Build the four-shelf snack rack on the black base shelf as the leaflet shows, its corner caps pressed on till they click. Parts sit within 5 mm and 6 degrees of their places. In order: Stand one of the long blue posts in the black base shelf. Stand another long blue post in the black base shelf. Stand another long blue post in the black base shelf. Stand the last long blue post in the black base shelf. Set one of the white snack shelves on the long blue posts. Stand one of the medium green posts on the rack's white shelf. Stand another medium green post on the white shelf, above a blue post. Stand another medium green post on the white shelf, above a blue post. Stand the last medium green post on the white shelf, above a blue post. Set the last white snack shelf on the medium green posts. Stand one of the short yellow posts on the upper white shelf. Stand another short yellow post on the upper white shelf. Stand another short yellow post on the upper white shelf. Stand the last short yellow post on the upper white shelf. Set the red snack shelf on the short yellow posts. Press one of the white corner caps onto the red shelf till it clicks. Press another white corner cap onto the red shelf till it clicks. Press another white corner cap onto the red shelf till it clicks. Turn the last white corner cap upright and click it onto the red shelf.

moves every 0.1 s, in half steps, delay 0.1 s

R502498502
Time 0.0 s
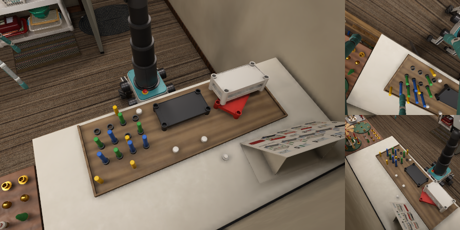C562 R368635359500600500590500543175t500404700i583548700m417548700e329558439

Rt500498499i502501499m498501499
Rt500490495i509505495m491505495
Rt500480490i517510489m483510489
Rt500477486i520512485m480512485
Rt500483489i515509488m485509488
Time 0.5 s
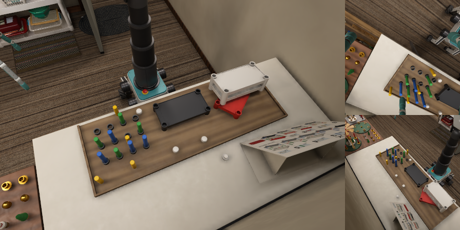C562 R369636359500600500590500543175t500392694i593553694m407553694e329558439

Rt500492494
hold
hold
R502496504500498500500t500501500
R502496504500484500500t500507503i494496503m506496503
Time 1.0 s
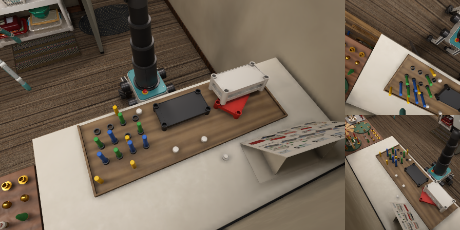C562 R369636359500600500590500543175t500375683i608562682m392562682e329558439

R502496504500468500500t500513507i489494508m511494508
R502498502500454500500t500513508i490494508m510494508
R502498502500450500500t500510507i491495507m509495507
R502498502500448500500t500510507i490494507m510494507
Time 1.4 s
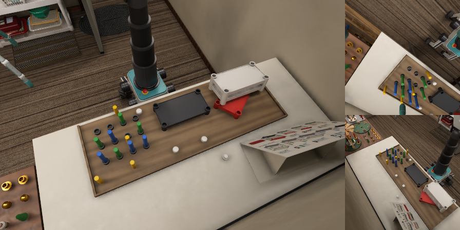C562 R369635360500600500584500555175t500388690i598557689m402557689e329558439

R502496502500448500500t500513508i488493508m512493508
R502496502498448500500t500513505i490494506m510494506
R502496502498448500500t500513502i490494503m510494503
R502498504500448500500t500511500i491495501m509495501
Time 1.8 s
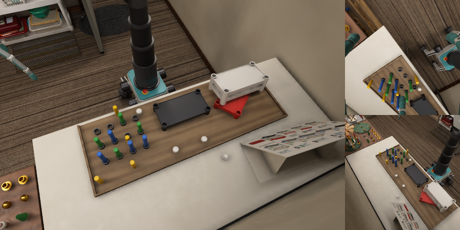C562 R369635359500600500564500577175t500404699i585549698m415549698e329558439

R502498504500450500500t500512500i490494500m510494500e500508498
R502498502500464500500t500513500i489494500m511494500
Rt500513500i489494500m511494500
R502496502500492500500t500512500i489494500m511494500
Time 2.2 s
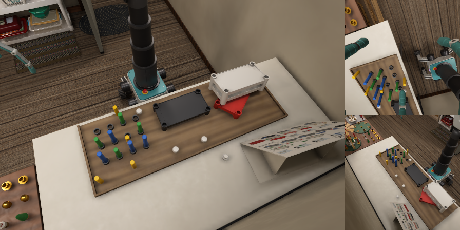C562 R369635359500600500541500591149t500421699i571541699m429541699e329558439

R502498504t500513500i489493500m511493500
Rt500513500i489493500m511493500
Rt500512500i489494500m511494500
Rt500512500i489494500m511494500
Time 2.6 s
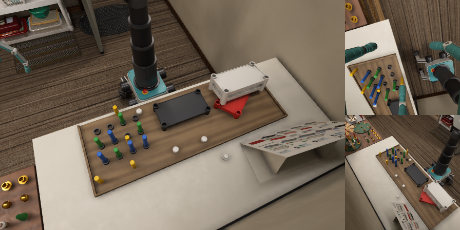C562 R369635359500600500538500593114t500439699i556532699m444532699e329559439

Rt500512500i489494500m511494500
Rt500512500i489494500m511494500
Rt500512500i489494500m510494500 B504505500
Rt500512500i490494500m510494500 B512515500
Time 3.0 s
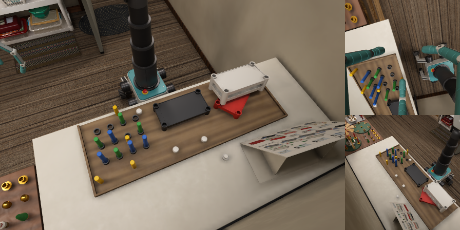C562 R369636359500600500538500593082t500455699i542524699m458524699e329559439

Rt500512500i490494500m510494500 B521527500
Rt500510500i490494500m510494500 B529537500
R518490504t500505500i491495500m509495500 B533542499
Rt500503500i496498500m504498500 B533541499
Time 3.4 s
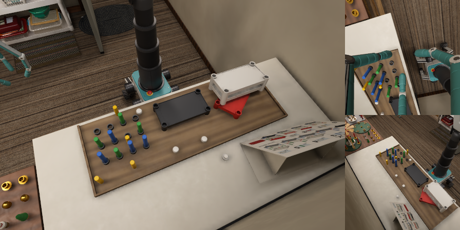C562 R376636357501600500538499593055t500469699i530518699m470518699e341559436

Rt500501500 B528534500
Rt500507499i494496499m506496499 B519523500
Rt500500501i499499500m502499500 B508509500
Rt500498500
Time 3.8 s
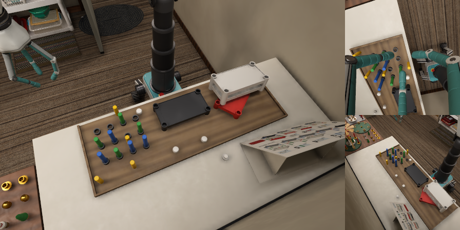C562 R401634353499600500538500593042t500474699i524514699m476514699e360559432

hold
hold
hold
hold
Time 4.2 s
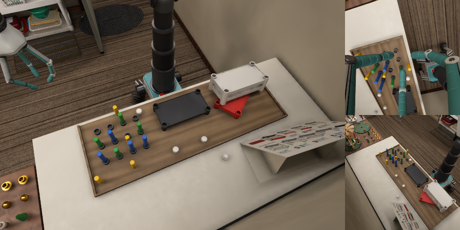C562 R398636352501600501538499592040t500473699i523513699m478513699e359559432

hold
hold
hold
hold
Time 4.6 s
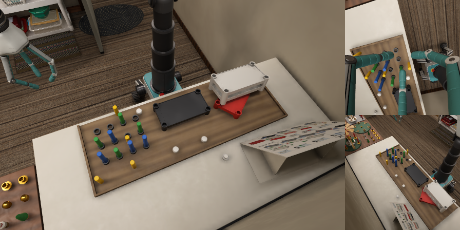C562 R400635352500600500538500593040t500473699i523513699m478513699e360559432

hold
R502500502 B500500500
R510508498500496498500
R524522492500490496500e504514480
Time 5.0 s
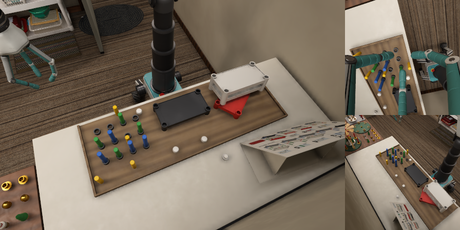C562 R400635352500600500538500593040t500473699i523513699m478513699e360559432

R540544484502482494500e506528466
R558566475502474492500e511538450
R578584469502466490500e519546430
R596596463500458490500e525546418
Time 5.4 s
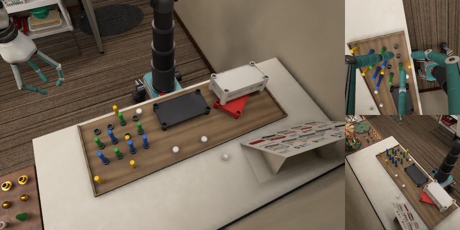C562 R404640351502600501532498595040t500473699i523513699m478513699e361562428

R608602461500452492500e535542406
R614602461498446496500
R612596463496444498500
R604586465496444500500
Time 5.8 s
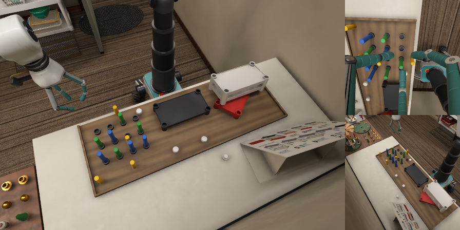C562 R421658344507600504505496600040t500473699i523513699m478513699e366569413

R590574469494446504500
R574560471492450506500
R558546475492456508500e545504436
R542532476492464508500
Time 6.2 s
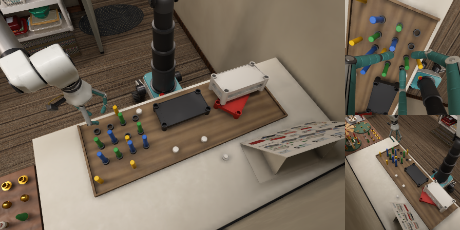C562 R435670338505600504478497598040t500473699i523513699m478513699e375575399

R528518482494472506500
R514510490e520476472
R506504498498492502500
hold
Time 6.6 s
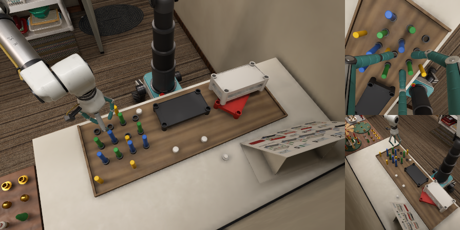C562 R442676334500600501458499591040t500473699i523513699m478513699e381574392

hold
hold
hold
hold
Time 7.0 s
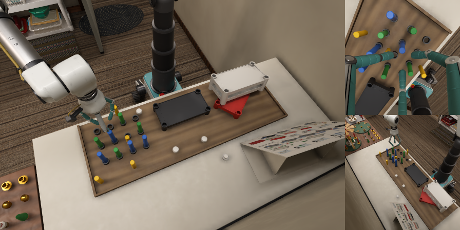C562 R442676334500600500457500590040t500473699i523513699m478513699e381571391

hold
hold
R502494506
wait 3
R500500502
R500512502
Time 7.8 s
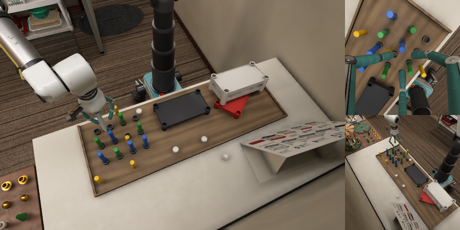C562 R442676334500600500457500590040t500473699i523513699m478513699e381571391

R500530502
R500548502
R500560502
R502558502
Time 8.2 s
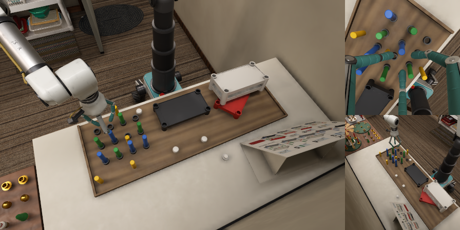C562 R442681334500600500457500590040t500473699i523513699m478513699e382572390

R500546502498498502500
R500528502
hold
hold
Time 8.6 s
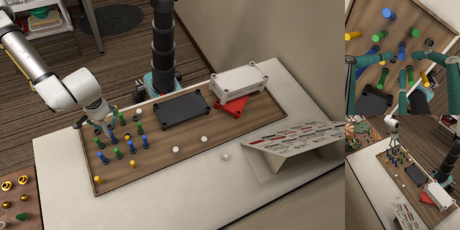C562 R442689334500600500457500590040t500473699i523513699m478513699e384574388

hold
hold
R502520504500502500500t500502500i498499500m502499500
R502544504t500504500i496498500m504498500
R502556504t500504500
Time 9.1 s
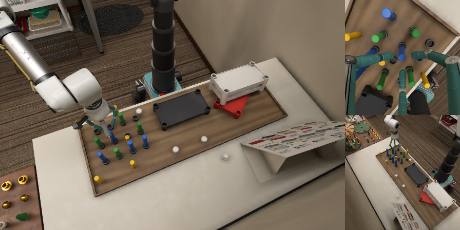C562 R442690334499600500457500590039t500474699i523513699m478513699e385575387

R502552502500500498500t500504500i496498500m503498500
R502538504t500504500i496498500m503498500
R502524504t500504500i496498500m503498500
Rt500504500i497498500m503498500
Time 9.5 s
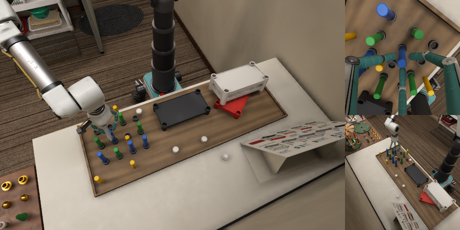C562 R442699334500600500457500590028t500480699i517510699m483510699e387578385

Rt500504500i497498500m503498500
Rt500504500i497498500m503498500
Rt500504500i497498500m503498500
Rt500504500i496498500m504498500
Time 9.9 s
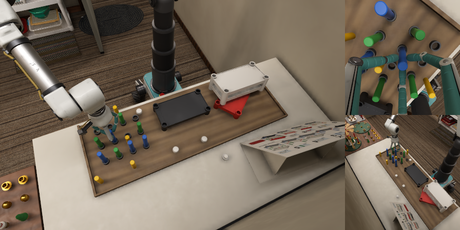C562 R442700334500600500457500590019t500484699i514508699m486508699e388578385

R500494504t500502499i497498499m503498499
R500482504t500506497i491494496m509495496
R502466504t500511495i485491493m515491493
R504450504t500513495i483491493m516491493
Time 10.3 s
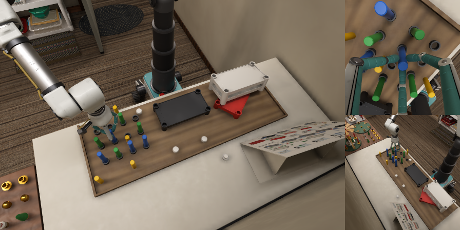C562 R442699334500600500457500590015t500486699i512507699m488507699e387578385

R512438508t500512496
R532428522m515491494e490478508
R556422539i484490494e496476502
R577416553
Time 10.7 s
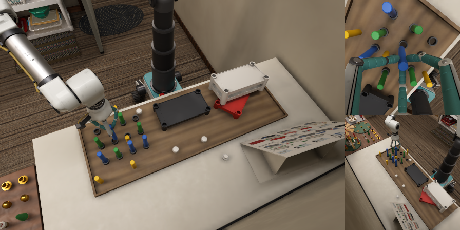C562 R444690335500600500457500590014t500487698i511507699m488507699e385575387

R589414561
R599416567
R605424571
R613442575
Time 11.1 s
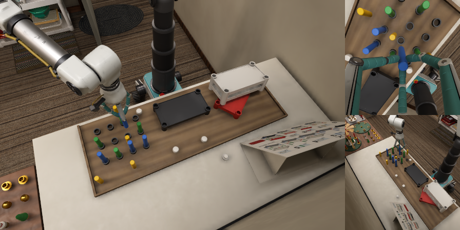C562 R459677345500600500457501590014t500487698i511507699m488507699e386572386

R619462579e557490451
R621484581e571492443
R623498581
R623510583502500500500
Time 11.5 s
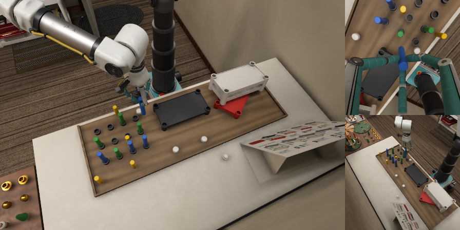C562 R478671357500600499457501590014t500487698i511507699m488507699e395570378

R623516583
R623520583
R623522583
R623522583t500511497i484489493e625520453
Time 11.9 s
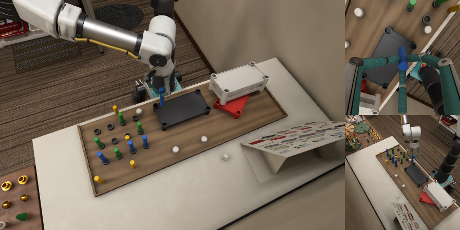C562 R497674370499600500457500590014t500487698i511507699m488507699e412572368

R623520583
R623522583
R623522583
R621522581
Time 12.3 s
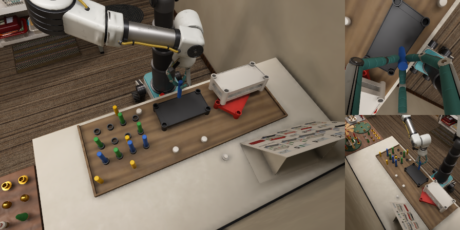C562 R515677381499600500457500590014t500487699i512506699m489507699e434575360

R617522581e636532497
R605522571
R585522559
R556528539
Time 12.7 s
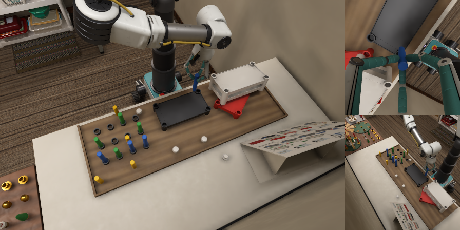C562 R536682395499600500457499590014t500487699i512506699m489507699e458581359

R530532522
R510526510
hold
hold
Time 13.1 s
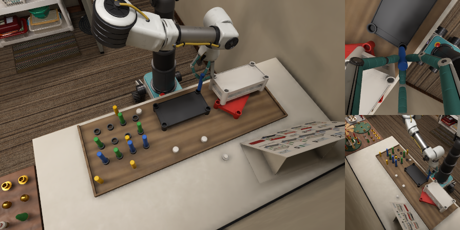C562 R541686398500600500457499590014t500487699i512506699m489507699e466585361

hold
hold
R502502502500500502500
R502506500502500504500
R500510500
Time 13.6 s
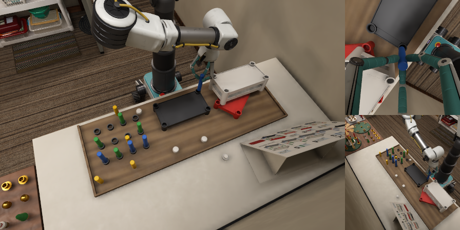C562 R541687398500600500457499590014t500487699i512506699m489507699e466585361

R500512502
R500514502
R502518504
R502522502
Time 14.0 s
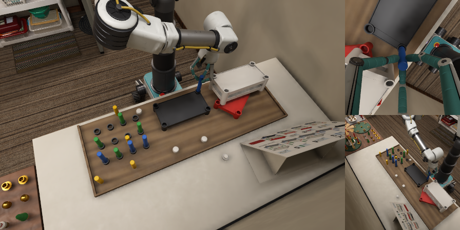C562 R540689398498600501457498590014t500487699i512506699m489507699e467587361

R502526502
R500526502
R500522504
R500514504
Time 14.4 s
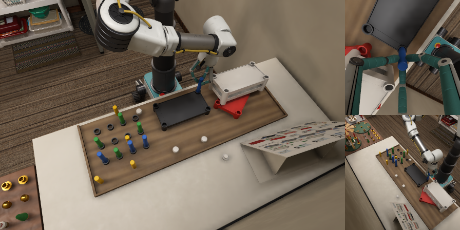C562 R541693398498600501457498590014t500487699i512506699m489507699e467589362

hold
hold
Rt500509497i487493495m511493496
Rt500503499i496497499m504498499
Rt500499500i501500500m499500500
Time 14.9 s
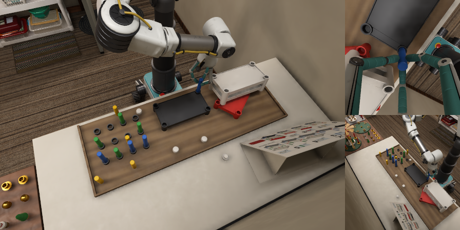C562 R541695398498600501457498590014t500487699i512507699m489507699e467590362

Rt500499500i501500500m499501500
Rt500498500i501501500m498501500
Rt500498500i502501500m498501500
Rt500494500i505503500m495503500
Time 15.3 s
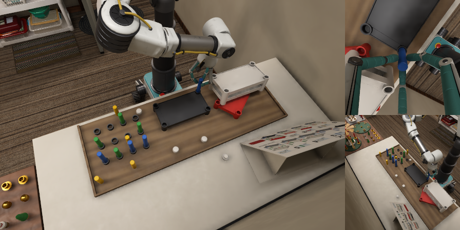C562 R541695398498600501457498590019t500484699i514508699m486508699e467590362

Rt500491500i508505500m492505500
Ri507504500
Rt500496500
R500494502m498501500
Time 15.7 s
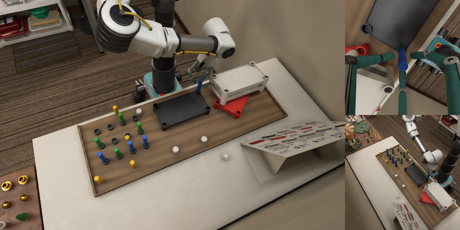C562 R541695398498600501457498590037t500475699i522512699m479513699e467590362

R500476502
R500454502
R498444498
R492442492e482460490
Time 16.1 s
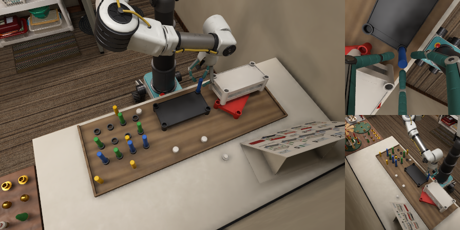C562 R540691398498600501457498590039t500474699i522513699m477513699e467589361

R478448476
R460452458
R439468433
R421482415
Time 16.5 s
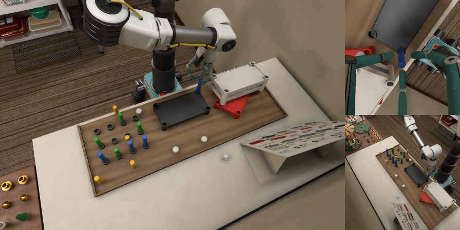C562 R536683393498600501457498590039t500474699i522513699m477513699e462583360

R409496403498500500500
R403502397
R401506395e382482513
R401508395
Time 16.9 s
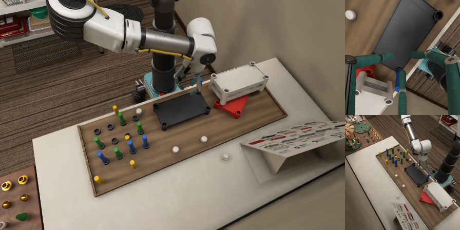C562 R522682378499600501457499590039t500474699i522513699m477513699e444580359

R401508395
R403508395
R401508395498500500500
R401508395
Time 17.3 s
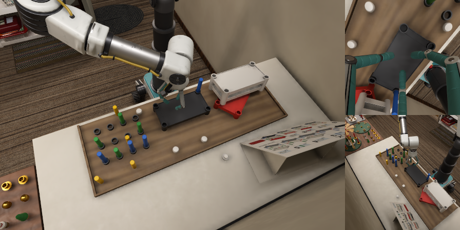C562 R508684362499600501457499590039t500474699i522513699m477513699e427578362

R401508395498500498500e426496529
R403508395e436496527
R405510399e446500525
R411510405e460502520
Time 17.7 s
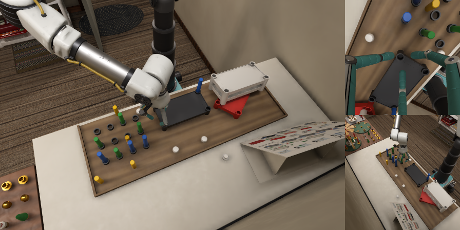C562 R490686342500600500457499590039t500474699i522513699m477513699e414577367

R427512423
R447514443
R470510468
R486506486
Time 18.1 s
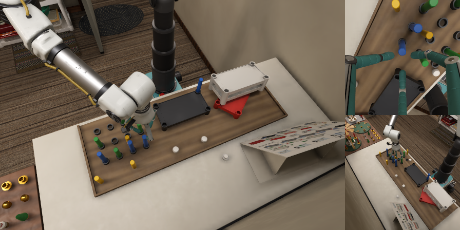C562 R479688330500600501457499590039t500474699i522513699m477513699e409577370

hold
hold
hold
R502522504t500501500i498499500m501499500
R504544504t500503500i496498500m503498500
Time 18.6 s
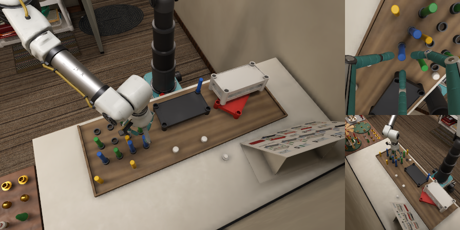C562 R477689328500600500457500590039t500474699i522513699m477513699e409578370

R504558504
R502554504t500503501i496498501m503498501
R502538502t500503501i496498501m503498501
R500524504t500504500i495497500m504498500
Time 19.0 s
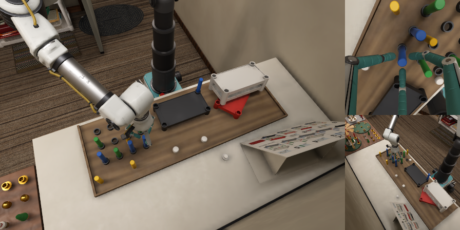C562 R478698329500600500457499590030t500478699i518510700m481511700e411581369

Rt500505500i494497500m505497500
R500504504t500505500i494497500m505497500
Rt500505500i495497500m504497500
Rt500505500i494496500m505497500
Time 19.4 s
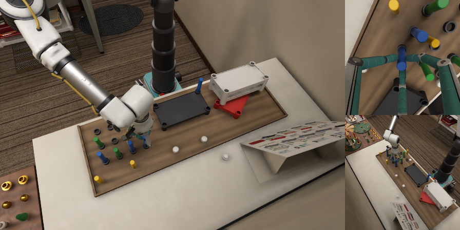C562 R478700329500600500457500590017t500484700i511507700m486508700e412583369

Rt500503499i495497498m505498498
R500496502t500508497i489493495m511494496
R500484502t500513494i483490491m517490492
R502468504t500514494i482490491m518490492
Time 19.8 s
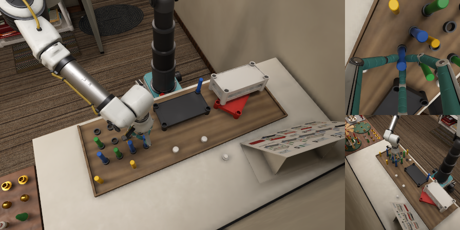C562 R478700329500600500457500590014t500486699i510506700m487507700e412583369

R506456506t500513496
R514452510
R536452522
R560456537m517489493
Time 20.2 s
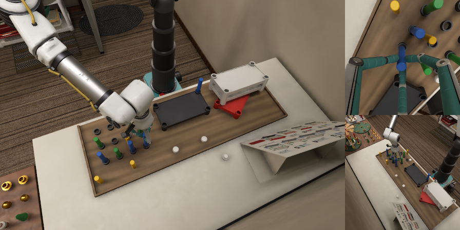C562 R479694329500600500457500590013t500486699i509506699m488507699e410581369

R585458553e538486480
R603458565e548484477
R615462571e562488473
R619468575e570494473
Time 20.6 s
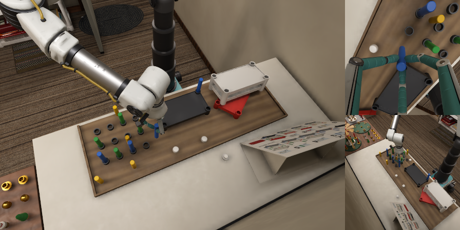C562 R492688337500600500457500590013t500486699i509506699m488507699e415578367

R621476575e580500473
R623484577e586504475
R623490577e596508477
R623494577e602512481
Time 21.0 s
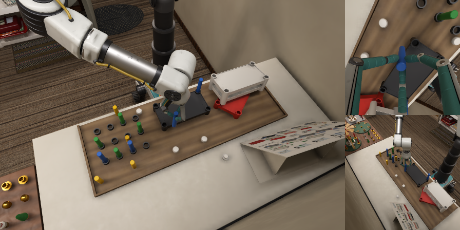C562 R511684349500600500457500590013t500486699i509506699m488507699e429577362

R623498577e606510485
R623498577
R621498577
R619498577500500498500
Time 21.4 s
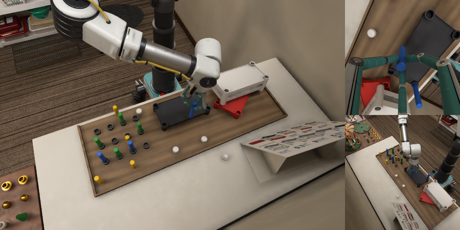C562 R531684361499600500457500590013t500486699i509506699m488507699e447579359

R607500569
R591502559
R562510541
R536518524
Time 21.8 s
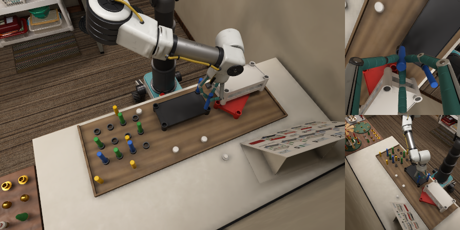C562 R548684371500600500457500590013t500486699i509506699m488507699e464581360

R516516512
hold
hold
hold
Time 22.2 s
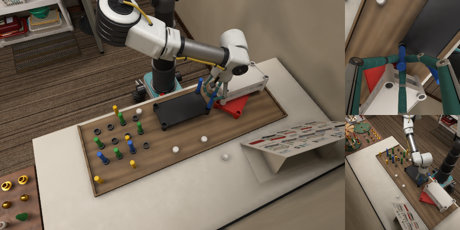C562 R551687373500600500457500590013t500486699i509506699m488507699e469584361

R500498502
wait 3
R500498502
Ri483491493m517489492
hold
hold
R498504500500500498500
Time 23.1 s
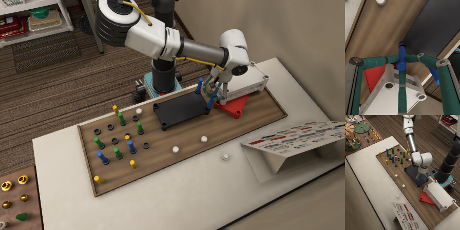C562 R551687373500600500457500590013t500486699i509506699m488507699e469584361

R494510498502500496500
R494518498
R496522500
R500526502
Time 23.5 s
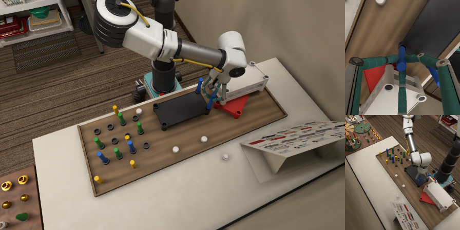C562 R550689373502600501457500590013t500486699i509506699m488507699e467585361

R502530504
R502528502t500511497i486492495m515491494
R500522502t500509497i489494496m512492495
R500514502
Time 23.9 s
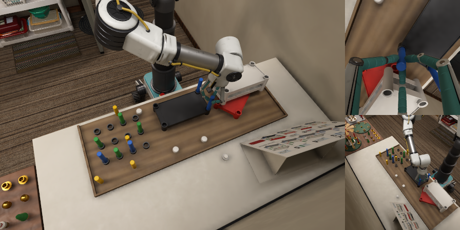C562 R550693373502600501457500590013t500486699i509506699m488507699e467588361

hold
Ri487493495m513491495
Rt500511497i485492494m515490494
Rt500512496i484491493m517489493
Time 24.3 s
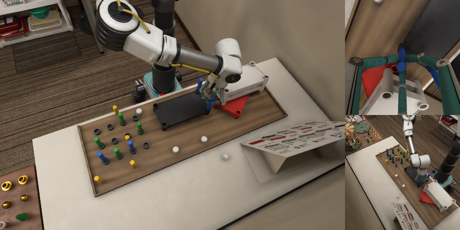C562 R551695373502600501457500590014t500486699i509506699m488507699e468588361

Rt500513496i483490493m518489493
Rt500506498i492495497m509494497
Rt500499500i500500501m500500501
Ri501501500m499500500
Rt500499500i501501500m499501500
Rt500498500i502501499m499501499
Rt500497500i502501500m498501500
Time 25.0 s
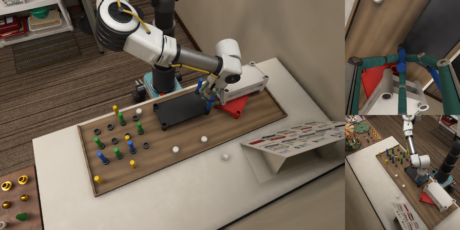C562 R550695373502600501457500590017t500484699i511507700m486508700e467589362

Rt500492500i510505500m493504500
Rt500491500i511506500m492504500
Rt500494500
hold
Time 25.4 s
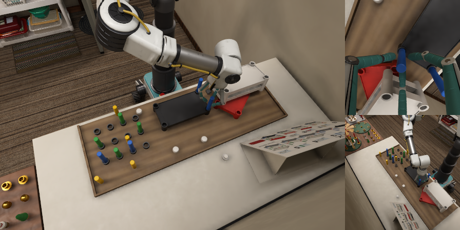C562 R550695373502600501457500590034t500476699i519512699m480512699e467589362

R502486502m499501500
R502464502
R500446502
R496440502
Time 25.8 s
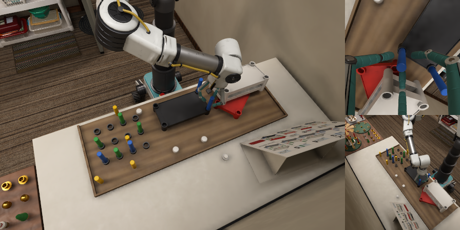C562 R551694373502600501457500590040t500474699i523514699m477513699e467588361

R484442494
R464450482
R436462465e436470491
R411476451500500502500
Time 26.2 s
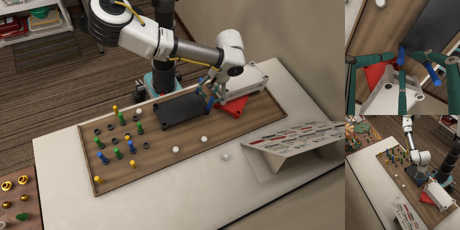C562 R548685371502600501457500590040t500474699i523514699m477513699e463583360

R393490441
R383498437
R381502433
R379504433
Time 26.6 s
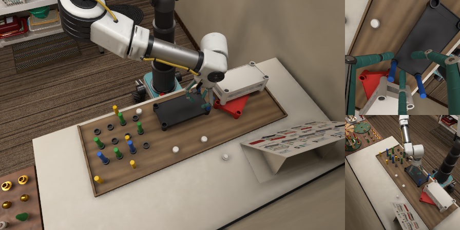C562 R533682362502600501457500590040t500474699i523514699m477513699e448579359

R379506433498500502500
R379508435e402488521
R381508433e404488525
R381506433
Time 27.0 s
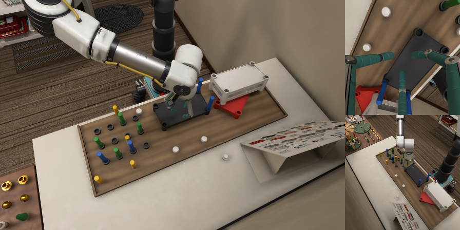C562 R513683351501600501457500590040t500474699i523514699m477513699e430578362

R379506433500500502500
R379506433
R379506433
R381506433498500502500
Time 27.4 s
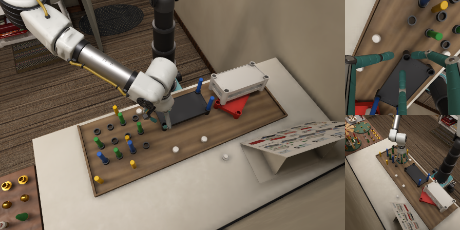C562 R493685339501600500457500590040t500474699i523514699m477513699e416577366

R383506435
R387506437
R403508447
R424512459e474498516
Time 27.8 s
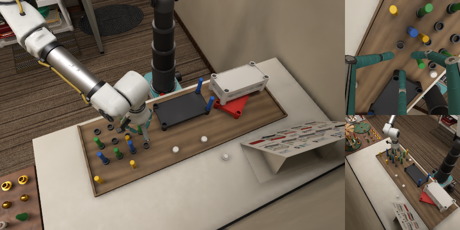C562 R474686328500600500457500590040t500474699i523514699m477513699e405577372

R450512475e490500506
R474508488498500502500e494502504
hold
hold
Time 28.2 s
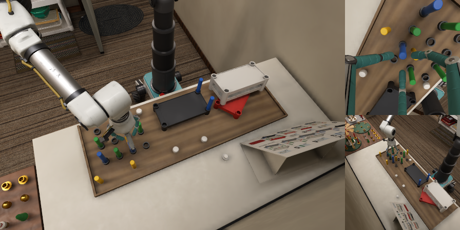C562 R464688322500600500457500590040t500474699i523514699m477513699e402577374

hold
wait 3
R504496502
hold
hold
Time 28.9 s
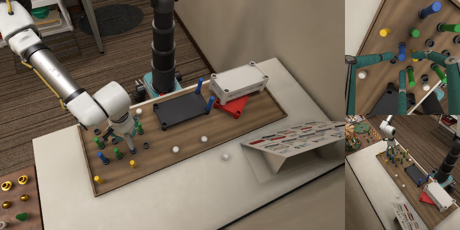C562 R463689322500600499457500590040t500474699i523514699m477513699e401577374

R502496504
hold
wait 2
R500522504t500504500i496497500m504498500
R498546504
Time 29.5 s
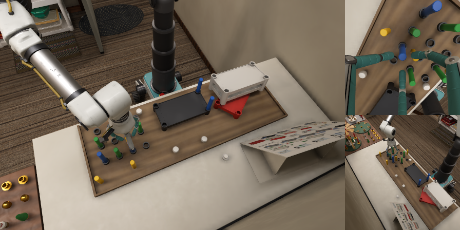C562 R464689322500600499457500590040t500474699i523514699m477513699e402577374

R498560506502500500500t500504500i496497500m504498500
R500556504t500504500i496498500m504498500
R502540504i496498500m504498500
R502524504t500504500i496498500m504498500
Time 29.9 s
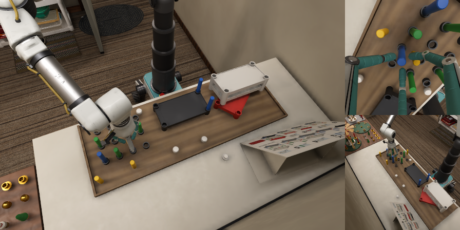C562 R463697322500600500457499590029t500479699i518510699m482511699e404581373

R500512504t500504500i496498500m504498500
Ri496498500m504498500
Rt500504500i496498500m504498500
Ri496498500m504497500
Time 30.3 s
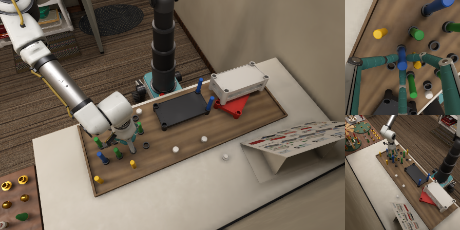C562 R463700323500600500457499590018t500484699i513507699m487508699e405582373

Rt500502499i496498498m504497498
R502494502t500507497i490494495m510494495
R502484502t500512496i484490493m516491493
R502466502t500513495i484491493m517491493
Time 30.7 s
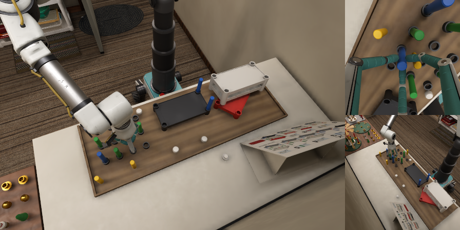C562 R463700323500600500457500590014t500485699i511506699m488507699e405582373

R502448504t500512496m516491494
R504432510
R512420526m516490494
R520410544e470458516
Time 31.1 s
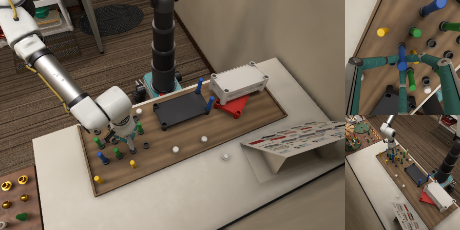C562 R464692323500600500457500590014t500486698i511506699m489507699e403580374

R527406564e472460516
R533406576
R539414586
R543426594
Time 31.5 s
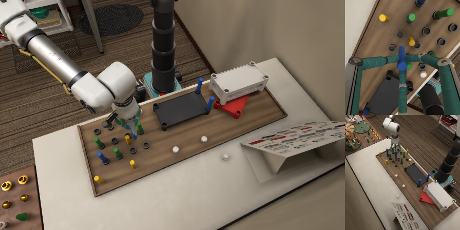C562 R468678333500600500457500590014t500486698i511506699m489507699e398573376

R547450607
R553474617
R555502623
R557524625
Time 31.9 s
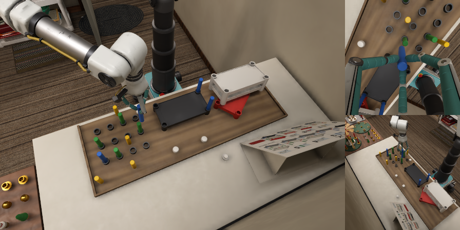C562 R475670349500600500457500590014t500486698i511506699m489507699e396571378

R555542621m516489493e528518480
R551550615e536520476
R543552598e538520476
R533552578
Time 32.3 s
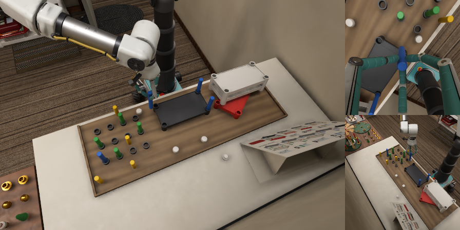C562 R484677368499600500457500590014t500486698i511506699m489507699e401573374

R521550550
R512546528
R504532512
hold
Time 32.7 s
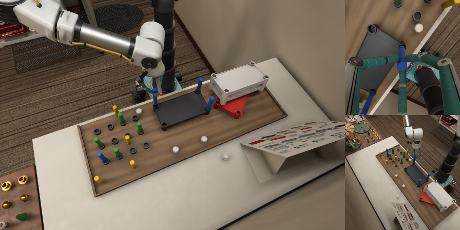C562 R487685376499600500457500590014t500486698i511506699m489507699e406577371

hold
hold
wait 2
R502504500502500500500
R502512500504500500500
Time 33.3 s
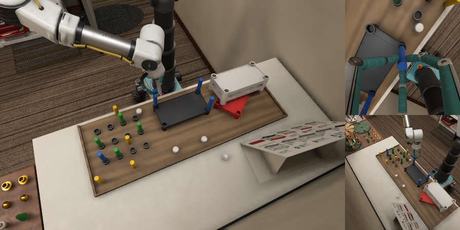C562 R487687376500600500457500590014t500486698i511506699m489507699e407578371

R502520500
R502524502
R502526502
R502528502
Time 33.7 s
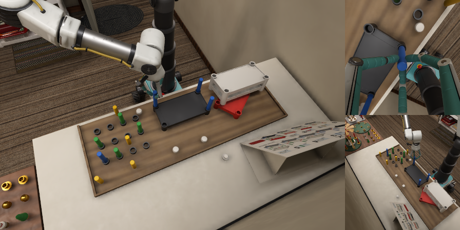C562 R487690376500600502457498590014t500486698i511506699m489507699e408579371

R502526502
R500522502
R502514502
hold
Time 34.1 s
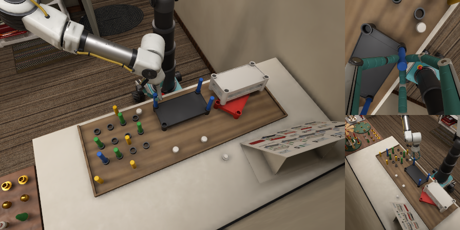C562 R487694376500600502457498590014t500486698i511506699m489507699e409582370

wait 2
Rt500508498i488494496m512492495
Rt500503499i496498499m504497499
Rt500499500i501500500m499500500
Rt500499500i501501500m499501500
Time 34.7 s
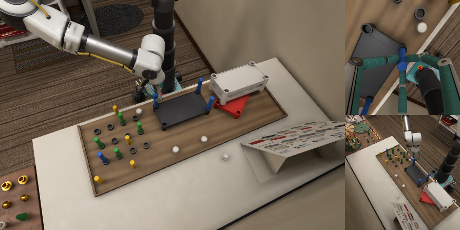C562 R487695376500600502457498590014t500486698i511506699m488507699e409582370

Rt500498500i501501500m499501500
Rt500498500i502501500m498501500
R500498504t500494500i506503500m494503500
Rt500491500i509505500m491505500
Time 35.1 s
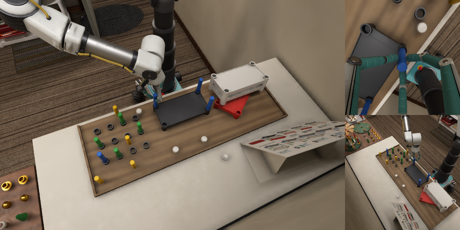C562 R487695376500600502457498590019t500483698i513508699m486509699e409582370

Rt500493501
Ri504502501
R500494502t500499501i502501501
R500474502
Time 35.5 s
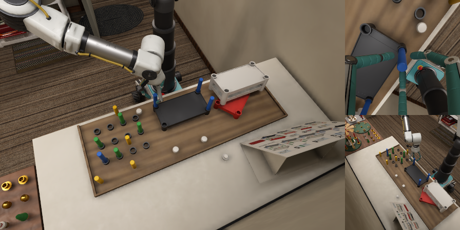C562 R487695376500600502457498590038t500474699i522513699m478513699e409582370

R500452502
R498440498
R492440492
R478446474e464466518
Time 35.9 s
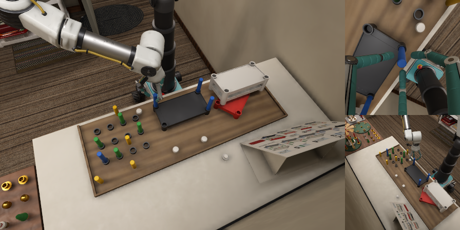C562 R487690376500600502457498590039t500474700i523513700m477513699e407580371

R463452454e450470527
R441468427e442476535
R425484407e438486541
R413498393498500500500e442488541
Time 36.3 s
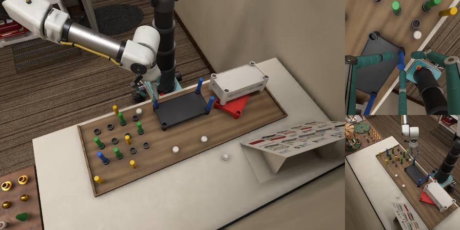C562 R482682369500600502457498590039t500474700i523513700m477513699e401575374

R409504389
R407508387
R407508389
R407510387
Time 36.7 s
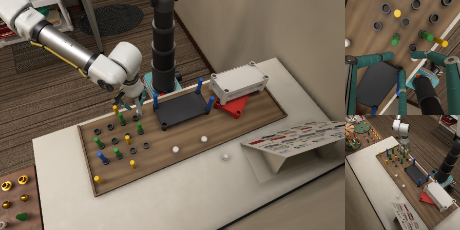C562 R468683351500600502457498590039t500474700i523513700m477513699e393574380

R407510387496500500500
R407510387
R407508389
R409508391
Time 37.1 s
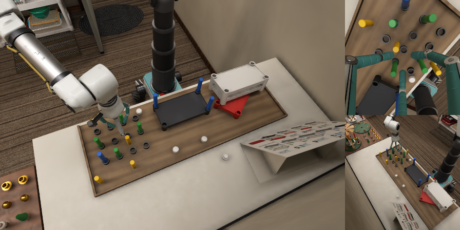C562 R453685332500600501457499590039t500474700i523513700m477513699e390575383

R415510397e518508486
R431514417496500502500
R451516439
R470512466
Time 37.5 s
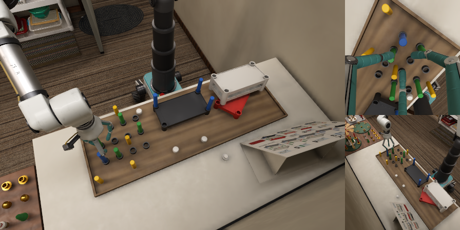C562 R439687315500600501457499590039t500474700i523513700m477513699e392576381

hold
hold
hold
hold
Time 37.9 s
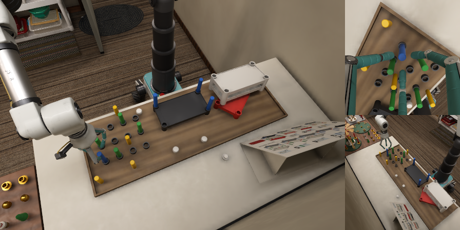C562 R435689310500600500457500590039t500474700i523513700m477513699e393577380

R502520504500500500500t500503500i497498500m502499501
R502544504t500506500i495497500m503498501
R502558506i495497500m504497500
R502554504t500506500i495497500m505497500
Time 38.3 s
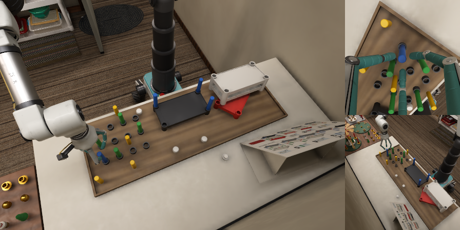C562 R435693310500600500457500590032t500479700i519511700m480512700e394578379

R502538504t500506500i495497500m505497500
R502524504t500506500i495497500m505497500
Rt500506500i495497500m505497500
Rt500506500i495497500m505497500
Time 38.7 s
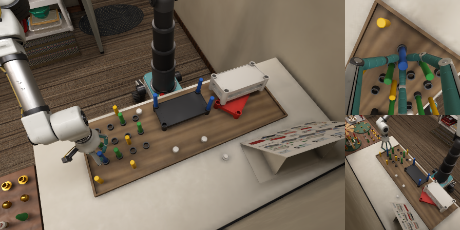C562 R435700310500600500457500590019t500485700i513508700m485509700e397582378

Rt500503499i496498499m504498499
Rt500507496i490494495m511494495
Rt500512494i483490492m517490492
R502496504t500514495i482490492m518489492
R502482504t500513496
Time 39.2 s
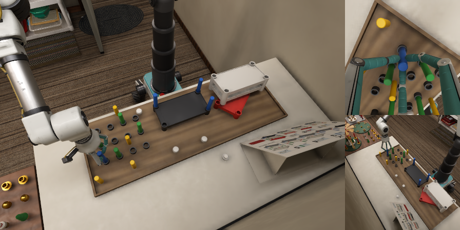C562 R435700310500600500457500590014t500488699i511506699m487508699e397582378

R502464504i483491493
R504438504
R508414508
R522392516
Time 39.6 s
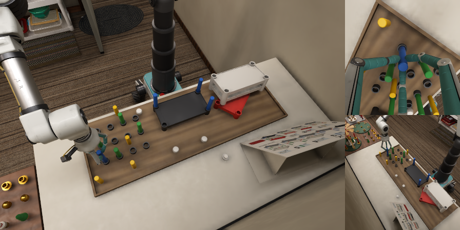C562 R435696310500600500457500590013t500488699i511506699m487508699e395580379

R536378526
R550386535
R560404543e486466510
R575428551t500512496i482492493e500474498
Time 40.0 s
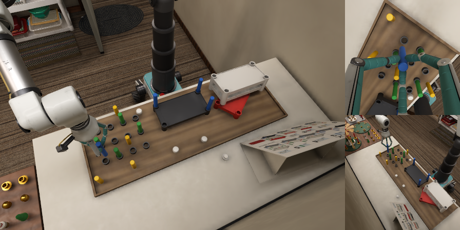C562 R440679313500600499457501590013t500488699i511506699m487508699e391574382

R589450557
R605476567
R615496575
R623514579
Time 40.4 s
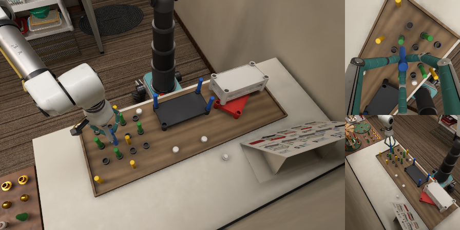C562 R453670322500600499457500590013t500488699i511506699m487508699e391570381

R623524583e550508463
R625532583e558508459
R623534583
R623534581
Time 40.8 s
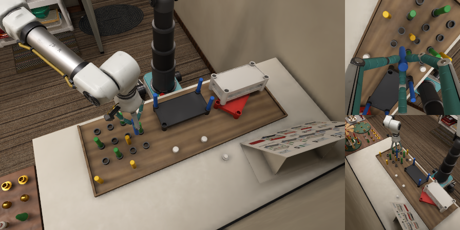C562 R472673334499600500457500590013t500488699i511506699m487508699e399571375

R619534579
R605536569
R583538555
R552540537
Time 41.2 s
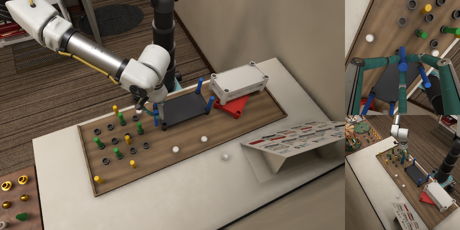C562 R489678345499600500457500590013t500488699i511506699m487508699e412574368

R528542520500500498500
R510532510
hold
hold
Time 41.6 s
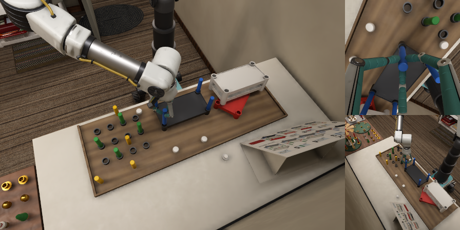C562 R498685351500600500457500590013t500488699i511506699m487508699e418578365

hold
hold
R500500496504500500500
R500506492506500500500
R500514492506500500500e506504498
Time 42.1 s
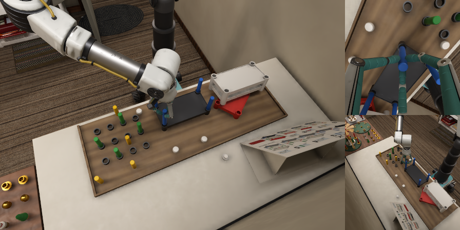C562 R498687351500600500457500590013t500488699i511506699m487508699e418578365

R500520498
R500524502i482493493
R500526504
R500526502
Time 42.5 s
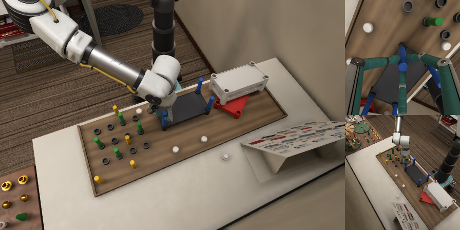C562 R498690350500600503457497590013t500489699i511506699m487508699e420579365

R502522502
R502514502
hold
hold
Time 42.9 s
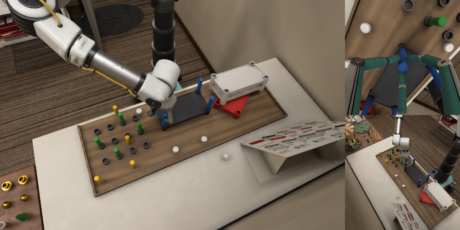C562 R498694350500600503457497590013t500489699i510507699m487507699e421581365

hold
Rt500511497i483491493m519490492
hold
R500500502
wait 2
Rt500506499i491495497m510495497
Rt500499500i500500501m500500501
Ri501500500m499500500
Rt500498500i501501500m499501500
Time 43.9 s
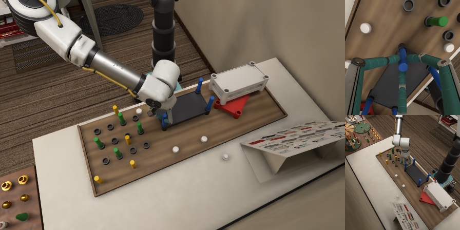C562 R498694350500600503457497590016t500487699i511508700m485508700e421581365

Rt500498500i502501499m499501499
R500498502t500497500m498501500
Rt500491500i507504500m494504500
Rt500486500i512506500m489506500
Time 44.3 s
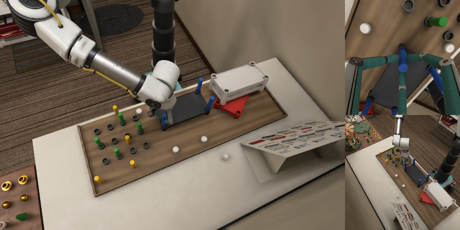C562 R498695350500600503457497590020t500485699i513509699m484509700e421581365

Rt500483500i515508500m486508499
Rt500483500i515508500m485509500
Rt500484500i515508500m485509500
Rt500484500i515508500m486509500
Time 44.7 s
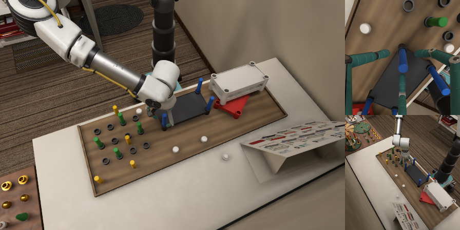C562 R498695350500600503457497590064t500462699i532519699m466520700e421581365

Rt500484500i515509500m486508500
Rt500484500i515509500m485508500
Rt500484500i515509500m485509500
Rt500484500i515508500m485509500
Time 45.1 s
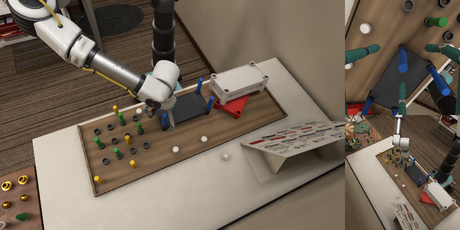C562 R498695350500600503457497590108t500440700i552530700m446531700e421581365

Rt500483500i515508500m486509500
Rt500483500i514508500m486508500
Rt500484500i514508500m486508500
Rt500484500i514508500m486508499
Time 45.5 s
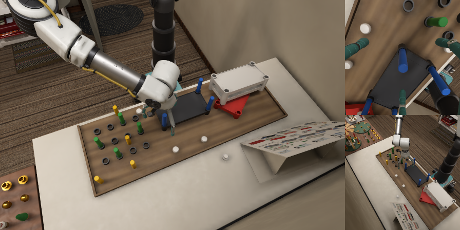C562 R498695350500600503457497590155t500416700i572541700m427543700e421581365

Rt500485497i514508497m486508496
Rt500485493i514508493m486508492
Rt500487492i511507492m489506492
Rm494503495
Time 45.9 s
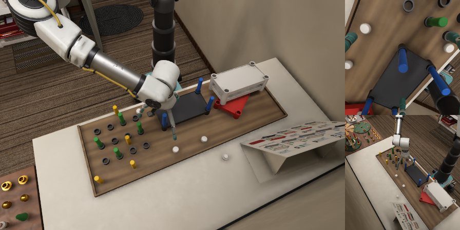C562 R498695350500600503457497590175t500395694i590552695m408553694e421581365

Rt500497498
hold
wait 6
R500486504
R500464504
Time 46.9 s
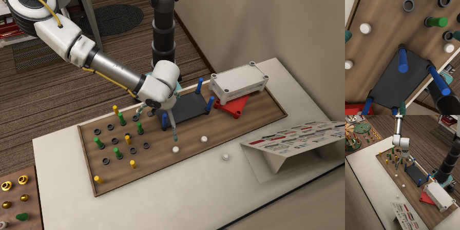C562 R498695350500600503457497590175t500390691i595555691m405555691e421581365

R504446504
R508438508
R524444520
R548452539498500500500
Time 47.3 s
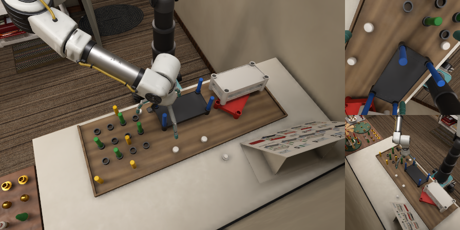C562 R498687350500600503457498590175t500390691i595555691m405555691e419579365

R575462557496500500500
R597476575494500500500e572496477
R613486585492502500500e596496473
R619492591492502500500
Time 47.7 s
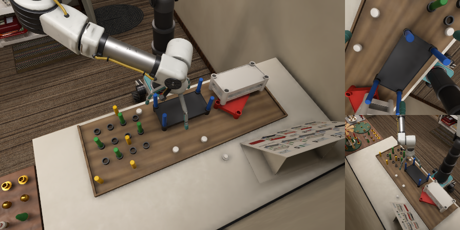C562 R510682359500600501457500590175t500390691i595555691m405555691e426577363

R621496593492502498500
R621496595494500498500
R619498595494500498500
R621498595492502498500e630512499
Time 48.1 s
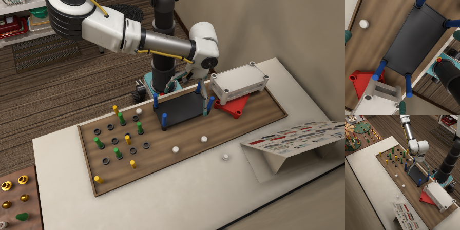C562 R527681371501600497458503591175t500390691i595555691m405555691e445577359

R621498593492502498500e640512510
R621498593492502498500e640512518
R621500595492500498500e640516528
R619502593492500498500e636516535
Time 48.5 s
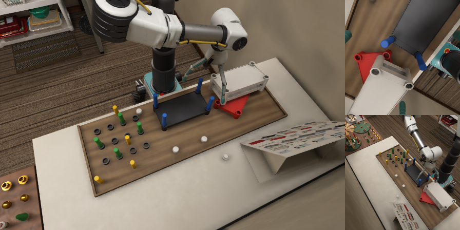C562 R549681387502600492459508591175t500390691i595555691m405555691e468579360

R619504593492500498500e636518545
R619506593494502498500e633522555
R619510593494502498500e629522563
R615514591494502496500
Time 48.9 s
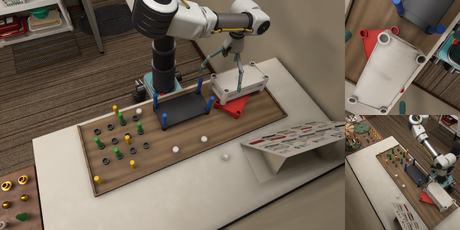C562 R566682400502599489459511591175t500390691i595555691m405555691e491582367

R601514579492500496500
R581510563
R554508545496500498500
R530504524
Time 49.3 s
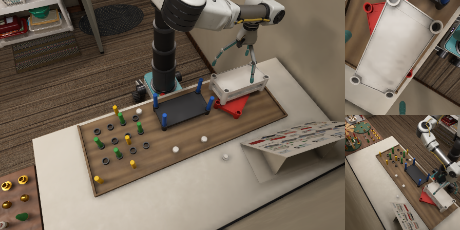C562 R584685414503599485460515590175t500390691i595555691m405555691e509586378

R512500512
hold
hold
R500498502
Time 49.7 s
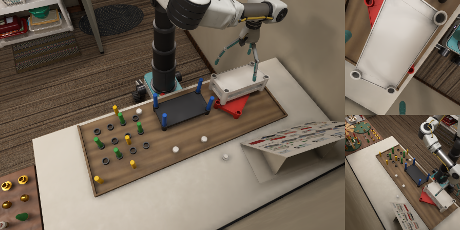C562 R587685416503599484460516590175t500390691i595555691m405555691e513587381

R500502500
R502516498
R502534494
R504554492
R504566490
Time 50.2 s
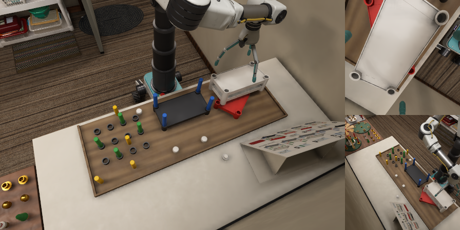C562 R587687415504599484460516590175t500390691i595555691m405555691e513588381

R502564490
R502552492
R502530496
R500514500
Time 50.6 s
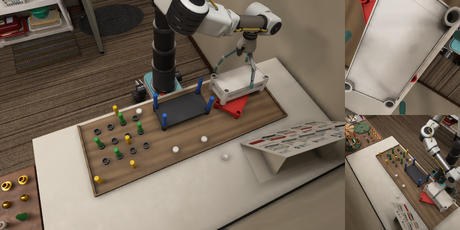C562 R587697413503599484460516590175t500390691i595555691m405555691e513594383

hold
hold
hold
Rt500503502i498499502m502499502
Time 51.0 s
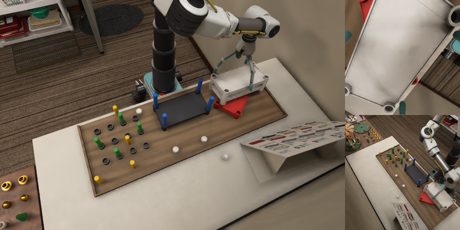C562 R587699413504599484460516590175t500390691i595555691m405555691e513595383

Rt500505503i496498503m504498503
Rt500505503i496497503m505497503
Rt500504503i496497504m505497504
Rt500503503i497498503
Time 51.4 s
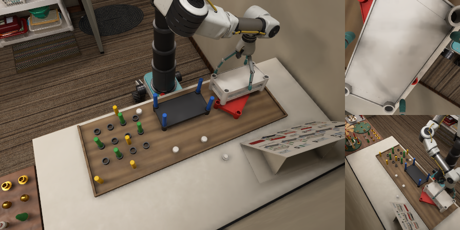C562 R587699413504599484460516590175t500395694i591553694m409553694e513595383

Rt500504503i495498503m503498503
Rt500506503i494497503m505497503
Rt500507503i494497503m506497503
Rt500506502i496497502m505497502
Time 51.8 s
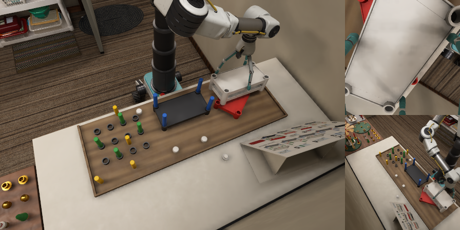C562 R587699413504599484460516590175t500401698i585550698m414549698e513595383

Rt500499500i496497501m504498501
Rm499500500
Ri496497501
Ri495497501
Ri495497500
Rt500507502i496496502m506496502
Rt500516505i487491505m517490506
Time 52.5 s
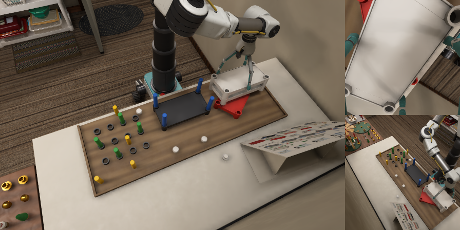C562 R587699413504599484460516590175t500401698i578546699m415549699e513595383

Rt500523506i477485506m526485507
Rt500524506i474482505m524484506
R500498502t500525506i481481504m515484504
R500484502t500523506i487480504m509483504
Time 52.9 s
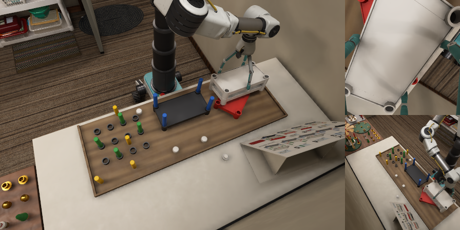C562 R587699413504599484460516590163t500404699i569546702m429547703e513595383

R500466502i488479504m509482504
R500444502i489478503m508482503
R494430500
R478418492i491477503m507482503
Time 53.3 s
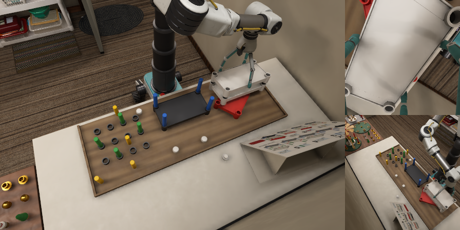C562 R587694413504599484460516590163t500403699i569545702m428546703e512592382

R454416481502500502500
R428418469504502502500t500525506i492478502m505482502
R406426459506502502500
R391440453506500502500i493478503m503483502
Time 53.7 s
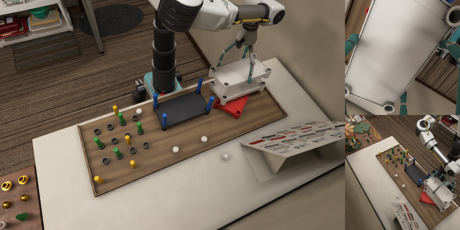C562 R580681409503599486460514591163t500402698i569544702m428544703e507585376

R383456449508500502500t501527507i495478502m502484502
R379472447508500502500e371472443
R377484445508502502500m501483501e365480451
R375494445508500504500e364486461
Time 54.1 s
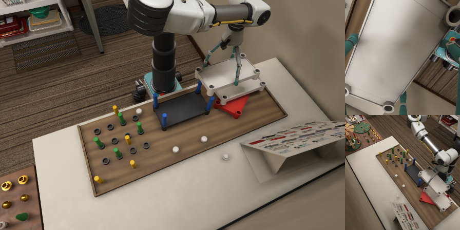C562 R561674401503599490460510591164t500402698i569543702m428544703e488579365

R375498445508500504500e358490468
R375500445508500504500t501528507i495479502e358492478
R375502445508500502500e352488486
R375502445508500502500t500525507i481486504m519488505
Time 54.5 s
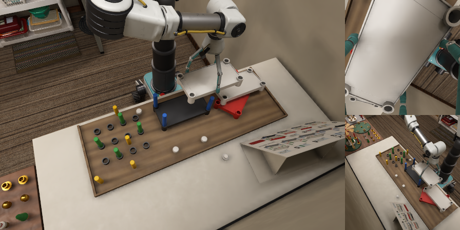C562 R540674391502600495460506592164t500402698i569543702m428543702e465577359

R381504447508500502500
R396506455i482485503m518486504
R418510467504502504500i485480503m510485502
R450518481
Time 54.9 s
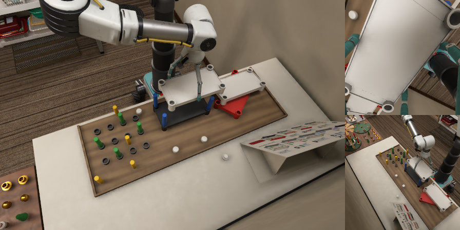C562 R521675383501600499460502592158t500403699i566546703m434544704e442576359

R476526492i486479503m508485502
R492522498i487478503
hold
Ri488477503m508484503
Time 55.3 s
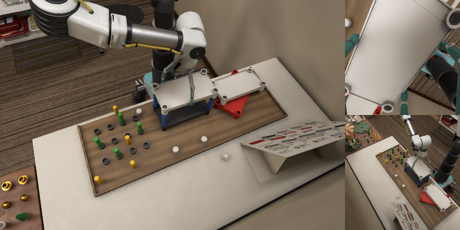C562 R516679381500600500461500592158t500403699i566545703m434544704e436577360

hold
R502498502i488477503m507485502
hold
R500498500502498498500t501524506i488477503m505485502
R498498498504498498500
R498502496504498498500t501525507i489476503m504485502
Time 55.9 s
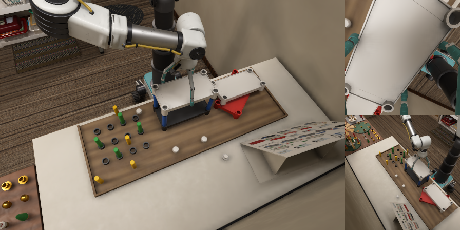C562 R516680381500600500461500592158t500402699i566545703m434543704e436577360

R498504498
R500508500
R500512502t501526507i490477503m503486502
R502516504
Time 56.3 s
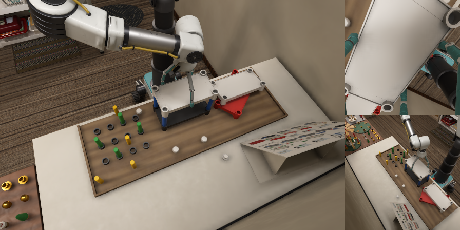C562 R516681380501600502460499592159t500401698i566544703m433542704e434578361

R502518504t501526507i491476502m502486501
R502518502
R500520502
R500522502t501527507i492476502m501487501e500504500
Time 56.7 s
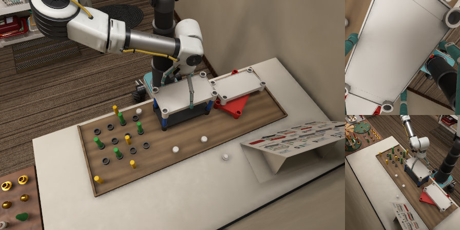C562 R516684380501600502460499592159t500401698i566543703m433542704e435580361

R500520504e500504500
R502514502
Rt501527507m500486501
Rt501527507m499486501
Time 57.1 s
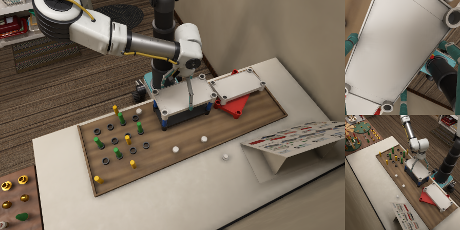C562 R516687380500600502460499592159t500401698i567544703m433542704e436581361

Rt501527507
Rt502527507
Rt502527507
R500504504t501520506i490488502m499489501
Rt500507502i498494501m500496500
Rt500499500i501500500m499500500
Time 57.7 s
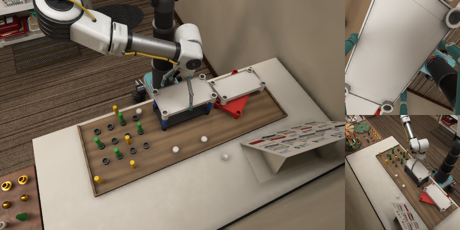C562 R516687380500600502460498592159t500401698i566544703m432542704e436581361

Rt500498499i502499500m499500500
Rt500499499i502500501m498501501
Rt500499499i503500501m498501501
Rt500495497i509503499m491504497
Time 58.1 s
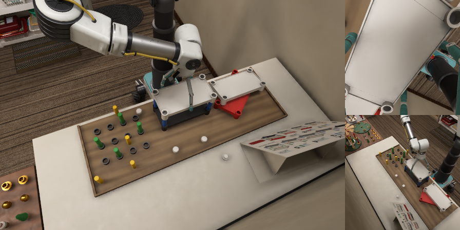C562 R516688380500600502460499592164t500398697i567546703m431544703e436581361

Rt500491494i519507492m483507492
Rt500494496i518506492m483507492
Rt500499499i513504493m488505494
Rt500503502m494502497
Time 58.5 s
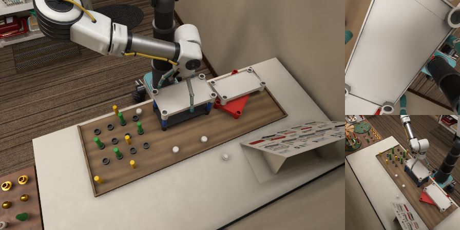C562 R516688380501600502460499592175t500391692i582551699m418550699e436581361

Rm497501498
R502494502i501500499
R502478502m499500499
R502458502i501500500
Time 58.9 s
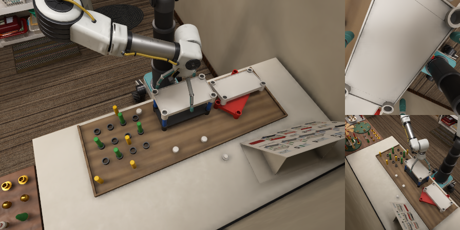C562 R516688380501600502460499592175t500393693i591553694m409553694e436581361

R500440502
R500436502
R500450502
hold
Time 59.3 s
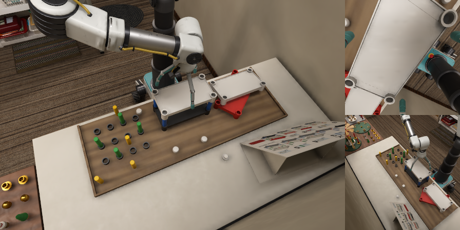C562 R516682380501600502460499592175t500393693i592553694m408553694e434578361

hold
hold
hold
R500484502t500503502i497498502m501499501
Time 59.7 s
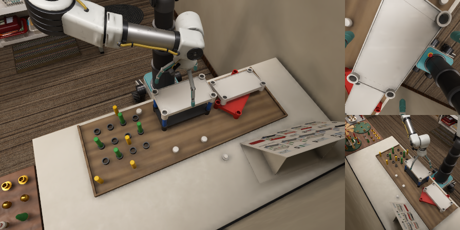C562 R516677380501600502460499592175t500393693i592553694m408553693e434576361

R494470498t500509505i493496505m506497505
R476464484t500512506i490494506m509495506
R454468467500498500500t500512503i490494503m511494504
R429478449t500510501i490494501m511494502e412480525
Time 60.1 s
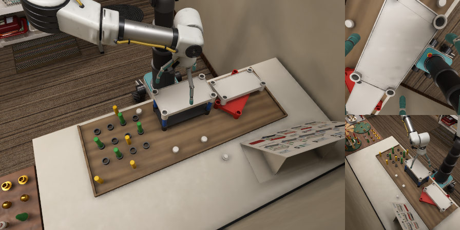C562 R514673378501600502460499592175t500404699i583548699m415549699e432575361

R409488435t500511500i490494500m510494500e398484535
R397496427498498500500t500513500i489494500m510494500e392488543
R395502423t500512500i489494500m510494500e398490545
R395512425498498502500t500512500i490494500m510494500e401498547
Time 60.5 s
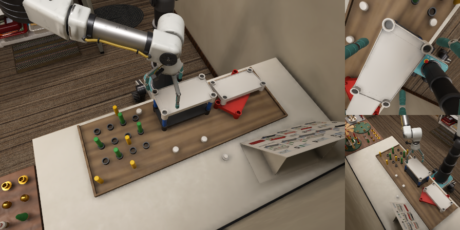C562 R500671368501600501459499591146t500421699i569540699m430540700e417572365

R397518425498498502500t500512500i489494500m510494500e413506547
R403524429t500512500i489494500m510494500e428508543
R409532435498498502500t500512500i489494500m510494500e438508539
R417540443t500512500i489494500m510494500e450508533
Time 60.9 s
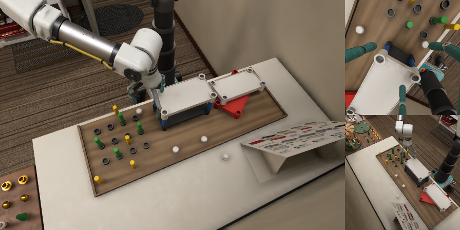C562 R483675355500600501458499591115t500437699i554532699m443533699e403572373

R427550449498498500500t500512500i489494500m510494500
R446566463t500512500i490494500m511494500
R466578476t500512500i490494500m511494500
R484576488t500512500i490494500m510494500
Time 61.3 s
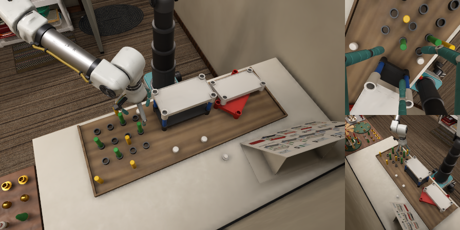C562 R472684347501600501457500590082t500454699i541524699m457525699e397574377

R494562496t500512500i490494500m510494500
R500538502t500512500i490494500m510494500
Rt500505500i490494500m510494500
Rt500505500i496497500m504498500
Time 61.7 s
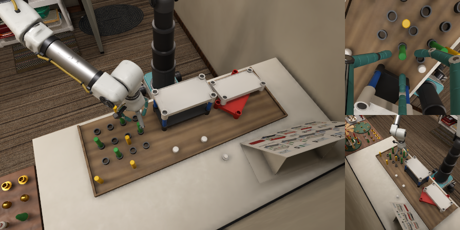C562 R470693346500600501457500590055t500468700i529517699m469518700e398578376

R500500502i497498500m505498500
Rt500503499i496498499m504498499
Rt500509498i488493497m512493497
R502510502t500504500i497498500m503498500
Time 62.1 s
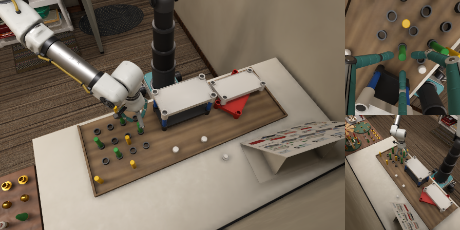C562 R470694346501600500457500590039t500474699i521512699m477514699e399578376

R502532504500500502500t500502501i498499501m502499501
R502550504t500502501i499500502m501499502
R500554504t500504501i497498501
R500546502t500505500i496498500m504497500
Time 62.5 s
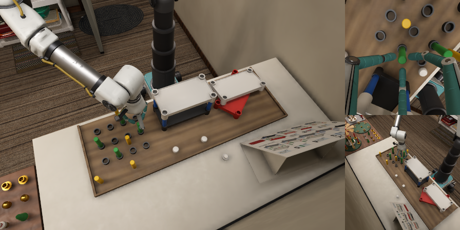C562 R470700346500600500457499590027t500480699i517510700m482511700e400580375

R500530502498500500500t500505500i495497500m505497500
R500518504t500506500i495497500m505497500
Rt500505500i496497500m505498500
Rt500502499i497498499m503498499
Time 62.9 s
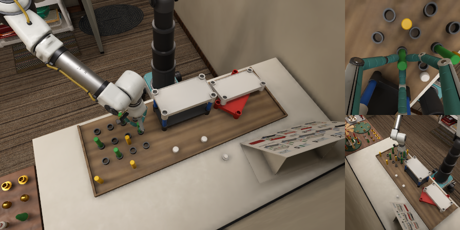C562 R470705346500600500457500590017t500485700i512507700m486508700e402583374

Rt500507497i491495496m510494496
Rt500512495i484491493m516491493
Rt500514495i483490493m518490493
R502490502
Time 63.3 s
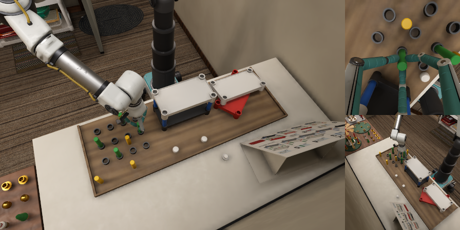C562 R470705346500600500457500590014t500487699i511506699m488507699e402583374

R502476502m517489493
R502458502i483491493e490480504
R506440506
R514420512
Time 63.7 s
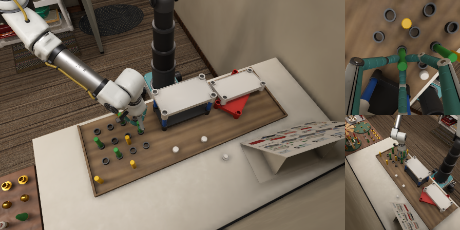C562 R470702346500600500457500590013t500487699i511506699m488507699e402582375

R528404524
R542390532
R550380539
R552376543e502458496
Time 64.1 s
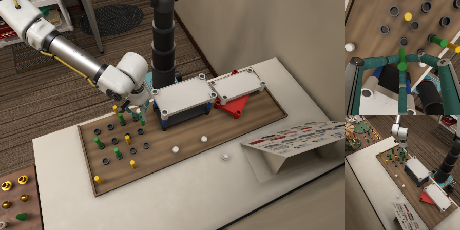C562 R475687349500600499457500590013t500487699i510506699m488507699e399576375

R554376545
R559382549
R571394557
R585414565
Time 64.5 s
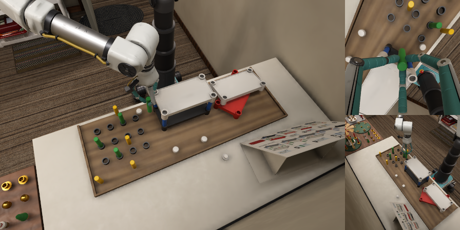C562 R484667356500600499457501590013t500487699i510506699m488507699e400570374

R597440575
R607464581e586484455
R611482585e605488453
R613492587
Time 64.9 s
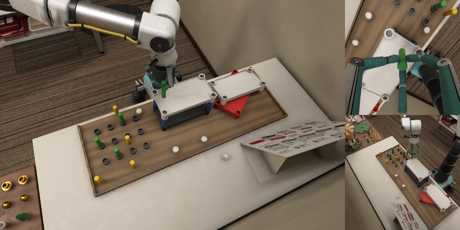C562 R499658367499600499457500590013t500487699i510506699m488507699e411566368

R613498589t500512496m517488493
R613498589
R613498589
R611500587e630506481
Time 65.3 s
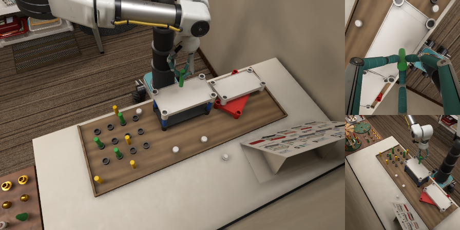C562 R517657381499600499457500590013t500487699i510506699m488507699e432565361

R609500585e630506487
R599502579e620506495
R585504567e600508501
R559514549
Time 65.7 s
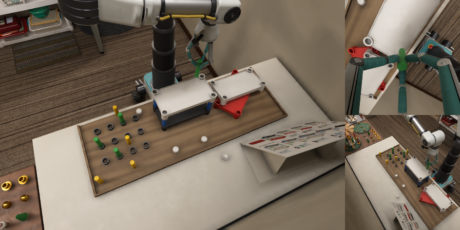C562 R534658394499600499457500590013t500487699i510506699m488507699e454566358

R534524528
R514528514
hold
R502508504500500498500
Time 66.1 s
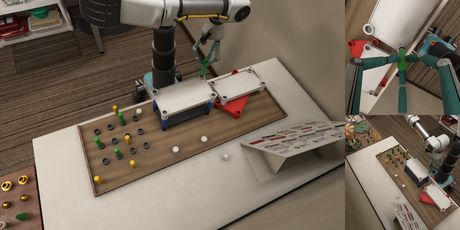C562 R540662399499600500457500590013t500487699i510506699m488507699e464568359

hold
hold
hold
R502504500502500500500
R500508498504500502500
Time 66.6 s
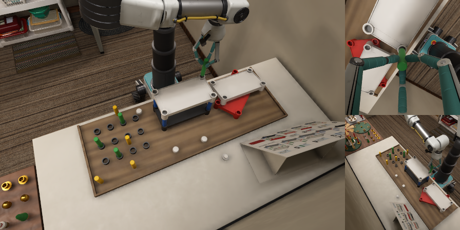C562 R540662399500600500457500590013t500487699i510506699m488507699e464569359

R500516498
R500522500
R500526502
R502528502
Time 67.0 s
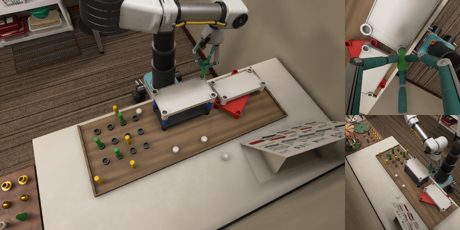C562 R540665398499600502457498590013t500487699i510506699m488507699e464571359

R502526502
R502522504
R500514504
hold
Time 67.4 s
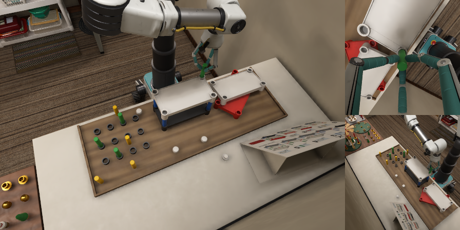C562 R540670398499600502457498590013t500487699i510506699m488507699e464574359

hold
Rt500509497i487494495m513491494
Rt500503499i496498498m504497498
Rt500499500i501500500m499500500
Rt500499500i501501500m499501500
Rt500498500i501501500m499501500
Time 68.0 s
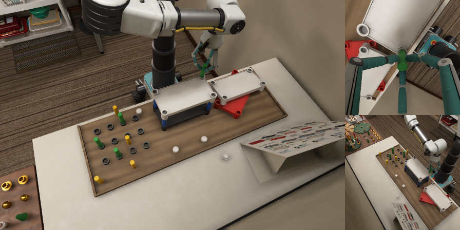C562 R540670398499600502457498590016t500485699i512507699m486508699e464574359

Rt500498500i502501500m498501500
Rt500494500i506503500m496502500
R502498504t500490500i510505500m492505500
Rm493504500
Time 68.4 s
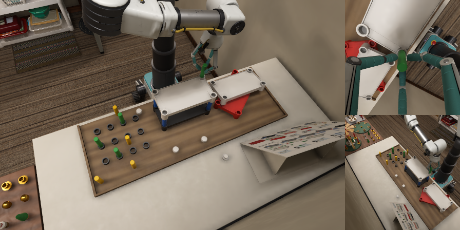C562 R540670398499600502457498590026t500480699i516509699m483510699e464574359

Ri505503500
R502494502
R500476502
R500454502
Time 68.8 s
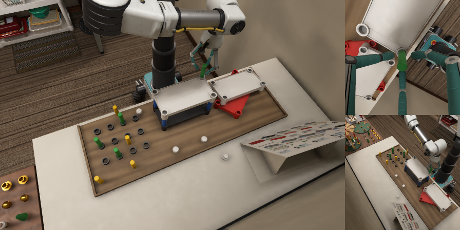C562 R540670398499600502457498590040t500474699i523513699m477513699e465574359

R496442500
R488440498
R468448488
R446458479e430470495
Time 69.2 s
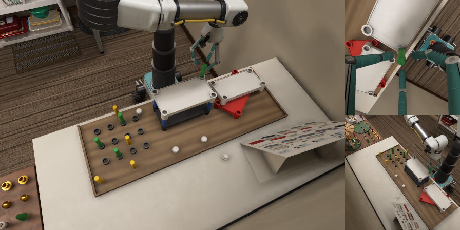C562 R539662398499600501457499590040t500474699i523513699m477513699e463570359

R418480467
R396504455
R381524449
R373536445498500500500
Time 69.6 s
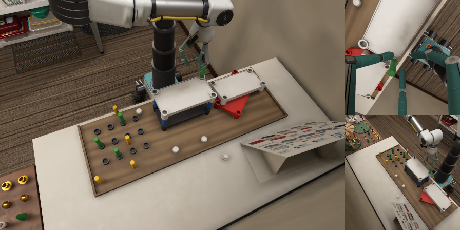C562 R526659392499600501457498590040t500474699i523513699m477513699e449567358

R371540447e350512532
R371542447e352512542
R373542447e359510550
R373544447e363510559
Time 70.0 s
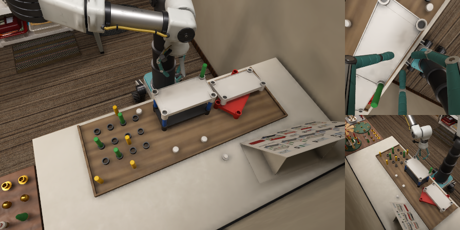C562 R505666382500600501457499590040t500474699i523513699m477513699e425569363

R373546445
R373546445
R373550447
R377554447
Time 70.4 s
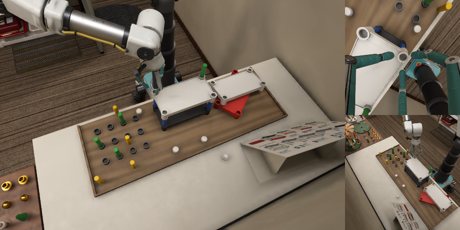C562 R484673373500600501457499590040t500474699i523513699m477513699e403571372

R379562449
R381566449
R385568451e437510559
R390564455e451506549
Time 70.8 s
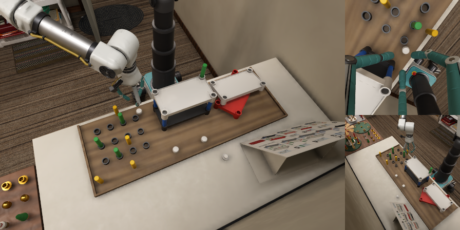C562 R464684364500600501457499590040t500474699i523513699m477513699e389574384

R410556463496500500500e466504538
R432542473
R460524486
R482510494
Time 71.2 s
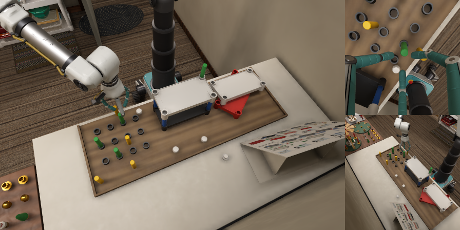C562 R451692358500600500457500590040t500474699i523513699m477513699e382574390

hold
hold
hold
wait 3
R504496504
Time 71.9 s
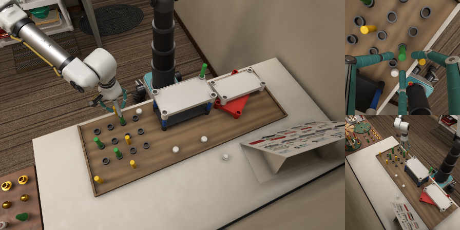C562 R449694357500600500457500590040t500474699i523513699m477513699e381574391

hold
hold
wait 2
R500522504t500504500i496498500m504498500
R500546504
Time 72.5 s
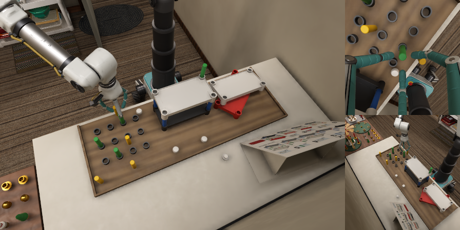C562 R449694357500600500457500590040t500474699i523513699m477513699e381574391

R500560504m504498500
R500554504502500500500t500503500i497498500m504498500
R500540504t500503500i497498500m504498500
R500524504500500500500t500503500i497498500m504497500
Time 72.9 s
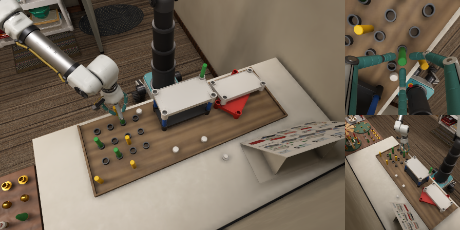C562 R449702357500600500457500590030t500479699i519511699m482511699e384577388

R500512504t500503500i497498500m504497500
Rt500503500i497498500m504498500
Rt500503500i497498500m504498500
Rt500503500i497498500m504498500
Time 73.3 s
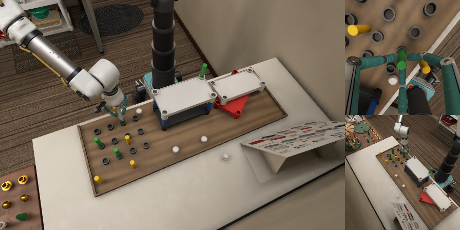C562 R449705357500600500457500590020t500483699i514508699m487507699e385578387

Rt500503500i497498500m504497500
R502496502t500500501i499500500m502499499
R502484502t500505498i493496497m508495496
R502468502t500511496i486492495m514492494
R504450502t500513495i483491493m516490493
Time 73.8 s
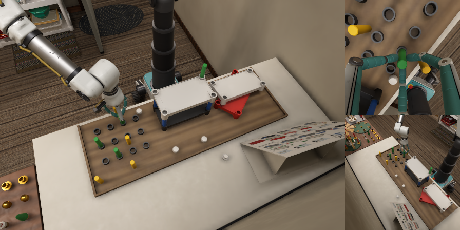C562 R449705357500600500457500590016t500484700i513507699m489507700e385578387

R510438504
R530428508t500510497i487492495m513492495
R554420513t500507498i490493496m511493496
R578412515e518480478
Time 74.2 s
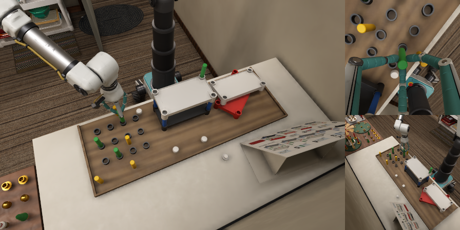C562 R450696357500600500457500590014t500486698i512507699m490506699e383576390

R590406517e532478466
R598400517
R600398517
R600398519
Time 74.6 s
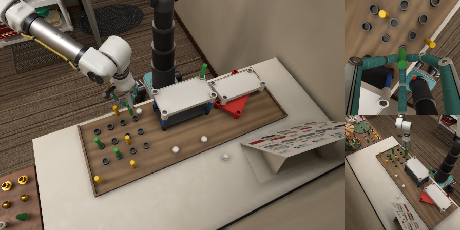C562 R461684359500600500457500590014t500485699i512507699m490506699e387572385

R602402519
R608408519
R614420519e581470445
R624438521
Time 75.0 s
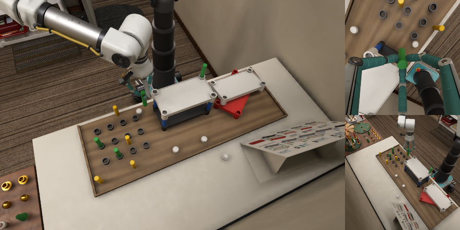C562 R480666362500600500457500590014t500485699i512507699m490506699e397568377

R630456523
R636474525
R638486528
R640492528e632498455
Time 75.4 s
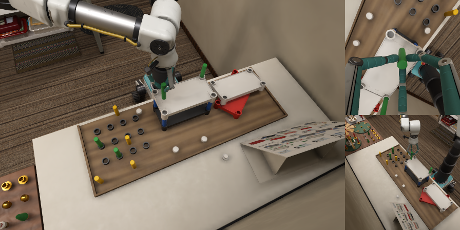C562 R497658364499600500457500590014t500485699i512507699m490506699e415565367

R640496528e632498465
R640496526e634500471
R640500526e632506481
R638498526
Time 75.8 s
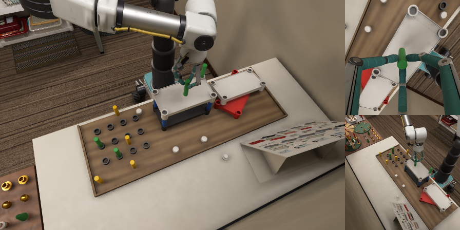C562 R522658369499600500457499590014t500485699i512507699m490506699e438564360

R632502525
R614502521
R592508519
R558520513
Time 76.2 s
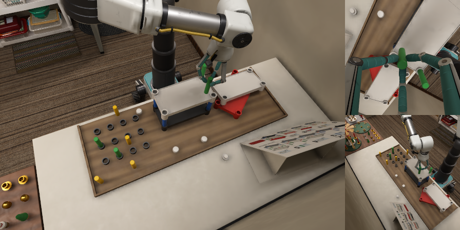C562 R541658372499600500457499590014t500485699i512507699m490506699e459566359

R530528508
R512522504
hold
hold
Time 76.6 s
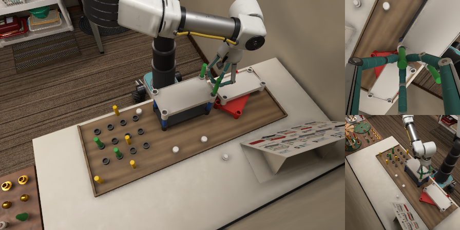C562 R551662373499600500457499590014t500485699i512507699m490506699e466568359

hold
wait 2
R500500502
hold
hold
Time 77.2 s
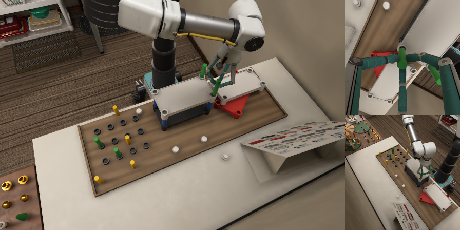C562 R551662373500600500457500590014t500485699i512507699m490506699e466569359

R500504504500500502500
R502510504500500504500
R502518504
R502522502
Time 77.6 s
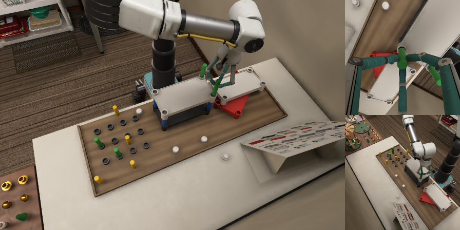C562 R551663373499600500457499590014t500485699i512507699m490506699e467569359

R502526502
R500528502
R500526504m510493496
R500522504
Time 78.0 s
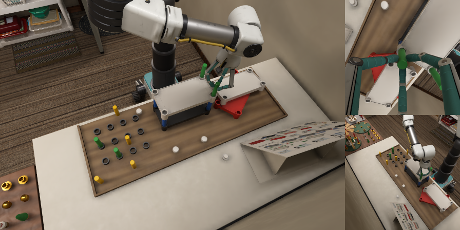C562 R551668373498600500457499590014t500485699i512507699m490506699e468571359

R502514504
hold
Rt500510497i488492495m512493496
Rt500511496i486491494m513492494
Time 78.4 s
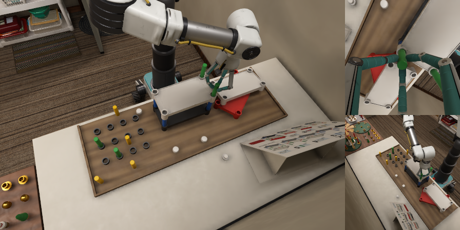C562 R551670374498600500457499590014t500485699i512506699m490506699e468573360

Rt500512496i485490494m515491494
hold
Rt500506498i492495497m507495497
Rt500500501i499500500m500500501
Rt500499500i501501500m499501500
Rt500499500i501501500m499501500
Rt500498500i502501500m498501500
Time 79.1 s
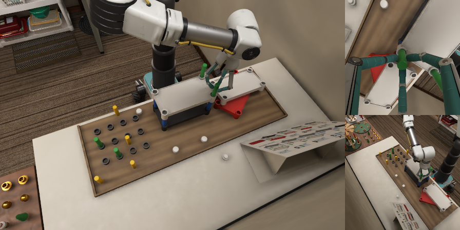C562 R551670374498600500457499590017t500484699i513508699m489507699e469573360

R500498502t500497500i502501500m498501500
Rt500491500i507504500m490506500
Ri508504500m490506500
Ri506504500
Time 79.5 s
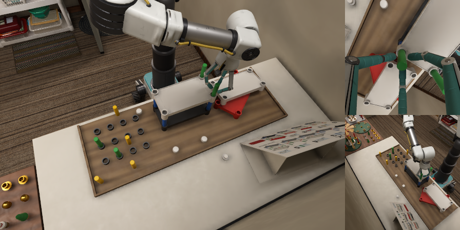C562 R551671373498600500457499590031t500476699i518510699m482510699e468573360

hold
R500486502
R500466502m499500500
R500448502
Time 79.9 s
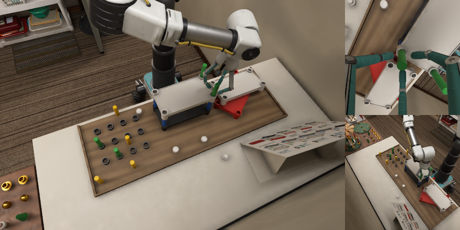C562 R551670373498600500457499590039t500474699i522513699m478513699e468573360

R496442502
R484446496
R466450484
R442464469
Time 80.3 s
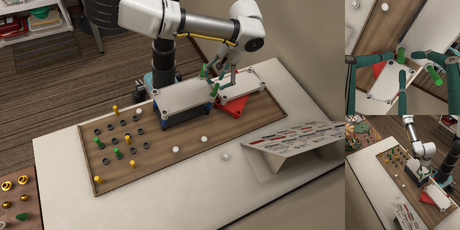C562 R550661373498600500457499590040t500474699i522513699m477513699e466569359

R418486457
R401508447
R389524441e388508501
R385534439e386508507
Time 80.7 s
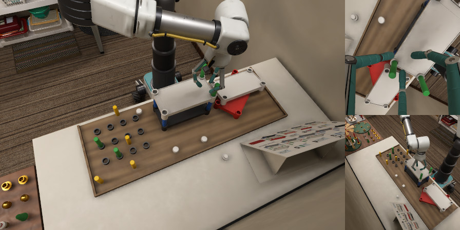C562 R537659365498600500457499590040t500474699i522513699m477513699e454567358

R385538439
R383540439
R385540439
R383540439498500500500
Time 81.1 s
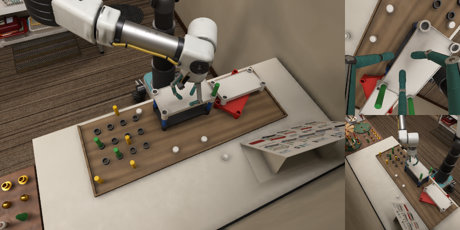C562 R520665356498600500457499590040t500474699i522513699m477513699e436569360

R383542439
R383542439
R385542437500500500500e418514533
R385542437500500500500
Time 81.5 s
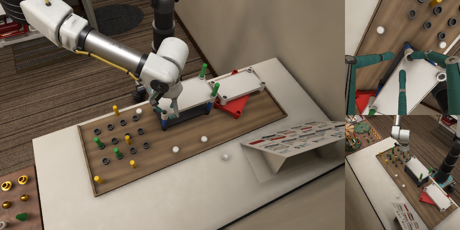C562 R499673344499600500457499590040t500474699i522513699m477513699e420572364

R385542437
R383544439
R383546439
R385544439
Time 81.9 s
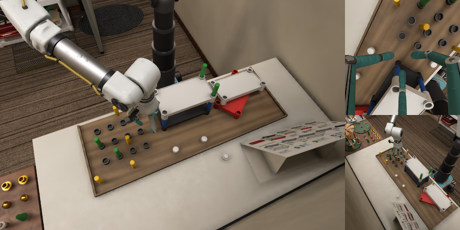C562 R480680334499600501457499590040t500474699i522513699m477513699e408574370

R385544439
R387544441
R391544443498500498500e472516520
R405538449
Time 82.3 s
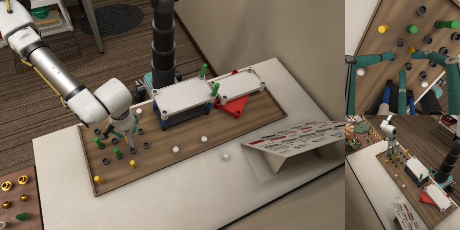C562 R461688323499600501457499590040t500474699i522513699m477513699e401577374

R426532461
R452522475
R476512490
R490504498
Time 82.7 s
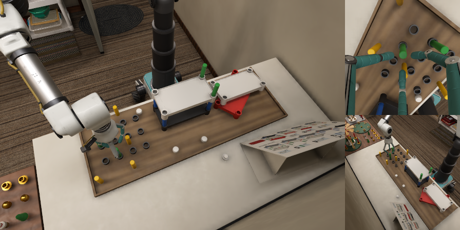C562 R449694316500600500457500590040t500474699i522513699m477513699e398579377

hold
hold
hold
R502520504t500501500i499499500m502499500
R504544504t500503500i497498500m504498500
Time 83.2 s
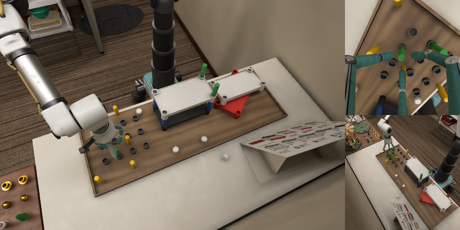C562 R449694316500600500457500590040t500474699i522513699m477513699e397579377

R504556504500500502500m504498500
R504552502t500503500i497498500m504498500
R502538502t500503500i497498500m504498500
R502524504t500503500i497498500m504498500
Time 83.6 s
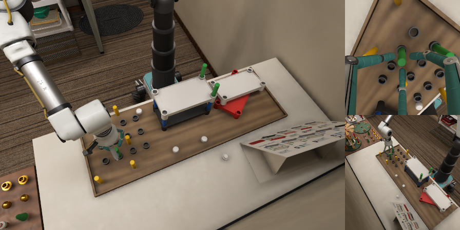C562 R449702316499600500457500590032t500477699i519511699m481511699e400583375

Rt500503500i497498500m504498500
Rt500503500i497498500m504498500
Rt500503500i497498500m504498500
Rt500503501i497498501m504498501
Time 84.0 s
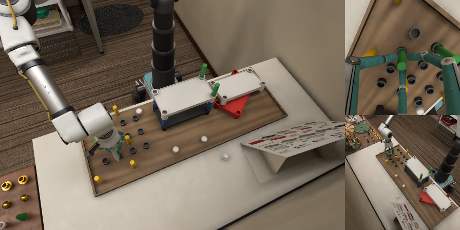C562 R449705316499600500457500590023t500481699i516509699m486508699e401584375

Rt500503501i497498501m504497500
R500496504t500504500i496498500m505497500
R500484502t500502499i497499499m503498499
R500468502t500506497i492495496m509495496
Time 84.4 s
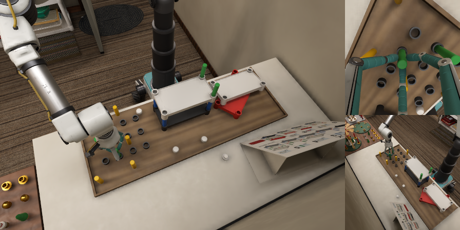C562 R449705316499600500457500590016t500484700i513507700m490507700e401584375

R502450504t500511496i486492494m514491493
R506436510t500513495i484491493m516490492
R518422526t500513496m516491493
R530412542
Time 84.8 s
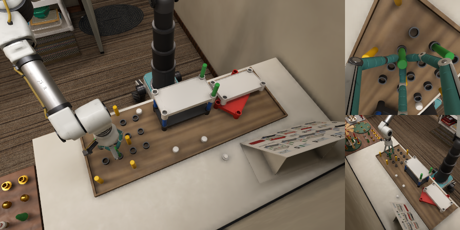C562 R449699317499600500457500590013t500485699i512507699m491506699e399582376

R541406564t500512497
R549406579t500509497i488493495m511492495e470464520
R557412591e474466518
R561418597502500500500i487492495m512492495e478470516
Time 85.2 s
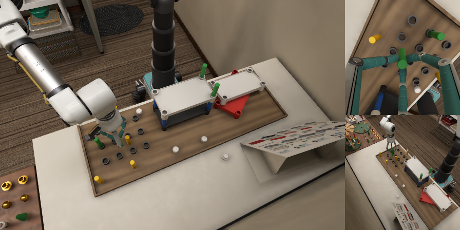C562 R455685325500600499457500590014t500485699i512507699m491506699e394576379

R565426603t500511497i485491494m515491494e488480510
R567434605t500510497i487492495m513492495e492484506
R569438609t500509497i488493495m512493495e500486500
R571442609e506484494
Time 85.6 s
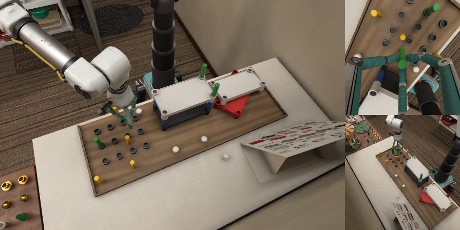C562 R465673340500600499457500590014t500485699i512507699m491506699e391572381

R571444611
R571446611
R569448611
R567454607
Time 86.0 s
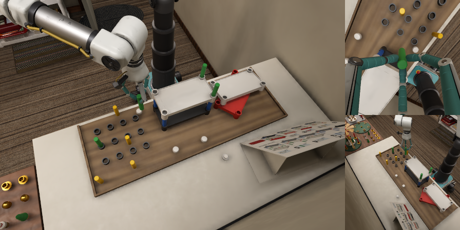C562 R474665355500600499457500590014t500485699i512507699m491506699e393569379

R559468593
R547488575
R531510550
R516522528e512506492
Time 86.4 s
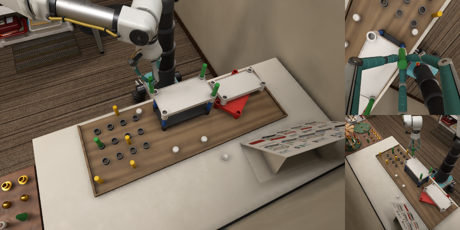C562 R485659373499600500457500590014t500485699i512507699m491506699e400568375

R506522514
hold
hold
R502500502
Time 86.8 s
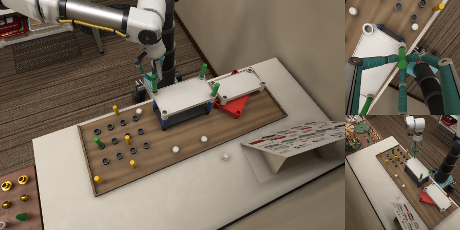C562 R487662376499600500457500590014t500485699i512507699m491506699e402568373

R502498502
hold
R502500502
R504504504498500504500
R504512504
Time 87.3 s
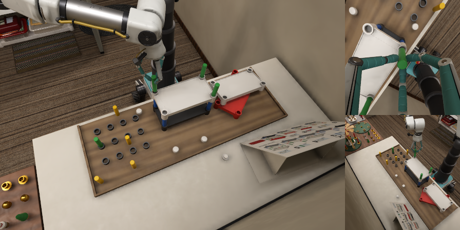C562 R487662376499600500457500590014t500485699i512507699m491506699e402569373

R504518504
R504524504
R502528504
R500528504
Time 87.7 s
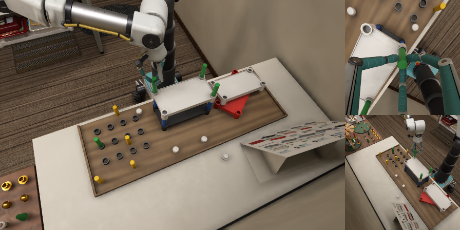C562 R488666376498600500457499590014t500485699i512507699m491506699e404570372

R500524504
R500518502
hold
hold
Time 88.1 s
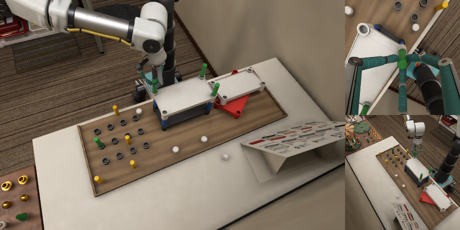C562 R488670376498600500457499590014t500485699i512507699m491506699e405571371

Ri487492495m513492495
Rt500511497i485491494m514491494
Rt500512496i484490493m516490493
Rt500510497i487492495m513492495
Rt500503499i496497498m504497498
Rt500499500i501500500m499500500
Rt500499500i501501500m499501500
Rt500498500i501501500m499501500
Rt500498500i502501500m498501500
R502498504t500494500i505503500m494503500
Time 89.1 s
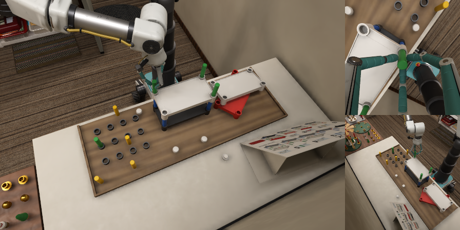C562 R488670376498600499457500590018t500483699i514508699m489507699e405572371

Rt500491500i508505500m489506500
hold
Rt500497501
R502494502
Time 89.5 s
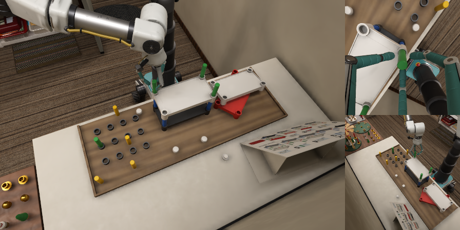C562 R488670376498600499457500590037t500474699i521512699m479513699e405572371

R502478502i501500500m499500500
R500458502
R498446500
R492444498
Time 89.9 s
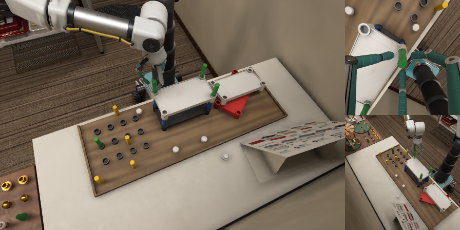C562 R488668376498600499457500590040t500474700i523513699m477513700e405571372

R480446486
R464454474e452480533
R442474455
R425500443
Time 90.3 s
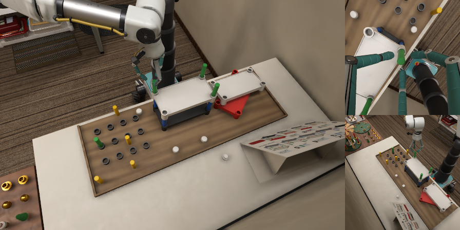C562 R485659374498600499457500590040t500474700i523513699m477513700e400568374

R413526433
R407544429
R407556427
R405560427498500498500
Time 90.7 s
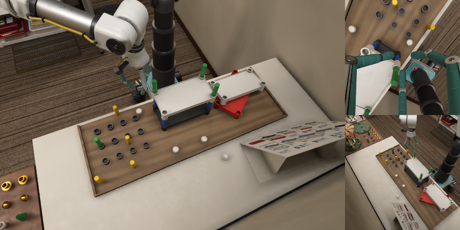C562 R472662363498600500457499590040t500474700i523513699m477513700e390569382

R405564427
R405566427
R405566427
R407566427
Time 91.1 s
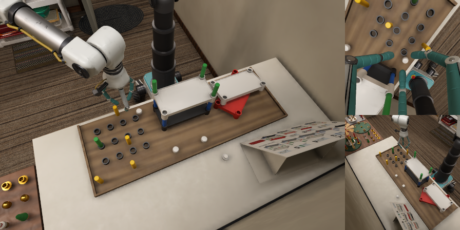C562 R457672351499600500457500590040t500474700i523513699m477513700e382572390

R407566427500500500500
R407566427e498510502
R409564431e502508498
R415560433
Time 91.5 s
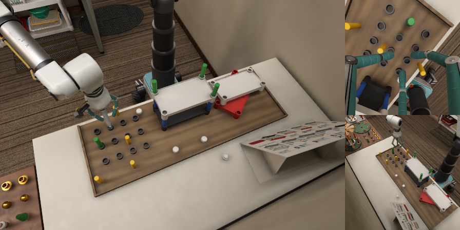C562 R442683339499600501457499590040t500474700i523513699m477513700e381574392

R431548445
R448536461
R470520478
R486508492498500500500
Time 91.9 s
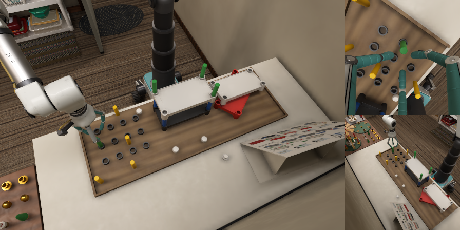C562 R429692329500600501457499590040t500474700i523513699m477513700e382576390

hold
hold
hold
hold
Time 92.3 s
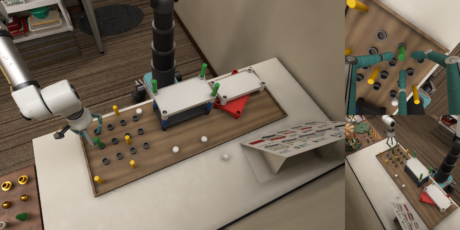C562 R427694327500600500457500590040t500474700i523513699m477513700e382576390

hold
hold
R504496504
hold
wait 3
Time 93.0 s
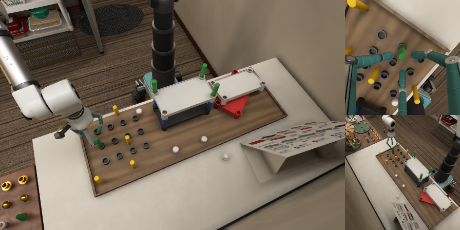C562 R428694328500600500457500590040t500474700i523513699m477513700e382576390

R500522502t500506500i496498501m504497500
R500544502
R500558504t500506500i496498500m504498500
R500554504t500506500i495497500m504498500
R502540504t500506500i495497500m504498500
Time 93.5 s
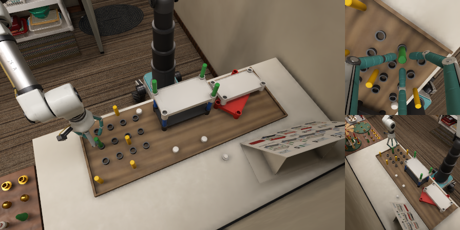C562 R428699327500600500457500590030t500480700i519511700m481511699e384578388

R500524504t500506500i495497500m504498500
R500512504t500506500i495497500m504498500
Rt500506500i495497500m504498500
Rt500503499i497498499m503498499
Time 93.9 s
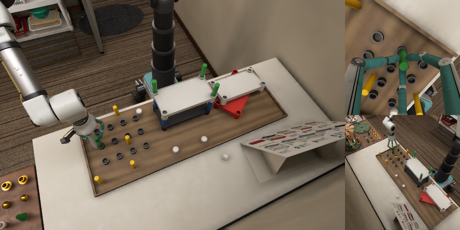C562 R428705328500600500457500590017t500488700i513508700m486508700e386580387

Rt500507497i490494496m509494496
Rt500512495i484491493m516490494
R502496504t500514495i482490492m518490493
R502484504t500513495
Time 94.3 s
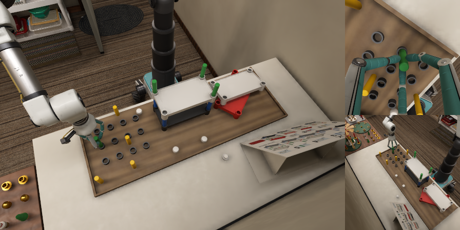C562 R428705327500600500457500590014t500489699i512507700m486508699e386580387

R502468502
R506454504
R512446506
R534444514
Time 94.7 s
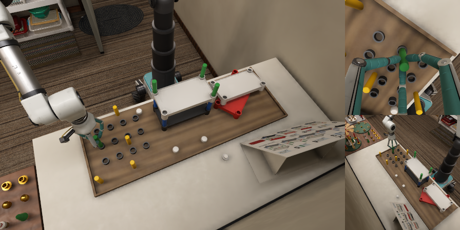C562 R428702328500600500457500590013t500490699i512507699m487508699e384579388

R558440521
R584434529e508478488
R600430535e514482484
R610426537e520482478
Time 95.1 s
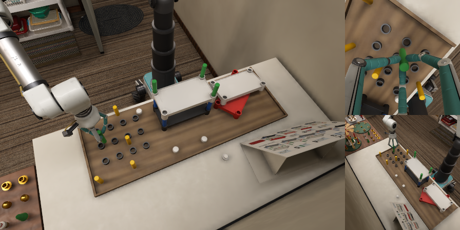C562 R435693330500600500457500590013t500490699i512507699m487508699e384576389

R614426539e524484474
R614428541e530486470
R614428541e532484468
R616428541e538482464
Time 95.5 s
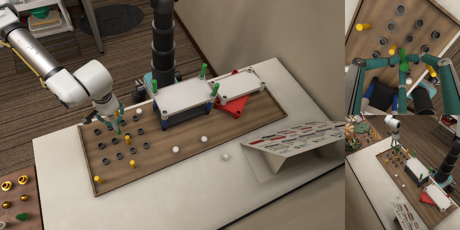C562 R453682336500600500457500590013t500490699i512507699m487508699e387573384

R618430541e548482459
R618432541e552478457
R618434541
R618434541
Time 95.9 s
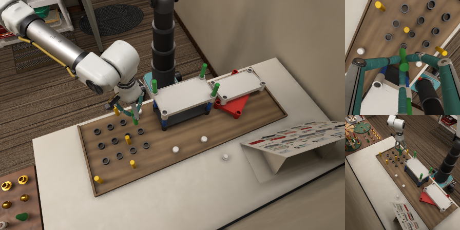C562 R471671342500600500457500590013t500490699i512507699m487508699e395570378

R616440541
R606454537
R590472533
R562494525
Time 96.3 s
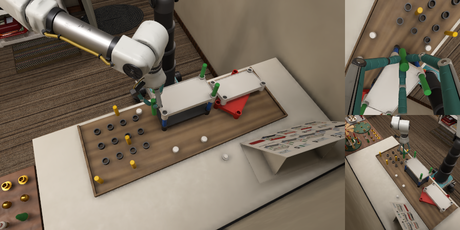C562 R490661348499600500457500590013t500490699i512507699m487508699e407567370

R536510514500500498500
R516514508t500511496i482491492m518491493
hold
hold
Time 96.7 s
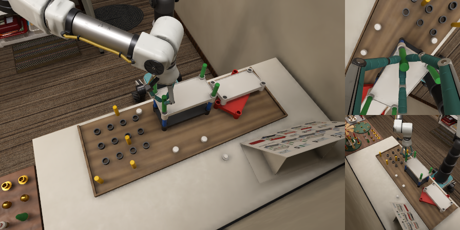C562 R498661351500600500457500590013t500490699i512507699m487508699e414567367

hold
hold
R504504496504500500500
R506512492510500502500
R506520492
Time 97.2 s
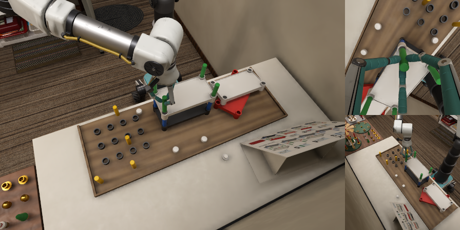C562 R498662351500600500457500590013t500490699i512507699m487508699e414568367

R504524496
R500526500e504506498
R500526502
R500526504
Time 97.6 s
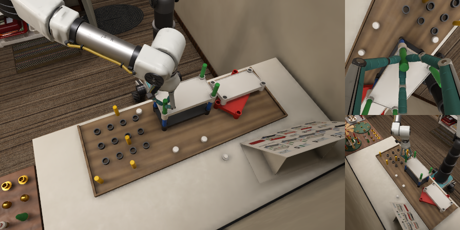C562 R499666350499600505457496590013t500490699i512507699m487508699e416569366

R502522504
hold
Rm519491492
hold
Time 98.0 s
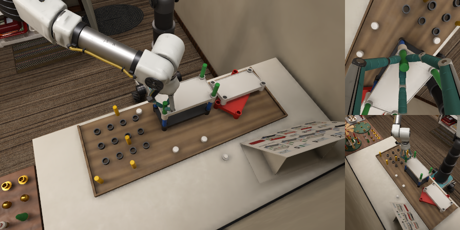C562 R499670350499600504457496590013t500490699i512507699m487508699e417570365

hold
R500500502t500505498i491495497m509496497
R500498502t500499500i500500501m500500501
Ri501500500m499500500
Rt500499500i501501500m499501500
Rt500498500i501501499m499501499
Rt500497500i502501500m498501500
Rt500490500i507504500m493504500
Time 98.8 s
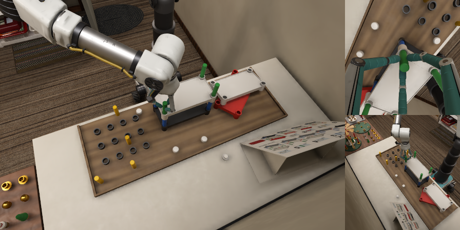C562 R499670349499600504457496590018t500488699i514508699m485509699e417570366

R502494504t500485500i511506500m488506500
R502476504t500482500i514508500m486508500
R502452504t500483500i515508500m485508500
R504432506t500483500i515509500m485509500
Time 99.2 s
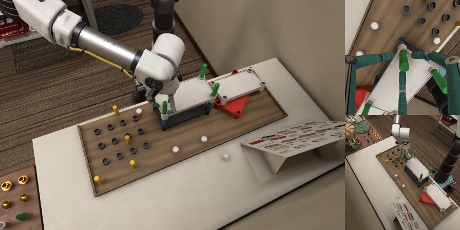C562 R499669350499600504457496590047t500471699i525515699m473516699e417570366

R512424510t500483500i515509500m485509500
R532432524498500500500t500483500i515509500m485509500
R556446543t500484500i515508500m485508500
R583466563494500500500t500484500i515508500m485508500
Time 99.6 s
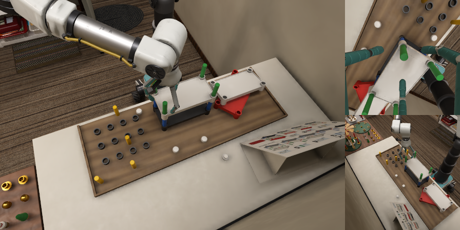C562 R500659351500600504457496590093t500448699i545526700m453527699e416566366

R603480577494500500500t500484500i515508500m485508500e582482473
R617486587492502500500t500484500i515509500m486509500
R621490589492502498500t500484500i515509500m486509500
R623492591492502498500t500484500i514508500m486508500
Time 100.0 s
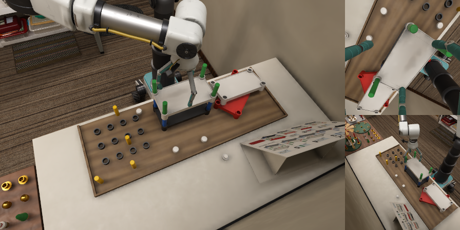C562 R515654361500600501457499590138t500425699i565538700m433538700e429563362

R623494591492500498500t500485500i514508499m486508498
R623494593494500498500t500484497i514508496m486508495
R621496591494500498500t500484494i514508493m486508492e634492499
R621496593492502496500t500487492i511506492m489506492
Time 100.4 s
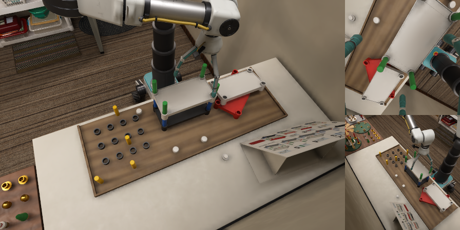C562 R535653375500600496458504591175t500403698i585549698m414550697e451562359

R621498591492502496500i506503495m495503496
R621504591492502496500t500497498
R619516589492500498500
R613536585492500498500
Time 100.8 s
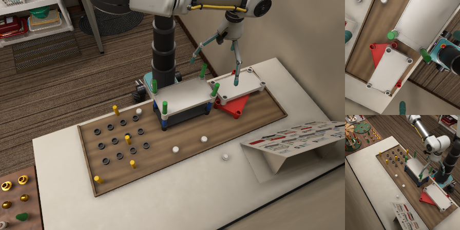C562 R552653387501600493459507591175t500391691i595555691m405555691e474561361

R605560581494500498500
R593584573494500498500
R583602563
R573614557494500496500
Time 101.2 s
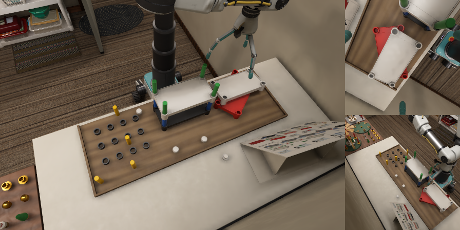C562 R572662402502599488459511591175t500390691i595555691m405555691e496566368

R565622551
R559622549
R554616543496500498500e563572557
R542596532
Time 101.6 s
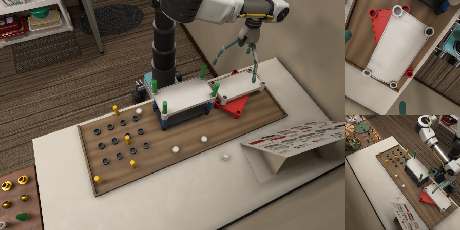C562 R583681410502599486459514590175t500390691i595555691m405555691e510579377

R526574522
R512544512
R504522506
hold
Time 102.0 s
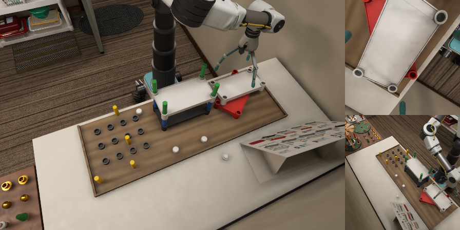C562 R588694414503599485459515590175t500390691i595555691m405555691e516587384

hold
hold
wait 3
R498498500
hold
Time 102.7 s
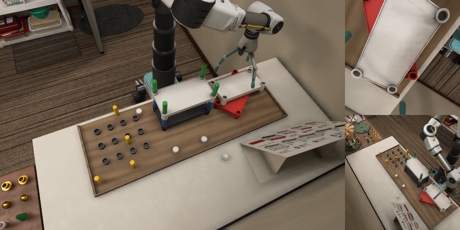C562 R589696414503599485459515590175t500390691i595555691m405555691e516588384

hold
hold
hold
R502514500
R502532496498500500500
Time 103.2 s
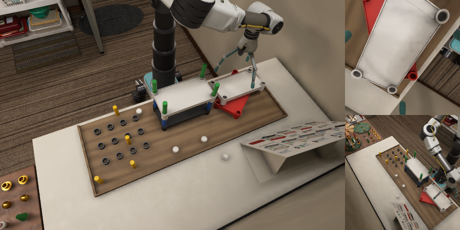C562 R589696414503599485459515590175t500390691i595555691m405555691e516588384

R502552494
R504562492
R502560494
R502548494
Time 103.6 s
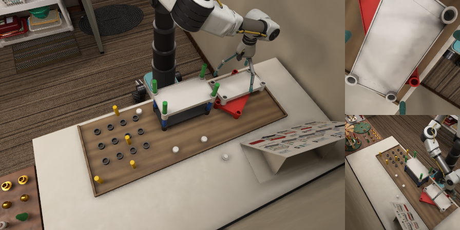C562 R589704412503599484459516590175t500390691i595555691m405555691e517592385

R500530498
hold
hold
hold
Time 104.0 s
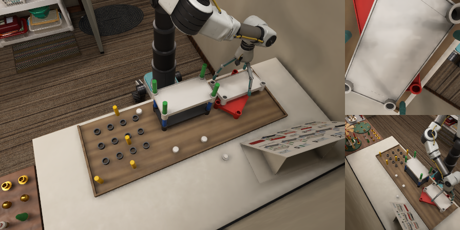C562 R589709412503599484459516590175t500390691i595555691m405555691e517596387

hold
Rt500503502i498499502m502499502
Rt500505503i496498503m504498503
Rt500505503i496498503m504497503
Rt500504503i495498503m504497503
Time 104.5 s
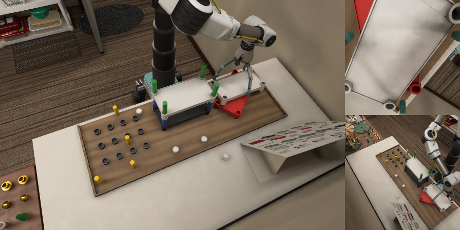C562 R589709412503599484459516590175t500394694i593553693m407554693e517596387

Rt500504503i496498503m503498503
Rt500504503i496498503m503498503
Rt500505503i497498503m504498503
Rt500506502i496497502m505497503
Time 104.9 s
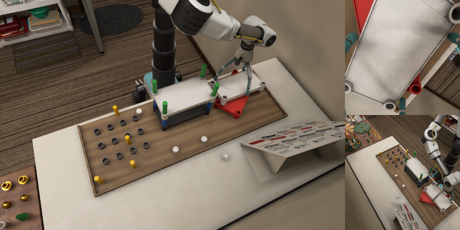C562 R589709412503599484459516590175t500399697i588551697m411551697e517596387

Rt500506501i495497502m506497502
Rt500500501i495497501m505497501
Rt500498500i502501500
Ri503501499m506496501
Rm506496501
Rm506496501
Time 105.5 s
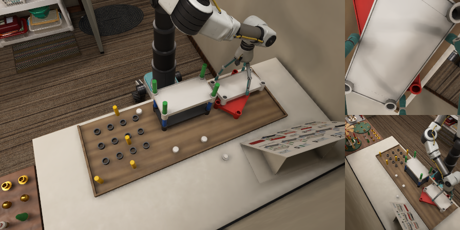C562 R589709412503599484459516590175t500401699i586549698m420547699e517596387

Rt500510503i490495504m508495503
Rt500519505i479488507m517489505
R500496500t500525506i472484507m526483506
R500482502i481485505m523481505
R500462502i489485504m516480504
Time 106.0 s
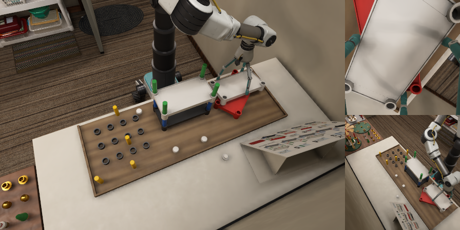C562 R589709411503599484459516590164t500405699i573547702m430546701e517596387

R498430502i492484503m512479503
R494404500i493483503m511478503
R488380496
R482366492500502500500i494483503m510478503
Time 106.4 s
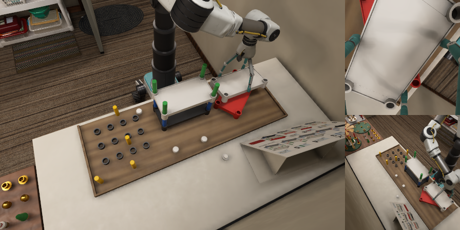C562 R589701412503599484459516590162t500404699i571546702m432545702e516591384

R478358492i495483502m509478502
R476356492502500502500
R474356492502500502500t500525507i496484502m507478502e464412468
R472356490502500502500i497484502m506478502
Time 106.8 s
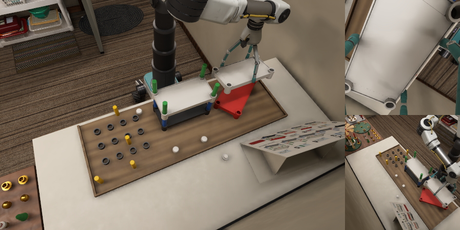C562 R586679410504599484460516590162t500403698i572544702m432543702e511577378

R462366486502500502500
R446380479504500502500t500527507i499484502m505479502
R422410469506500502500
R398438457506502502500i500484501m504480502
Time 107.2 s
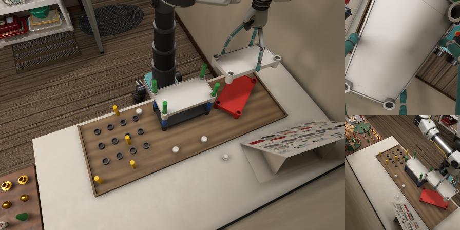C562 R580657408503599486460514590163t500402698i572543703m431542702e504564373

R381464451508502502500
R371482447508502502500
R367492447508500502500
R367498447508500504500e354496466
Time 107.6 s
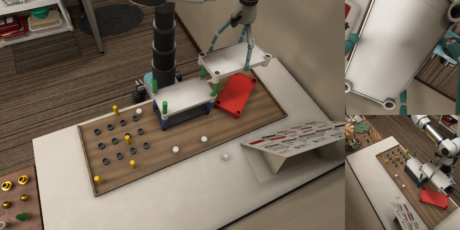C562 R565650401503599490460511591163t500402698i572543703m431542702e485560364

R369498447508500504500t500529507
R369498447508500504500
R371498447508502504500
R373500449508502504500
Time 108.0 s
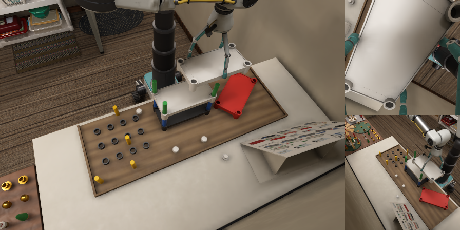C562 R540649391502600495460505592163t500402698i573543702m431542702e460560359

R388502455
R410508465504500502500
R444518479
R472528492502500502500e466514506
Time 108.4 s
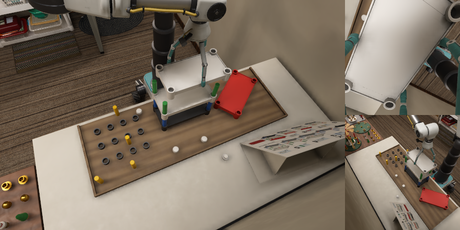C562 R521650383501600499461501592163t500402698i573543702m431542702e438561360

R492524498e486508502
hold
hold
hold
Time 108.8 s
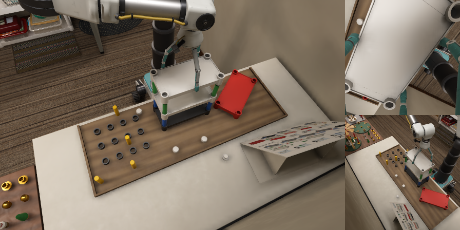C562 R518654381500600500461500592163t500402698i573543702m431542702e434563360

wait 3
R502496504
hold
hold
R504502504
R504508502500500500500
R504514502
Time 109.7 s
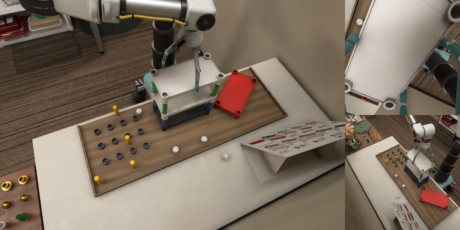C562 R518654381500600500461500592163t500402698i573543702m431542702e434563360

R502516502
R502516504
R500518504
R502520504
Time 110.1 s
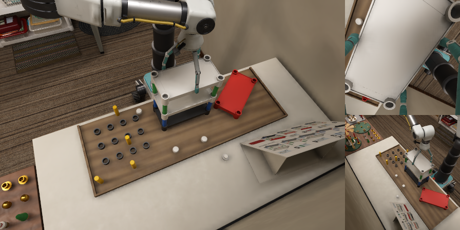C562 R518657381500600500461500592163t500402698i573543702m431542702e435564360

R500522502
R502520502500500500500
R500518502
hold
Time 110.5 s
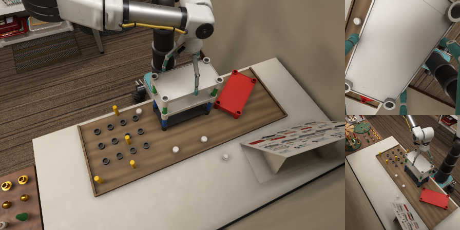C562 R518660381500600500461500592163t500402698i573543702m431542702e435567360

hold
hold
R502504502t500515504i499493501m503492501
Rt500501500i500500501m500500501
R502502504t500499499i501500500m499500500
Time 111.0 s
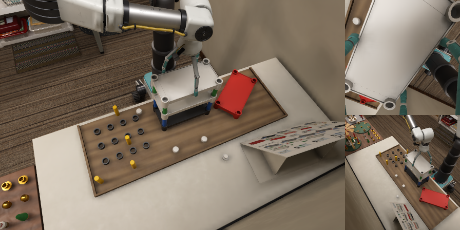C562 R518662381500600500461499592163t500402698i573543702m431543702e436567360

Rt500498499i501500500m498499500
Rt500499499i502500500m497500500
Rt500498499i503501500
Rt500491494i512506494m484507495
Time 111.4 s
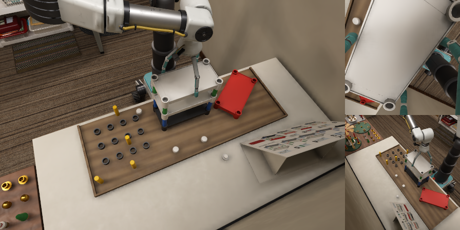C562 R518662381500600500461500592167t500399696i574545702m430544702e436568360

Rt500491494i514507492m482508492
Rt500495497i512506493m485506493
Rt500501501m493503496
R500488502t500503503i503501499
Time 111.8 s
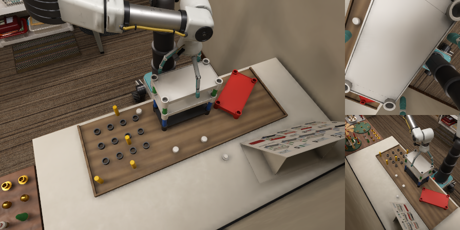C562 R518663381500600500461500592175t500390691i587551696m413551696e436568360

R500470502t500503502m498501499
R500452502
R502440504
R502444504
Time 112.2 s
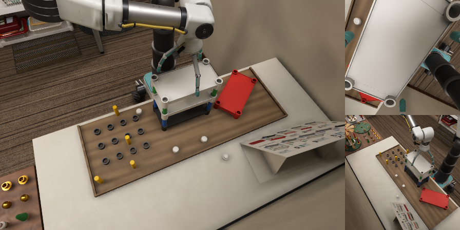C562 R518659381500600500461500592175t500393693i592553694m408553694e435566360

R502462504
hold
hold
hold
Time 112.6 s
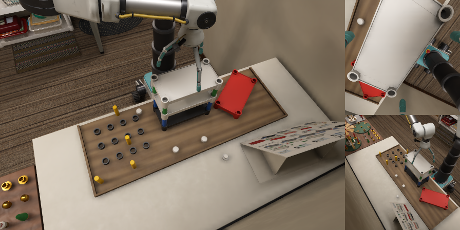C562 R518652381500600500461500592175t500394693i592553694m408553694e434563360

hold
R496488502t500504503i495497503m504497503
R488480500t500510506i490494505m509494506
R464480498t500511505i490494504m510494505e452486513
R436486493t500512503i492496503m510495503
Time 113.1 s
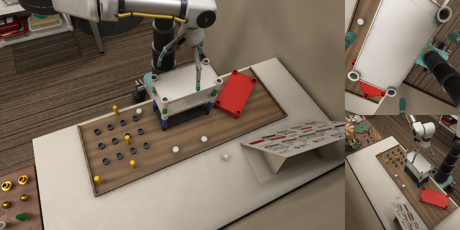C562 R517651381500600500461500592175t500399697i587550697m412550697e433562361

R404492489500498500500t500510501i492496501m509495501
R382494485t500512500i489494500m511494500
R370498483t500512500i490494500m510494500
R366502483500498500500t500511500i490494500m510494500e353514576
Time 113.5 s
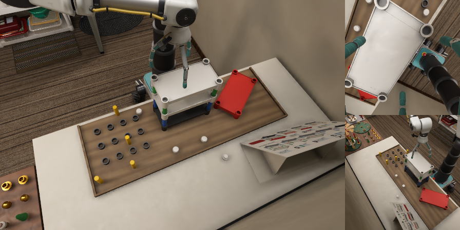C562 R504649379500600500460500592157t500415700i574543700m426543700e418562365

R366514485t500512500i489494500m510494500
R370526487t500512500i489494500m510494500
R380550487500498502500t500512500i489494500m510494500
R390570485t500512500i489493500m510494500
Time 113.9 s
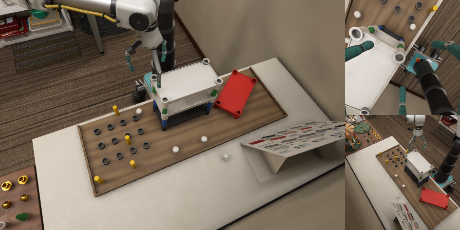C562 R483651376501600500459500591125t500432700i559535699m440535700e395564378

R402588485498498502500t500512500i489493500m510494500
R410600485t500512500i489494500m510494500
R416606487498498502500t500512500i489494500m510494500
R418608489t500512500i490494500m510494500
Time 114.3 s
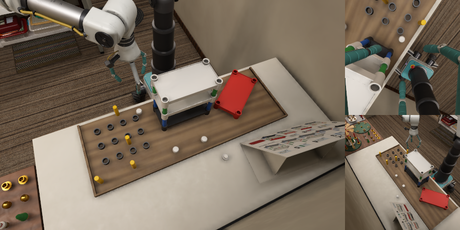C562 R466665373500600500458500591093t500448700i545526699m453527700e382570390

R418608489t500512500i490494500m510494500
R418606489t500512500i490494500m510494500
R420604489498498500500t500512500i490494500m511494500
R426596491t500505500i491495500m511494500
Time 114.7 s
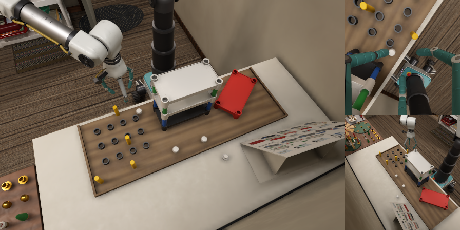C562 R454680371500600500458500591065t500462700i534519699m465520700e376573397

R442580493t500505500i496498500m505498500
R460560498t500502500
R480536500t500508498i493496498m506496498
Rt500501500i499499500m502498500
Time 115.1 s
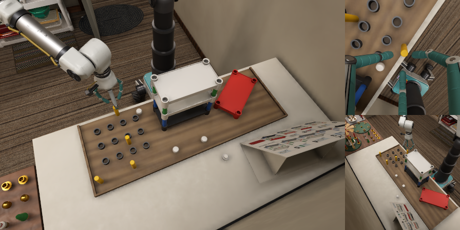C562 R442697369500600500457500590044t500472700i524514699m475515700e374575400

Rt500504499i496497499m505497499
Rt500497501i502501501m498501501
Ri502501501
hold
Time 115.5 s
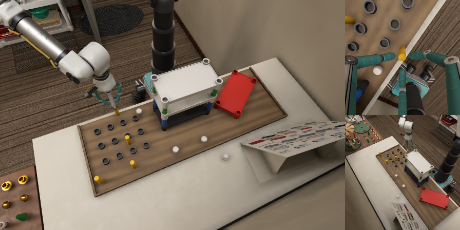C562 R441699369500600500457500590035t500476699i521512699m479512699e374576400

R502510504t500505500i496498500m504498500
R502532504
R502550504t500505500i496498500m504498500e520510472
R502554502t500505500i496498500m504498500
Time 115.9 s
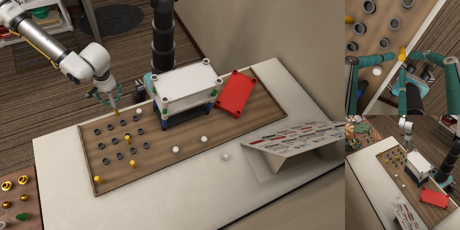C562 R441701369500600500457500590032t500478699i519511699m481511699e375576399

R502544500500500500500t500505500i496498500m504498500
R500530502t500505500i496498500m504497500
R500518504t500505500i496498500m504497500
Rt500505500i496498500m504498500
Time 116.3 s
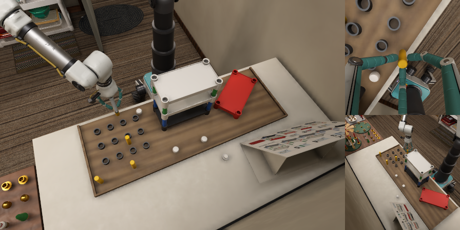C562 R441709369500600500457500590020t500484699i515509699m485509699e379578394

Rt500501500i496497500m504498500
Rt500503498i495497498m505497498
Rt500509496i489494495m511494495
Rt500515495i483491493m517491493
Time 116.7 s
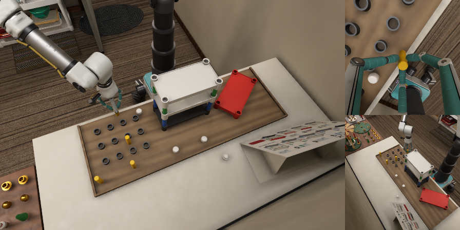C562 R441710369500600500457500590016t500486700i513507700m487507700e379578394

R502490502m517491493
R502476502t500512496i484490493
R504456504m517490493
R508438506
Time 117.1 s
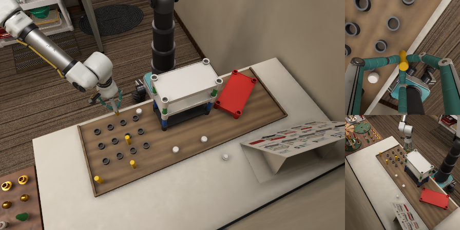C562 R441709369500600500457500590013t500489699i512507699m488507699e379578394

R518420510
R540402514
R558390519
R570382521
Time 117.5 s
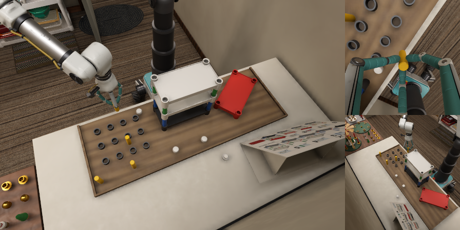C562 R443698370500600500457500590013t500488699i512507699m488507699e375576398

R572378523
R574376525
R576374527e518478474
R576374527e522472466
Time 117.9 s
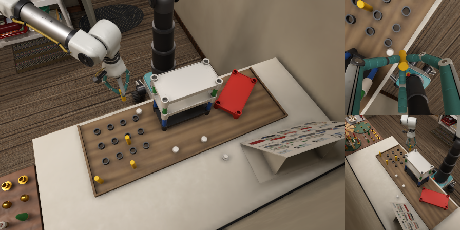C562 R454679373500600499457501590013t500488699i512507699m488507699e376573397

R576374527
R576376527
R578378529
R582382531
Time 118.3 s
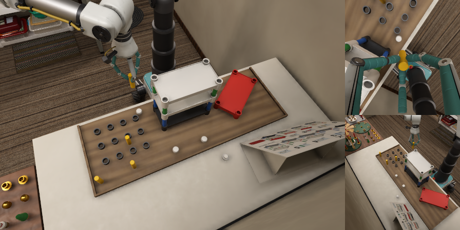C562 R467659376500600499457501590013t500488699i512507699m488507699e381569391

R594396533e571452437
R608414535
R624438537
R634462539
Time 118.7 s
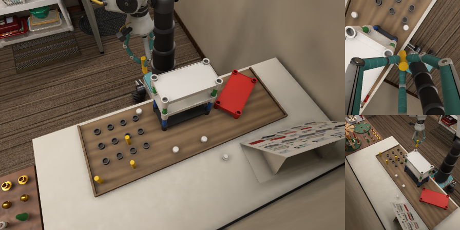C562 R481641381500600499457500590013t500488699i512507699m488507699e394561379

R640482544i483491493
R642494546e653476436
R642498546
R640500546
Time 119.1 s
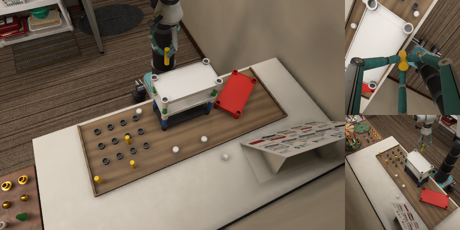C562 R500637386499600500457500590013t500488699i512508699m488507699e419555366

R640502546
R638504546
R626506541
R608506537e612498499
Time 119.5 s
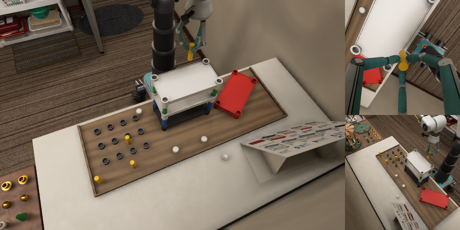C562 R525638394499600500457500590013t500489699i512508699m488507699e446553360

R578514527
R544524516i483490493m518491493
R520526508
R506518504
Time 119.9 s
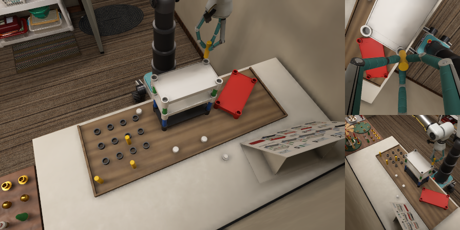C562 R540640398499600500457500590013t500489698i512508699m488507699e462554360

hold
R500502504
hold
hold
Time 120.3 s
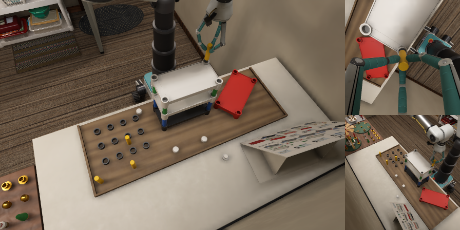C562 R540642399500600500457500590013t500489698i512507699m488507699e463555360

R502504498504500500500
R504510496506500502500
R504516496506500502500
R502522498504500502500
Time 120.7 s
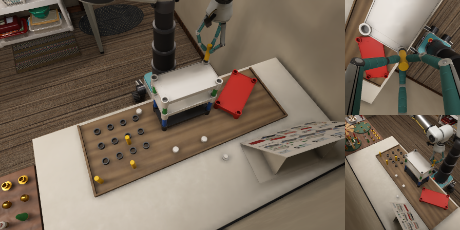C562 R540643398500600501457499590013t500489698i512507699m488507699e462556360

R502526502
R502528504
R502526504
R502522504t500510497
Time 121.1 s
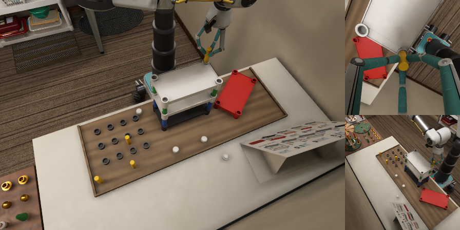C562 R541647398499600503457496590013t500489698i512507699m488507699e463559359

R500514504
hold
R500502502
hold
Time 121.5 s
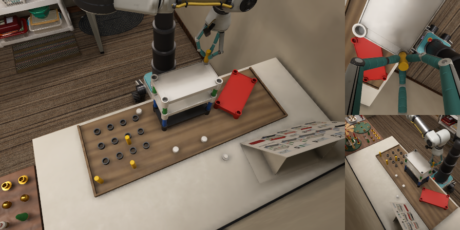C562 R541650398499600503457496590013t500488699i512507699m488507699e463560359

hold
Rt500505499i491495497m509495497
Rt500499500i500500501m500500501
Ri501500500m499501500
Rt500499500i501501500m499501500
Rt500498500i501501499m499501499
Rt500497500i502501500m498501500
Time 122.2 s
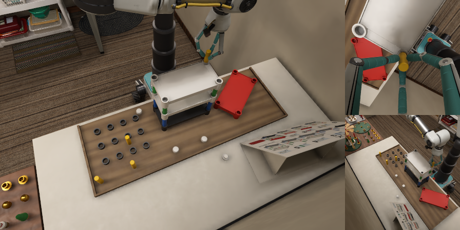C562 R541650398499600503457496590018t500486699i514508699m486508700e463561359

Rt500491500i507504500m493504500
Rt500490500i508504500m492505500
Rt500492500
hold
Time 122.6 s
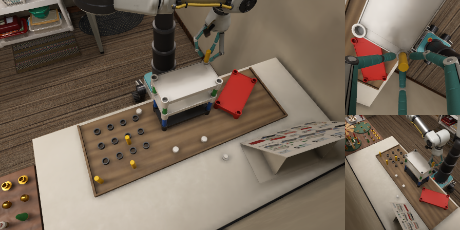C562 R541650398499600503457496590036t500476699i521512699m479512699e463561359

Ri501501500
hold
R502486504
R502464504
R500444502
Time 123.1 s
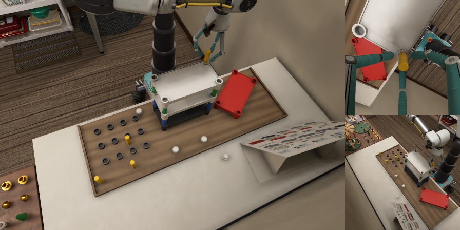C562 R541650398499600503457496590040t500474699i522513699m477513699e463560359

R496434500
R482438488
R460446472
R437466451
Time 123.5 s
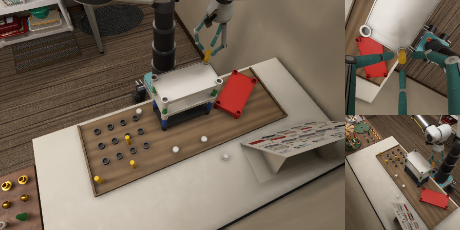C562 R539640397499600503457497590040t500474699i522513699m477513699e461556360

R413486433498500500500e384496505
R397508421e364510509
R389520415e360516516
R389528415
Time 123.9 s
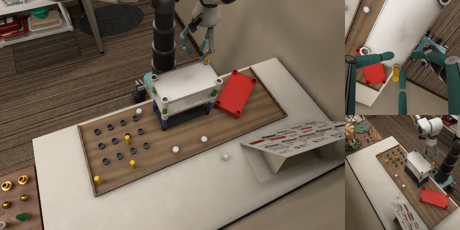C562 R525638386499600503457497590040t500474699i522513699m477513699e444555360

R389532415
R389534417498500500500
R389534415
R391536417
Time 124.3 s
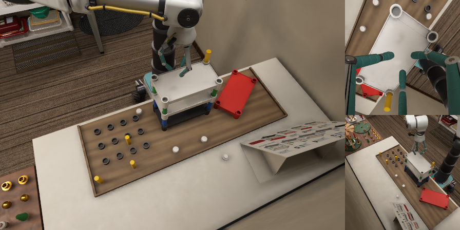C562 R507643371500600503457497590040t500474699i522513699m477513699e423559364

R391540417e397522549
R395550419498500502500
R399562421
R407578427496500500500
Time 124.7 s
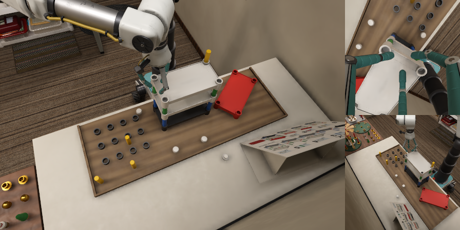C562 R490651357500600502457498590040t500474699i522513699m477513699e406563371

R415592435
R423604441
R429610447e476532518
R433616449
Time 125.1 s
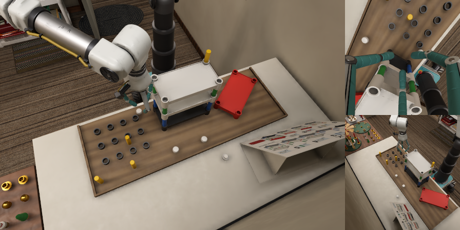C562 R476666346500600501457499590040t500474699i522513699m477513699e397569376

R435616449
R435616451
R437612453496500500500
R446600461
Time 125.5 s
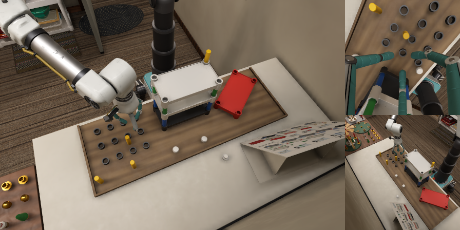C562 R465685337500600502457499590040t500474699i522513699m477513699e396574378

R460580472
R476554484
R488528492
hold
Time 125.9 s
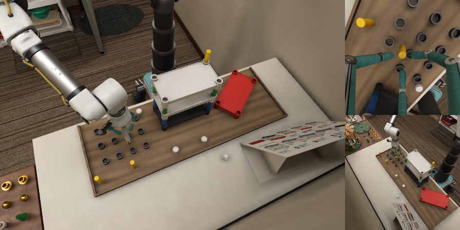C562 R459698332500600500457500590040t500474699i522513699m477513699e397580377

hold
hold
R502520504t500502500i498499500m502499500
R502542504t500504500i496498500m504498500
R502556504m504498500e524522486
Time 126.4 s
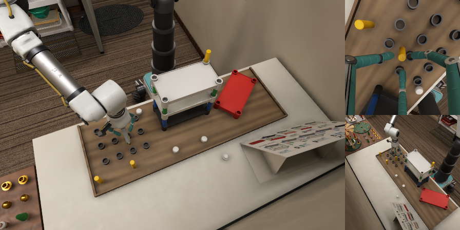C562 R458700332500600500457500590039t500474699i522513699m478513699e397581377

R502552502t500504500i497498500m504498500
R502538502t500504500i497497500m503497500
R500524502i497498500m503497500
R500512504t500504500i496498500m504498500
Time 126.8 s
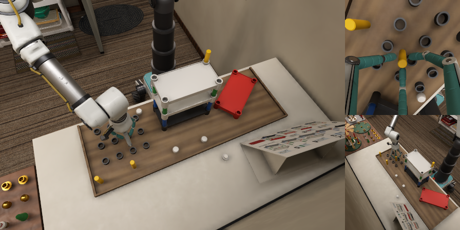C562 R458708332500600500457500590027t500480699i517510699m483510699e400584375

Ri496498500m504498500
Rt500504500m504498500
Rt500504500i497498500m504498500
Rt500500501i496498500m499500500
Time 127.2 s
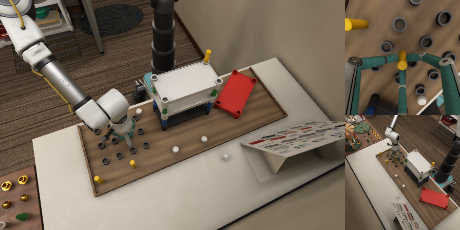C562 R458710332500600500457500590018t500484699i513508699m487508699e401584375

R500494504t500501500i497498499m503498499
R500482504t500507497i492495496m510494496
R502466504t500510496i490494496m514493495
R506444504i490494496m512493495
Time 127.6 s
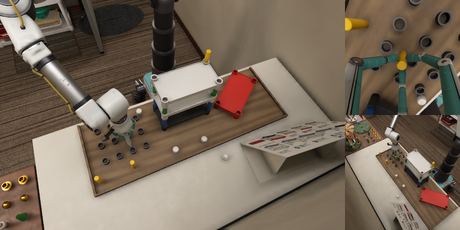C562 R458710332500600500457500590015t500485699i512507699m488507699e401584375

R512428508
R528408514
R544392520
R558380527
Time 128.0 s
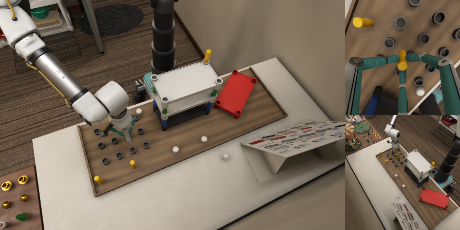C562 R460700333500600500457500590014t500486699i511507699m489507699e398580377

R564374531
R566372533e504460494
R566372533e510454490
R566370533
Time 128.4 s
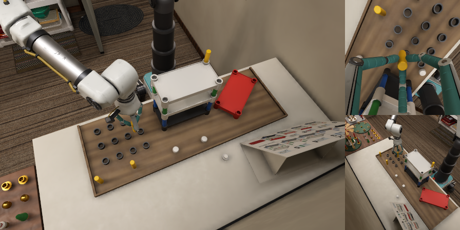C562 R469680337500600499457501590014t500486699i511507699m489507699e397574377

R568370533
R566370533
R568372531
R572376533
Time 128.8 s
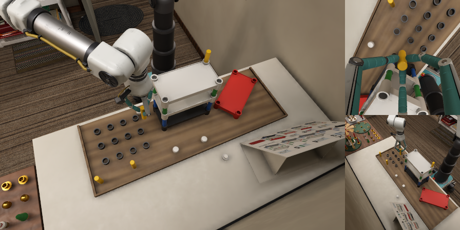C562 R480660341500600499457501590014t500486699i511507699m489507699e400567374

R582384539
R597408547e562460469
R611434553m511492496e580462463
R623460559
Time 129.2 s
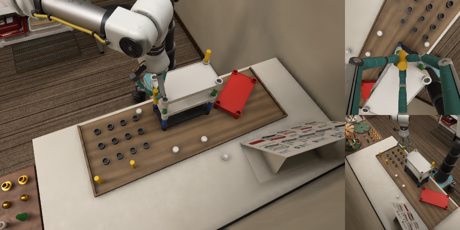C562 R492641347500600499457501590014t500486699i511507699m489507699e408560370

R629480561
R633494561
R633500561
R633502563
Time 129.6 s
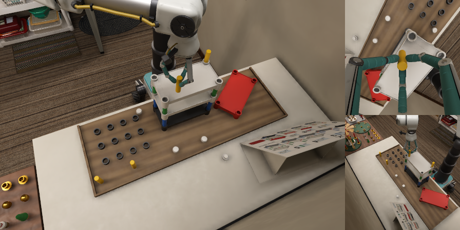C562 R512637356499600500457500590014t500486699i511507699m488507699e425556363

R633502563e626492481
R631502563
R627504561
R611506553
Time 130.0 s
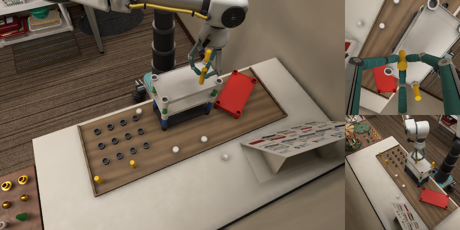C562 R534637366499600500457500590014t500486699i511507699m488507699e447555360

R590510543
R558520529
R530528516
R510524508
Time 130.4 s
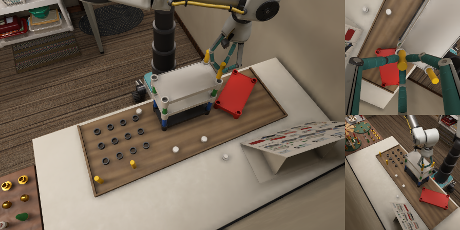C562 R550639373499600500457500590014t500486699i511507699m488507699e463556360

hold
hold
hold
R502498504
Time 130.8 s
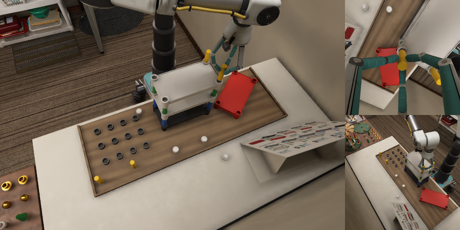C562 R551643373500600500457500590014t500486699i511507699m488507699e465557360

hold
R502500502502500500500
R502506500
R502514500504500500500
R502520500
R502524502
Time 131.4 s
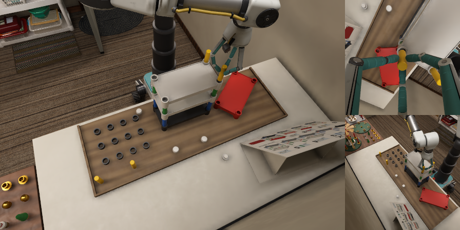C562 R551644373500600501457499590014t500486699i511507699m488507699e465558360

R502526504t500508498m511491495
R500528504
R500526504
R500518502
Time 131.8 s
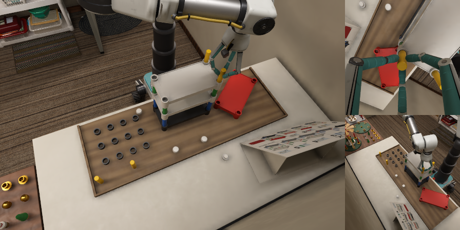C562 R551648373500600502457498590014t500486699i511507699m488506699e465561359

hold
hold
hold
Rt500505499i495497499m506496498
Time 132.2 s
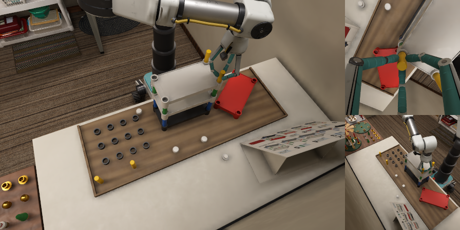C562 R551650373500600502457498590014t500486699i511507699m488506699e465562359

Rt500499500i500500501m500500501
Ri501500500m499500500
Rt500498500i501501500m499500500
Rt500498500i502501499m498501499
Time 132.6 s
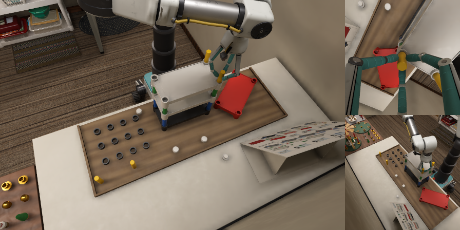C562 R551650373500600502457498590017t500484699i512507699m487507700e465562359

R502500504t500497500i502501500m498501500
Rt500492500i508504500m492505500
Rt500492500i508505500m492505500
Ri507504500m494504500
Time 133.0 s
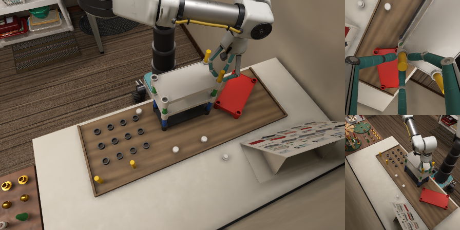C562 R551651373500600502457498590030t500477699i518510699m481510699e465562359

hold
R500486502t500499500
R500464502
R498446500
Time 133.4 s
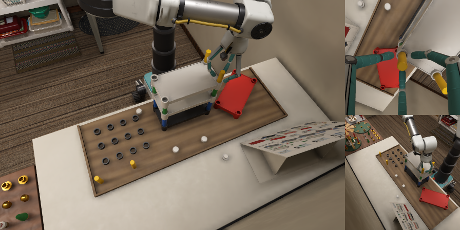C562 R551650373500600502457498590039t500474699i523513699m477513699e465562359

R496438500
R484444490
R466454476
R442474455
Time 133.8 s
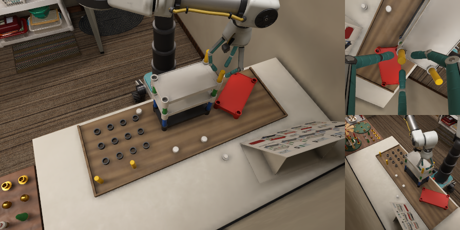C562 R550641372500600502457498590040t500474699i523513699m477513699e463558360

R421500439e412502497
R407524429e402512499
R401542425498500500500
R401554423
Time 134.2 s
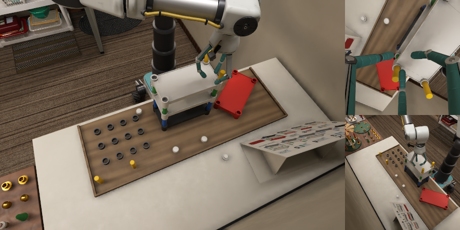C562 R537641362500600502457498590040t500474699i523513699m477513699e451557359

R401560423
R403564423
R403566425
R403568427
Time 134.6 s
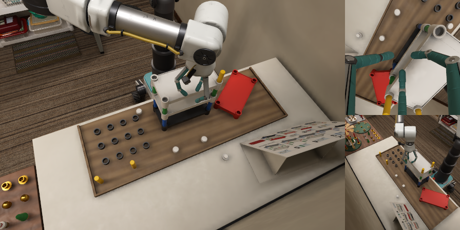C562 R521651349500600501457499590040t500474699i523513699m477513699e436562360

R405570427
R405574427e438528517
R407576429
R409578429
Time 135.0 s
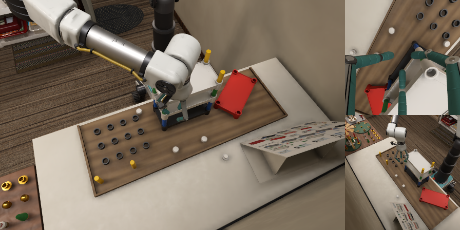C562 R506663336500600502457499590040t500474699i523513699m477513699e425568363

R409578429
R409580429
R409580431
R409580431
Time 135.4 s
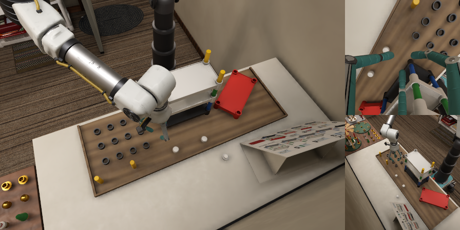C562 R491676324500600502457499590040t500474699i523513699m477513699e418574365

R409580431496500502500
R411578433
R415576435
R425566443
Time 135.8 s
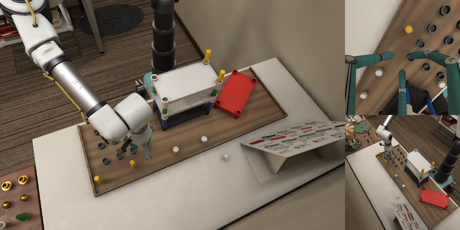C562 R476690313500600501457499590040t500474699i523513699m477513699e415580367

R440552455
R460534470
hold
R492504496
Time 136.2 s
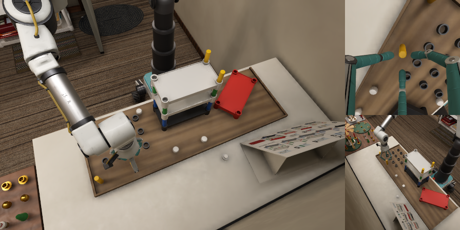C562 R467698305500600501457499590040t500474699i523513699m477513699e416586367

hold
hold
hold
R502522504t500502500i498499500m502499500
R502544504t500504500i497498500m504498500
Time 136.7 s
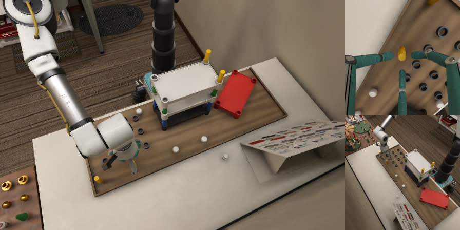C562 R466699305500600500457500590039t500474699i523513699m477513699e416586367

R502558504t500504500i497498500
R500552502t500504500i497498500m504498500e522530500
R500538502t500504500i497498500m504498500e518522500
R500524504t500504500i497498500m504498500e514516500
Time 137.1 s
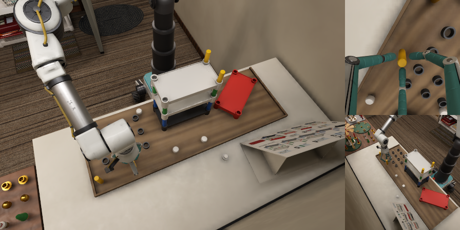C562 R466708305499600500457499590029t500479699i519511699m482510699e419591367

Rt500504500i497498500m504498500e508512500
Rt500504500i497498500m504498500
Rt500504500i497498500m504498500
Rt500504500i497498500m504498500
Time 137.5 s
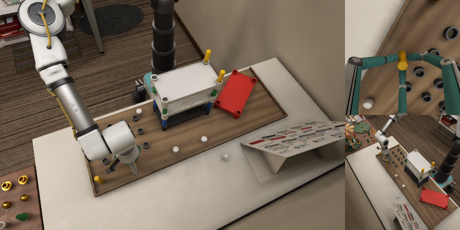C562 R466710305499600500457500590019t500484699i515508699m487507699e420592367

Rt500500501i497498500m499500500
R502494502t500502499i497499499m503498499
R502482502t500508497i492496497m510494496
R502468504t500510496i489494496m514492495
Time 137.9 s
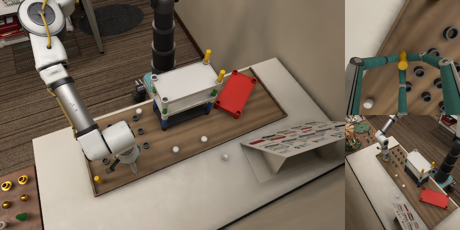C562 R466710305499600500457500590016t500486699i513508699m488507699e420592367

R502452508m512493495
R504442518500500498500i489493496
R510430536
R517422558
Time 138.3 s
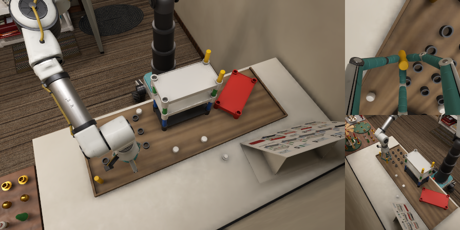C562 R466703306500600500457500590014t500487699i513507699m490507699e417588367

R523412578
R527404590t500509497i488493495m512492495
R529400598i487492495
R531398600t500511496i485491494m514491494e452450523
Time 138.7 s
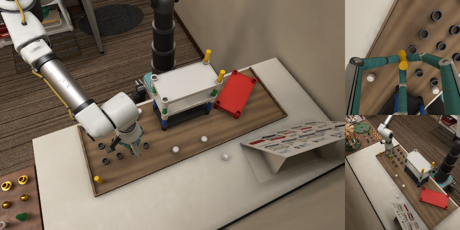C562 R470690318501600499457501590014t500487699i513507699m490507699e409581370

R531398600t500512496i484491493m516490493
R531398598
R529398600
R529398600
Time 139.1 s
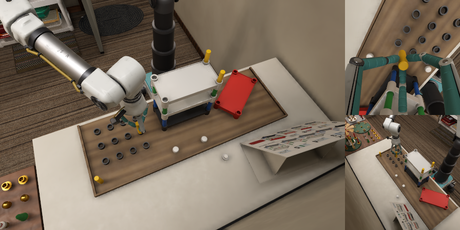C562 R475673333501600499457501590014t500487698i512507698m490506699e401573374

R529398600
R531400600
R531400600
R531402602e492470508
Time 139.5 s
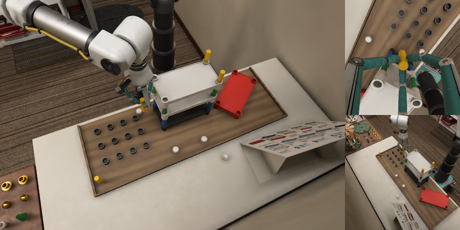C562 R479659347501600499457501590014t500487698i512507698m490506699e397568377

R531408606e500468504
R533416608
R531440602
R527464590
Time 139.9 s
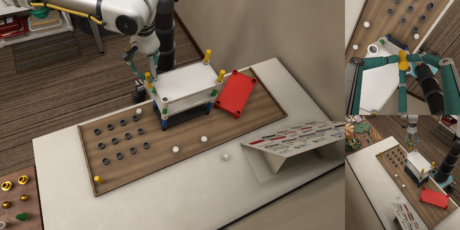C562 R484643366501600499457501590014t500487698i512507698m490506699e397563377

R519492566
R512510542i485490494
R506514520
R504510510
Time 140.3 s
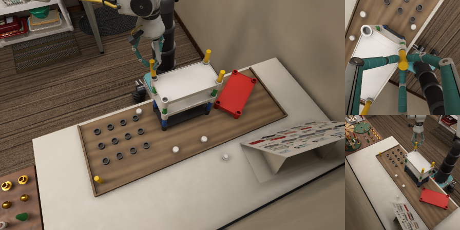C562 R487641376500600500457500590014t500487698i513507699m490506699e399561375

hold
hold
hold
hold
R504504500502500504500
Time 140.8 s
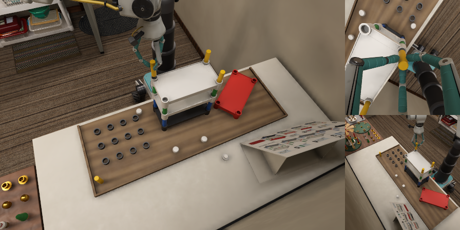C562 R487643376500600500457500590014t500487698i513507699m490506699e400562375

R508510498504500508500
R508518498504500508500
R506522500
R502526502
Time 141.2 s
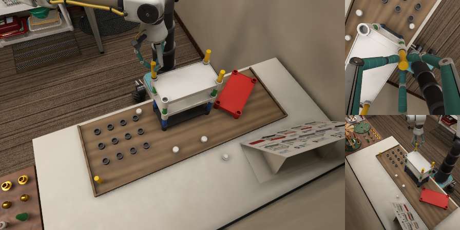C562 R488645376497600502457497590014t500487698i513507699m490506699e402562373

R500528504
R500526504
R502522502
R502514502
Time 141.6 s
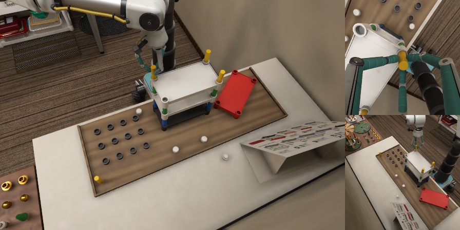C562 R488649376497600502457496590014t500487698i513507699m490506699e403564373

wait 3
Rt500506498i492495497m508495497
Rt500499500i500500501m500500501
Ri501500500m499500500
Rt500499500i501501500m499501500
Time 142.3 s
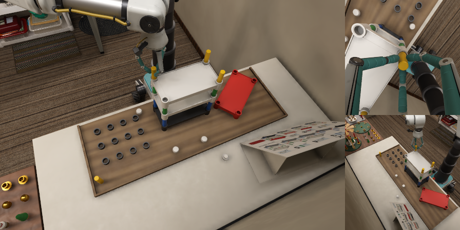C562 R488650376497600502457497590015t500486699i513507699m489507699e403564372

Rt500498500i501501499m498501499
Rt500497500i502501500m498501500
Rt500491500i507504500m491505500
Rt500491501i507504501m491505501
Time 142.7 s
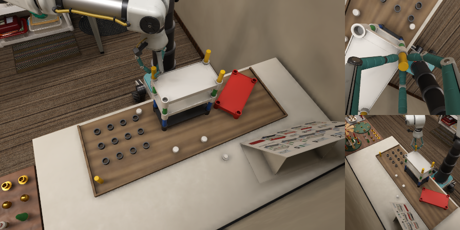C562 R488651376497600502457497590020t500483699i515509699m487508699e403565372

Rm493504500
Rt500497500i502501500
R502486504t500499500i501501500
R502466504e488482508
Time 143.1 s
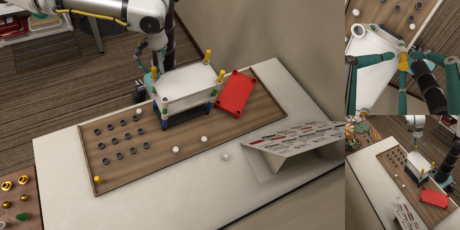C562 R488651376497600502457497590038t500474699i522513699m478513699e403565372

R500444502
R498432500
R490434488
R478444468
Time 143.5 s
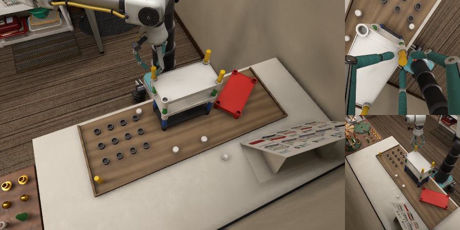C562 R488644376497600502457497590039t500474699i522513699m478513699e403561373

R463468444
R451496423
R443526411
R439548405498500500500
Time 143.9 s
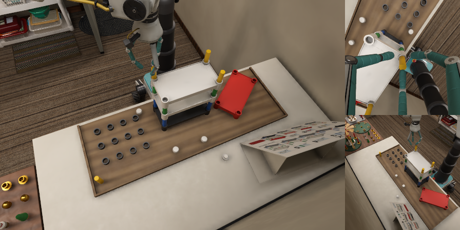C562 R484638370497600502457497590039t500474699i522513699m478513699e398561377

R437560405e460524528
R437568405e470522522
R437572405498500498500e478518518
R437576403
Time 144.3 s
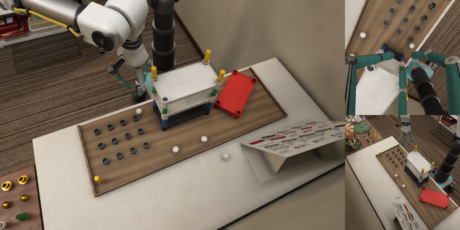C562 R473647352497600502457497590039t500474699i522513699m478513699e392564380

R435578403
R435576403496500500500
R437576405
R437576405
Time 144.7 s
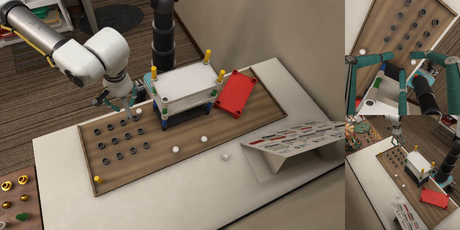C562 R464658338498600503457497590039t500474699i522513699m478513699e391568381

R437576405496500498500
R437578403
R437576403
R437576403
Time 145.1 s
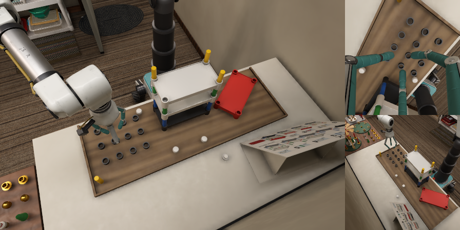C562 R452672320499600502457498590039t500474699i522513699m478513699e393572379

R437576403
R439576405
R439574409496500500500
R443570415
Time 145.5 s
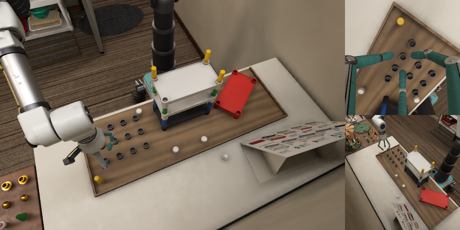C562 R443684306499600502457498590039t500474699i522513699m478513699e401579374

R453560429
R467548450496500500500
R480532472
hold
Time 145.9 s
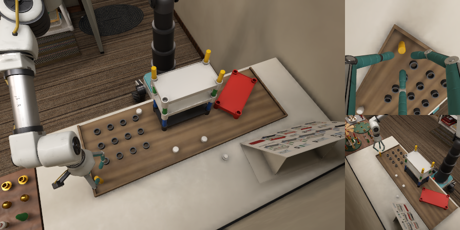C562 R434696291500600501457499590039t500474699i522513699m478513699e411587370

hold
hold
hold
hold
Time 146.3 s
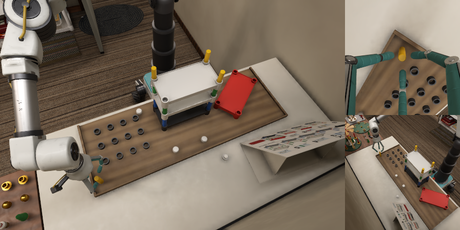C562 R433699289499600500457500590039t500474699i522513699m478513699e413590369

hold
hold
R502494506
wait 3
R502520504t500503500i498499500m502499500
R502544506t500505500i496497500m504498500
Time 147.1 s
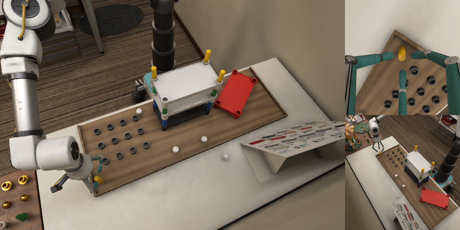C562 R433699289499600500457500590039t500474699i522513699m478513699e413589369

R502558506t500505500m503498500
R500554504500500500500t500505500i496498500m503498500
R502538504t500505500i496498500m503498500
R500524506t500505500i496498500m503498500
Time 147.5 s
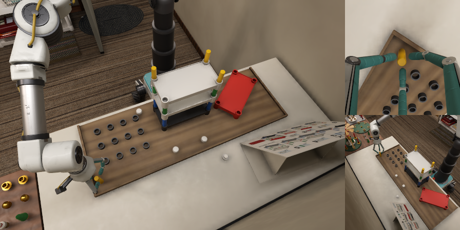C562 R433707289500600500457500590029t500480699i518510699m481511699e417595369

Rt500505500i496498500m503498500
Rt500505500i496498500m503498500
Rt500505500i496498500m503498500
R502496504t500501500i496497500m504498500
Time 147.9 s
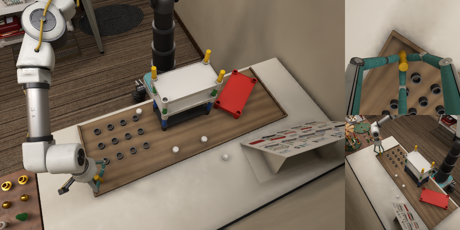C562 R433710289500600500457500590018t500487700i513508699m485509699e419597369

Rt500503498i496497498m504497498
R502494504t500509497i489493496m510494496
R502482504t500514495i483491493m516491494
R502466506i483491493m516491494
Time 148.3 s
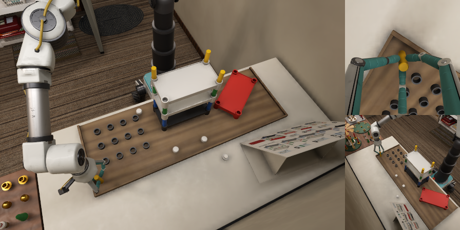C562 R433710289500600500457500590015t500488699i512507699m486508699e419597369

R504452508
R510444514i484490493e476462502
R528436530m517491494
R547428547
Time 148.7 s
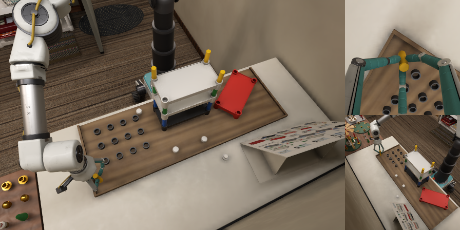C562 R433705289500600500457500590013t500490699i511507699m487508699e415593369

R563420565
R573414575
R579410579
R581410581502500498500
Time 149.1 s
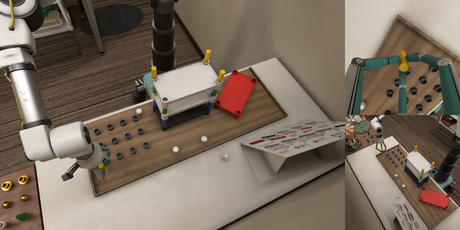C562 R442693298499600499457500590013t500489699i511507699m487508699e406582372

R583410581
R583410581
R583408581e490462504
R583408581
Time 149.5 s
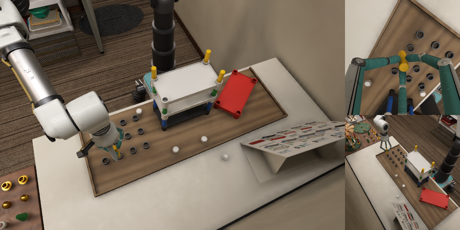C562 R455679310500600499457501590013t500489699i511507699m487508699e400575374

R583408579
R581410581
R581410581
R581412581
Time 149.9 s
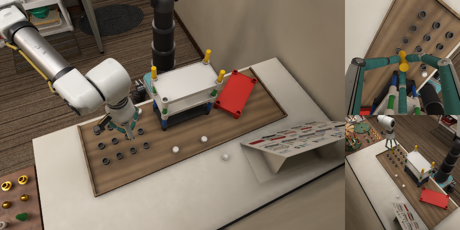C562 R467666321500600500457500590013t500489699i511507699m487508699e399569375

R583412581i483491493
R585412581e524468486
R585414583e534464482
R583420581e540466480
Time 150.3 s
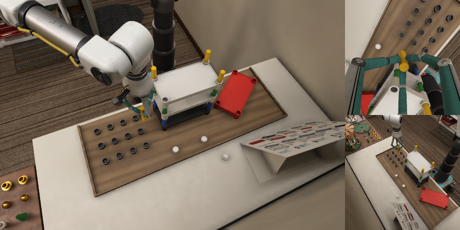C562 R482650335500600500457501590013t500490699i511507699m487508699e402564373

R577440577e540474480
R569464569e536482482
R549492549
R530510530
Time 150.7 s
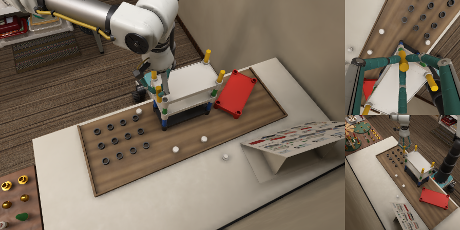C562 R494640348500600500457500590013t500490699i511507699m487508699e409559370

R514514516
hold
hold
hold
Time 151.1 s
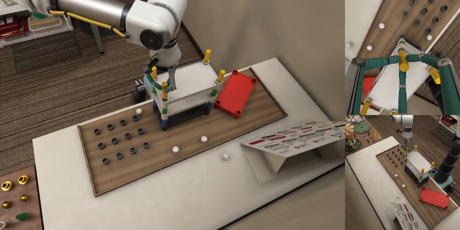C562 R498642351500600500457500590013t500490699i511507699m487508699e412559368

hold
hold
hold
R500500502
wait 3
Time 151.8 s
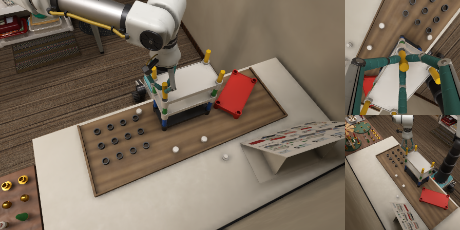C562 R498642351500600500457500590013t500490699i511507699m487508699e412559368

R502498502
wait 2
R504500496506500504500
R506504492510500508500
R508510492510500508500t500511496i482491492m517491493
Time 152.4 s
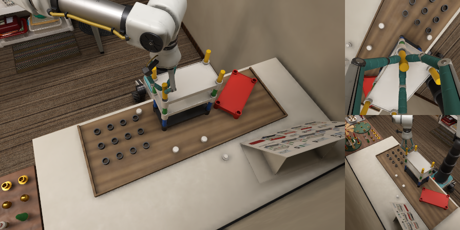C562 R498642351499600502457498590013t500490699i511507699m487508699e412559368

R506512496
R502514502
R500516504
R500522504
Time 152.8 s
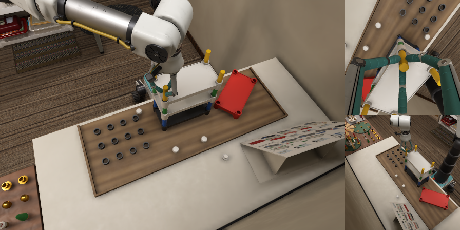C562 R498644350496600505457494590013t500489699i511507699m487508699e416560366

R502526502
R502526502
R502522502
hold
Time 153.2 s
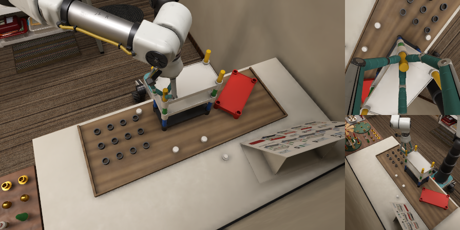C562 R498649350496600505457494590013t500489699i511507699m487508699e416562366

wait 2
R500502504
hold
Rt500508498i487493495m513494495
Rt500503500i495498499m505498499
Rt500499500i501500500m499500500
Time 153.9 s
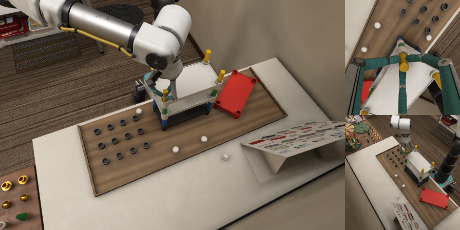C562 R498650350497600505457494590014t500489699i511507699m486508699e416563366

Rt500499500i501501500m499500500
Rt500498500i501501500m499501500
Rt500498500i501501500m498501500
Rt500493500i505502500m495503500
Rt500488500i509505500m491505500
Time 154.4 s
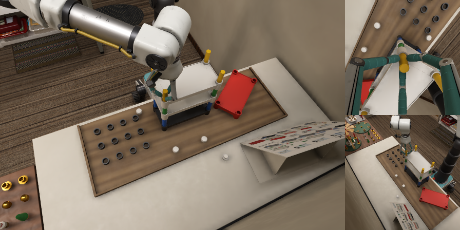C562 R498651350496600505457494590019t500487699i513509699m484509699e416563366

Rt500490500i508504500m494504500
Rt500494500m498501500
R502492502
R502472502
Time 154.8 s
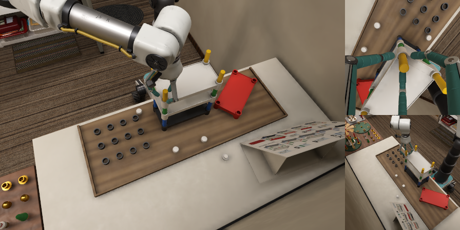C562 R498651350496600505457494590039t500475699i522513699m477514699e416563366

R502448502
R502428504
R502424504
R500442504
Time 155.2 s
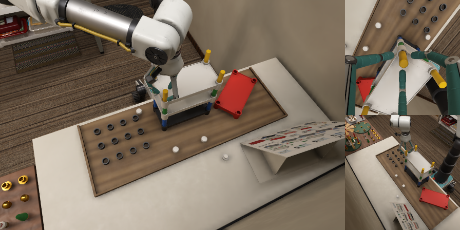C562 R498645350497600505457494590040t500474699i522513699m477513699e416561366

hold
hold
hold
hold
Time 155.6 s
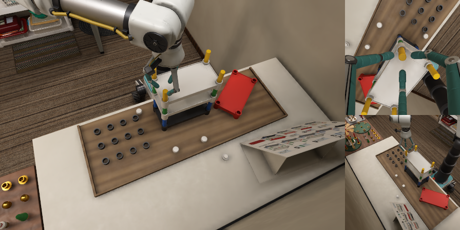C562 R498638350497600505457494590040t500474699i522513699m477513699e415558367

B501500500
B510500500
B525500500
B538500500
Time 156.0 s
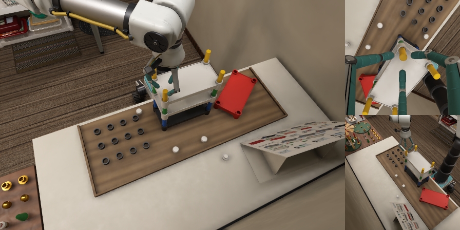C562 R499637348497600505457494590040t500474699i522513699m477513699e416558366

B543500499
B538500499
B525500500
hold
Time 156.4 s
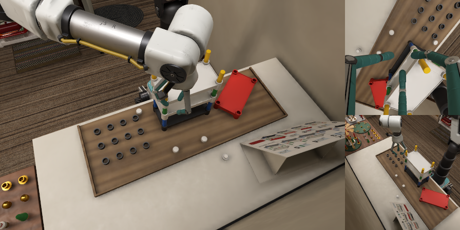C562 R507638331496600506457493590040t500474699i522513699m477513699e423558351

hold
hold
hold
hold
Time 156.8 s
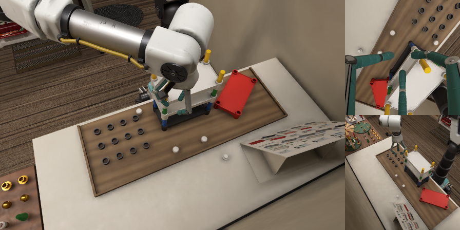C562 R507637332497600505457494590040t500474699i522513699m477513699e424558349

hold
hold
R510492512500498500500t500497500i503501500m497501500
R522488520500496500500t500492500i508504500m493504500
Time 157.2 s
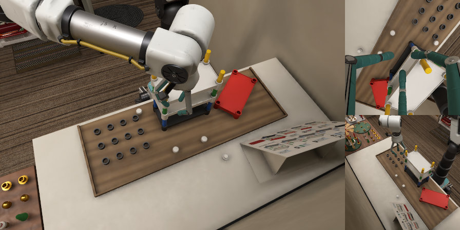C562 R507638332496600505457494590040t500474699i522513699m477513699e424558349

R544486540500490500500t500487500i512507500m488507500
R565490563498486498500t500484500i514508500m486508500
R587494581498482498500t500484500i514508500m485509500
R599496591498480498500t500484500i514508500m485509500
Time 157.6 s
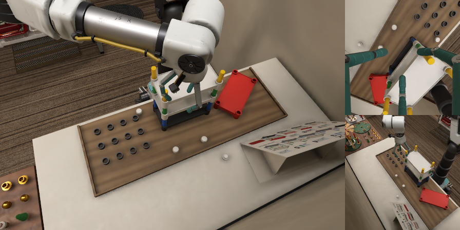C562 R512636336496600505453494588068t500459699i535520699m465520699e428557347

R605496597498478498500t500484500i515509500m485509500e590486477
R607496599500478498500t500483500i515509500m486508500
R607496601500476496500t500484500i515509500m486508500
R607496601500476496500t500484500i514508500m486508500
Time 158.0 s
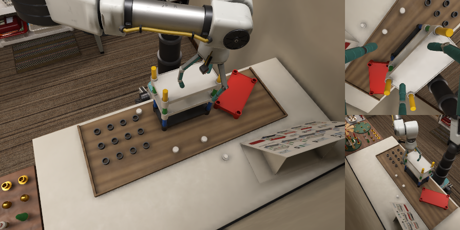C562 R530636353497600503442495581119t500434699i557533700m443533700e443555343

R607498601498476496500t500484500i514508500m485509500
R607498601498478498500t500484500i514508500m485509500
R607500601498478498500t500484500i515508500m486508500
R605502601498478498500t500484497i514508497m486508497
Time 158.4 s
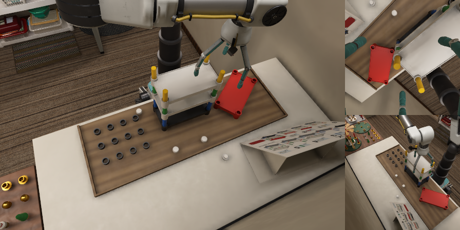C562 R548636369498600502432497573165t500411700i577544700m423545700e463554342

R603510601498478496500t500484493i513508493m487508493e624502517
R601520599498478496500t500487492i511507492m489506492e622506523
R595538595500480496500e616516527
R587558587500482498500
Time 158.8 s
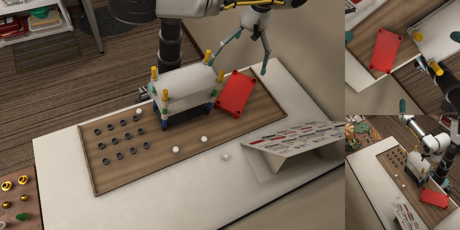C562 R565638384499600501423499564175t500391692i593554693m407554692e484554344

R577582573500484498500
R567602561498486498500
R555618547498488498500
R544628536
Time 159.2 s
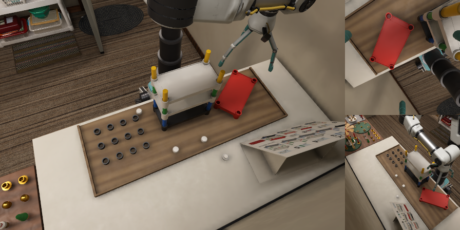C562 R577651396499600500418499557175t500390691i595555691m405555691e502560349

R532634526500494498500
R522638520500494498500
R516638518
R514638520498496498500
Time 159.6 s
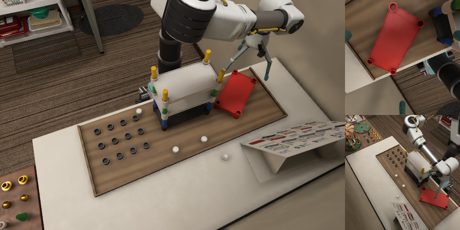C562 R582671399499600500416499554175t500390691i595555691m405555691e510573353

R516634520498496498500
R516626518
R514604514500496498500
R510578510
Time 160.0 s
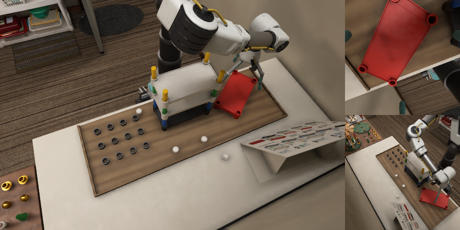C562 R584693402500600500415500552175t500390691i595555691m405555691e515587358

R504546506
R502522506
R502506504498500500500
hold
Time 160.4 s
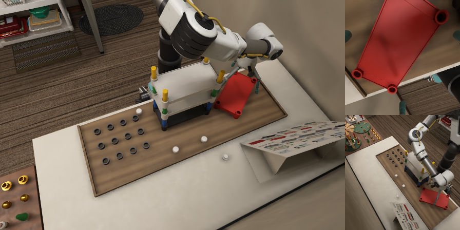C562 R585703403500600500414500551175t500390691i595555691m405555691e516593361

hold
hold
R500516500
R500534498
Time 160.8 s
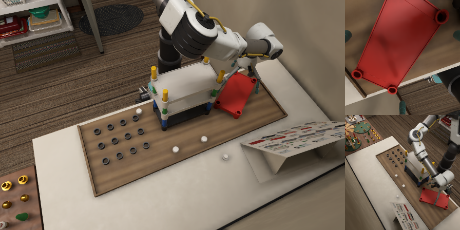C562 R586703403500600500414500551175t500390691i595555691m405555691e517593361

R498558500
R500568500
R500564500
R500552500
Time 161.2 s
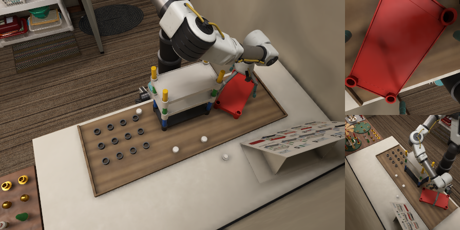C562 R585712403500600500414500551175t500390691i595555691m405555691e517598363

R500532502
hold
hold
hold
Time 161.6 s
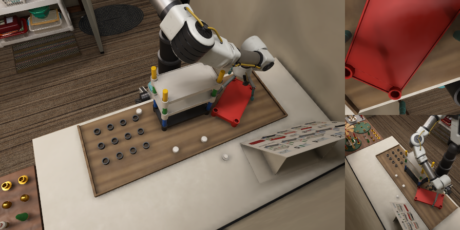C562 R585718402500600500414500551175t500390691i595555691m405555691e517602365

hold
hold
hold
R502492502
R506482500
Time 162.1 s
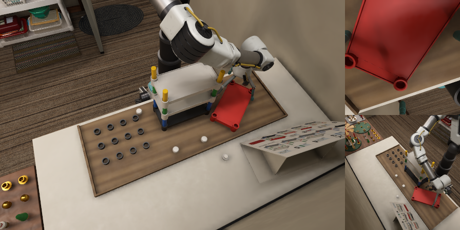C562 R585718402500600500414500551175t500390691i595555691m405555691e517602365

R506464498
R506448496500498502500e504464488
R506438482500490502500
R508438462500480502500
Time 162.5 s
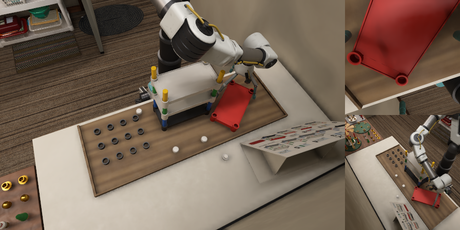C562 R586712402500600500414500551175t500390691i595555691m405555691e517600364

R511450438500466500500
R511466420500458500500
R513486410500452500500
R513500414500450500500
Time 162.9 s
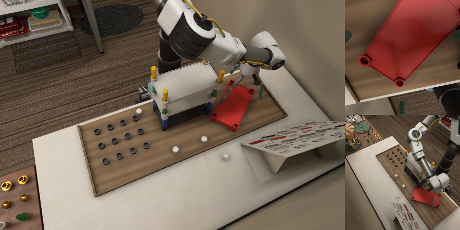C562 R588705392500600500406500534175t500390691i595555691m405555691e515593360

R511510426500448500500
R509512446500444500500
R504510470500428500500
R502504486500410500500
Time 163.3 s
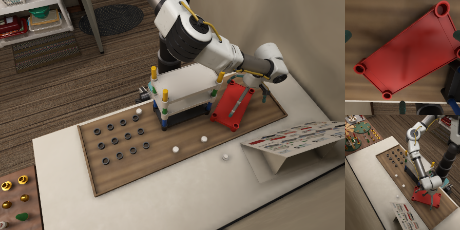C562 R589706380499600500400499505175t500390691i595555691m405555691e513594358

R502500498500386500500
R502498500500368500500
R502498502500358500500
R500498502500354500500
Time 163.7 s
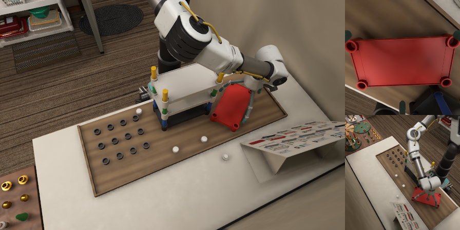C562 R590706379499600500417499445175t500390691i595555691m405555691e513594359

R500498504500352500500
R500498504500350500500
R500498504500350500500
R502498502500352500500
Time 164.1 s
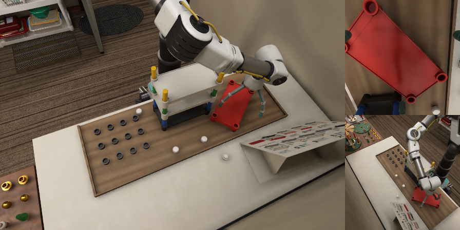C562 R590706379499600500484500401175t500390691i595555691m405555691e513594358

R502498502502352500500
R502498502502354500500
R500500502500370500500
R500500502500394500500
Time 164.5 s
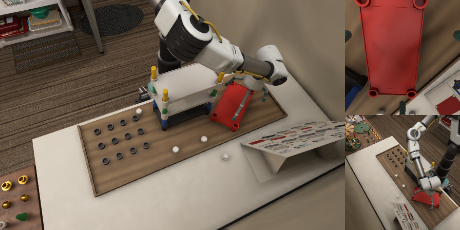C562 R590706379500600500562500421175t500390691i595555691m405555691e513594358

R500498502500430500500
hold
hold
hold
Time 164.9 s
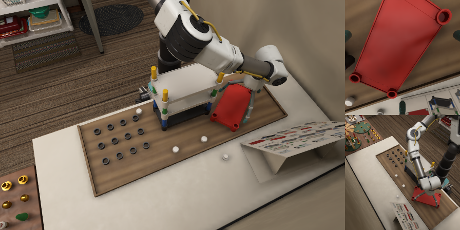C562 R590706379500600500587500450175t500390691i595555691m405555691e513594358

hold
hold
R500524504
R500548504
R500564504
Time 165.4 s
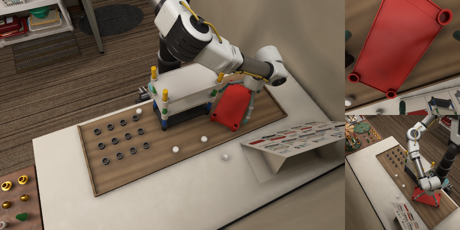C562 R590708379500600500587500451175t500390691i595555691m405555691e513594358

R502560502
R500542502
hold
R500506502
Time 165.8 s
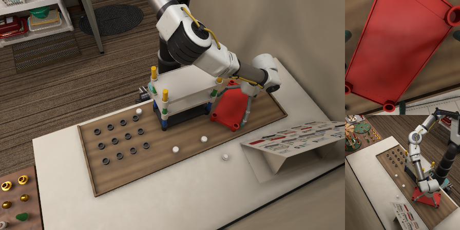C562 R590717379499600500587501451175t500390691i595555691m405555691e514600362

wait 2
Rt500504504i495497504m503498503
hold
Rt500506504i495497504m503498503
Rt500508504i495497503m504498503
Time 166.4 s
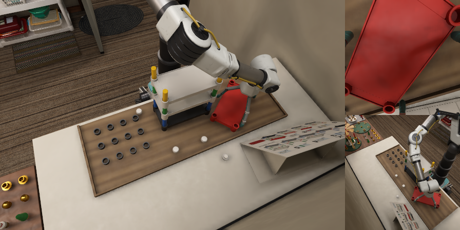C562 R590718379500600500587500451175t500393694i591553694m407553693e514601362

Rt500508504i495497503m505498503
Rt500506503i496497503m505497503
Rt500505502i497498503m504498503
Rt500500499i496498502m503498503
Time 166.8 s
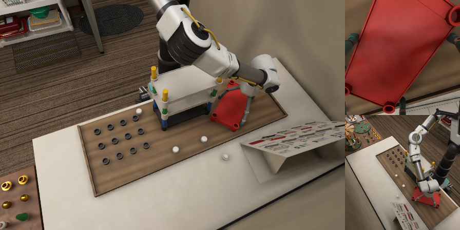C562 R590718379500600500587500451175t500401698i586550698m413551697e514601362

Rt500499500i494497501m504498502
Rt500499500m506496501
Rt500499500i496497500
Rt500499499i496497500m501500500
Ri496497500m499501500
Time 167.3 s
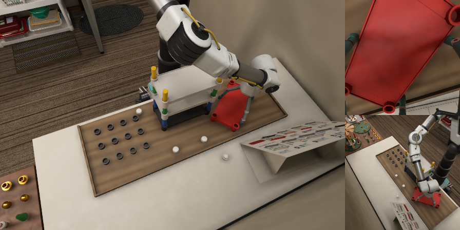C562 R590718379500600500587500451175t500400698i579546699m420547699e514601362

Ri496497500
Rt500509503i492494503m510494503
Rt500517505i482489505m521487505
Rt500523507i472483506m528483506
Rt500523506i477483504m520484504
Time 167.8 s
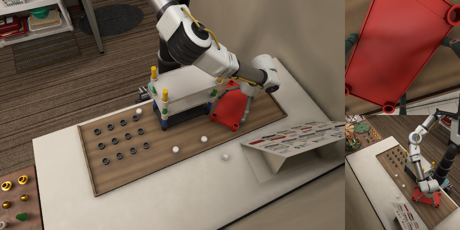C562 R590718379500600500587500451171t500401698i575545700m423546701e514601362

R502490502t500524506i485482503m513484503
R502474502t500522506i490481502m510483502
R506448500i491480502m509482502e502462488
R510418496e500446482
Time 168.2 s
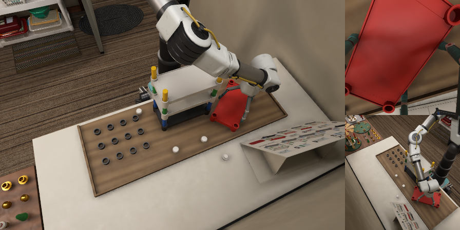C562 R590716379500600500587500451158t500402698i565544702m433544703e514600361

R512394496i491479502m507482502
R514374494
R510362496t500524507i493479502m505482503
R506356498500502500500
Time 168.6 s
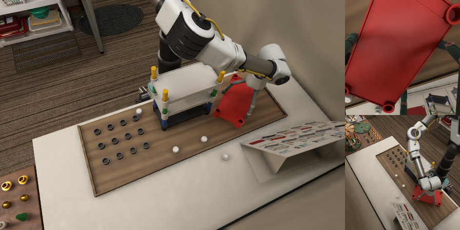C562 R591702378500600500587500451158t500401698i565542703m433543703e514590358

R502354498i494480502m504482502
R502354498t501526507i495480501m503482501
R502354498500502502500
R502356498t501526507i496480501m502482501
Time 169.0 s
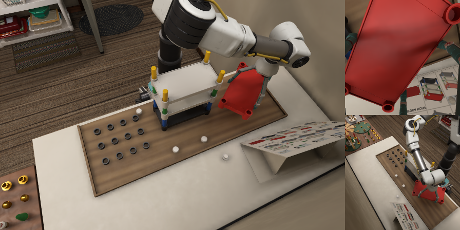C562 R592679377501600500587499450159t500400697i566541703m432542703e511576354

R500354500500502502500
R496354500500502502500t501527507m501481501
R482358502500506500500e474418494
R460368504500508500500
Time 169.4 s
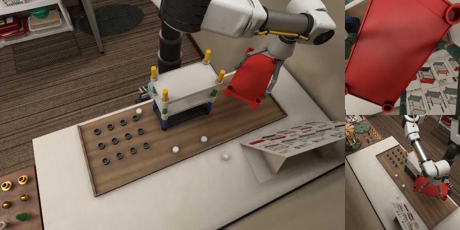C562 R592655376500600500586500449159t500400697i565541702m432541703e509564352

R430386503500514500500
R400410503500520502500
R376436501500528502500t501528508i497480501m502483501
R362462496500534502500
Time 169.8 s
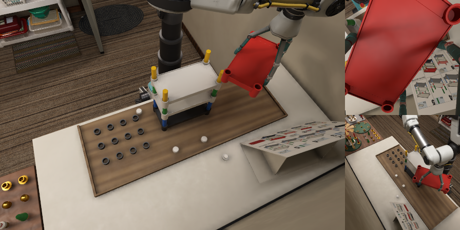C562 R583636376501600500582499443159t500399697i565541702m431541703e499551349

R356478492502538502500e366478471
R358488488502538502500e362482476
R358494486502538502500t501529508m501483501e360488484
R360496484500538502500e360494492
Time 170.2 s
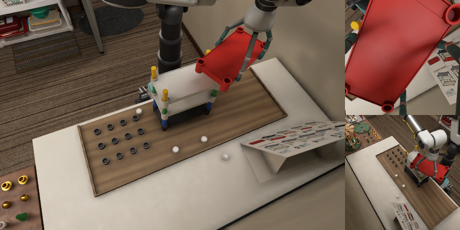C562 R560632374501600500570499428159t500399697i565541702m431541703e477547344

R362496484500540502500e358498500
R364496485500540502500e354502508
R376498485500536502500e364506515
R396502489500530502500e386510517
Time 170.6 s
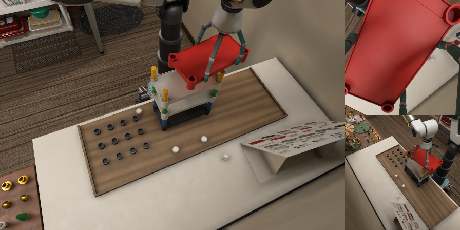C562 R537631371501600500552499415159t500400697i565541702m431541703e454545344

R426510493500520502500
R458522498
R482524500
R496518502500502502500
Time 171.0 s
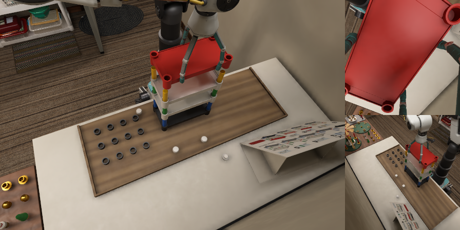C562 R523632369500600499541499409159t500400697i565541702m431541703e439547346

hold
hold
hold
hold
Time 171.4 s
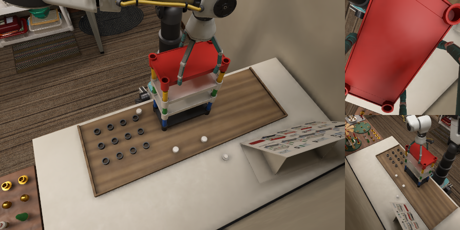C562 R522636369500600500539500408159t500400697i565541702m431541703e439548346

R504498500
R506500498
R506504498
R504506500
R502510502
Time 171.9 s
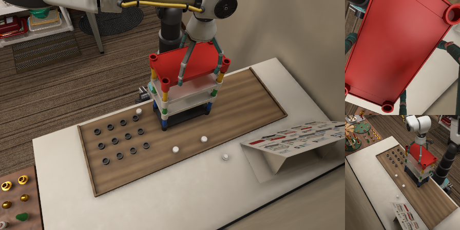C562 R523636368500600500539500408159t500400697i565541702m431541703e439549345

R500512504
R500516504
R500518504
R502520502
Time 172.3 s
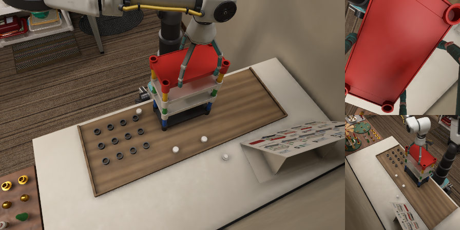C562 R523638368500600500539500408159t500400697i565541702m431541703e440550345

R502522504
R502522504
R502518504
R500510502
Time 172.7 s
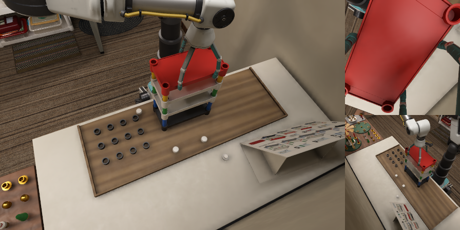C562 R523642368500600500539500408159t500400697i565541702m431541703e440552344

hold
R500502504
R502502504
hold
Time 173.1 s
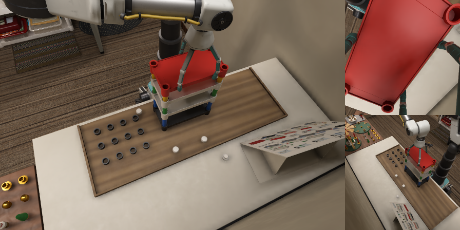C562 R523643368500600500539500408159t500400697i565541702m431541703e440553344

hold
Rt500515505i498492501m502493501
Rt500499500i500500501m501500500
Rt500499499i501500500m499500500
Rt500499499i502500500m498500500
Rt500499499i502500500m497500501
Rt500498498i503500500m497501500
Rt500492494i517507497m485507495
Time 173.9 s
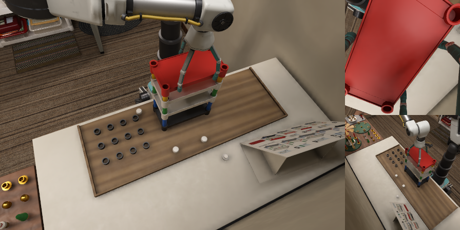C562 R523644368500600500539500408165t500397695i567543702m429543703e440553344

Rt500492494i523510492m482509492
Rt500496497m485507492
Rt500501501i509504495
R502488502t500503503m497502498
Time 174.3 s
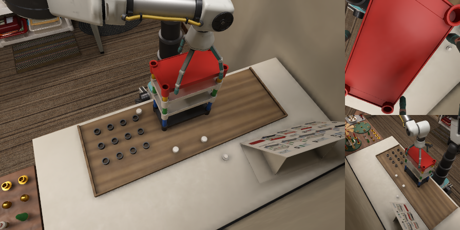C562 R523644368500600500539500408175t500389689i589552696m412551696e440553344

R502468502t500504503m498501499
R502448502t500503502i501500499e484476508
R500432504e482466512
R500438504
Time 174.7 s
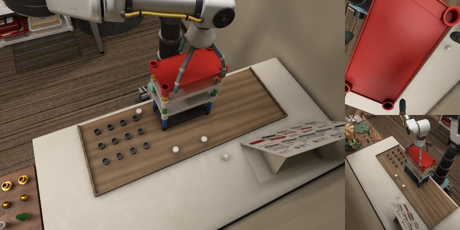C562 R523640368500600500539500408175t500393693i592553694m408553693e440551345

hold
hold
R502492502
hold
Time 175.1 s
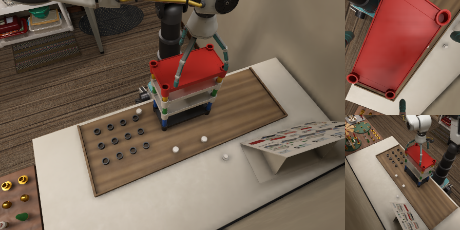C562 R523633368500600500539500408175t500393693i592553693m408553693e439547346

hold
hold
hold
R504490500500504500500t500504503i496497503m504498503
R506482498500510500500t500510506i491495506m508495506
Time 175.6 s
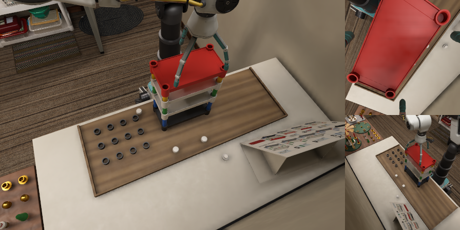C562 R523632368500600500539500408175t500394693i592553694m408553693e439547346

R510480490500520500500t500511505i490494505m509495505
R514486484500530500500t500511503i490495503m510494503
R520492476500540500500t500510501i491495501m509495501
R522496472500546500500t500512500i489494500m510494500
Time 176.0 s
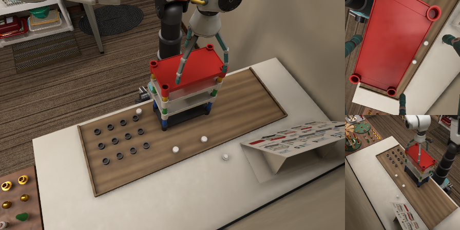C562 R524630366500600500528500404170t500408699i579546699m421546699e439546346

R524498470500550500500t500512500i490494500m510494500
R524498470500552500500t500512500i490494500m510494500e508496498
R524498470498552500500t500512500i490494500m511494500e510494498
R524498468498552500500t500512500i490494500m511494500e514490500
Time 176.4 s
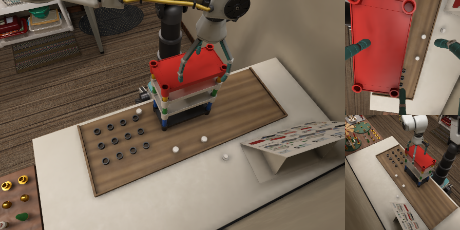C562 R528630361500600500501500400138t500425700i565538700m434538699e442546346

R524500468498552500500t500512500i490494500m511494500
R524500468500552500500t500512500i490494500m511494500
R524498468500550500500t500512500i490494500m511494500
R524500468500550500500t500512500i490494500m510494500
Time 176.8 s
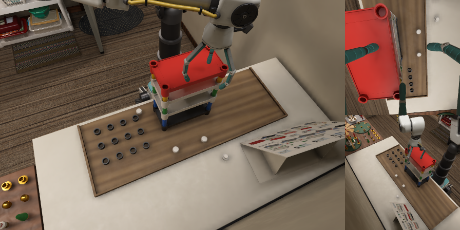C562 R532630355499600500472500404105t500442700i552530699m449530699e445544345

R524502470498550500500t500512500i490494500m510494500
R524504470498552500500t500512500i490494500m510494500
R524504468498552500500t500512500i490494500m510494500
R524506468500552500500t500511500i490494500m510494500
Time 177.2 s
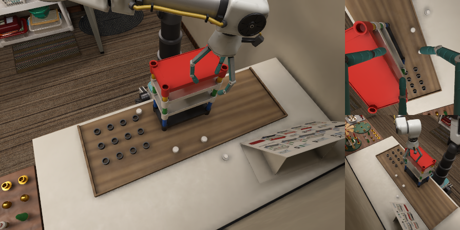C562 R535631350499600500446500416074t500458700i539522699m462522699e448544345

R524510466500552500500t500505500i496498500m504497500e518502496
R526516464500552500500t500503500i496498500m504497500e520504496
R528524462498552500500t500503499i496498499m504498499e522510494
R528536460498550500500t500509498i489494498m510494498e524514494
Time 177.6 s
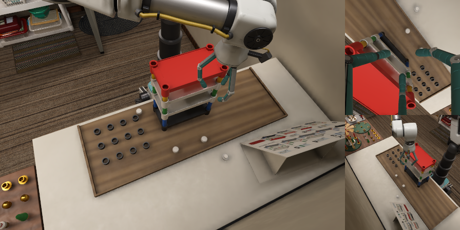C562 R539633344499600501424500435057t500466700i531518699m470517699e452545344

R526558462498546500500t500501500i499499500m501500500
R522580468498542500500t500497501i502501501
R516608480498534498500t500495501
R510626492498524498500
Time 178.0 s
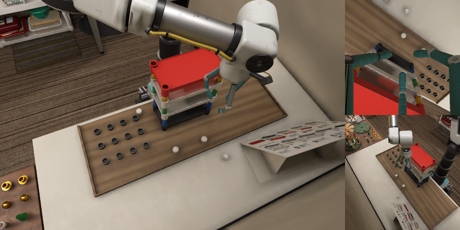C562 R543643338499600501410499457052t500468699i528516699m472516699e458548343

R504640500498516498500
R500644504500512500500e524572490
R500646504500510500500
R500646504500508500500
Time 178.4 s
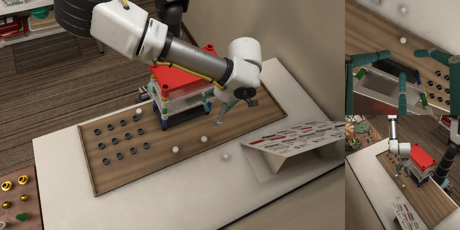C562 R544665337499600501406500466053t500467699i529516699m472517699e461559341

R502648502498506500500
R502646502498506500500
R502642502498506498500
R502634502498506498500
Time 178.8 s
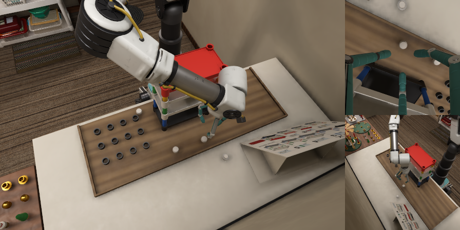C562 R544687337499600501405499470053t500467699i529516699m472517699e467572340

R502612502498506498500
R502584502
R502550502
hold
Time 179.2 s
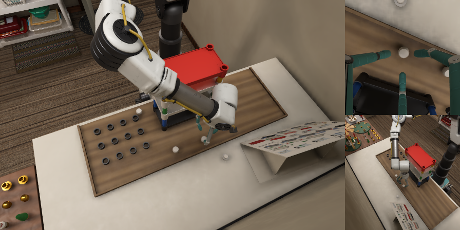C562 R545707336500600500404500473053t500467699i529516699m472517699e471584342

R500506502500500500500
hold
R502498502
hold
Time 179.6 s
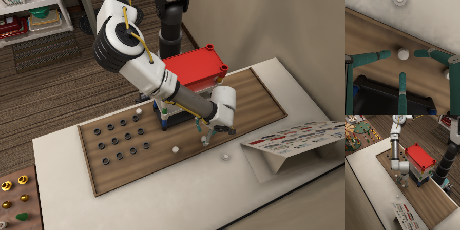C562 R545709336500600500404500473053t500467699i529516699m472517699e471587342

hold
R500518500t500505500i496498500m504498500e508510502
R500538498
R500550498498500500500t500505500i496498500m504498500
R500546498t500505500i496498500m503498500
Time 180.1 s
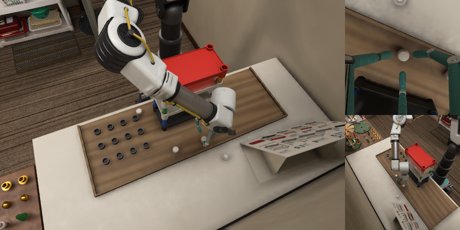C562 R545712336500600500404500473046t500471699i526515699m475515699e473588342

R500534500i496498500m503498500
R500522502t500505500i496498500m503498500
Rt500504500i496497500m503498500
Rt500504500i496497500m503498500
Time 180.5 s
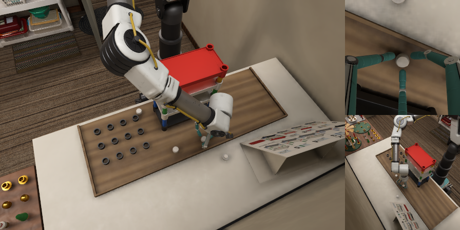C562 R545719335500600500404500473036t500477699i521512699m479513699e474592344

Rt500504500i496498500m503498500
Rt500504500i496498500m503498500
Rt500505500i496498500m503498500
R500494502t500501500i498499500m501499500
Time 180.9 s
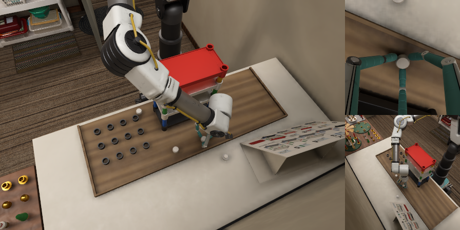C562 R545719336500600500404500473026t500482700i517510700m482511699e474592344

R500474502t500505498i493495497m507496498
R502446504t500510496i487492494m513493495
R504408510t500512496i484490494m516491495
R504382518
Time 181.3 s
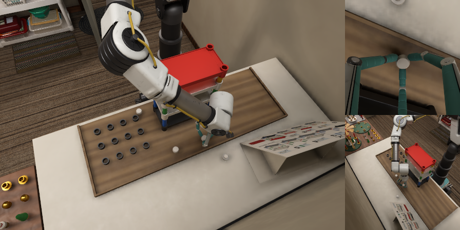C562 R545715336500600500404500473024t500483699i516509699m483510699e473590343

R504362524i485491495m515491495
R504356528e472412490
R506352528e474410492
R508352528t500507498i490494496m510495496e476412496
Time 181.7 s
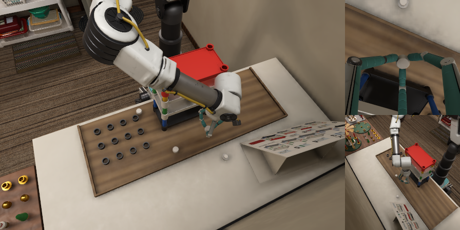C562 R545693339500600499404500473024t500483699i515509699m483510699e469578341

R508352530i489494496m511494496e474418500
R506350528i490494496m510495496e478416504
R508352528
R508352528
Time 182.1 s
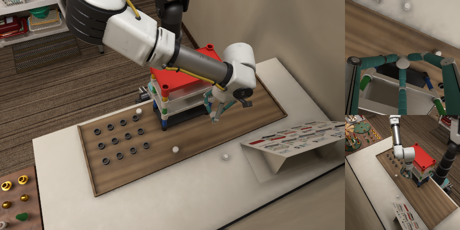C562 R546672342500600499404500473024t500483699i516509699m483510699e465563341

R510354536m510494497
R511360548
R511376562
R513392574
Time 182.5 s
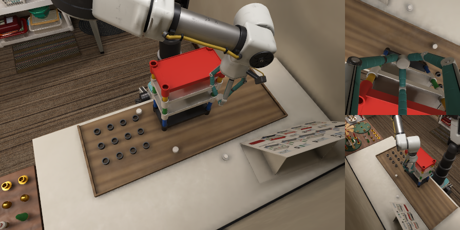C562 R548647349500600499404500473024t500483699i516509699m483510699e463551342

R515406590e514444516
R517418602e520446516
R519440604e530454516
R517466594
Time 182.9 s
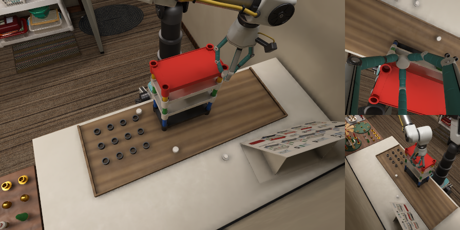C562 R550633360500600499404500473024t500483699i516509699m483510699e465541345

R513496568
R508516540
R504520518
R500512508502500500500
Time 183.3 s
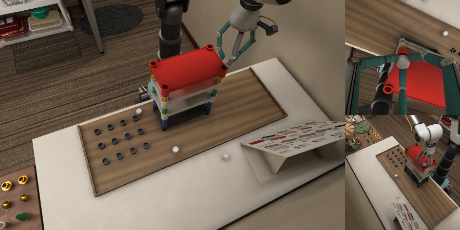C562 R552631373500600499404500473024t500483699i516509699m483510699e470537346

R500504504
hold
hold
hold
R502504502t500512496i483491494m517491494
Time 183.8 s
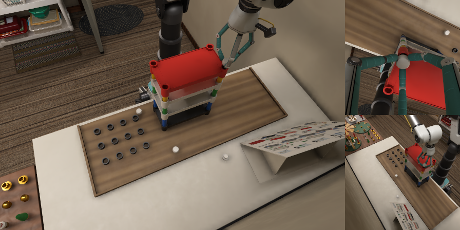C562 R552632373500600500404500473024t500483699i516509699m483510699e470538346

R502512500t500517494i477487491m524487491
R502518500m524487490
R502522502i477486490
R502522504m524487490
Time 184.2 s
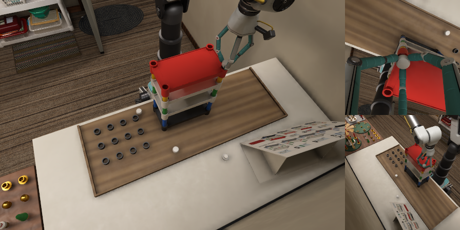C562 R552634373500600500404500473023t500484698i515510699m483510699e471539346

R500522504i476487490
R500524504
R500524502
R500528502t500518494i475486490m525486490
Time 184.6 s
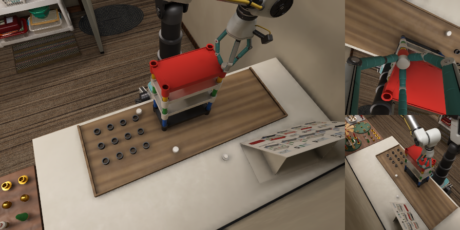C562 R552637373500600500404500473023t500484698i515509699m484510698e471541345

R500532502t500520493i471484488m528484488
Rt500524491i469482486m530482487
Rt500525490i467481485m532481486
R498518502500500502500
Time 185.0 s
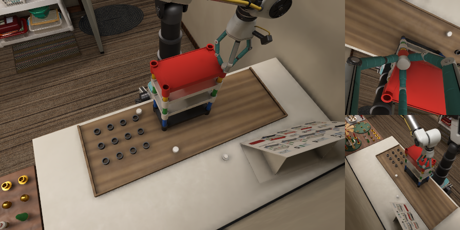C562 R552638373501600500404500473022t500485698i515509698m484510698e472542345

R498506502
R498498502
R498490502
R500488504
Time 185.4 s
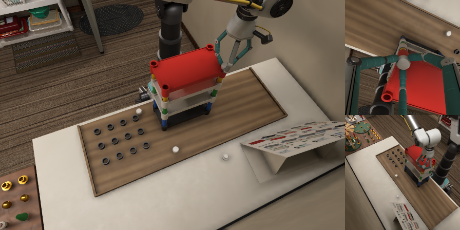C562 R552638373500600500404500473022t500485697i515509698m484510698e472542345

R500488504
Rt500517495i476485490m524486491
Rt500516495i477486491m523486491
hold
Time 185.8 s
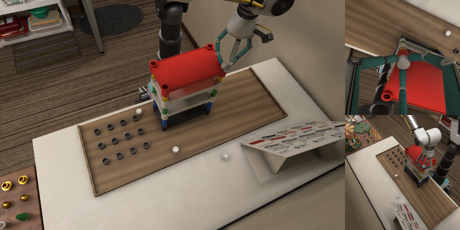C562 R552636373500600500404500473023t500484698i515509699m483510698e471541345

Rm523487491
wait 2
R502502504t500509497i488493496m512493496
R502506504t500499500i500500501m500500501
Ri501500500m499500500
Rt500499500i501501500m499501500
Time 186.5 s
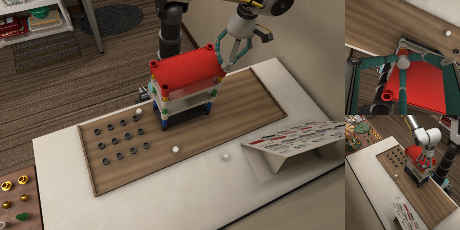C562 R552637373500600500404500473025t500483698i516510699m483511699e471541345

R500500502t500499500i501501499m499501499
Rt500498500i502501500m498501500
Rt500490500i508504500m493504500
R500496504t500487501i510505501m490505501
R502478504t500489501i508504500m493504500e494486504
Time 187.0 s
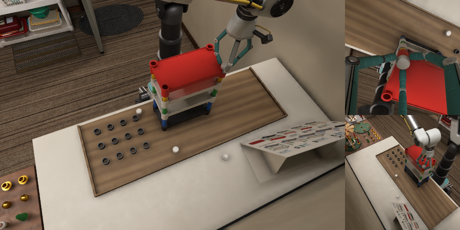C562 R552637373500600500404500473031t500480698i519511699m480512699e471542345

R500460502i504502500
R494448494m499500500
R486448484
R466458460
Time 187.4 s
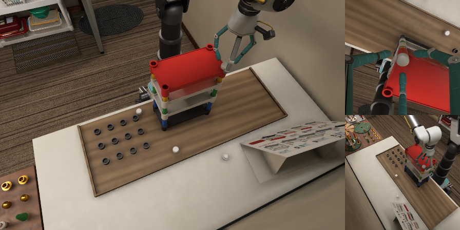C562 R552633373500600500404500473053t500467699i528516699m472517699e470539346

R449472435
R431494417
R421514407e402524497
R419532403e404532499
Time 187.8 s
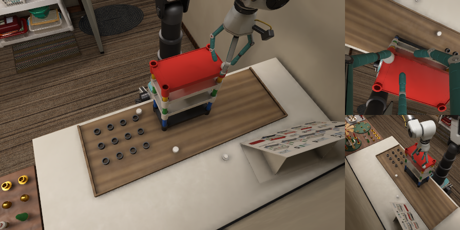C562 R545627364500600500404500473053t500467699i528516699m471516699e459538346

R421544403e412536501
R425560405e422542501
R431572409e434550499
R439590421e448556497
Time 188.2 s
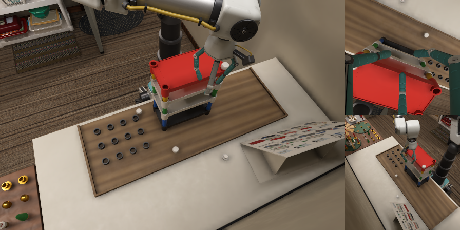C562 R532634347500600500404500473053t500467699i528516699m471516699e445544345

R445602431e458558498
R455616445e472560496
R462624458e484564494
R468630468e490562494
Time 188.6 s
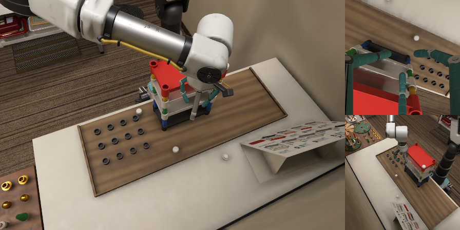C562 R522650335500600500404500473053t500467699i528516699m471516699e438553345

R472634474
R474634476
R478634478
R478634476
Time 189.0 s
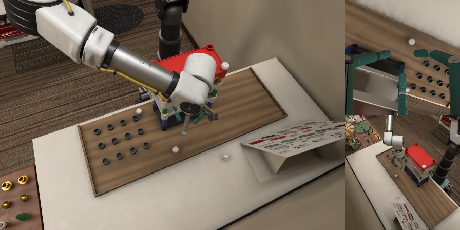C562 R517672330500600501404500473053t500467699i528516699m471516699e438563344

R478634478
R478632478e518570498
R480622480
R484600484
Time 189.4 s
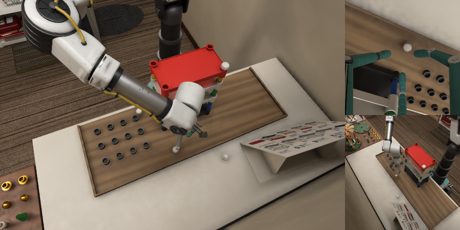C562 R514694325499600501404500473053t500467699i528516699m471516699e440575343

R490576490
R496544496
R498520500
hold
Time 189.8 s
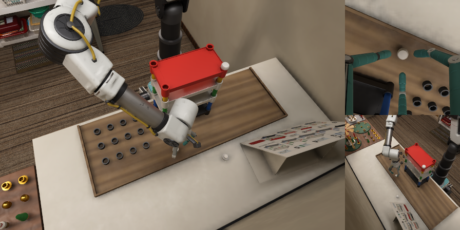C562 R511708323500600500404500473053t500467699i528516699m471516699e443582343

hold
hold
R500520502t500502500i498499500m502499500
R500540502t500505500i496498500m504498500
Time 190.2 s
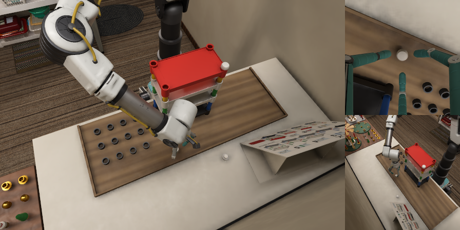C562 R511709323500600500404500473053t500467699i528516699m471516699e443583343

R500552502i496498500
R502548502t500505500i496498500m504498500
R502534502t500505500i496497500m504498500
R500522502t500504500i496497500m504498500
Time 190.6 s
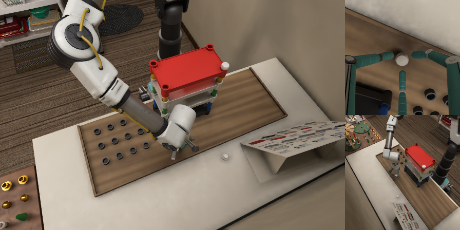C562 R511717323500600500404500473041t500474699i523514699m476514699e445588343

Rt500504500i496498500m504498500
Rt500504500i496498500m504498500
R502498504t500504500i496498500m503498500
Rt500504500i496498500m503498500
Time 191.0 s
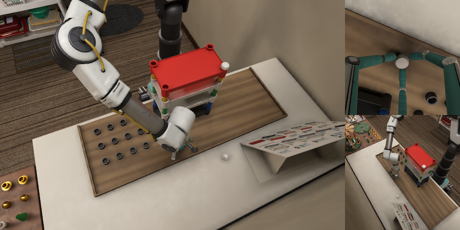C562 R511719322500600500404500473029t500479699i518510699m481511699e446590344

Rt500504500i496498500m503498500
R500494502t500501500i499499500m501499500
R500474502t500505499i493496498m507496498
R500446504t500509496i487492495m513492495
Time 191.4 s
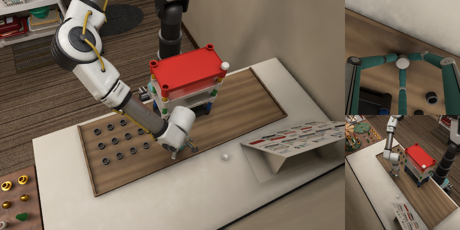C562 R511719323500600500404500473027t500481700i516510700m482511700e446589344

R500410508t500512496i484491494m516491494
R496384514e462430498
R496364518
R494356520
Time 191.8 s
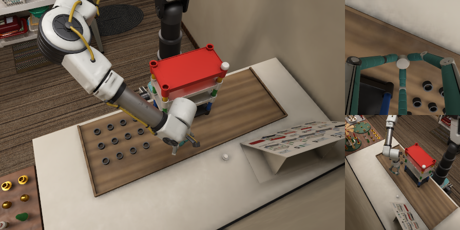C562 R511708323500600500404500473024t500483699i515509699m483510699e442582343

R494352520
R494352520
R492352520e456432516
R492352522e454432519
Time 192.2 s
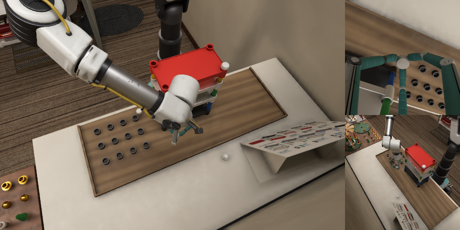C562 R510682326500600499404500473024t500483699i515509699m483510699e434569344

R494352520e462434520
R492352520e462442522
R492352522e462444524
R488356528e462448526
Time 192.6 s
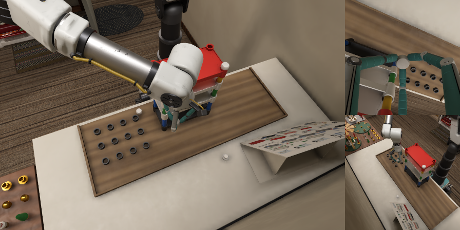C562 R508658329500600499404500473024t500483699i515509699m483510699e427558347

R484370538e460452528
R481382550
R475398568
R469412584
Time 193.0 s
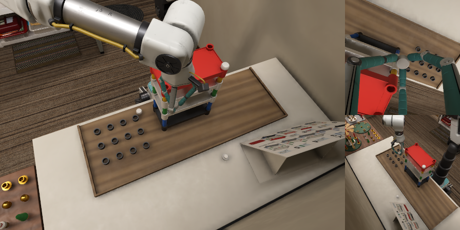C562 R506638335500600500404500473024t500483699i515509699m483510699e421550352

R465442588
R467472584
R477502560
R488520536
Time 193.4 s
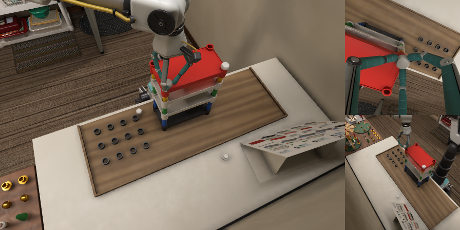C562 R500629348500600499404500473024t500483699i515509699m483510699e413547357

R496522516
hold
hold
hold
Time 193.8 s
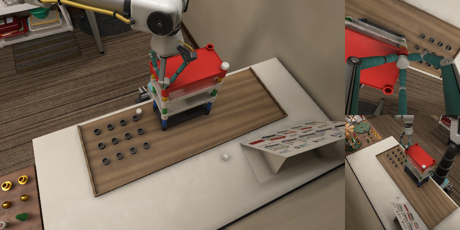C562 R499632351500600500404500473024t500483699i515509699m483510699e412549357

hold
R502504502t500517494i476487489m524485490
R502510502t500524491i467482484m532480485e494498504
R502516502t500525491i467482484m533480484e496502502
R502520502t500524491m534480484
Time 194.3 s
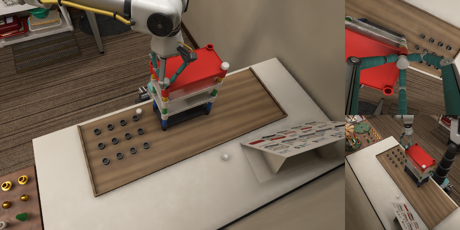C562 R499633351500600500404500473023t500483698i514508699m483510699e412549357

R502522502
R502522502
R500524502
R500524504
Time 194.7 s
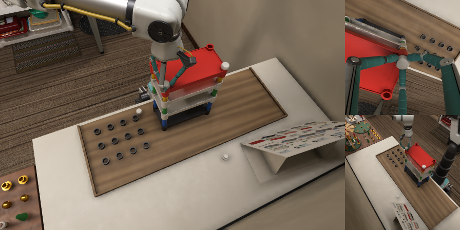C562 R499636350500600500404500473022t500484698i514508699m483510699e412549357

R500526504
R500530504
R500532502t500524491i468481485m533480485
R500528502
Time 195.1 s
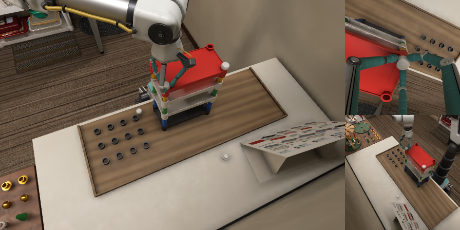C562 R499638350500600500404500473022t500484698i514508698m483510698e413550356

R500516502
R498506504
R498496504
R500490504
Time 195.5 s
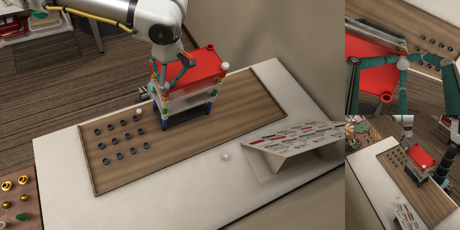C562 R499638350500600500404500473022t500485697i514508698m483511698e413550356

R500488504
R500488504
hold
R502492504
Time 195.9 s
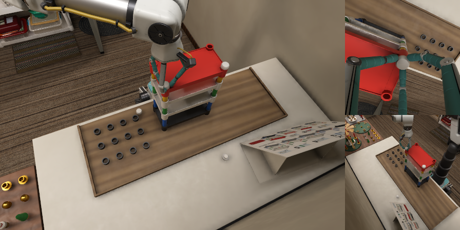C562 R499637350500600500404500473022t500484698i514508698m483511698e412550356

hold
hold
hold
hold
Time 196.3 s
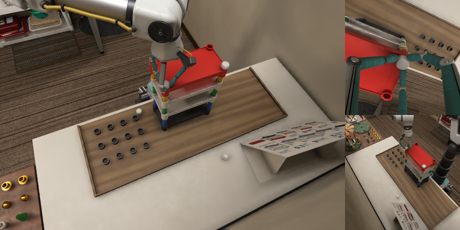C562 R499636350500600500404500473022t500484698i514508698m483511699e412550356

hold
R500502504t500513496i484491494m517490494
R500506504t500501500i500500501m500500501
R500506504t500499500i501500500m499500500
Rt500499500i501500500m499500500
Rt500498499i501500499m499501499
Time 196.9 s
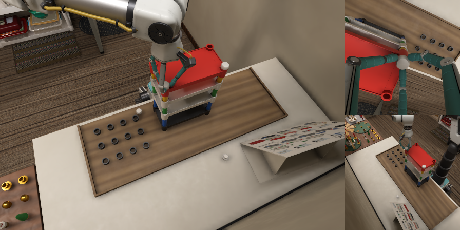C562 R499637350500600500404500473026t500482698i516509699m481512699e412550356

Rt500498499i502501499m498501499
Rt500490501i510506500m493504500
R502496502t500487502i511507501m491505501
R502478504
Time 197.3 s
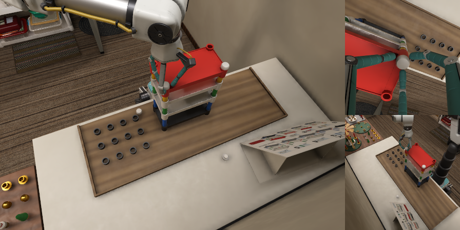C562 R499637350500600500404500473041t500474699i523513699m476514699e412550356

R502458504500502500500i504502500
R496450508500508500500m499500500e482482516
R490452512500514500500t500499500
R478460518500526498500
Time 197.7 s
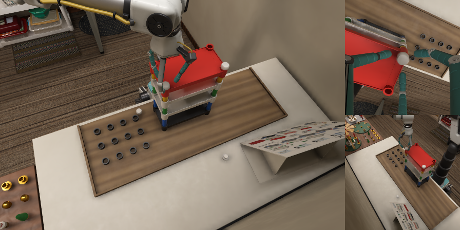C562 R499632351500600500403500475053t500468699i529516699m471517699e412549357

R468468524500534498500
R460478528500544496500
R456488532500548498500
R454500533502550498500
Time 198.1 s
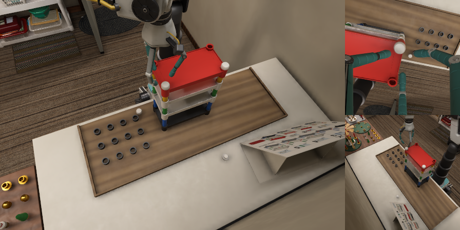C562 R493627354502600500400502495054t500467699i529517699m471517699e406548361

R454512533502550498500
R454524531502550496500
R452534531502550496500
R450544531504550498500
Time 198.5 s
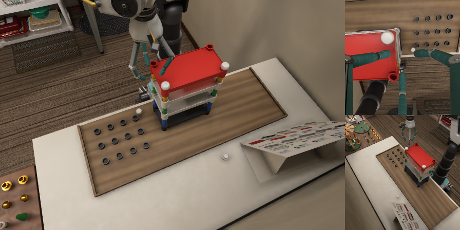C562 R486629359504600500403503523054t500467699i529517699m471517699e397553368

R450556529504550498500
R452578529504548498500
R456600530502546498500
R464620528502540498500
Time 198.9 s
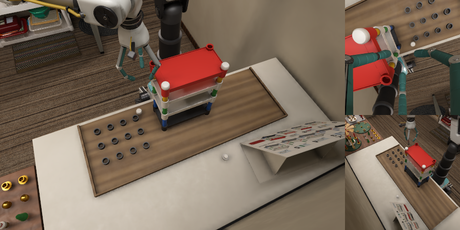C562 R477640363505600501413504549054t500467699i529517699m471517699e388561376

R476632526502534498500
R482640522502528498500
R484642520502526498500
R484642518502524498500
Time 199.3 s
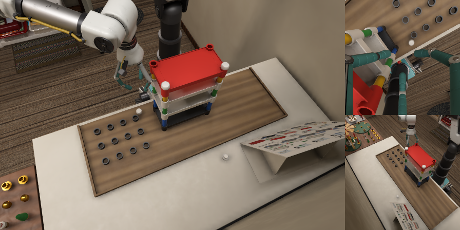C562 R473661366507600501424504565054t500467699i529517699m471517699e384568380

R482640518500522500500e506532496
R480642518500522500500e510532486
R480640518500522498500e514536486
R480638516502520498500e516538482
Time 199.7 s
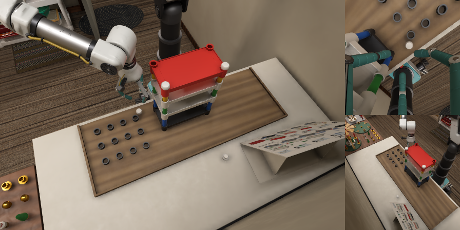C562 R470685369507600502433504574054t500467699i529517699m471517699e386573378

R482628516502520498500
R486608512500516498500
R492580510500512500500
R496548506
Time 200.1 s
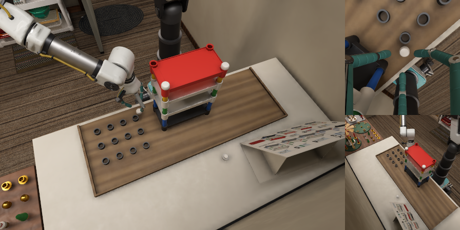C562 R467705371508600502441503581054t500467699i529517699m471517699e390579374

hold
hold
hold
hold
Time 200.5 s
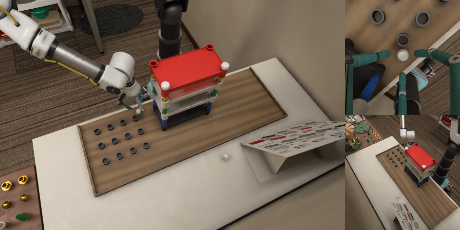C562 R466709371508600502443503582054t500467699i529517699m471517699e392581372

R504518504t500503500i498499500m502499500
R506538506500498498500t500505500i496498500m504497500
R506550506t500505500
R504548504t500505500i496498500m504498500
R502534504498500500500t500505500i496498500m504498500e516512486
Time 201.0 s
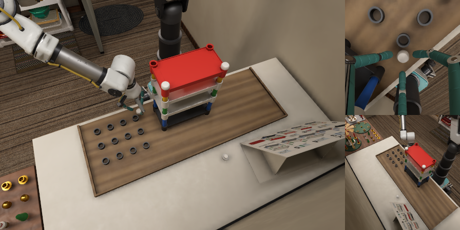C562 R467714371508600502442503582045t500472699i526515699m475514699e394584370

R502522504t500505500m504498500
Rt500505500i497498500m504498500
Rt500505500i497498500m504498500
R500500502t500505500i497498500m504498500
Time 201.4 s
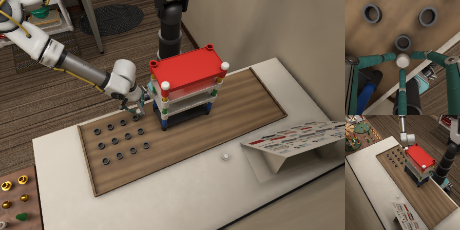C562 R467719371509600501442504581034t500478699i522513699m480512699e397586367

Rt500505500i497498500m504498500
Rt500505500i497498500m504498500
R500494504t500499500i496498500m500499500
R498476504t500504498i495497499m505496498
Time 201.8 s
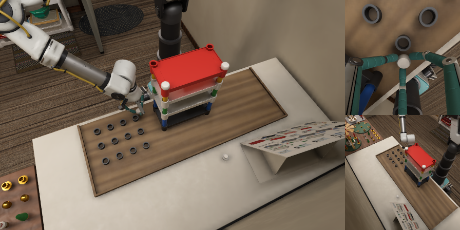C562 R467719371509600501442504581026t500483700i518511699m483510700e397586367

R498450502t500510497i490494497m512493496
R500414502t500510497
R502388502i490494496
R508370506m511493496
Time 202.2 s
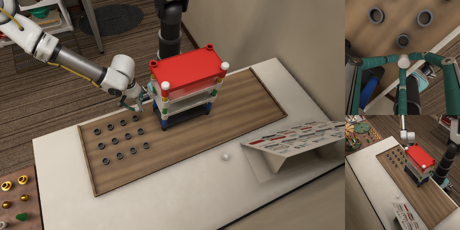C562 R467711371509600501442504582024t500485699i518510699m484510699e393583370

R514360506
R518358508t500509497i488493496m513492495
R520356508t500510497i487492495m514491495
R520358508t500511496i485491494m516491494
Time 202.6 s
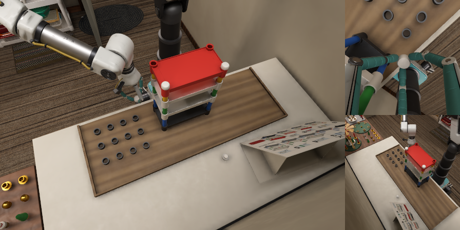C562 R469689372509600501442504582024t500485699i517510699m484510699e385576379

R520356508
R520358508i485492495
R520356508
R518358510
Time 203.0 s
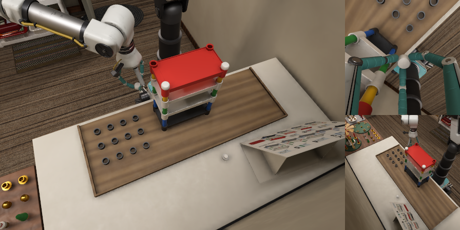C562 R472666372509600501442504581023t500485699i517510699m484510699e381573384

R516358510
R520360510
R526366510
R538382512
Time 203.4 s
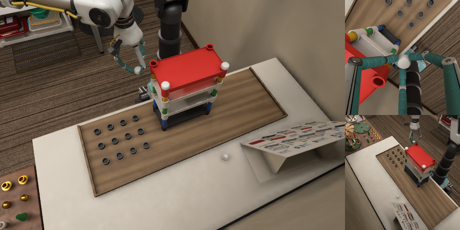C562 R474643374509600501442504582023t500485698i517510699m484510699e381570385

R550406513e539464452
R562440515e549458441
R566472515t500508498i488493496m514492495
R552502513t500506498i490494496m511493496
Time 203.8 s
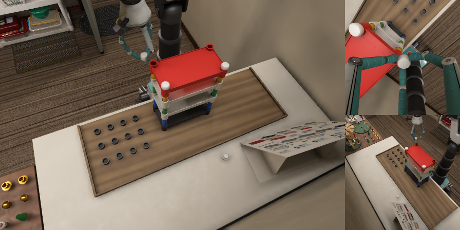C562 R482629375509600501442504581023t500485699i517510699m484510699e387564376

R532520508
R514520506t500507498m511494496
Ri490495497
R502504504
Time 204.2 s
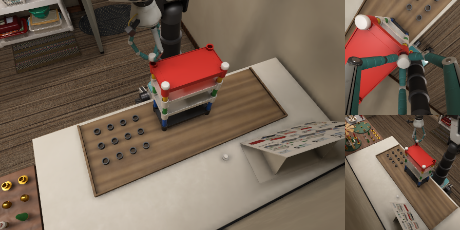C562 R487631376508600501442504581024t500484699i517510699m484509699e394561369

hold
hold
hold
R504502502t500512496i483491494m517490493
R506506500t500518494i477487491m524487490
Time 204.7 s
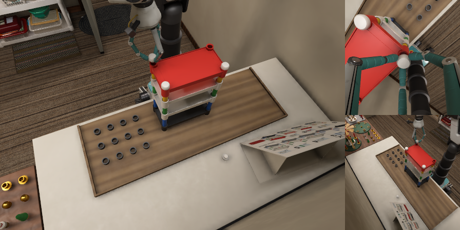C562 R487632376509600501442504581024t500484699i518510699m484510699e394562369

R506508500
R504510500i476487490
R502512502m524486490
R502516504
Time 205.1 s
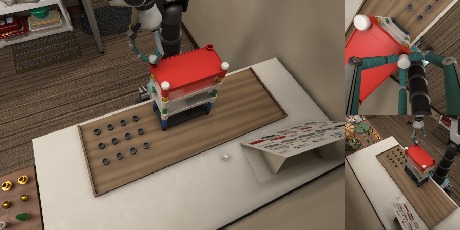C562 R488634376508600501442504581023t500485698i517510699m484510699e394562368

R502518504
R502522504
R502524504
R502524504
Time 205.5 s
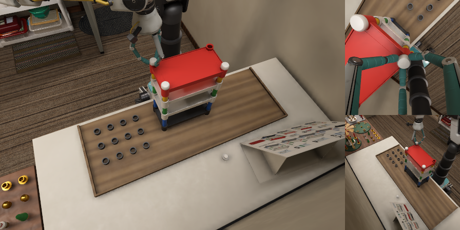C562 R488636376509600501442504581023t500485698i517510699m484510699e394563368

R502526504t500518494i475487490m526486489
R500530502t500522492i473484489m528484488
R500530502t500525490i470483487m531482485
R500526502t500526490i468482487m533481485
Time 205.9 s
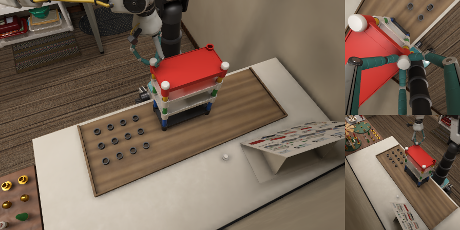C562 R488638376509600501442504581022t500486698i517510697m484509698e394564368

R500516502
R500504502
R500496502
R502488502
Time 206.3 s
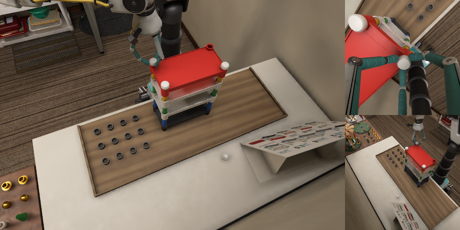C562 R488638376509600501442504581022t500486698i517510697m484509698e394564368

R502488504
R502488504
R502488504t500518494i477486491m525485490
Rt500517495i478486492m524486491
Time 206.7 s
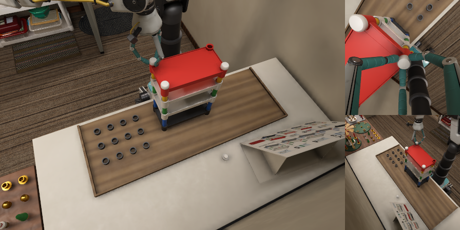C562 R488637376508600502442504581022t500486698i517510698m484510698e394563368

R502494504t500517494i478487492
Rt500518494
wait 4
R502498504
hold
hold
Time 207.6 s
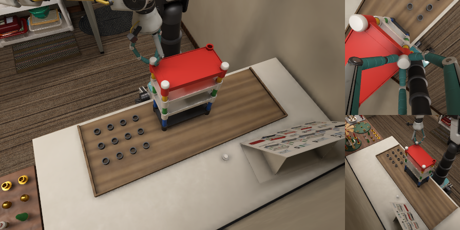C562 R488636376508600501442504581023t500485698i517510698m484509699e394563368

R502502504t500509497i488493497m512493496
R502506504t500499500i500500501m500500501
Ri501500500m499500500
Rt500499500i501501500m499501500
Rt500499500i501501499m499501499
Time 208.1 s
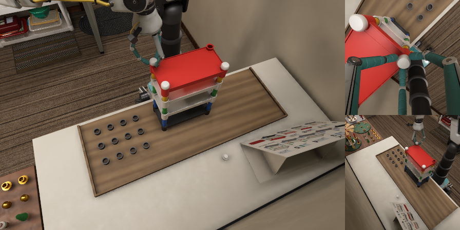C562 R488637376508600501442504581027t500483699i519511699m482510700e395563368

Rt500498500i502501500m498501500
Rt500489500i508504500m493504500
R502496504t500488500i508505500m493504500
R502482504i505503501
R502464504i500500501m498501500
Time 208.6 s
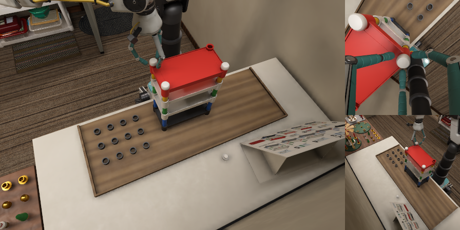C562 R488637376509600501442504581044t500473699i526515699m476514699e394563368

R502448502
R502442502
R502456504t500500501
R502474504
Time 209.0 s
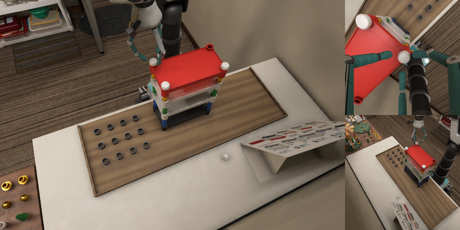C562 R488631376509600501442504581047t500470699i526515700m474515699e394562368

hold
hold
hold
hold
hold
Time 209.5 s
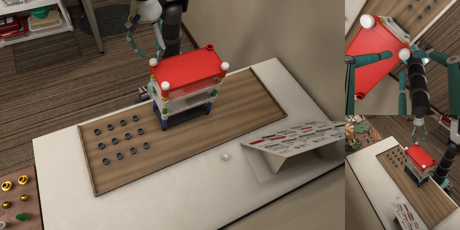C562 R488628376509600501442504581047t500470700i526515700m474515699e395561368

Re488504512
R502496502
Re490518510
Re492526508
Re492534508
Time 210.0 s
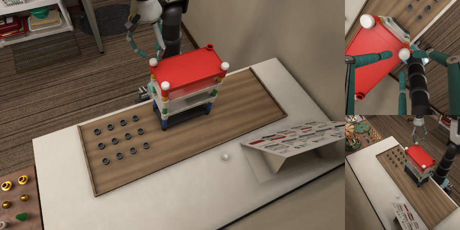C562 R488627376509600501442504581047t500470700i526515700m474515699e395561368

Re494536508
Re494540506
Re496542506
R502496504e496544504
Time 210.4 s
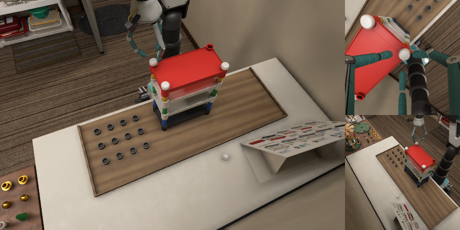C562 R488627376509600501442504581047t500470700i526515700m474515699e395566368

Re496546504
Re498546502
Re498544500
Re500542500
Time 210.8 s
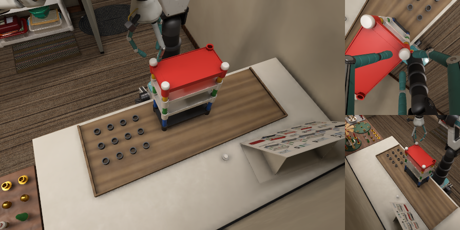C562 R488627376509600501442504582047t500470700i526515700m474515699e396572368

Re500542500
Re498538500
R502500504e498536500
Re498532500
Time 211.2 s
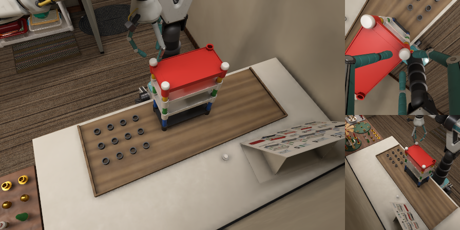C562 R488627376509600501442504581047t500470700i526515700m474515699e398578366

hold
Re496522502
hold
hold
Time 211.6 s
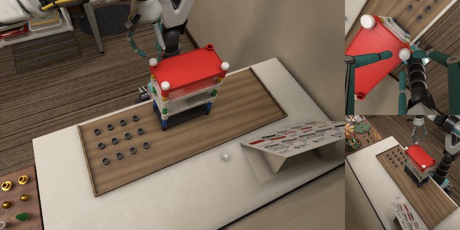C562 R488627376509600501442504581047t500470700i526515700m474515699e399581366

hold
hold
R508494496500500498500
R520488484500500496500
R542486464502498490500
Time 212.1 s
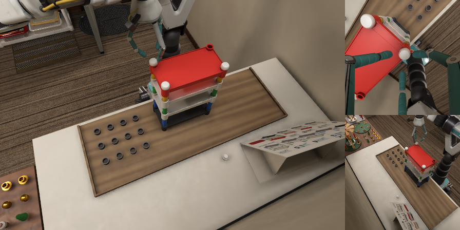C562 R488627376509600501442504581047t500470700i526515700m474515699e399582365

R565488445502498486500
R583492427502496482500
R595498415502496478500
R601510411502496476500
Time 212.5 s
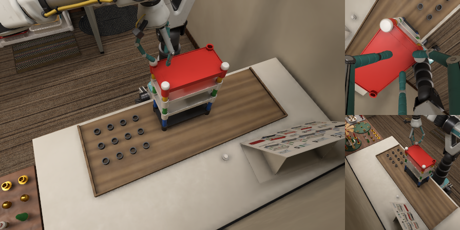C562 R497625368515599503441506581047t500470700i526515700m474515699e403581362

R599524411502498476500e532516472
R595546417502498478500
R587568423500498480500
R577590431500498482500
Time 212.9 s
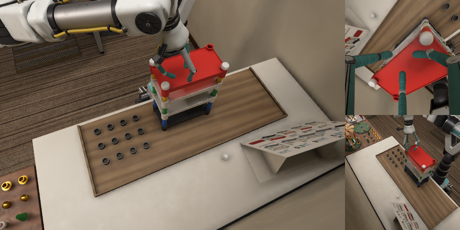C562 R512628355526597506441511580047t500470700i526515700m474515699e410583356

R569604439500498482500
R561614445500498484500
R557618451500498484500e514550484
R555622453500500486500
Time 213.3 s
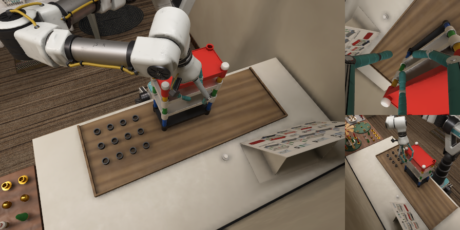C562 R526644342536593507441516579047t500470700i526515700m474515699e414590352

R555622453500500486500
R555624455500500486500
R555622453500498486500
R555622455498498488500
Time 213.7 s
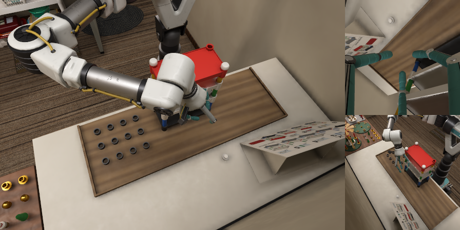C562 R536664334543590509442520579047t500470700i526515700m474515699e419599349

R555622453498498488500
R555622455498500488500
R555622453500500486500e544572488
R555622453500500486500e550574491
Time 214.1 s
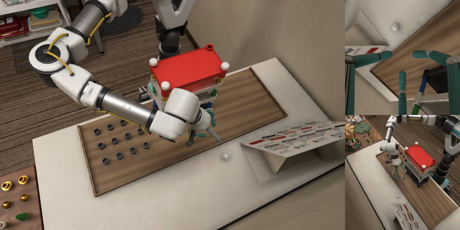C562 R545684326548587510442523578047t500470700i526515700m474515699e426609345

R553622455500500486500
R550618457498500488500
R546610461498500488500
R534592470
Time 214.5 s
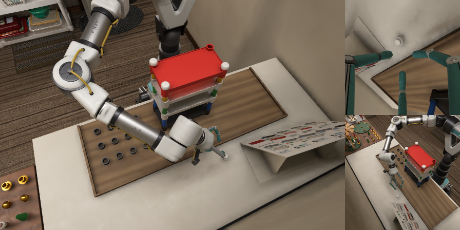C562 R553701319554584511443526578047t500470700i526515700m474515699e435621344

R522572484
R510542494
hold
hold
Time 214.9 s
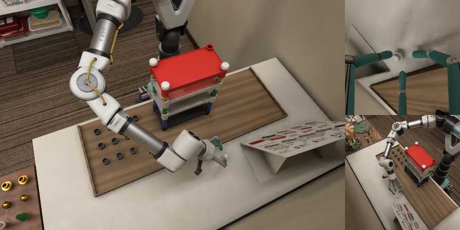C562 R559717314557581511444529578047t500470700i526515700m474515699e441631345

hold
hold
Ri498499501
Ri495497499
Ri495497499
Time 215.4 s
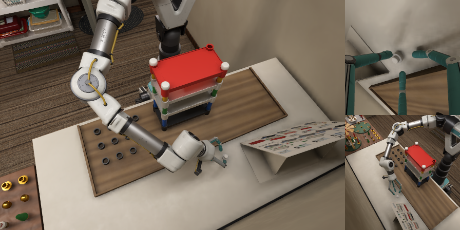C562 R559718314558581510445529578046t500470700i525514700m474515699e441631345

Ri495497499
Ri495497498
Ri495497498
Ri495497498
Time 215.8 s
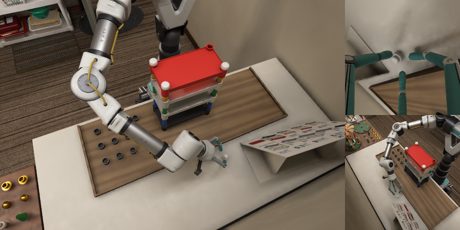C562 R559718314558581510445529578041t500470700i518510698m474515699e441631345

Ri495497498
Ri495497498
Ri495497498
Ri495497498
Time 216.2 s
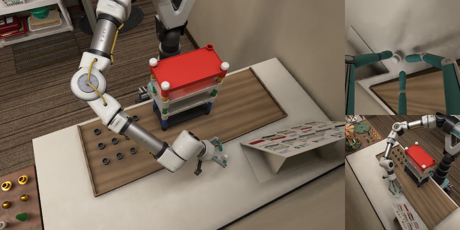C562 R559718314558581510445529578036t500470700i511506695m474515699e441631345

Ri495497498
Ri495497498
Ri495497498
Ri495497498
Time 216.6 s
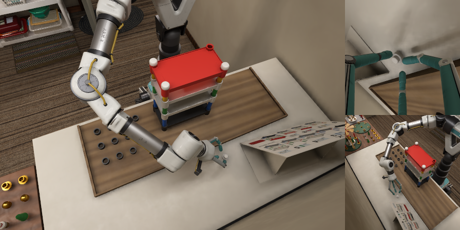C562 R559718314558581510445529578031t500470700i505503693m474515699e441631345

Ri495497497
Ri495497497
Ri495497497
Ri495497497
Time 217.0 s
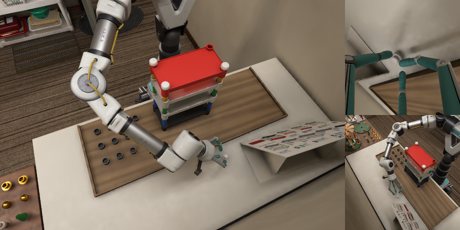C562 R559718314558581510445529578028t500470700i498499689m474515699e441631345

Ri495497497
Ri495497497
Ri495497497
Ri495497497
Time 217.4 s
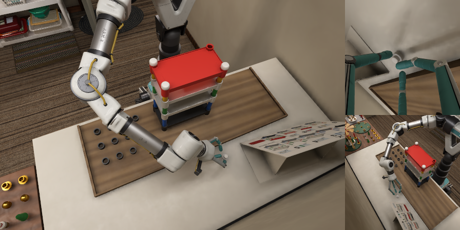C562 R559718314558581510445529578033t500470700i492495685m474515699e441631345

Ri496497497
Ri496498497
Ri496498497
Ri496498497
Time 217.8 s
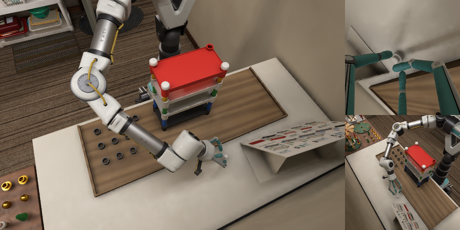C562 R559718314558581510445529578037t500470700i487492682m474515699e441631345

Ri496498497
Ri496498497
Ri496498496
Ri496498496
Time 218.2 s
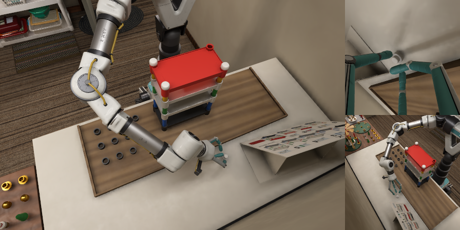C562 R559718314558581510445529578041t500470700i481489678m474515699e441631345

Ri496498496
Ri496498496
Ri496498496
Ri496498496
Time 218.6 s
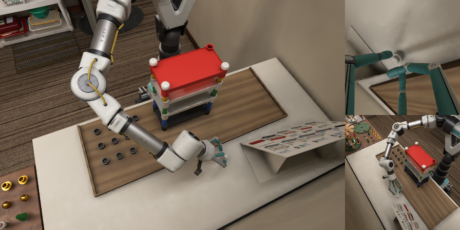C562 R559718314558581510445529578045t500470700i476487672m474515699e441631345

Ri496498496
Ri497497496
Ri497497496
Ri497498496
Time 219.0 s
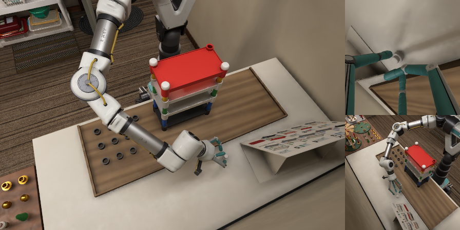C562 R559718314558581510445529578048t500470700i472484668m474515699e441631345

Ri496498496
Ri496498496
Ri497498496
Ri497498496
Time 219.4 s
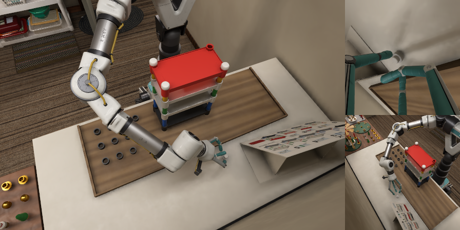C562 R559718314558581510445529578052t500470700i467481662m474515699e441631345

R508506502i497498496
R520520504i497499496
R532534508500498498500
R536542508i499500497
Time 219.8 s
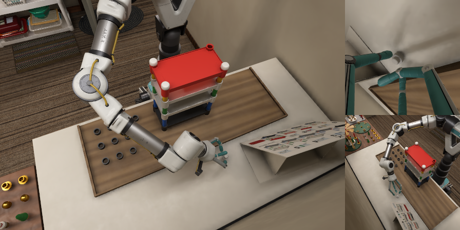C562 R560719314558581510445529578055t500470700i464479657m474515699e442632345

R530536508500500500500
Ri499499498
Ri499499498
hold
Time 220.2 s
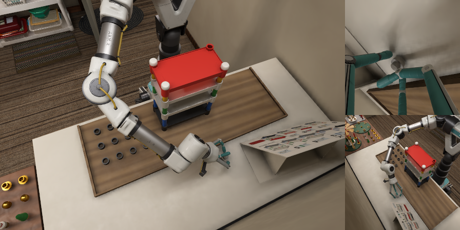C562 R565725315558581511444529578056t500470700i463479654m474515699e447636345

Ri500500498
hold
Rt500503501i500500499m502499501
Rt500502501i500500498m503498500
Rt500503501m504498500
Rt500504500i500500498m504498499
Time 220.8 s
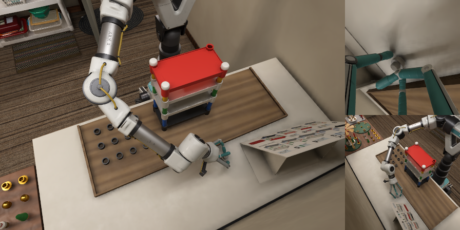C562 R565725315558581511445529578054t500472701i462478651m476514700e448636345

Rt500504500i500500498m504498500
Rt500505500i500500498m504498500
Rt500505500i500500498m503498500
Rt500505499i499500498m504497499
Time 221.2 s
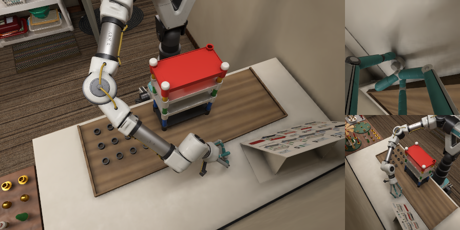C562 R565725315558581511445529578047t500477701i462478648m481512700e448636345

Rt500506499i499500498m505496499
Ri500500498
Rt500504499i500500498
Ri500500498m504495498
Ri500500498
hold
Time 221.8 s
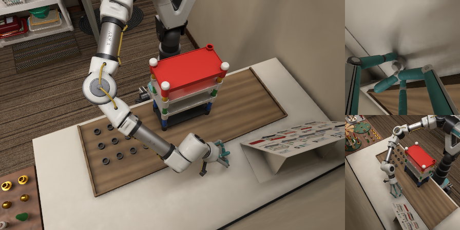C562 R565725315558581511445529578046t500479701i461478644m481512700e448636345

hold
R500488502
R500476502
R502466502
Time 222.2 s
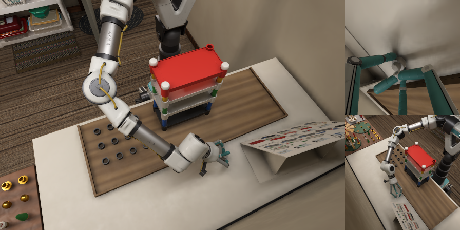C562 R565725315558581511445529578046t500479701i461478643m482512699e447636345

R502466502
R502474504
hold
hold
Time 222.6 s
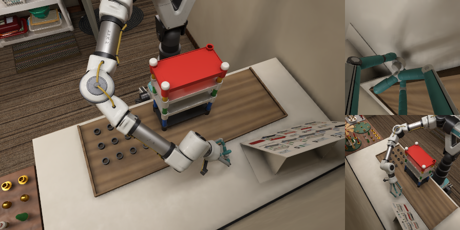C562 R565720315558581511445529578046t500479701i461478643m482512699e446634344

hold
R500498502
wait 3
R500498502
hold
hold
R498494506496498506500
R494490512490496512500
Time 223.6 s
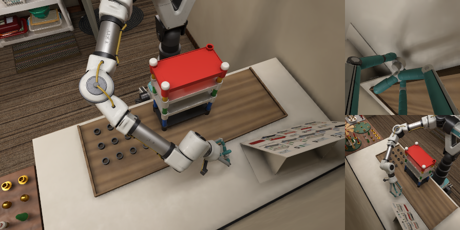C562 R565720315558581511445529578046t500479701i461478643m482512699e446633344

R490484518484494522500
R486480524478492530500
R484478528476490536500e532422476
R482478530474488538500e544418476
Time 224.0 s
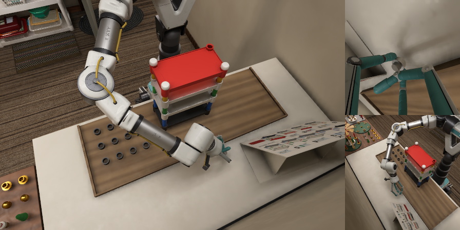C562 R562718317548588505439529573046t500479701i461478643m482512699e448627342

R482480530476488540500
R480480528476488542500
R480482528476488542500
R480486528476488542500
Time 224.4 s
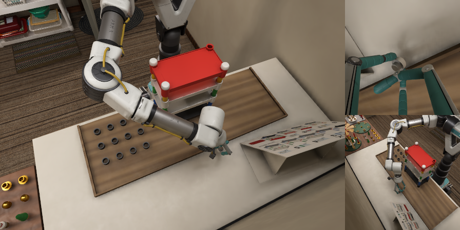C562 R558716321528596494428525565046t500479701i461478643m482512699e455614339

R482488530478486542500
R482490530478486542500
R482492528480488544500
R482494528480488544500
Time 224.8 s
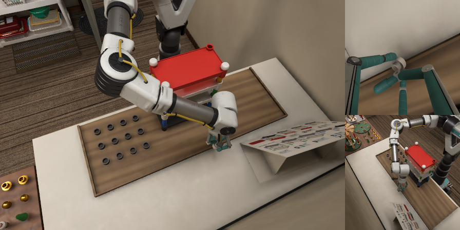C562 R553715325506598483419515556046t500479701i461478643m482512699e467606338

R482496530482488544500
R482498530482488544500
R482500530482488544500
R482502530483488546500
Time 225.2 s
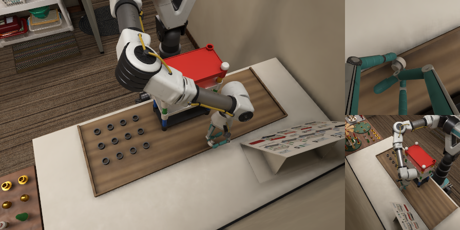C562 R549715328487596474414502551046t500479701i461478643m482512699e481602339

R482506530483488546500
R482508530485488546500
R482508528485490546500e594516537
R482508526486490544500
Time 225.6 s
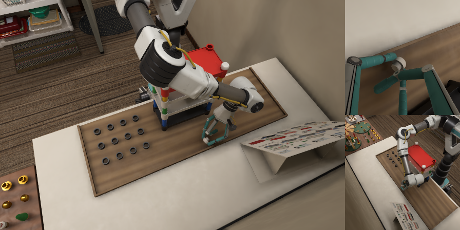C562 R544715332464585463412482545046t500479701i461478643m482512699e496602344

R484506522488492538500
R488508520492494530500
R492514514494496520500
R496522510
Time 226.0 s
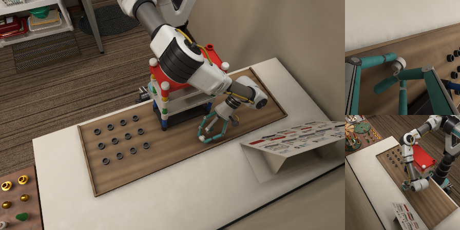C562 R540716335449574456416467542046t500479701i461478643m482512699e509605349

R498518506
hold
hold
hold
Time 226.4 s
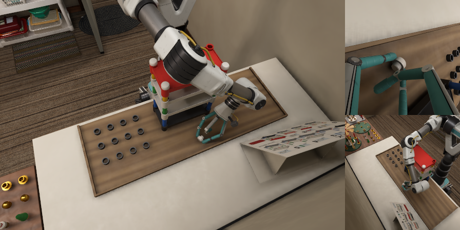C562 R540719335447572455416465542045t500479701i461478643m482512699e512609351

hold
Rt500498499i500500498m497502500
Rm498501499
Rt500498499i500500497m498501499
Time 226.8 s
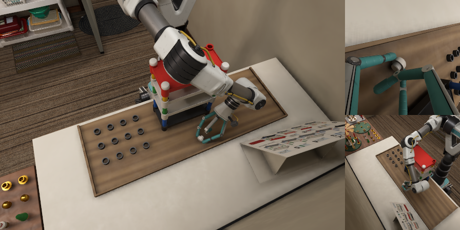C562 R540719335447572455416465542047t500478700i461478642m480513699e512609351

Rt500496500m497502500
Ri500500498m495502501
Rt500496500i500500498m495502501
Rt500497500i500500498m495502501
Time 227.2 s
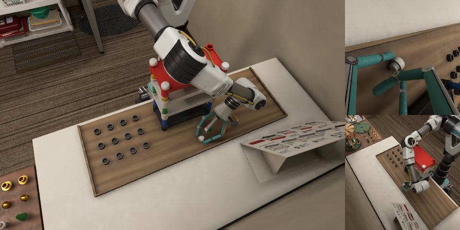C562 R540719335447572455416465542053t500474700i461478639m476515699e512609351

Ri500500498m496502500
Ri500500498m497501500
Ri500500498
Ri500500498
Ri500500498
Ri500500498
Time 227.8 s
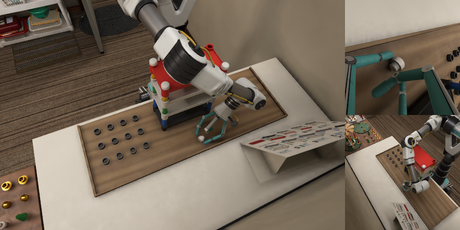C562 R540719335447572455416465542058t500471700i461478634m471517700e512609351

Ri500500498
R504494504i500500498
R512484510i500500498
R518474516i500500498
R524468522i500500498
R524466522i500500498
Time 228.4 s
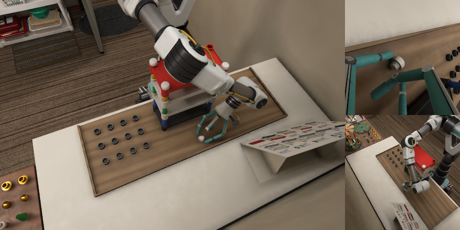C562 R541717336447572455416465542058t500471700i461478631m471517700e513608352

R522468520i500500498
R518474516i500500498
Ri500500498
Ri500500498
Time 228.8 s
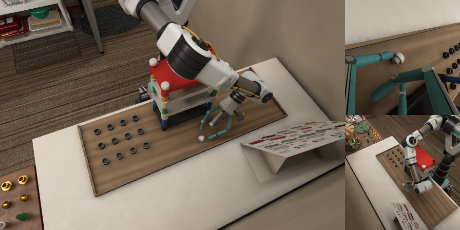C562 R544712339447572455416465542058t500471700i461478629m471517700e515605353

Ri500500498
Ri500500498
Ri500500498
R500498500502500498500i500500498
R498494494506500492500i500500498
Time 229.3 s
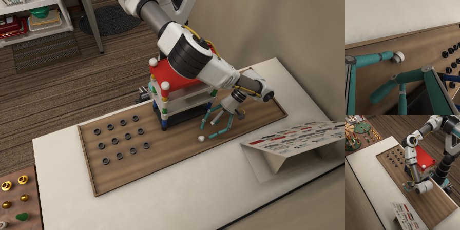C562 R545712340447572455416465542058t500471700i462478626m471517700e515605353

R496488486512500486500i500500498
R494484474518502478500i500500498
R492480468524502472500
R492478462528500466500
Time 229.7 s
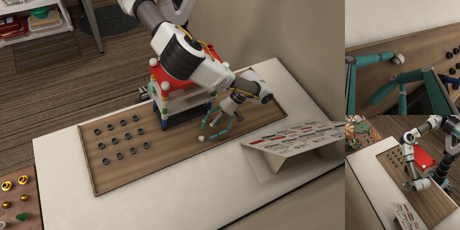C562 R545711337453579460414469540058t500471700i462478623m471517700e509603350

R490478464530500464500
R488480466530500464500
R488482468528500464500
R488486470528500464500
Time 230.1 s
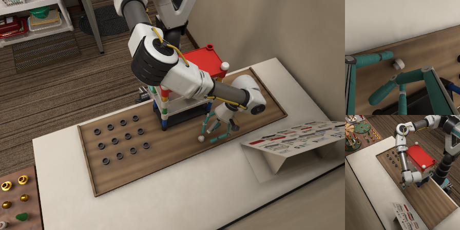C562 R544709332470592475409480536058t500471700i462478623m471517700e491599342

R486488474528500464500
R482492478530500464500
R480494482530500464500
R478500484530502464500
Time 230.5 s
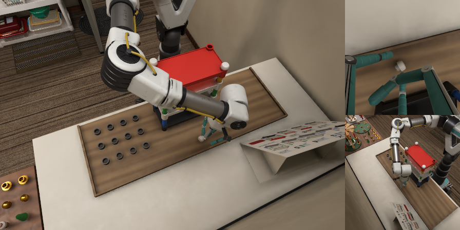C562 R543708329486598488406491534058t500471700i462478623m471517700e472600338

R476502488528502464500
R476506492528500464500
R474510496528500464500
R472514500530500464500
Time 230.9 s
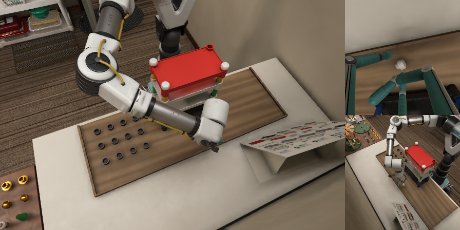C562 R540709328508599507406505534058t500471700i462478623m471517700e454606338

R472514502530500464500
R470518504530500464500
R470518506528502464500
R472518506524502468500
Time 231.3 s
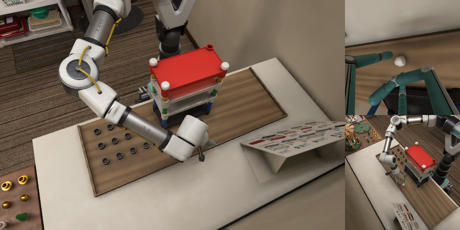C562 R538711329525594522408516536058t500471700i462478623m471517700e439615342

R476514506520502474500
R486508506512500482500
hold
R500500504502500496500
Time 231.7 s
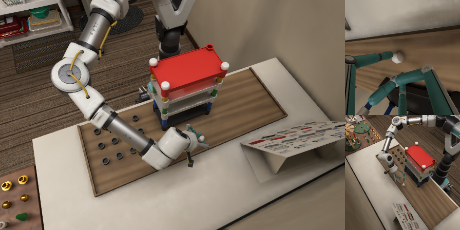C562 R534713330540585534412526539058t500471700i462478623m471517700e431623346

hold
hold
R500498502
R504504504
R508514510e508506498
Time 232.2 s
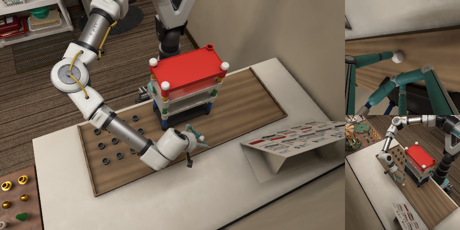C562 R534713330541585534412527539058t500471700i462478623m471517700e430624346

R514526516e514510496
R520534518
R520536518
R518534516
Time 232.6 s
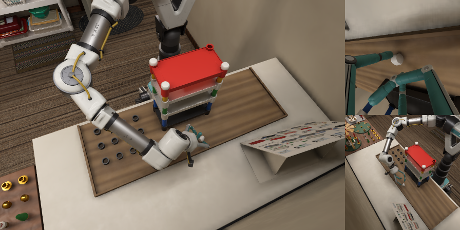C562 R536717332541585534412526539058t500471700i462478623m471517700e432625346

R512524514
R508512510
hold
hold
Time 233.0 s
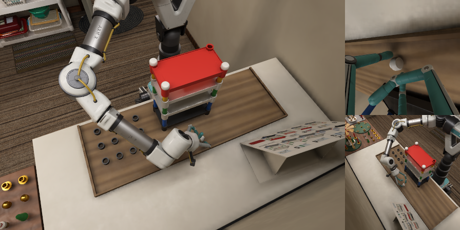C562 R538722334541585534412526539058t500471700i462478623m471517700e434627346

hold
R502498502t500502501m503498501
Rm504498500
Rt500503500m504498499
Rt500504500m505497499
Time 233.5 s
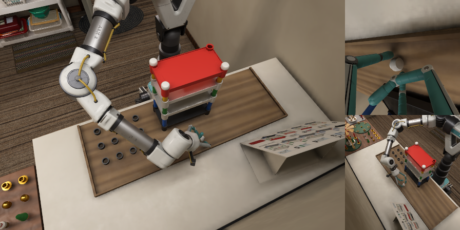C562 R538722334541585534412526539055t500473701i462478623m474515700e434627345

Rt500504500
Rt500504500m503498500
Rt500504499m503498500
Rt500504499m503498500
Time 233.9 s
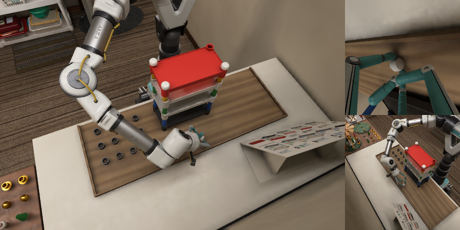C562 R538722334541585534412526539049t500477701i462478623m478513699e434627345

Rt500504499m503498500
Rt500503500
hold
Rm503497499
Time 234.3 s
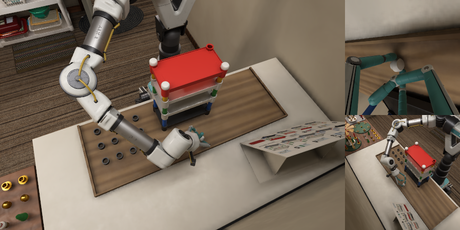C562 R538722334541585534412527539046t500480700i462478623m479512700e434627345

hold
hold
R500486502
R500474502
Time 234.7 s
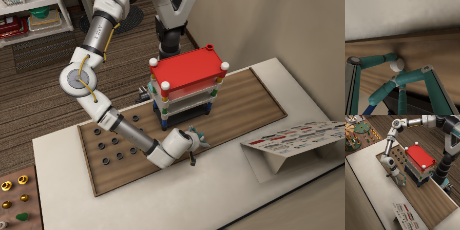C562 R538722334541585534412527539046t500480701i462478623m480512699e434627345

R500466502
R502466504
R502476504
hold
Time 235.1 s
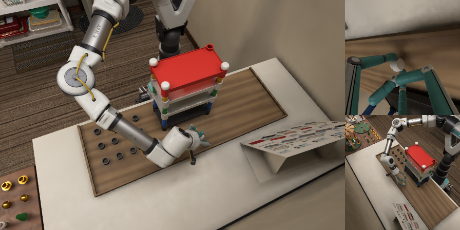C562 R538718334541585534412527539046t500480701i462478623m480512699e433625345

hold
R500496502
hold
hold
R506492498494500508500
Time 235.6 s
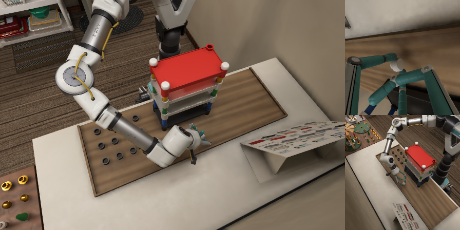C562 R538716334541585534412526539046t500480701i462478623m480512699e433625345

R510488494488500516500
R518480492480498526500
R522476488474498532500
R522474488470500536500
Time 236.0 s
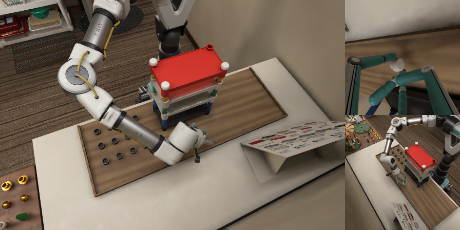C562 R539715332533590528410521537046t500480701i462478623m480512699e436621343

R522476488468500538500
R520478490468500538500
R520482494468500538500e594440483
R518484498468500538500e600444487
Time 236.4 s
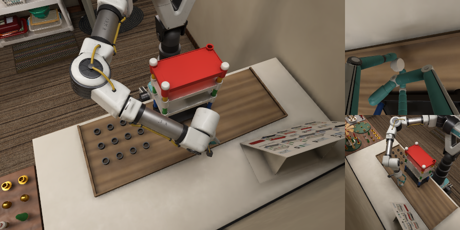C562 R541712329514598512407509534046t500480701i462478623m480512699e448612339

R516488502468500538500e602450493
R512494508468500538500e606458499
R510498512468500538500
R508502518468500538500
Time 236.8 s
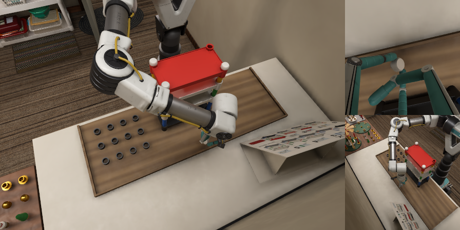C562 R542711328493600494406495534046t500480701i462478623m480512699e465603338

R506506522468500538500
R504510526470500538500
R504512530470500538500
R502516532468500538500
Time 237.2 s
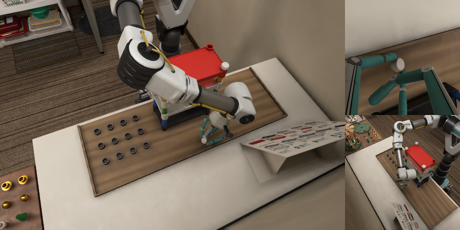C562 R542712330473593477409482536046t500480701i462478623m480512699e483599340

R500518534468500538500
R500518532472500534500
R498514528476500528500
R498514520
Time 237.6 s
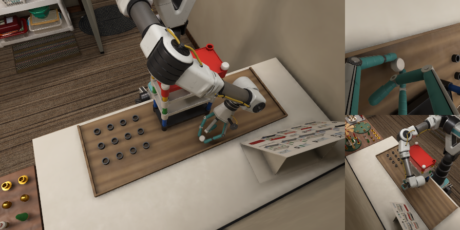C562 R540715334455581463413470540046t500480701i462478623m480512699e501602346

R498514512
hold
hold
hold
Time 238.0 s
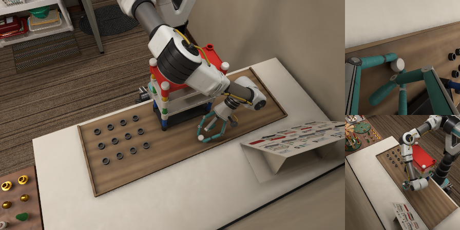C562 R540717335451577459415468542046t500480701i462478623m480512699e507605349

hold
R502502502
R502506502
R504506504
R506506506
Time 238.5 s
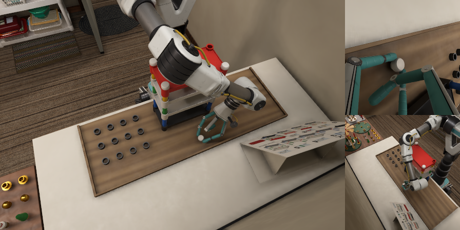C562 R540717335451577459415468542046t500480701i462478623m480512699e508606349

R508504508
R508504508
R506500506
hold
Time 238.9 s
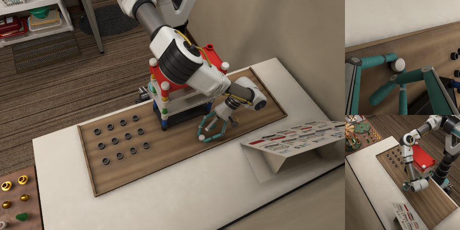C562 R541718336451577459415468542046t500480701i462478623m481513699e509607349

hold
Rt500498499m497502500
hold
hold
Rt500496500m497501500
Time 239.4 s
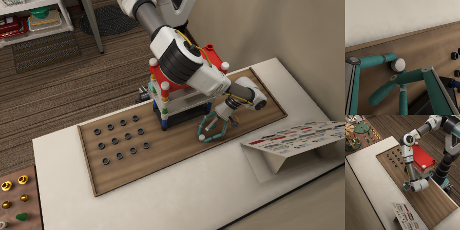C562 R541718336451577459415468542048t500479700i462478623m479514699e509607350

R500496502m496501500
Rt500497500m496501500
Rt500497500m496501500
Rt500497500m497501500
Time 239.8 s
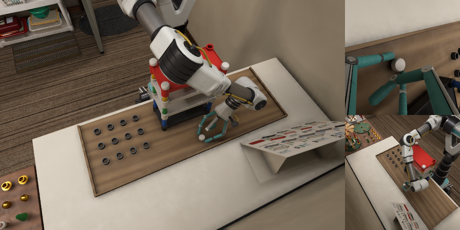C562 R541718336451577459415468542053t500475700i462478623m475516699e509607350

Rt500497500
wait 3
R508488508
R514478512
R520468518
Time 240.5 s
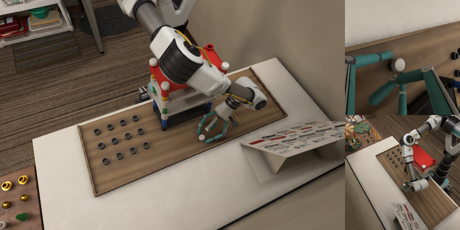C562 R541718336451577459415468542058t500471700i462478623m472517699e509607350

R522464520
R522464520
R520470518
R514480514
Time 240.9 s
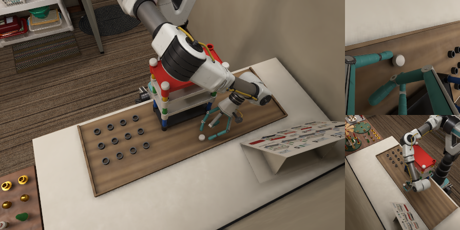C562 R545713339451577459415468542058t500471700i462478623m472517699e511604350

hold
hold
hold
R500492492504500494500i513507535m503498500
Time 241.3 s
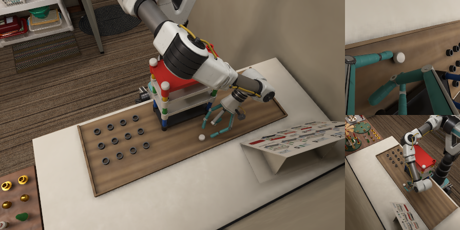C562 R546711340451577459415468542058t500471700i462478623m472517699e512603351

R500486482510502486500t500496500i555532574m499500500
R498480470518504476500i553530563
R496478466524504468500i544525529m498501500
R492478468526504464500i523513508
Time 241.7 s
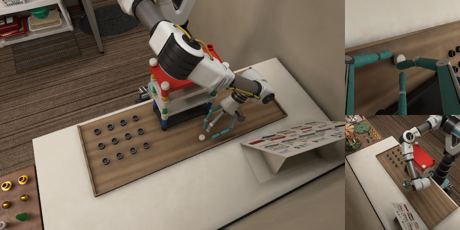C562 R546710338455581463413471541035t500467700i506503692m472516699e507601348

R490480474528504462500i513508504
R486486482528506462500
R482492490528506462500
R476498502528506462500
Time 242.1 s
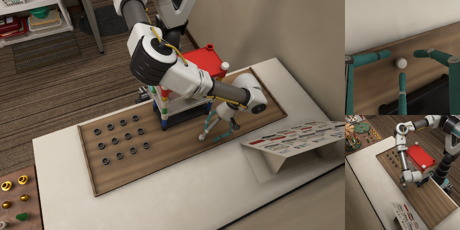C562 R546708334472593477410483539053t500467700i528516700m471517699e488598341

R472502508528506462500
R474504514526504466500e386520491
R478504514520504472500e406520497
R486502512514502482500
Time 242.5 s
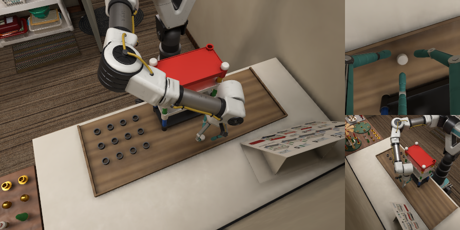C562 R543709336492599494409495541054t500467700i529517700m471517699e467601338

hold
hold
hold
hold
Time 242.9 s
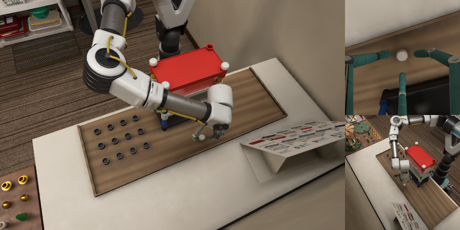C562 R542709337500600500409500541054t500467700i529517700m471517699e460602338

hold
R500520504t500506500i496497500m504498500
R500542504
R500554504t500506500i496497500m504498500
R502550504t500506500i496498500m504498500
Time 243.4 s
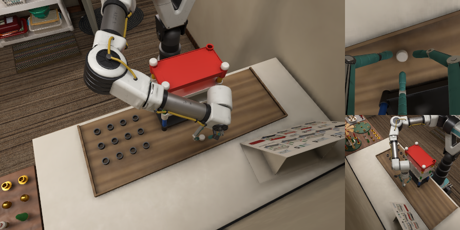C562 R542712337500600500409500541046t500472700i525514700m474515699e460604338

R502536504t500506500i495498500m504498500
R502522504t500506500i496498500m504498500
R502510502t500506500i496497500m504497500
Rt500506500i496497500m504497500
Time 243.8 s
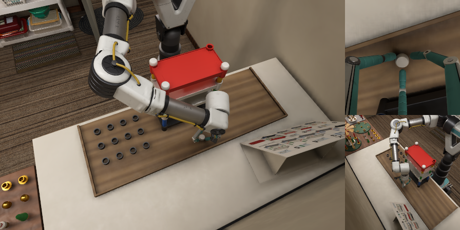C562 R542719338500600500409500541033t500479700i520512699m479513699e462608338

Rt500506500i496498500m504498500
Rt500501500i499500500m500500501
Rt500505498i494497498m506497498
R500496502t500510496i488493495m512493495
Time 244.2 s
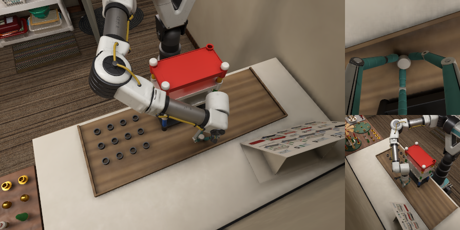C562 R542719338500600500409500541026t500484700i518510700m481511700e462608338

R500474502t500513495i484490494m517490494
R500446504
R502408508t500511496
R502382514e480436500
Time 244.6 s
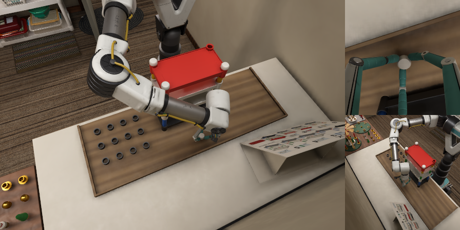C562 R542715338500600500409500541023t500486699i517510699m483511699e461607338

R502362518i484491494
R500354520
R500352522
R502352520
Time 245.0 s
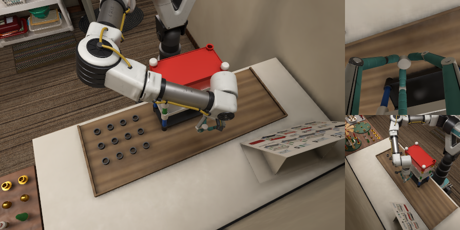C562 R542694340500600499409500541023t500486699i517510699m483510699e458596338

R502350518e486430512
R504350518e490428514
R504350518
R504350520
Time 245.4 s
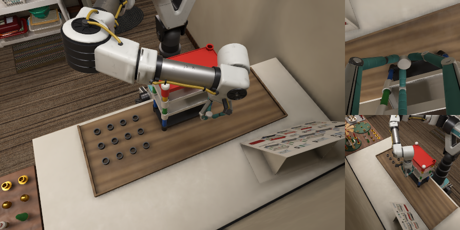C562 R542670342500600500409500541023t500486699i517510699m482510699e455584340

R504354528
R502358540
R499368562e500436522
R499380584e502436524
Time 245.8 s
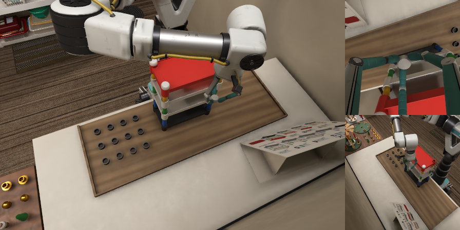C562 R543646347500600500409500541023t500486699i517510699m482510699e454574343

R497398608e506440524
R497418624e510446522
R497440634
R498458642
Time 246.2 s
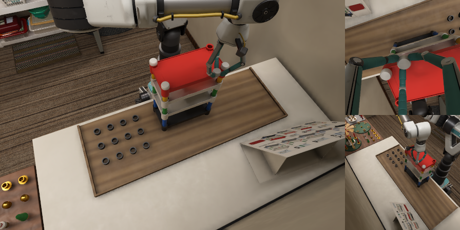C562 R542632361500600499409500541023t500486699i517510699m482510699e455563347

R498478646
R498494646
R499506630e540470516
R497514610t500510497m516491494
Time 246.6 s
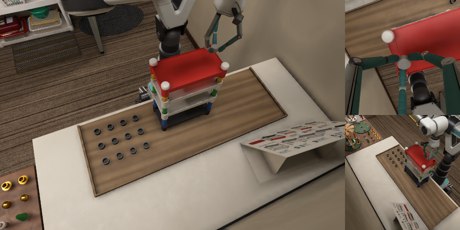C562 R542627386500600499409500541023t500486699i517510699m482510699e461556350

R499524574
R500528542
R500524518
hold
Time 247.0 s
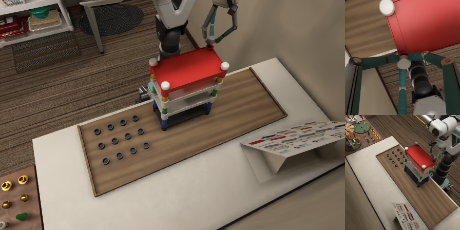C562 R541631398500600499409500541023t500486699i517510699m483510699e467553352

hold
hold
hold
R504502502t500513496i480489492m520489492
R506506500t500521492i470483486m531483486
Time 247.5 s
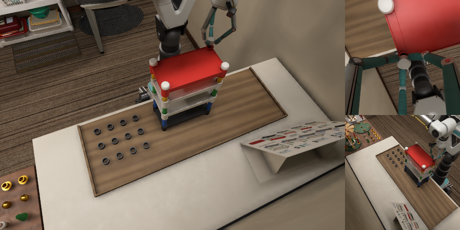C562 R541632398500600500409500541023t500486699i517510699m483510699e467554351

R506510500t500524490i466481484m534481484
R504512502t500524490
R502514502i466481484m534481484
R500518504t500523491
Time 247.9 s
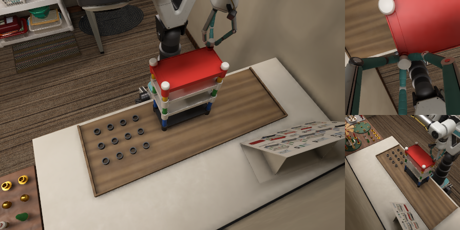C562 R542634398500600500409500541022t500487698i516510699m483511699e468554351

R500520504
R500522504
R502524502
R502524502
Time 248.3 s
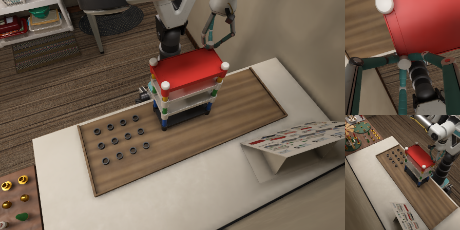C562 R542637398500600500409500541022t500487698i516509699m483511699e468556350

R502528502
R500532502t500525490i467481485m532480485
R500532500
R500528500
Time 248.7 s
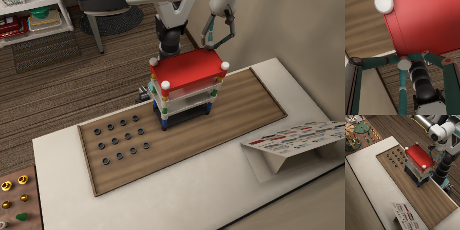C562 R542638398500600500409500541021t500487698i516509698m483511698e469557349

R502518500
R502508500
R502498502
R500492502
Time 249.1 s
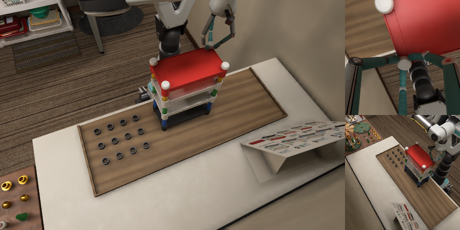C562 R542638398500600500409500541021t500487698i516509698m483511698e469557349

R500490502
R500490504
Re492492504
hold
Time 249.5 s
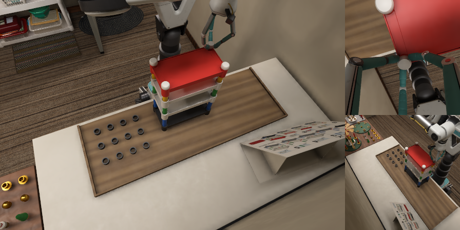C562 R542637398499600500409500541022t500487698i516510698m483511698e469556350

hold
hold
R502500502t500519493i474485489m525485490
R502502502t500506498i491495497m509495497
Rt500499500i501500500m499500500
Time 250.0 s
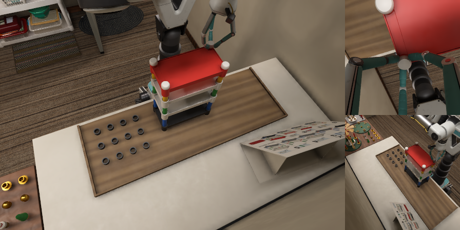C562 R542637398500600500409500541022t500487698i516510698m483511698e468555350

Rt500499500i501501500m499500500
R500500504t500499500i501501500m499501500
Rt500498500i501501500m499501500
Rt500492500i505502500m495503500
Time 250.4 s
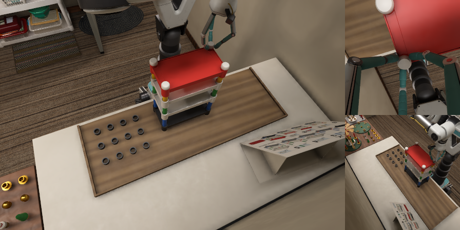C562 R542637398500600500409500541027t500485698i519511699m481512699e468555350

R502496502t500487500i508504500m492504500
R502482502t500489501i506503501m494503501
R502462502m498500501
R502438504t500498501
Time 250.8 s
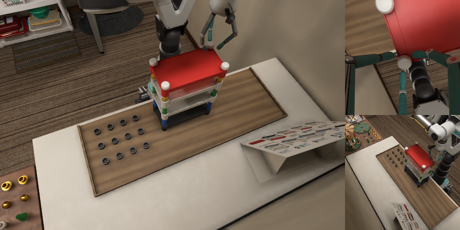C562 R542637398500600500409500541046t500472699i526515699m474516699e468555350

R502420504m500499500
R502412504
R502412504
R500426504
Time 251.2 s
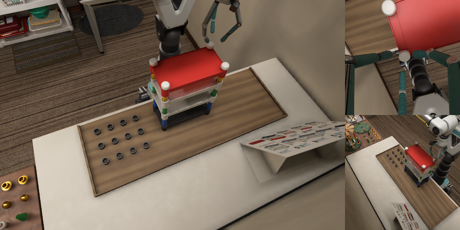C562 R542627398500600500409500541047t500470699i526515700m474515700e466551352

R500442504
R502464502
hold
hold
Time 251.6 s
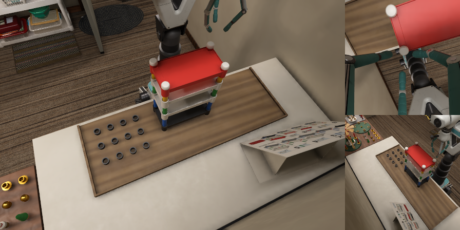C562 R542616398500600500409500541048t500470700i526515700m474515699e465548354

hold
hold
hold
hold
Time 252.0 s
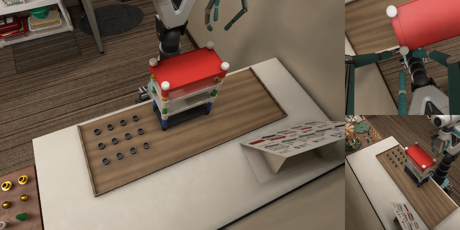C562 R542614398500600500409500541048t500470700i526515700m474515699e465548355

hold
hold
hold
hold
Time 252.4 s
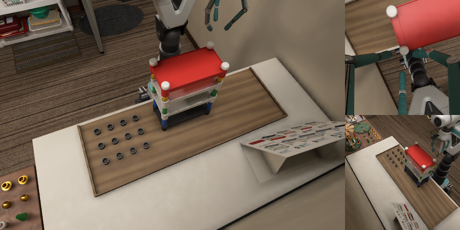C562 R542615398500600500409500541048t500470700i526515700m474515699e465548355

done
